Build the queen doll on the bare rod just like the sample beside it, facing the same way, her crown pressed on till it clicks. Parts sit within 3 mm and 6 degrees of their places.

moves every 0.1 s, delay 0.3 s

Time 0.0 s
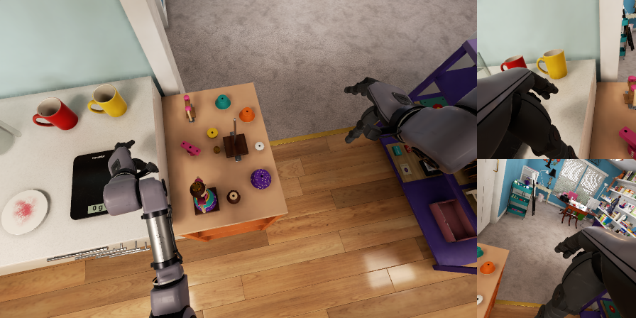C569 R565614323482596523514480597096t515488623i526605624m505606625r484606622l460602603e638591246 L424670318515590541572518433096t515512623i526395624m505394625r484394622l460398603e465649209 E489569

hold
L495497504499498497500t500497501i500503501m500504500r500504500l501503501
L487493511497495492500t500493501i499507501m500507500r501507500l501505503
L483486519496491489500t500490501i499510501m500510500r501510500l501507503
L486481523496489488500t500494500i500505500m500505500r500505500l501506503
L491481522495490489500t500496500i500503500m500505500r500505500l500501501
L492485518495492490500t500493501i500503500l500500501
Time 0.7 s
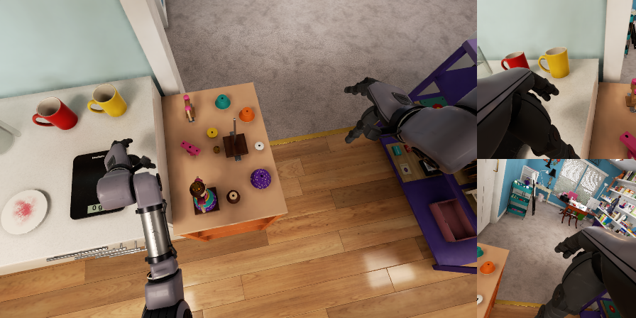C569 R565614323482596523514480597096t515488623i526605624m505606625r484606622l460602603e638591246 L421669321520590540576511436092t515507624i525401626m505399625r484399622l461402605e462649212 E489569

L494491511496495493500t500480501i499510501m500506500r500502500l500501501
Lt500499500i500499500m500501500
L500500500499499499500t500506499i500498499
Lm500498500
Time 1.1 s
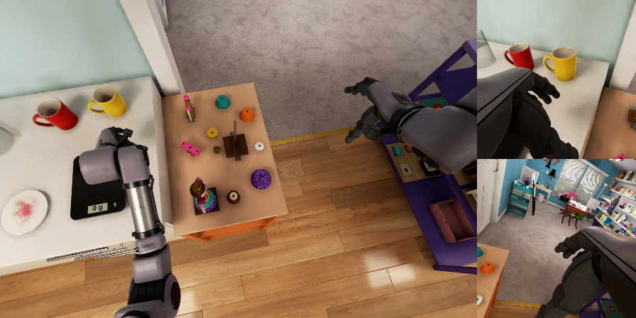C569 R565614323482596523514480597096t515488623i526605624m505606625r484606622l460602603e638591246 L418662329528588537585495447077t515498625i525406626m505406625r485405622l462406607e455646225 E489569

hold
hold
B501498499
B505491496
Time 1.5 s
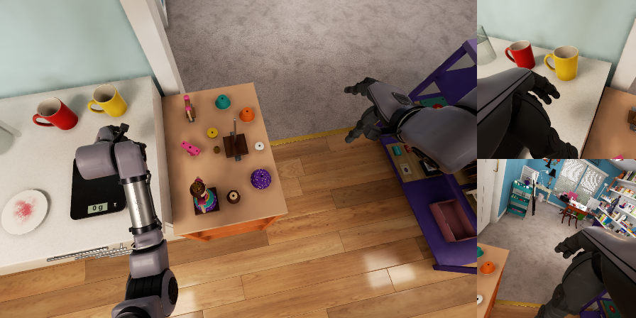C569 R565614323482596523514480597096t515488623i526605624m505606625r484606622l460602603e638591246 L417661330529588536585493448078t515500624i525407625m505406625r485405622l463408608e453645228 E489569

B510482492
B515472488
B520463485
L501500501 B523456482
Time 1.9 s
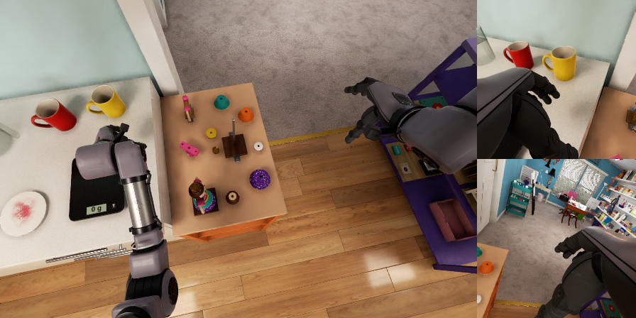C569 R568617322482596522514480597096t515488623i526605624m505606625r484606622l460602603e642594246 L421664329529588536586493449079t515500624i525406625m505406625r485405622l463408608e457648227 E489569

B527449478
B529444476
B531440474
B532438474
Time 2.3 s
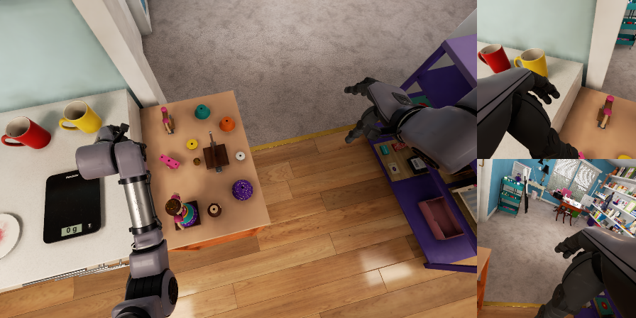C569 R572616325483596523516480597096t515488623i526605624m505606625r484606622l460602603e644593247 L425663335530588536584493447079t515500624i525406625m505406625r485405622l463408608e459646232 E489569

B534436473
B534435473
B533437473
B531440474
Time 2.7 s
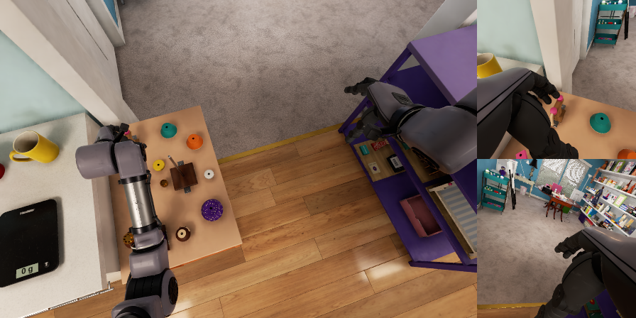C569 R571617326483596523517480597096t515488623i526605624m505606625r484606622l460602603e642594247 L424664337530588535584493446079t515500624i525406625m505406625r485405622l463408608e457647234 E489569

B529446476
B526451479
B522459483
B518465486
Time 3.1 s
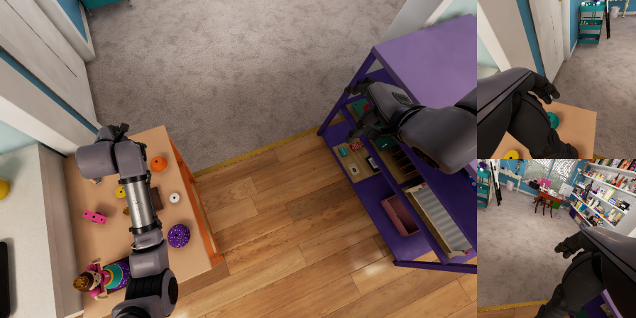C568 R571616326483596523516480597096t515488623i526605624m505606625r484606622l460602603e642594247 L424664337530588535584493446079t515500624i525406625m505406625r485405622l463408608e457647234 E489569

B514474489
B509484493
hold
hold
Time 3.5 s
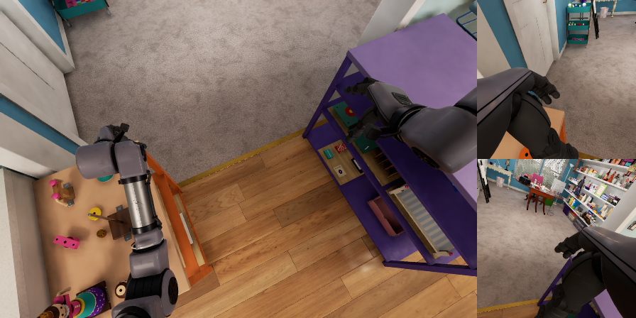C569 R567615323482596523514480597096t515488623i526605624m505606625r484606622l460602603e639592246 L420662330529588536585493448079t515500624i525406625m505406625r485405622l463408608e454646227 E489569

hold
hold
hold
hold
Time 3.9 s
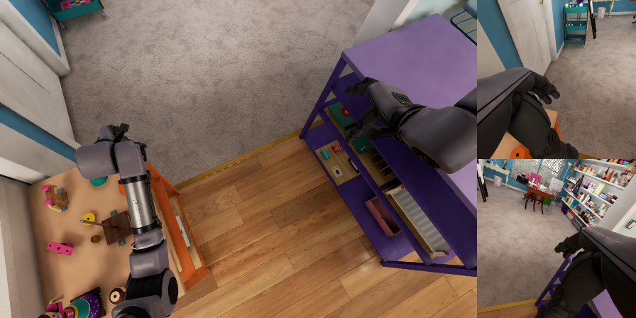C569 R564617320482596522514480597096t515488623i526605624m505606625r484606622l460602603e638594244 L417664328529588536585493448079t515500624i525406625m505406625r485405622l463408608e453648226 E489569

hold
E507499
E528498
E559495
E593492
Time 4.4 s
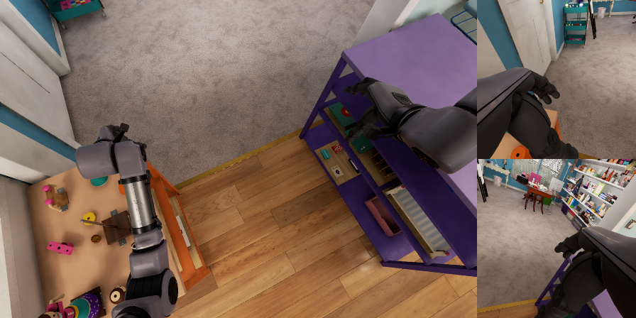C569 R565617321482596523514480597096t515488623i526605624m505606625r484606622l460602603e638594244 L417664328529588536585493448079t515500624i525406625m505406625r485405622l463408608e453648226 E489569

E623490
E644488
E653487
E649487
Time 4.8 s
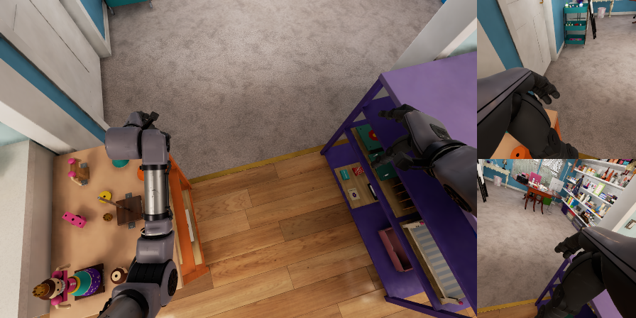C568 R580614308486596525531480593096t515488623i526605624m505606625r484606622l460602603e638592220 L436662341535588531575493434079t515500624i525406625m505406625r485405622l463408608e453645234 E503568

E633489
E604491
E568494
hold
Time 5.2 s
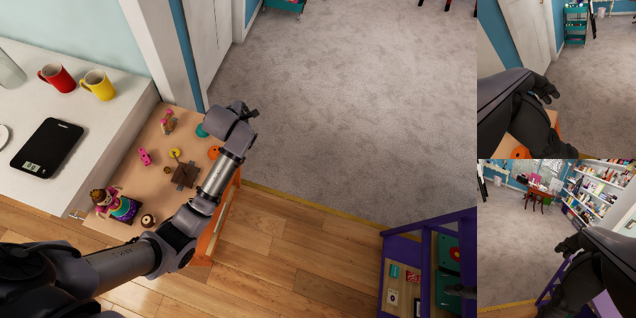C565 R606616249503596529579480558096t515488623i526605624m505606625r484606622l460602603e603593143 L508663358546588505524493403079t515500624i525406625m505406625r485405622l463408608e461647261 E538565

hold
hold
hold
hold
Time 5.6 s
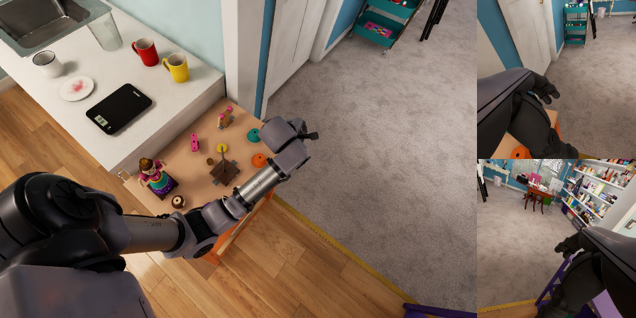C563 R609618210513596526594480528096t515488623i526605624m505606625r484606622l460602603e570595112 L554665347545588488489493401079t515500624i525406625m505406625r485405622l463408608e476649272 E555563

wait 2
Lt500501500i500499500m500502500
Lt500504500i500496501m500520495r501511499l500502501
Lt500508500i501492501m500539480r503534489l505524502
Lt500510499i501491499m500542461r504549466l510549486
Lm500528460r503540453l509549462
Lt500504499r501519459l504526453
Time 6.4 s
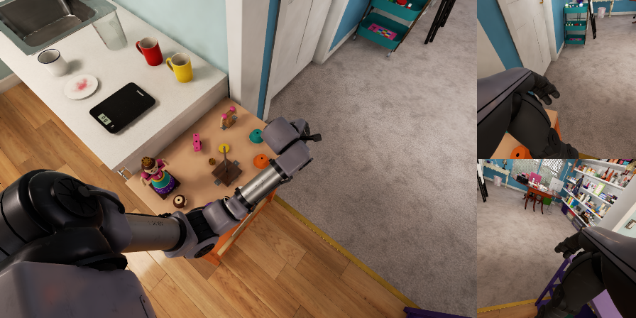C563 R609618209513596525594480526096t515488623i526605624m505606625r484606622l460602603e568595111 L556665346545588488487493401079t515502624i525404625m505412624r485408622l463409608e477649273 E556563

Ll501506469
Lm500501494r500500492l499498487
Lt500499500i500503501r500499497l500499495
L493504497499497498500t500496501i499509501
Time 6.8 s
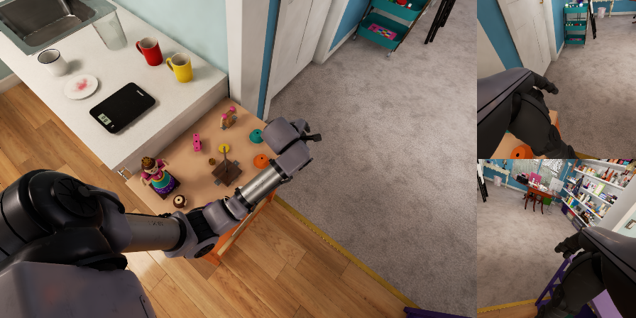C563 R609618209513596525594480526096t515488623i526605624m505606625r484606622l460602603e568595111 L556665346545588488487493401071t515512623i526396624m505456579r489460571l473463568e477649273 E556563

L483511494499494494500t500493501i499511501
L471522489498491491500t500491501i499511500
L463530487498489490500t500489500i499505500
L460534485498488490500t500495500i500504500
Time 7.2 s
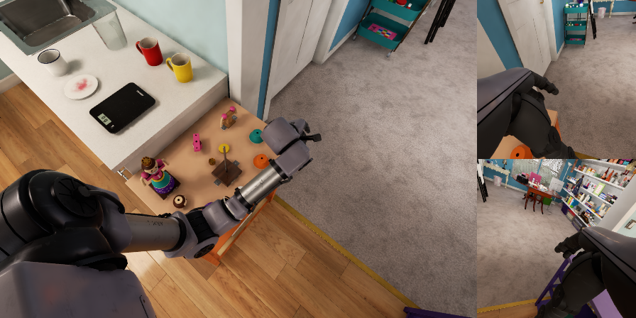C563 R609618209514596525594480526096t515488623i526605624m505606625r484606622l460602603e568595111 L555666346547587488489492401065t515510624i525402626m505456575r489460566l473462560e473650270 E556563

L458536483499487490500t500495500
L458535482500488490500t500494500i499507500m500500499
L458534481500488491500t500499500i500501500
L457531480500489493500t500499500
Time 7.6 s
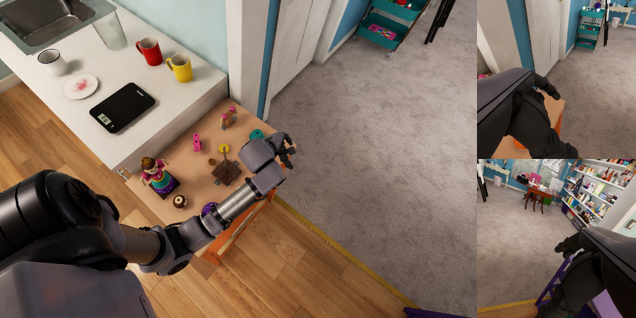C563 R609618209513596525594480526096t515488623i526605624m505606625r484606622l460602603e568595111 L540678340560580495504490401051t515499624i524410626m505456575r489460566l473462560e454654258 E556563

L456529479500489494500
L455525477501489496500
L456521476501490497500
L455518474500492498500
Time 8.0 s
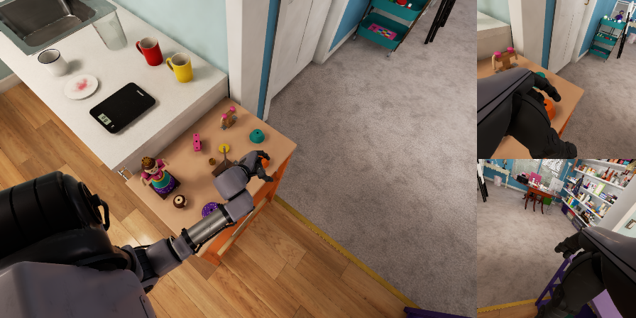C563 R609618209513596525594480526096t515488623i526605624m505606625r484606622l460602603e568595111 L523691333569572506519489402047t515496624i524412626m505456574r489460566l473462560e436652246 E556563

L453515472500493498500
L453511472500494499500
L454509472500495500500
L455506472500495500500
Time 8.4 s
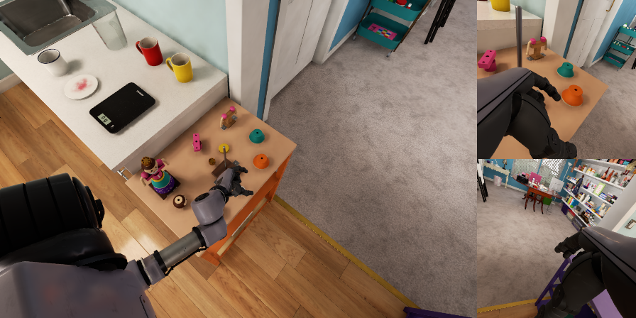C563 R609618209513596525594480526096t515488623i526605624m505606625r484606622l460602603e568595111 L505699323570570515531489406047t515496624i524412626m505456574r489460566l473462560e420646235 E556563

L454504471499496501500
L456502472499497501500
L457500473499497501500
L465500478
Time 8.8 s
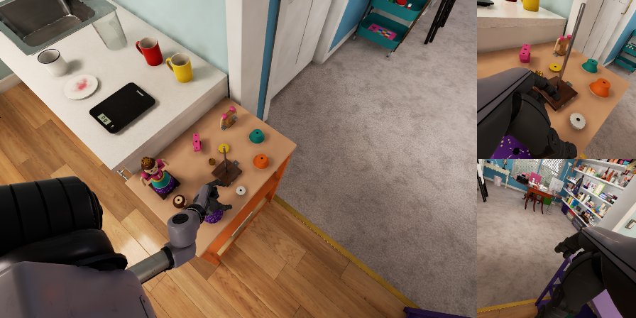C563 R609618209513596525594480526096t515488623i526605624m505606625r484606622l460602603e568595111 L488702312569570520537490408047t515496624i524412626m505456574r489460566l473462560e408638229 E556563

L476501484500498500500
L487501491500498500500
L494501496
hold
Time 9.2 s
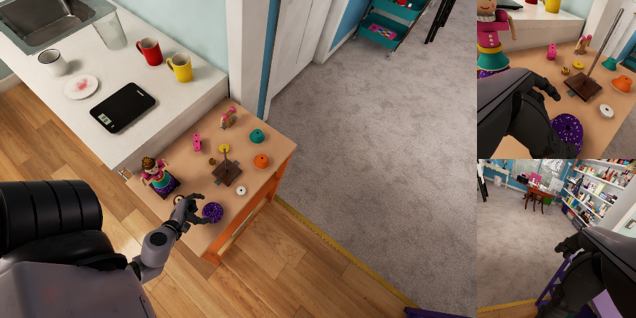C563 R609618208513596525594480526096t515488623i526605624m505606625r484606622l460602603e568595111 L470702301567571522541489410047t515496624i524412626m505456574r489460566l473462560e394625224 E556563

hold
L510507504i500501500
L519513507t500498500i500503500
L522516508t500488500i499513500m500500499r500500498l500500499
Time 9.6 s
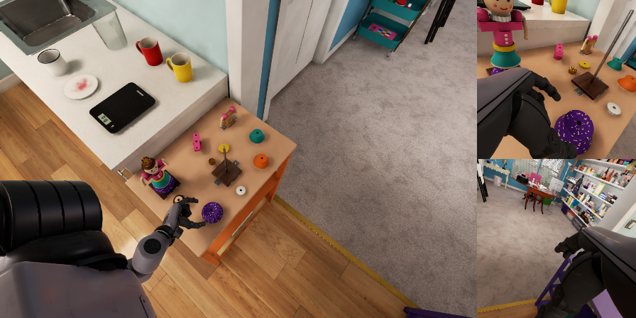C563 R609618209513596525594480526096t515488623i526605624m505606625r484606622l460602603e568595111 L468703299566571523543489410047t515496624i524412626m505456574r489460566l473462560e393624224 E556563

L515514506t500499500i500502500m500500501r500501500l500501500
L510511504500500500500t500501500i500497500m500500501
L509509503r500500501l500500501
hold
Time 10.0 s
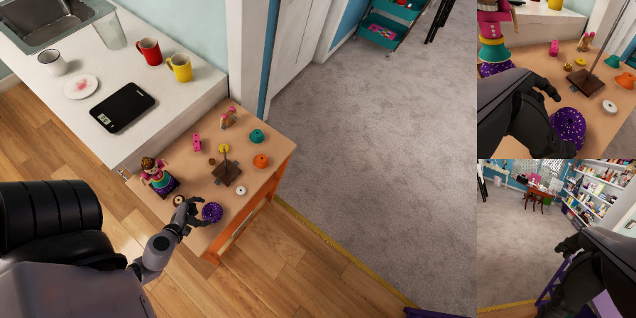C563 R609618209514596525594480526096t515488623i526605624m505606625r484606622l460602603e568595111 L474708302567571523543489410037t515490624i524420626m505456573r489460565l473462559e400631226 E556563

L502502501
hold
hold
Lt500498500i500502500
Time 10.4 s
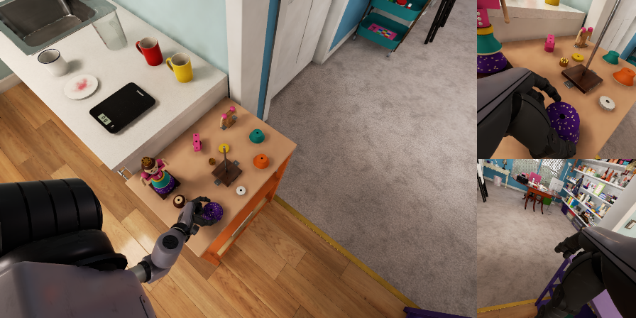C563 R609618209514596525594480526096t515488623i526605624m505606625r484606622l460602603e568595111 L477711303567571523543489410043t515493624i524414626m505456575r489460566l473463560e402633227 E556563

Lt500495500i500505500
hold
Li500505500
Lt500497500i500505500
Li500505500
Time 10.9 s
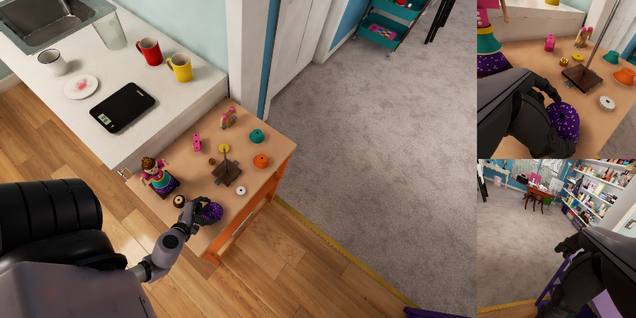C563 R609618209513596525594480526096t515488623i526605624m505606625r484606622l460602603e568595111 L477711303567571523543489410039t515490624i524417626m505456575r489460566l473462560e402633227 E556563

Lt500497500i500505500
Ll500500499
Lt501487499i499513498m500500497r500500498l500500498
Lt501477497i498522495r500500497l500500497
L500499500t502475495i498525493m500500497r500500497
L500492501t503473494i498527492m500500497r500500497l500500498
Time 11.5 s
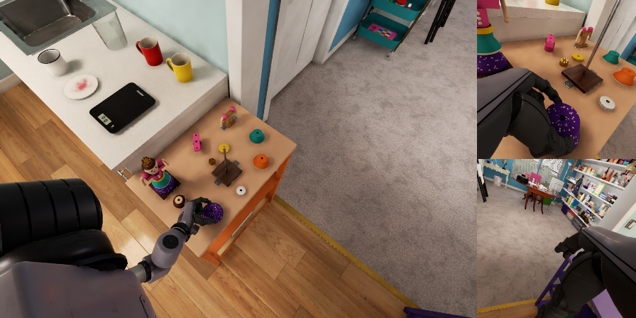C563 R609618209513596525594480526096t515488623i526605624m505606625r484606622l460602603e568595111 L477711303567571523543489410033t515488624i523422626m505456574r489460566l473462560e402633227 E556563

L500483503500499500500i498527493m500500497r500500497l500500498
L500474509500497500500m500500497r500500497l500500498
L500469516500496500500m500500497r500500497l500500498
L499464523501496500500
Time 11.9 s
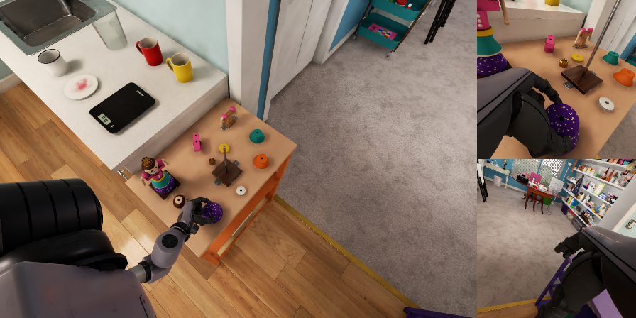C563 R609618209513596525594480526096t515488623i526605624m505606625r484606622l460602603e568595111 L477708303566571524543489411031t513486624i523424625m505456570r489460561l473462556e402632225 E556563

L499460527501496500500t505474495m500500497r500499497l500499498
L499457528500495500500
L500455527500495500500m500500497l500499498
L500453526501495500500t506474495m500499498r500499499l500499498
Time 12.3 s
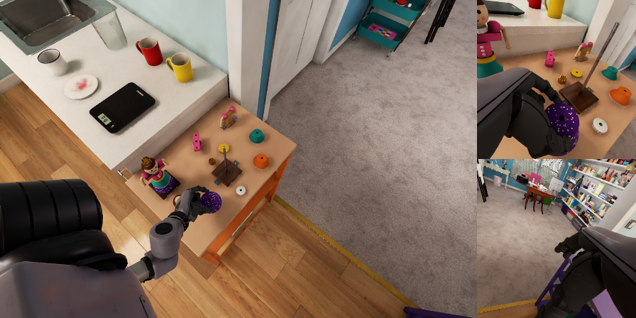C563 R609618209513596525594480526096t515488623i526605624m505606625r484606622l460602603e568595111 L476693312565571527548489413031t513485624i523423626m505456566r488459558l473462554e401632225 E556563

L501453523501494500500
L503451520501494500500
L507452518500494500500
L514455520500493500500
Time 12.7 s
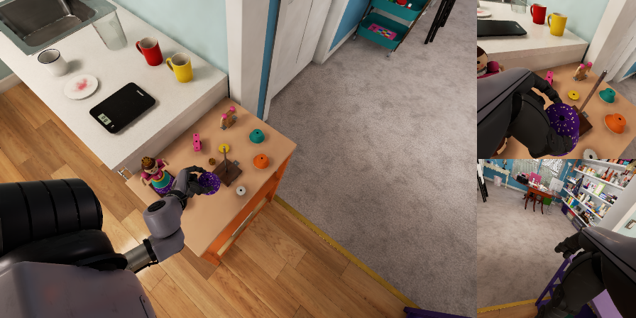C563 R609618209513596525594480526096t515488623i526605624m505606625r484606622l460602603e568595111 L476674322563571532554489417031t514486624i523423626m505455563r488458556l472461551e400634231 E556563

L521461523500491500500
L525475528500490500500
L526487533501490500500
L520500531501492501500
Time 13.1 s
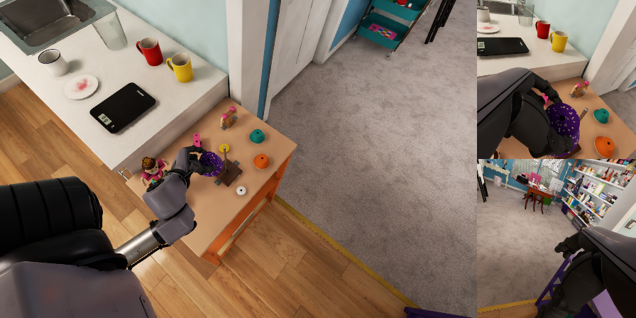C563 R609618209514596525594480526096t515488623i526605624m505606625r484606622l460602603e568595111 L481657331560571537562489422031t515486624i523423626m505455563r488458556l472461551e411643238 E556563

L513507522500494501500
L506507511500497500500
hold
hold
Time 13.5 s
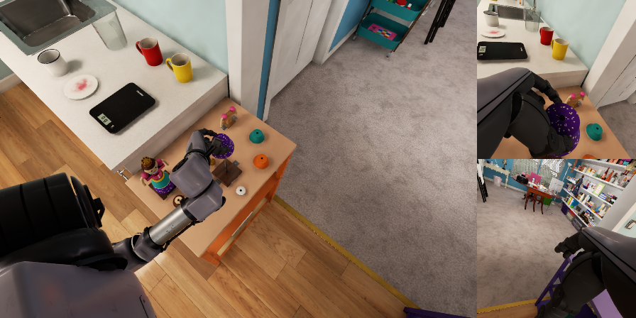C563 R609618209514596525594480526096t515488623i526605624m505606625r484606622l460602603e568595111 L488654342555571544570489429031t515486624i523423626m505455563r488458556l472461551e424651250 E556563

hold
L500504500
L500508499
L500509499
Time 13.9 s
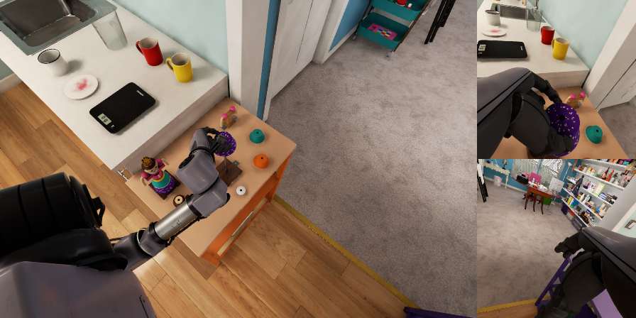C563 R609618209514596525594480526096t515488623i526605624m505606625r484606622l460602603e568595111 L489656343555571545571489430031t515486624i523423626m505455563r488458556l472461551e426652253 E556563

L500508500
hold
hold
hold
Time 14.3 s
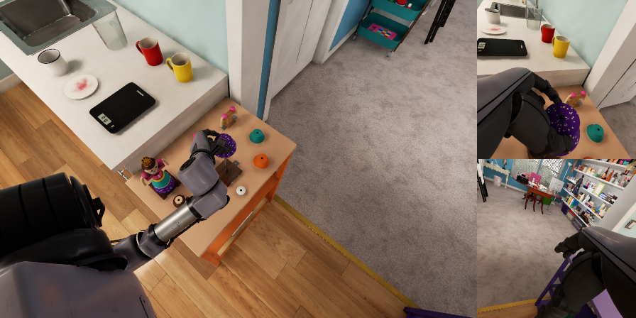C563 R609618209513596525594480526096t515488623i526605624m505606625r484606622l460602603e568595111 L489658343555570545571489430031t515486624i523423626m505455563r488458556l472461551e426651252 E556563

L500505500
L499510500
L499515500
L500518500
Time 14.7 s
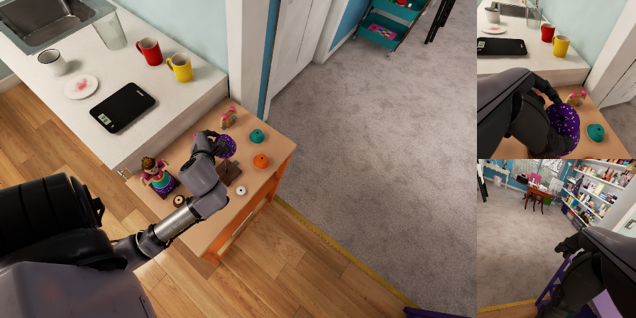C563 R609618209513596525594480526096t515488623i526605624m505606625r484606622l460602603e568595111 L489660343555571545571489430031t515486624i523423626m505455563r488458556l472461551e425651252 E556563

L500527500
L500535500
L499541500
L500543499
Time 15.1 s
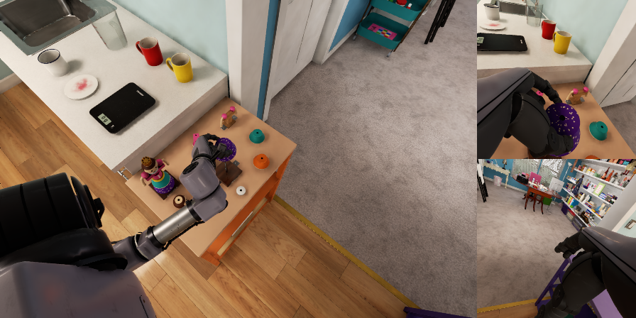C563 R609618209513596525594480526096t515488623i526605624m505606625r484606622l460602603e568595111 L489666344555571545571489430031t515486624i523423626m505455563r488458556l472461551e423651251 E556563

L500545499
L500545500
L499544500
L500541500
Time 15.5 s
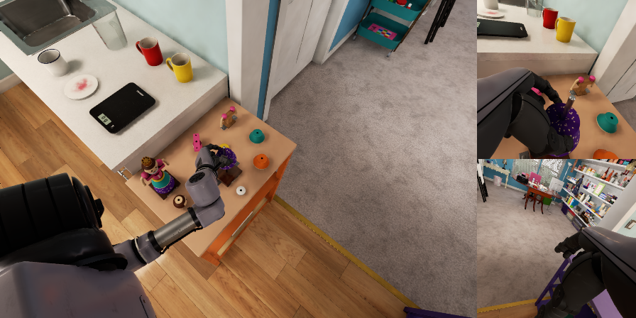C563 R609618209513596525594480526096t515488623i526605624m505606625r484606622l460602603e568595111 L489685344555571545571489430031t515486624i523423626m505455563r488458556l472461551e421650249 E556563

L500535500
L500528499
L499518500
L499512500
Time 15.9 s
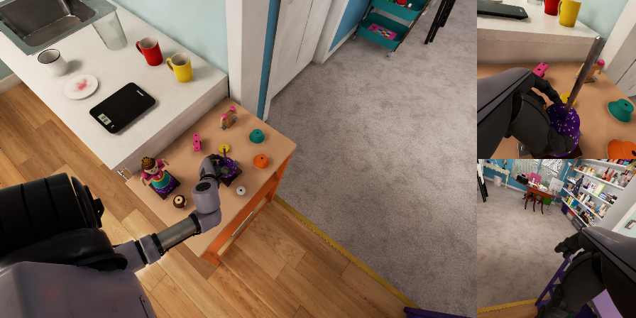C563 R609618209514596525594480526096t515488623i526605624m505606625r484606622l460602603e568595111 L489701344555571545571489430031t515486624i523423626m505455563r488458556l472461551e422650250 E556563

hold
L500501499
hold
hold
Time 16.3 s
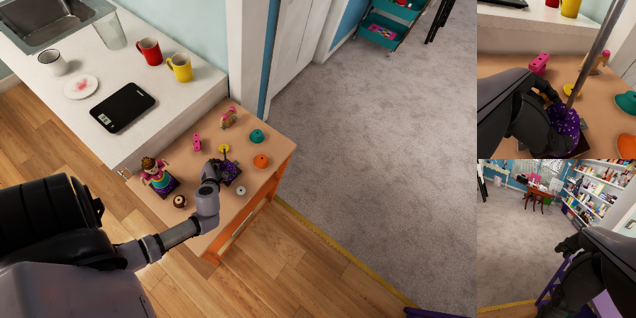C563 R609618209513596525594480526096t515488623i526605624m505606625r484606622l460602603e568595111 L489708344555570545571489430031t515486624i523424626m505455563r488458556l472461551e424651252 E556563

Lt502486498i499514497
L499500499t499500500i500501500
Lt500501500i500499500
L498498498
L493492494t500501500i500499500
L488483490
L485472488500499500500t500505500i500496500m500500501
L486462489t500505500i500495500m500501505r500501505l500501504
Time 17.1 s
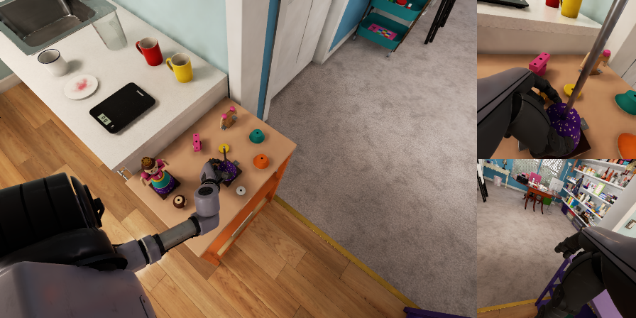C563 R609618209513596525594480526096t515488623i526605624m505606625r484606622l460602603e568595111 L489708343555571545571489430035t515488624i523421626m505455563r488458556l472461551e423651251 E556563

L490453493500498501500t500503500m500500506
L495447498499497501500m500500506r500501505l500501505
L504444506499497502500m500500506r500501505l500501505
L512444513499497502500r500501505
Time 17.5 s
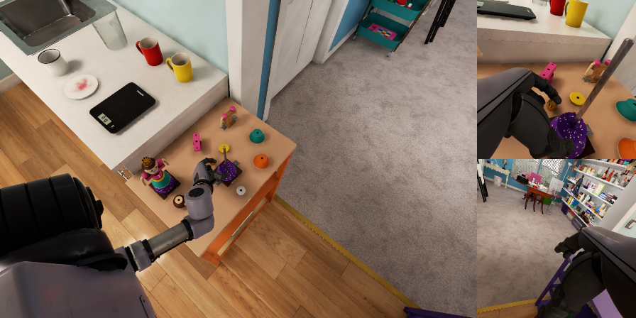C563 R609618209513596525594480526096t515488623i526605624m505606625r484606622l460602603e568595111 L483695338554571545572489431041t515492624i524417626m505456566r488459559l473461553e416647245 E556563

L521450520499497502500m500501503
L528456526498497501500
L534468531499497501500
L538478536499497501500
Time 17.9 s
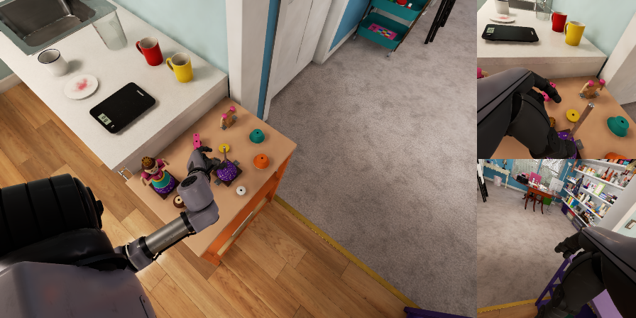C563 R609618209513596525594480526096t515488623i526605624m505606625r484606622l460602603e568595111 L484675340551573546574490434041t515492624i524416626m505456573r489460564l473463559e419649246 E556563

L541493538500497501500
L540505539500497500500
L535520536500497500500
L531531534501498500500
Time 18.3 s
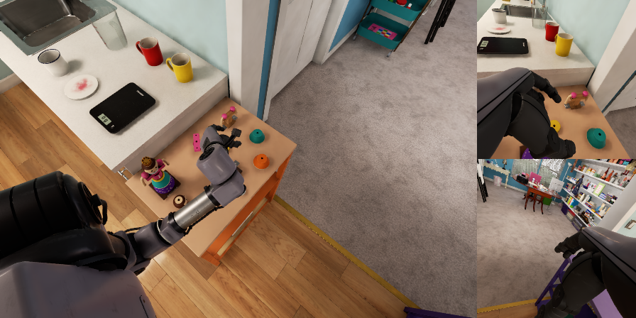C563 R609618208514596525594480526096t515488623i526605624m505606625r484606622l460602603e568595111 L499661354548575546577489437041t515492624i524416626m505457574r489460566l473463559e443655266 E556563

L524542529502498499500
L518549524
L512554520501498498500
L508555517502498498500
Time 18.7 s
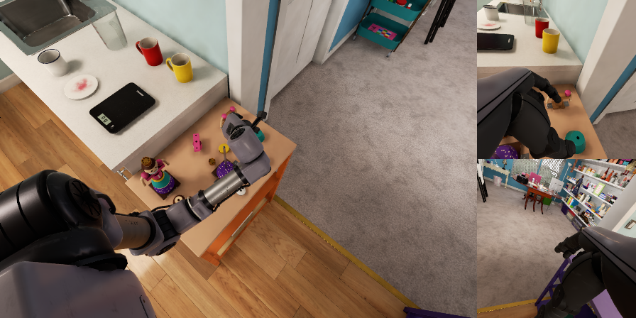C563 R609618209514596525594480526096t515488623i526605624m505606625r484606622l460602603e568595111 L513669369546574549580490440041t515492624i524416626m505457574r489460566l473463559e455653277 E556563

L504555513
L501555510501499498500
L498545506501498498500
L498534504
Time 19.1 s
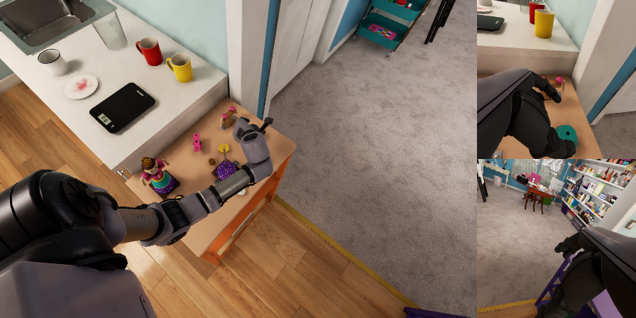C563 R609618209514596525594480526096t515488623i526605624m505606625r484606622l460602603e568595111 L517688377546573551581490442041t515492624i524416626m505457574r489460566l473463559e459652280 E556563

L498519502
L499507501
hold
hold
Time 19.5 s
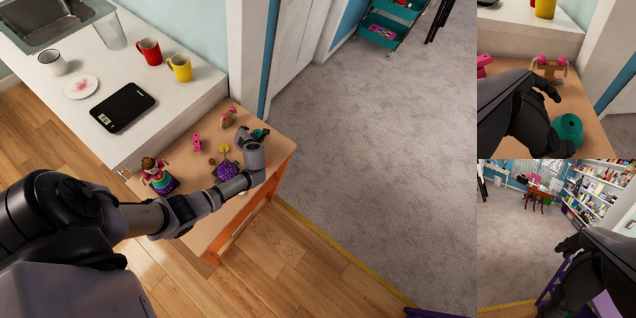C563 R609618209514596525594480526096t515488623i526605624m505606625r484606622l460602603e568595111 L518707381546571554582489444041t515492624i524416626m505457574r489460566l473463559e463650284 E556563

L503504504i500501500
L507507509t500497500i500504500
L508507509
L506506506t500497500
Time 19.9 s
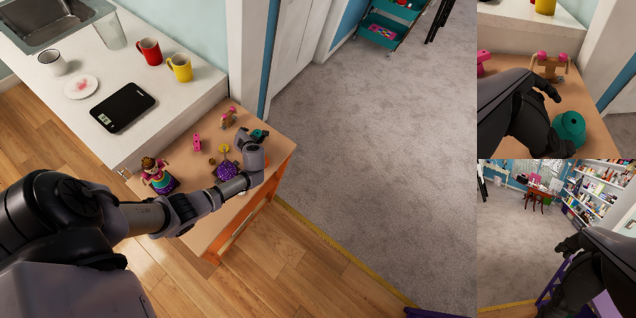C563 R609618209513596525594480526096t515488623i526605624m505606625r484606622l460602603e568595111 L517708381546571553582489444041t515492624i524416626m505457574r489460566l473463559e463650284 E556563

L504506504t500501500
L503506504t500494500i499508499m500500499r500500499l500500499
L504504504t500501500i500499500m500499500r500500501l500500501
L503504503t500498500i500501500r500500501
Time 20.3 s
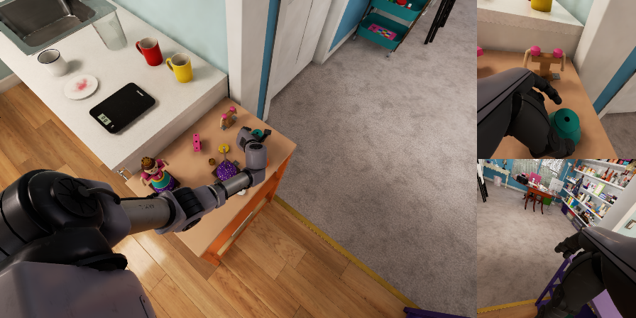C563 R609618208514596525594480526096t515488623i526605624m505606625r484606622l460602603e568595111 L520711384546571553582489444036t515489624i524420626m505457574r489460566l473463559e468648288 E556563

Lt500501500i500496500m500500501l500500501
hold
Lr500500499
hold
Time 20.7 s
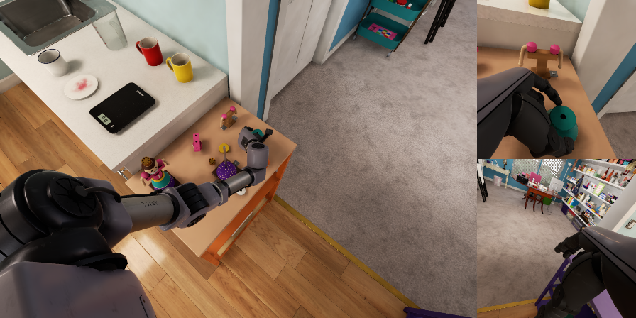C563 R609618209514596525594480526096t515488623i526605624m505606625r484606622l460602603e568595111 L521712386546571553582489444035t515488625i523421626m505456574r489460566l473463560e471646290 E556563

Lt500498500i500502500
Lt500495500i499505500
hold
Lt500496500i500505500
Lt500496500i500504500
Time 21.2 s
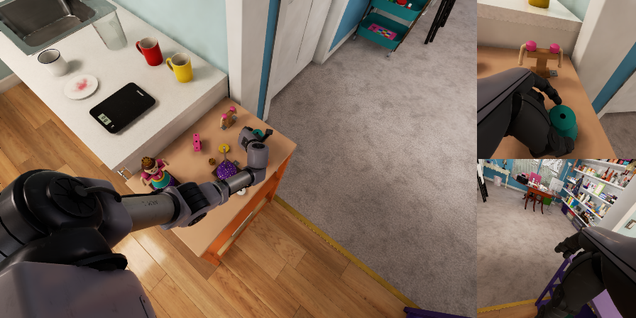C563 R609618209513596525594480526096t515488623i526605624m505606625r484606622l460602603e568595111 L521712386546571553582489444032t515486625i523422625m505456575r489460566l473463560e471646290 E556563

Lt500496500i500504500
Lt500496500i500504500
Lt500495500i500501500
Lt500495499i499504499m500500499l500500499
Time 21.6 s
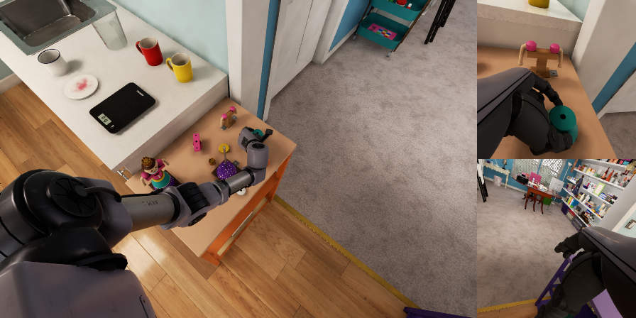C563 R609618209513596525594480526096t515488623i526605624m505606625r484606622l460602603e568595111 L521712386546571553582489444025t515482625i523427625m505456575r489460566l473463560e471646290 E556563

Lt501488497i499512497m500500497r500500498l500500498
Lt502481495i499520494r500500497l500500497
Lt502480495i498521494m500500497r500500497
L500499500t502480495i498522494m500500497r500500497l500500498
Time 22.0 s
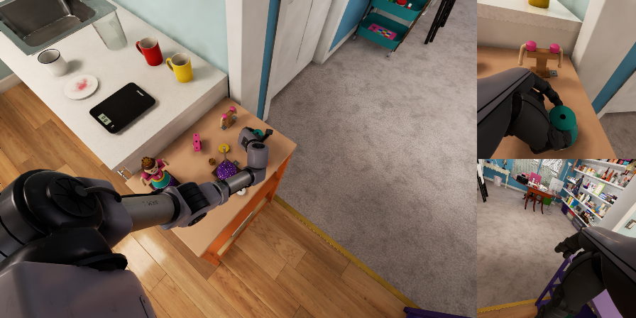C563 R609618209513596525594480526096t515488623i526605624m505606625r484606622l460602603e568595111 L521712386546571553582489444022t515479624i523428625m505456574r489460566l473463559e471646290 E556563

L500491499t503480495i498521494m500500497r500500497l500500498
L501482498m500500497r500500497l500500498
L502471494t505480495m500500497r500499497l500500498
L502463489500501500500
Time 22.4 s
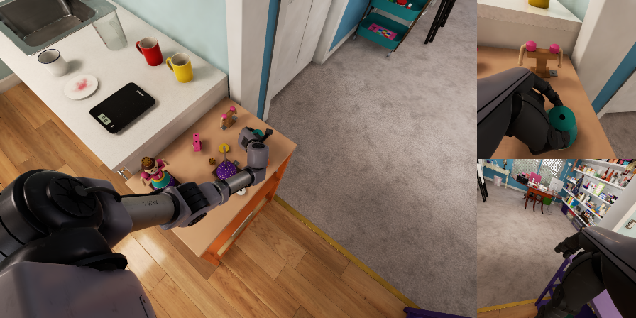C563 R609618209513596525594480526096t515488623i526605624m505606625r484606622l460602603e568595111 L521711386546571553582489444020t513478624i523429625m505456569r489460561l473463556e470647290 E556563

L501455483500502500500m500500497r500499498l500499498
L499452479
L496451476501502500500m500500497r500499498l500499498
L491450474501502500500
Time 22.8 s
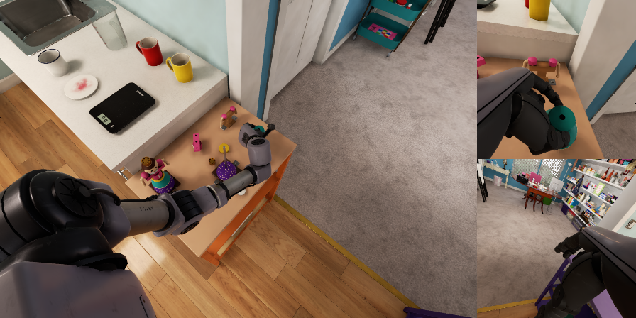C563 R609618209513596525594480526096t515488623i526605624m505606625r484606622l460602603e568595111 L522697381547571553581489443020t514478624i523429625m505456566r488459558l473462554e465650284 E556563

L484453474500502500500
L480454473500502500500t505479495m500499499r500499499l500499499
L474458472500503500500
L469463472501503500500
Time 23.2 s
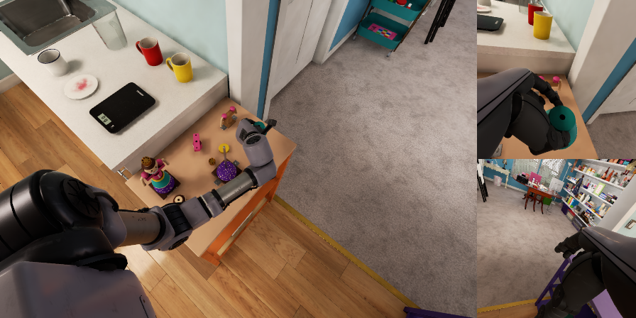C563 R609618209513596525594480526096t515488623i526605624m505606625r484606622l460602603e568595111 L519679372548571552580489441020t514478624i523429625m505456563r488458556l473461552e460652277 E556563

L464466470501504500500
L462473470500504500500
L460479468500505500500
L462488469500505500500
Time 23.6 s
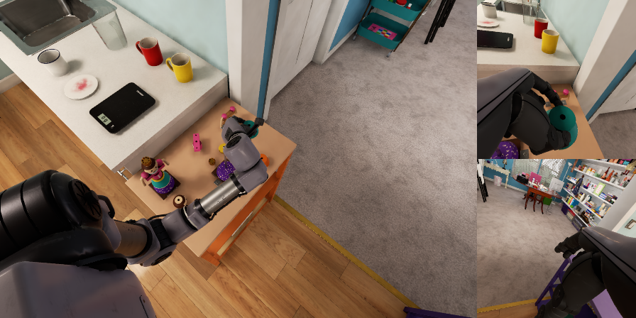C563 R609618209513596525594480526096t515488623i526605624m505606625r484606622l460602603e568595111 L507661359551571549577489437021t515478624i523429625m505455562r488457555l472460551e447655266 E556563

L470498473500504500500
L480506481500503500500
L491507490
L497503497
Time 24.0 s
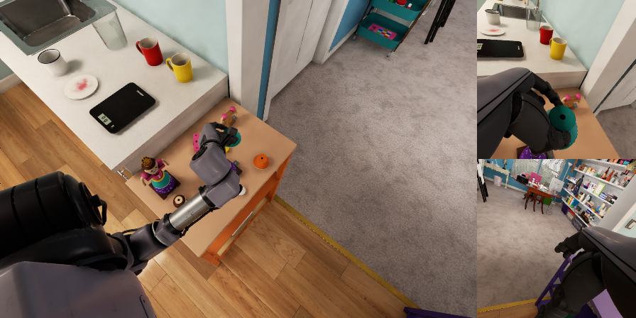C563 R609618208513596525594480526096t515488623i526605624m505606625r484606622l460602603e568595111 L492655346554571546572489432021t515478624i523429625m505455562r488457555l472460551e430653256 E556563

hold
hold
hold
L499504500
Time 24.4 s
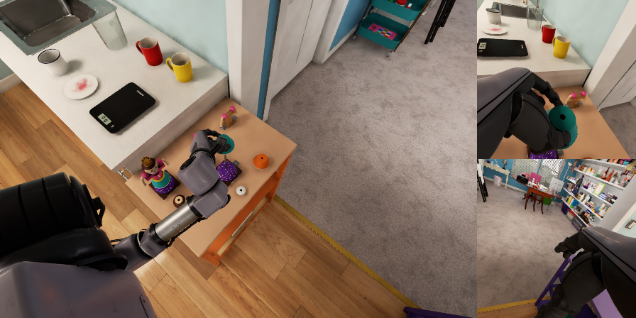C563 R609618209513596525594480526096t515488623i526605624m505606625r484606622l460602603e568595111 L490657343555571545571489431021t515478624i523429625m505455562r488457555l472460551e426652252 E556563

L499508499
L499510499
L500510499
L500511500
L500514500
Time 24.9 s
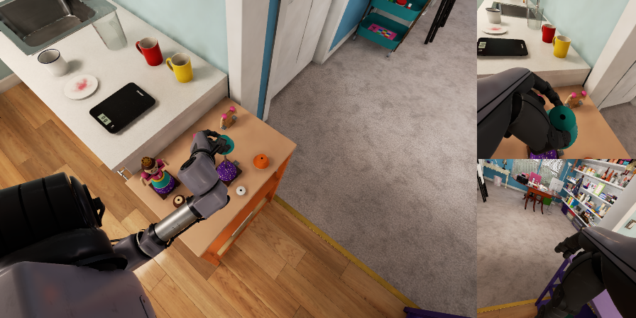C563 R609618209513596525594480526096t515488623i526605624m505606625r484606622l460602603e568595111 L489659343555571545571489431021t515478624i523429625m505455562r488457555l472460551e425651252 E556563

L500521500
L500527500
L500536500
L500544500
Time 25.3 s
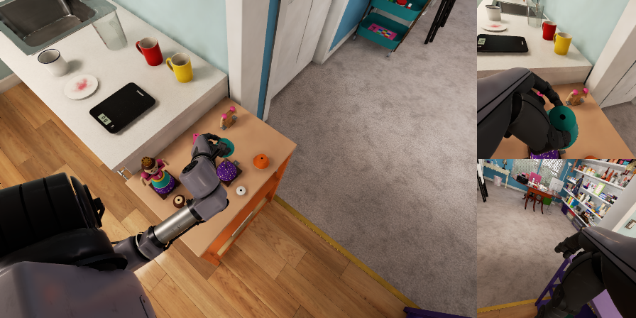C563 R609618209513596525594480526096t515488623i526605624m505606625r484606622l460602603e568595111 L489665343555571545571489431021t515478624i523429625m505455562r488457555l472460551e424651250 E556563

L499549500
L499549500
L500542500
L500534500
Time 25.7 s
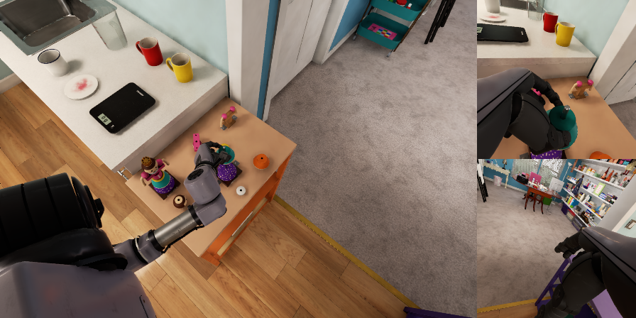C563 R609618209513596525594480526096t515488623i526605624m505606625r484606622l460602603e568595111 L489680343555571545571489431021t515478624i523429625m505455562r488457555l472460551e422650249 E556563

L500523500
L499514500
L500506500
hold
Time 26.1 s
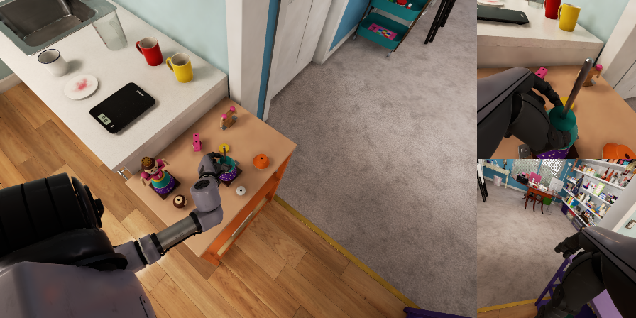C563 R609618209514596525594480526096t515488623i526605624m505606625r484606622l460602603e568595111 L489697343555571545571489431021t515478624i523429625m505455562r488457555l472460551e422650250 E556563

hold
hold
L499500499t502489498i499511497
Lt500501500i500501500
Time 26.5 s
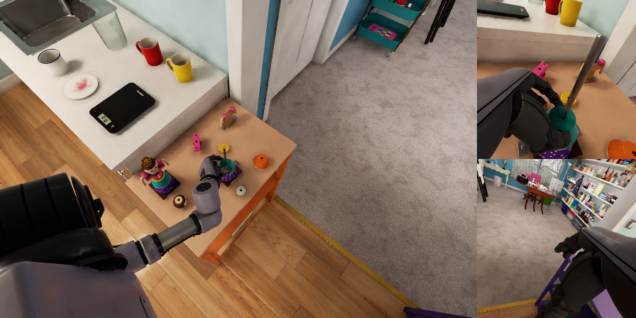C563 R609618209513596525594480526096t515488623i526605624m505606625r484606622l460602603e568595111 L489699344555571545571489431021t515478624i523429625m505455562r488457555l472460551e423650250 E556563

L499499499i500499500
L498498498
L493492494t500500499i500499500
L488485492500501500500t500501500
L485483494500506501500t500505500i500496500m500500501r500500501
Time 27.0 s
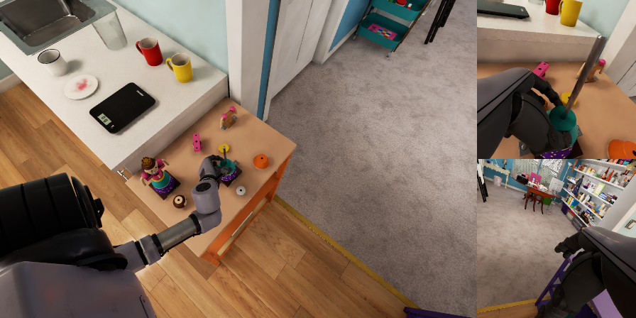C563 R609618209513596525594480526096t515488623i526605624m505606625r484606622l460602603e568595111 L489699343555571545571489431024t515480624i523427626m505455562r488457555l472460551e422650250 E556563

L486486500499511502500t500508500i501492500m500501505r500502505l500501504
L488489507498515503500t500510500i501489500m500502507r500503506
L489491511498518504500t500509500i501491500m500502507r500502507l500501505
L491492515498519505500m500500506r500501505l500501504
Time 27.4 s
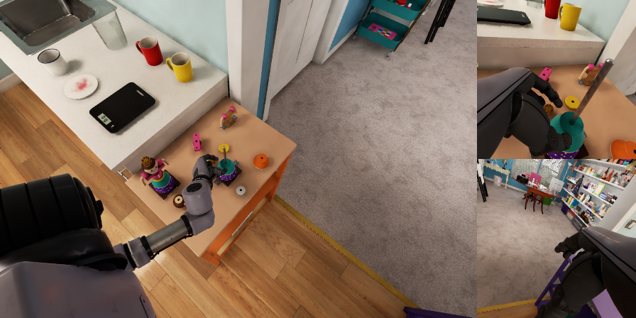C563 R609618209513596525594480526096t515488623i526605624m505606625r484606622l460602603e568595111 L484694341556571542568489427028t515483624i523425626m505455563r488457556l472460551e416648248 E556563

L494492517498519505500m500499504r500500504l500501504
L499492519498518505500i500499500m500499503
L502492520498519505500
L504491522499519505500
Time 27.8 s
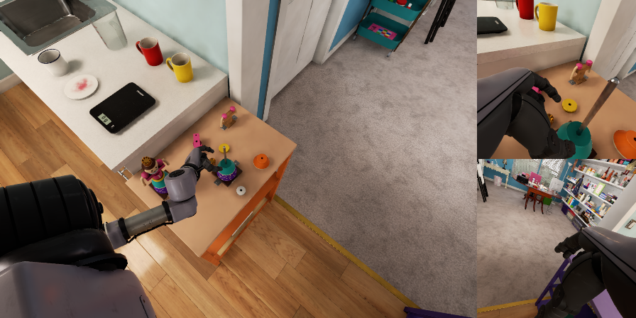C563 R609618209513596525594480526096t515488623i526605624m505606625r484606622l460602603e568595111 L480690345560576525548490413042t515493624i524414626m505457572r489460564l473462557e402642259 E556563

L506491523500519504500
L508491523500518504500
L510491523500518504500
L512491524500519503500
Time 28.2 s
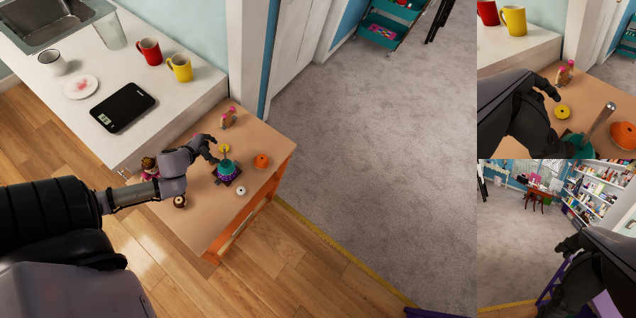C563 R609618209513596525594480526096t515488623i526605624m505606625r484606622l460602603e568595111 L481687352559580507524491403044t515494624i524414626m505457574r489460566l473462559e392633278 E556563

L512493524500519502500
L510495523500518501500
L509496521500517500500
L507498518500515499500
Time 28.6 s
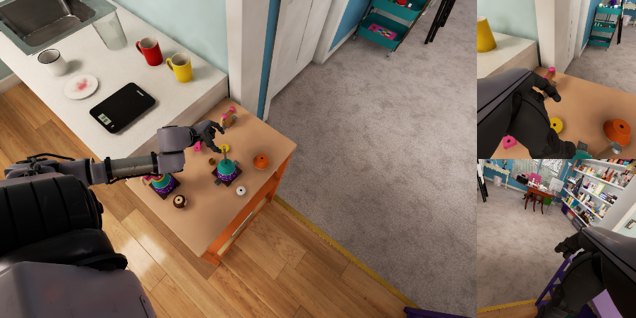C563 R609618209513596525594480526096t515488623i526605624m505606625r484606622l460602603e568595111 L486683363555583490494491401044t515494624i524414626m505457574r489460566l473462559e391622300 E556563

L504500516500514499500
L501503512499512499500
L499505511499511498500
L498507509499509498500
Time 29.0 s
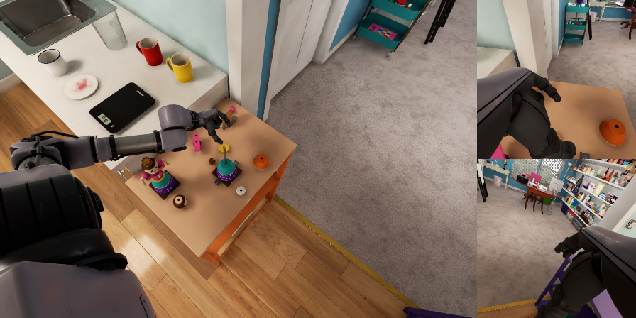C563 R609618209514596525594480526096t515488623i526605624m505606625r484606622l460602603e568595111 L489682369552583479475491404044t515494624i524414626m505456574r489460566l473462559e393618307 E556563

L496507507499509498500
L495508506499508499500
L494508506499508499500
L493510504498507499500
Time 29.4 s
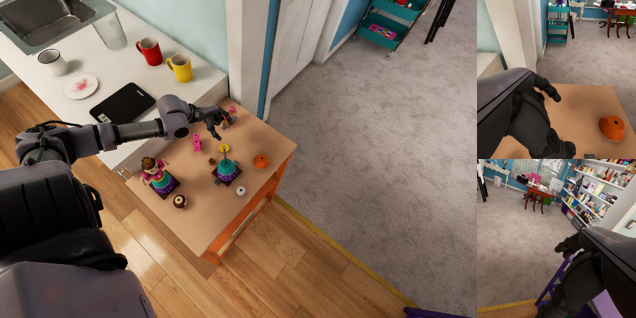C563 R609618209514596525594480526096t515488623i526605624m505606625r484606622l460602603e568595111 L488684373551581470460491409044t515494624i524414626m505456574r489460566l473462559e396616313 E556563

L492511503498507498500
L491512503499507498500
L490514502499507498500
L489517502498508498500
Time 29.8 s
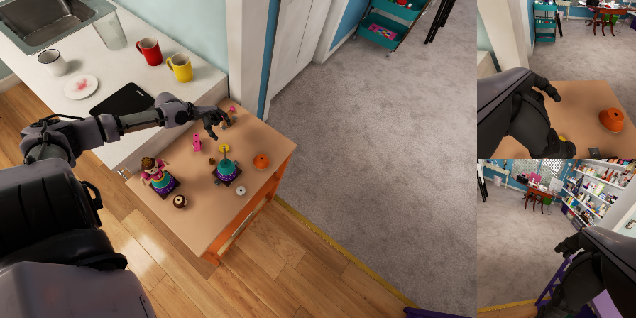C563 R609618209513596525594480526096t515488623i526605624m505606625r484606622l460602603e568595111 L485689375549579462450490414044t515494624i524414626m505456574r489460566l473462559e399615316 E556563

L488520501498509498500
L488524500498509498500
L490526499498509499500
L495523499499508499500
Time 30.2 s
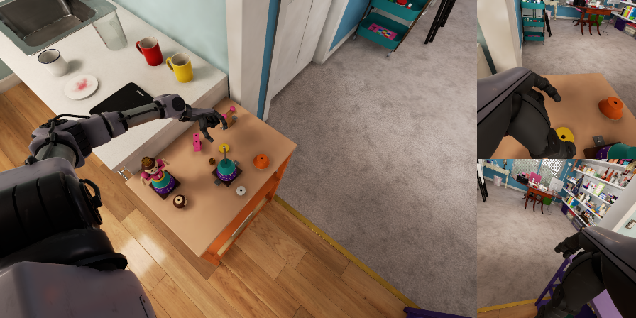C563 R609618209514596525594480526096t515488623i526605624m505606625r484606622l460602603e568595111 L481695376547576455440490421044t515494624i524414626m505456574r489460566l473462559e404618318 E556563

L500517499499506499500
L501510499500503500500
hold
hold
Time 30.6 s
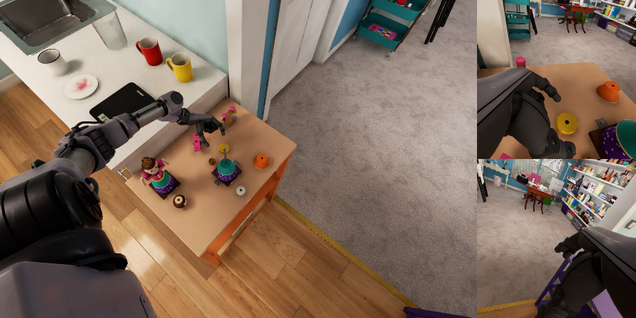C563 R609618209514596525594480526096t515488623i526605624m505606625r484606622l460602603e568595111 L478704375544574449432490427044t515494624i524414626m505456574r489460566l473462559e412624318 E556563

hold
hold
hold
L506509500500501500500t501499500i500501500
L512518500t501493500i500507500m500500499r500500499l500500499
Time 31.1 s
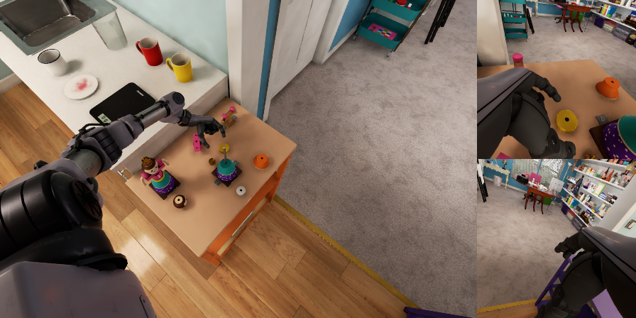C563 R609618209513596525594480526096t515488623i526605624m505606625r484606622l460602603e568595111 L478705375543574449431490428044t515494624i524414626m505456574r489460566l473462559e416626318 E556563

L518522498500501500500t500499500i500501500m500500501r500500501l500500501
L517519497t500495500i500505500m500501500r500500501l500500501
L511515497t499502500i500498500m500500501
L507513498t500501500i500498500
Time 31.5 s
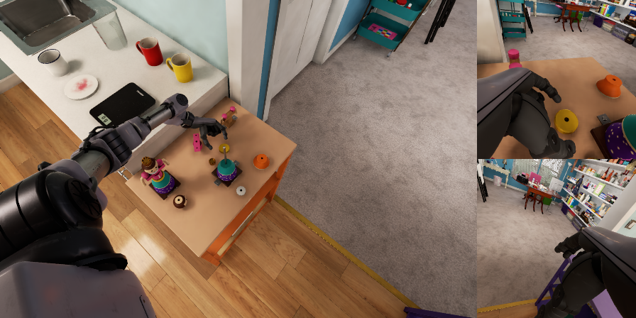C563 R609618208514596525594480526096t515488623i526605624m505606625r484606622l460602603e568595111 L482711374542574448430490429038t515490624i524418626m505456574r489460565l473462559e425629318 E556563

L503510498500499500500
L502508498t500501500
hold
L501502500
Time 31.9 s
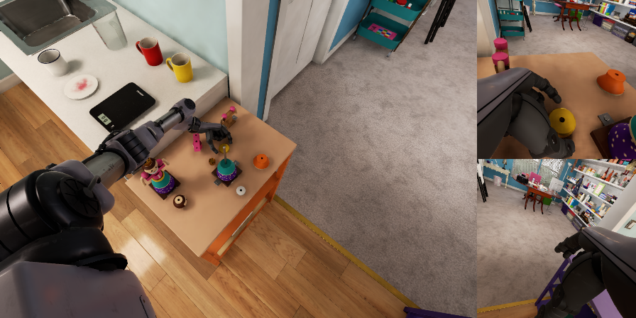C563 R609618209514596525594480526096t515488623i526605624m505606625r484606622l460602603e568595111 L486716373543574448430490429040t515491624i524416626m505457575r489460566l473462560e432631319 E556563

hold
hold
Lt500499500i500502500
Lt500495500i499505500
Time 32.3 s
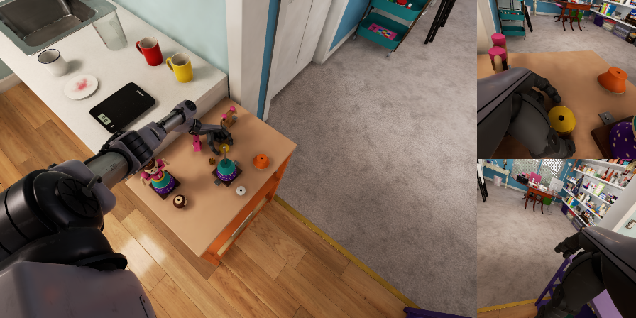C563 R609618209514596525594480526096t515488623i526605624m505606625r484606622l460602603e568595111 L486718373543574448431490429040t515491624i524416626m505457575r489460566l473462560e434631319 E556563

hold
Lt500496500i499505500
Lt500497500i499505500
Li500505500
Lt500497500i500505500
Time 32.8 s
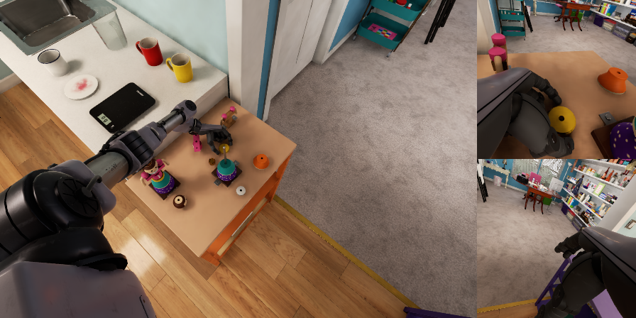C563 R609618209513596525594480526096t515488623i526605624m505606625r484606622l460602603e568595111 L486718373543574449431490429034t515487624i524420626m505457575r489460566l473462560e434631319 E556563

Lt500496500i500505500
Lt500496500i500505500
Lt500496500i500506500
Lt500498500i500504499l500500499
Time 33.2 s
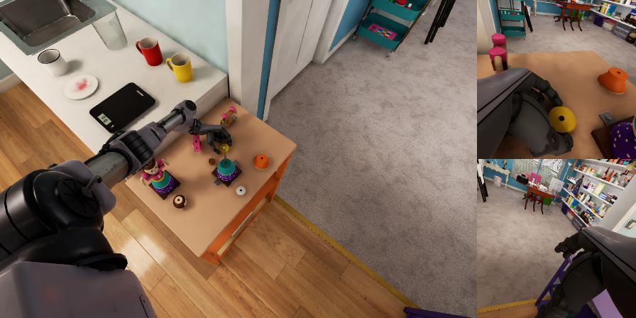C563 R609618209513596525594480526096t515488623i526605624m505606625r484606622l460602603e568595111 L486718373543574449431490429028t515484624i523425626m505457575r489460566l473462560e434631319 E556563

Lt500491499i499510498m500500497r500500498l500500498
Lt501485497i499515496r500500497l500500497
Lt502483497i499515496m500500497r500500497
Lt502483497i499516496m500500497r500500497l500500498
L500496500m500500497r500500497l500500498
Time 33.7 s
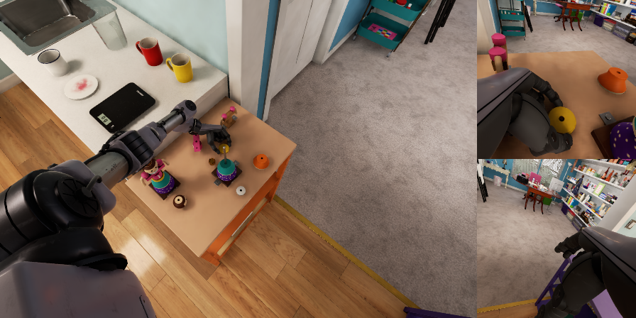C563 R609618209513596525594480526096t515488623i526605624m505606625r484606622l460602603e568595111 L486718373543574448431490429026t515483624i523427626m505456574r489460566l473462559e434631319 E556563

L500491500m500500497r500500497l500500498
L501485500500498500500t502489498i499510498m500500497r500500497l500500498
L503483499500496500500t502493499i500506499m500500497r500499497l500500498
L507479497500494500500m500500497r500499497l500499498
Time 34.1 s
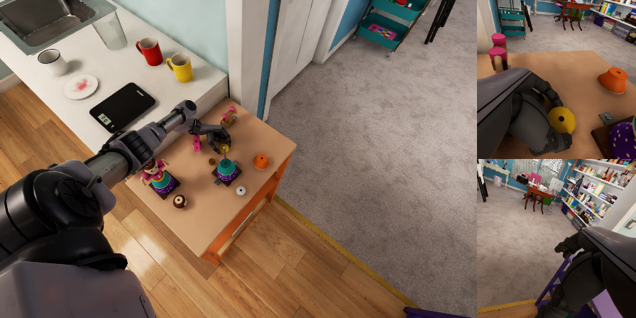C563 R609618209513596525594480526096t515488623i526605624m505606625r484606622l460602603e568595111 L486717373543574448431490429024t514482624i523428625m505456569r489460561l473462556e431632318 E556563

L512475495500492500500m500500497l500499498
L516473494500491500500i499508498m500499498r500499499
L518475493500491499500t501490499i499509498m500499498r500499499l500499499
L518476494500492499500t501488498i499511497r500499499l500499499
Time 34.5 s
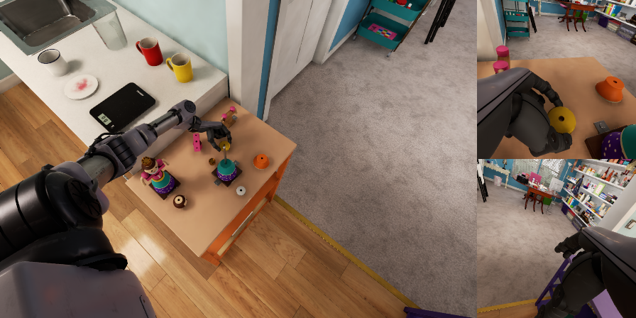C563 R609618209513596525594480526096t515488623i526605624m505606625r484606622l460602603e568595111 L487710373545575451434490425025t515482624i523428626m505456566r488459558l473462554e422631315 E556563

L518477494499492499500t501487498i499512497r500499499
L518478494499492500500t502485498i499514497l500499499
L517479493500492500500t503483497i499515496
L516479493500491499500
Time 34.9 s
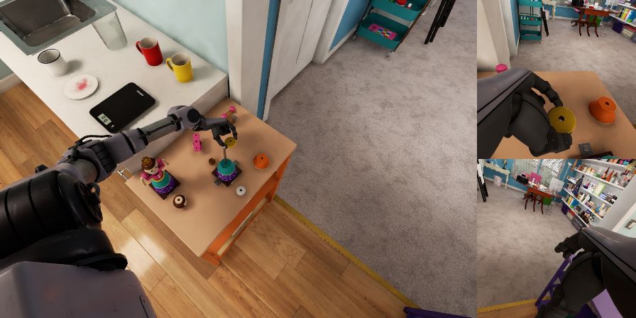C563 R609618209513596525594480526096t515488623i526605624m505606625r484606622l460602603e568595111 L495699370551575457445490417025t514482624i523428625m505455563r488458556l472461552e411629311 E556563

L516478493500491499500i499516496
L517477492500490499500t503485497i499514497
L516476491500490500500t503484497i499515496
L514475490500489500500i499516496
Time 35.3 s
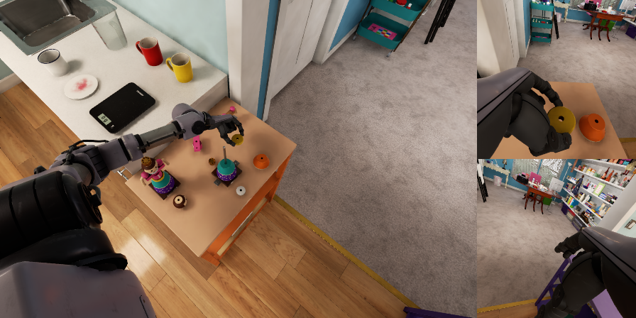C563 R609618209513596525594480526096t515488623i526605624m505606625r484606622l460602603e568595111 L502690368556575463455490411025t514482624i523428625m505455563r488457556l472460551e408631307 E556563

L512474489500488500500
L510472486499486499500
L505470484500484499500
L497470481500482500500
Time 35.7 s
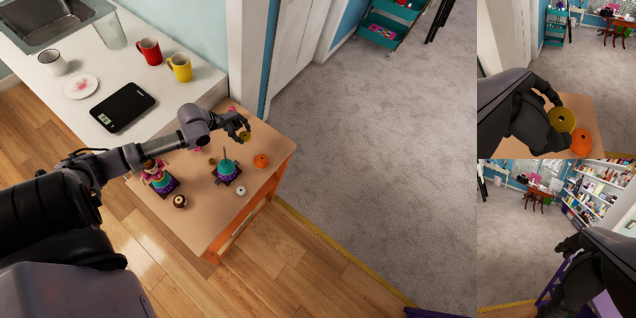C563 R609618209513596525594480526096t515488623i526605624m505606625r484606622l460602603e568595111 L508681365560575471466490406025t515481624i523428625m505455563r488457556l472460551e408633304 E556563

L488471478500482500500
L478474475500481500500
L468480474500482500500
L462488474500483500500
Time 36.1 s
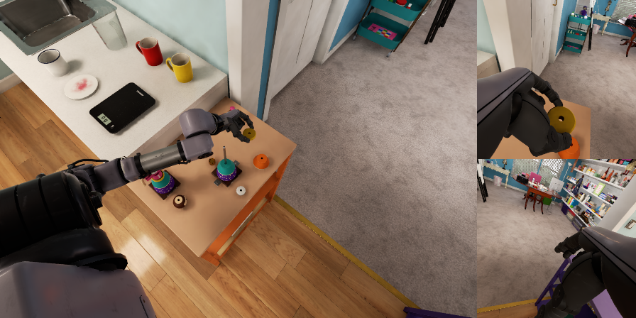C563 R609618209513596525594480526096t515488623i526605624m505606625r484606622l460602603e568595111 L510669359565575484488490401025t515481624i523428625m505455563r488457556l472460551e406636297 E556563

L461495476500485500500
L470504482499487499500
L480509488499491500500
L491508495500495500500
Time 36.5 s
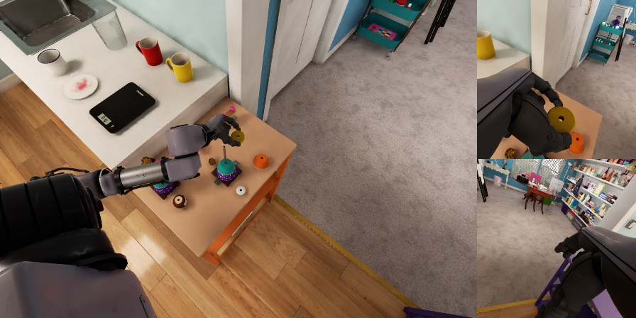C563 R609618209513596525594480526096t515488623i526605624m505606625r484606622l460602603e568595111 L497660348567575504516491402025t515481624i523428625m505455563r488457556l472460551e392629288 E556563

Lt502489498i499511498
Lt502494499i499506499
hold
L500501500
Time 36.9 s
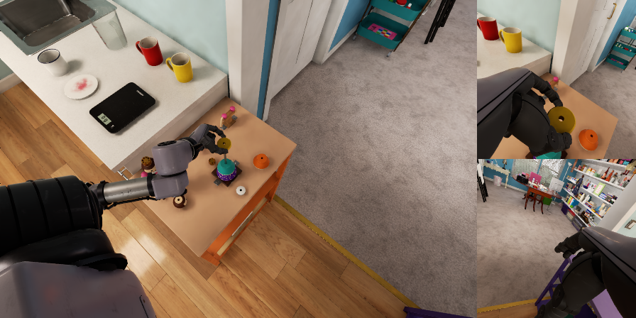C563 R609618209513596525594480526096t515488623i526605624m505606625r484606622l460602603e568595111 L489662344566574511528490404025t515481624i523428625m505455563r488457556l472460551e390630282 E556563

L500504499t501491499i499508499
L500507499t501489498i499510498
L501509499t501487498i499512497
L500508500t501490499i499510498
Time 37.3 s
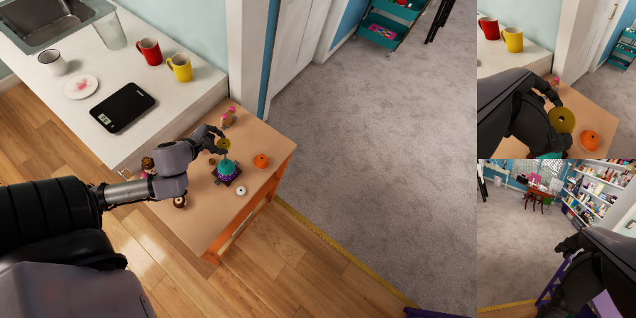C563 R609618209513596525594480526096t515488623i526605624m505606625r484606622l460602603e568595111 L489663344566574511527490404026t515482624i523427625m505455563r488457556l472460551e390630281 E556563

L500510500t501492499i499508498
L499513500t502490499i499510498
L500515500t502488498i499512498
L500518500t502486498i499514497
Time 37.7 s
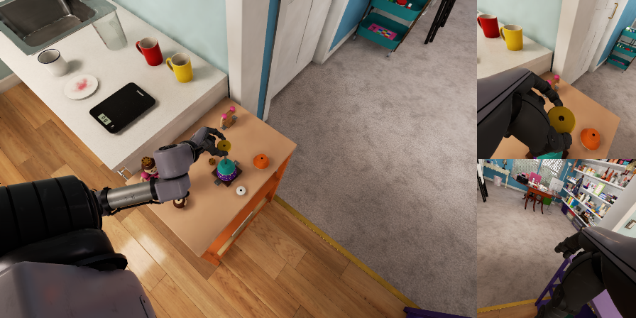C563 R609618209514596525594480526096t515488623i526605624m505606625r484606622l460602603e568595111 L490666344566574511527490404025t515482624i523428625m505455563r488457556l472460551e392633277 E556563

L500526500t502485497i499516496
L500534499t502490499i499510498
L500539500t502494499i500506499
L500540500
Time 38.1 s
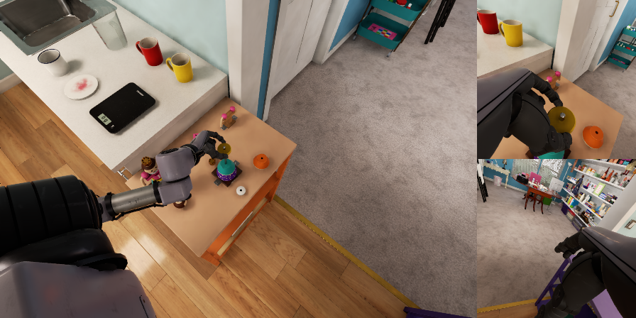C563 R609618209513596525594480526096t515488623i526605624m505606625r484606622l460602603e568595111 L489673344566574511527490404025t515481624i523428626m505455563r488457556l472460551e395636272 E556563

L500535500i499507499
L500527499t501493499
L500518500t501492499i499509498
L500512500t501490499i499511498
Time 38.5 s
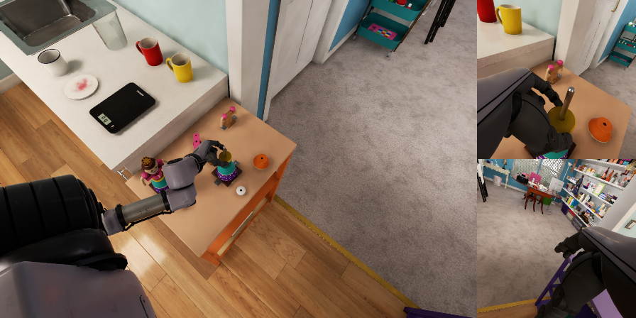C563 R609618209514596525594480526096t515488623i526605624m505606625r484606622l460602603e568595111 L489686344566574511527490404026t515482624i523427626m505455563r488457556l472460551e399640266 E556563

L500505500t501488498i499513497
Lt502486498i499514497
Lt501492499i499508498
Lt501494499i499507499
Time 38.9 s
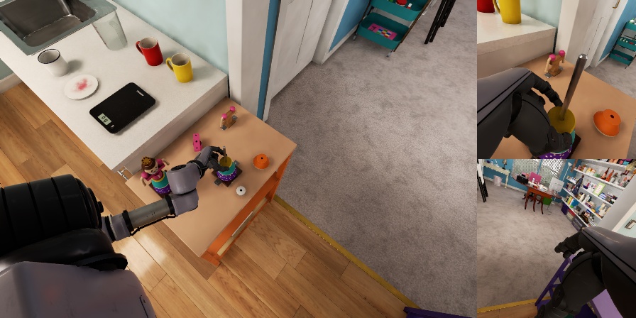C563 R609618209514596525594480526096t515488623i526605624m505606625r484606622l460602603e568595111 L489695344566574511527490404025t515482624i523427626m505455563r488457556l472460551e403642264 E556563

Lt501495499i500505499
Lt500498500i500502500
L499500500t500499500i500501500
Lt500501500i500499500
L498498499
L492491498t500501500i500499500
L486484498500501500500t500503500i500498500
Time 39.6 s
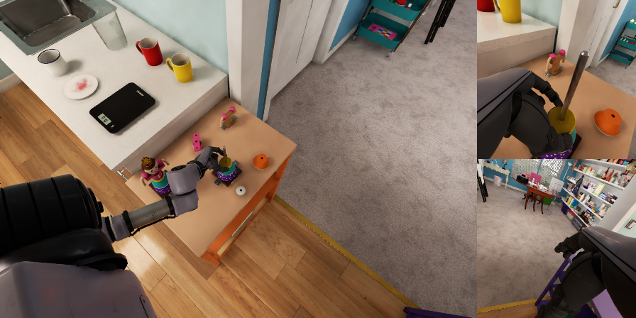C563 R609618209513596525594480526096t515488623i526605624m505606625r484606622l460602603e568595111 L489695344566574511527490404027t515483624i523426626m505455563r488457556l472460551e403642264 E556563

L485482501499505502500t500506500i501493500m500501503r500501503l500501502
L489484504499509505500m500501507r500501505l500501504
L495487509500513508500m500502507r500501505l500501504
L498492514500515510500m500500506r500501505l500501505
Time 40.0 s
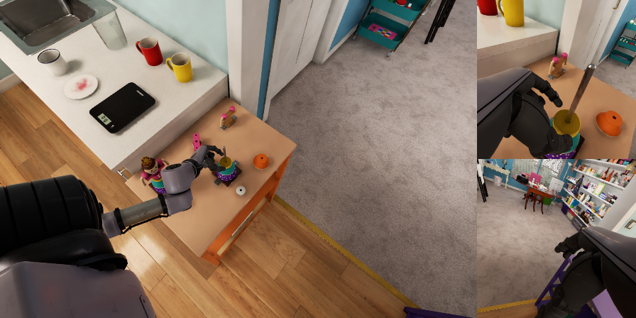C563 R609618209513596525594480526096t515488623i526605624m505606625r484606622l460602603e568595111 L485690344566575509525490404032t515486624i523423626m505456564r488457556l472460551e395637267 E556563

L501496521500515511500m500500504r500501505l500501504
L504499526501515511500m500499503r500501504l500501504
L506502530501516510500
L506504533502516510500m500500501
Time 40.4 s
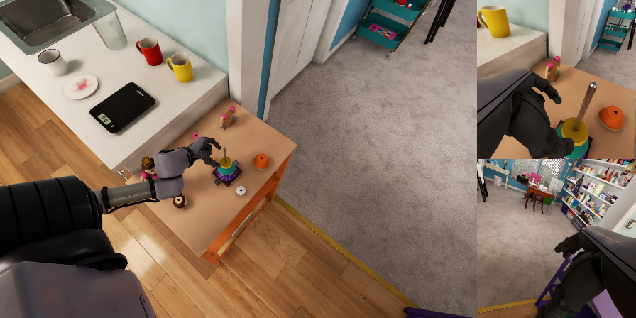C563 R609618209513596525594480526096t515488623i526605624m505606625r484606622l460602603e568595111 L483687347558582498509491401036t515489624i524418626m505457571r489459563l473462557e390630279 E556563

L505504535502516508500m500500501
L504505534502516507500
L502505531502515505500
L500504530502515504500
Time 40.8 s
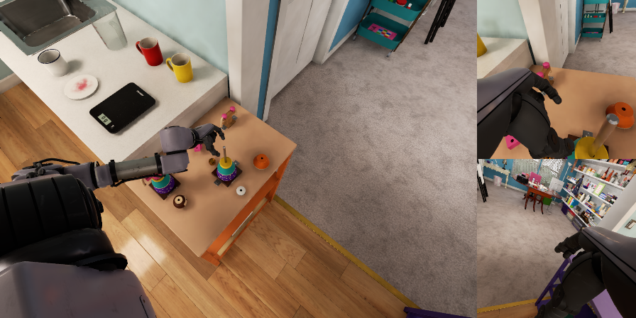C563 R609618209514596525594480526096t515488623i526605624m505606625r484606622l460602603e568595111 L485688361543590487485493401037t515489624i524418626m505457574r489460566l473462560e394626297 E556563

L498502526502514503500
L496501524501514502500
L495501521501513501500
L494501519501512501500
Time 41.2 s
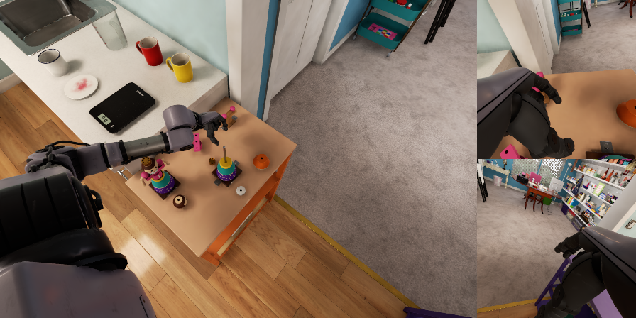C563 R609618209514596525594480526096t515488623i526605624m505606625r484606622l460602603e568595111 L484690373534592481465494406037t515489624i524418626m505456574r489460566l473462560e399624307 E556563

L493501517501512501500
L493500515500512500500
L492499514500512500500
L491499513500512500500
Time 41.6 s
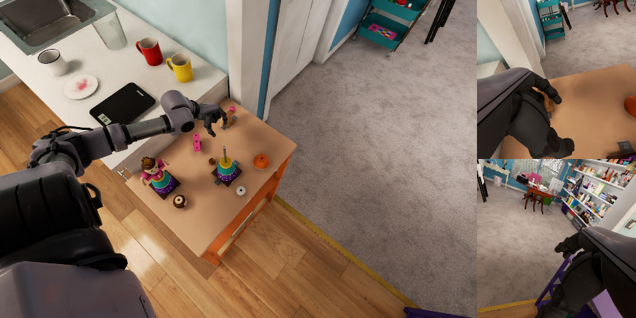C563 R609618209513596525594480526096t515488623i526605624m505606625r484606622l460602603e568595111 L482691380530593477451494413037t515489624i524418626m505456574r489460566l473462560e401621312 E556563

L490499512499512500500
L490498511499512500500
L489498511499512499500
L487498510499513499500
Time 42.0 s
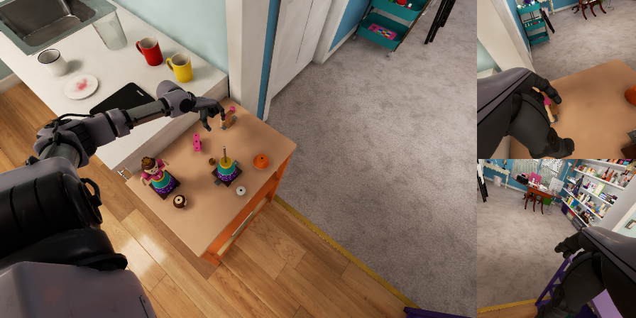C563 R609618209513596525594480526096t515488623i526605624m505606625r484606622l460602603e568595111 L478690386525592471435494424037t515489624i524418626m505456574r489460566l473462560e405617319 E556563

L485498509499515500500
L483498509499516500500
L482499507499517499500
L481500505498518499500
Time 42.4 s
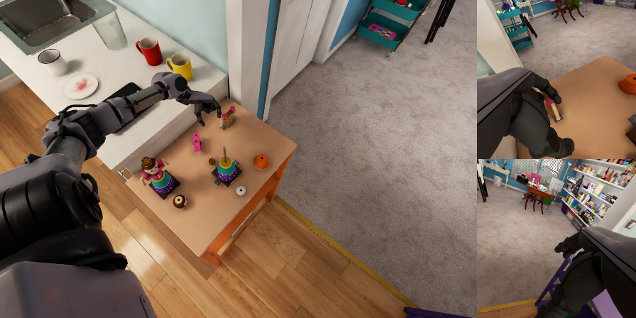C563 R609618209514596525594480526096t515488623i526605624m505606625r484606622l460602603e568595111 L474690390521592466424494435037t515489624i524418626m505456574r489460566l473462560e409616323 E556563

L482503501498517500500
L484505498499516500500
L488507496500513501500
L493508495500509501500
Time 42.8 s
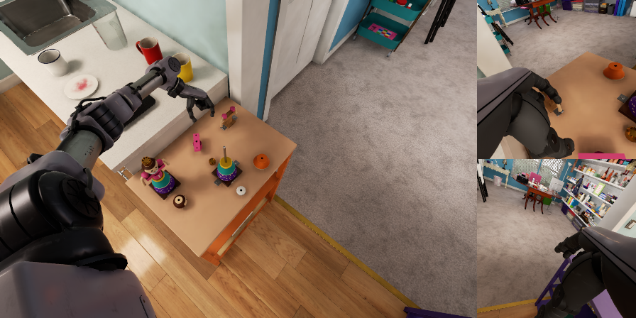C563 R609618209514596525594480526096t515488623i526605624m505606625r484606622l460602603e568595111 L466689392514591460411494456037t515489624i524418626m505456574r489460566l473462560e419615328 E556563

hold
L499503498500502500500
hold
hold
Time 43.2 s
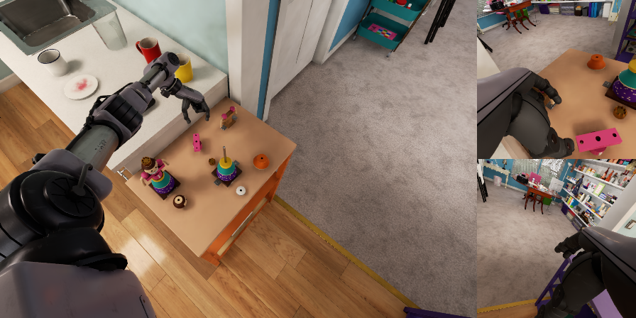C563 R609618209514596525594480526096t515488623i526605624m505606625r484606622l460602603e568595111 L461692390507591458405494470037t515489624i524418626m505456574r489460566l473462560e430615333 E556563

L499506494t500498500i500502500
L498514488t500495500i499505500
L496521483
L496523482t500496500i499505500
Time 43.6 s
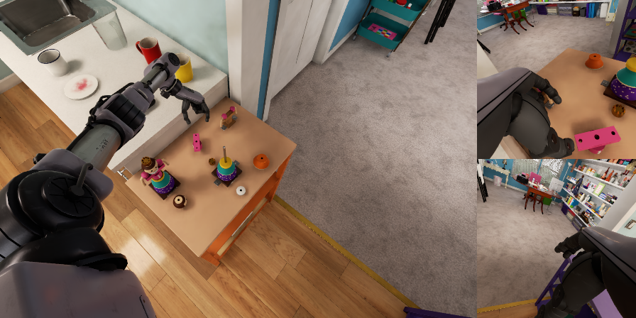C563 R609618209514596525594480526096t515488623i526605624m505606625r484606622l460602603e568595111 L461693390507591459404494471037t515489624i524418626m505456574r489460566l473462560e431615332 E556563

L495523481t500497500i499505500
L494522480t500497500
L496518484t500497500
L498514488t500499500i500503499
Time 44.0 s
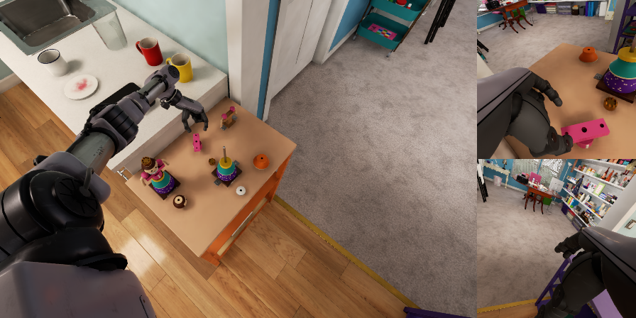C563 R609618209513596525594480526096t515488623i526605624m505606625r484606622l460602603e568595111 L460702382507591458404494471028t515484624i523425626m505456574r489460566l473462560e425620327 E556563

L500511491t500493499i499508498m500500498r500500499l500500499
L500509493t500498500i500499500m500501500r500500501l500501500
L500506496t501496500i500502500m500501500r500501500l500500499
Lt500501501i500496501m500500501r500500501l500500501
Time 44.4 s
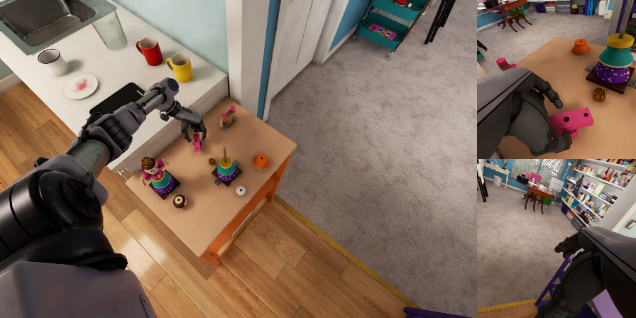C563 R609618209513596525594480526096t515488623i526605624m505606625r484606622l460602603e568595111 L459708377507591458404494471022t515481624i523430625m505456574r489460565l473462559e422623324 E556563

hold
Lt500502500
Lt500498500i500501500
Lt500494500i500505500
Lt500495500
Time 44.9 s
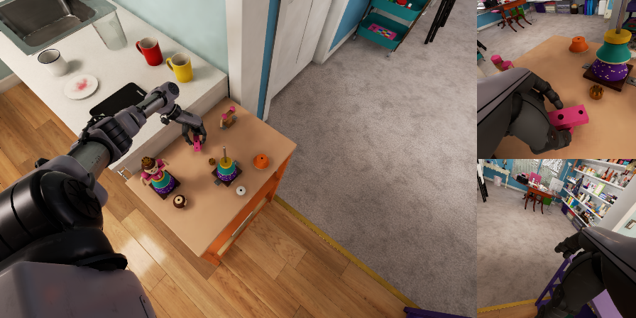C563 R609618209513596525594480526096t515488623i526605624m505606625r484606622l460602603e568595111 L459710376507591459404494471022t515479625i523428626m505457574r489460566l473462560e422623323 E556563

Lt500495500i500505500
Lt500496500i500505500
Lt500496500i500505500
Lt500496500i500505500
Lt500496499i500504499l500500499
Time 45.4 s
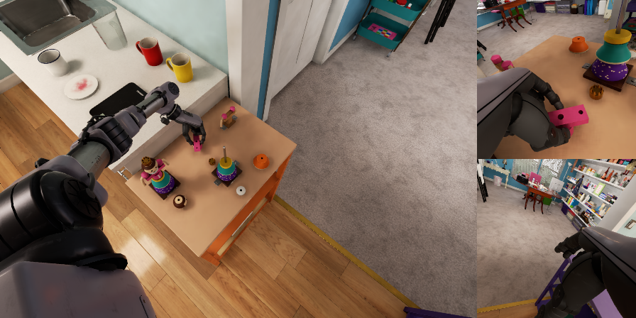C563 R609618209513596525594480526096t515488623i526605624m505606625r484606622l460602603e568595111 L459710376507591458404494471014t515474624i522433626m505457574r489460566l473462560e422623323 E556563

Lt501488497i499511496m500500497r500500497l500500498
L500500500t502481493i498518492l500500497
L500499500t503479493i499520492m500500497r500500497
L500494501500499500500t503479493i498522491m500500497r500500497l500500498
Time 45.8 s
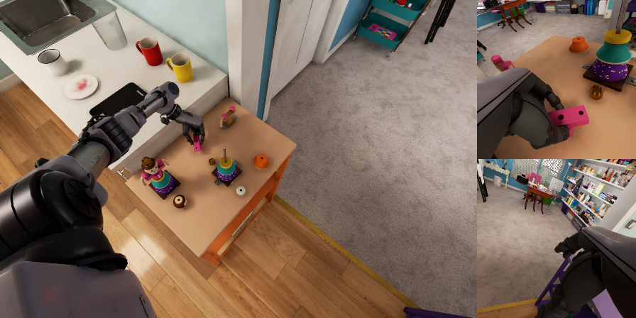C563 R609618209513596525594480526096t515488623i526605624m505606625r484606622l460602603e568595111 L459710376507591458404494471010t515472625i522436626m505457574r489460566l473462560e422623323 E556563

L502489501500496501500t504481494m500500497r500500497l500500498
L509486502500491501500m500500497r500500497l500500498
L518487503500487500500t505480494m500500497r500500497l500500498
L527487505500484499500
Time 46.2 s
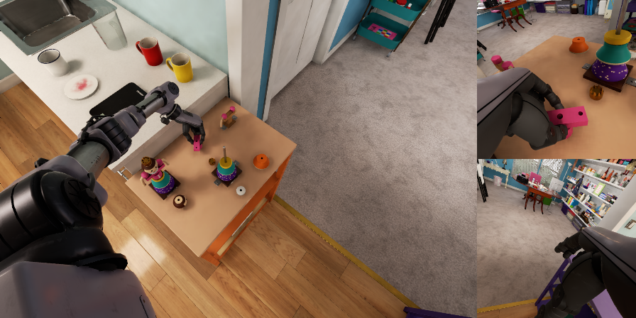C563 R609618209513596525594480526096t515488623i526605624m505606625r484606622l460602603e568595111 L459708376507591459405494470007t513469624i522437625m505457570r489460562l473462557e419622323 E556563

L533486507500482499500m500500497r500499497l500499498
L534485507500482499500
L533485507500483499500
L531486508500484500500t506480493m500499498r500499499l500499498
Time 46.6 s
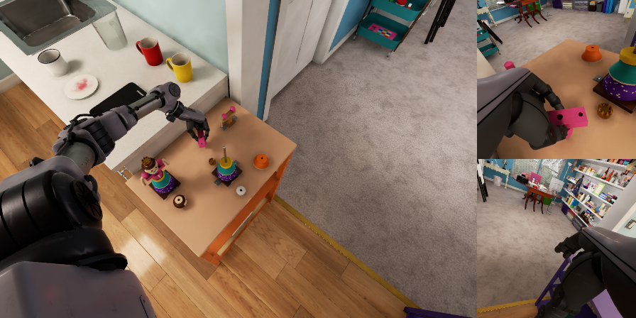C563 R609618209513596525594480526096t515488623i526605624m505606625r484606622l460602603e568595111 L465703377513591460411493455007t513469624i522437625m505457567r489460559l473462554e412621321 E556563

L530486508500484500500
L529485507500484500500
L526485506500485500500
L524484506500485499500
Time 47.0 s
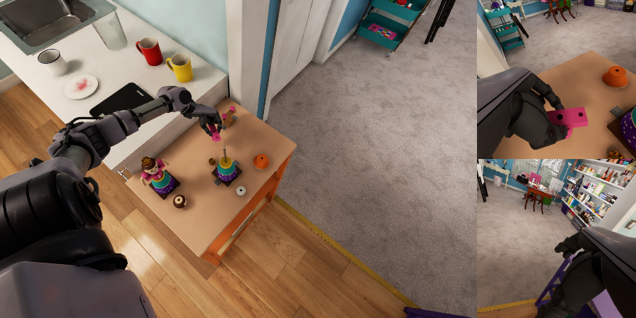C563 R609618209513596525594480526096t515488623i526605624m505606625r484606622l460602603e568595111 L481697381523591465426493433008t514469624i522437625m505456564r488458556l473461552e411623318 E556563

L523483505500484499500
L522482504500484500500
L522481503500483500500
L520479502500482500500
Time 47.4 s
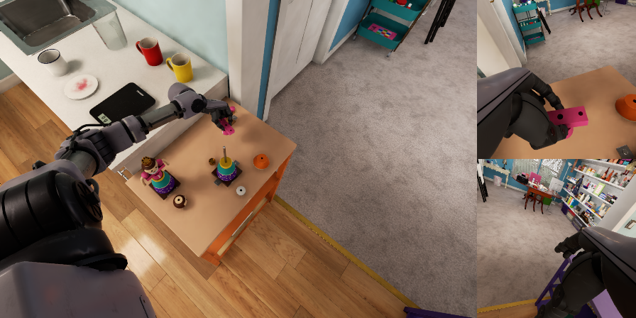C563 R609618209514596525594480526096t515488623i526605624m505606625r484606622l460602603e568595111 L492690384531591471442493419008t514469624i522437625m505456563r488458556l472461551e413627316 E556563

L517478501500481500500
L514476499501480500500
L512477496501481500500
L508477493500480500500
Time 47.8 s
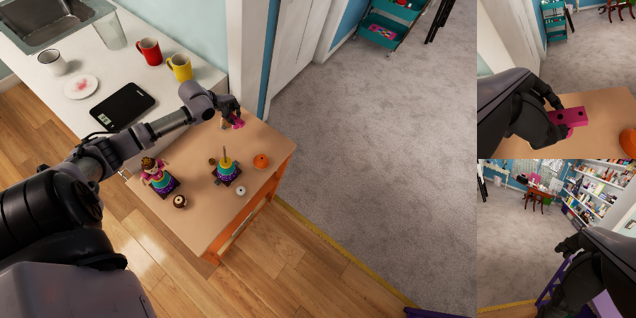C563 R609618209514596525594480526096t515488623i526605624m505606625r484606622l460602603e568595111 L500682386537591479463493407008t514469624i522437625m505456563r488458556l472461551e417632313 E556563

L506477491500480500500
L503478489500481500500
L500478486500481500500
L497480482500480500500
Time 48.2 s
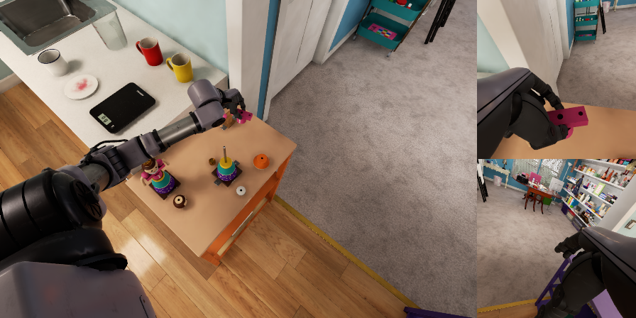C563 R609618209514596525594480526096t515488623i526605624m505606625r484606622l460602603e568595111 L505672384541591490491494401008t514469624i522437625m505456563r488458556l472461551e421636309 E556563

L495481479500480500500
L493482476499480500500
L491483475499481500500
L489485472499481500500
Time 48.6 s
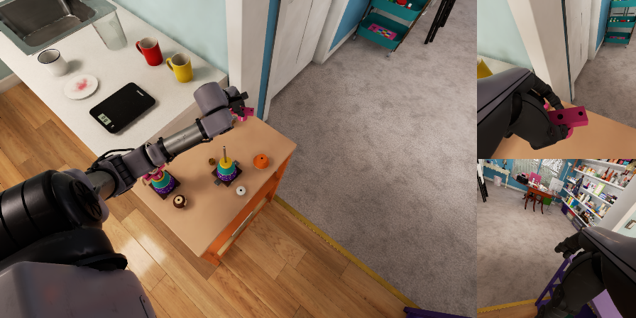C563 R609618209513596525594480526096t515488623i526605624m505606625r484606622l460602603e568595111 L505664380542591501515494401008t514469624i522437625m505456563r488458556l472461551e424639305 E556563

L488487469500481501500
L487488467500481501500
L486490465499481500500
L485493465499481500500
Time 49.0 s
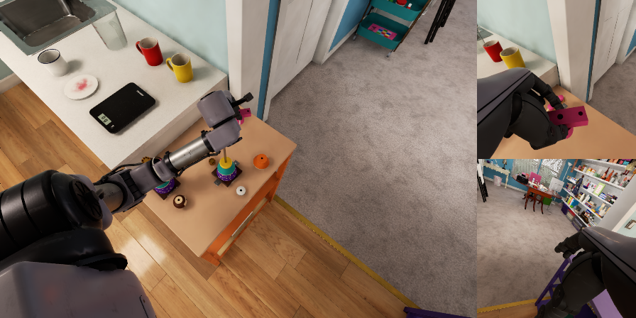C563 R609618209513596525594480526096t515488623i526605624m505606625r484606622l460602603e568595111 L500656368541590514545493411008t514469624i522437625m505456563r488458556l472461551e432647294 E556563

L485497465499481501500t506480493r500499500l500499499
L487501466499481501500
L490504470499483501500
L493507479499486501500
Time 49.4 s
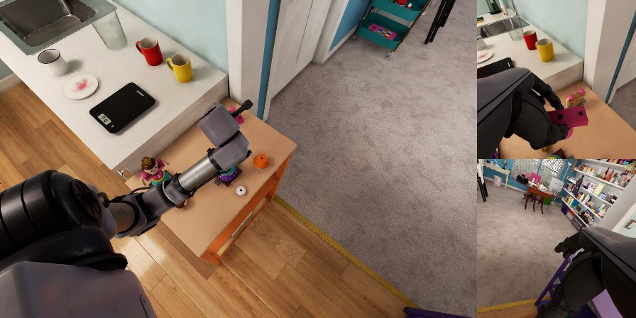C563 R609618209514596525594480526096t515488623i526605624m505606625r484606622l460602603e568595111 L495652356537590523565493424008t514469624i522437625m505456563r488458556l472461551e440652283 E556563

L496508487500490501500
L499506495500495501500
hold
hold
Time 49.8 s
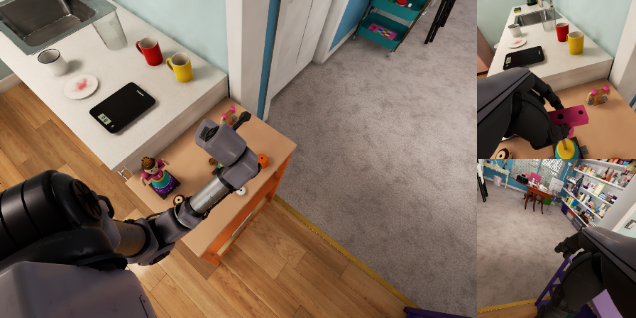C563 R609618208514596525594480526096t515488623i526605624m505606625r484606622l460602603e568595111 L490654344529591531583493444008t516470624i522437625m505456563r488457556l472460550e450655266 E556563

hold
hold
hold
hold
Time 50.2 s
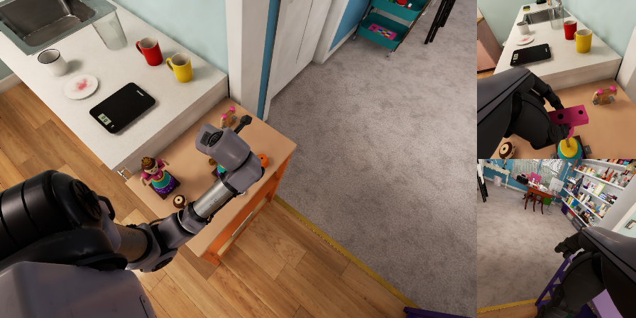C563 R609618209513596525594480526096t515488623i526605624m505606625r484606622l460602603e568595111 L490655343527591532584494446008t516470624i522437625m505456563r488457556l472460550e451655265 E556563

L499500501
hold
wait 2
L501503499500498499500
L501505499500497500500
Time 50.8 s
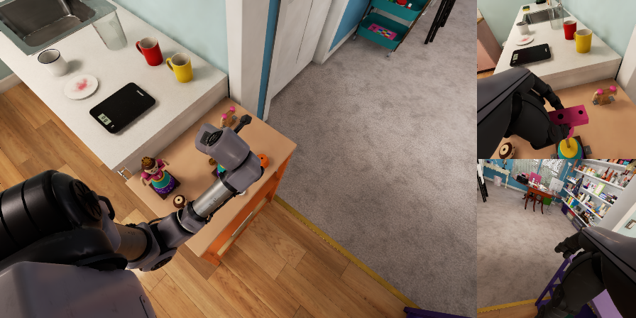C563 R609618209513596525594480526096t515488623i526605624m505606625r484606622l460602603e568595111 L490655344527591532584494446008t516470624i522437625m505456563r488457556l472460550e451655266 E556563

L501507499500498500500
L501507500
L500509499
L500511499
L501513500
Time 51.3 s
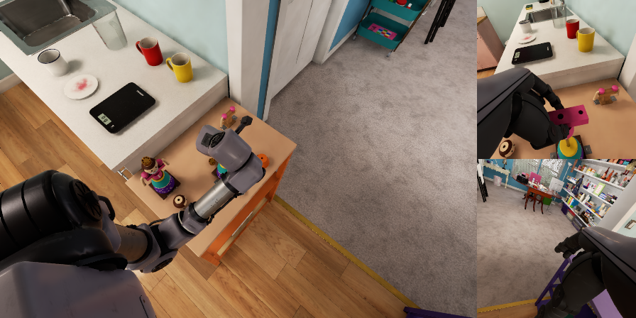C563 R609618209514596525594480526096t515488623i526605624m505606625r484606622l460602603e568595111 L490657343527591533585494448008t516470624i522437625m505456563r488457556l472460550e451655264 E556563

L501515500
L501521500
L500528499
L500535499
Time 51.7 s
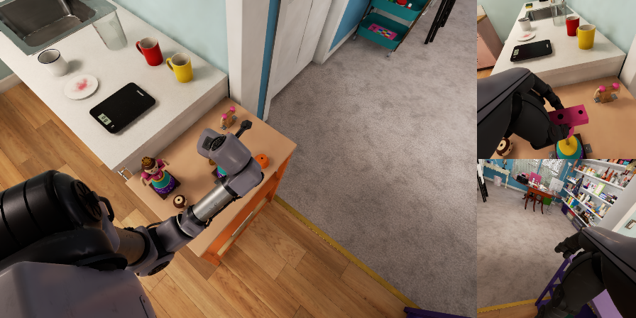C563 R609618209513596525594480526096t515488623i526605624m505606625r484606622l460602603e568595111 L490661344527591533585494449008t516470624i522437625m505456563r488457556l472460550e449655263 E556563

L500539499
L500534500t503480493
L500527500
L501518500
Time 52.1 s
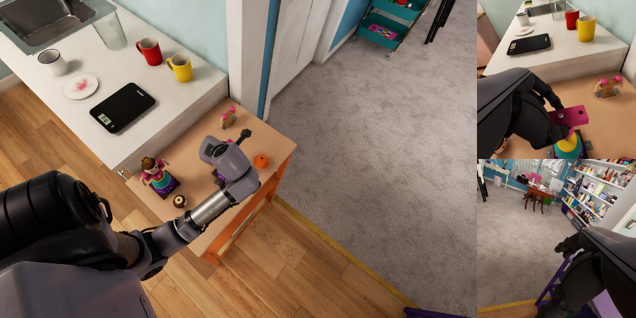C563 R609618209513596525594480526096t515488623i526605624m505606625r484606622l460602603e568595111 L490673343526591533586494449008t516470624i522437625m505456563r488457556l472460550e444655259 E556563

L500512499
L500506499
hold
hold
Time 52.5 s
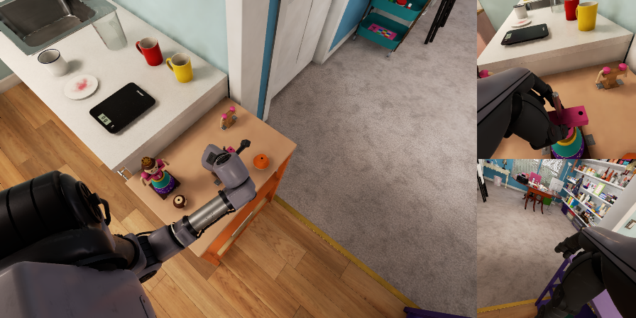C563 R609618209513596525594480526096t515488623i526605624m505606625r484606622l460602603e568595111 L490683344527591533585494448008t514469624i522437625m505456563r488457556l472460550e443655258 E556563

L500502499499497500500
L501502499499495500500
hold
L500501499500498500500
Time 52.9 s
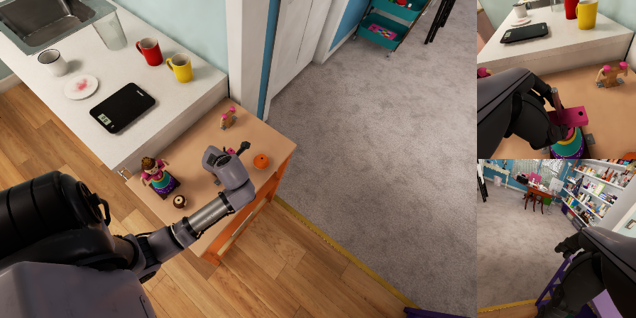C563 R609618209513596525594480526096t515488623i526605624m505606625r484606622l460602603e568595111 L490684344527590533586494449008t514470624i522437625m505456563r488457556l472460550e443655258 E556563

Lt506480493
hold
Lt505485495i499516494
Lt501495499i499506499
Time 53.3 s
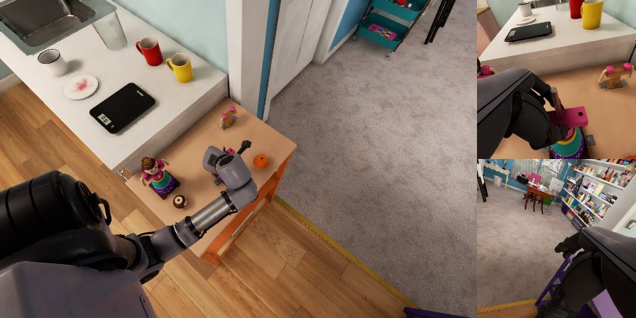C563 R609618209513596525594480526096t515488623i526605624m505606625r484606622l460602603e568595111 L490684344525590535588494453008t514470624i522437625m505456563r488457556l472460550e444655258 E556563

Lt499500500i500499500
Lt499500500
L500502499t500500499i500499500
Lt500501500i500499500
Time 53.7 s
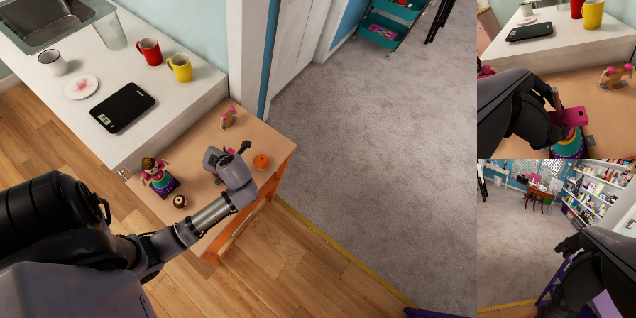C563 R609618209513596525594480526096t515488623i526605624m505606625r484606622l460602603e568595111 L490684344525590535588494453009t514471624i522437625m505456563r488457556l472460550e444655258 E556563

Lt500503500i500498500
Lt500508500i501493500m500501503r500501503l500501503
Lt501512500i501488500m500500506r500501505l501502505
Lt501512500i501486499m500500506r500501505l501503506
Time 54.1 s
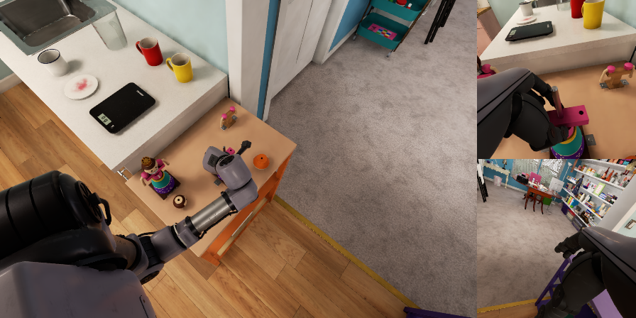C563 R609618209513596525594480526096t515488623i526605624m505606625r484606622l460602603e568595111 L490685343525591535588494453011t514472624i522435626m505456563r488457556l472460550e444655258 E556563

Lt501510500i501489500m500500506r500501505l500501505
Li500495500m500501505r500501504l500500504
Lm500500504r500501504
hold
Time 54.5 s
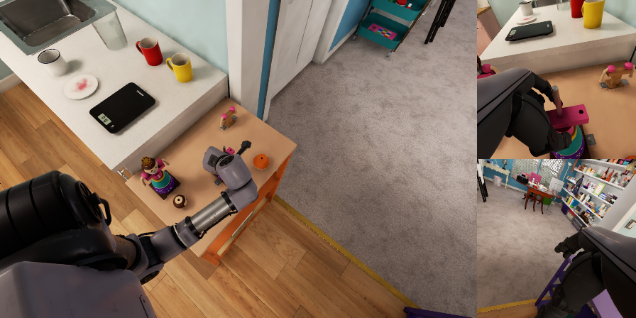C563 R609618209513596525594480526096t515488623i526605624m505606625r484606622l460602603e568595111 L490685343525591534588494453031t515484624i523421625m505456569r488458561l473463556e444655258 E556563

L500498500m500500501
L497490496
L494482492500501500500
L488487486501504499500
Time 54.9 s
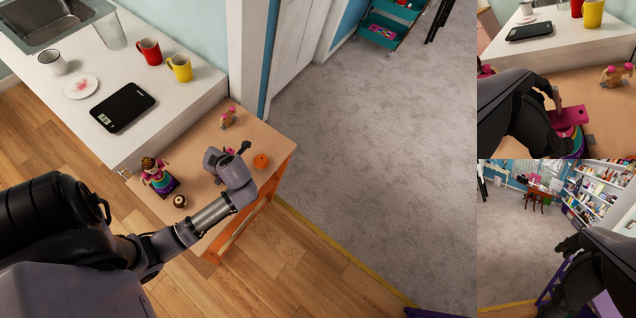C563 R609618209513596525594480526096t515488623i526605624m505606625r484606622l460602603e568595111 L490685343525591534588494453036t515489624i524418625m505456574r489459565l473462559e444655258 E556563

L483499482503508497500
L476516481505512496500
L472529484506513495500
L473538489506513494500
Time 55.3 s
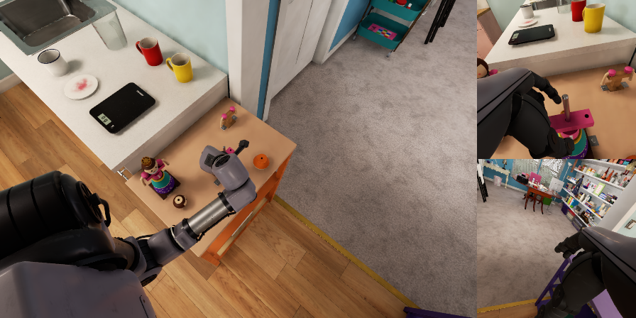C563 R609618209514596525594480526096t515488623i526605624m505606625r484606622l460602603e568595111 L488680340526590534587493451036t515489624i524418625m505457574r489459566l473462559e442654255 E556563

L478542492505513494500
L490543494505514494500
L501541491504515494500
L517534484503515493500
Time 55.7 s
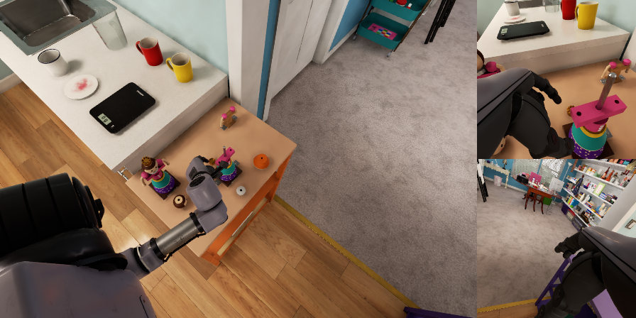C563 R609618209513596525594480526096t515488623i526605624m505606625r484606622l460602603e568595111 L478689334538586535577492436036t515489624i524418625m505457574r489459566l473462559e421649244 E556563

L528526476503515494500
L536515472503513495500
L537507472502512496500
L532502477501510496500
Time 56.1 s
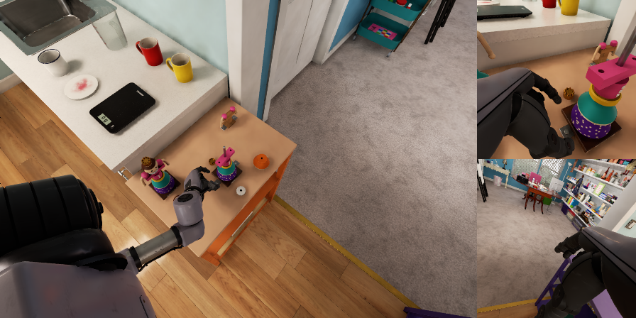C563 R609618209513596525594480526096t515488623i526605624m505606625r484606622l460602603e568595111 L480707328553579530559491420036t515489624i524418625m505457574r489459566l473462559e414645239 E556563

L523500484501508497500
L512499492
L504499497500502499500
hold
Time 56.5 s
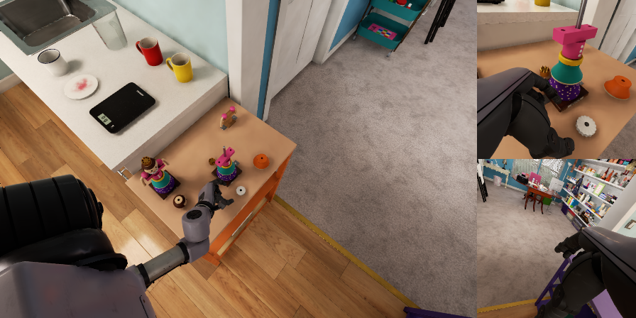C563 R609618209514596525594480526096t515488623i526605624m505606625r484606622l460602603e568595111 L494709318561575524546490412036t515489624i524418625m505457574r489459566l473462559e420645232 E556563

hold
L507508509t500498500i500502500
L514515516t500496500i500504500
L517517519t500489499i499510499m500500498r500500498l500500499
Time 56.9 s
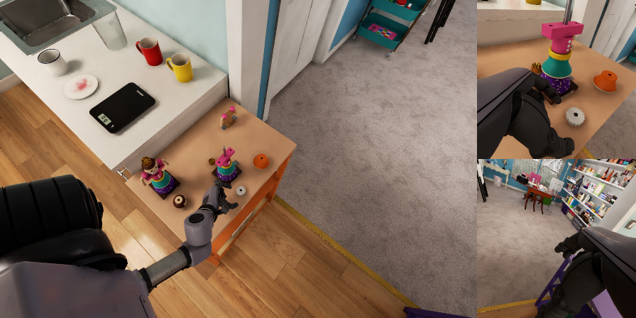C563 R609618209513596525594480526096t515488623i526605624m505606625r484606622l460602603e568595111 L496709316563574522543490410036t515489624i524418625m505457574r489459566l473462559e421645231 E556563

L514514514t500499500i500501500m500500501r500501500l500500501
L510512509i500497500m500500501
L508510507t500505501l500500501
L504506504r500500501
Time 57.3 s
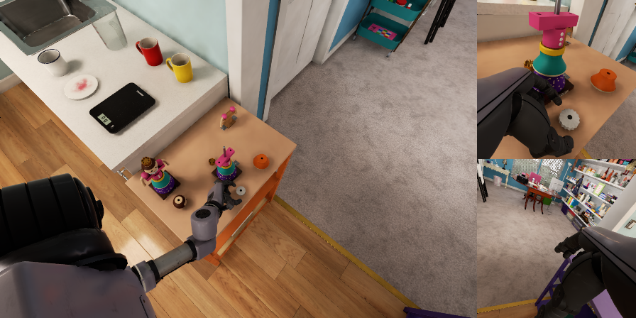C563 R609618209514596525594480526096t515488623i526605624m505606625r484606622l460602603e568595111 L501714322563574522543490410026t515482624i523425625m505457573r489459565l473462559e426649239 E556563

hold
hold
hold
hold
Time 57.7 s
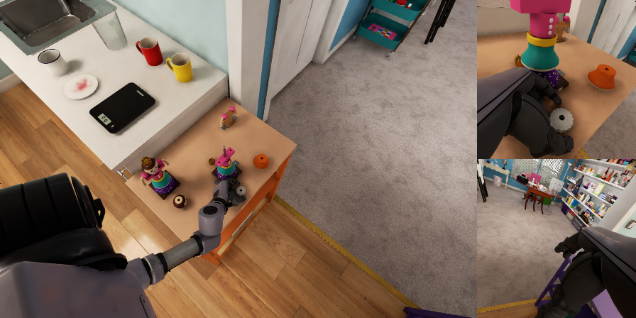C563 R609618209514596525594480526096t515488623i526605624m505606625r484606622l460602603e568595111 L504718325563574522543490410033t515487624i523421625m505457574r489460566l473462560e428650242 E556563

Li500500501
L500501499
hold
L500501499
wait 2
Lt500497500i500504500
Lt500495500i500506500
Lt500495500
Lt500496500i499507500
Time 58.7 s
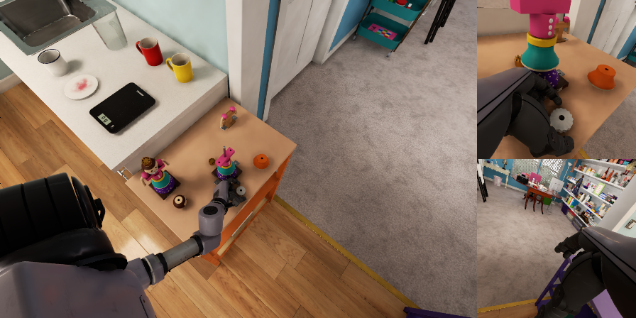C563 R609618209513596525594480526096t515488623i526605624m505606625r484606622l460602603e568595111 L504718324563574522543490410033t515487625i523421626m505457574r489460566l473462560e428650242 E556563

Lt500496500i499507500
Lt500496500i499508499
Lt500496500i499509499
Lt500495500
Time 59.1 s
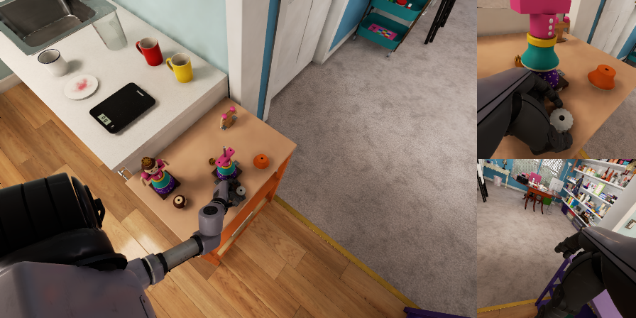C563 R609618209513596525594480526096t515488623i526605624m505606625r484606622l460602603e568595111 L504718324563574522543490410025t515481625i523426626m505457574r489460566l473462560e428650242 E556563

Lt500497499i500503499
Lt500491498i499508498m500500498r500499498l500500498
Lt500486497i499513496m500500497r500500497
Lm500500497r500500497l500500497
L499496499t501486497i499513496m500500497r500500497
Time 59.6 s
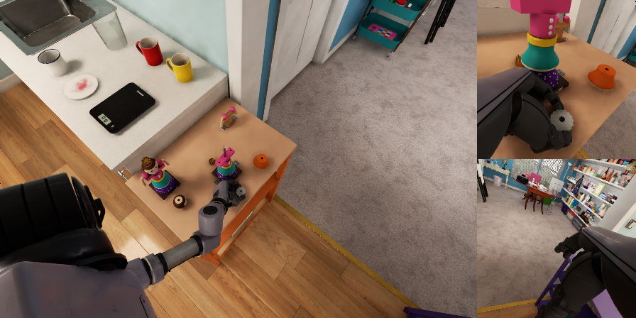C563 R609618209513596525594480526096t515488623i526605624m505606625r484606622l460602603e568595111 L504718324563574522543490410020t515479625i522432626m505457574r489460566l473462560e428650242 E556563

L498487498500501500500m500500497r500500497l500500498
L496476497500503500500t502488498i499511497m500500497r500500497l500500498
L492469494500506500500t502493499i499507498m500500497r500500497l500500498
L487463493500508500500t502495499i500505499m500500497r500499497l500500498
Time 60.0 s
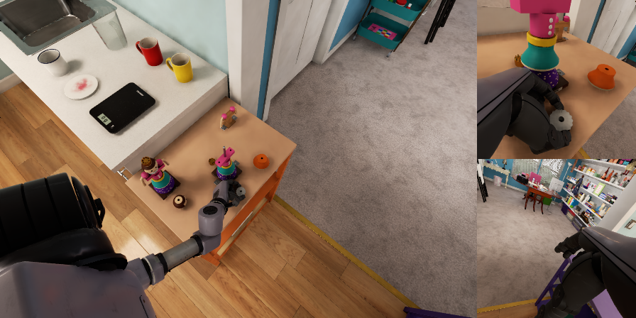C563 R609618209513596525594480526096t515488623i526605624m505606625r484606622l460602603e568595111 L503717324563574522543490410018t514478624i522433625m505457570r489460562l473462557e427650240 E556563

L484456493500508500500t502494499m500500497l500499498
L484452497501506500500m500499498r500499499
L484448501501504500500r500499499l500499499
L485449506t501492499i499508498l500499499
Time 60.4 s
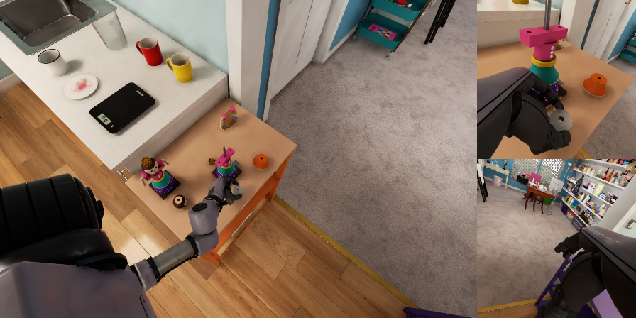C563 R609618209513596525594480526096t515488623i526605624m505606625r484606622l460602603e568595111 L500705322565574517537489408019t515478624i522433625m505456567r489460559l473462554e422647236 E556563

L486448511500499500500t501491498i499509497m500500499r500499499
L488450517500497500500t501490498i499510497m500500498l500499499
L490452524500495500500t502488498i499511497r500499499l500499499
L493458531500493500500t502487497i499512496
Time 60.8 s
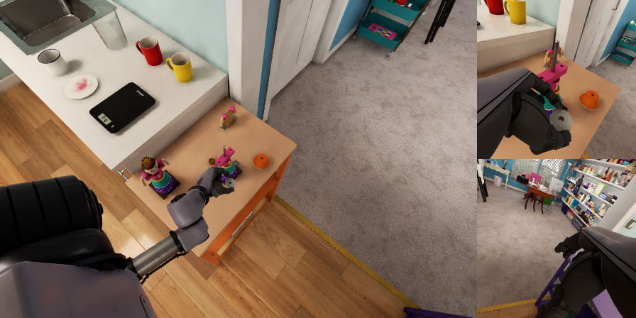C563 R609618209513596525594480526096t515488623i526605624m505606625r484606622l460602603e568595111 L493682322566574513531490405019t515478624i522433626m505456565r488458557l472461553e411642234 E556563

L496469537500492500500t503486497i499513496l500500499
L499483537500493500500m500499500
L501497533501495500500t502489498i499511497
L501505521500497500500t502493499i500507499
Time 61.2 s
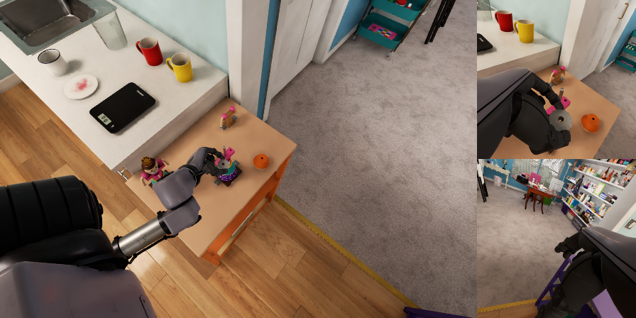C563 R609618209513596525594480526096t515488623i526605624m505606625r484606622l460602603e568595111 L489665331565574517536490407018t514478624i522433625m505456563r488457556l472460552e405643248 E556563

L501504509t502495499i500505499
Lm500501501r500501501l500500501
hold
L500501500t500494499m500501502l500501501
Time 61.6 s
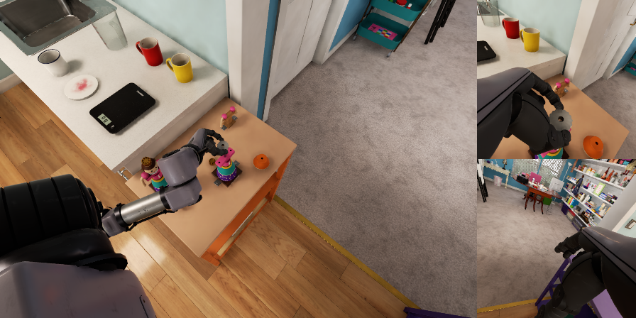C563 R609618209513596525594480526096t515488623i526605624m505606625r484606622l460602603e568595111 L489662343563574522543490410019t515478624i522433625m505455563r488457556l472460551e401641268 E556563

L500503500
L501506499
L501509498
L500509499
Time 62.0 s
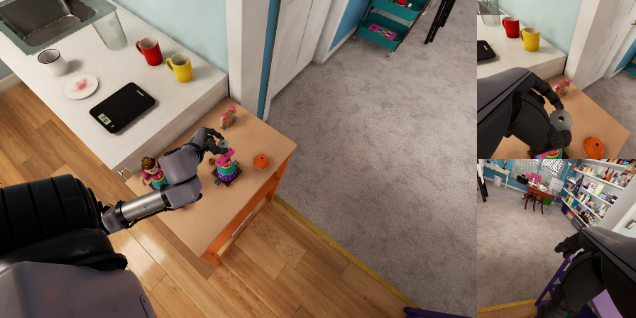C563 R609618209513596525594480526096t515488623i526605624m505606625r484606622l460602603e568595111 L489662344563574522543489411019t516478624i522433625m505456564r488458557l472460552e401641269 E556563

L499510500
L500512500t501495499i499505499r500500501l500500501
L500516499t500497500i500504500
L500519500t499503501i500496501m500501509r500502509l501502507
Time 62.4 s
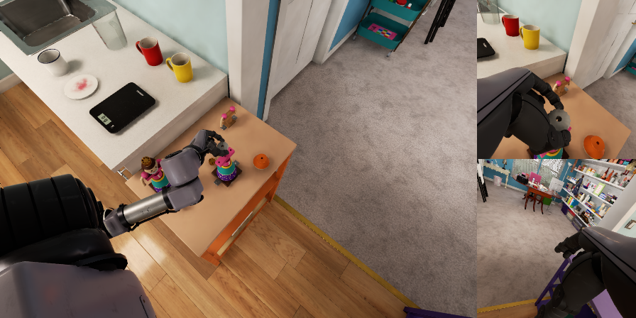C563 R609618209514596525594480526096t515488623i526605624m505606625r484606622l460602603e568595111 L489666344563574522543490410014t515475623i522436625m505456565r488458557l472461552e402642266 E556563

L500522500t499500501i500499501
L500524500t500498501i500501501m500500507
L500519500t500496501
L499510500t500495500i500504500
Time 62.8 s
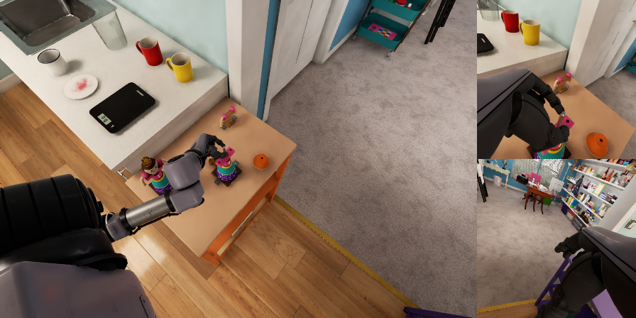C563 R609618209514596525594480526096t515488623i526605624m505606625r484606622l460602603e568595111 L489671344563574522543490410009t515472623i522439624m505457567r488459560l473462554e403643264 E556563

L500503500t500495500i500505500
Lt500495500i500505500
Lt500495500i500505500
Lt500495500i500500499
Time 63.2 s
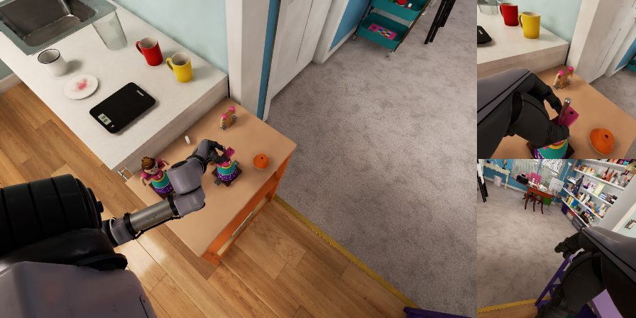C563 R609618209513596525594480526096t515488623i526605624m505606625r484606622l460602603e568595111 L489679344563574522543490410006t515470625i522440625m505457574r489460566l473463559e405644261 E556563

Lt500495500
Lt500495500
Lt500498499i500504499
Lt501493497i499510497m500500498r500500498l500499499
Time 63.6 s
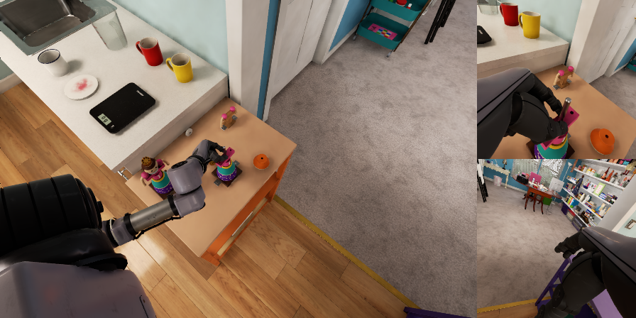C563 R609618209513596525594480526096t515488623i526605624m505606625r484606622l460602603e568595111 L489679344563574522543490411000t515464625i521443626m505457574r489460566l473463559e405644261 E556563

Lt502488495i499515495m500500497r500500497l500500497
Lt502487495i499515494m500500497r500500497
Lm500500497r500500497l500500498
Lm500500497r500500497l500500498
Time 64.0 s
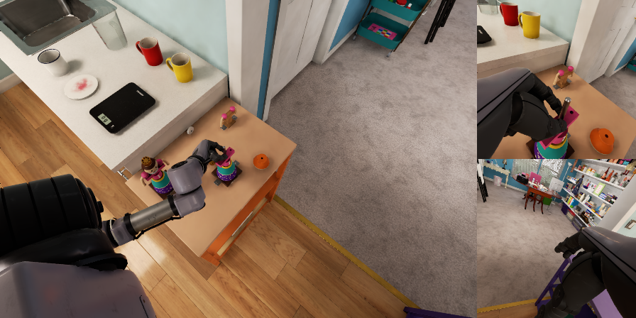C563 R609618209513596525594480526096t515488623i526605624m505606625r484606622l460602603e568595111 L489679344563574522543489411000t515461624i521444625m505457573r489460565l473462558e405644261 E556563

Lt501492498i499509497m500500498r500500499
Lt501498499i500502499m500500501r500500501l500500501
Lt500501500i500499500m500500502r500500502
Lm500500502
Lt500501500i500499500
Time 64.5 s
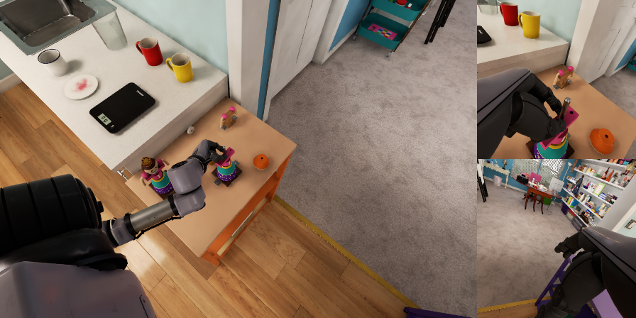C563 R609618209513596525594480526096t515488623i526605624m505606625r484606622l460602603e568595111 L489679344563574522543489411000t514462624i521443625m505457570r489460563l473463556e405644261 E556563

hold
Lt500504500i500497500
Lt501508500i501493500m500500501r500500501l500500501
Lt501511500i501490500m500500502r500500502l500500502
Lt500512500i501489500m500500502r500500502l500500502
Lt500512500i501489500m500500502r500500502
Lt500512500i501489500l500500501
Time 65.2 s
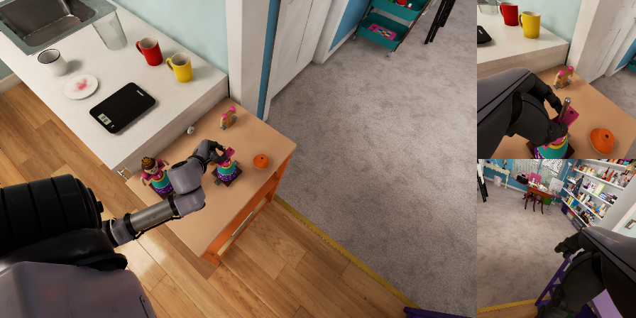C563 R609618209513596525594480526096t515488623i526605624m505606625r484606622l460602603e568595111 L489679344563574522543489411009t515470624i522436625m505457572r489460564l473462558e405644261 E556563

Lt500509500
hold
hold
Li500499500
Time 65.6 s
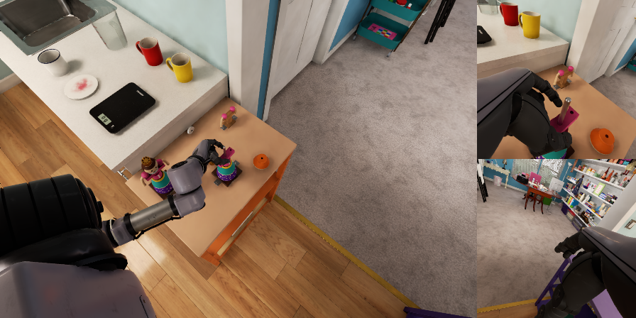C563 R609618209513596525594480526096t515488623i526605624m505606625r484606622l460602603e568595111 L489679344563574522543489411030t515484624i523422625m505457574r489460566l473462559e405644261 E556563

L498497499
L492488497
L487477497500499500500
L487466502500498501500
L491460511500497501500
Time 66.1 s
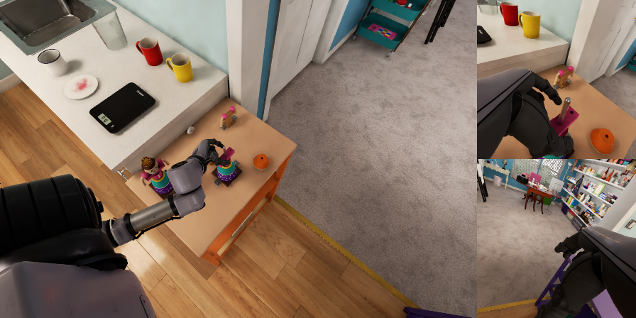C563 R609618209514596525594480526096t515488623i526605624m505606625r484606622l460602603e568595111 L489678343563574522543489411033t515486624i523421625m505457574r489460566l473462559e403643261 E556563

L494462524499495501500
L495468536499495501500
L497476545500495501500
L498484550501495500500
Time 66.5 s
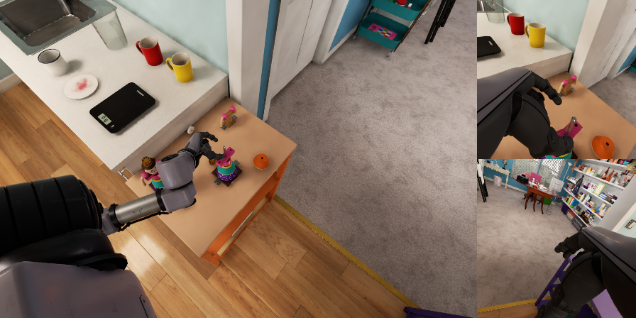C563 R609618209513596525594480526096t515488623i526605624m505606625r484606622l460602603e568595111 L484667344562575523546490412033t515486624i523421625m505457574r489460566l473462559e396637270 E556563

L500489551501495499500
L501491548501495499500
L501491536501496499500
L501493522500497499500
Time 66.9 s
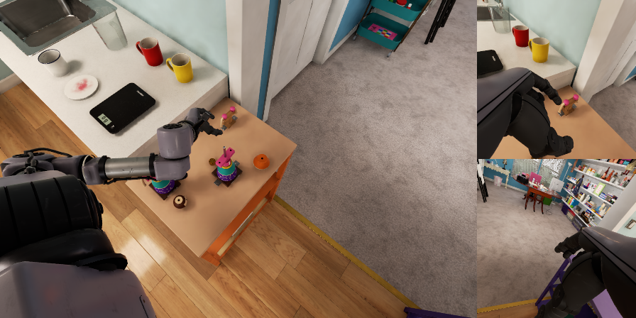C563 R609618209513596526594480526096t515488623i526605624m505606625r484606622l460602603e568595111 L483656361560575528552490415033t515486624i523420625m505457574r489460566l473462559e389618302 E556563

L500496510
hold
hold
L500500500
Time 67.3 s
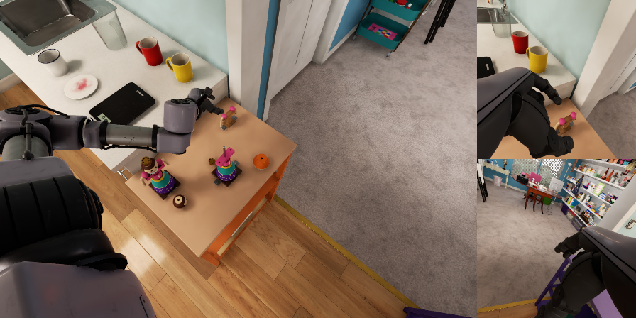C563 R609618209513596525594480526096t515488623i526605624m505606625r484606622l460602603e568595111 L483653378560574532557489418033t515486624i523420625m505457574r489460566l473462559e392603318 E556563

B501499501
B507495507
B517489517
B528481528
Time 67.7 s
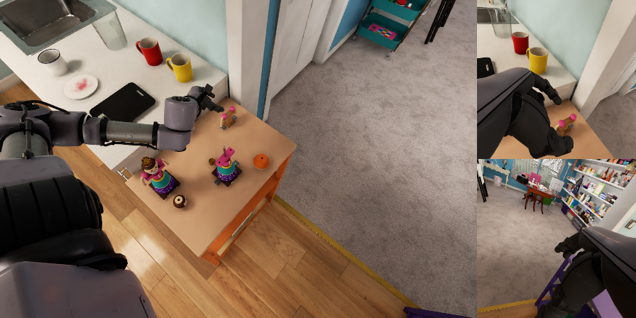C563 R609618209513596525594480526096t515488623i526605624m505606625r484606622l460602603e568595111 L483653378559574532557489418033t515486624i523420625m505457574r489460566l473462559e392603318 E556563

B538474537
B546469544
B553466551
B557464555
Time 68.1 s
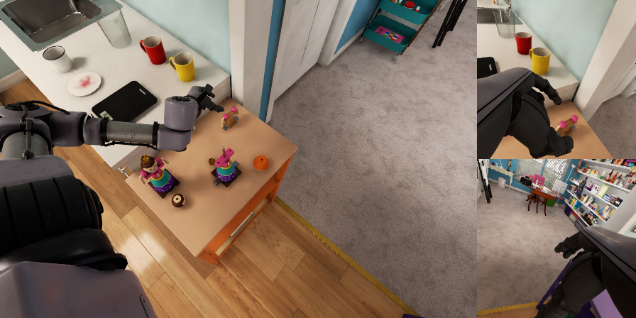C563 R609615215513596526594480527096t515488623i526605624m505606625r484606622l460602603e573592118 L481650382559574532558489419033t515486624i523420625m505457574r489460566l473462559e392601320 E556563

B557464556
B555465553
B551467550
B545470544
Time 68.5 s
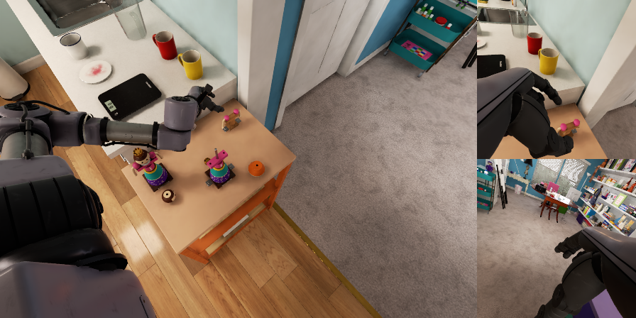C563 R609622209513596525594480527096t515488623i526605624m505606625r484606622l460602603e568600111 L482657377559574532557489419033t515486624i523420625m505457574r489460566l473462559e391608316 E556563

B537476536
B526483526
B516489516
hold
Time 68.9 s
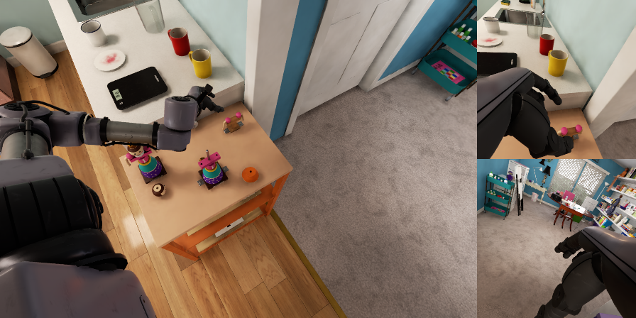C563 R609618210513596525594480526096t515488623i526605624m505606625r484606622l460602603e568596112 L482653379560574532557489419033t515486624i523420625m505457574r489460566l473462559e391604318 E556563

hold
hold
hold
hold
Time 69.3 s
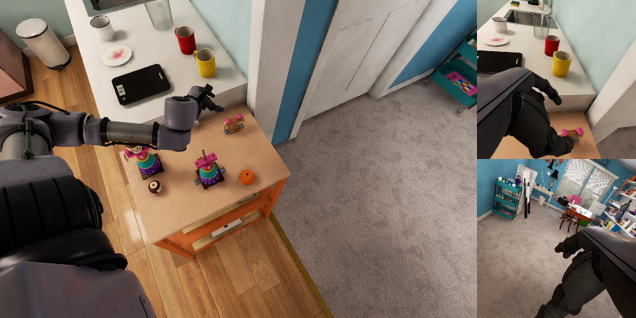C563 R607617208514596525595480525096t515488623i526605624m505606625r484606622l460602603e564594111 L484652379560574531556489418033t515486624i523420625m505457574r489460566l473462559e391603320 E556563

hold
L492508498500498501500
L484517497500497501500
L475529497500496501500
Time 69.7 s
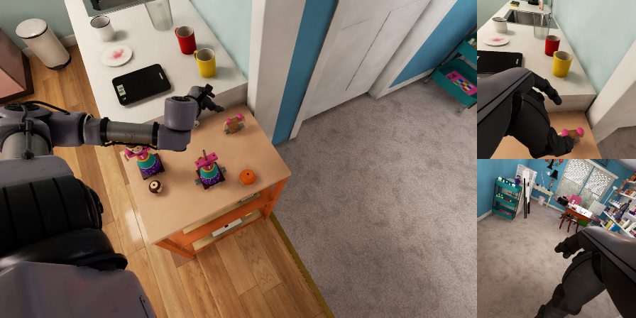C563 R604616210514596525595480525096t515488623i526605624m505606625r484606622l460602603e562593113 L481651381560574531556489418033t515486624i523420625m505457574r489460566l473462559e389602322 E556563

L469536499500496501500
L466541500499496501500
L466542504500497500500
L468544509500497500500
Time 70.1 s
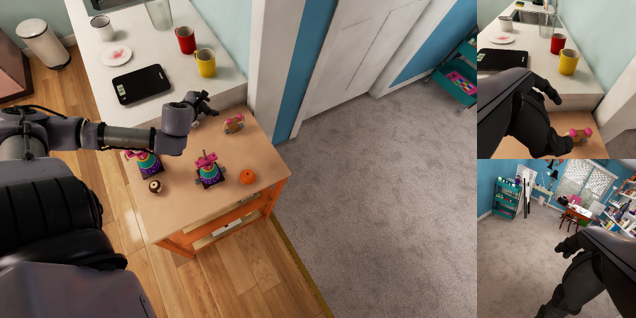C563 R607617209514596525595480525096t515488623i526605624m505606625r484606622l460602603e565594111 L476660379557575534559490420033t515486624i523420625m505457574r489460566l473462559e388606315 E556563

L472545512500496499500
L478545516501496499500
L482547519501496499500
L488545520501496499500
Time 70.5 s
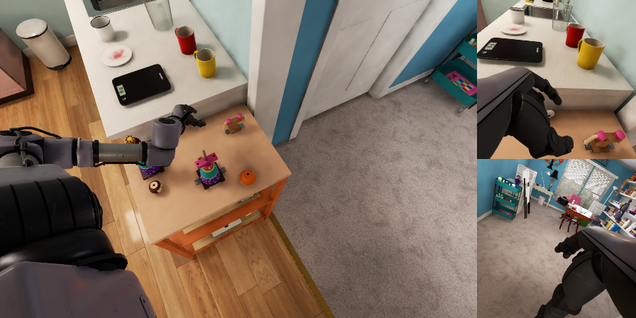C563 R607617208514596525595480525096t515488623i526605624m505606625r484606622l460602603e565594111 L464676380556575536563490423033t515486624i523420625m505457574r489460566l473462559e386611307 E556563

L493542521501496499500
L497533518501497499500
L500524513
L500512507
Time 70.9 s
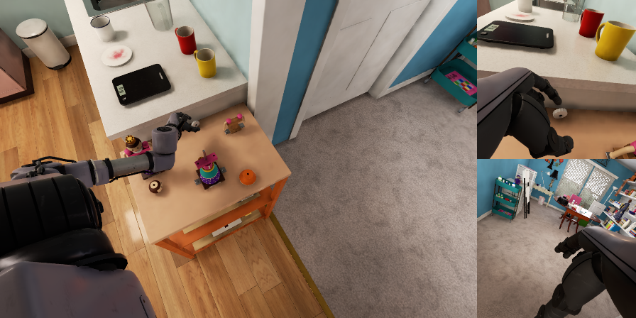C563 R607617208514596525595480525096t515488623i526605624m505606625r484606622l460602603e565594111 L456694388555574539566490426033t515486624i523420625m505457574r489460566l473462559e393627297 E556563

hold
hold
hold
hold
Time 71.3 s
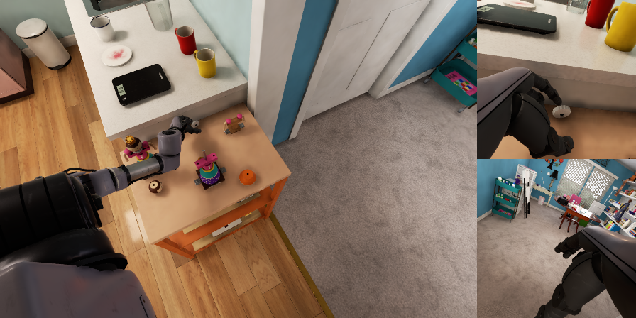C563 R607617208514596525595480525096t515488623i526605624m505606625r484606622l460602603e565594111 L456705393555573541568489428033t515486624i523420625m505457574r489460566l473462559e403635296 E556563

hold
hold
L501499501
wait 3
L499503505
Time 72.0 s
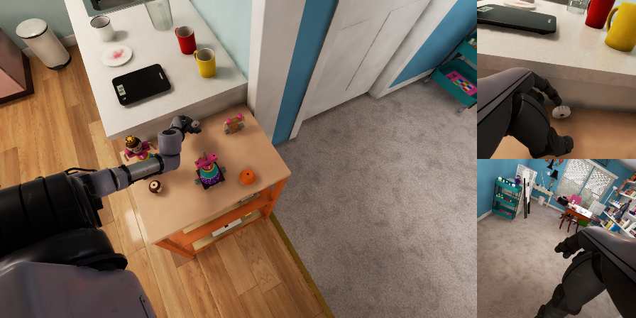C563 R607617208514596525595480525096t515488623i526605624m505606625r484606622l460602603e565594111 L456705394555573541568490428033t515486624i523420625m505457574r489460566l473462559e403635296 E556563

L499505510
L500506512
L500506510
L500507506
L500507502
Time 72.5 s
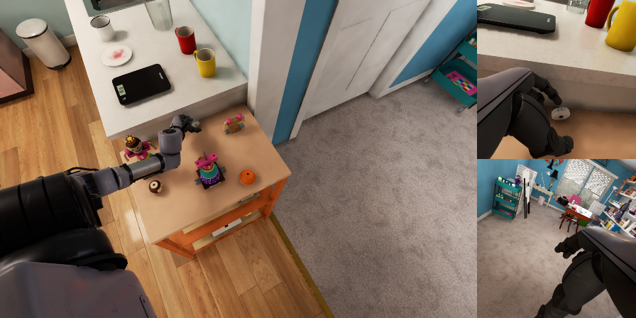C563 R607617208514596525595480525096t515488623i526605624m505606625r484606622l460602603e565594111 L456706396555573541568490428033t515486624i523420625m505457574r489460566l473462559e406636297 E556563

L501507501
L500506501
L501506500
L501505499
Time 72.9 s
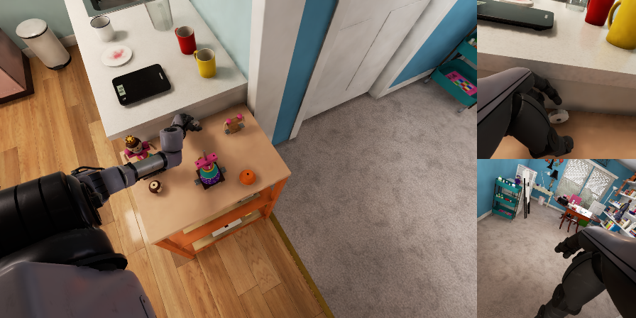C563 R607617208514596525595480525096t515488623i526605624m505606625r484606622l460602603e565594111 L456708398555573541568490427033t515486624i523420625m505457574r489460566l473462559e408637298 E556563

L503503497
L503501496
L503500495
L504500495
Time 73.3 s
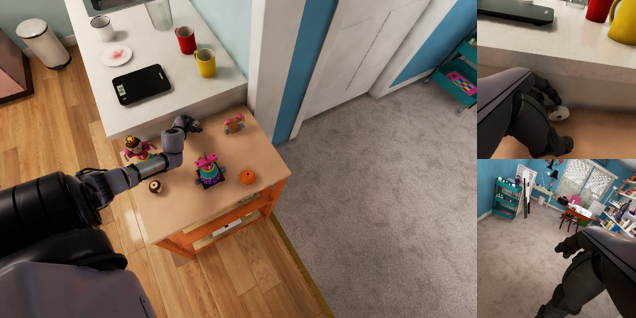C563 R607617208514596525595480525096t515488623i526605624m505606625r484606622l460602603e565594111 L456711398555573541568490428033t515486624i523420625m505457574r489460566l473462559e411639297 E556563

L504500495
L504500495
hold
hold
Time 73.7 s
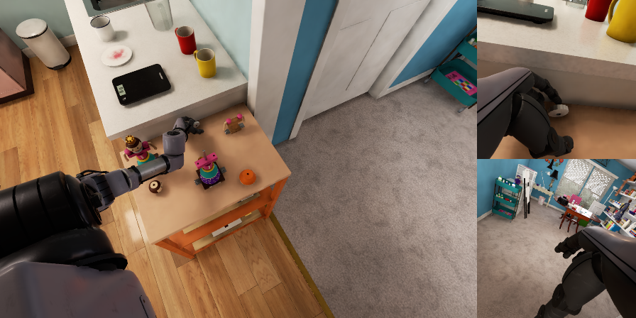C563 R607617208514596525595480525096t515488623i526605624m505606625r484606622l460602603e565594111 L458711396555573541568490428033t515486624i523420625m505457574r489460566l473462559e411639296 E556563

hold
L498504503
L497508506499501501500
L497510506
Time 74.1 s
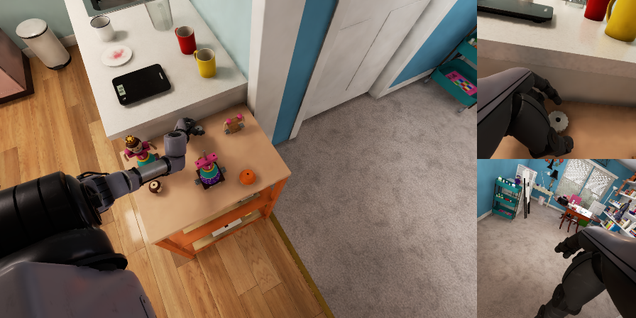C563 R607617208514596525595480525096t515488623i526605624m505606625r484606622l460602603e565594111 L459711395555573541568490428033t515486624i523420625m505457574r489460566l473462559e411640295 E556563

L498509503499501501500
L499509501
L500508500
hold
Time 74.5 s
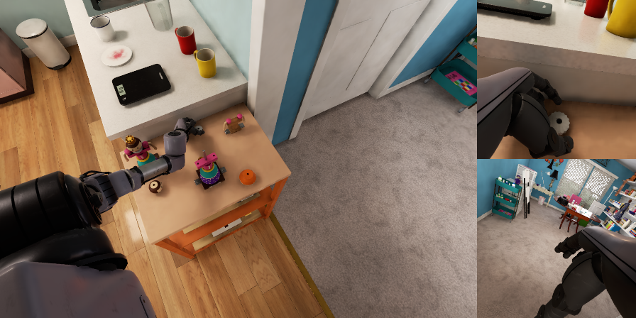C563 R607617208514596525595480525096t515488623i526605624m505606625r484606622l460602603e565594111 L458714397554574540568490427033t515486624i523420625m505457574r489460566l473462559e414640297 E556563

L499502500
hold
hold
Lt500498500i500502500
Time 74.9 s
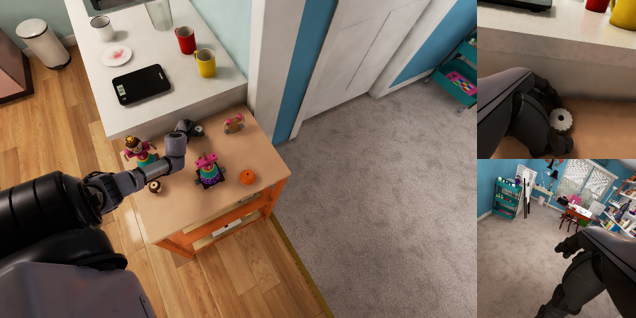C563 R607617208514596525595480525096t515488623i526605624m505606625r484606622l460602603e565594111 L458717397554574539567490427033t515486624i523420625m505457574r489460566l473462559e415641297 E556563

Lt500495500i499505500
hold
Lt500496500i499505500
Lt500496500i499505500
hold
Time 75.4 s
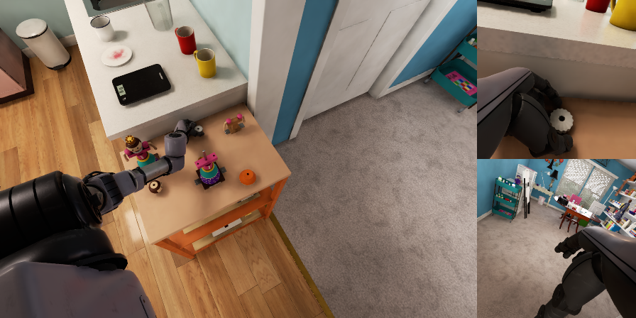C563 R607617208514596525595480525096t515488623i526605624m505606625r484606622l460602603e565594111 L457717397554574539567490427027t515483624i523425625m505457574r489460566l473462559e415641297 E556563

Lt500497500i499505500
Lt500496500i499505500
Li500505500
Lt500499500i500502500
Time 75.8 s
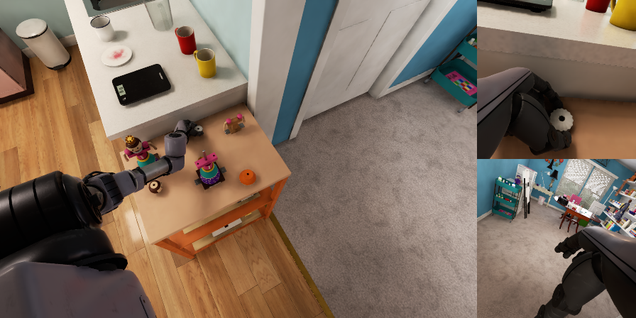C563 R607617208514596525595480525096t515488623i526605624m505606625r484606622l460602603e565594111 L457717397554574539567490427021t515479624i523430626m505457574r489460566l473462559e415641297 E556563

Lt501495499i500506498m500500499r500500499l500500499
Lt501490498i499510497m500500497r500500497l500500497
L500498500t501487497i499511496
L500490500t501492499i500506499m500500497r500500497l500500498
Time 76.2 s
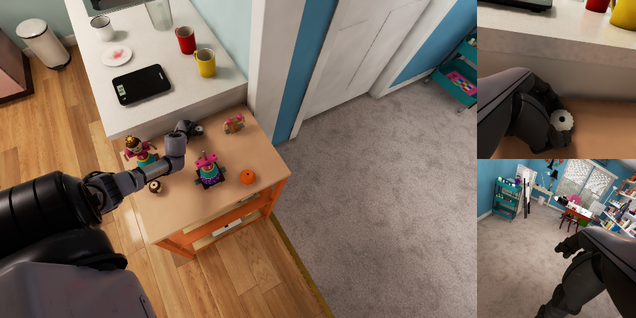C563 R607617208514596525595480525096t515488623i526605624m505606625r484606622l460602603e565594111 L457717397554574539567490427019t515479624i522432626m505457574r489460566l473462559e415641297 E556563

L499479500t501495499i500504499m500500497r500500497l500500498
L498466497500501500500m500500497l500500498
L497456493500503500500m500500497r500500497l500500498
L498451485500504500500t501494499i499506498m500500497r500499498l500499498
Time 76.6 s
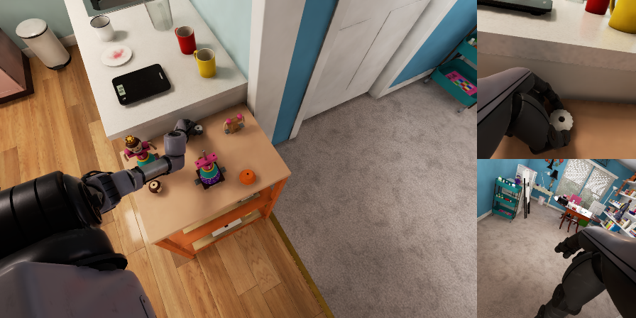C563 R607617208514596525595480525096t515488623i526605624m505606625r484606622l460602603e565594111 L457714397554574539567490427018t514477624i522432625m505457570r489460562l473462556e414641297 E556563

L500451477500505500500t501493499i499507498m500500497r500499498
L507455469500506500500t501491499i499509498m500500497r500499498l500499498
L514459466500507500500t502489498i499510498m500499498r500499498
L521462464500506500500t502488497i499511497m500499498r500499498l500499498
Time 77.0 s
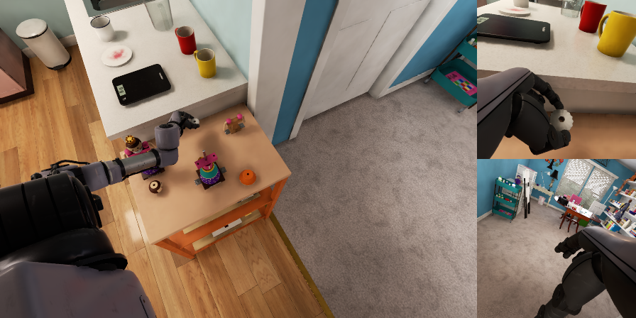C563 R607617208514596525595480525096t515488623i526605624m505606625r484606622l460602603e565594111 L456696393555574538565490424018t514478624i522433625m505456566r488459559l473462554e399631298 E556563

L525464463500504500500t502487497i499513496
L527467463500503499500r500499499l500499499
L527468461500503499500
L525469458
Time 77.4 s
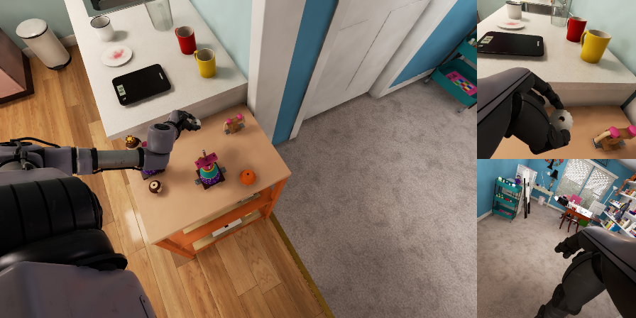C563 R607617208514596525595480525096t515488623i526605624m505606625r484606622l460602603e565594111 L464678377558575533558490419018t514477624i522433625m505455563r488458556l472461551e384611304 E556563

L521472456
L514477453
L506482453
L497493462500501500500
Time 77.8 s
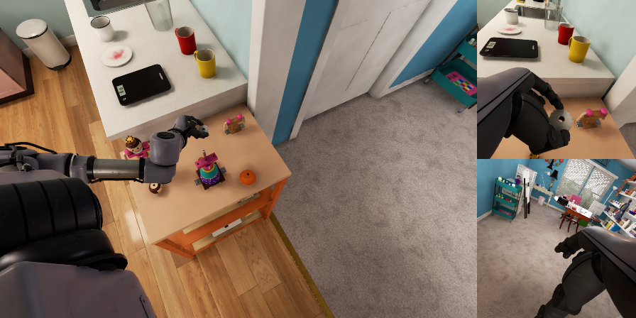C563 R607617208514596525595480525096t515488623i526605624m505606625r484606622l460602603e565594111 L473667362559574531556490418018t514477624i522433625m505455563r488457556l472460551e383613301 E556563

L493500471
L494503485
Lt503492499i499508498
Lt503496499i500504499
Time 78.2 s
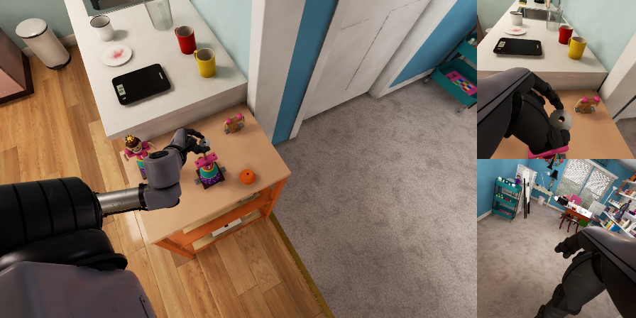C563 R607617208514596525595480525096t515488623i526605624m505606625r484606622l460602603e565594111 L473661343559575531556490418018t514477624i522433625m505455563r488457556l472460551e385627275 E556563

Lm500500501r500500501l500500501
Lt501495499
Lm500500502r500501501
L500501500
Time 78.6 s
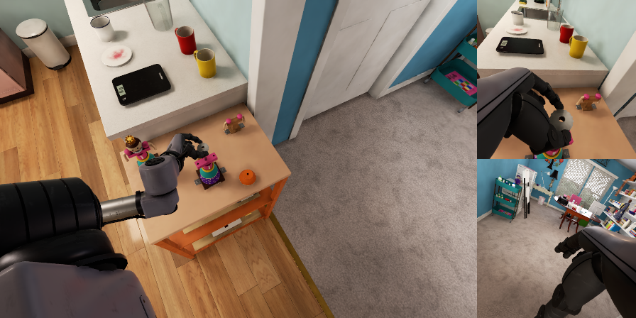C563 R607617208514596525595480525096t515488623i526605624m505606625r484606622l460602603e565594111 L473661342559574531555490417019t515478624i522433625m505455563r488457556l472460551e384627272 E556563

hold
hold
hold
L501504500
L501508500
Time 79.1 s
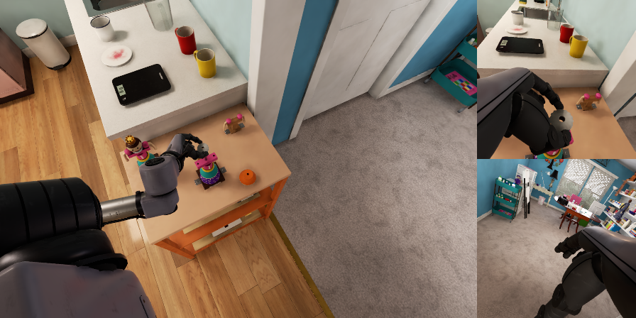C563 R607617208514596525595480525096t515488623i526605624m505606625r484606622l460602603e565594111 L473662342559574531555490417019t515478624i522432625m505455565r488458557l472460552e384627272 E556563

L501509500
L499508500
L499505500
hold
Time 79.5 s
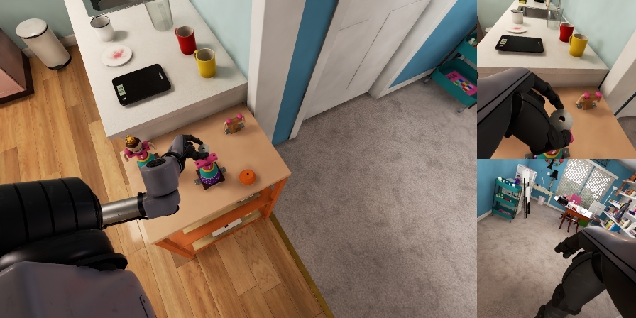C563 R607617208514596525595480525096t515488623i526605624m505606625r484606622l460602603e565594111 L473664342559574531555490417019t515478624i522432625m505455565r488458557l472460552e386629270 E556563

hold
hold
L500506500
L500512500
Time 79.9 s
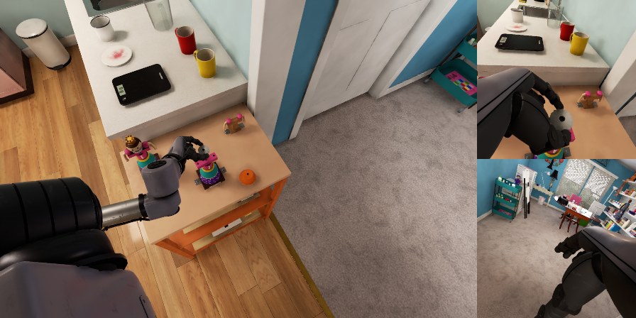C563 R607617208514596525595480525096t515488623i526605624m505606625r484606622l460602603e565594111 L473665342559574531555490417019t515478624i522432625m505455565r488458557l472460552e386629269 E556563

L500517500
L500519500
L500522500
L500524500
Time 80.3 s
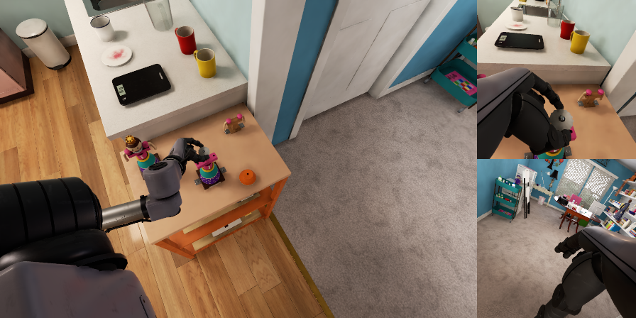C563 R607617208514596525595480525096t515488623i526605624m505606625r484606622l460602603e565594111 L473668342559574531555490417019t515478624i522432625m505455565r488458557l472460552e387630268 E556563

L500520500
L500514500
L500507500
hold
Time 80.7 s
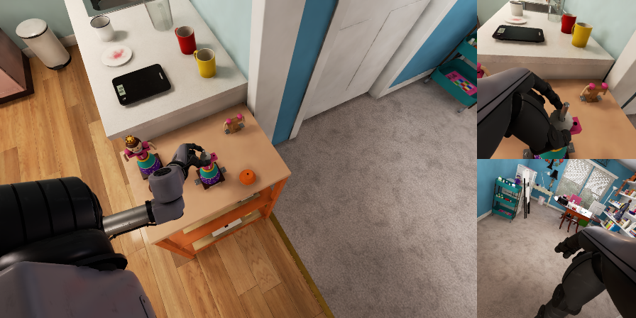C563 R607617208514596525595480525096t515488623i526605624m505606625r484606622l460602603e565594111 L473678342559574531555490417019t515478624i522432625m505455565r488458557l472460552e390633263 E556563

hold
Lt500496499i500504499r500500501l500500501
L499499500t500499500i500501500r500500501l500500501
Lt500501500i500499500r500500499l500500499
L498498499r500500499l500500499
L494492496t500501500i500499500
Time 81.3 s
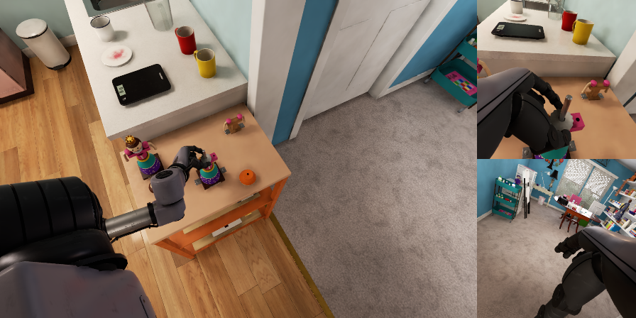C563 R607617208514596525595480525096t515488623i526605624m505606625r484606622l460602603e565594111 L473680342559574531555490417019t515478624i522432625m505455565r488458558l472460552e391634261 E556563

L489483494t500501500i500499500
L489473495499501503500t500503500i500497500r500500501l500500501
L496468499497503506500t500507500i501492500m500501504r500501504l500501504
L512470511495505509500i501492500m500500506r500502506l501502505
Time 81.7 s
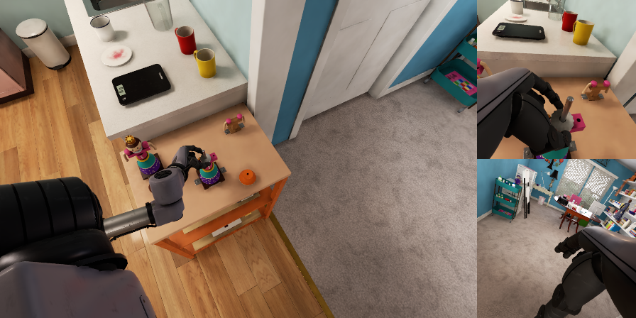C563 R607617208514596525595480525096t515488623i526605624m505606625r484606622l460602603e565594111 L471678341559574531555490417021t515479624i522431625m505455565r488458557l472460552e387631263 E556563

L525478524494506512500m500500506r500502506l500502505
L532493536494505514500m500500505r500501505l500501504
L530508542494504514500r500500503
L526519545495504513500
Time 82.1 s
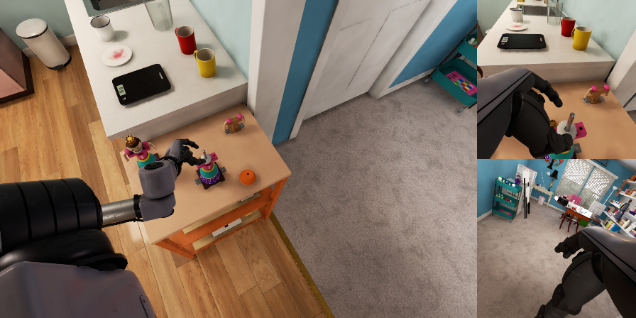C563 R604616210514596525595480525096t515488623i526605624m505606625r484606622l460602603e562593113 L469665344553581524552491415031t515485624i523423625m505456570r489460562l473462556e384628279 E556563

L521523545495503513500m500500501l500500501
L518526545495502513500
L517526546496501513500
L515524546496501513500
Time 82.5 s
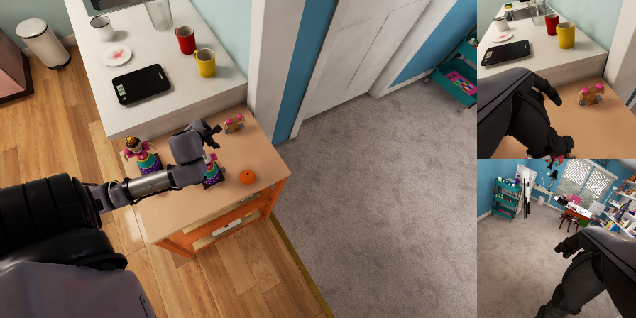C563 R607617208514596525595480525096t515488623i526605624m505606625r484606622l460602603e565594111 L482669357540590515548493413032t515486624i523422625m505456573r489460565l473462559e404639288 E556563

L515522545496501514500
L514516542496501515500
L512512535496501514500
L509510526497501512500
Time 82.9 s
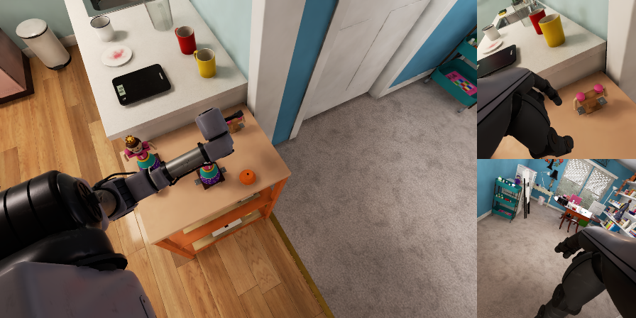C563 R607617208514596525595480525096t515488623i526605624m505606625r484606622l460602603e565594111 L488680375523597508547495412032t515486624i523422625m505456574r489460566l473462560e427645297 E556563

L506509517498500509500
L502506507499500505500
hold
hold
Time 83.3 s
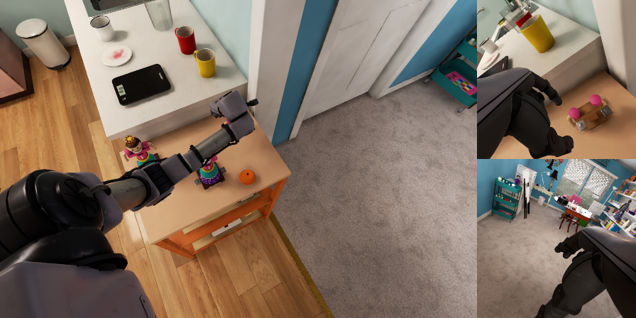C563 R607617208514596525595480525096t515488623i526605624m505606625r484606622l460602603e565594111 L493685390505600501546498411032t515486624i523422625m505456574r489460566l473462560e448643305 E556563

L500501500
hold
hold
Lt500502501i500496501m500500504
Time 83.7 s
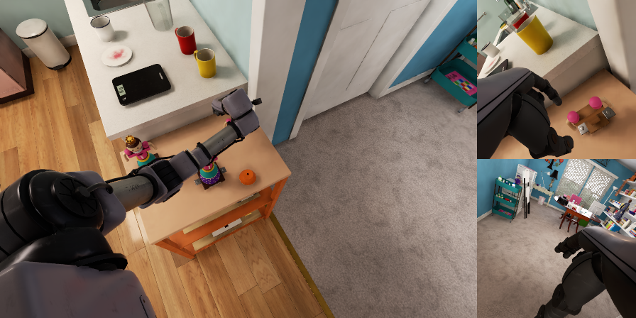C563 R607617208514596525595480525096t515488623i526605624m505606625r484606622l460602603e565594111 L493687392500600499546499411032t515486624i523422625m505456574r489460566l473462560e452643306 E556563

Lt500510502i501487502m500495523
Lt500519500i502479500m500477542
Lt500522498i502480498m500446543
Li501486497m500445526
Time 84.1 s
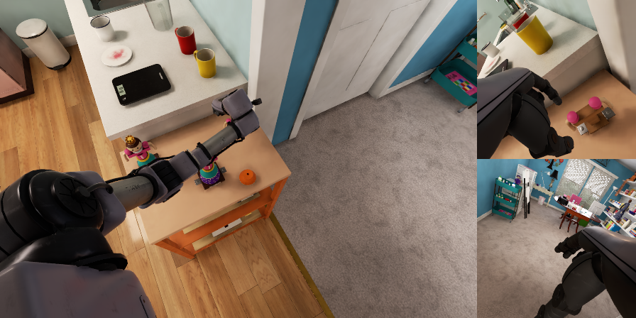C563 R607617208514596525595480525096t515488623i526605624m505606625r484606622l460602603e565594111 L493687392500600500546500411039t515490625i524416627m505456582r489460566l473462560e452643306 E556563

Lm500464507
Lm500484500
Lt500501500
hold
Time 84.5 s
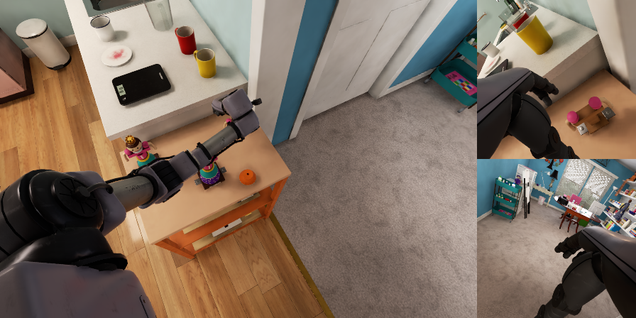C563 R607617208514596525595480525096t515488623i526605624m505606625r484606622l460602603e565594111 L493687392500600500546500411096t515511623i526396625m505403626r489460566l473462560e452643306 E556563

hold
hold
L500511505t500498500i500505501m500502500
L501522511t500495501i499508501m500505500
L500526512t500492501i499510501m500509500
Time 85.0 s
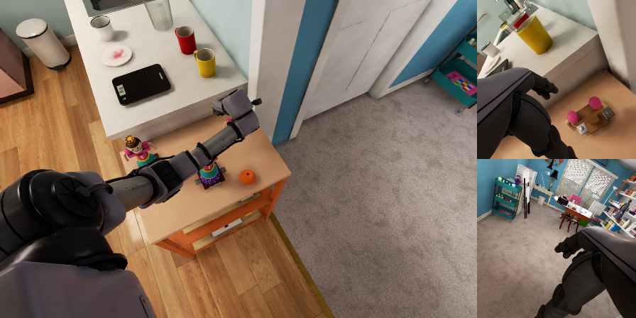C563 R607617208514596525595480525096t515488623i526605624m505606625r484606622l460602603e565594111 L493687392500600500546500411096t515512623i526394624m505394625r489460566l473462560e452643306 E556563

L499521509t500491501i499510500m500510500
L498517506t500490500i499510500m500511500
L499514504t500490500i499510500m500511500
L500508502t500489500i499510500m500511500
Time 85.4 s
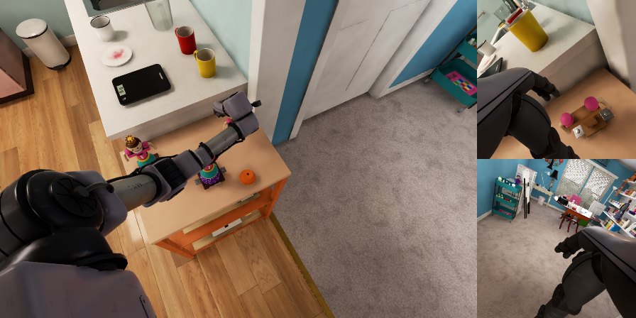C563 R607617208514596525595480525096t515488623i526605624m505606625r484606622l460602603e565594111 L494695396500600499546499411088t515505624i525404626m505401625r489460566l473462560e456641308 E556563

Lt500489500i499511500m500511500
Lt500489500i499511500m500511500
Lt500489500i499510500m500511500
Lt500490500i500505500m500505500
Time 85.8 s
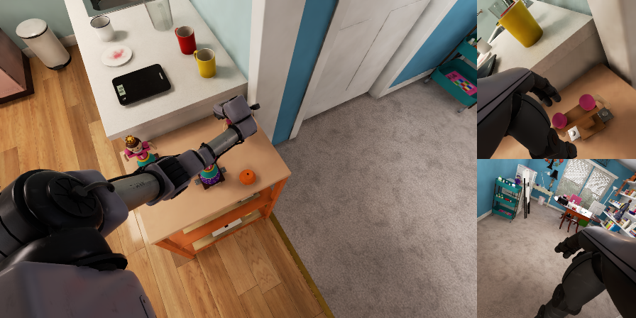C563 R607617208514596525595480525096t515488623i526605624m505606625r484606622l460602603e565594111 L493700397500600500546499411061t515492624i524418626m505415625r489460566l473462560e458641308 E556563

Lt500497500i500503500m500505500
L500499501t500497500m500504500
Lt500499500i500502500m500501500
Lt500494499i500504499m500502499r500500499l500500499
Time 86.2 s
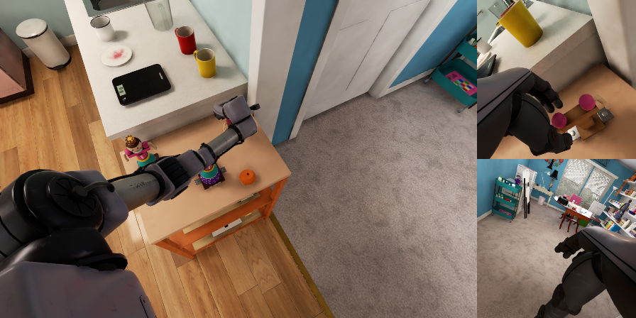C563 R607617208514596525595480525096t515488623i526605624m505606625r484606622l460602603e565594111 L493699397500600500546500411039t515481624i523428626m505426625r489460566l473462560e457641308 E556563

Lt500498500i500501500m500501500r500500501l500501500
Lt500497500i500501500m500502500r500500501l500500499
Lt500501500i500498500m500500501l500500501
Lt500498500i500503500m500502500
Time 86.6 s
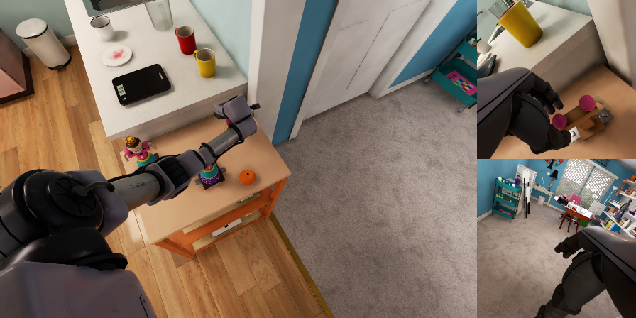C563 R607617208514596525595480525096t515488623i526605624m505606625r484606622l460602603e565594111 L493699397500600500546500411033t515478624i522431625m505428625r489460565l473462559e458641308 E556563

Lt500496500i500505500m500505500
hold
Lt500496500i500505500m500505500
Lt500496500i500505500m500505500
Li500505500m500505500
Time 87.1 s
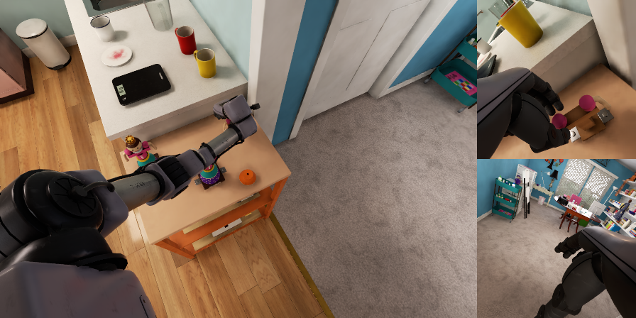C563 R607617208514596525595480525096t515488623i526605624m505606625r484606622l460602603e565594111 L493699397500600500546500411025t515473624i522434625m505433625r489460566l473463560e457641308 E556563

Lt500496500i500505500m500505500
Lt500496499i500502499m500502499l500500499
Lt501485495i499507497m500506497r500500497l500500498
Lt503474490i499511495m500511494l500500497
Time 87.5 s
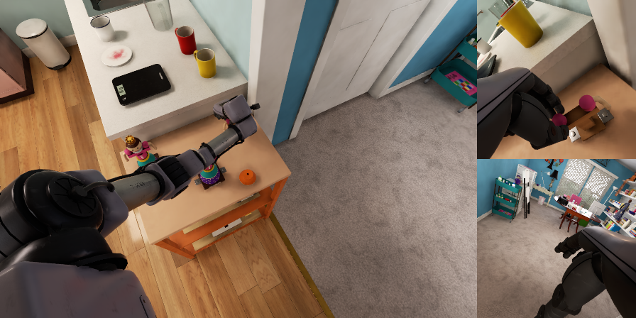C563 R607617208514596525595480525096t515488623i526605624m505606625r484606622l460602603e565594111 L493699397500600500546500411017t515470624i522439626m505438626r489460566l473463560e457641308 E556563

L499497500t503473489i499513495m500513494r500500497
L500491500t502482494i499509497m500509496r500500497l500500497
L500484500t502483494r500500497
L500478500r500500497l500500498
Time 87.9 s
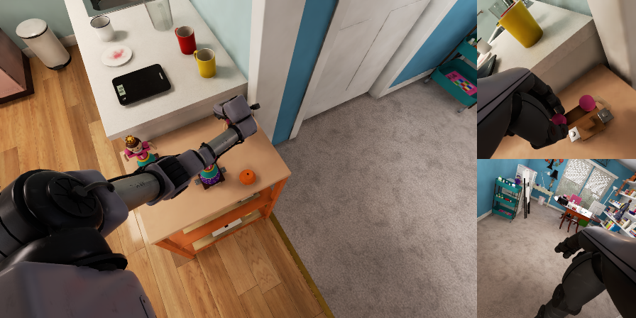C563 R607617208514596525595480525096t515488623i526605624m505606625r484606622l460602603e565594111 L493699397500600500546500411013t515468624i522440625m505439625r489460564l473463558e457641308 E556563

L498476497r500500497l500500498
L496475492
L489477482500501501500r500499497l500499498
L480480472t502480493i499510497m500511495l500499498
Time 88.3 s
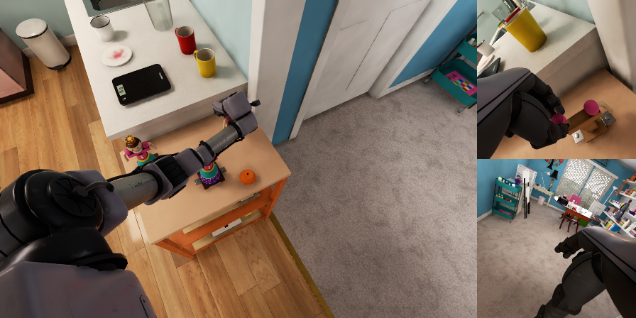C563 R607617208514596525595480525096t515488623i526605624m505606625r484606622l460602603e565594111 L493693397500600500546500411014t515468624i522440625m505438625r489460560l473463555e456641308 E556563

L472484464t502477492i499511496m500512495
L468484460499501500500t503475490i499513495m500513494r500499499l500499499
L467483460r500498499l500499499
L467482459l500499499
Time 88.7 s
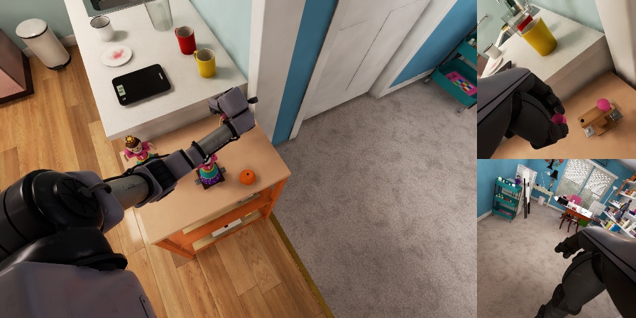C563 R607617208514596525595480525096t515488623i526605624m505606625r484606622l460602603e565594111 L489684391500600500545500411014t515468624i522440625m505439625r488459557l473462553e446643306 E556563

L469483459l500499499
L471484457
L475485455
L478486451
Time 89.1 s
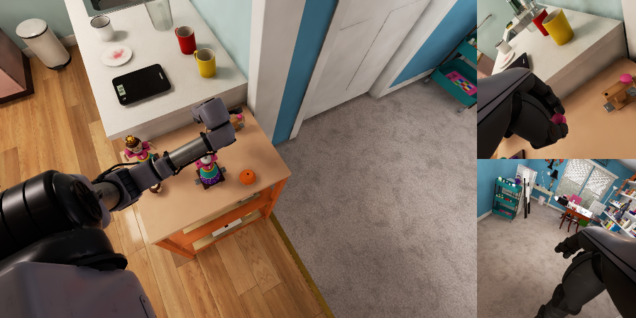C563 R607617208514596525595480525096t515488623i526605624m505606625r484606622l460602603e565594111 L474676372500600500544500410013t515468624i522441625m505439625r488457556l472460551e418641300 E556563

L487492451499499500500
L497498454
L507504462
L511508473500499500500
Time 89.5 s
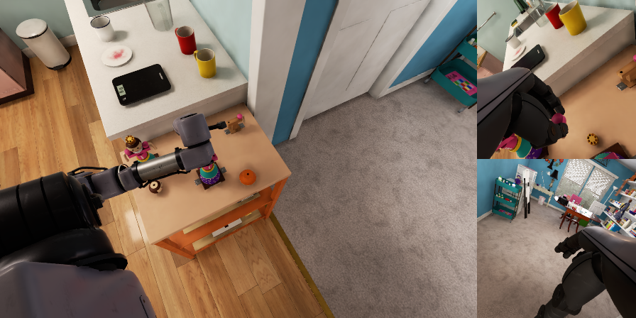C563 R607617208514596525595480525096t515488623i526605624m505606625r484606622l460602603e565594111 L464670353500600500544500410013t515468624i522441625m505439625r488457556l472460551e403637291 E556563

L510508486
L505505494t501483494i499509497m500510495
Lt501484494i499508497
hold
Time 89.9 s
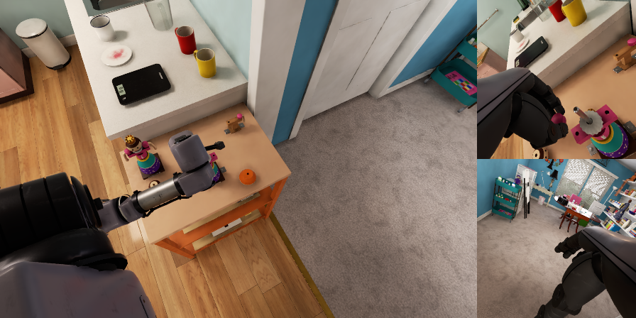C563 R607617208514596525595480525096t515488623i526605624m505606625r484606622l460602603e565594111 L466671340500600500545500411013t515467624i522441625m505439625r488457556l472460551e411646276 E556563

Lt502483494m500509496
L501501500
L502503500
L504505500
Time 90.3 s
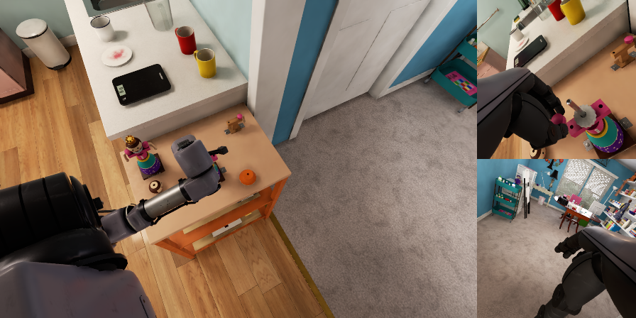C563 R607617208514596525595480525096t515488623i526605624m505606625r484606622l460602603e565594111 L467672339500600500546500411014t515468624i522441625m505439625r488457556l472460551e414647271 E556563

L504505499
L503505500
L500504500
L499504501
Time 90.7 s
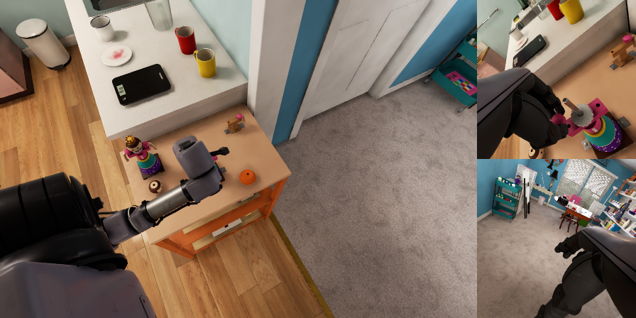C563 R607617208514596525595480525096t515488623i526605624m505606625r484606622l460602603e565594111 L468673339500600500546500411014t515468624i522441625m505439625r488457556l472460551e415648271 E556563

L498503501
L499503501
L500502500
L501502499
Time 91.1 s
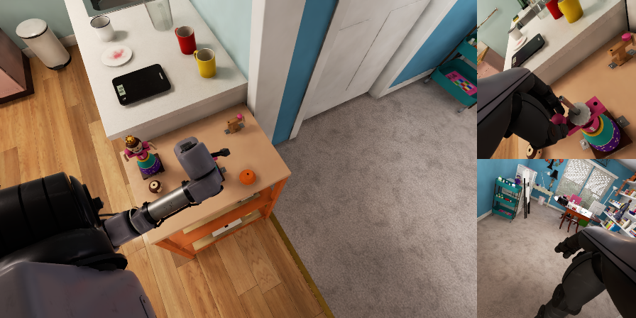C563 R607617208514596525595480525096t515488623i526605624m505606625r484606622l460602603e565594111 L469675339500600500546500411014t515468624i522441625m505439625r488457556l472460551e416648270 E556563

L500503500
L500502500
L500501500
hold
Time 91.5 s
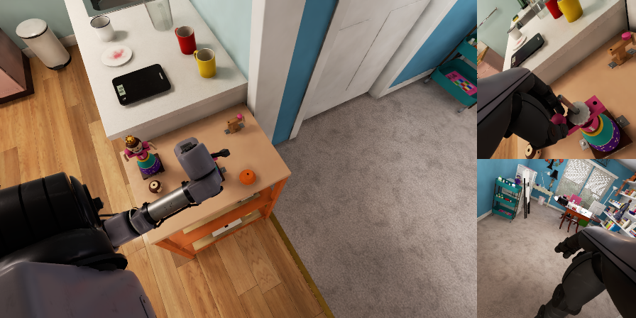C563 R607617208514596525595480525096t515488623i526605624m505606625r484606622l460602603e565594111 L469676339500600500546500411014t515468624i522441625m505439625r488457556l472460551e416648269 E556563

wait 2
L500501500
L499503501
L499504501
L499504501
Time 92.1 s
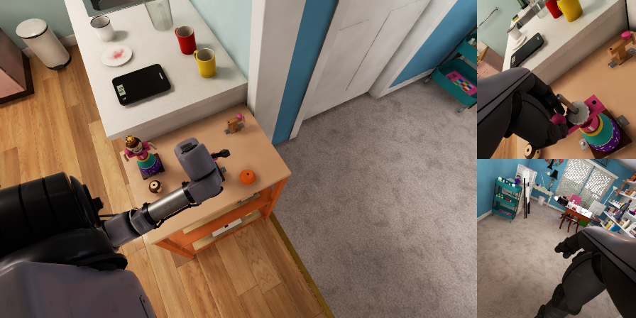C563 R607617208514596525595480525096t515488623i526605624m505606625r484606622l460602603e565594111 L469677339500600500546500411014t515468624i522441625m505439625r488457556l472460551e416648269 E556563

L500504501
L500504500
hold
hold
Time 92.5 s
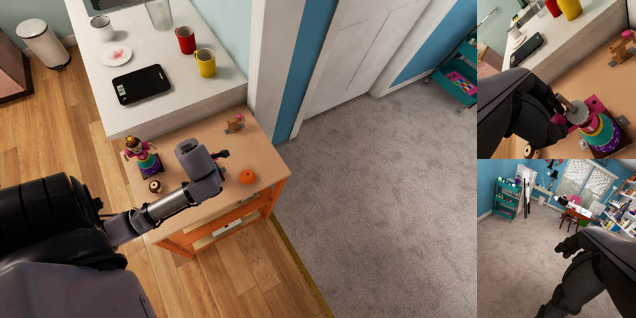C563 R607617208514596525595480525096t515488623i526605624m505606625r484606622l460602603e565594111 L468678339500600500546500411014t515468624i522441625m505439625r488457556l472460551e415648269 E556563

hold
Lt501487496i500506498m500507497
Lt500496499i500502499m500502499
Lt500501500i500499500m500499500
hold
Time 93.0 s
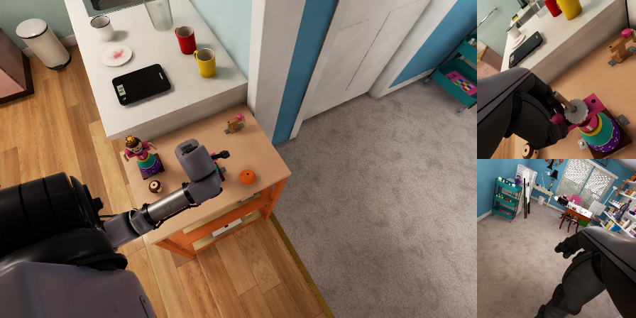C563 R607617208514596525595480525096t515488623i526605624m505606625r484606622l460602603e565594111 L468679339500600500546500411014t515468624i522441625m505439625r488457556l472460551e415648269 E556563

Li500499500
Lt500501500i500499500m500499500
Lt500503500i500497500m500497500
Lt500507500i501492500m500492500r500501503l500501502
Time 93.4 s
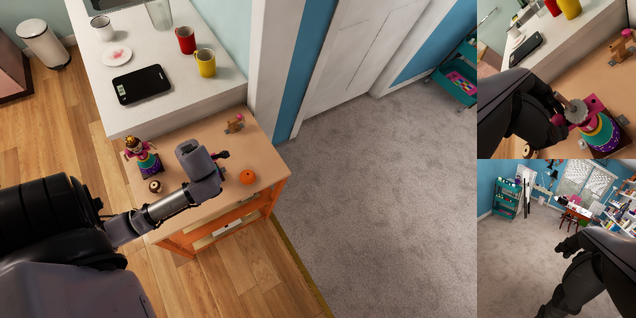C563 R607617208514596525595480525096t515488623i526605624m505606625r484606622l460602603e565594111 L468679339500600500546500411017t515470624i522439625m505437625r488457556l472460551e415648269 E556563

Lt500510500i501489500m500490500r500501505l500501504
Li501489500m500491500r500501505l500501504
Lr500501505l500501505
Lr500501505l500501504
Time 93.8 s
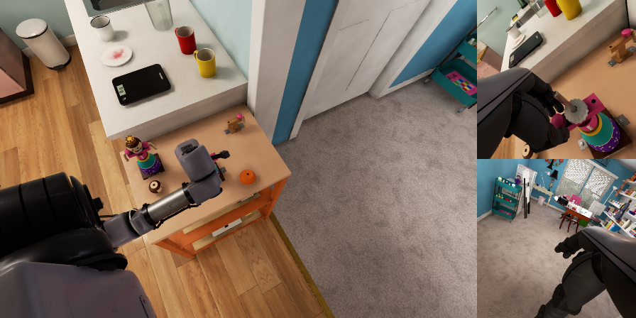C563 R607617208514596525595480525096t515488623i526605624m505606625r484606622l460602603e565594111 L468679339500600500546500411031t515477624i522431625m505430625r488458558l472461553e415648269 E556563

L500499500r500501504l500501504
L500489500
L501479501500501500500
L506475503500505500500
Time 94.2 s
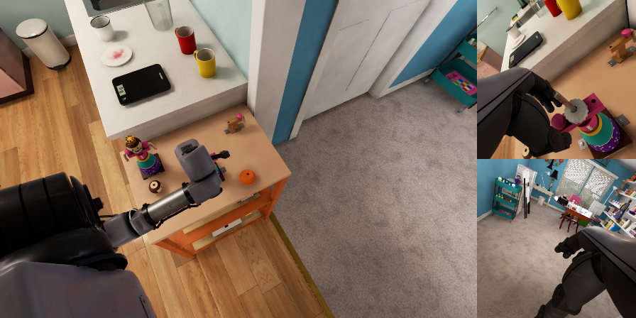C563 R607617208514596525595480525096t515488623i526605624m505606625r484606622l460602603e565594111 L468679339500600500546500411042t515481624i523425625m505425625r489459565l473462558e415648269 E556563

L512478505500510500500r500500501
L521485509500514500500
L527492513500517500500
L529496518500518500500
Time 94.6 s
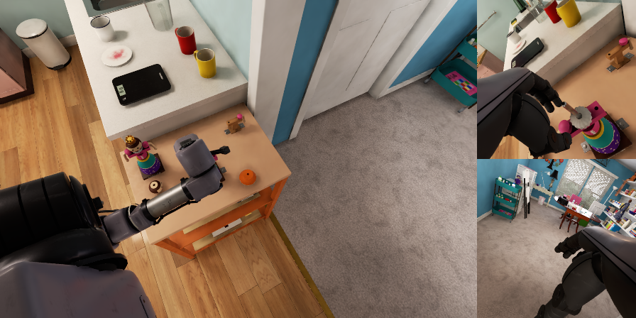C563 R607617208514596525595480525096t515488623i526605624m505606625r484606622l460602603e565594111 L471670340500600500539500408042t515482624i523425625m505424625r489460566l473462559e416648273 E556563

L526498521500518500500
L523499524500518500500
L520500526500519500500
L517500527500519500500
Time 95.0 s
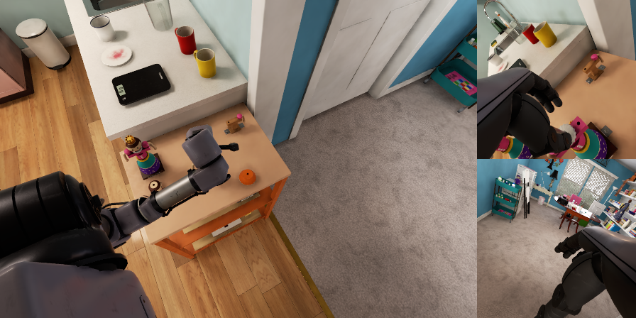C563 R607617208514596525595480525096t515488623i526605624m505606625r484606622l460602603e565594111 L481668347500600500516500401042t515482624i523425625m505424625r489460566l473462559e422649279 E556563

L514498528500518499500
L512498529500518499500
L510498528500518500500
L510497528500519500500
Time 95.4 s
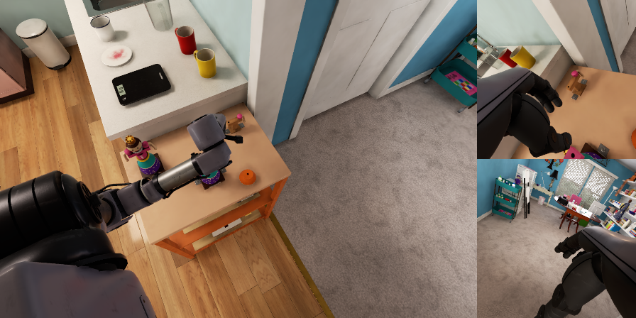C563 R607617208514596525595480525096t515488623i526605624m505606625r484606622l460602603e565594111 L488668356499600500492500400042t515482624i523425625m505424625r489460566l473462559e421646288 E556563

L510495528501519499500
L509495525500518499500
L510495523500518499500
L511495519500518499500
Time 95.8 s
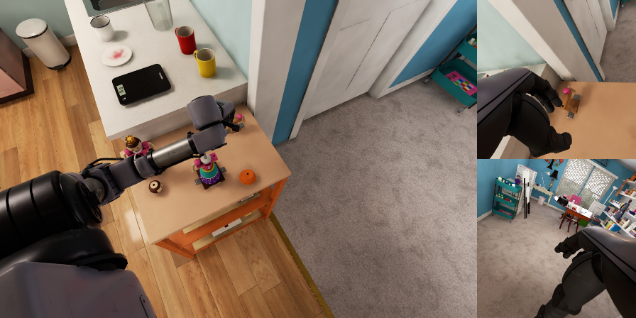C563 R607617208514596525595480525096t515488623i526605624m505606625r484606622l460602603e565594111 L493667368499600500467499406042t515482624i523425625m505424625r489460566l473462559e416638303 E556563

L511495515501517499500
L509495509500513500500
L506496504500509500500
L503498501500505500500
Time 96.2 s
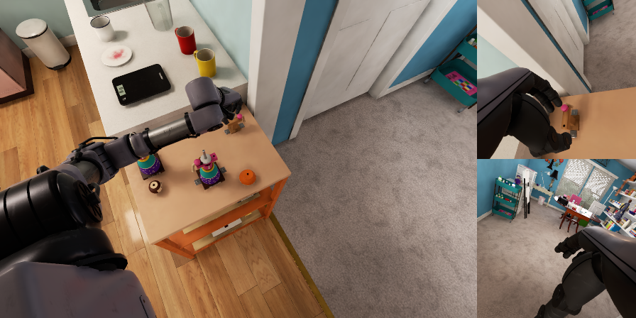C563 R607617208514596525595480525096t515488623i526605624m505606625r484606622l460602603e565594111 L497665377500600500444500417042t515482624i523425625m505424625r489460566l473462559e414630313 E556563

hold
hold
hold
B498502498
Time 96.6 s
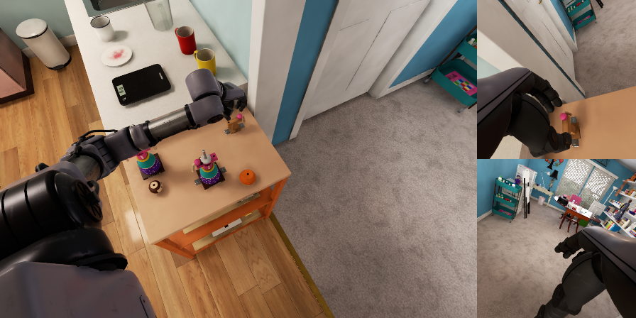C563 R607617208514596525595480525096t515488623i526605624m505606625r484606622l460602603e565594111 L499663378500600500435500424042t515482624i523425625m505424625r489460566l473462559e414628317 E556563

B494507493
B489514486
B483522478
B478529471
B473536463
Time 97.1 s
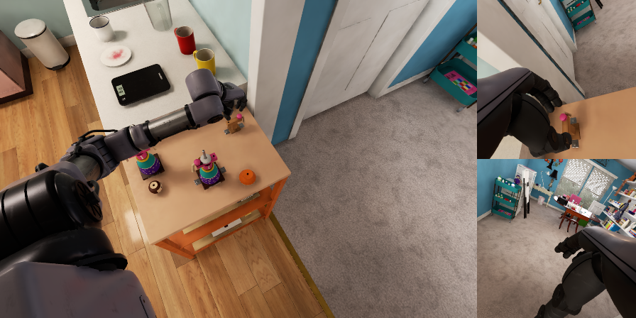C563 R604616206514596525595480524096t515488623i526605624m505606625r484606622l460602603e559594109 L497662377500600500434500424042t515482624i523425625m505424625r489460566l473462559e412627316 E556563

B468542457
B465548452
B461553447
B459556444
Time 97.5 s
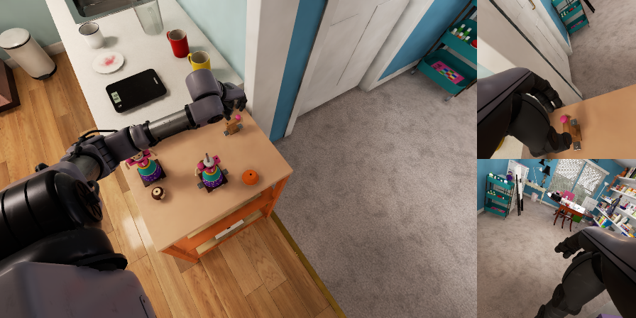C563 R602615207514596525595480524096t515488623i526605624m505606625r484606622l460602603e559592110 L495661378500600500435500424042t515482624i523425625m505424625r489460566l473462559e410626317 E556563

B457558441
B458558442
B458560440
B458559441
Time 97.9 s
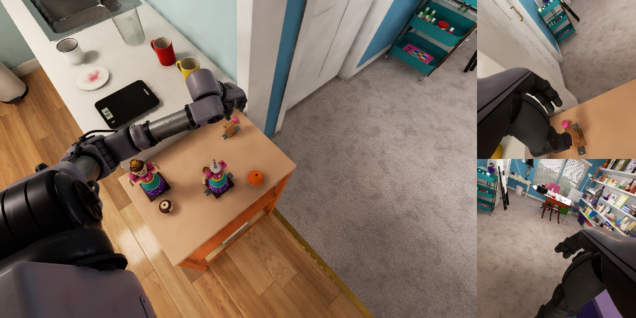C563 R596619210514596525596480522096t515488623i526605624m505606625r484606622l460602603e545596113 L493665383499600500433500426042t515482624i523425625m505424625r489460566l473462559e406630326 E556563

B458558441
B461553446
B464550450
B466546454
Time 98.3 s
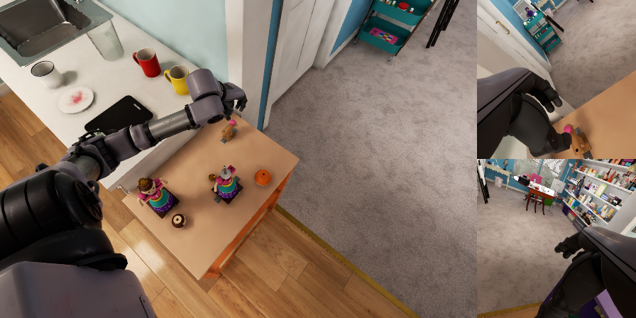C563 R593614202515596525596480521096t515488623i526605624m505606625r484606622l460602603e542591106 L492660376499600500432500427042t515482624i523425625m505424625r489460566l473462559e404625320 E556563

B470539460
B475532467
B480527473
B485520480
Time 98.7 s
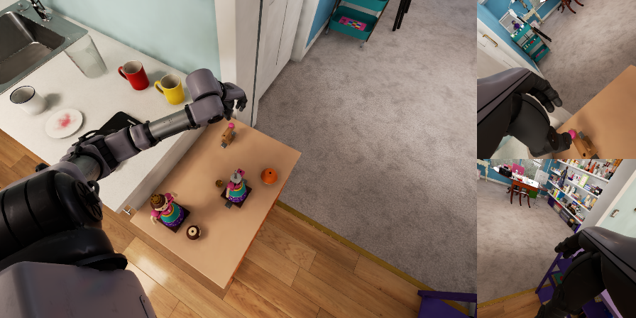C564 R602619207514596525595480523096t515488623i526605624m505606625r484606622l460602603e558596110 L497665379499600500434500425042t515482624i523425625m505424625r489460566l473462559e411630318 E556563

B491512488
L501500500
hold
hold
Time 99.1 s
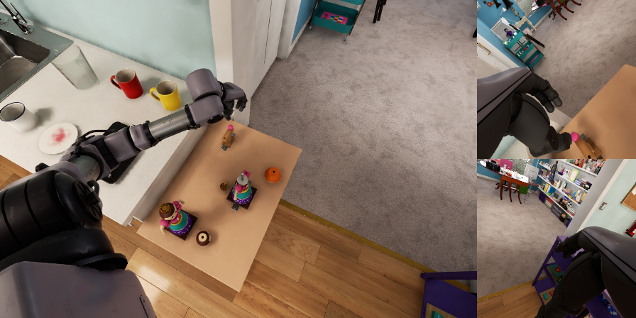C563 R603618208514596525595480524096t515488623i526605624m505606625r484606622l460602603e560595111 L496664379500600500435500424042t515482624i523425625m505424625r489460566l473462559e412629318 E556563

hold
hold
hold
L502503503500505500500
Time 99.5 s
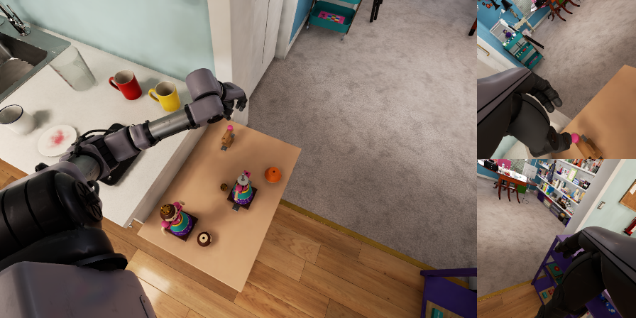C563 R606618209514596525595480525096t515488623i526605624m505606625r484606622l460602603e564595112 L497664379500600500435500424042t515482624i523425625m505424625r489460566l473462559e412629316 E556563

L504507505500510500500
L505513509500515500500
L505519511500517500500
L503521512500518500500
L501520510500518500500
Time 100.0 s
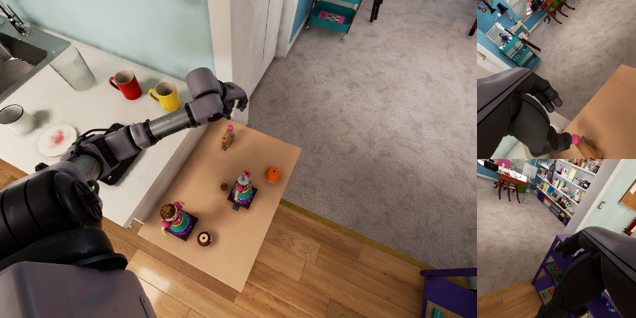C563 R606618209514596525595480525096t515488623i526605624m505606625r484606622l460602603e564595112 L497665380500600500431500428042t515482624i523425625m505424625r489460566l473462559e413628317 E556563

L497518508500518499500
L495517507500519500500
L492515506500519500500
L491513504500519500500
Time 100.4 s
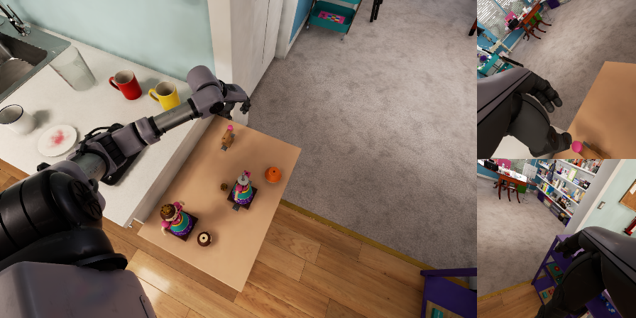C563 R606618209514596525595480525096t515488623i526605624m505606625r484606622l460602603e564595112 L499673384499600500415500447042t515482624i523425625m505424625r489460566l473462559e416629319 E556563

L489512503500518500500
L488511503500518500500
L488511503500518500500
L488511504500519500500
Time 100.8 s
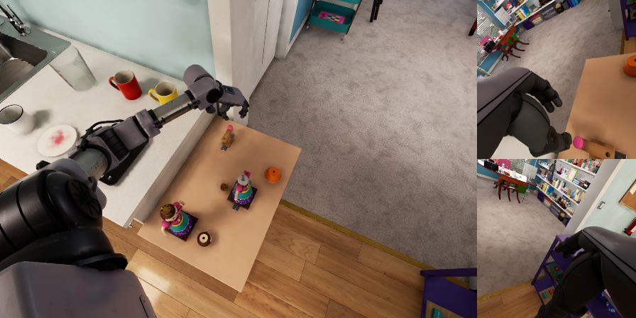C563 R605618209514596525595480525096t515488623i526605624m505606625r484606622l460602603e564595112 L495680386500600500403500475042t515482624i523425625m505424625r489460566l473462559e418626322 E556563

L489511504500519500500
L490511505500518500500
L492512505500518500500
L495513505500517500500
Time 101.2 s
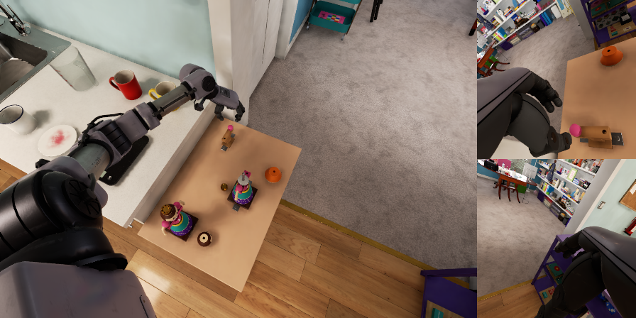C563 R606618209514596525595480525096t515488623i526605624m505606625r484606622l460602603e564595112 L490685388500600500400500501042t515482624i523425625m505424625r489460566l473462559e422624325 E556563

L498511504500514500500
L500508503500510501500
L500504501500505501500
hold
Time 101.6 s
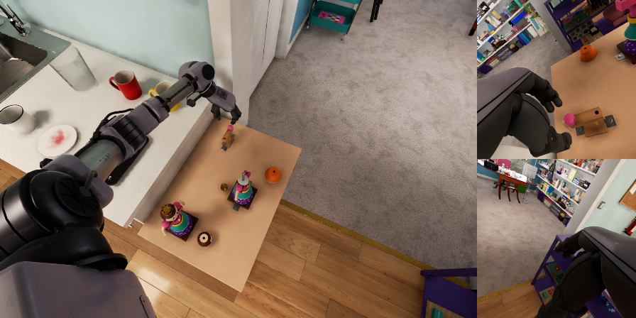C563 R606618209514596525595480525096t515488623i526605624m505606625r484606622l460602603e564595112 L488689390501600500403501523042t515482624i523425625m505424625r489460566l473462559e430624328 E556563

hold
L500500500
hold
hold
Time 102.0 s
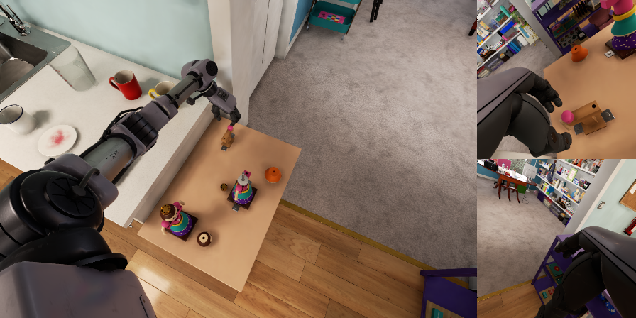C563 R605618209514596525595480525096t515488623i526605624m505606625r484606622l460602603e564595112 L488691390500600500405500532042t515482624i523425625m505424625r489460566l473462559e436624329 E556563

L501500500
hold
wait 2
L505508496i500501500m500502500
L510515494t500496500i500504500m500505500
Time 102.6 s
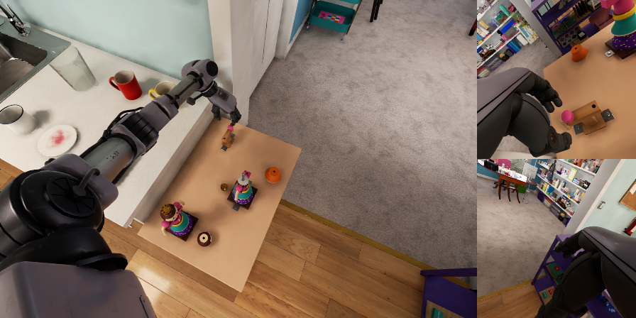C563 R606618209514596525595480525096t515488623i526605624m505606625r484606622l460602603e564595112 L488691390500600500405500532042t515482624i523425625m505424625r489460566l473462559e436624329 E556563

L511517494
L508514497i500504500
L505512499t501497500i500501500r500500499
L503511498t501489498i500505499m500506498r500500498l500500498
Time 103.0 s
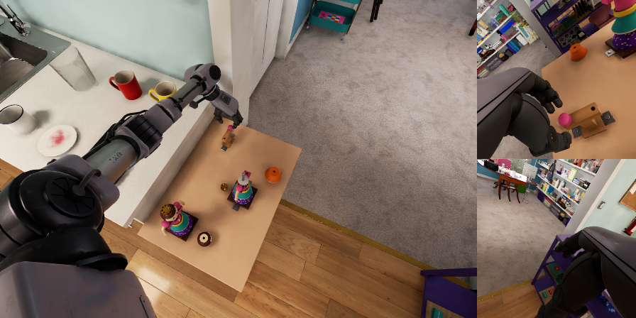C563 R606618209514596525595480525096t515488623i526605624m505606625r484606622l460602603e564595112 L491696388500600499405500532036t515479624i523428625m505429625r489460566l473462559e440626328 E556563

L502506498t500500501i500500501m500501500r500501500l500500501
Lt500496500i500502500m500503500r500501500l500501500
Lt500505501i500498500m500497501r500500501l500500501
Li500499500
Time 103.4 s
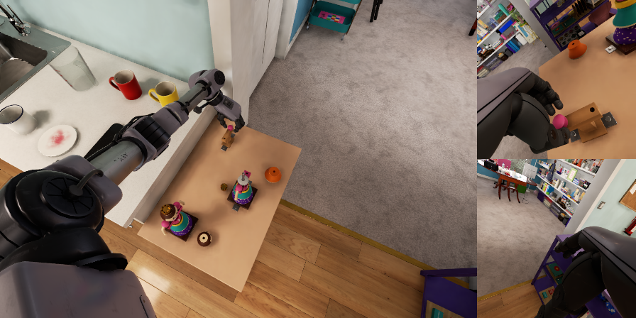C563 R606618209514596525595480525096t515488623i526605624m505606625r484606622l460602603e564595112 L492700388500600500405500532025t515472623i522431625m505433624r489460565l473462559e443626328 E556563

hold
Lt500499500i500500501m500502500
Lt500495500i500504500m500505500
Li499505500
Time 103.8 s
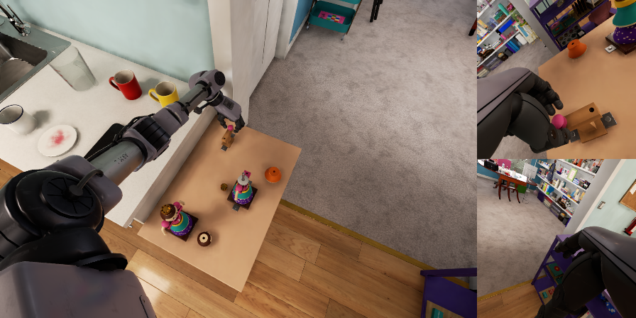C563 R606618209514596525595480525096t515488623i526605624m505606625r484606622l460602603e564595112 L492700388500600500405500532032t515477624i523429625m505430625r489460566l473462559e443626327 E556563

Lt500496500i499506500m500505500
Lt500496500i499505500m500505500
Lt500501500i499506500m500505500
Li499506500m500505500
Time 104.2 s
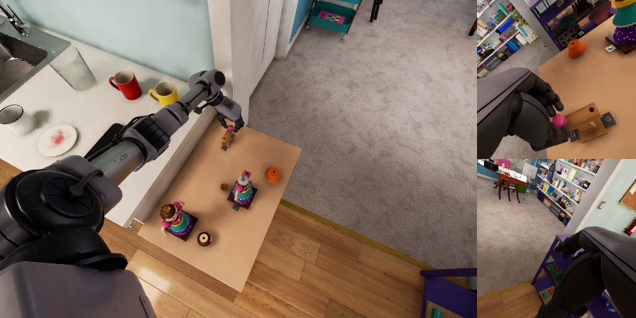C563 R606618209514596525595480525096t515488623i526605624m505606625r484606622l460602603e564595112 L492700388500600500405500532022t515472624i522434626m505435625r489460566l473462560e443626327 E556563

Li499506500m500501500
Li499506500m500499500
Li499507500
Lt500490498i500505498m500505498r500500499l500500499
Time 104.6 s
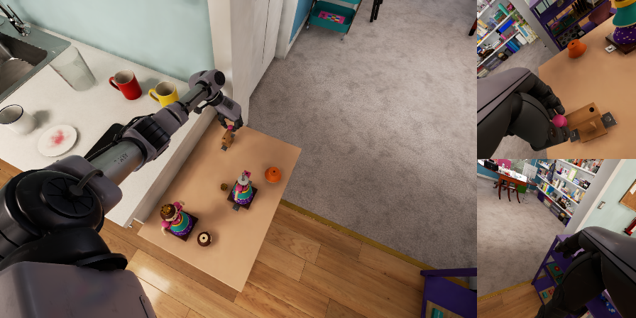C563 R606618209514596525595480525096t515488623i526605624m505606625r484606622l460602603e564595112 L492700388500600500405500532018t515474624i521441626m505440626r489460566l473462560e443626327 E556563

Lt501482496i499508496m500509497r500500497l500500497
Lt501482495
L500495501t502481495i499509496m500508497r500500497l500500497
L500489501t502481494i499510496m500509496r500500497l500500498
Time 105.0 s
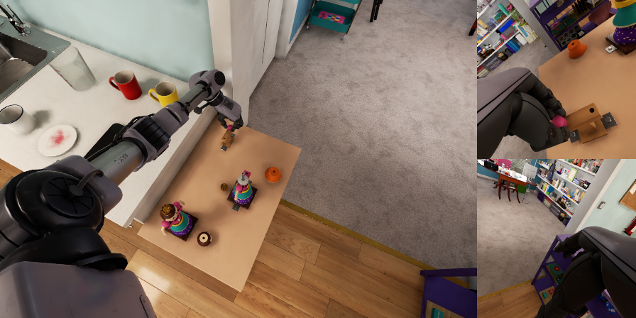C563 R606618209514596525595480525096t515488623i526605624m505606625r484606622l460602603e564595112 L492700388500600500405500532015t515473624i521444626m505441625r489460565l473462559e443626327 E556563

L500482500l500500498
L500478499r500500497l500500498
L502473497
L505471493500501500500r500499497l500499498
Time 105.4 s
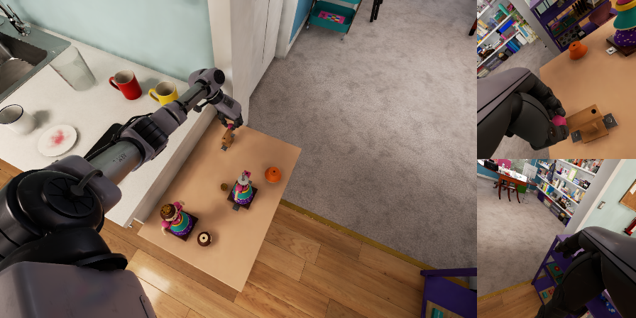C563 R606618209514596525595480525096t515488623i526605624m505606625r484606622l460602603e564595112 L492696388500600500405500532013t515471624i521444625m505441625r489460561l473462555e440626327 E556563

L513474479
L520480465500501500500t502481494i499510496m500511495r500499498l500499498
L522486453500502499500t503478492i499512495m500512494r500499498
L520488449t503475491i499513495m500513494l500499499
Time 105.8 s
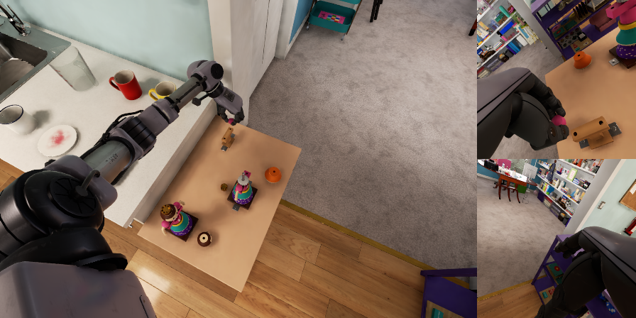C563 R606618209514596525595480525096t515488623i526605624m505606625r484606622l460602603e564595112 L494686386500600500405499532013t515470624i521444625m505441625r488459558l473462553e434626327 E556563

L515488447t503474490i499513494m500514493r500499499
L511488447499501500500l500499499
L509487446r500499500
L508487447
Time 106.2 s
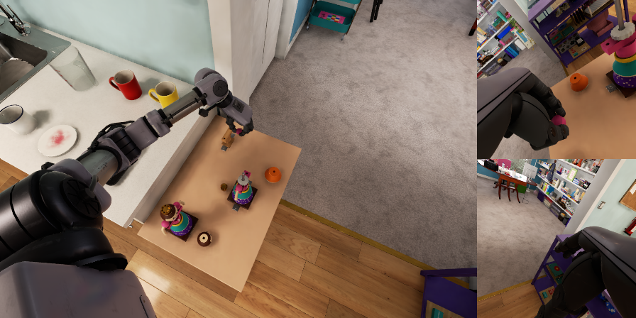C563 R605618209514596525595480525096t515488623i526605624m505606625r484606622l460602603e564595112 L502680367500600501406500534013t515470624i521444625m505441625r488458556l472461551e424629322 E556563

L508488449
L507490451
L507495459
L506499469499499500500
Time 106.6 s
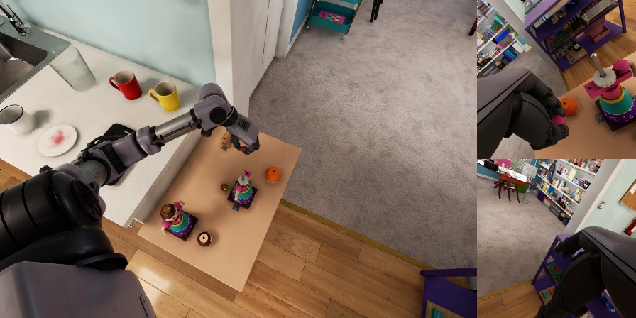C563 R605618209514596525595480525096t515488623i526605624m505606625r484606622l460602603e564595112 L506674343500600501406499535012t515470624i521445625m505441625r488457556l472460551e415634312 E556563

L504501483
Lt502482494i499509497m500511495
Lt502483494i499508497m500510495
hold
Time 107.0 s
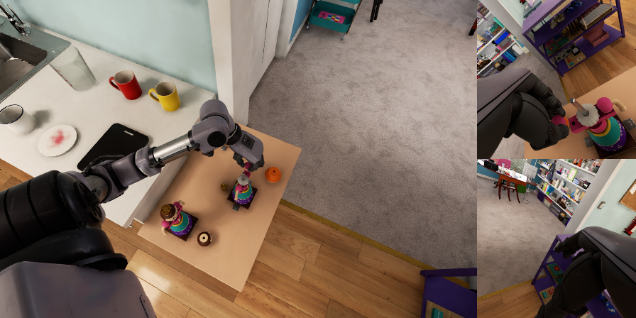C563 R606618209514596525595480525096t515488623i526605624m505606625r484606622l460602603e564595112 L508673330500600500406500534012t515470624i521445625m505441625r488457556l472460551e416639304 E556563

hold
L500502499
L499504498
L498505496
L498505497
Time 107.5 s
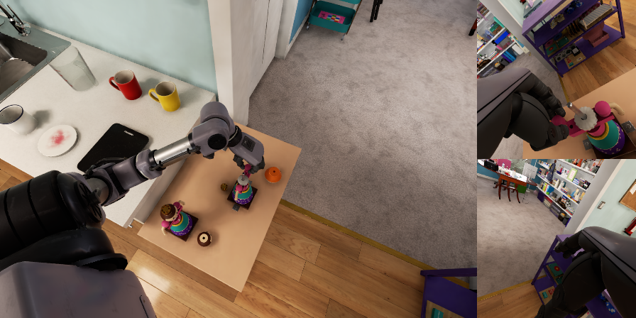C563 R606618209514596525595480525096t515488623i526605624m505606625r484606622l460602603e564595112 L508673329500600500406500534013t515471624i521444625m505441625r488457556l472460551e417640303 E556563

L499505498
L501504500
L502503500
L502503501
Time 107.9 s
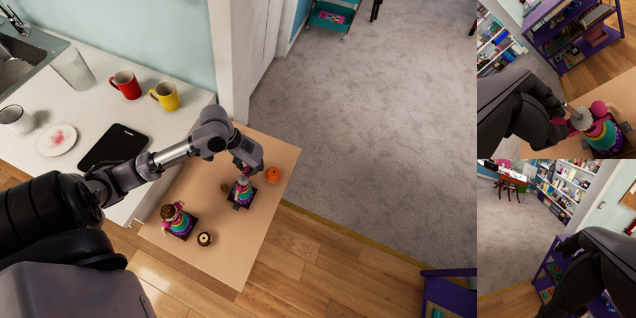C563 R605618209514596525595480525096t515488623i526605624m505606625r484606622l460602603e564595112 L508675328500600500406500534013t515471624i521444625m505441625r488457556l472460551e416641301 E556563

hold
L500502500
L500502500
L500503500
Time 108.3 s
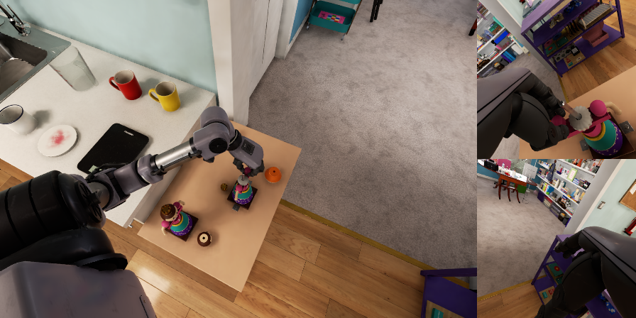C563 R606618209514596525595480525096t515488623i526605624m505606625r484606622l460602603e564595112 L508677328500600500406500534013t515471624i521444625m505441625r488457556l472460551e417642300 E556563

hold
hold
hold
L500501500
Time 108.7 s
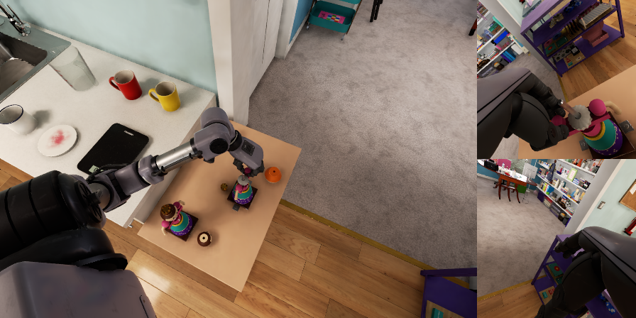C563 R606618209514596525595480525096t515488623i526605624m505606625r484606622l460602603e564595112 L508677328500600500406500534013t515471624i521444625m505441625r488457556l472460551e418642299 E556563

L500503500
L499504500
L500504500
L500504500
L500504500
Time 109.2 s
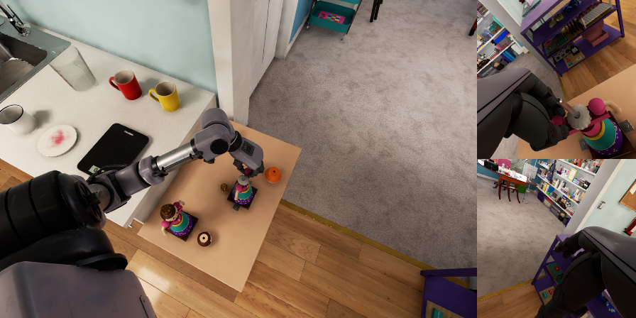C563 R606618209514596525595480525096t515488623i526605624m505606625r484606622l460602603e564595112 L508678328500600500406500534013t515471624i521444625m505441625r488457556l472460551e418643299 E556563

hold
L500501500
hold
hold
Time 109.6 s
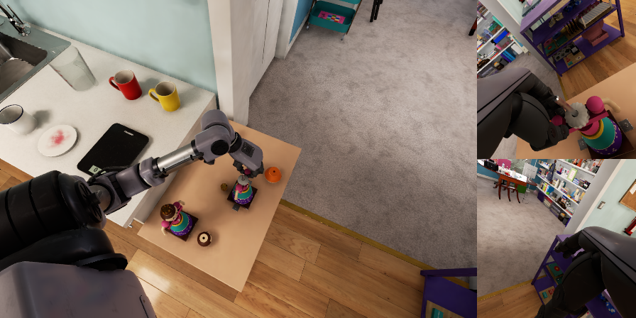C563 R605618209514596525595480525096t515488623i526605624m505606625r484606622l460602603e564595112 L508680328500600500406500534013t515471624i521444625m505441625r488457556l472460551e418643298 E556563

hold
Lt501491498i500504499m500505498
Lt499500500i500501500m500501500
Lt500501500i500499500m500499500
hold
Lt500500499i500499500m500499500
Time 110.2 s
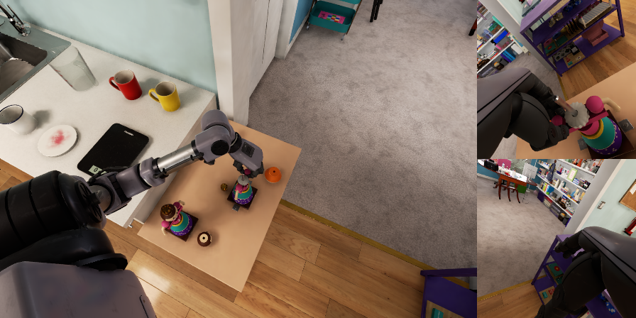C563 R606618209514596525595480525096t515488623i526605624m505606625r484606622l460602603e564595112 L508680328500600500406500534014t515471624i521444625m505441625r488457556l472460551e418643298 E556563

Lt500501500i500499500m500499500
Lt500504500i501494500m500495500
Lt500507501i501487500m500491500r500502504l500501504
Lt500505500i501489500m500493500r500503506l500501505
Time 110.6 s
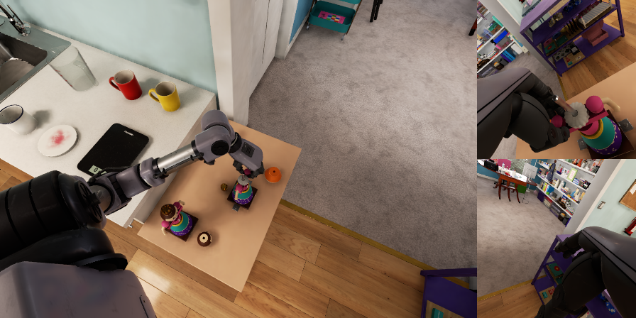C563 R606618209514596525595480525096t515488623i526605624m505606625r484606622l460602603e564595112 L508680328500600500406500534018t515473624i521442625m505439625r488457556l472460551e418643298 E556563

Lt500501500r500503507l500501505
Lt500498500r500501506l500501504
Lt500497500l500501504
L500494500
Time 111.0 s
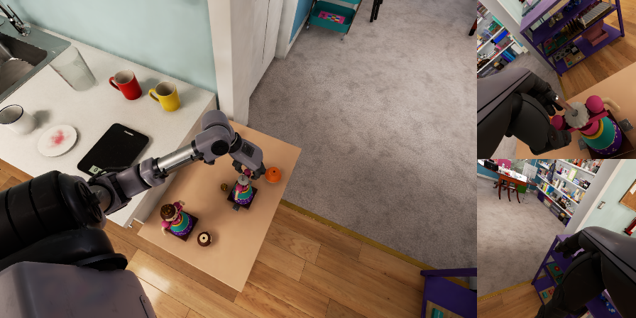C563 R606618209514596525595480525096t515488623i526605624m505606625r484606622l460602603e564595112 L508680328500600500406500534033t515479624i522431625m505431625r489460561l473461555e418643298 E556563

L500483500r500500501
L501474501500498500500
L502471503498494501500
L503470505496489501500
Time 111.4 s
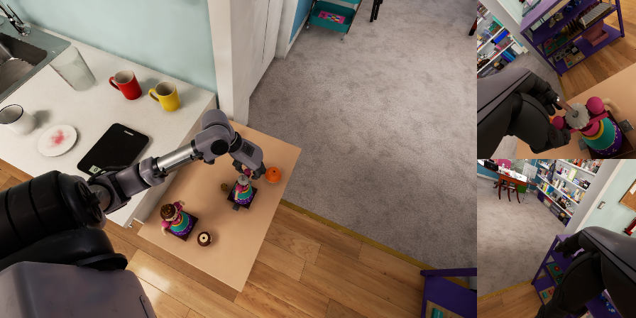C563 R606618209514596525595480525096t515488623i526605624m505606625r484606622l460602603e564595112 L508678328500600500406500534031t515476624i523430625m505431625r489460565l473462559e418643298 E556563

L504467509495485502500
L504464510495483502500
L503463510495483501500
L501462510494482501500
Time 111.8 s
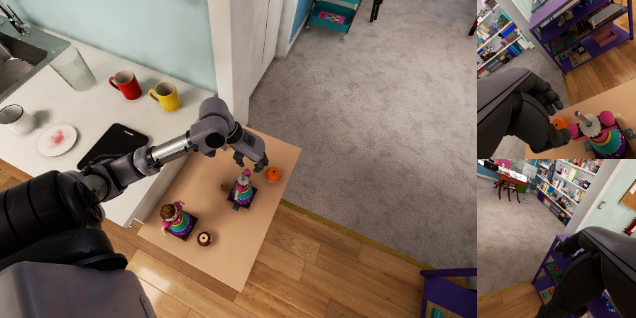C563 R605618209514596525595480525096t515488623i526605624m505606625r484606622l460602603e564595112 L509665330498600496402499521030t515476624i523430625m505431625r489460566l473462559e415637307 E556563

L501462510494482501500
L502464509495483501500
L502464507495484500500
L502468506495486500500
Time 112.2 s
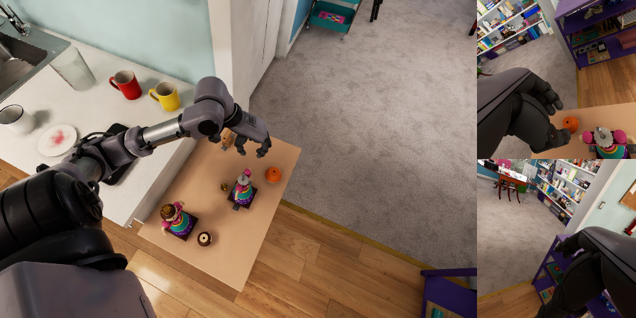C563 R605618209514596525595480525096t515488623i526605624m505606625r484606622l460602603e564595112 L510649334499599488400498496030t515476624i523430625m505431625r489460566l473462559e412627318 E556563

L501475504496489500500
L501483502498492500500
hold
hold
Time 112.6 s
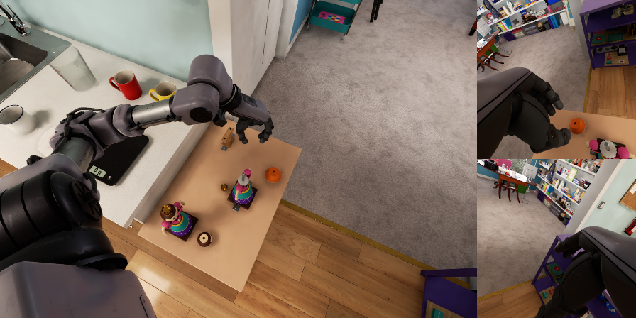C563 R606618209514596525595480525096t515488623i526605624m505606625r484606622l460602603e564595111 L511636336501598481403497476030t515476624i523430625m505431625r489460566l473462559e410616327 E556563

hold
L500500500
B501498502
B503495509
B507489518
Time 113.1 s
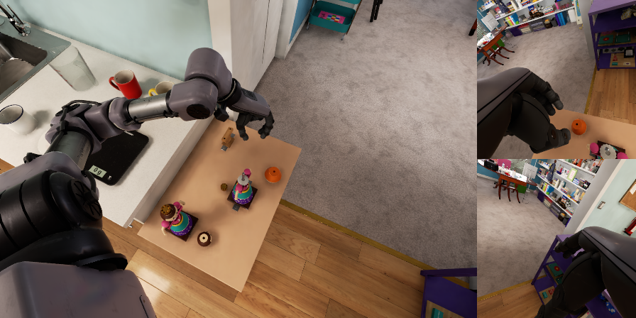C563 R606618209514596525595480525096t515488623i526605624m505606625r484606622l460602603e564595112 L511634336502598481404497473030t515476624i523430625m505431625r489460566l473462559e410614328 E556563

B510483528
B514477538
B518472547
B521468554
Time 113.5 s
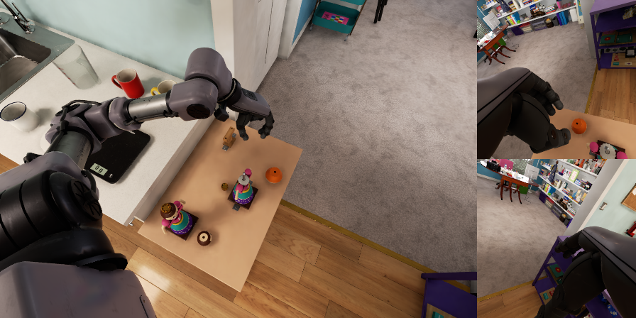C563 R607618211513596526594480527096t515488623i526605624m505606625r484606622l460602603e569595113 L510634337502598481404497472030t515476624i523430625m505431625r489460566l473462559e409614325 E556563

B524464562
B526460569
B528457574
B530455579
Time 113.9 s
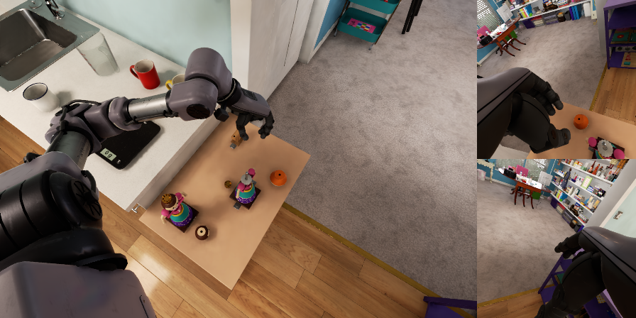C563 R610619212513596526594480529096t515488623i526605624m505606625r484606622l460602603e577597114 L511635336503598481405497470030t515476624i523430625m505431625r489460566l473462559e410615321 E556563

B533452584
B534451585
L500500500500500500500 B535450587
B534450587
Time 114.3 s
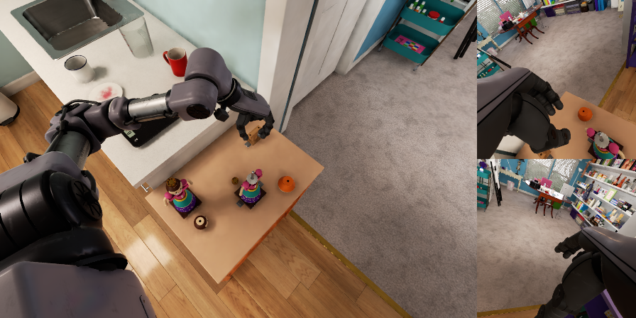C562 R608615215512596526593480530096t515488623i526605624m505606625r484606622l460602603e577593118 L507632337503598481405497468030t515476624i523430625m505431625r489460566l473462559e405611320 E556563

B533451585
B533452584
B531455578
B528458573
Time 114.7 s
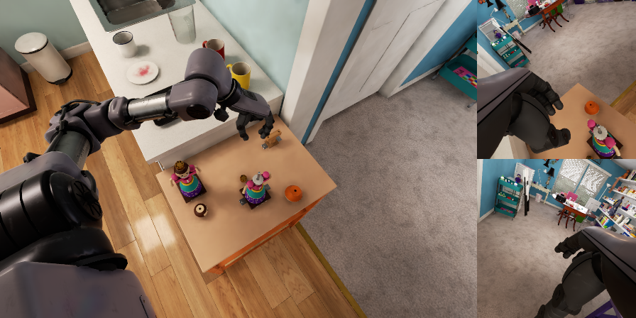C563 R606617211513596525594480527096t515488623i526605624m505606625r484606622l460602603e566595113 L509634336503598481404497471030t515476624i523430625m505431625r489460566l473462559e407613326 E556563

B526461568
B524464562
B521468555
B516473545
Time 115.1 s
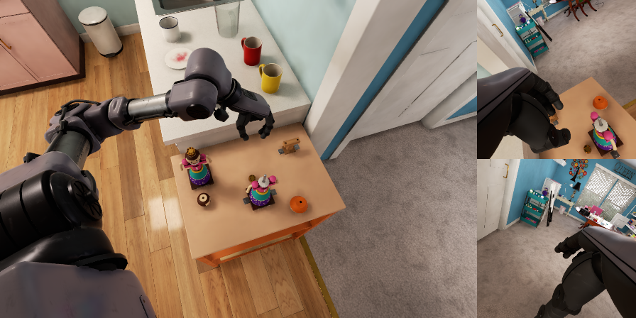C563 R610618214513596526594480528096t515488623i526605624m505606625r484606622l460602603e572596116 L512635339503598481405497470030t515476624i523430625m505431625r489460566l473462559e410614327 E556563

B513478538
B510484528
B507490518
B503495508
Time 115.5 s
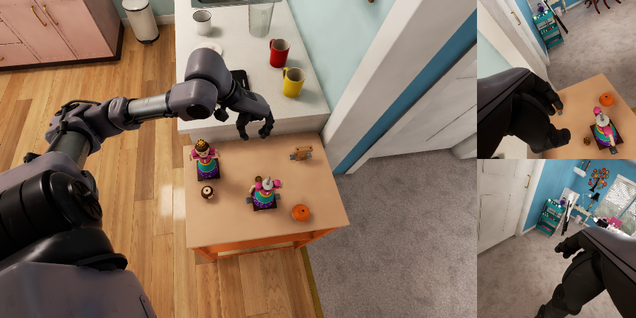C563 R608618211513596526594480528096t515488623i526605624m505606625r484606622l460602603e571596114 L511634336503598481404497471030t515476624i523430625m505431625r489460566l473462559e409614324 E556563

hold
hold
hold
hold
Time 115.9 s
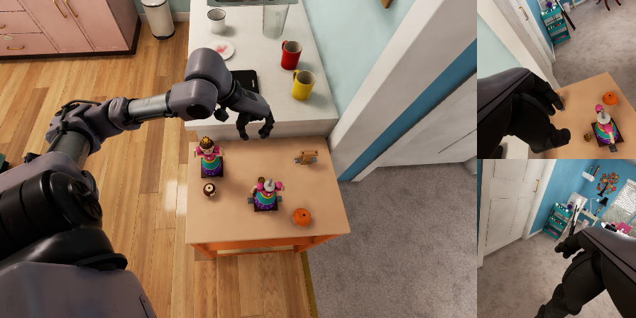C562 R605618212513596525594480526096t515488623i526605624m505606625r484606622l460602603e564596114 L509635338503598481404497472030t515476624i523430625m505431625r489460566l473462559e407614328 E556563

hold
L500501499498495500500
L500504499497490499500
L499511497495485499500
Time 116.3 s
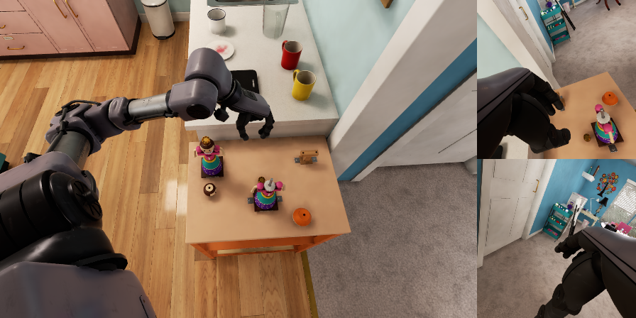C562 R605618212513596525594480526096t515488623i526605624m505606625r484606622l460602603e564596114 L509635338502598481404497472030t515476624i523430625m505431625r489460566l473462559e407614328 E556563

L497517496494483498500
L494523494494482498500
L491525493494482498500
L489525493494482497500
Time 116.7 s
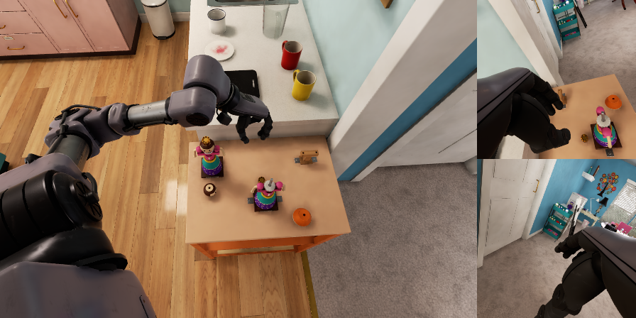C562 R605618212513596525594480526096t515488623i526605624m505606625r484606622l460602603e564596114 L509637337507597477409496458030t515476624i523430625m505431625r489460566l473462559e406616326 E556563

L486525493495481497500
L483524493495481497500
L481523492495482496500
L478523493495482496500
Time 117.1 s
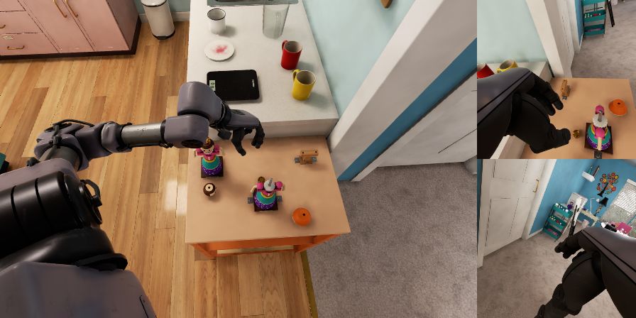C562 R605618212513596525594480526096t515488623i526605624m505606625r484606622l460602603e564596114 L505647334517594471423495436030t515476624i523430625m505431625r489460566l473462559e400620319 E556563

L476522493496482496500
L475522492496481495500
L473521492496481495500
L472520493496482495500
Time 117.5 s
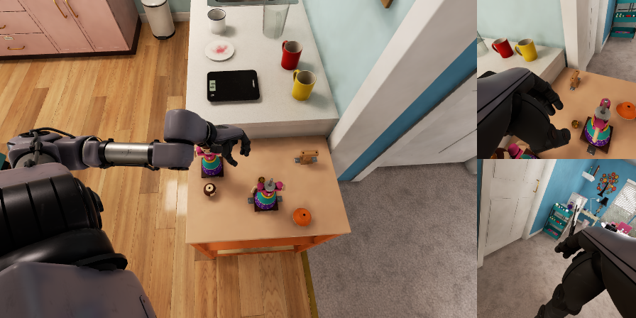C562 R605618212513596526594480526096t515488623i526605624m505606625r484606622l460602603e564596114 L497658331532591472444494417030t515476624i523430625m505431625r489460566l473462559e386616309 E556563

L472520492497482495500
L471520492498481495500
L472520492498481494500
L471521493498481494500
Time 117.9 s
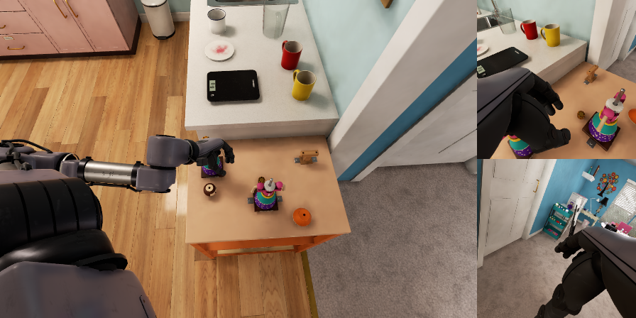C562 R605618212513596526594480526096t515488623i526605624m505606625r484606622l460602603e564596114 L486666328545586477467492406030t515476624i523430625m505431625r489460566l473462559e376612297 E556563

L471521494498481495500
L473522494499481495500
L474522494499481494500
L476524493500481494500
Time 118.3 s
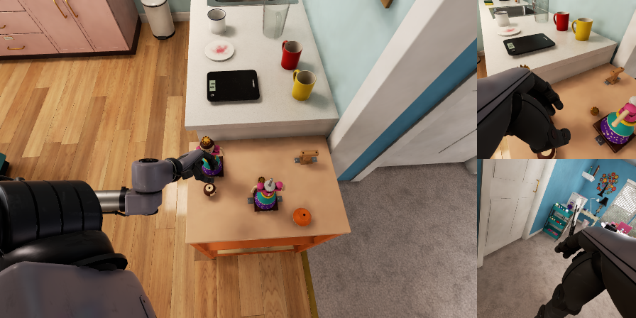C562 R605618212513596525594480526096t515488623i526605624m505606625r484606622l460602603e564596114 L475674325556582489493491401030t515476624i523430625m505431625r489460566l473462559e371615277 E556563

L477525494500482495500
L481528495500482495500
L484529496501482495500
L489531497501481495500
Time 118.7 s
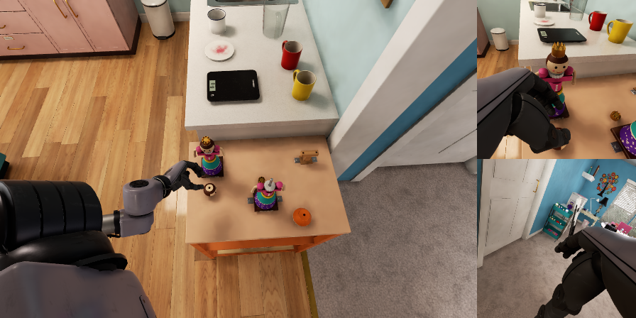C562 R605618212513596525594480526096t515488623i526605624m505606625r484606622l460602603e564596114 L466682323563578503516491402030t515476624i523430625m505431625r489460566l473462559e372617262 E556563

L494532498501483495500
L500528500501486496500
L503523501501490497500
L503513501500494499500
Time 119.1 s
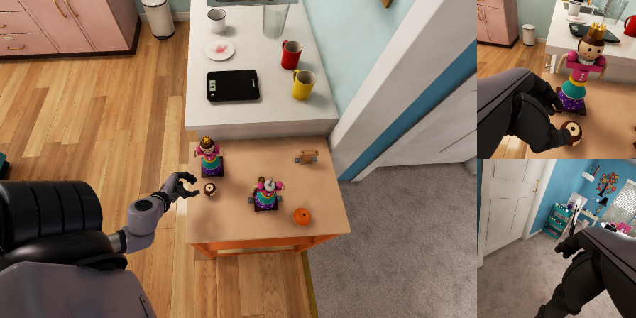C562 R605618212513596525594480526096t515488623i526605624m505606625r484606622l460602603e564596114 L460696322565573522542490410030t515476624i523430625m505431625r489460566l473462559e380625246 E556563

L501505501500498500500
hold
hold
hold
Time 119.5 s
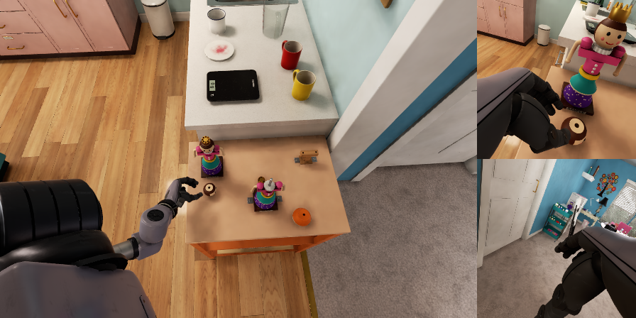C562 R605618212513596525594480526096t515488623i526605624m505606625r484606622l460602603e564596114 L461702323564571529551489415030t515476624i523430625m505431625r489460566l473462559e386630243 E556563

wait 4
Lt500501501i500498501
Lt500509502i501490502m500508496
Lt500521502i502478502m500521478
Lt500530499i503471499m500522463
Lt500527497i502476497m500513461
Lm500504476
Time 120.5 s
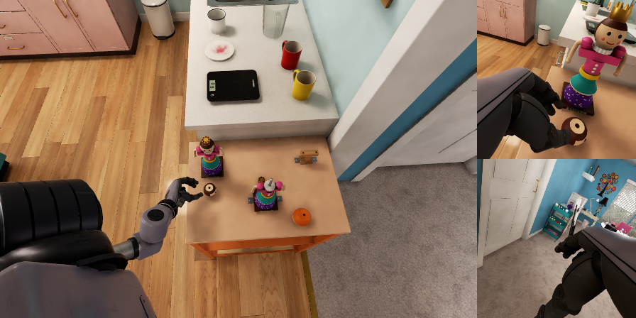C562 R605618212513596525594480526096t515488623i526605624m505606625r484606622l460602603e564596114 L461702323564571529551489414037t515481626i523423627m505436622r489460566l473462559e386630243 E556563

Lm500503490
Lm500502494
hold
Lt500493501i500503501
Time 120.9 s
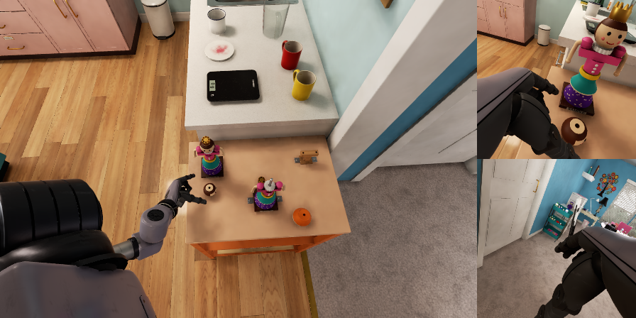C562 R605618212513596525594480526096t515488623i526605624m505606625r484606622l460602603e564596114 L461702323564571529551489414071t515511623i526395625m505455579r489460566l473462559e386630243 E556563

Lt500489501i499507501
Lt500487501i499510501
Lt500489500i499510500
Lt500495500i499509500
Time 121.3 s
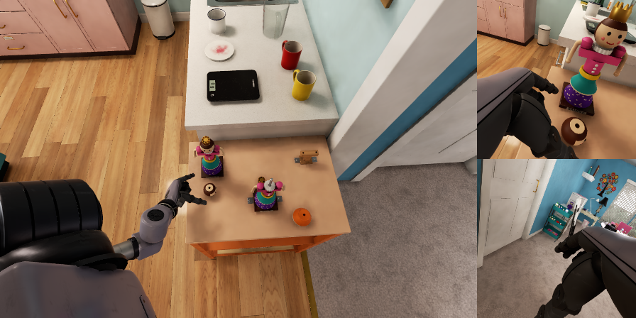C562 R605618212513596525594480526096t515488623i526605624m505606625r484606622l460602603e564596114 L461702323564571529551489414066t515508624i526397625m505457575r489460566l473462559e386630243 E556563

Lt500496500i500504500
Li500504500
Lt500494500i500502500
Lt500486500i499511500m500500497r500500498l500500499
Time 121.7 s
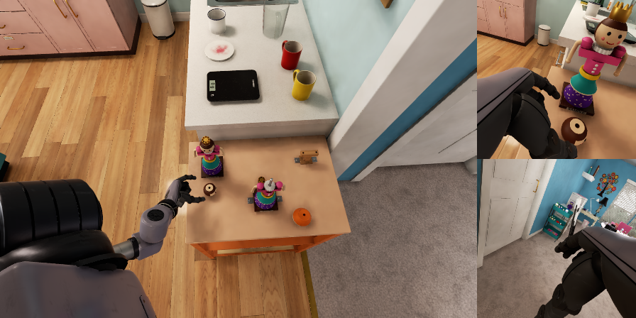C562 R605618212513596525594480526096t515488623i526605624m505606625r484606622l460602603e564596114 L461702323564571529551489414048t515496624i525409626m505457575r489460566l473462559e386630243 E556563

Lt500501500i500501500m500500499r500500501l500500501
L503504502i500499500r500500501l500500501
L508513504t500507500m500500501
L513520506m500500501
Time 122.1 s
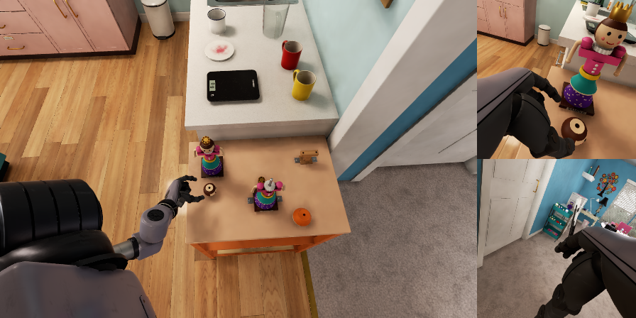C562 R605618212513596525594480526096t515488623i526605624m505606625r484606622l460602603e564596114 L461702323564571529551489414035t515487625i524418626m505457573r489460565l473462559e386630243 E556563

L514523506
L512520505
L510516503
L507512502
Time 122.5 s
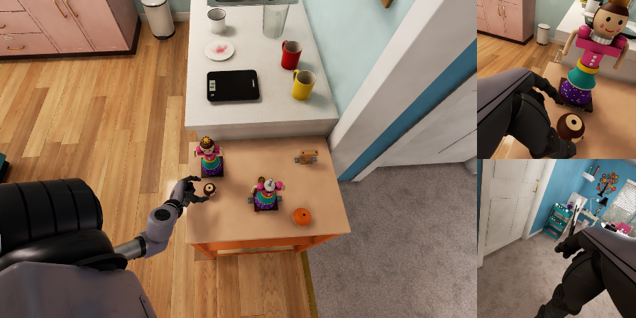C562 R605618212513596525594480526096t515488623i526605624m505606625r484606622l460602603e564596114 L465709325564571529551489414043t515494625i524414626m505457574r489460566l473462560e392636244 E556563

L506510503
L504508502
L502504501
hold
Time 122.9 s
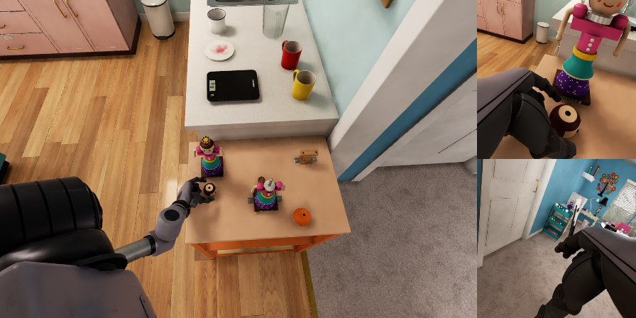C562 R605618212513596525594480526096t515488623i526605624m505606625r484606622l460602603e564596114 L469714326564571529551489414043t515494625i524414626m505457574r489460566l473462560e397640246 E556563

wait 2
Lt500498500i500502500
Lt500496500i500503500
Li500503500
Lt500497500i500504500
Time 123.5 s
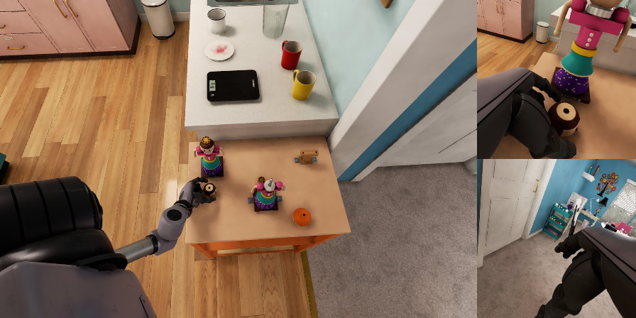C562 R605618212513596525594480526096t515488623i526605624m505606625r484606622l460602603e564596114 L469715326564571529551489414042t515493625i524415626m505457574r489460566l473462560e398640246 E556563

Lt500498500i500504500
Lt500498500i500504500
Lt500497500i500505500
Lt500497500i500505500
Lt500497500i500506500
Lt500497500i500506500
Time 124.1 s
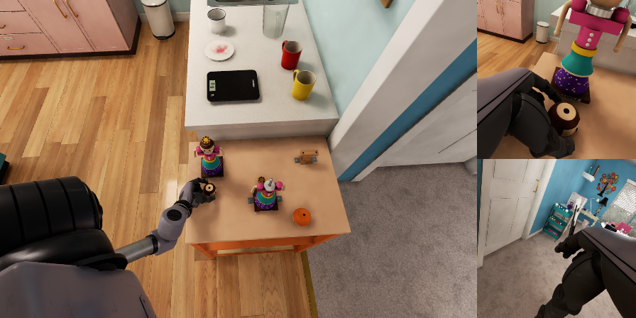C562 R605618212513596525594480526096t515488623i526605624m505606625r484606622l460602603e564596114 L469715326564571529551489414036t515489625i523420626m505457574r489460566l473462560e398640246 E556563

Lt499500500i500502500
Lt500495500i499506499m500500499r500500499l500500499
Lt501489499i499510498m500500497r500500497l500500497
Lt501486498i499513497
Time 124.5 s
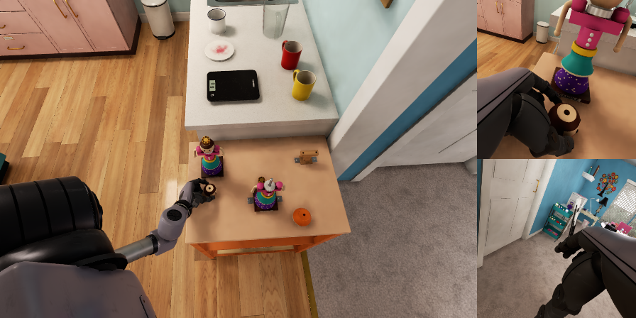C562 R605618212513596525594480526096t515488623i526605624m505606625r484606622l460602603e564596114 L469715326564571529551489414031t515487625i523425626m505457574r489460566l473462560e398640246 E556563

L500494500500501500500m500500497r500500497l500500497
L500483500500503500500t502485498i499514497m500500497r500500497l500500498
L501471500500506500500m500500497r500500497l500500498
L502462500500511500500i499514497m500500497r500500497l500500498
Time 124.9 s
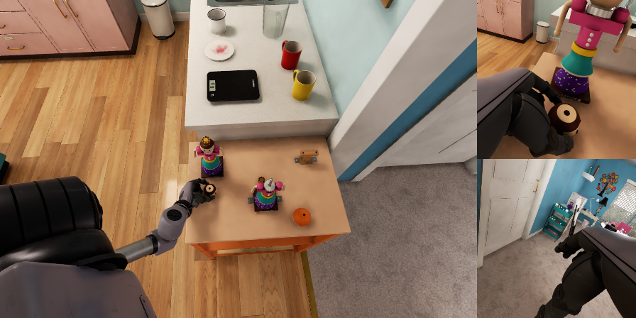C562 R605618212513596525594480526096t515488623i526605624m505606625r484606622l460602603e564596114 L469715326564571529551489414029t514485624i523427626m505457571r489460563l473462557e397640246 E556563

L504458499500515500500m500500497r500499497l500500498
L508457499500517500500
L513460499500517499500m500500497r500499498l500499498
L517462499501517499500
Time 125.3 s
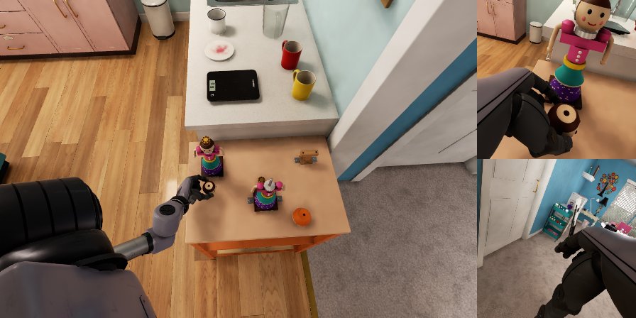C562 R605618212513596525594480526096t515488623i526605624m505606625r484606622l460602603e564596114 L470705326567571523543489410028t514485624i523427626m505457568r489460560l473462555e392636246 E556563

L519464500501517500500
L523465501500517500500t504486498m500499498r500499499l500499499
L527466501500518500500
L530468501500518500500
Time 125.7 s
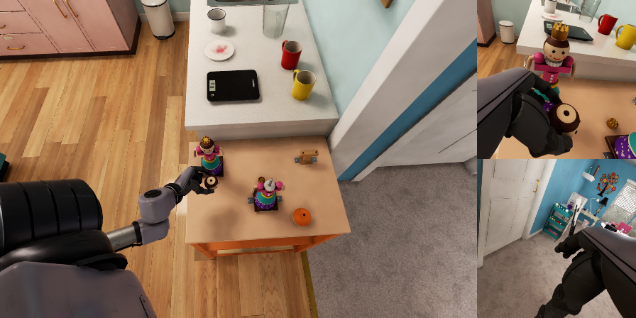C562 R605618212513596526594480526096t515488623i526605624m505606625r484606622l460602603e564596114 L475687325571570505517489402028t514485624i523427626m505457564r488459557l473461552e381628254 E556563

L531470501500518500500
L534471502500519500500
L535473501500519500500
L537476500500518500500
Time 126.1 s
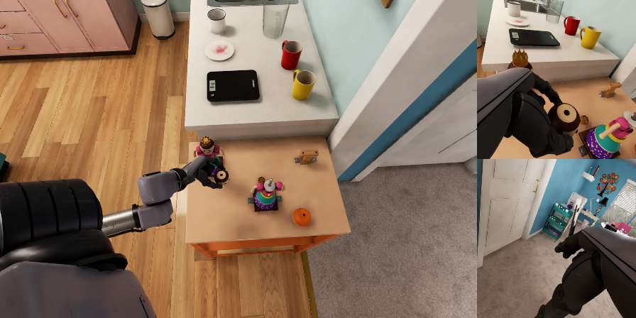C562 R605618212513596525594480526096t515488623i526605624m505606625r484606622l460602603e564596114 L486673324570570487492489401029t515485624i523427626m505456563r488458556l472460552e380628268 E556563

L538478499500518500500
L538481499500518500500
L537484498500518500500
L535488497500518500500
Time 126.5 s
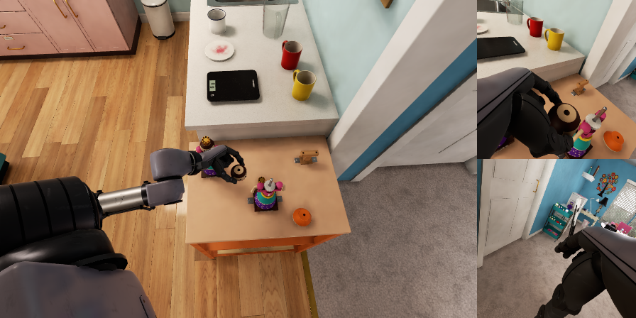C562 R605618212513596525594480526096t515488623i526605624m505606625r484606622l460602603e564596114 L499663324565571471470489405029t515485624i523427626m505456563r488458556l472460552e385631280 E556563

L532494495500518500500
L528500495500517500500
L521506495500515500500
L513511497500512500500
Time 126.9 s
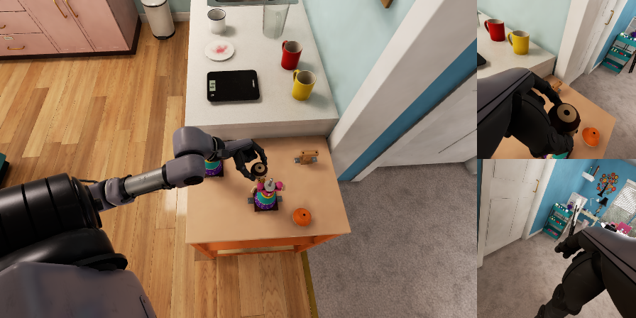C562 R605618212514596525594480526096t515488623i526605624m505606625r484606622l460602603e564596114 L514657323555571456446489416029t515485624i523427626m505456563r488458556l472460552e401640289 E556563

L506511499500508500500
hold
hold
hold
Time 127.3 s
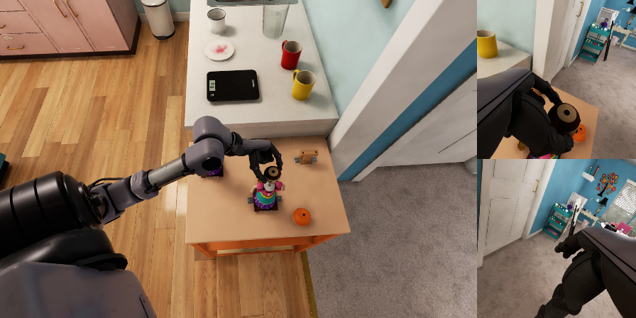C562 R605618212514596525594480526096t515488623i526605624m505606625r484606622l460602603e564596114 L523659321545571445430490430029t515485624i523427626m505456563r488458556l472460552e414645292 E556563

Lt501486498m500499500r500499499l500499499
L499502501
L498505502
L498508502
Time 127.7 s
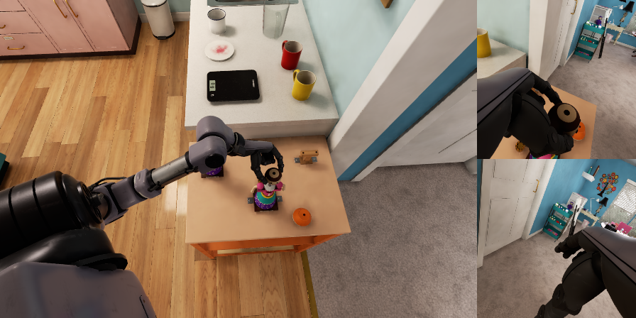C562 R605618212513596525594480526096t515488623i526605624m505606625r484606622l460602603e564596114 L523660321543571444427490432029t515485624i523427626m505455563r488458556l472460551e415646292 E556563

L499508501
L500509501
L500511500
L500514500
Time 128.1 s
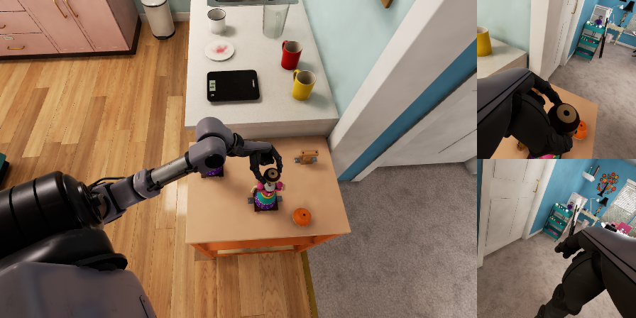C562 R605618212513596525594480526096t515488623i526605624m505606625r484606622l460602603e564596114 L523663321543571444428490432029t514485624i523427626m505455563r488457556l472459551e414645292 E556563

L500515500
L499517500
L499519500
L499518500
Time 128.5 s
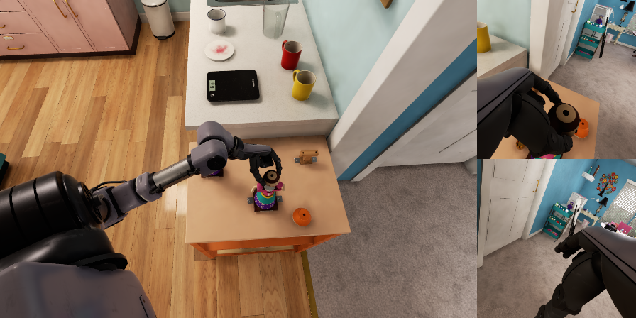C562 R605618212513596525594480526096t515488623i526605624m505606625r484606622l460602603e564596114 L523667321543570444427490432029t514485624i523427626m505455563r488457556l472459551e415646290 E556563

L499514500
L499509500
hold
hold
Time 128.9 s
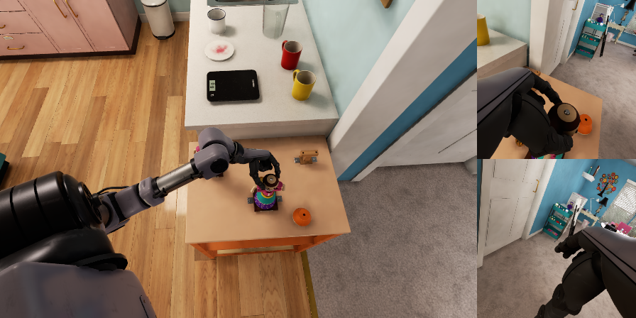C562 R605618212513596525594480526096t515488623i526605624m505606625r484606622l460602603e564596114 L523674321543570443428490432029t515485624i523426626m505455563r488457556l472459551e416648287 E556563

hold
L499500500500497500500
L499499500500495500500
hold
L499499500
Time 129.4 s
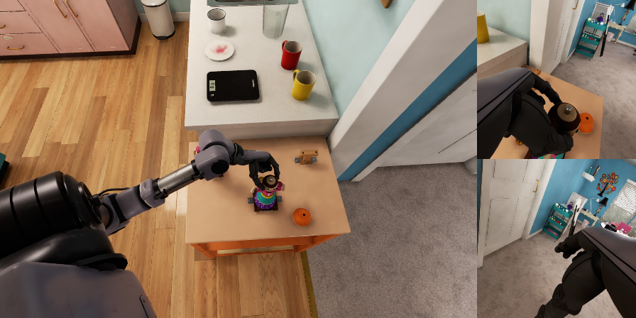C562 R605618212513596525594480526096t515488623i526605624m505606625r484606622l460602603e564596114 L523676321543570444428490432029t515485624i523426626m505455563r488457556l472459551e416648286 E556563

hold
hold
Lt502490499i499512498
Lt501497500i500504500
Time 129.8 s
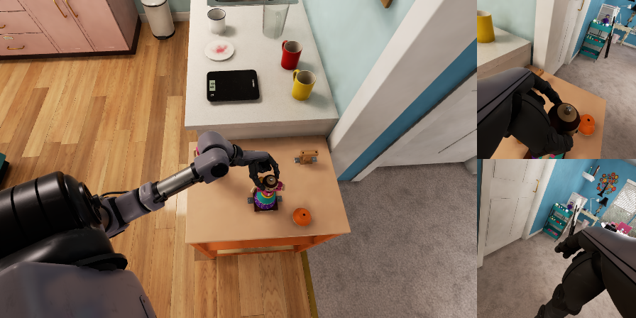C562 R605618212513596525594480526096t515488623i526605624m505606625r484606622l460602603e564596114 L523675321545570445431489429029t515485624i523426626m505455563r488457556l472459551e416649284 E556563

Lt500501500i500499500
hold
L500500500t500501500
Lt500501500i500500499
Lt500503500i500498500
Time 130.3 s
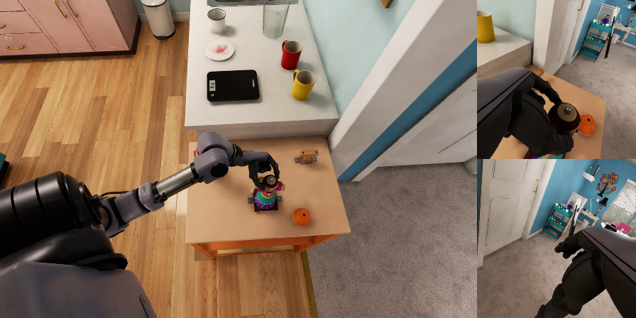C562 R605618212513596525594480526096t515488623i526605624m505606625r484606622l460602603e564596114 L522675321545571445431489429031t515486624i523424626m505455563r488457556l472459551e416649284 E556563

Lt500506500i501492500m500501503r500501503l500501502
Lt500508500i501490500m500502507r500502506l501502505
Lt500505500i501493500m500502507r500503507l501503505
Lt500501500m500501507r500502506l500502506
Lm500500505r500501504
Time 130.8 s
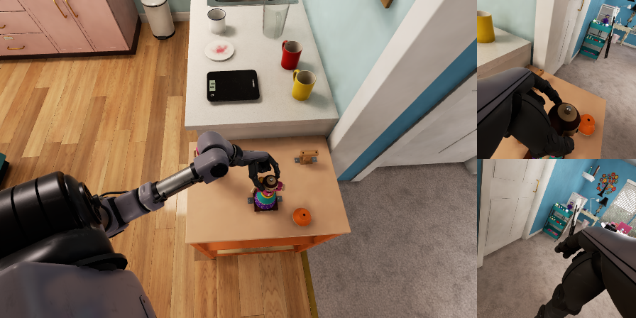C562 R605618212513596525594480526096t515488623i526605624m505606625r484606622l460602603e564596114 L522675321545570445431490429038t515490624i524419626m505455564r488458557l472460552e416649284 E556563

L499499501i500501500r500500503l500500503
L495492507
L490485513500501501500
L491489516501505501500
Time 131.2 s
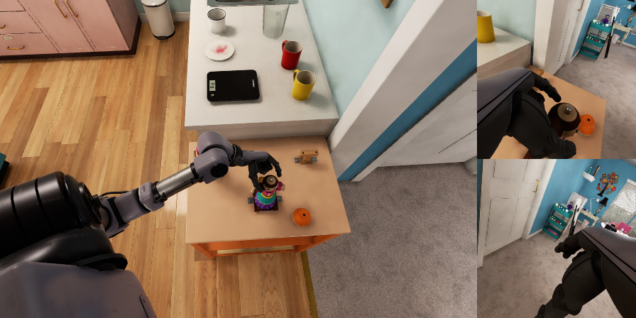C562 R605618212513596525594480526096t515488623i526605624m505606625r484606622l460602603e564596114 L522675321545570445431490429043t515493624i524414626m505457573r489460565l473463558e416648284 E556563

L496500516502511502500
L501511519503516502500
L504517524504518502500
L506522526505518502500
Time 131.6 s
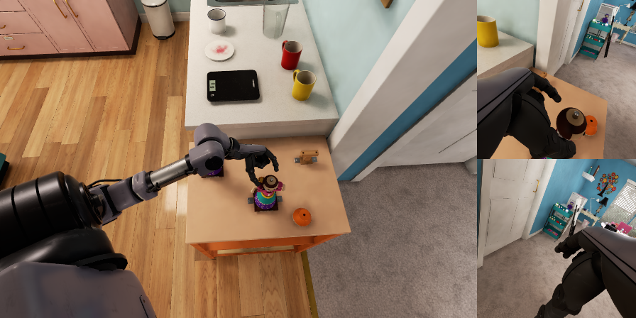C562 R605618212513596526594480526096t515488623i526605624m505606625r484606622l460602603e564596114 L519671325543571445429489431042t515493624i524415626m505457574r489460566l473463559e411644292 E556563

L509524526505519502500
L511524524504519502500
L511524524505519501500
L510525521505519501500
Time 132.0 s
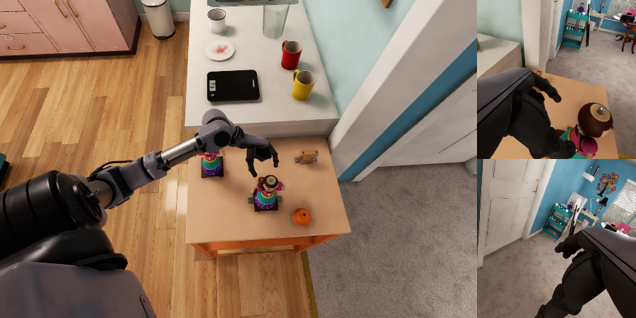C562 R605618212513596525594480526096t515488623i526605624m505606625r484606622l460602603e564596114 L520679335525576440413490451042t515493624i524415626m505457574r489460566l473463559e424643305 E556563

L509526517505519501500
L507526513505519501500
L504528510505519500500
L500530505505519500500
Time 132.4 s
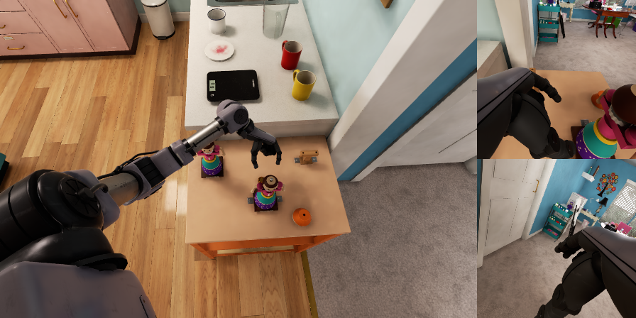C562 R605618212514596525594480526096t515488623i526605624m505606625r484606622l460602603e564596114 L523688344510579439404491473042t515493624i524415626m505457574r489460566l473463559e439642309 E556563

L497530499505517500500
L496528495504514500500
L496523493503510500500
L498514496502505500500
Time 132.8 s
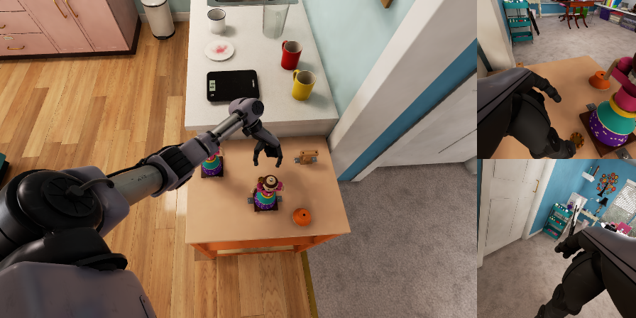C562 R605618212514596525594480526096t515488623i526605624m505606625r484606622l460602603e564596114 L525700348494582444400492499042t515493624i524415626m505457574r489460566l473463559e458638314 E556563

L499506498501502500500
hold
hold
L498508494
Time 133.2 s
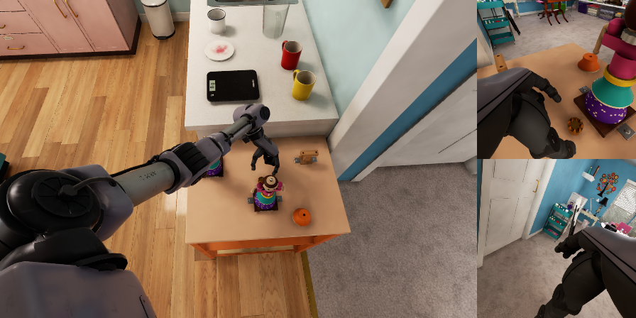C562 R605618212513596525594480526096t515488623i526605624m505606625r484606622l460602603e564596114 L523709346486585448401492514042t515493624i524415626m505457574r489460566l473463559e467635315 E556563

L496515488t500496500i500504500
L496518486t500493500i499507500
L497514490t500495500i500505500
L499511494t500496500i500504500
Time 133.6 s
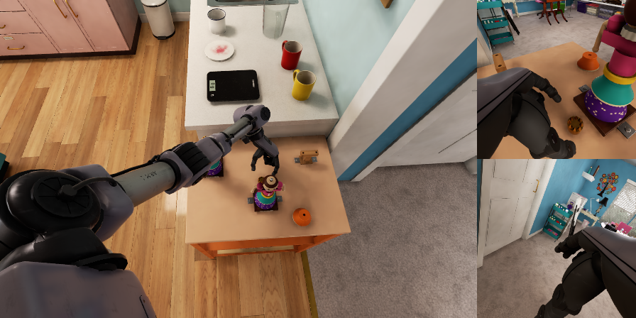C562 R605618212513596526594480526096t515488623i526605624m505606625r484606622l460602603e564596114 L523710346486585449401492514042t515493624i524415626m505457574r489460566l473463559e467635315 E556563

L498510494t500502500
L499506496t500499500i500503500
Lt500497500
L499501500t500496500
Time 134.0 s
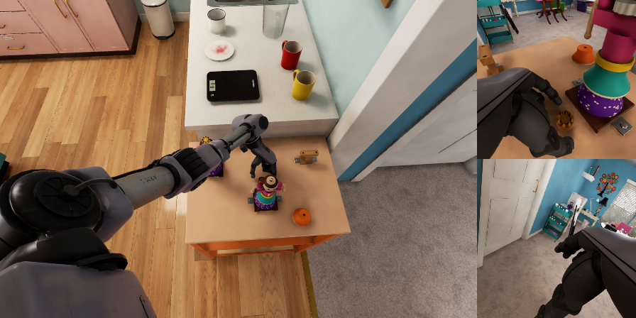C562 R605618212513596525594480526096t515488623i526605624m505606625r484606622l460602603e564596114 L522716341486585449401492514033t515487624i523421626m505457574r489460566l473463559e466637312 E556563

Lt500498500i500504499
Lt500493499i499510498m500500499r500500499l500500499
Lt501485498i499517497m500500497r500500497l500500497
Lt501476495i498523494
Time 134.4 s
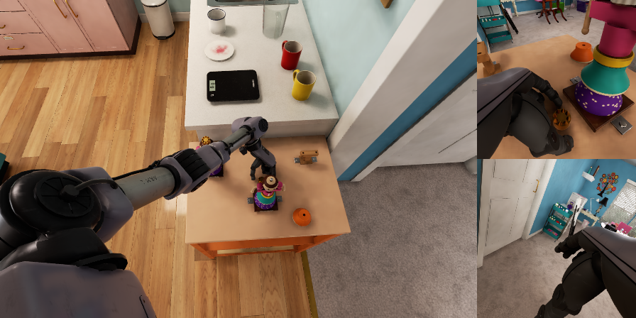C562 R605618212513596525594480526096t515488623i526605624m505606625r484606622l460602603e564596114 L522718340486585449401492514030t515484624i523423626m505457574r489460566l473463559e467637312 E556563

Lt501477494i498521493m500500497r500500497l500500497
Lt501483496i499516495m500500497r500500497l500500498
Lt502487497i499512497m500500497l500500498
L500499500t503485496i499515495m500500497r500500497l500500498
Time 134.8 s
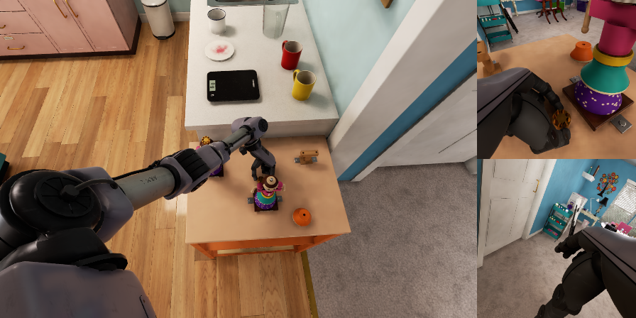C562 R605618212513596525594480526096t515488623i526605624m505606625r484606622l460602603e564596114 L521718340486585449401492514012t515474623i522437624m505457571r489460563l473462557e467637312 E556563

L500495500t503482495i499518493m500500497l500499498
L501489500m500500497r500499497l500499498
L504479502500499500500t503479494i498521492m500500497l500499498
L507469503500498500500t504478494i498521492m500499498r500499498
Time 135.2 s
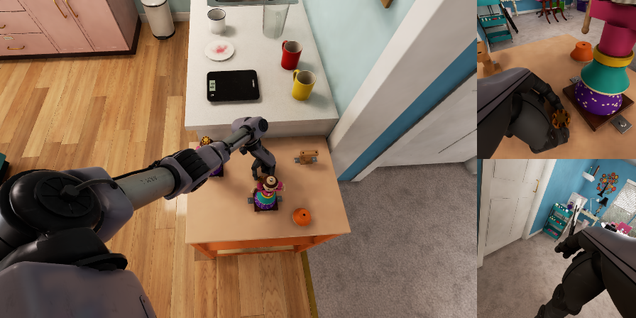C562 R605618212513596525594480526096t515488623i526605624m505606625r484606622l460602603e564596114 L521718340486585449401492514012t515473623i522437624m505457568r489460560l473462554e466637312 E556563

L509458504500497500500t504477493i498522491m500499498r500499499l500499499
L509451502499497500500t505477493m500499499r500499499
L508448499499497500500
L507448496499497500500
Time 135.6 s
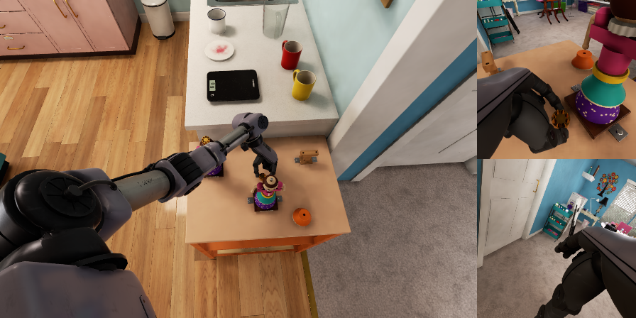C562 R605618212513596525594480526096t515488623i526605624m505606625r484606622l460602603e564596114 L523708341487585449401492512011t513473624i522438625m505456564r488459557l473461552e459640310 E556563

L504447492500496500500
L502447488500496500500
L500451482499496500500t507477493r500499499l500499499
L498454477499496500500
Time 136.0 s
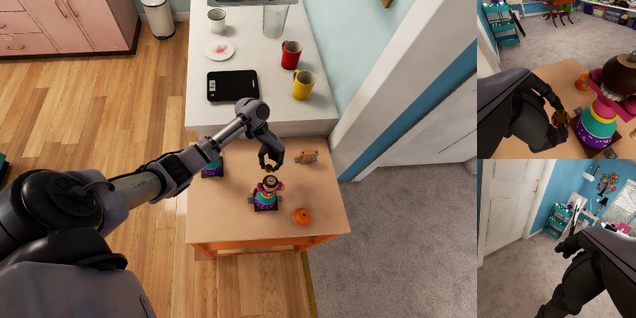C562 R605618212513596525594480526096t515488623i526605624m505606625r484606622l460602603e564596114 L526689341489585448401492508011t513473624i522438625m505455563r488458556l472461551e454641310 E556563

L496461470499496500500
L493471465499496500500
L494488469499496500500
L495501477
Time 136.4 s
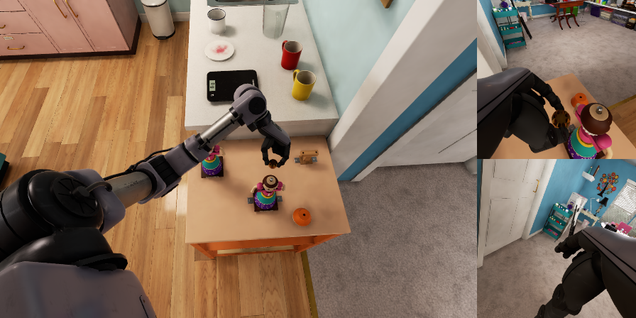C562 R605618212513596525594480526096t515488623i526605624m505606625r484606622l460602603e564596114 L527669334492585448400492502011t514473624i522438625m505455563r488457555l472460551e446642310 E556563

L498505488499499500500
hold
L501500500
hold
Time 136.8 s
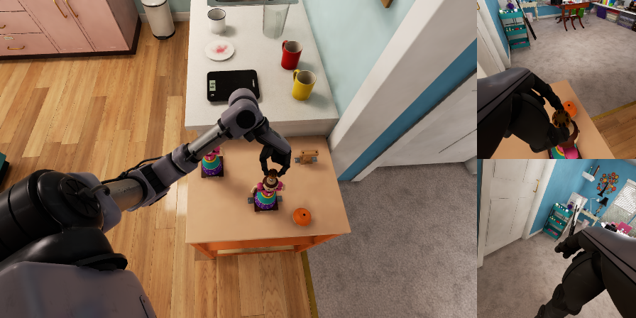C562 R605618212513596525594480526096t515488623i526605624m505606625r484606622l460602603e564596114 L524662321494585448400492497012t515473624i522438625m505455563r488457555l472460550e439646303 E556563

hold
L500503500
L500506499
L500507499
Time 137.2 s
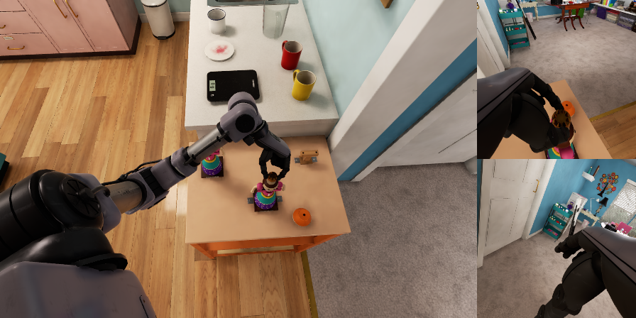C562 R605618212513596525594480526096t515488623i526605624m505606625r484606622l460602603e564596114 L524663321495585447400492497012t515473624i522438625m505455563r488457555l472460550e439646303 E556563

L500507500
L500507501
L499507500
hold
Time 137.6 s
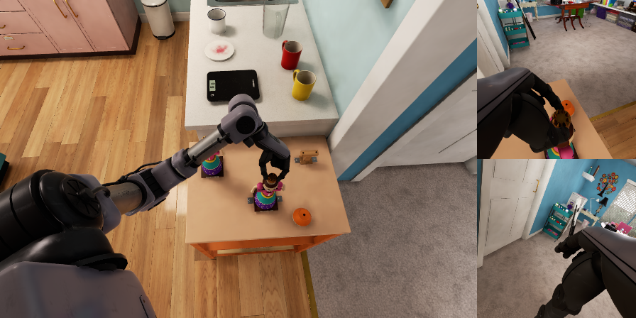C562 R605618212513596525594480526096t515488623i526605624m505606625r484606622l460602603e564596114 L524665320495585447400492497012t515473624i522438625m505455563r488457555l472460550e439646302 E556563

hold
hold
L500501499t503488497i499512496
Lt500501500i500501500
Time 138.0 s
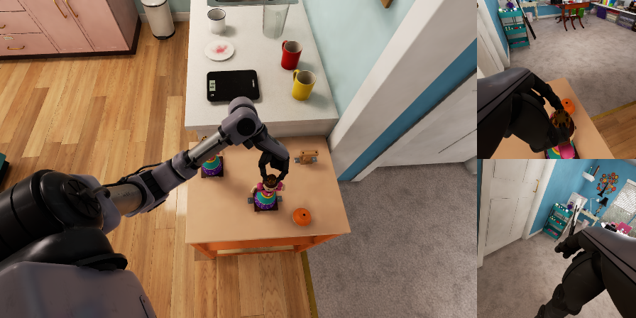C562 R605618212513596525594480526096t515488623i526605624m505606625r484606622l460602603e564596114 L524667321495585447400492497011t515473624i522438625m505455563r488457555l472460550e439647301 E556563

L500500500i500499500
hold
Lt501500500i500499500
Lt500501500
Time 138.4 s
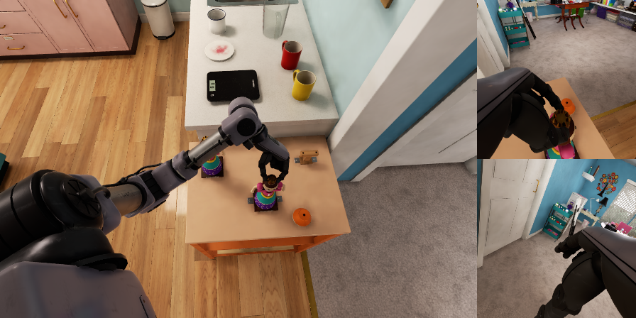C562 R605618212513596525594480526096t515488623i526605624m505606625r484606622l460602603e564596114 L524667320495585447400492497013t515474624i522437625m505455563r488457555l472460550e439647301 E556563

Lt500505500i500496500m500500501r500500501
Lt500507500i501491500m500501505r500502505l500501504
Lt501505500m500500506r500501505
Lt500502500m500500506r500501505l500501504
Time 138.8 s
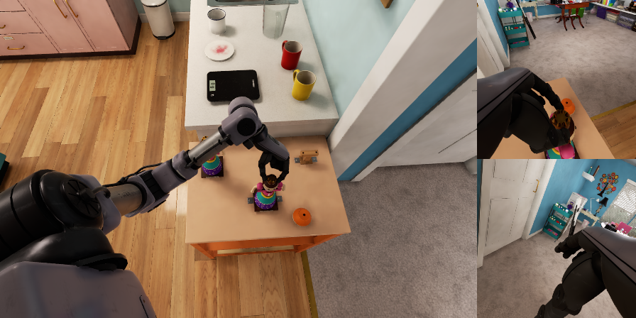C562 R605618212513596525594480526096t515488623i526605624m505606625r484606622l460602603e564596114 L524667321495585447400492497016t515476624i522435625m505455563r488457555l472460550e439647301 E556563

Lm500500506r500501505l500501504
Lm500501505r500501505l500501504
Lr500501504l500501504
hold
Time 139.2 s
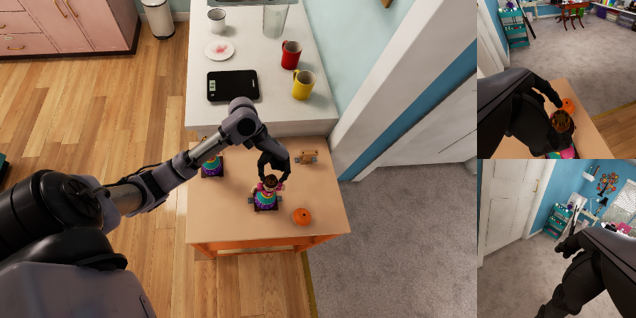C562 R605618212513596525594480526096t515488623i526605624m505606625r484606622l460602603e564596114 L524667320495585447400492497025t515481624i523426625m505456570r488459561l473461555e439647301 E556563

L500498501
L500495503
L500490504503499497500
L499485503508497492500
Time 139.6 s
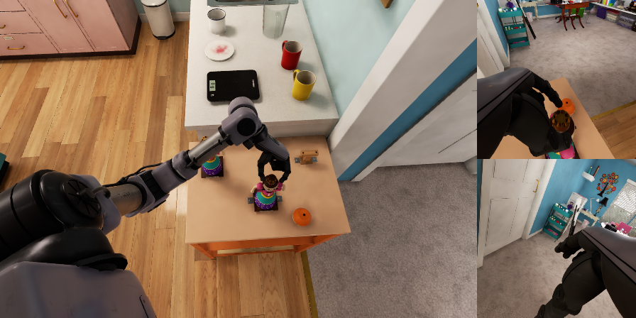C562 R605618212513596525594480526096t515488623i526605624m505606625r484606622l460602603e564596114 L524667321495585447400492497025t515481624i523426625m505457574r489460566l473462559e439647301 E556563

L497484501512496488500
L496486499513496487500
L497489498513496487500
L497492496513496487500
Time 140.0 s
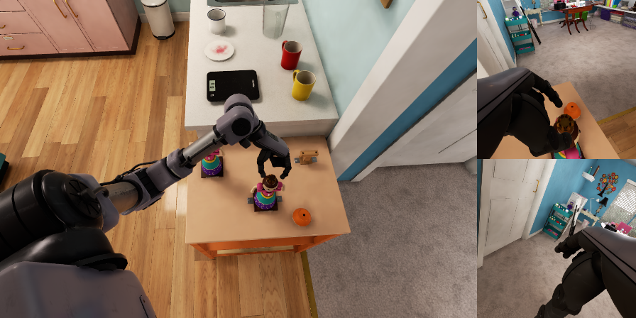C562 R605618212513596526594480526096t515488623i526605624m505606625r484606622l460602603e564596114 L524662322502589454400499494025t515481624i523426625m505457574r489460566l473462559e436646302 E556563

L497495495514495487500
L496497494514495487500
L497499495511497489500
L498500497
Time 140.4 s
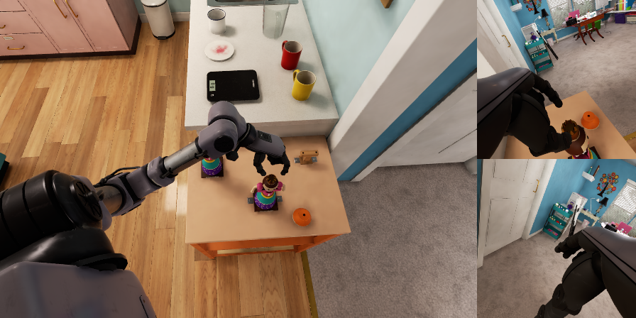C562 R605618212513596525594480526096t515488623i526605624m505606625r484606622l460602603e564596114 L524658322523594475403521489025t515481624i523426625m505457574r489460566l473462559e422646296 E556563

hold
hold
L500500500
Lt505498501i500496501m500500501
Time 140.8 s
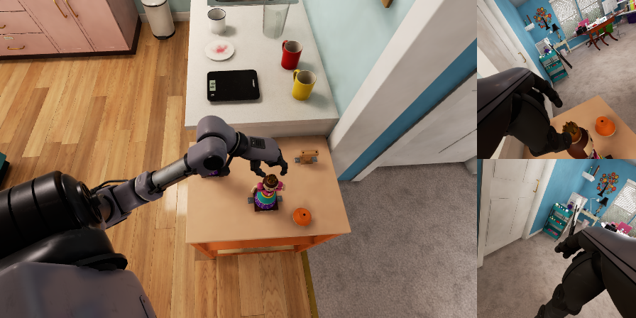C562 R605618212513596525594480526096t515488623i526605624m505606625r484606622l460602603e564596114 L523658321533593485406531490025t515481624i523426625m505457574r489460566l473462559e417647291 E556563

Lt528485499i502479500m500501515r500501507l500501501
Lt548464487i504458492m500472545r500492533l501501514
Lt547444469i506442475m500419544r497450553l496477540
Lt520436457i505458477m500399514r492406531l487433536
Lt493450464i503478484m500424486r491406495l483418509
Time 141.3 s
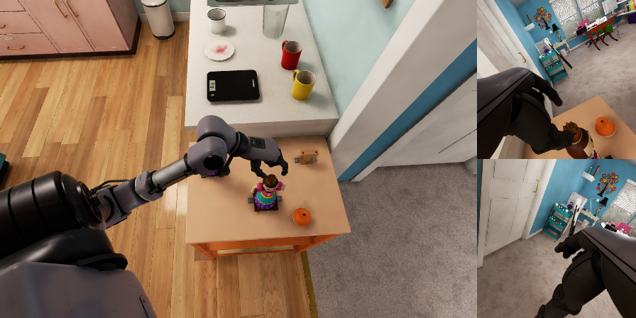C562 R605618212513596525594480526096t515488623i526605624m505606625r484606622l460602603e564596114 L523658321533593485406531489023t533474625i524412626m505458584r489461571l473463561e417647291 E556563

Lt485472480i501492492l487441485
Lt491492496i500499500m500493494l495477484
Lt497506505i497522517m500520512r500504503l499496496
Lt493521512i494555529m500568515r505549521l505520513
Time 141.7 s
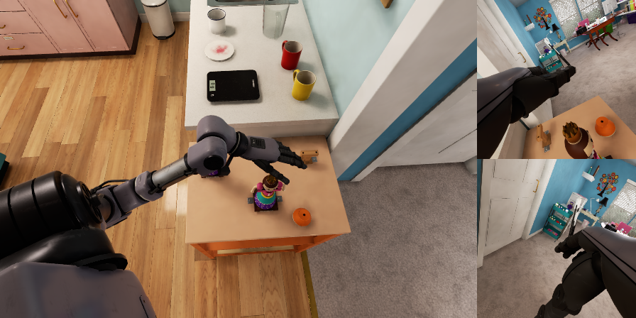C562 R605618212513596525594480526096t515488623i526605624m505606625r484606622l460602603e564596114 L523658321533593485406531489033t569409583i530362603m505360614r482374614l461402603e417647291 E556563

Lt482534510i492576522m500596482r508591502l513562512
Lt470543501i494565507m500576454r507589462l516576484
Lt472536494i497537498m500534454r504550451l511555461
Lt480523493m500506478l504522463
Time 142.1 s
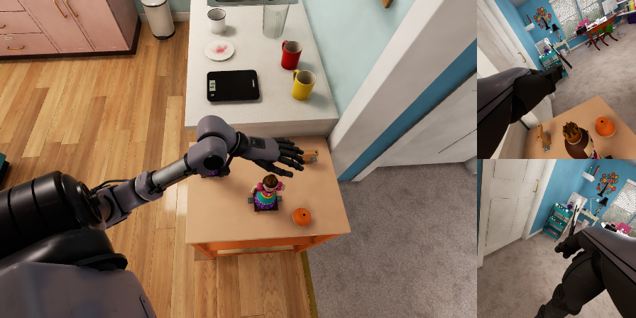C562 R605618212513596525594480526096t515488623i526605624m505606625r484606622l460602603e564596114 L523658321533593485406531489009t557406583i527383619m505381623r482372611l457385592e417647291 E556563

Li500503499m500501493r500502491
Lt496502497i499506498m500500498r500500494l500501493
L500503500t498502498
L500507500
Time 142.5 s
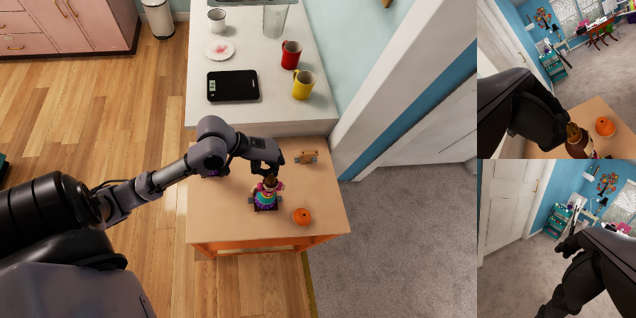C562 R605618212513596525594480526096t515488623i526605624m505606625r484606622l460602603e564596114 L523658321533593485406531489000t527452585i521447627m505457576r489460572l473462566e417647291 E556563

L500510500t499501499
L500509500
L500506500
L500504500
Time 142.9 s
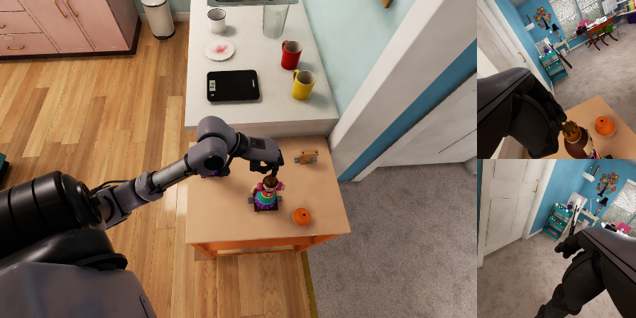C562 R605618212513596525594480526096t515488623i526605624m505606625r484606622l460602603e564596114 L523659321533593485406531489000t521456580i520452625m505457574r489460566l473463560e417647290 E556563

L500503500
hold
hold
L500504500
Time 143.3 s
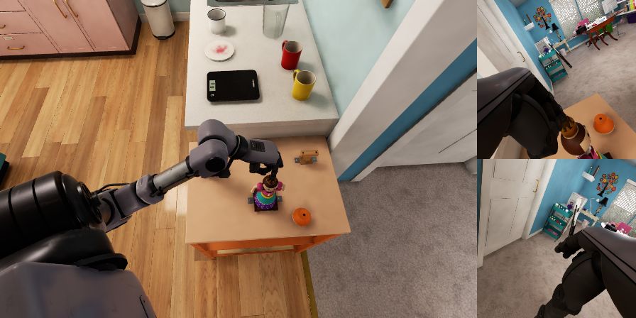C562 R605618212513596525594480526096t515488623i526605624m505606625r484606622l460602603e564596114 L523662321533593485406531489000t521456580i520453625m505457574r489460566l473463559e417648288 E556563

L500506500
L499508500i500501500
L499510500
L499512499
L499513499
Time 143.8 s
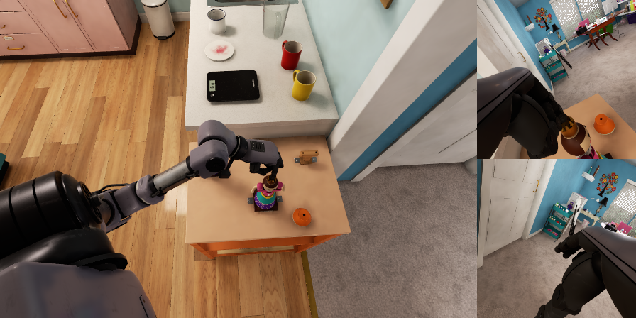C562 R605618212513596525594480526096t515488623i526605624m505606625r484606622l460602603e564596114 L524662321533593485406532489000t521456580i520452625m505457574r489460566l473463559e417648288 E556563

L498515499
L497518499500499502500
L497520499i500499500
L497521499
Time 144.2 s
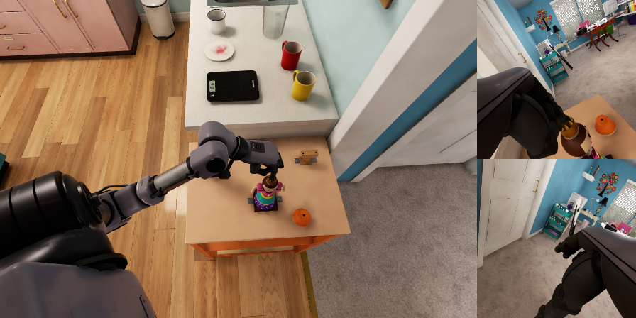C562 R605618212513596526594480526096t515488623i526605624m505606625r484606622l460602603e564596114 L524662321534593485406533490000t521456580i520454624m505457574r489460566l473463559e417648288 E556563

L497521499i500499500
Li500500501
hold
Li500498501
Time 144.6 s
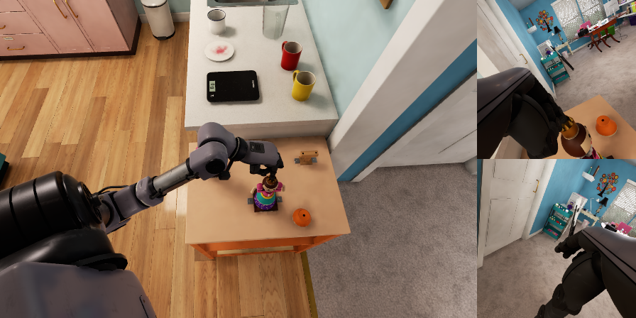C562 R605618212513596526594480526096t515488623i526605624m505606625r484606622l460602603e564596114 L524663321535592486407534489000t521456580i520455623m505457574r489460566l473463559e417648287 E556563

L497521499i500499500
L496515499
L497507499i500497501
L497498499i500496502
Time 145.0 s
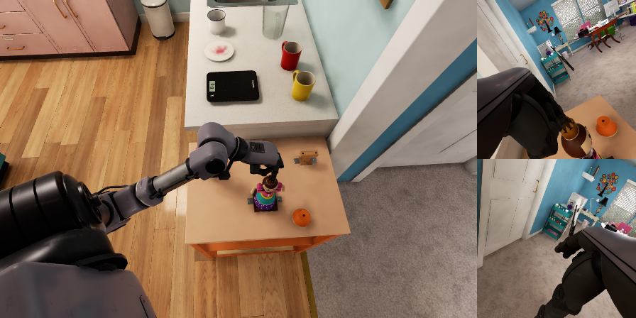C562 R605618212513596526594480526096t515488623i526605624m505606625r484606622l460602603e564596114 L524662321536592486407534489000t521456580i520455624m505457574r489460566l473463559e416648287 E556563

L499488499i500496502
L500482501498500501500i500501500
L501481507496500501500
L503487517492501501500i500503499
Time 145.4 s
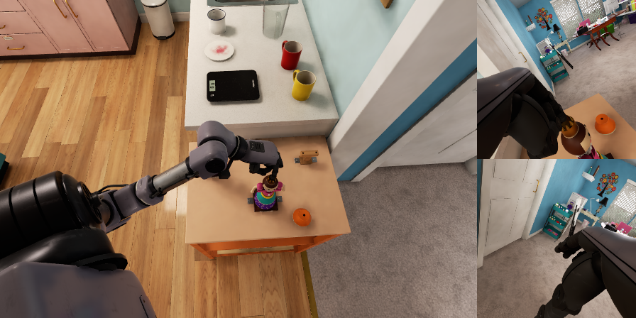C562 R605618212513596526594480526096t515488623i526605624m505606625r484606622l460602603e564596114 L523662321533593485406532489000t521456580i521451625m505457574r489460566l473463559e417648288 E556563

L505492529488501501500
L507495540486500502500
L506494545485500502500
L504494548484500501500
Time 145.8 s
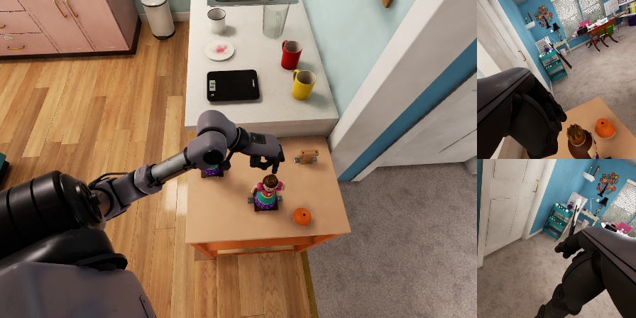C562 R605618212513596525594480526096t515488623i526605624m505606625r484606622l460602603e564595114 L524655325532592478405529487000t521456580i520452625m505457574r489460566l473463559e416641303 E556563

L498494547484499501500
L490494542484499502500
L484494534485500502500
L483495527488500501500
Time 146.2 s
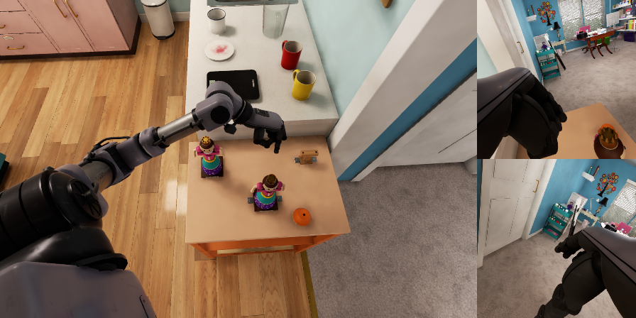C562 R605618212513596526594480526096t515488623i526605624m505606625r484606622l460602603e564596114 L526653340530587461405525482000t521456580i520453625m505457574r489460566l473463559e418633317 E556563

L485497520491500501500
L492500510
hold
L500500500500500500500
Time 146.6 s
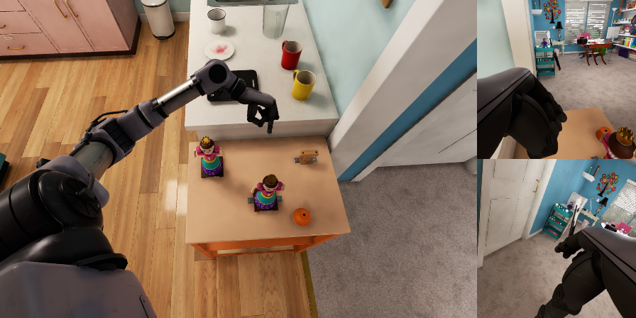C562 R605618212513596526594480526096t515488623i526605624m505606625r484606622l460602603e564596114 L520650354529578444404519477000t521456580i520453625m505457574r489460566l473463559e420624327 E556563

hold
hold
L500501499
hold
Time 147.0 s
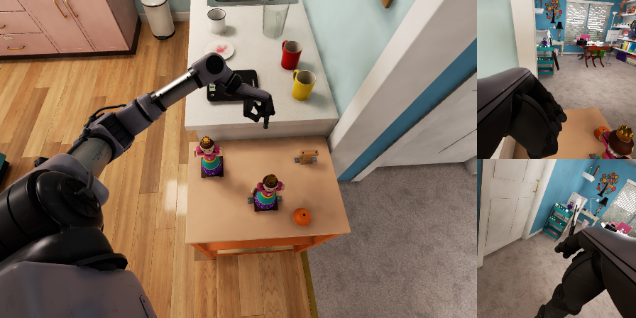C562 R605618212513596525594480526096t515488623i526605624m505606625r484606622l460602603e564596114 L518649357528575440404517476000t521456580i520453625m505457574r489460566l473463559e419622328 E556563

Lt500500502i500497501m500500501
Lt499502517i501483504m500499511r500501505l500500501
Lt497519538i503463504m500487533r500499525l501502514
Lt495542540i504454500m500456546r499472550l498489539
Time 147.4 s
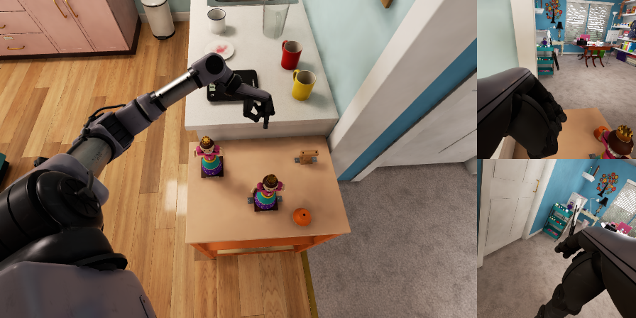C562 R605618212513596525594480526096t515488623i526605624m505606625r484606622l460602603e564596114 L518650357528575441404517476000t521456580i520453625m505457574r489460566l473463559e419622328 E556563

Lt496552524i504460496m500443537r496444548l492457546
Lt498536507m500453516r496444527l487437527
Lt499519498i501490497m500476502r497461505l490452506
Lm500491499r498482498l495475494
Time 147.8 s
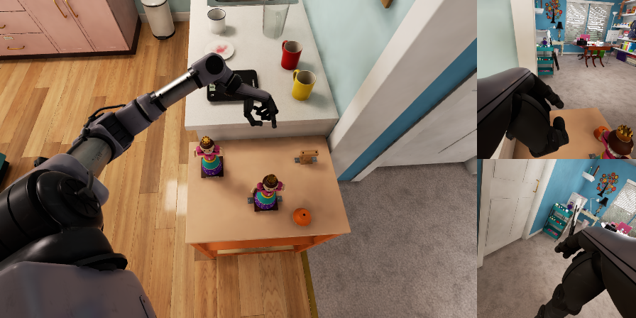C562 R605618212513596525594480526096t515488623i526605624m505606625r484606622l460602603e564596114 L518650357528575441404517476028t518473617i524418629m505443610r489457596l474465578e419622328 E556563

Lr499491499l498491496
hold
hold
hold
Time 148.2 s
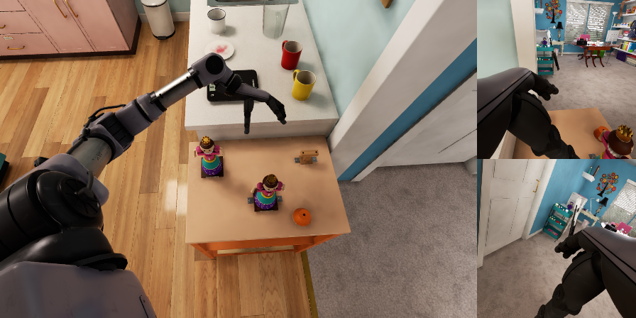C562 R605618212513596525594480526096t515488623i526605624m505606625r484606622l460602603e564596114 L518650357528575441404517476096t515511623i526396625m505395626r484397622l461402605e419622328 E556563

hold
hold
hold
hold
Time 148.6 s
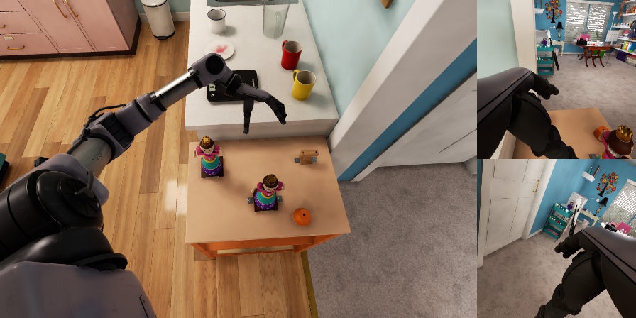C562 R605618212513596525594480526096t515488623i526605624m505606625r484606622l460602603e564596114 L518650357528575441404517476096t515512623i526397625m505394625r484394622l460399604e419622328 E556563

hold
hold
hold
hold
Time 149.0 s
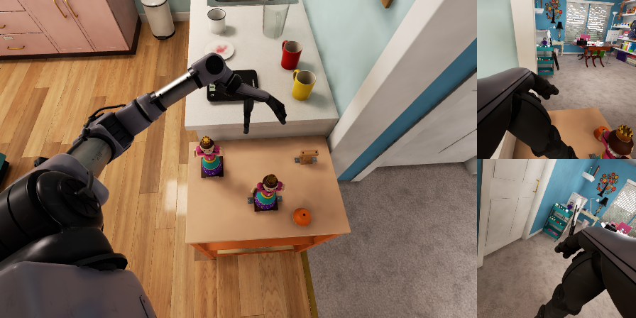C562 R605618212513596525594480526096t515488623i526605624m505606625r484606622l460602603e564596114 L518650357528575441404517476096t515512623i526397625m505394625r484394622l460399604e419622328 E556563

hold
hold
hold
hold
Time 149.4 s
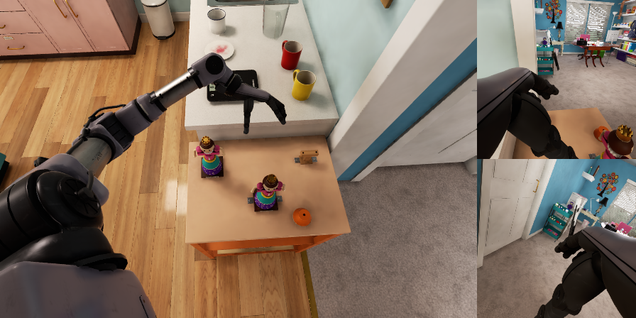C562 R605618212513596525594480526096t515488623i526605624m505606625r484606622l460602603e564596114 L518650357528575441404517476096t515512623i526397625m505394625r484394622l460399604e419622328 E556563

done
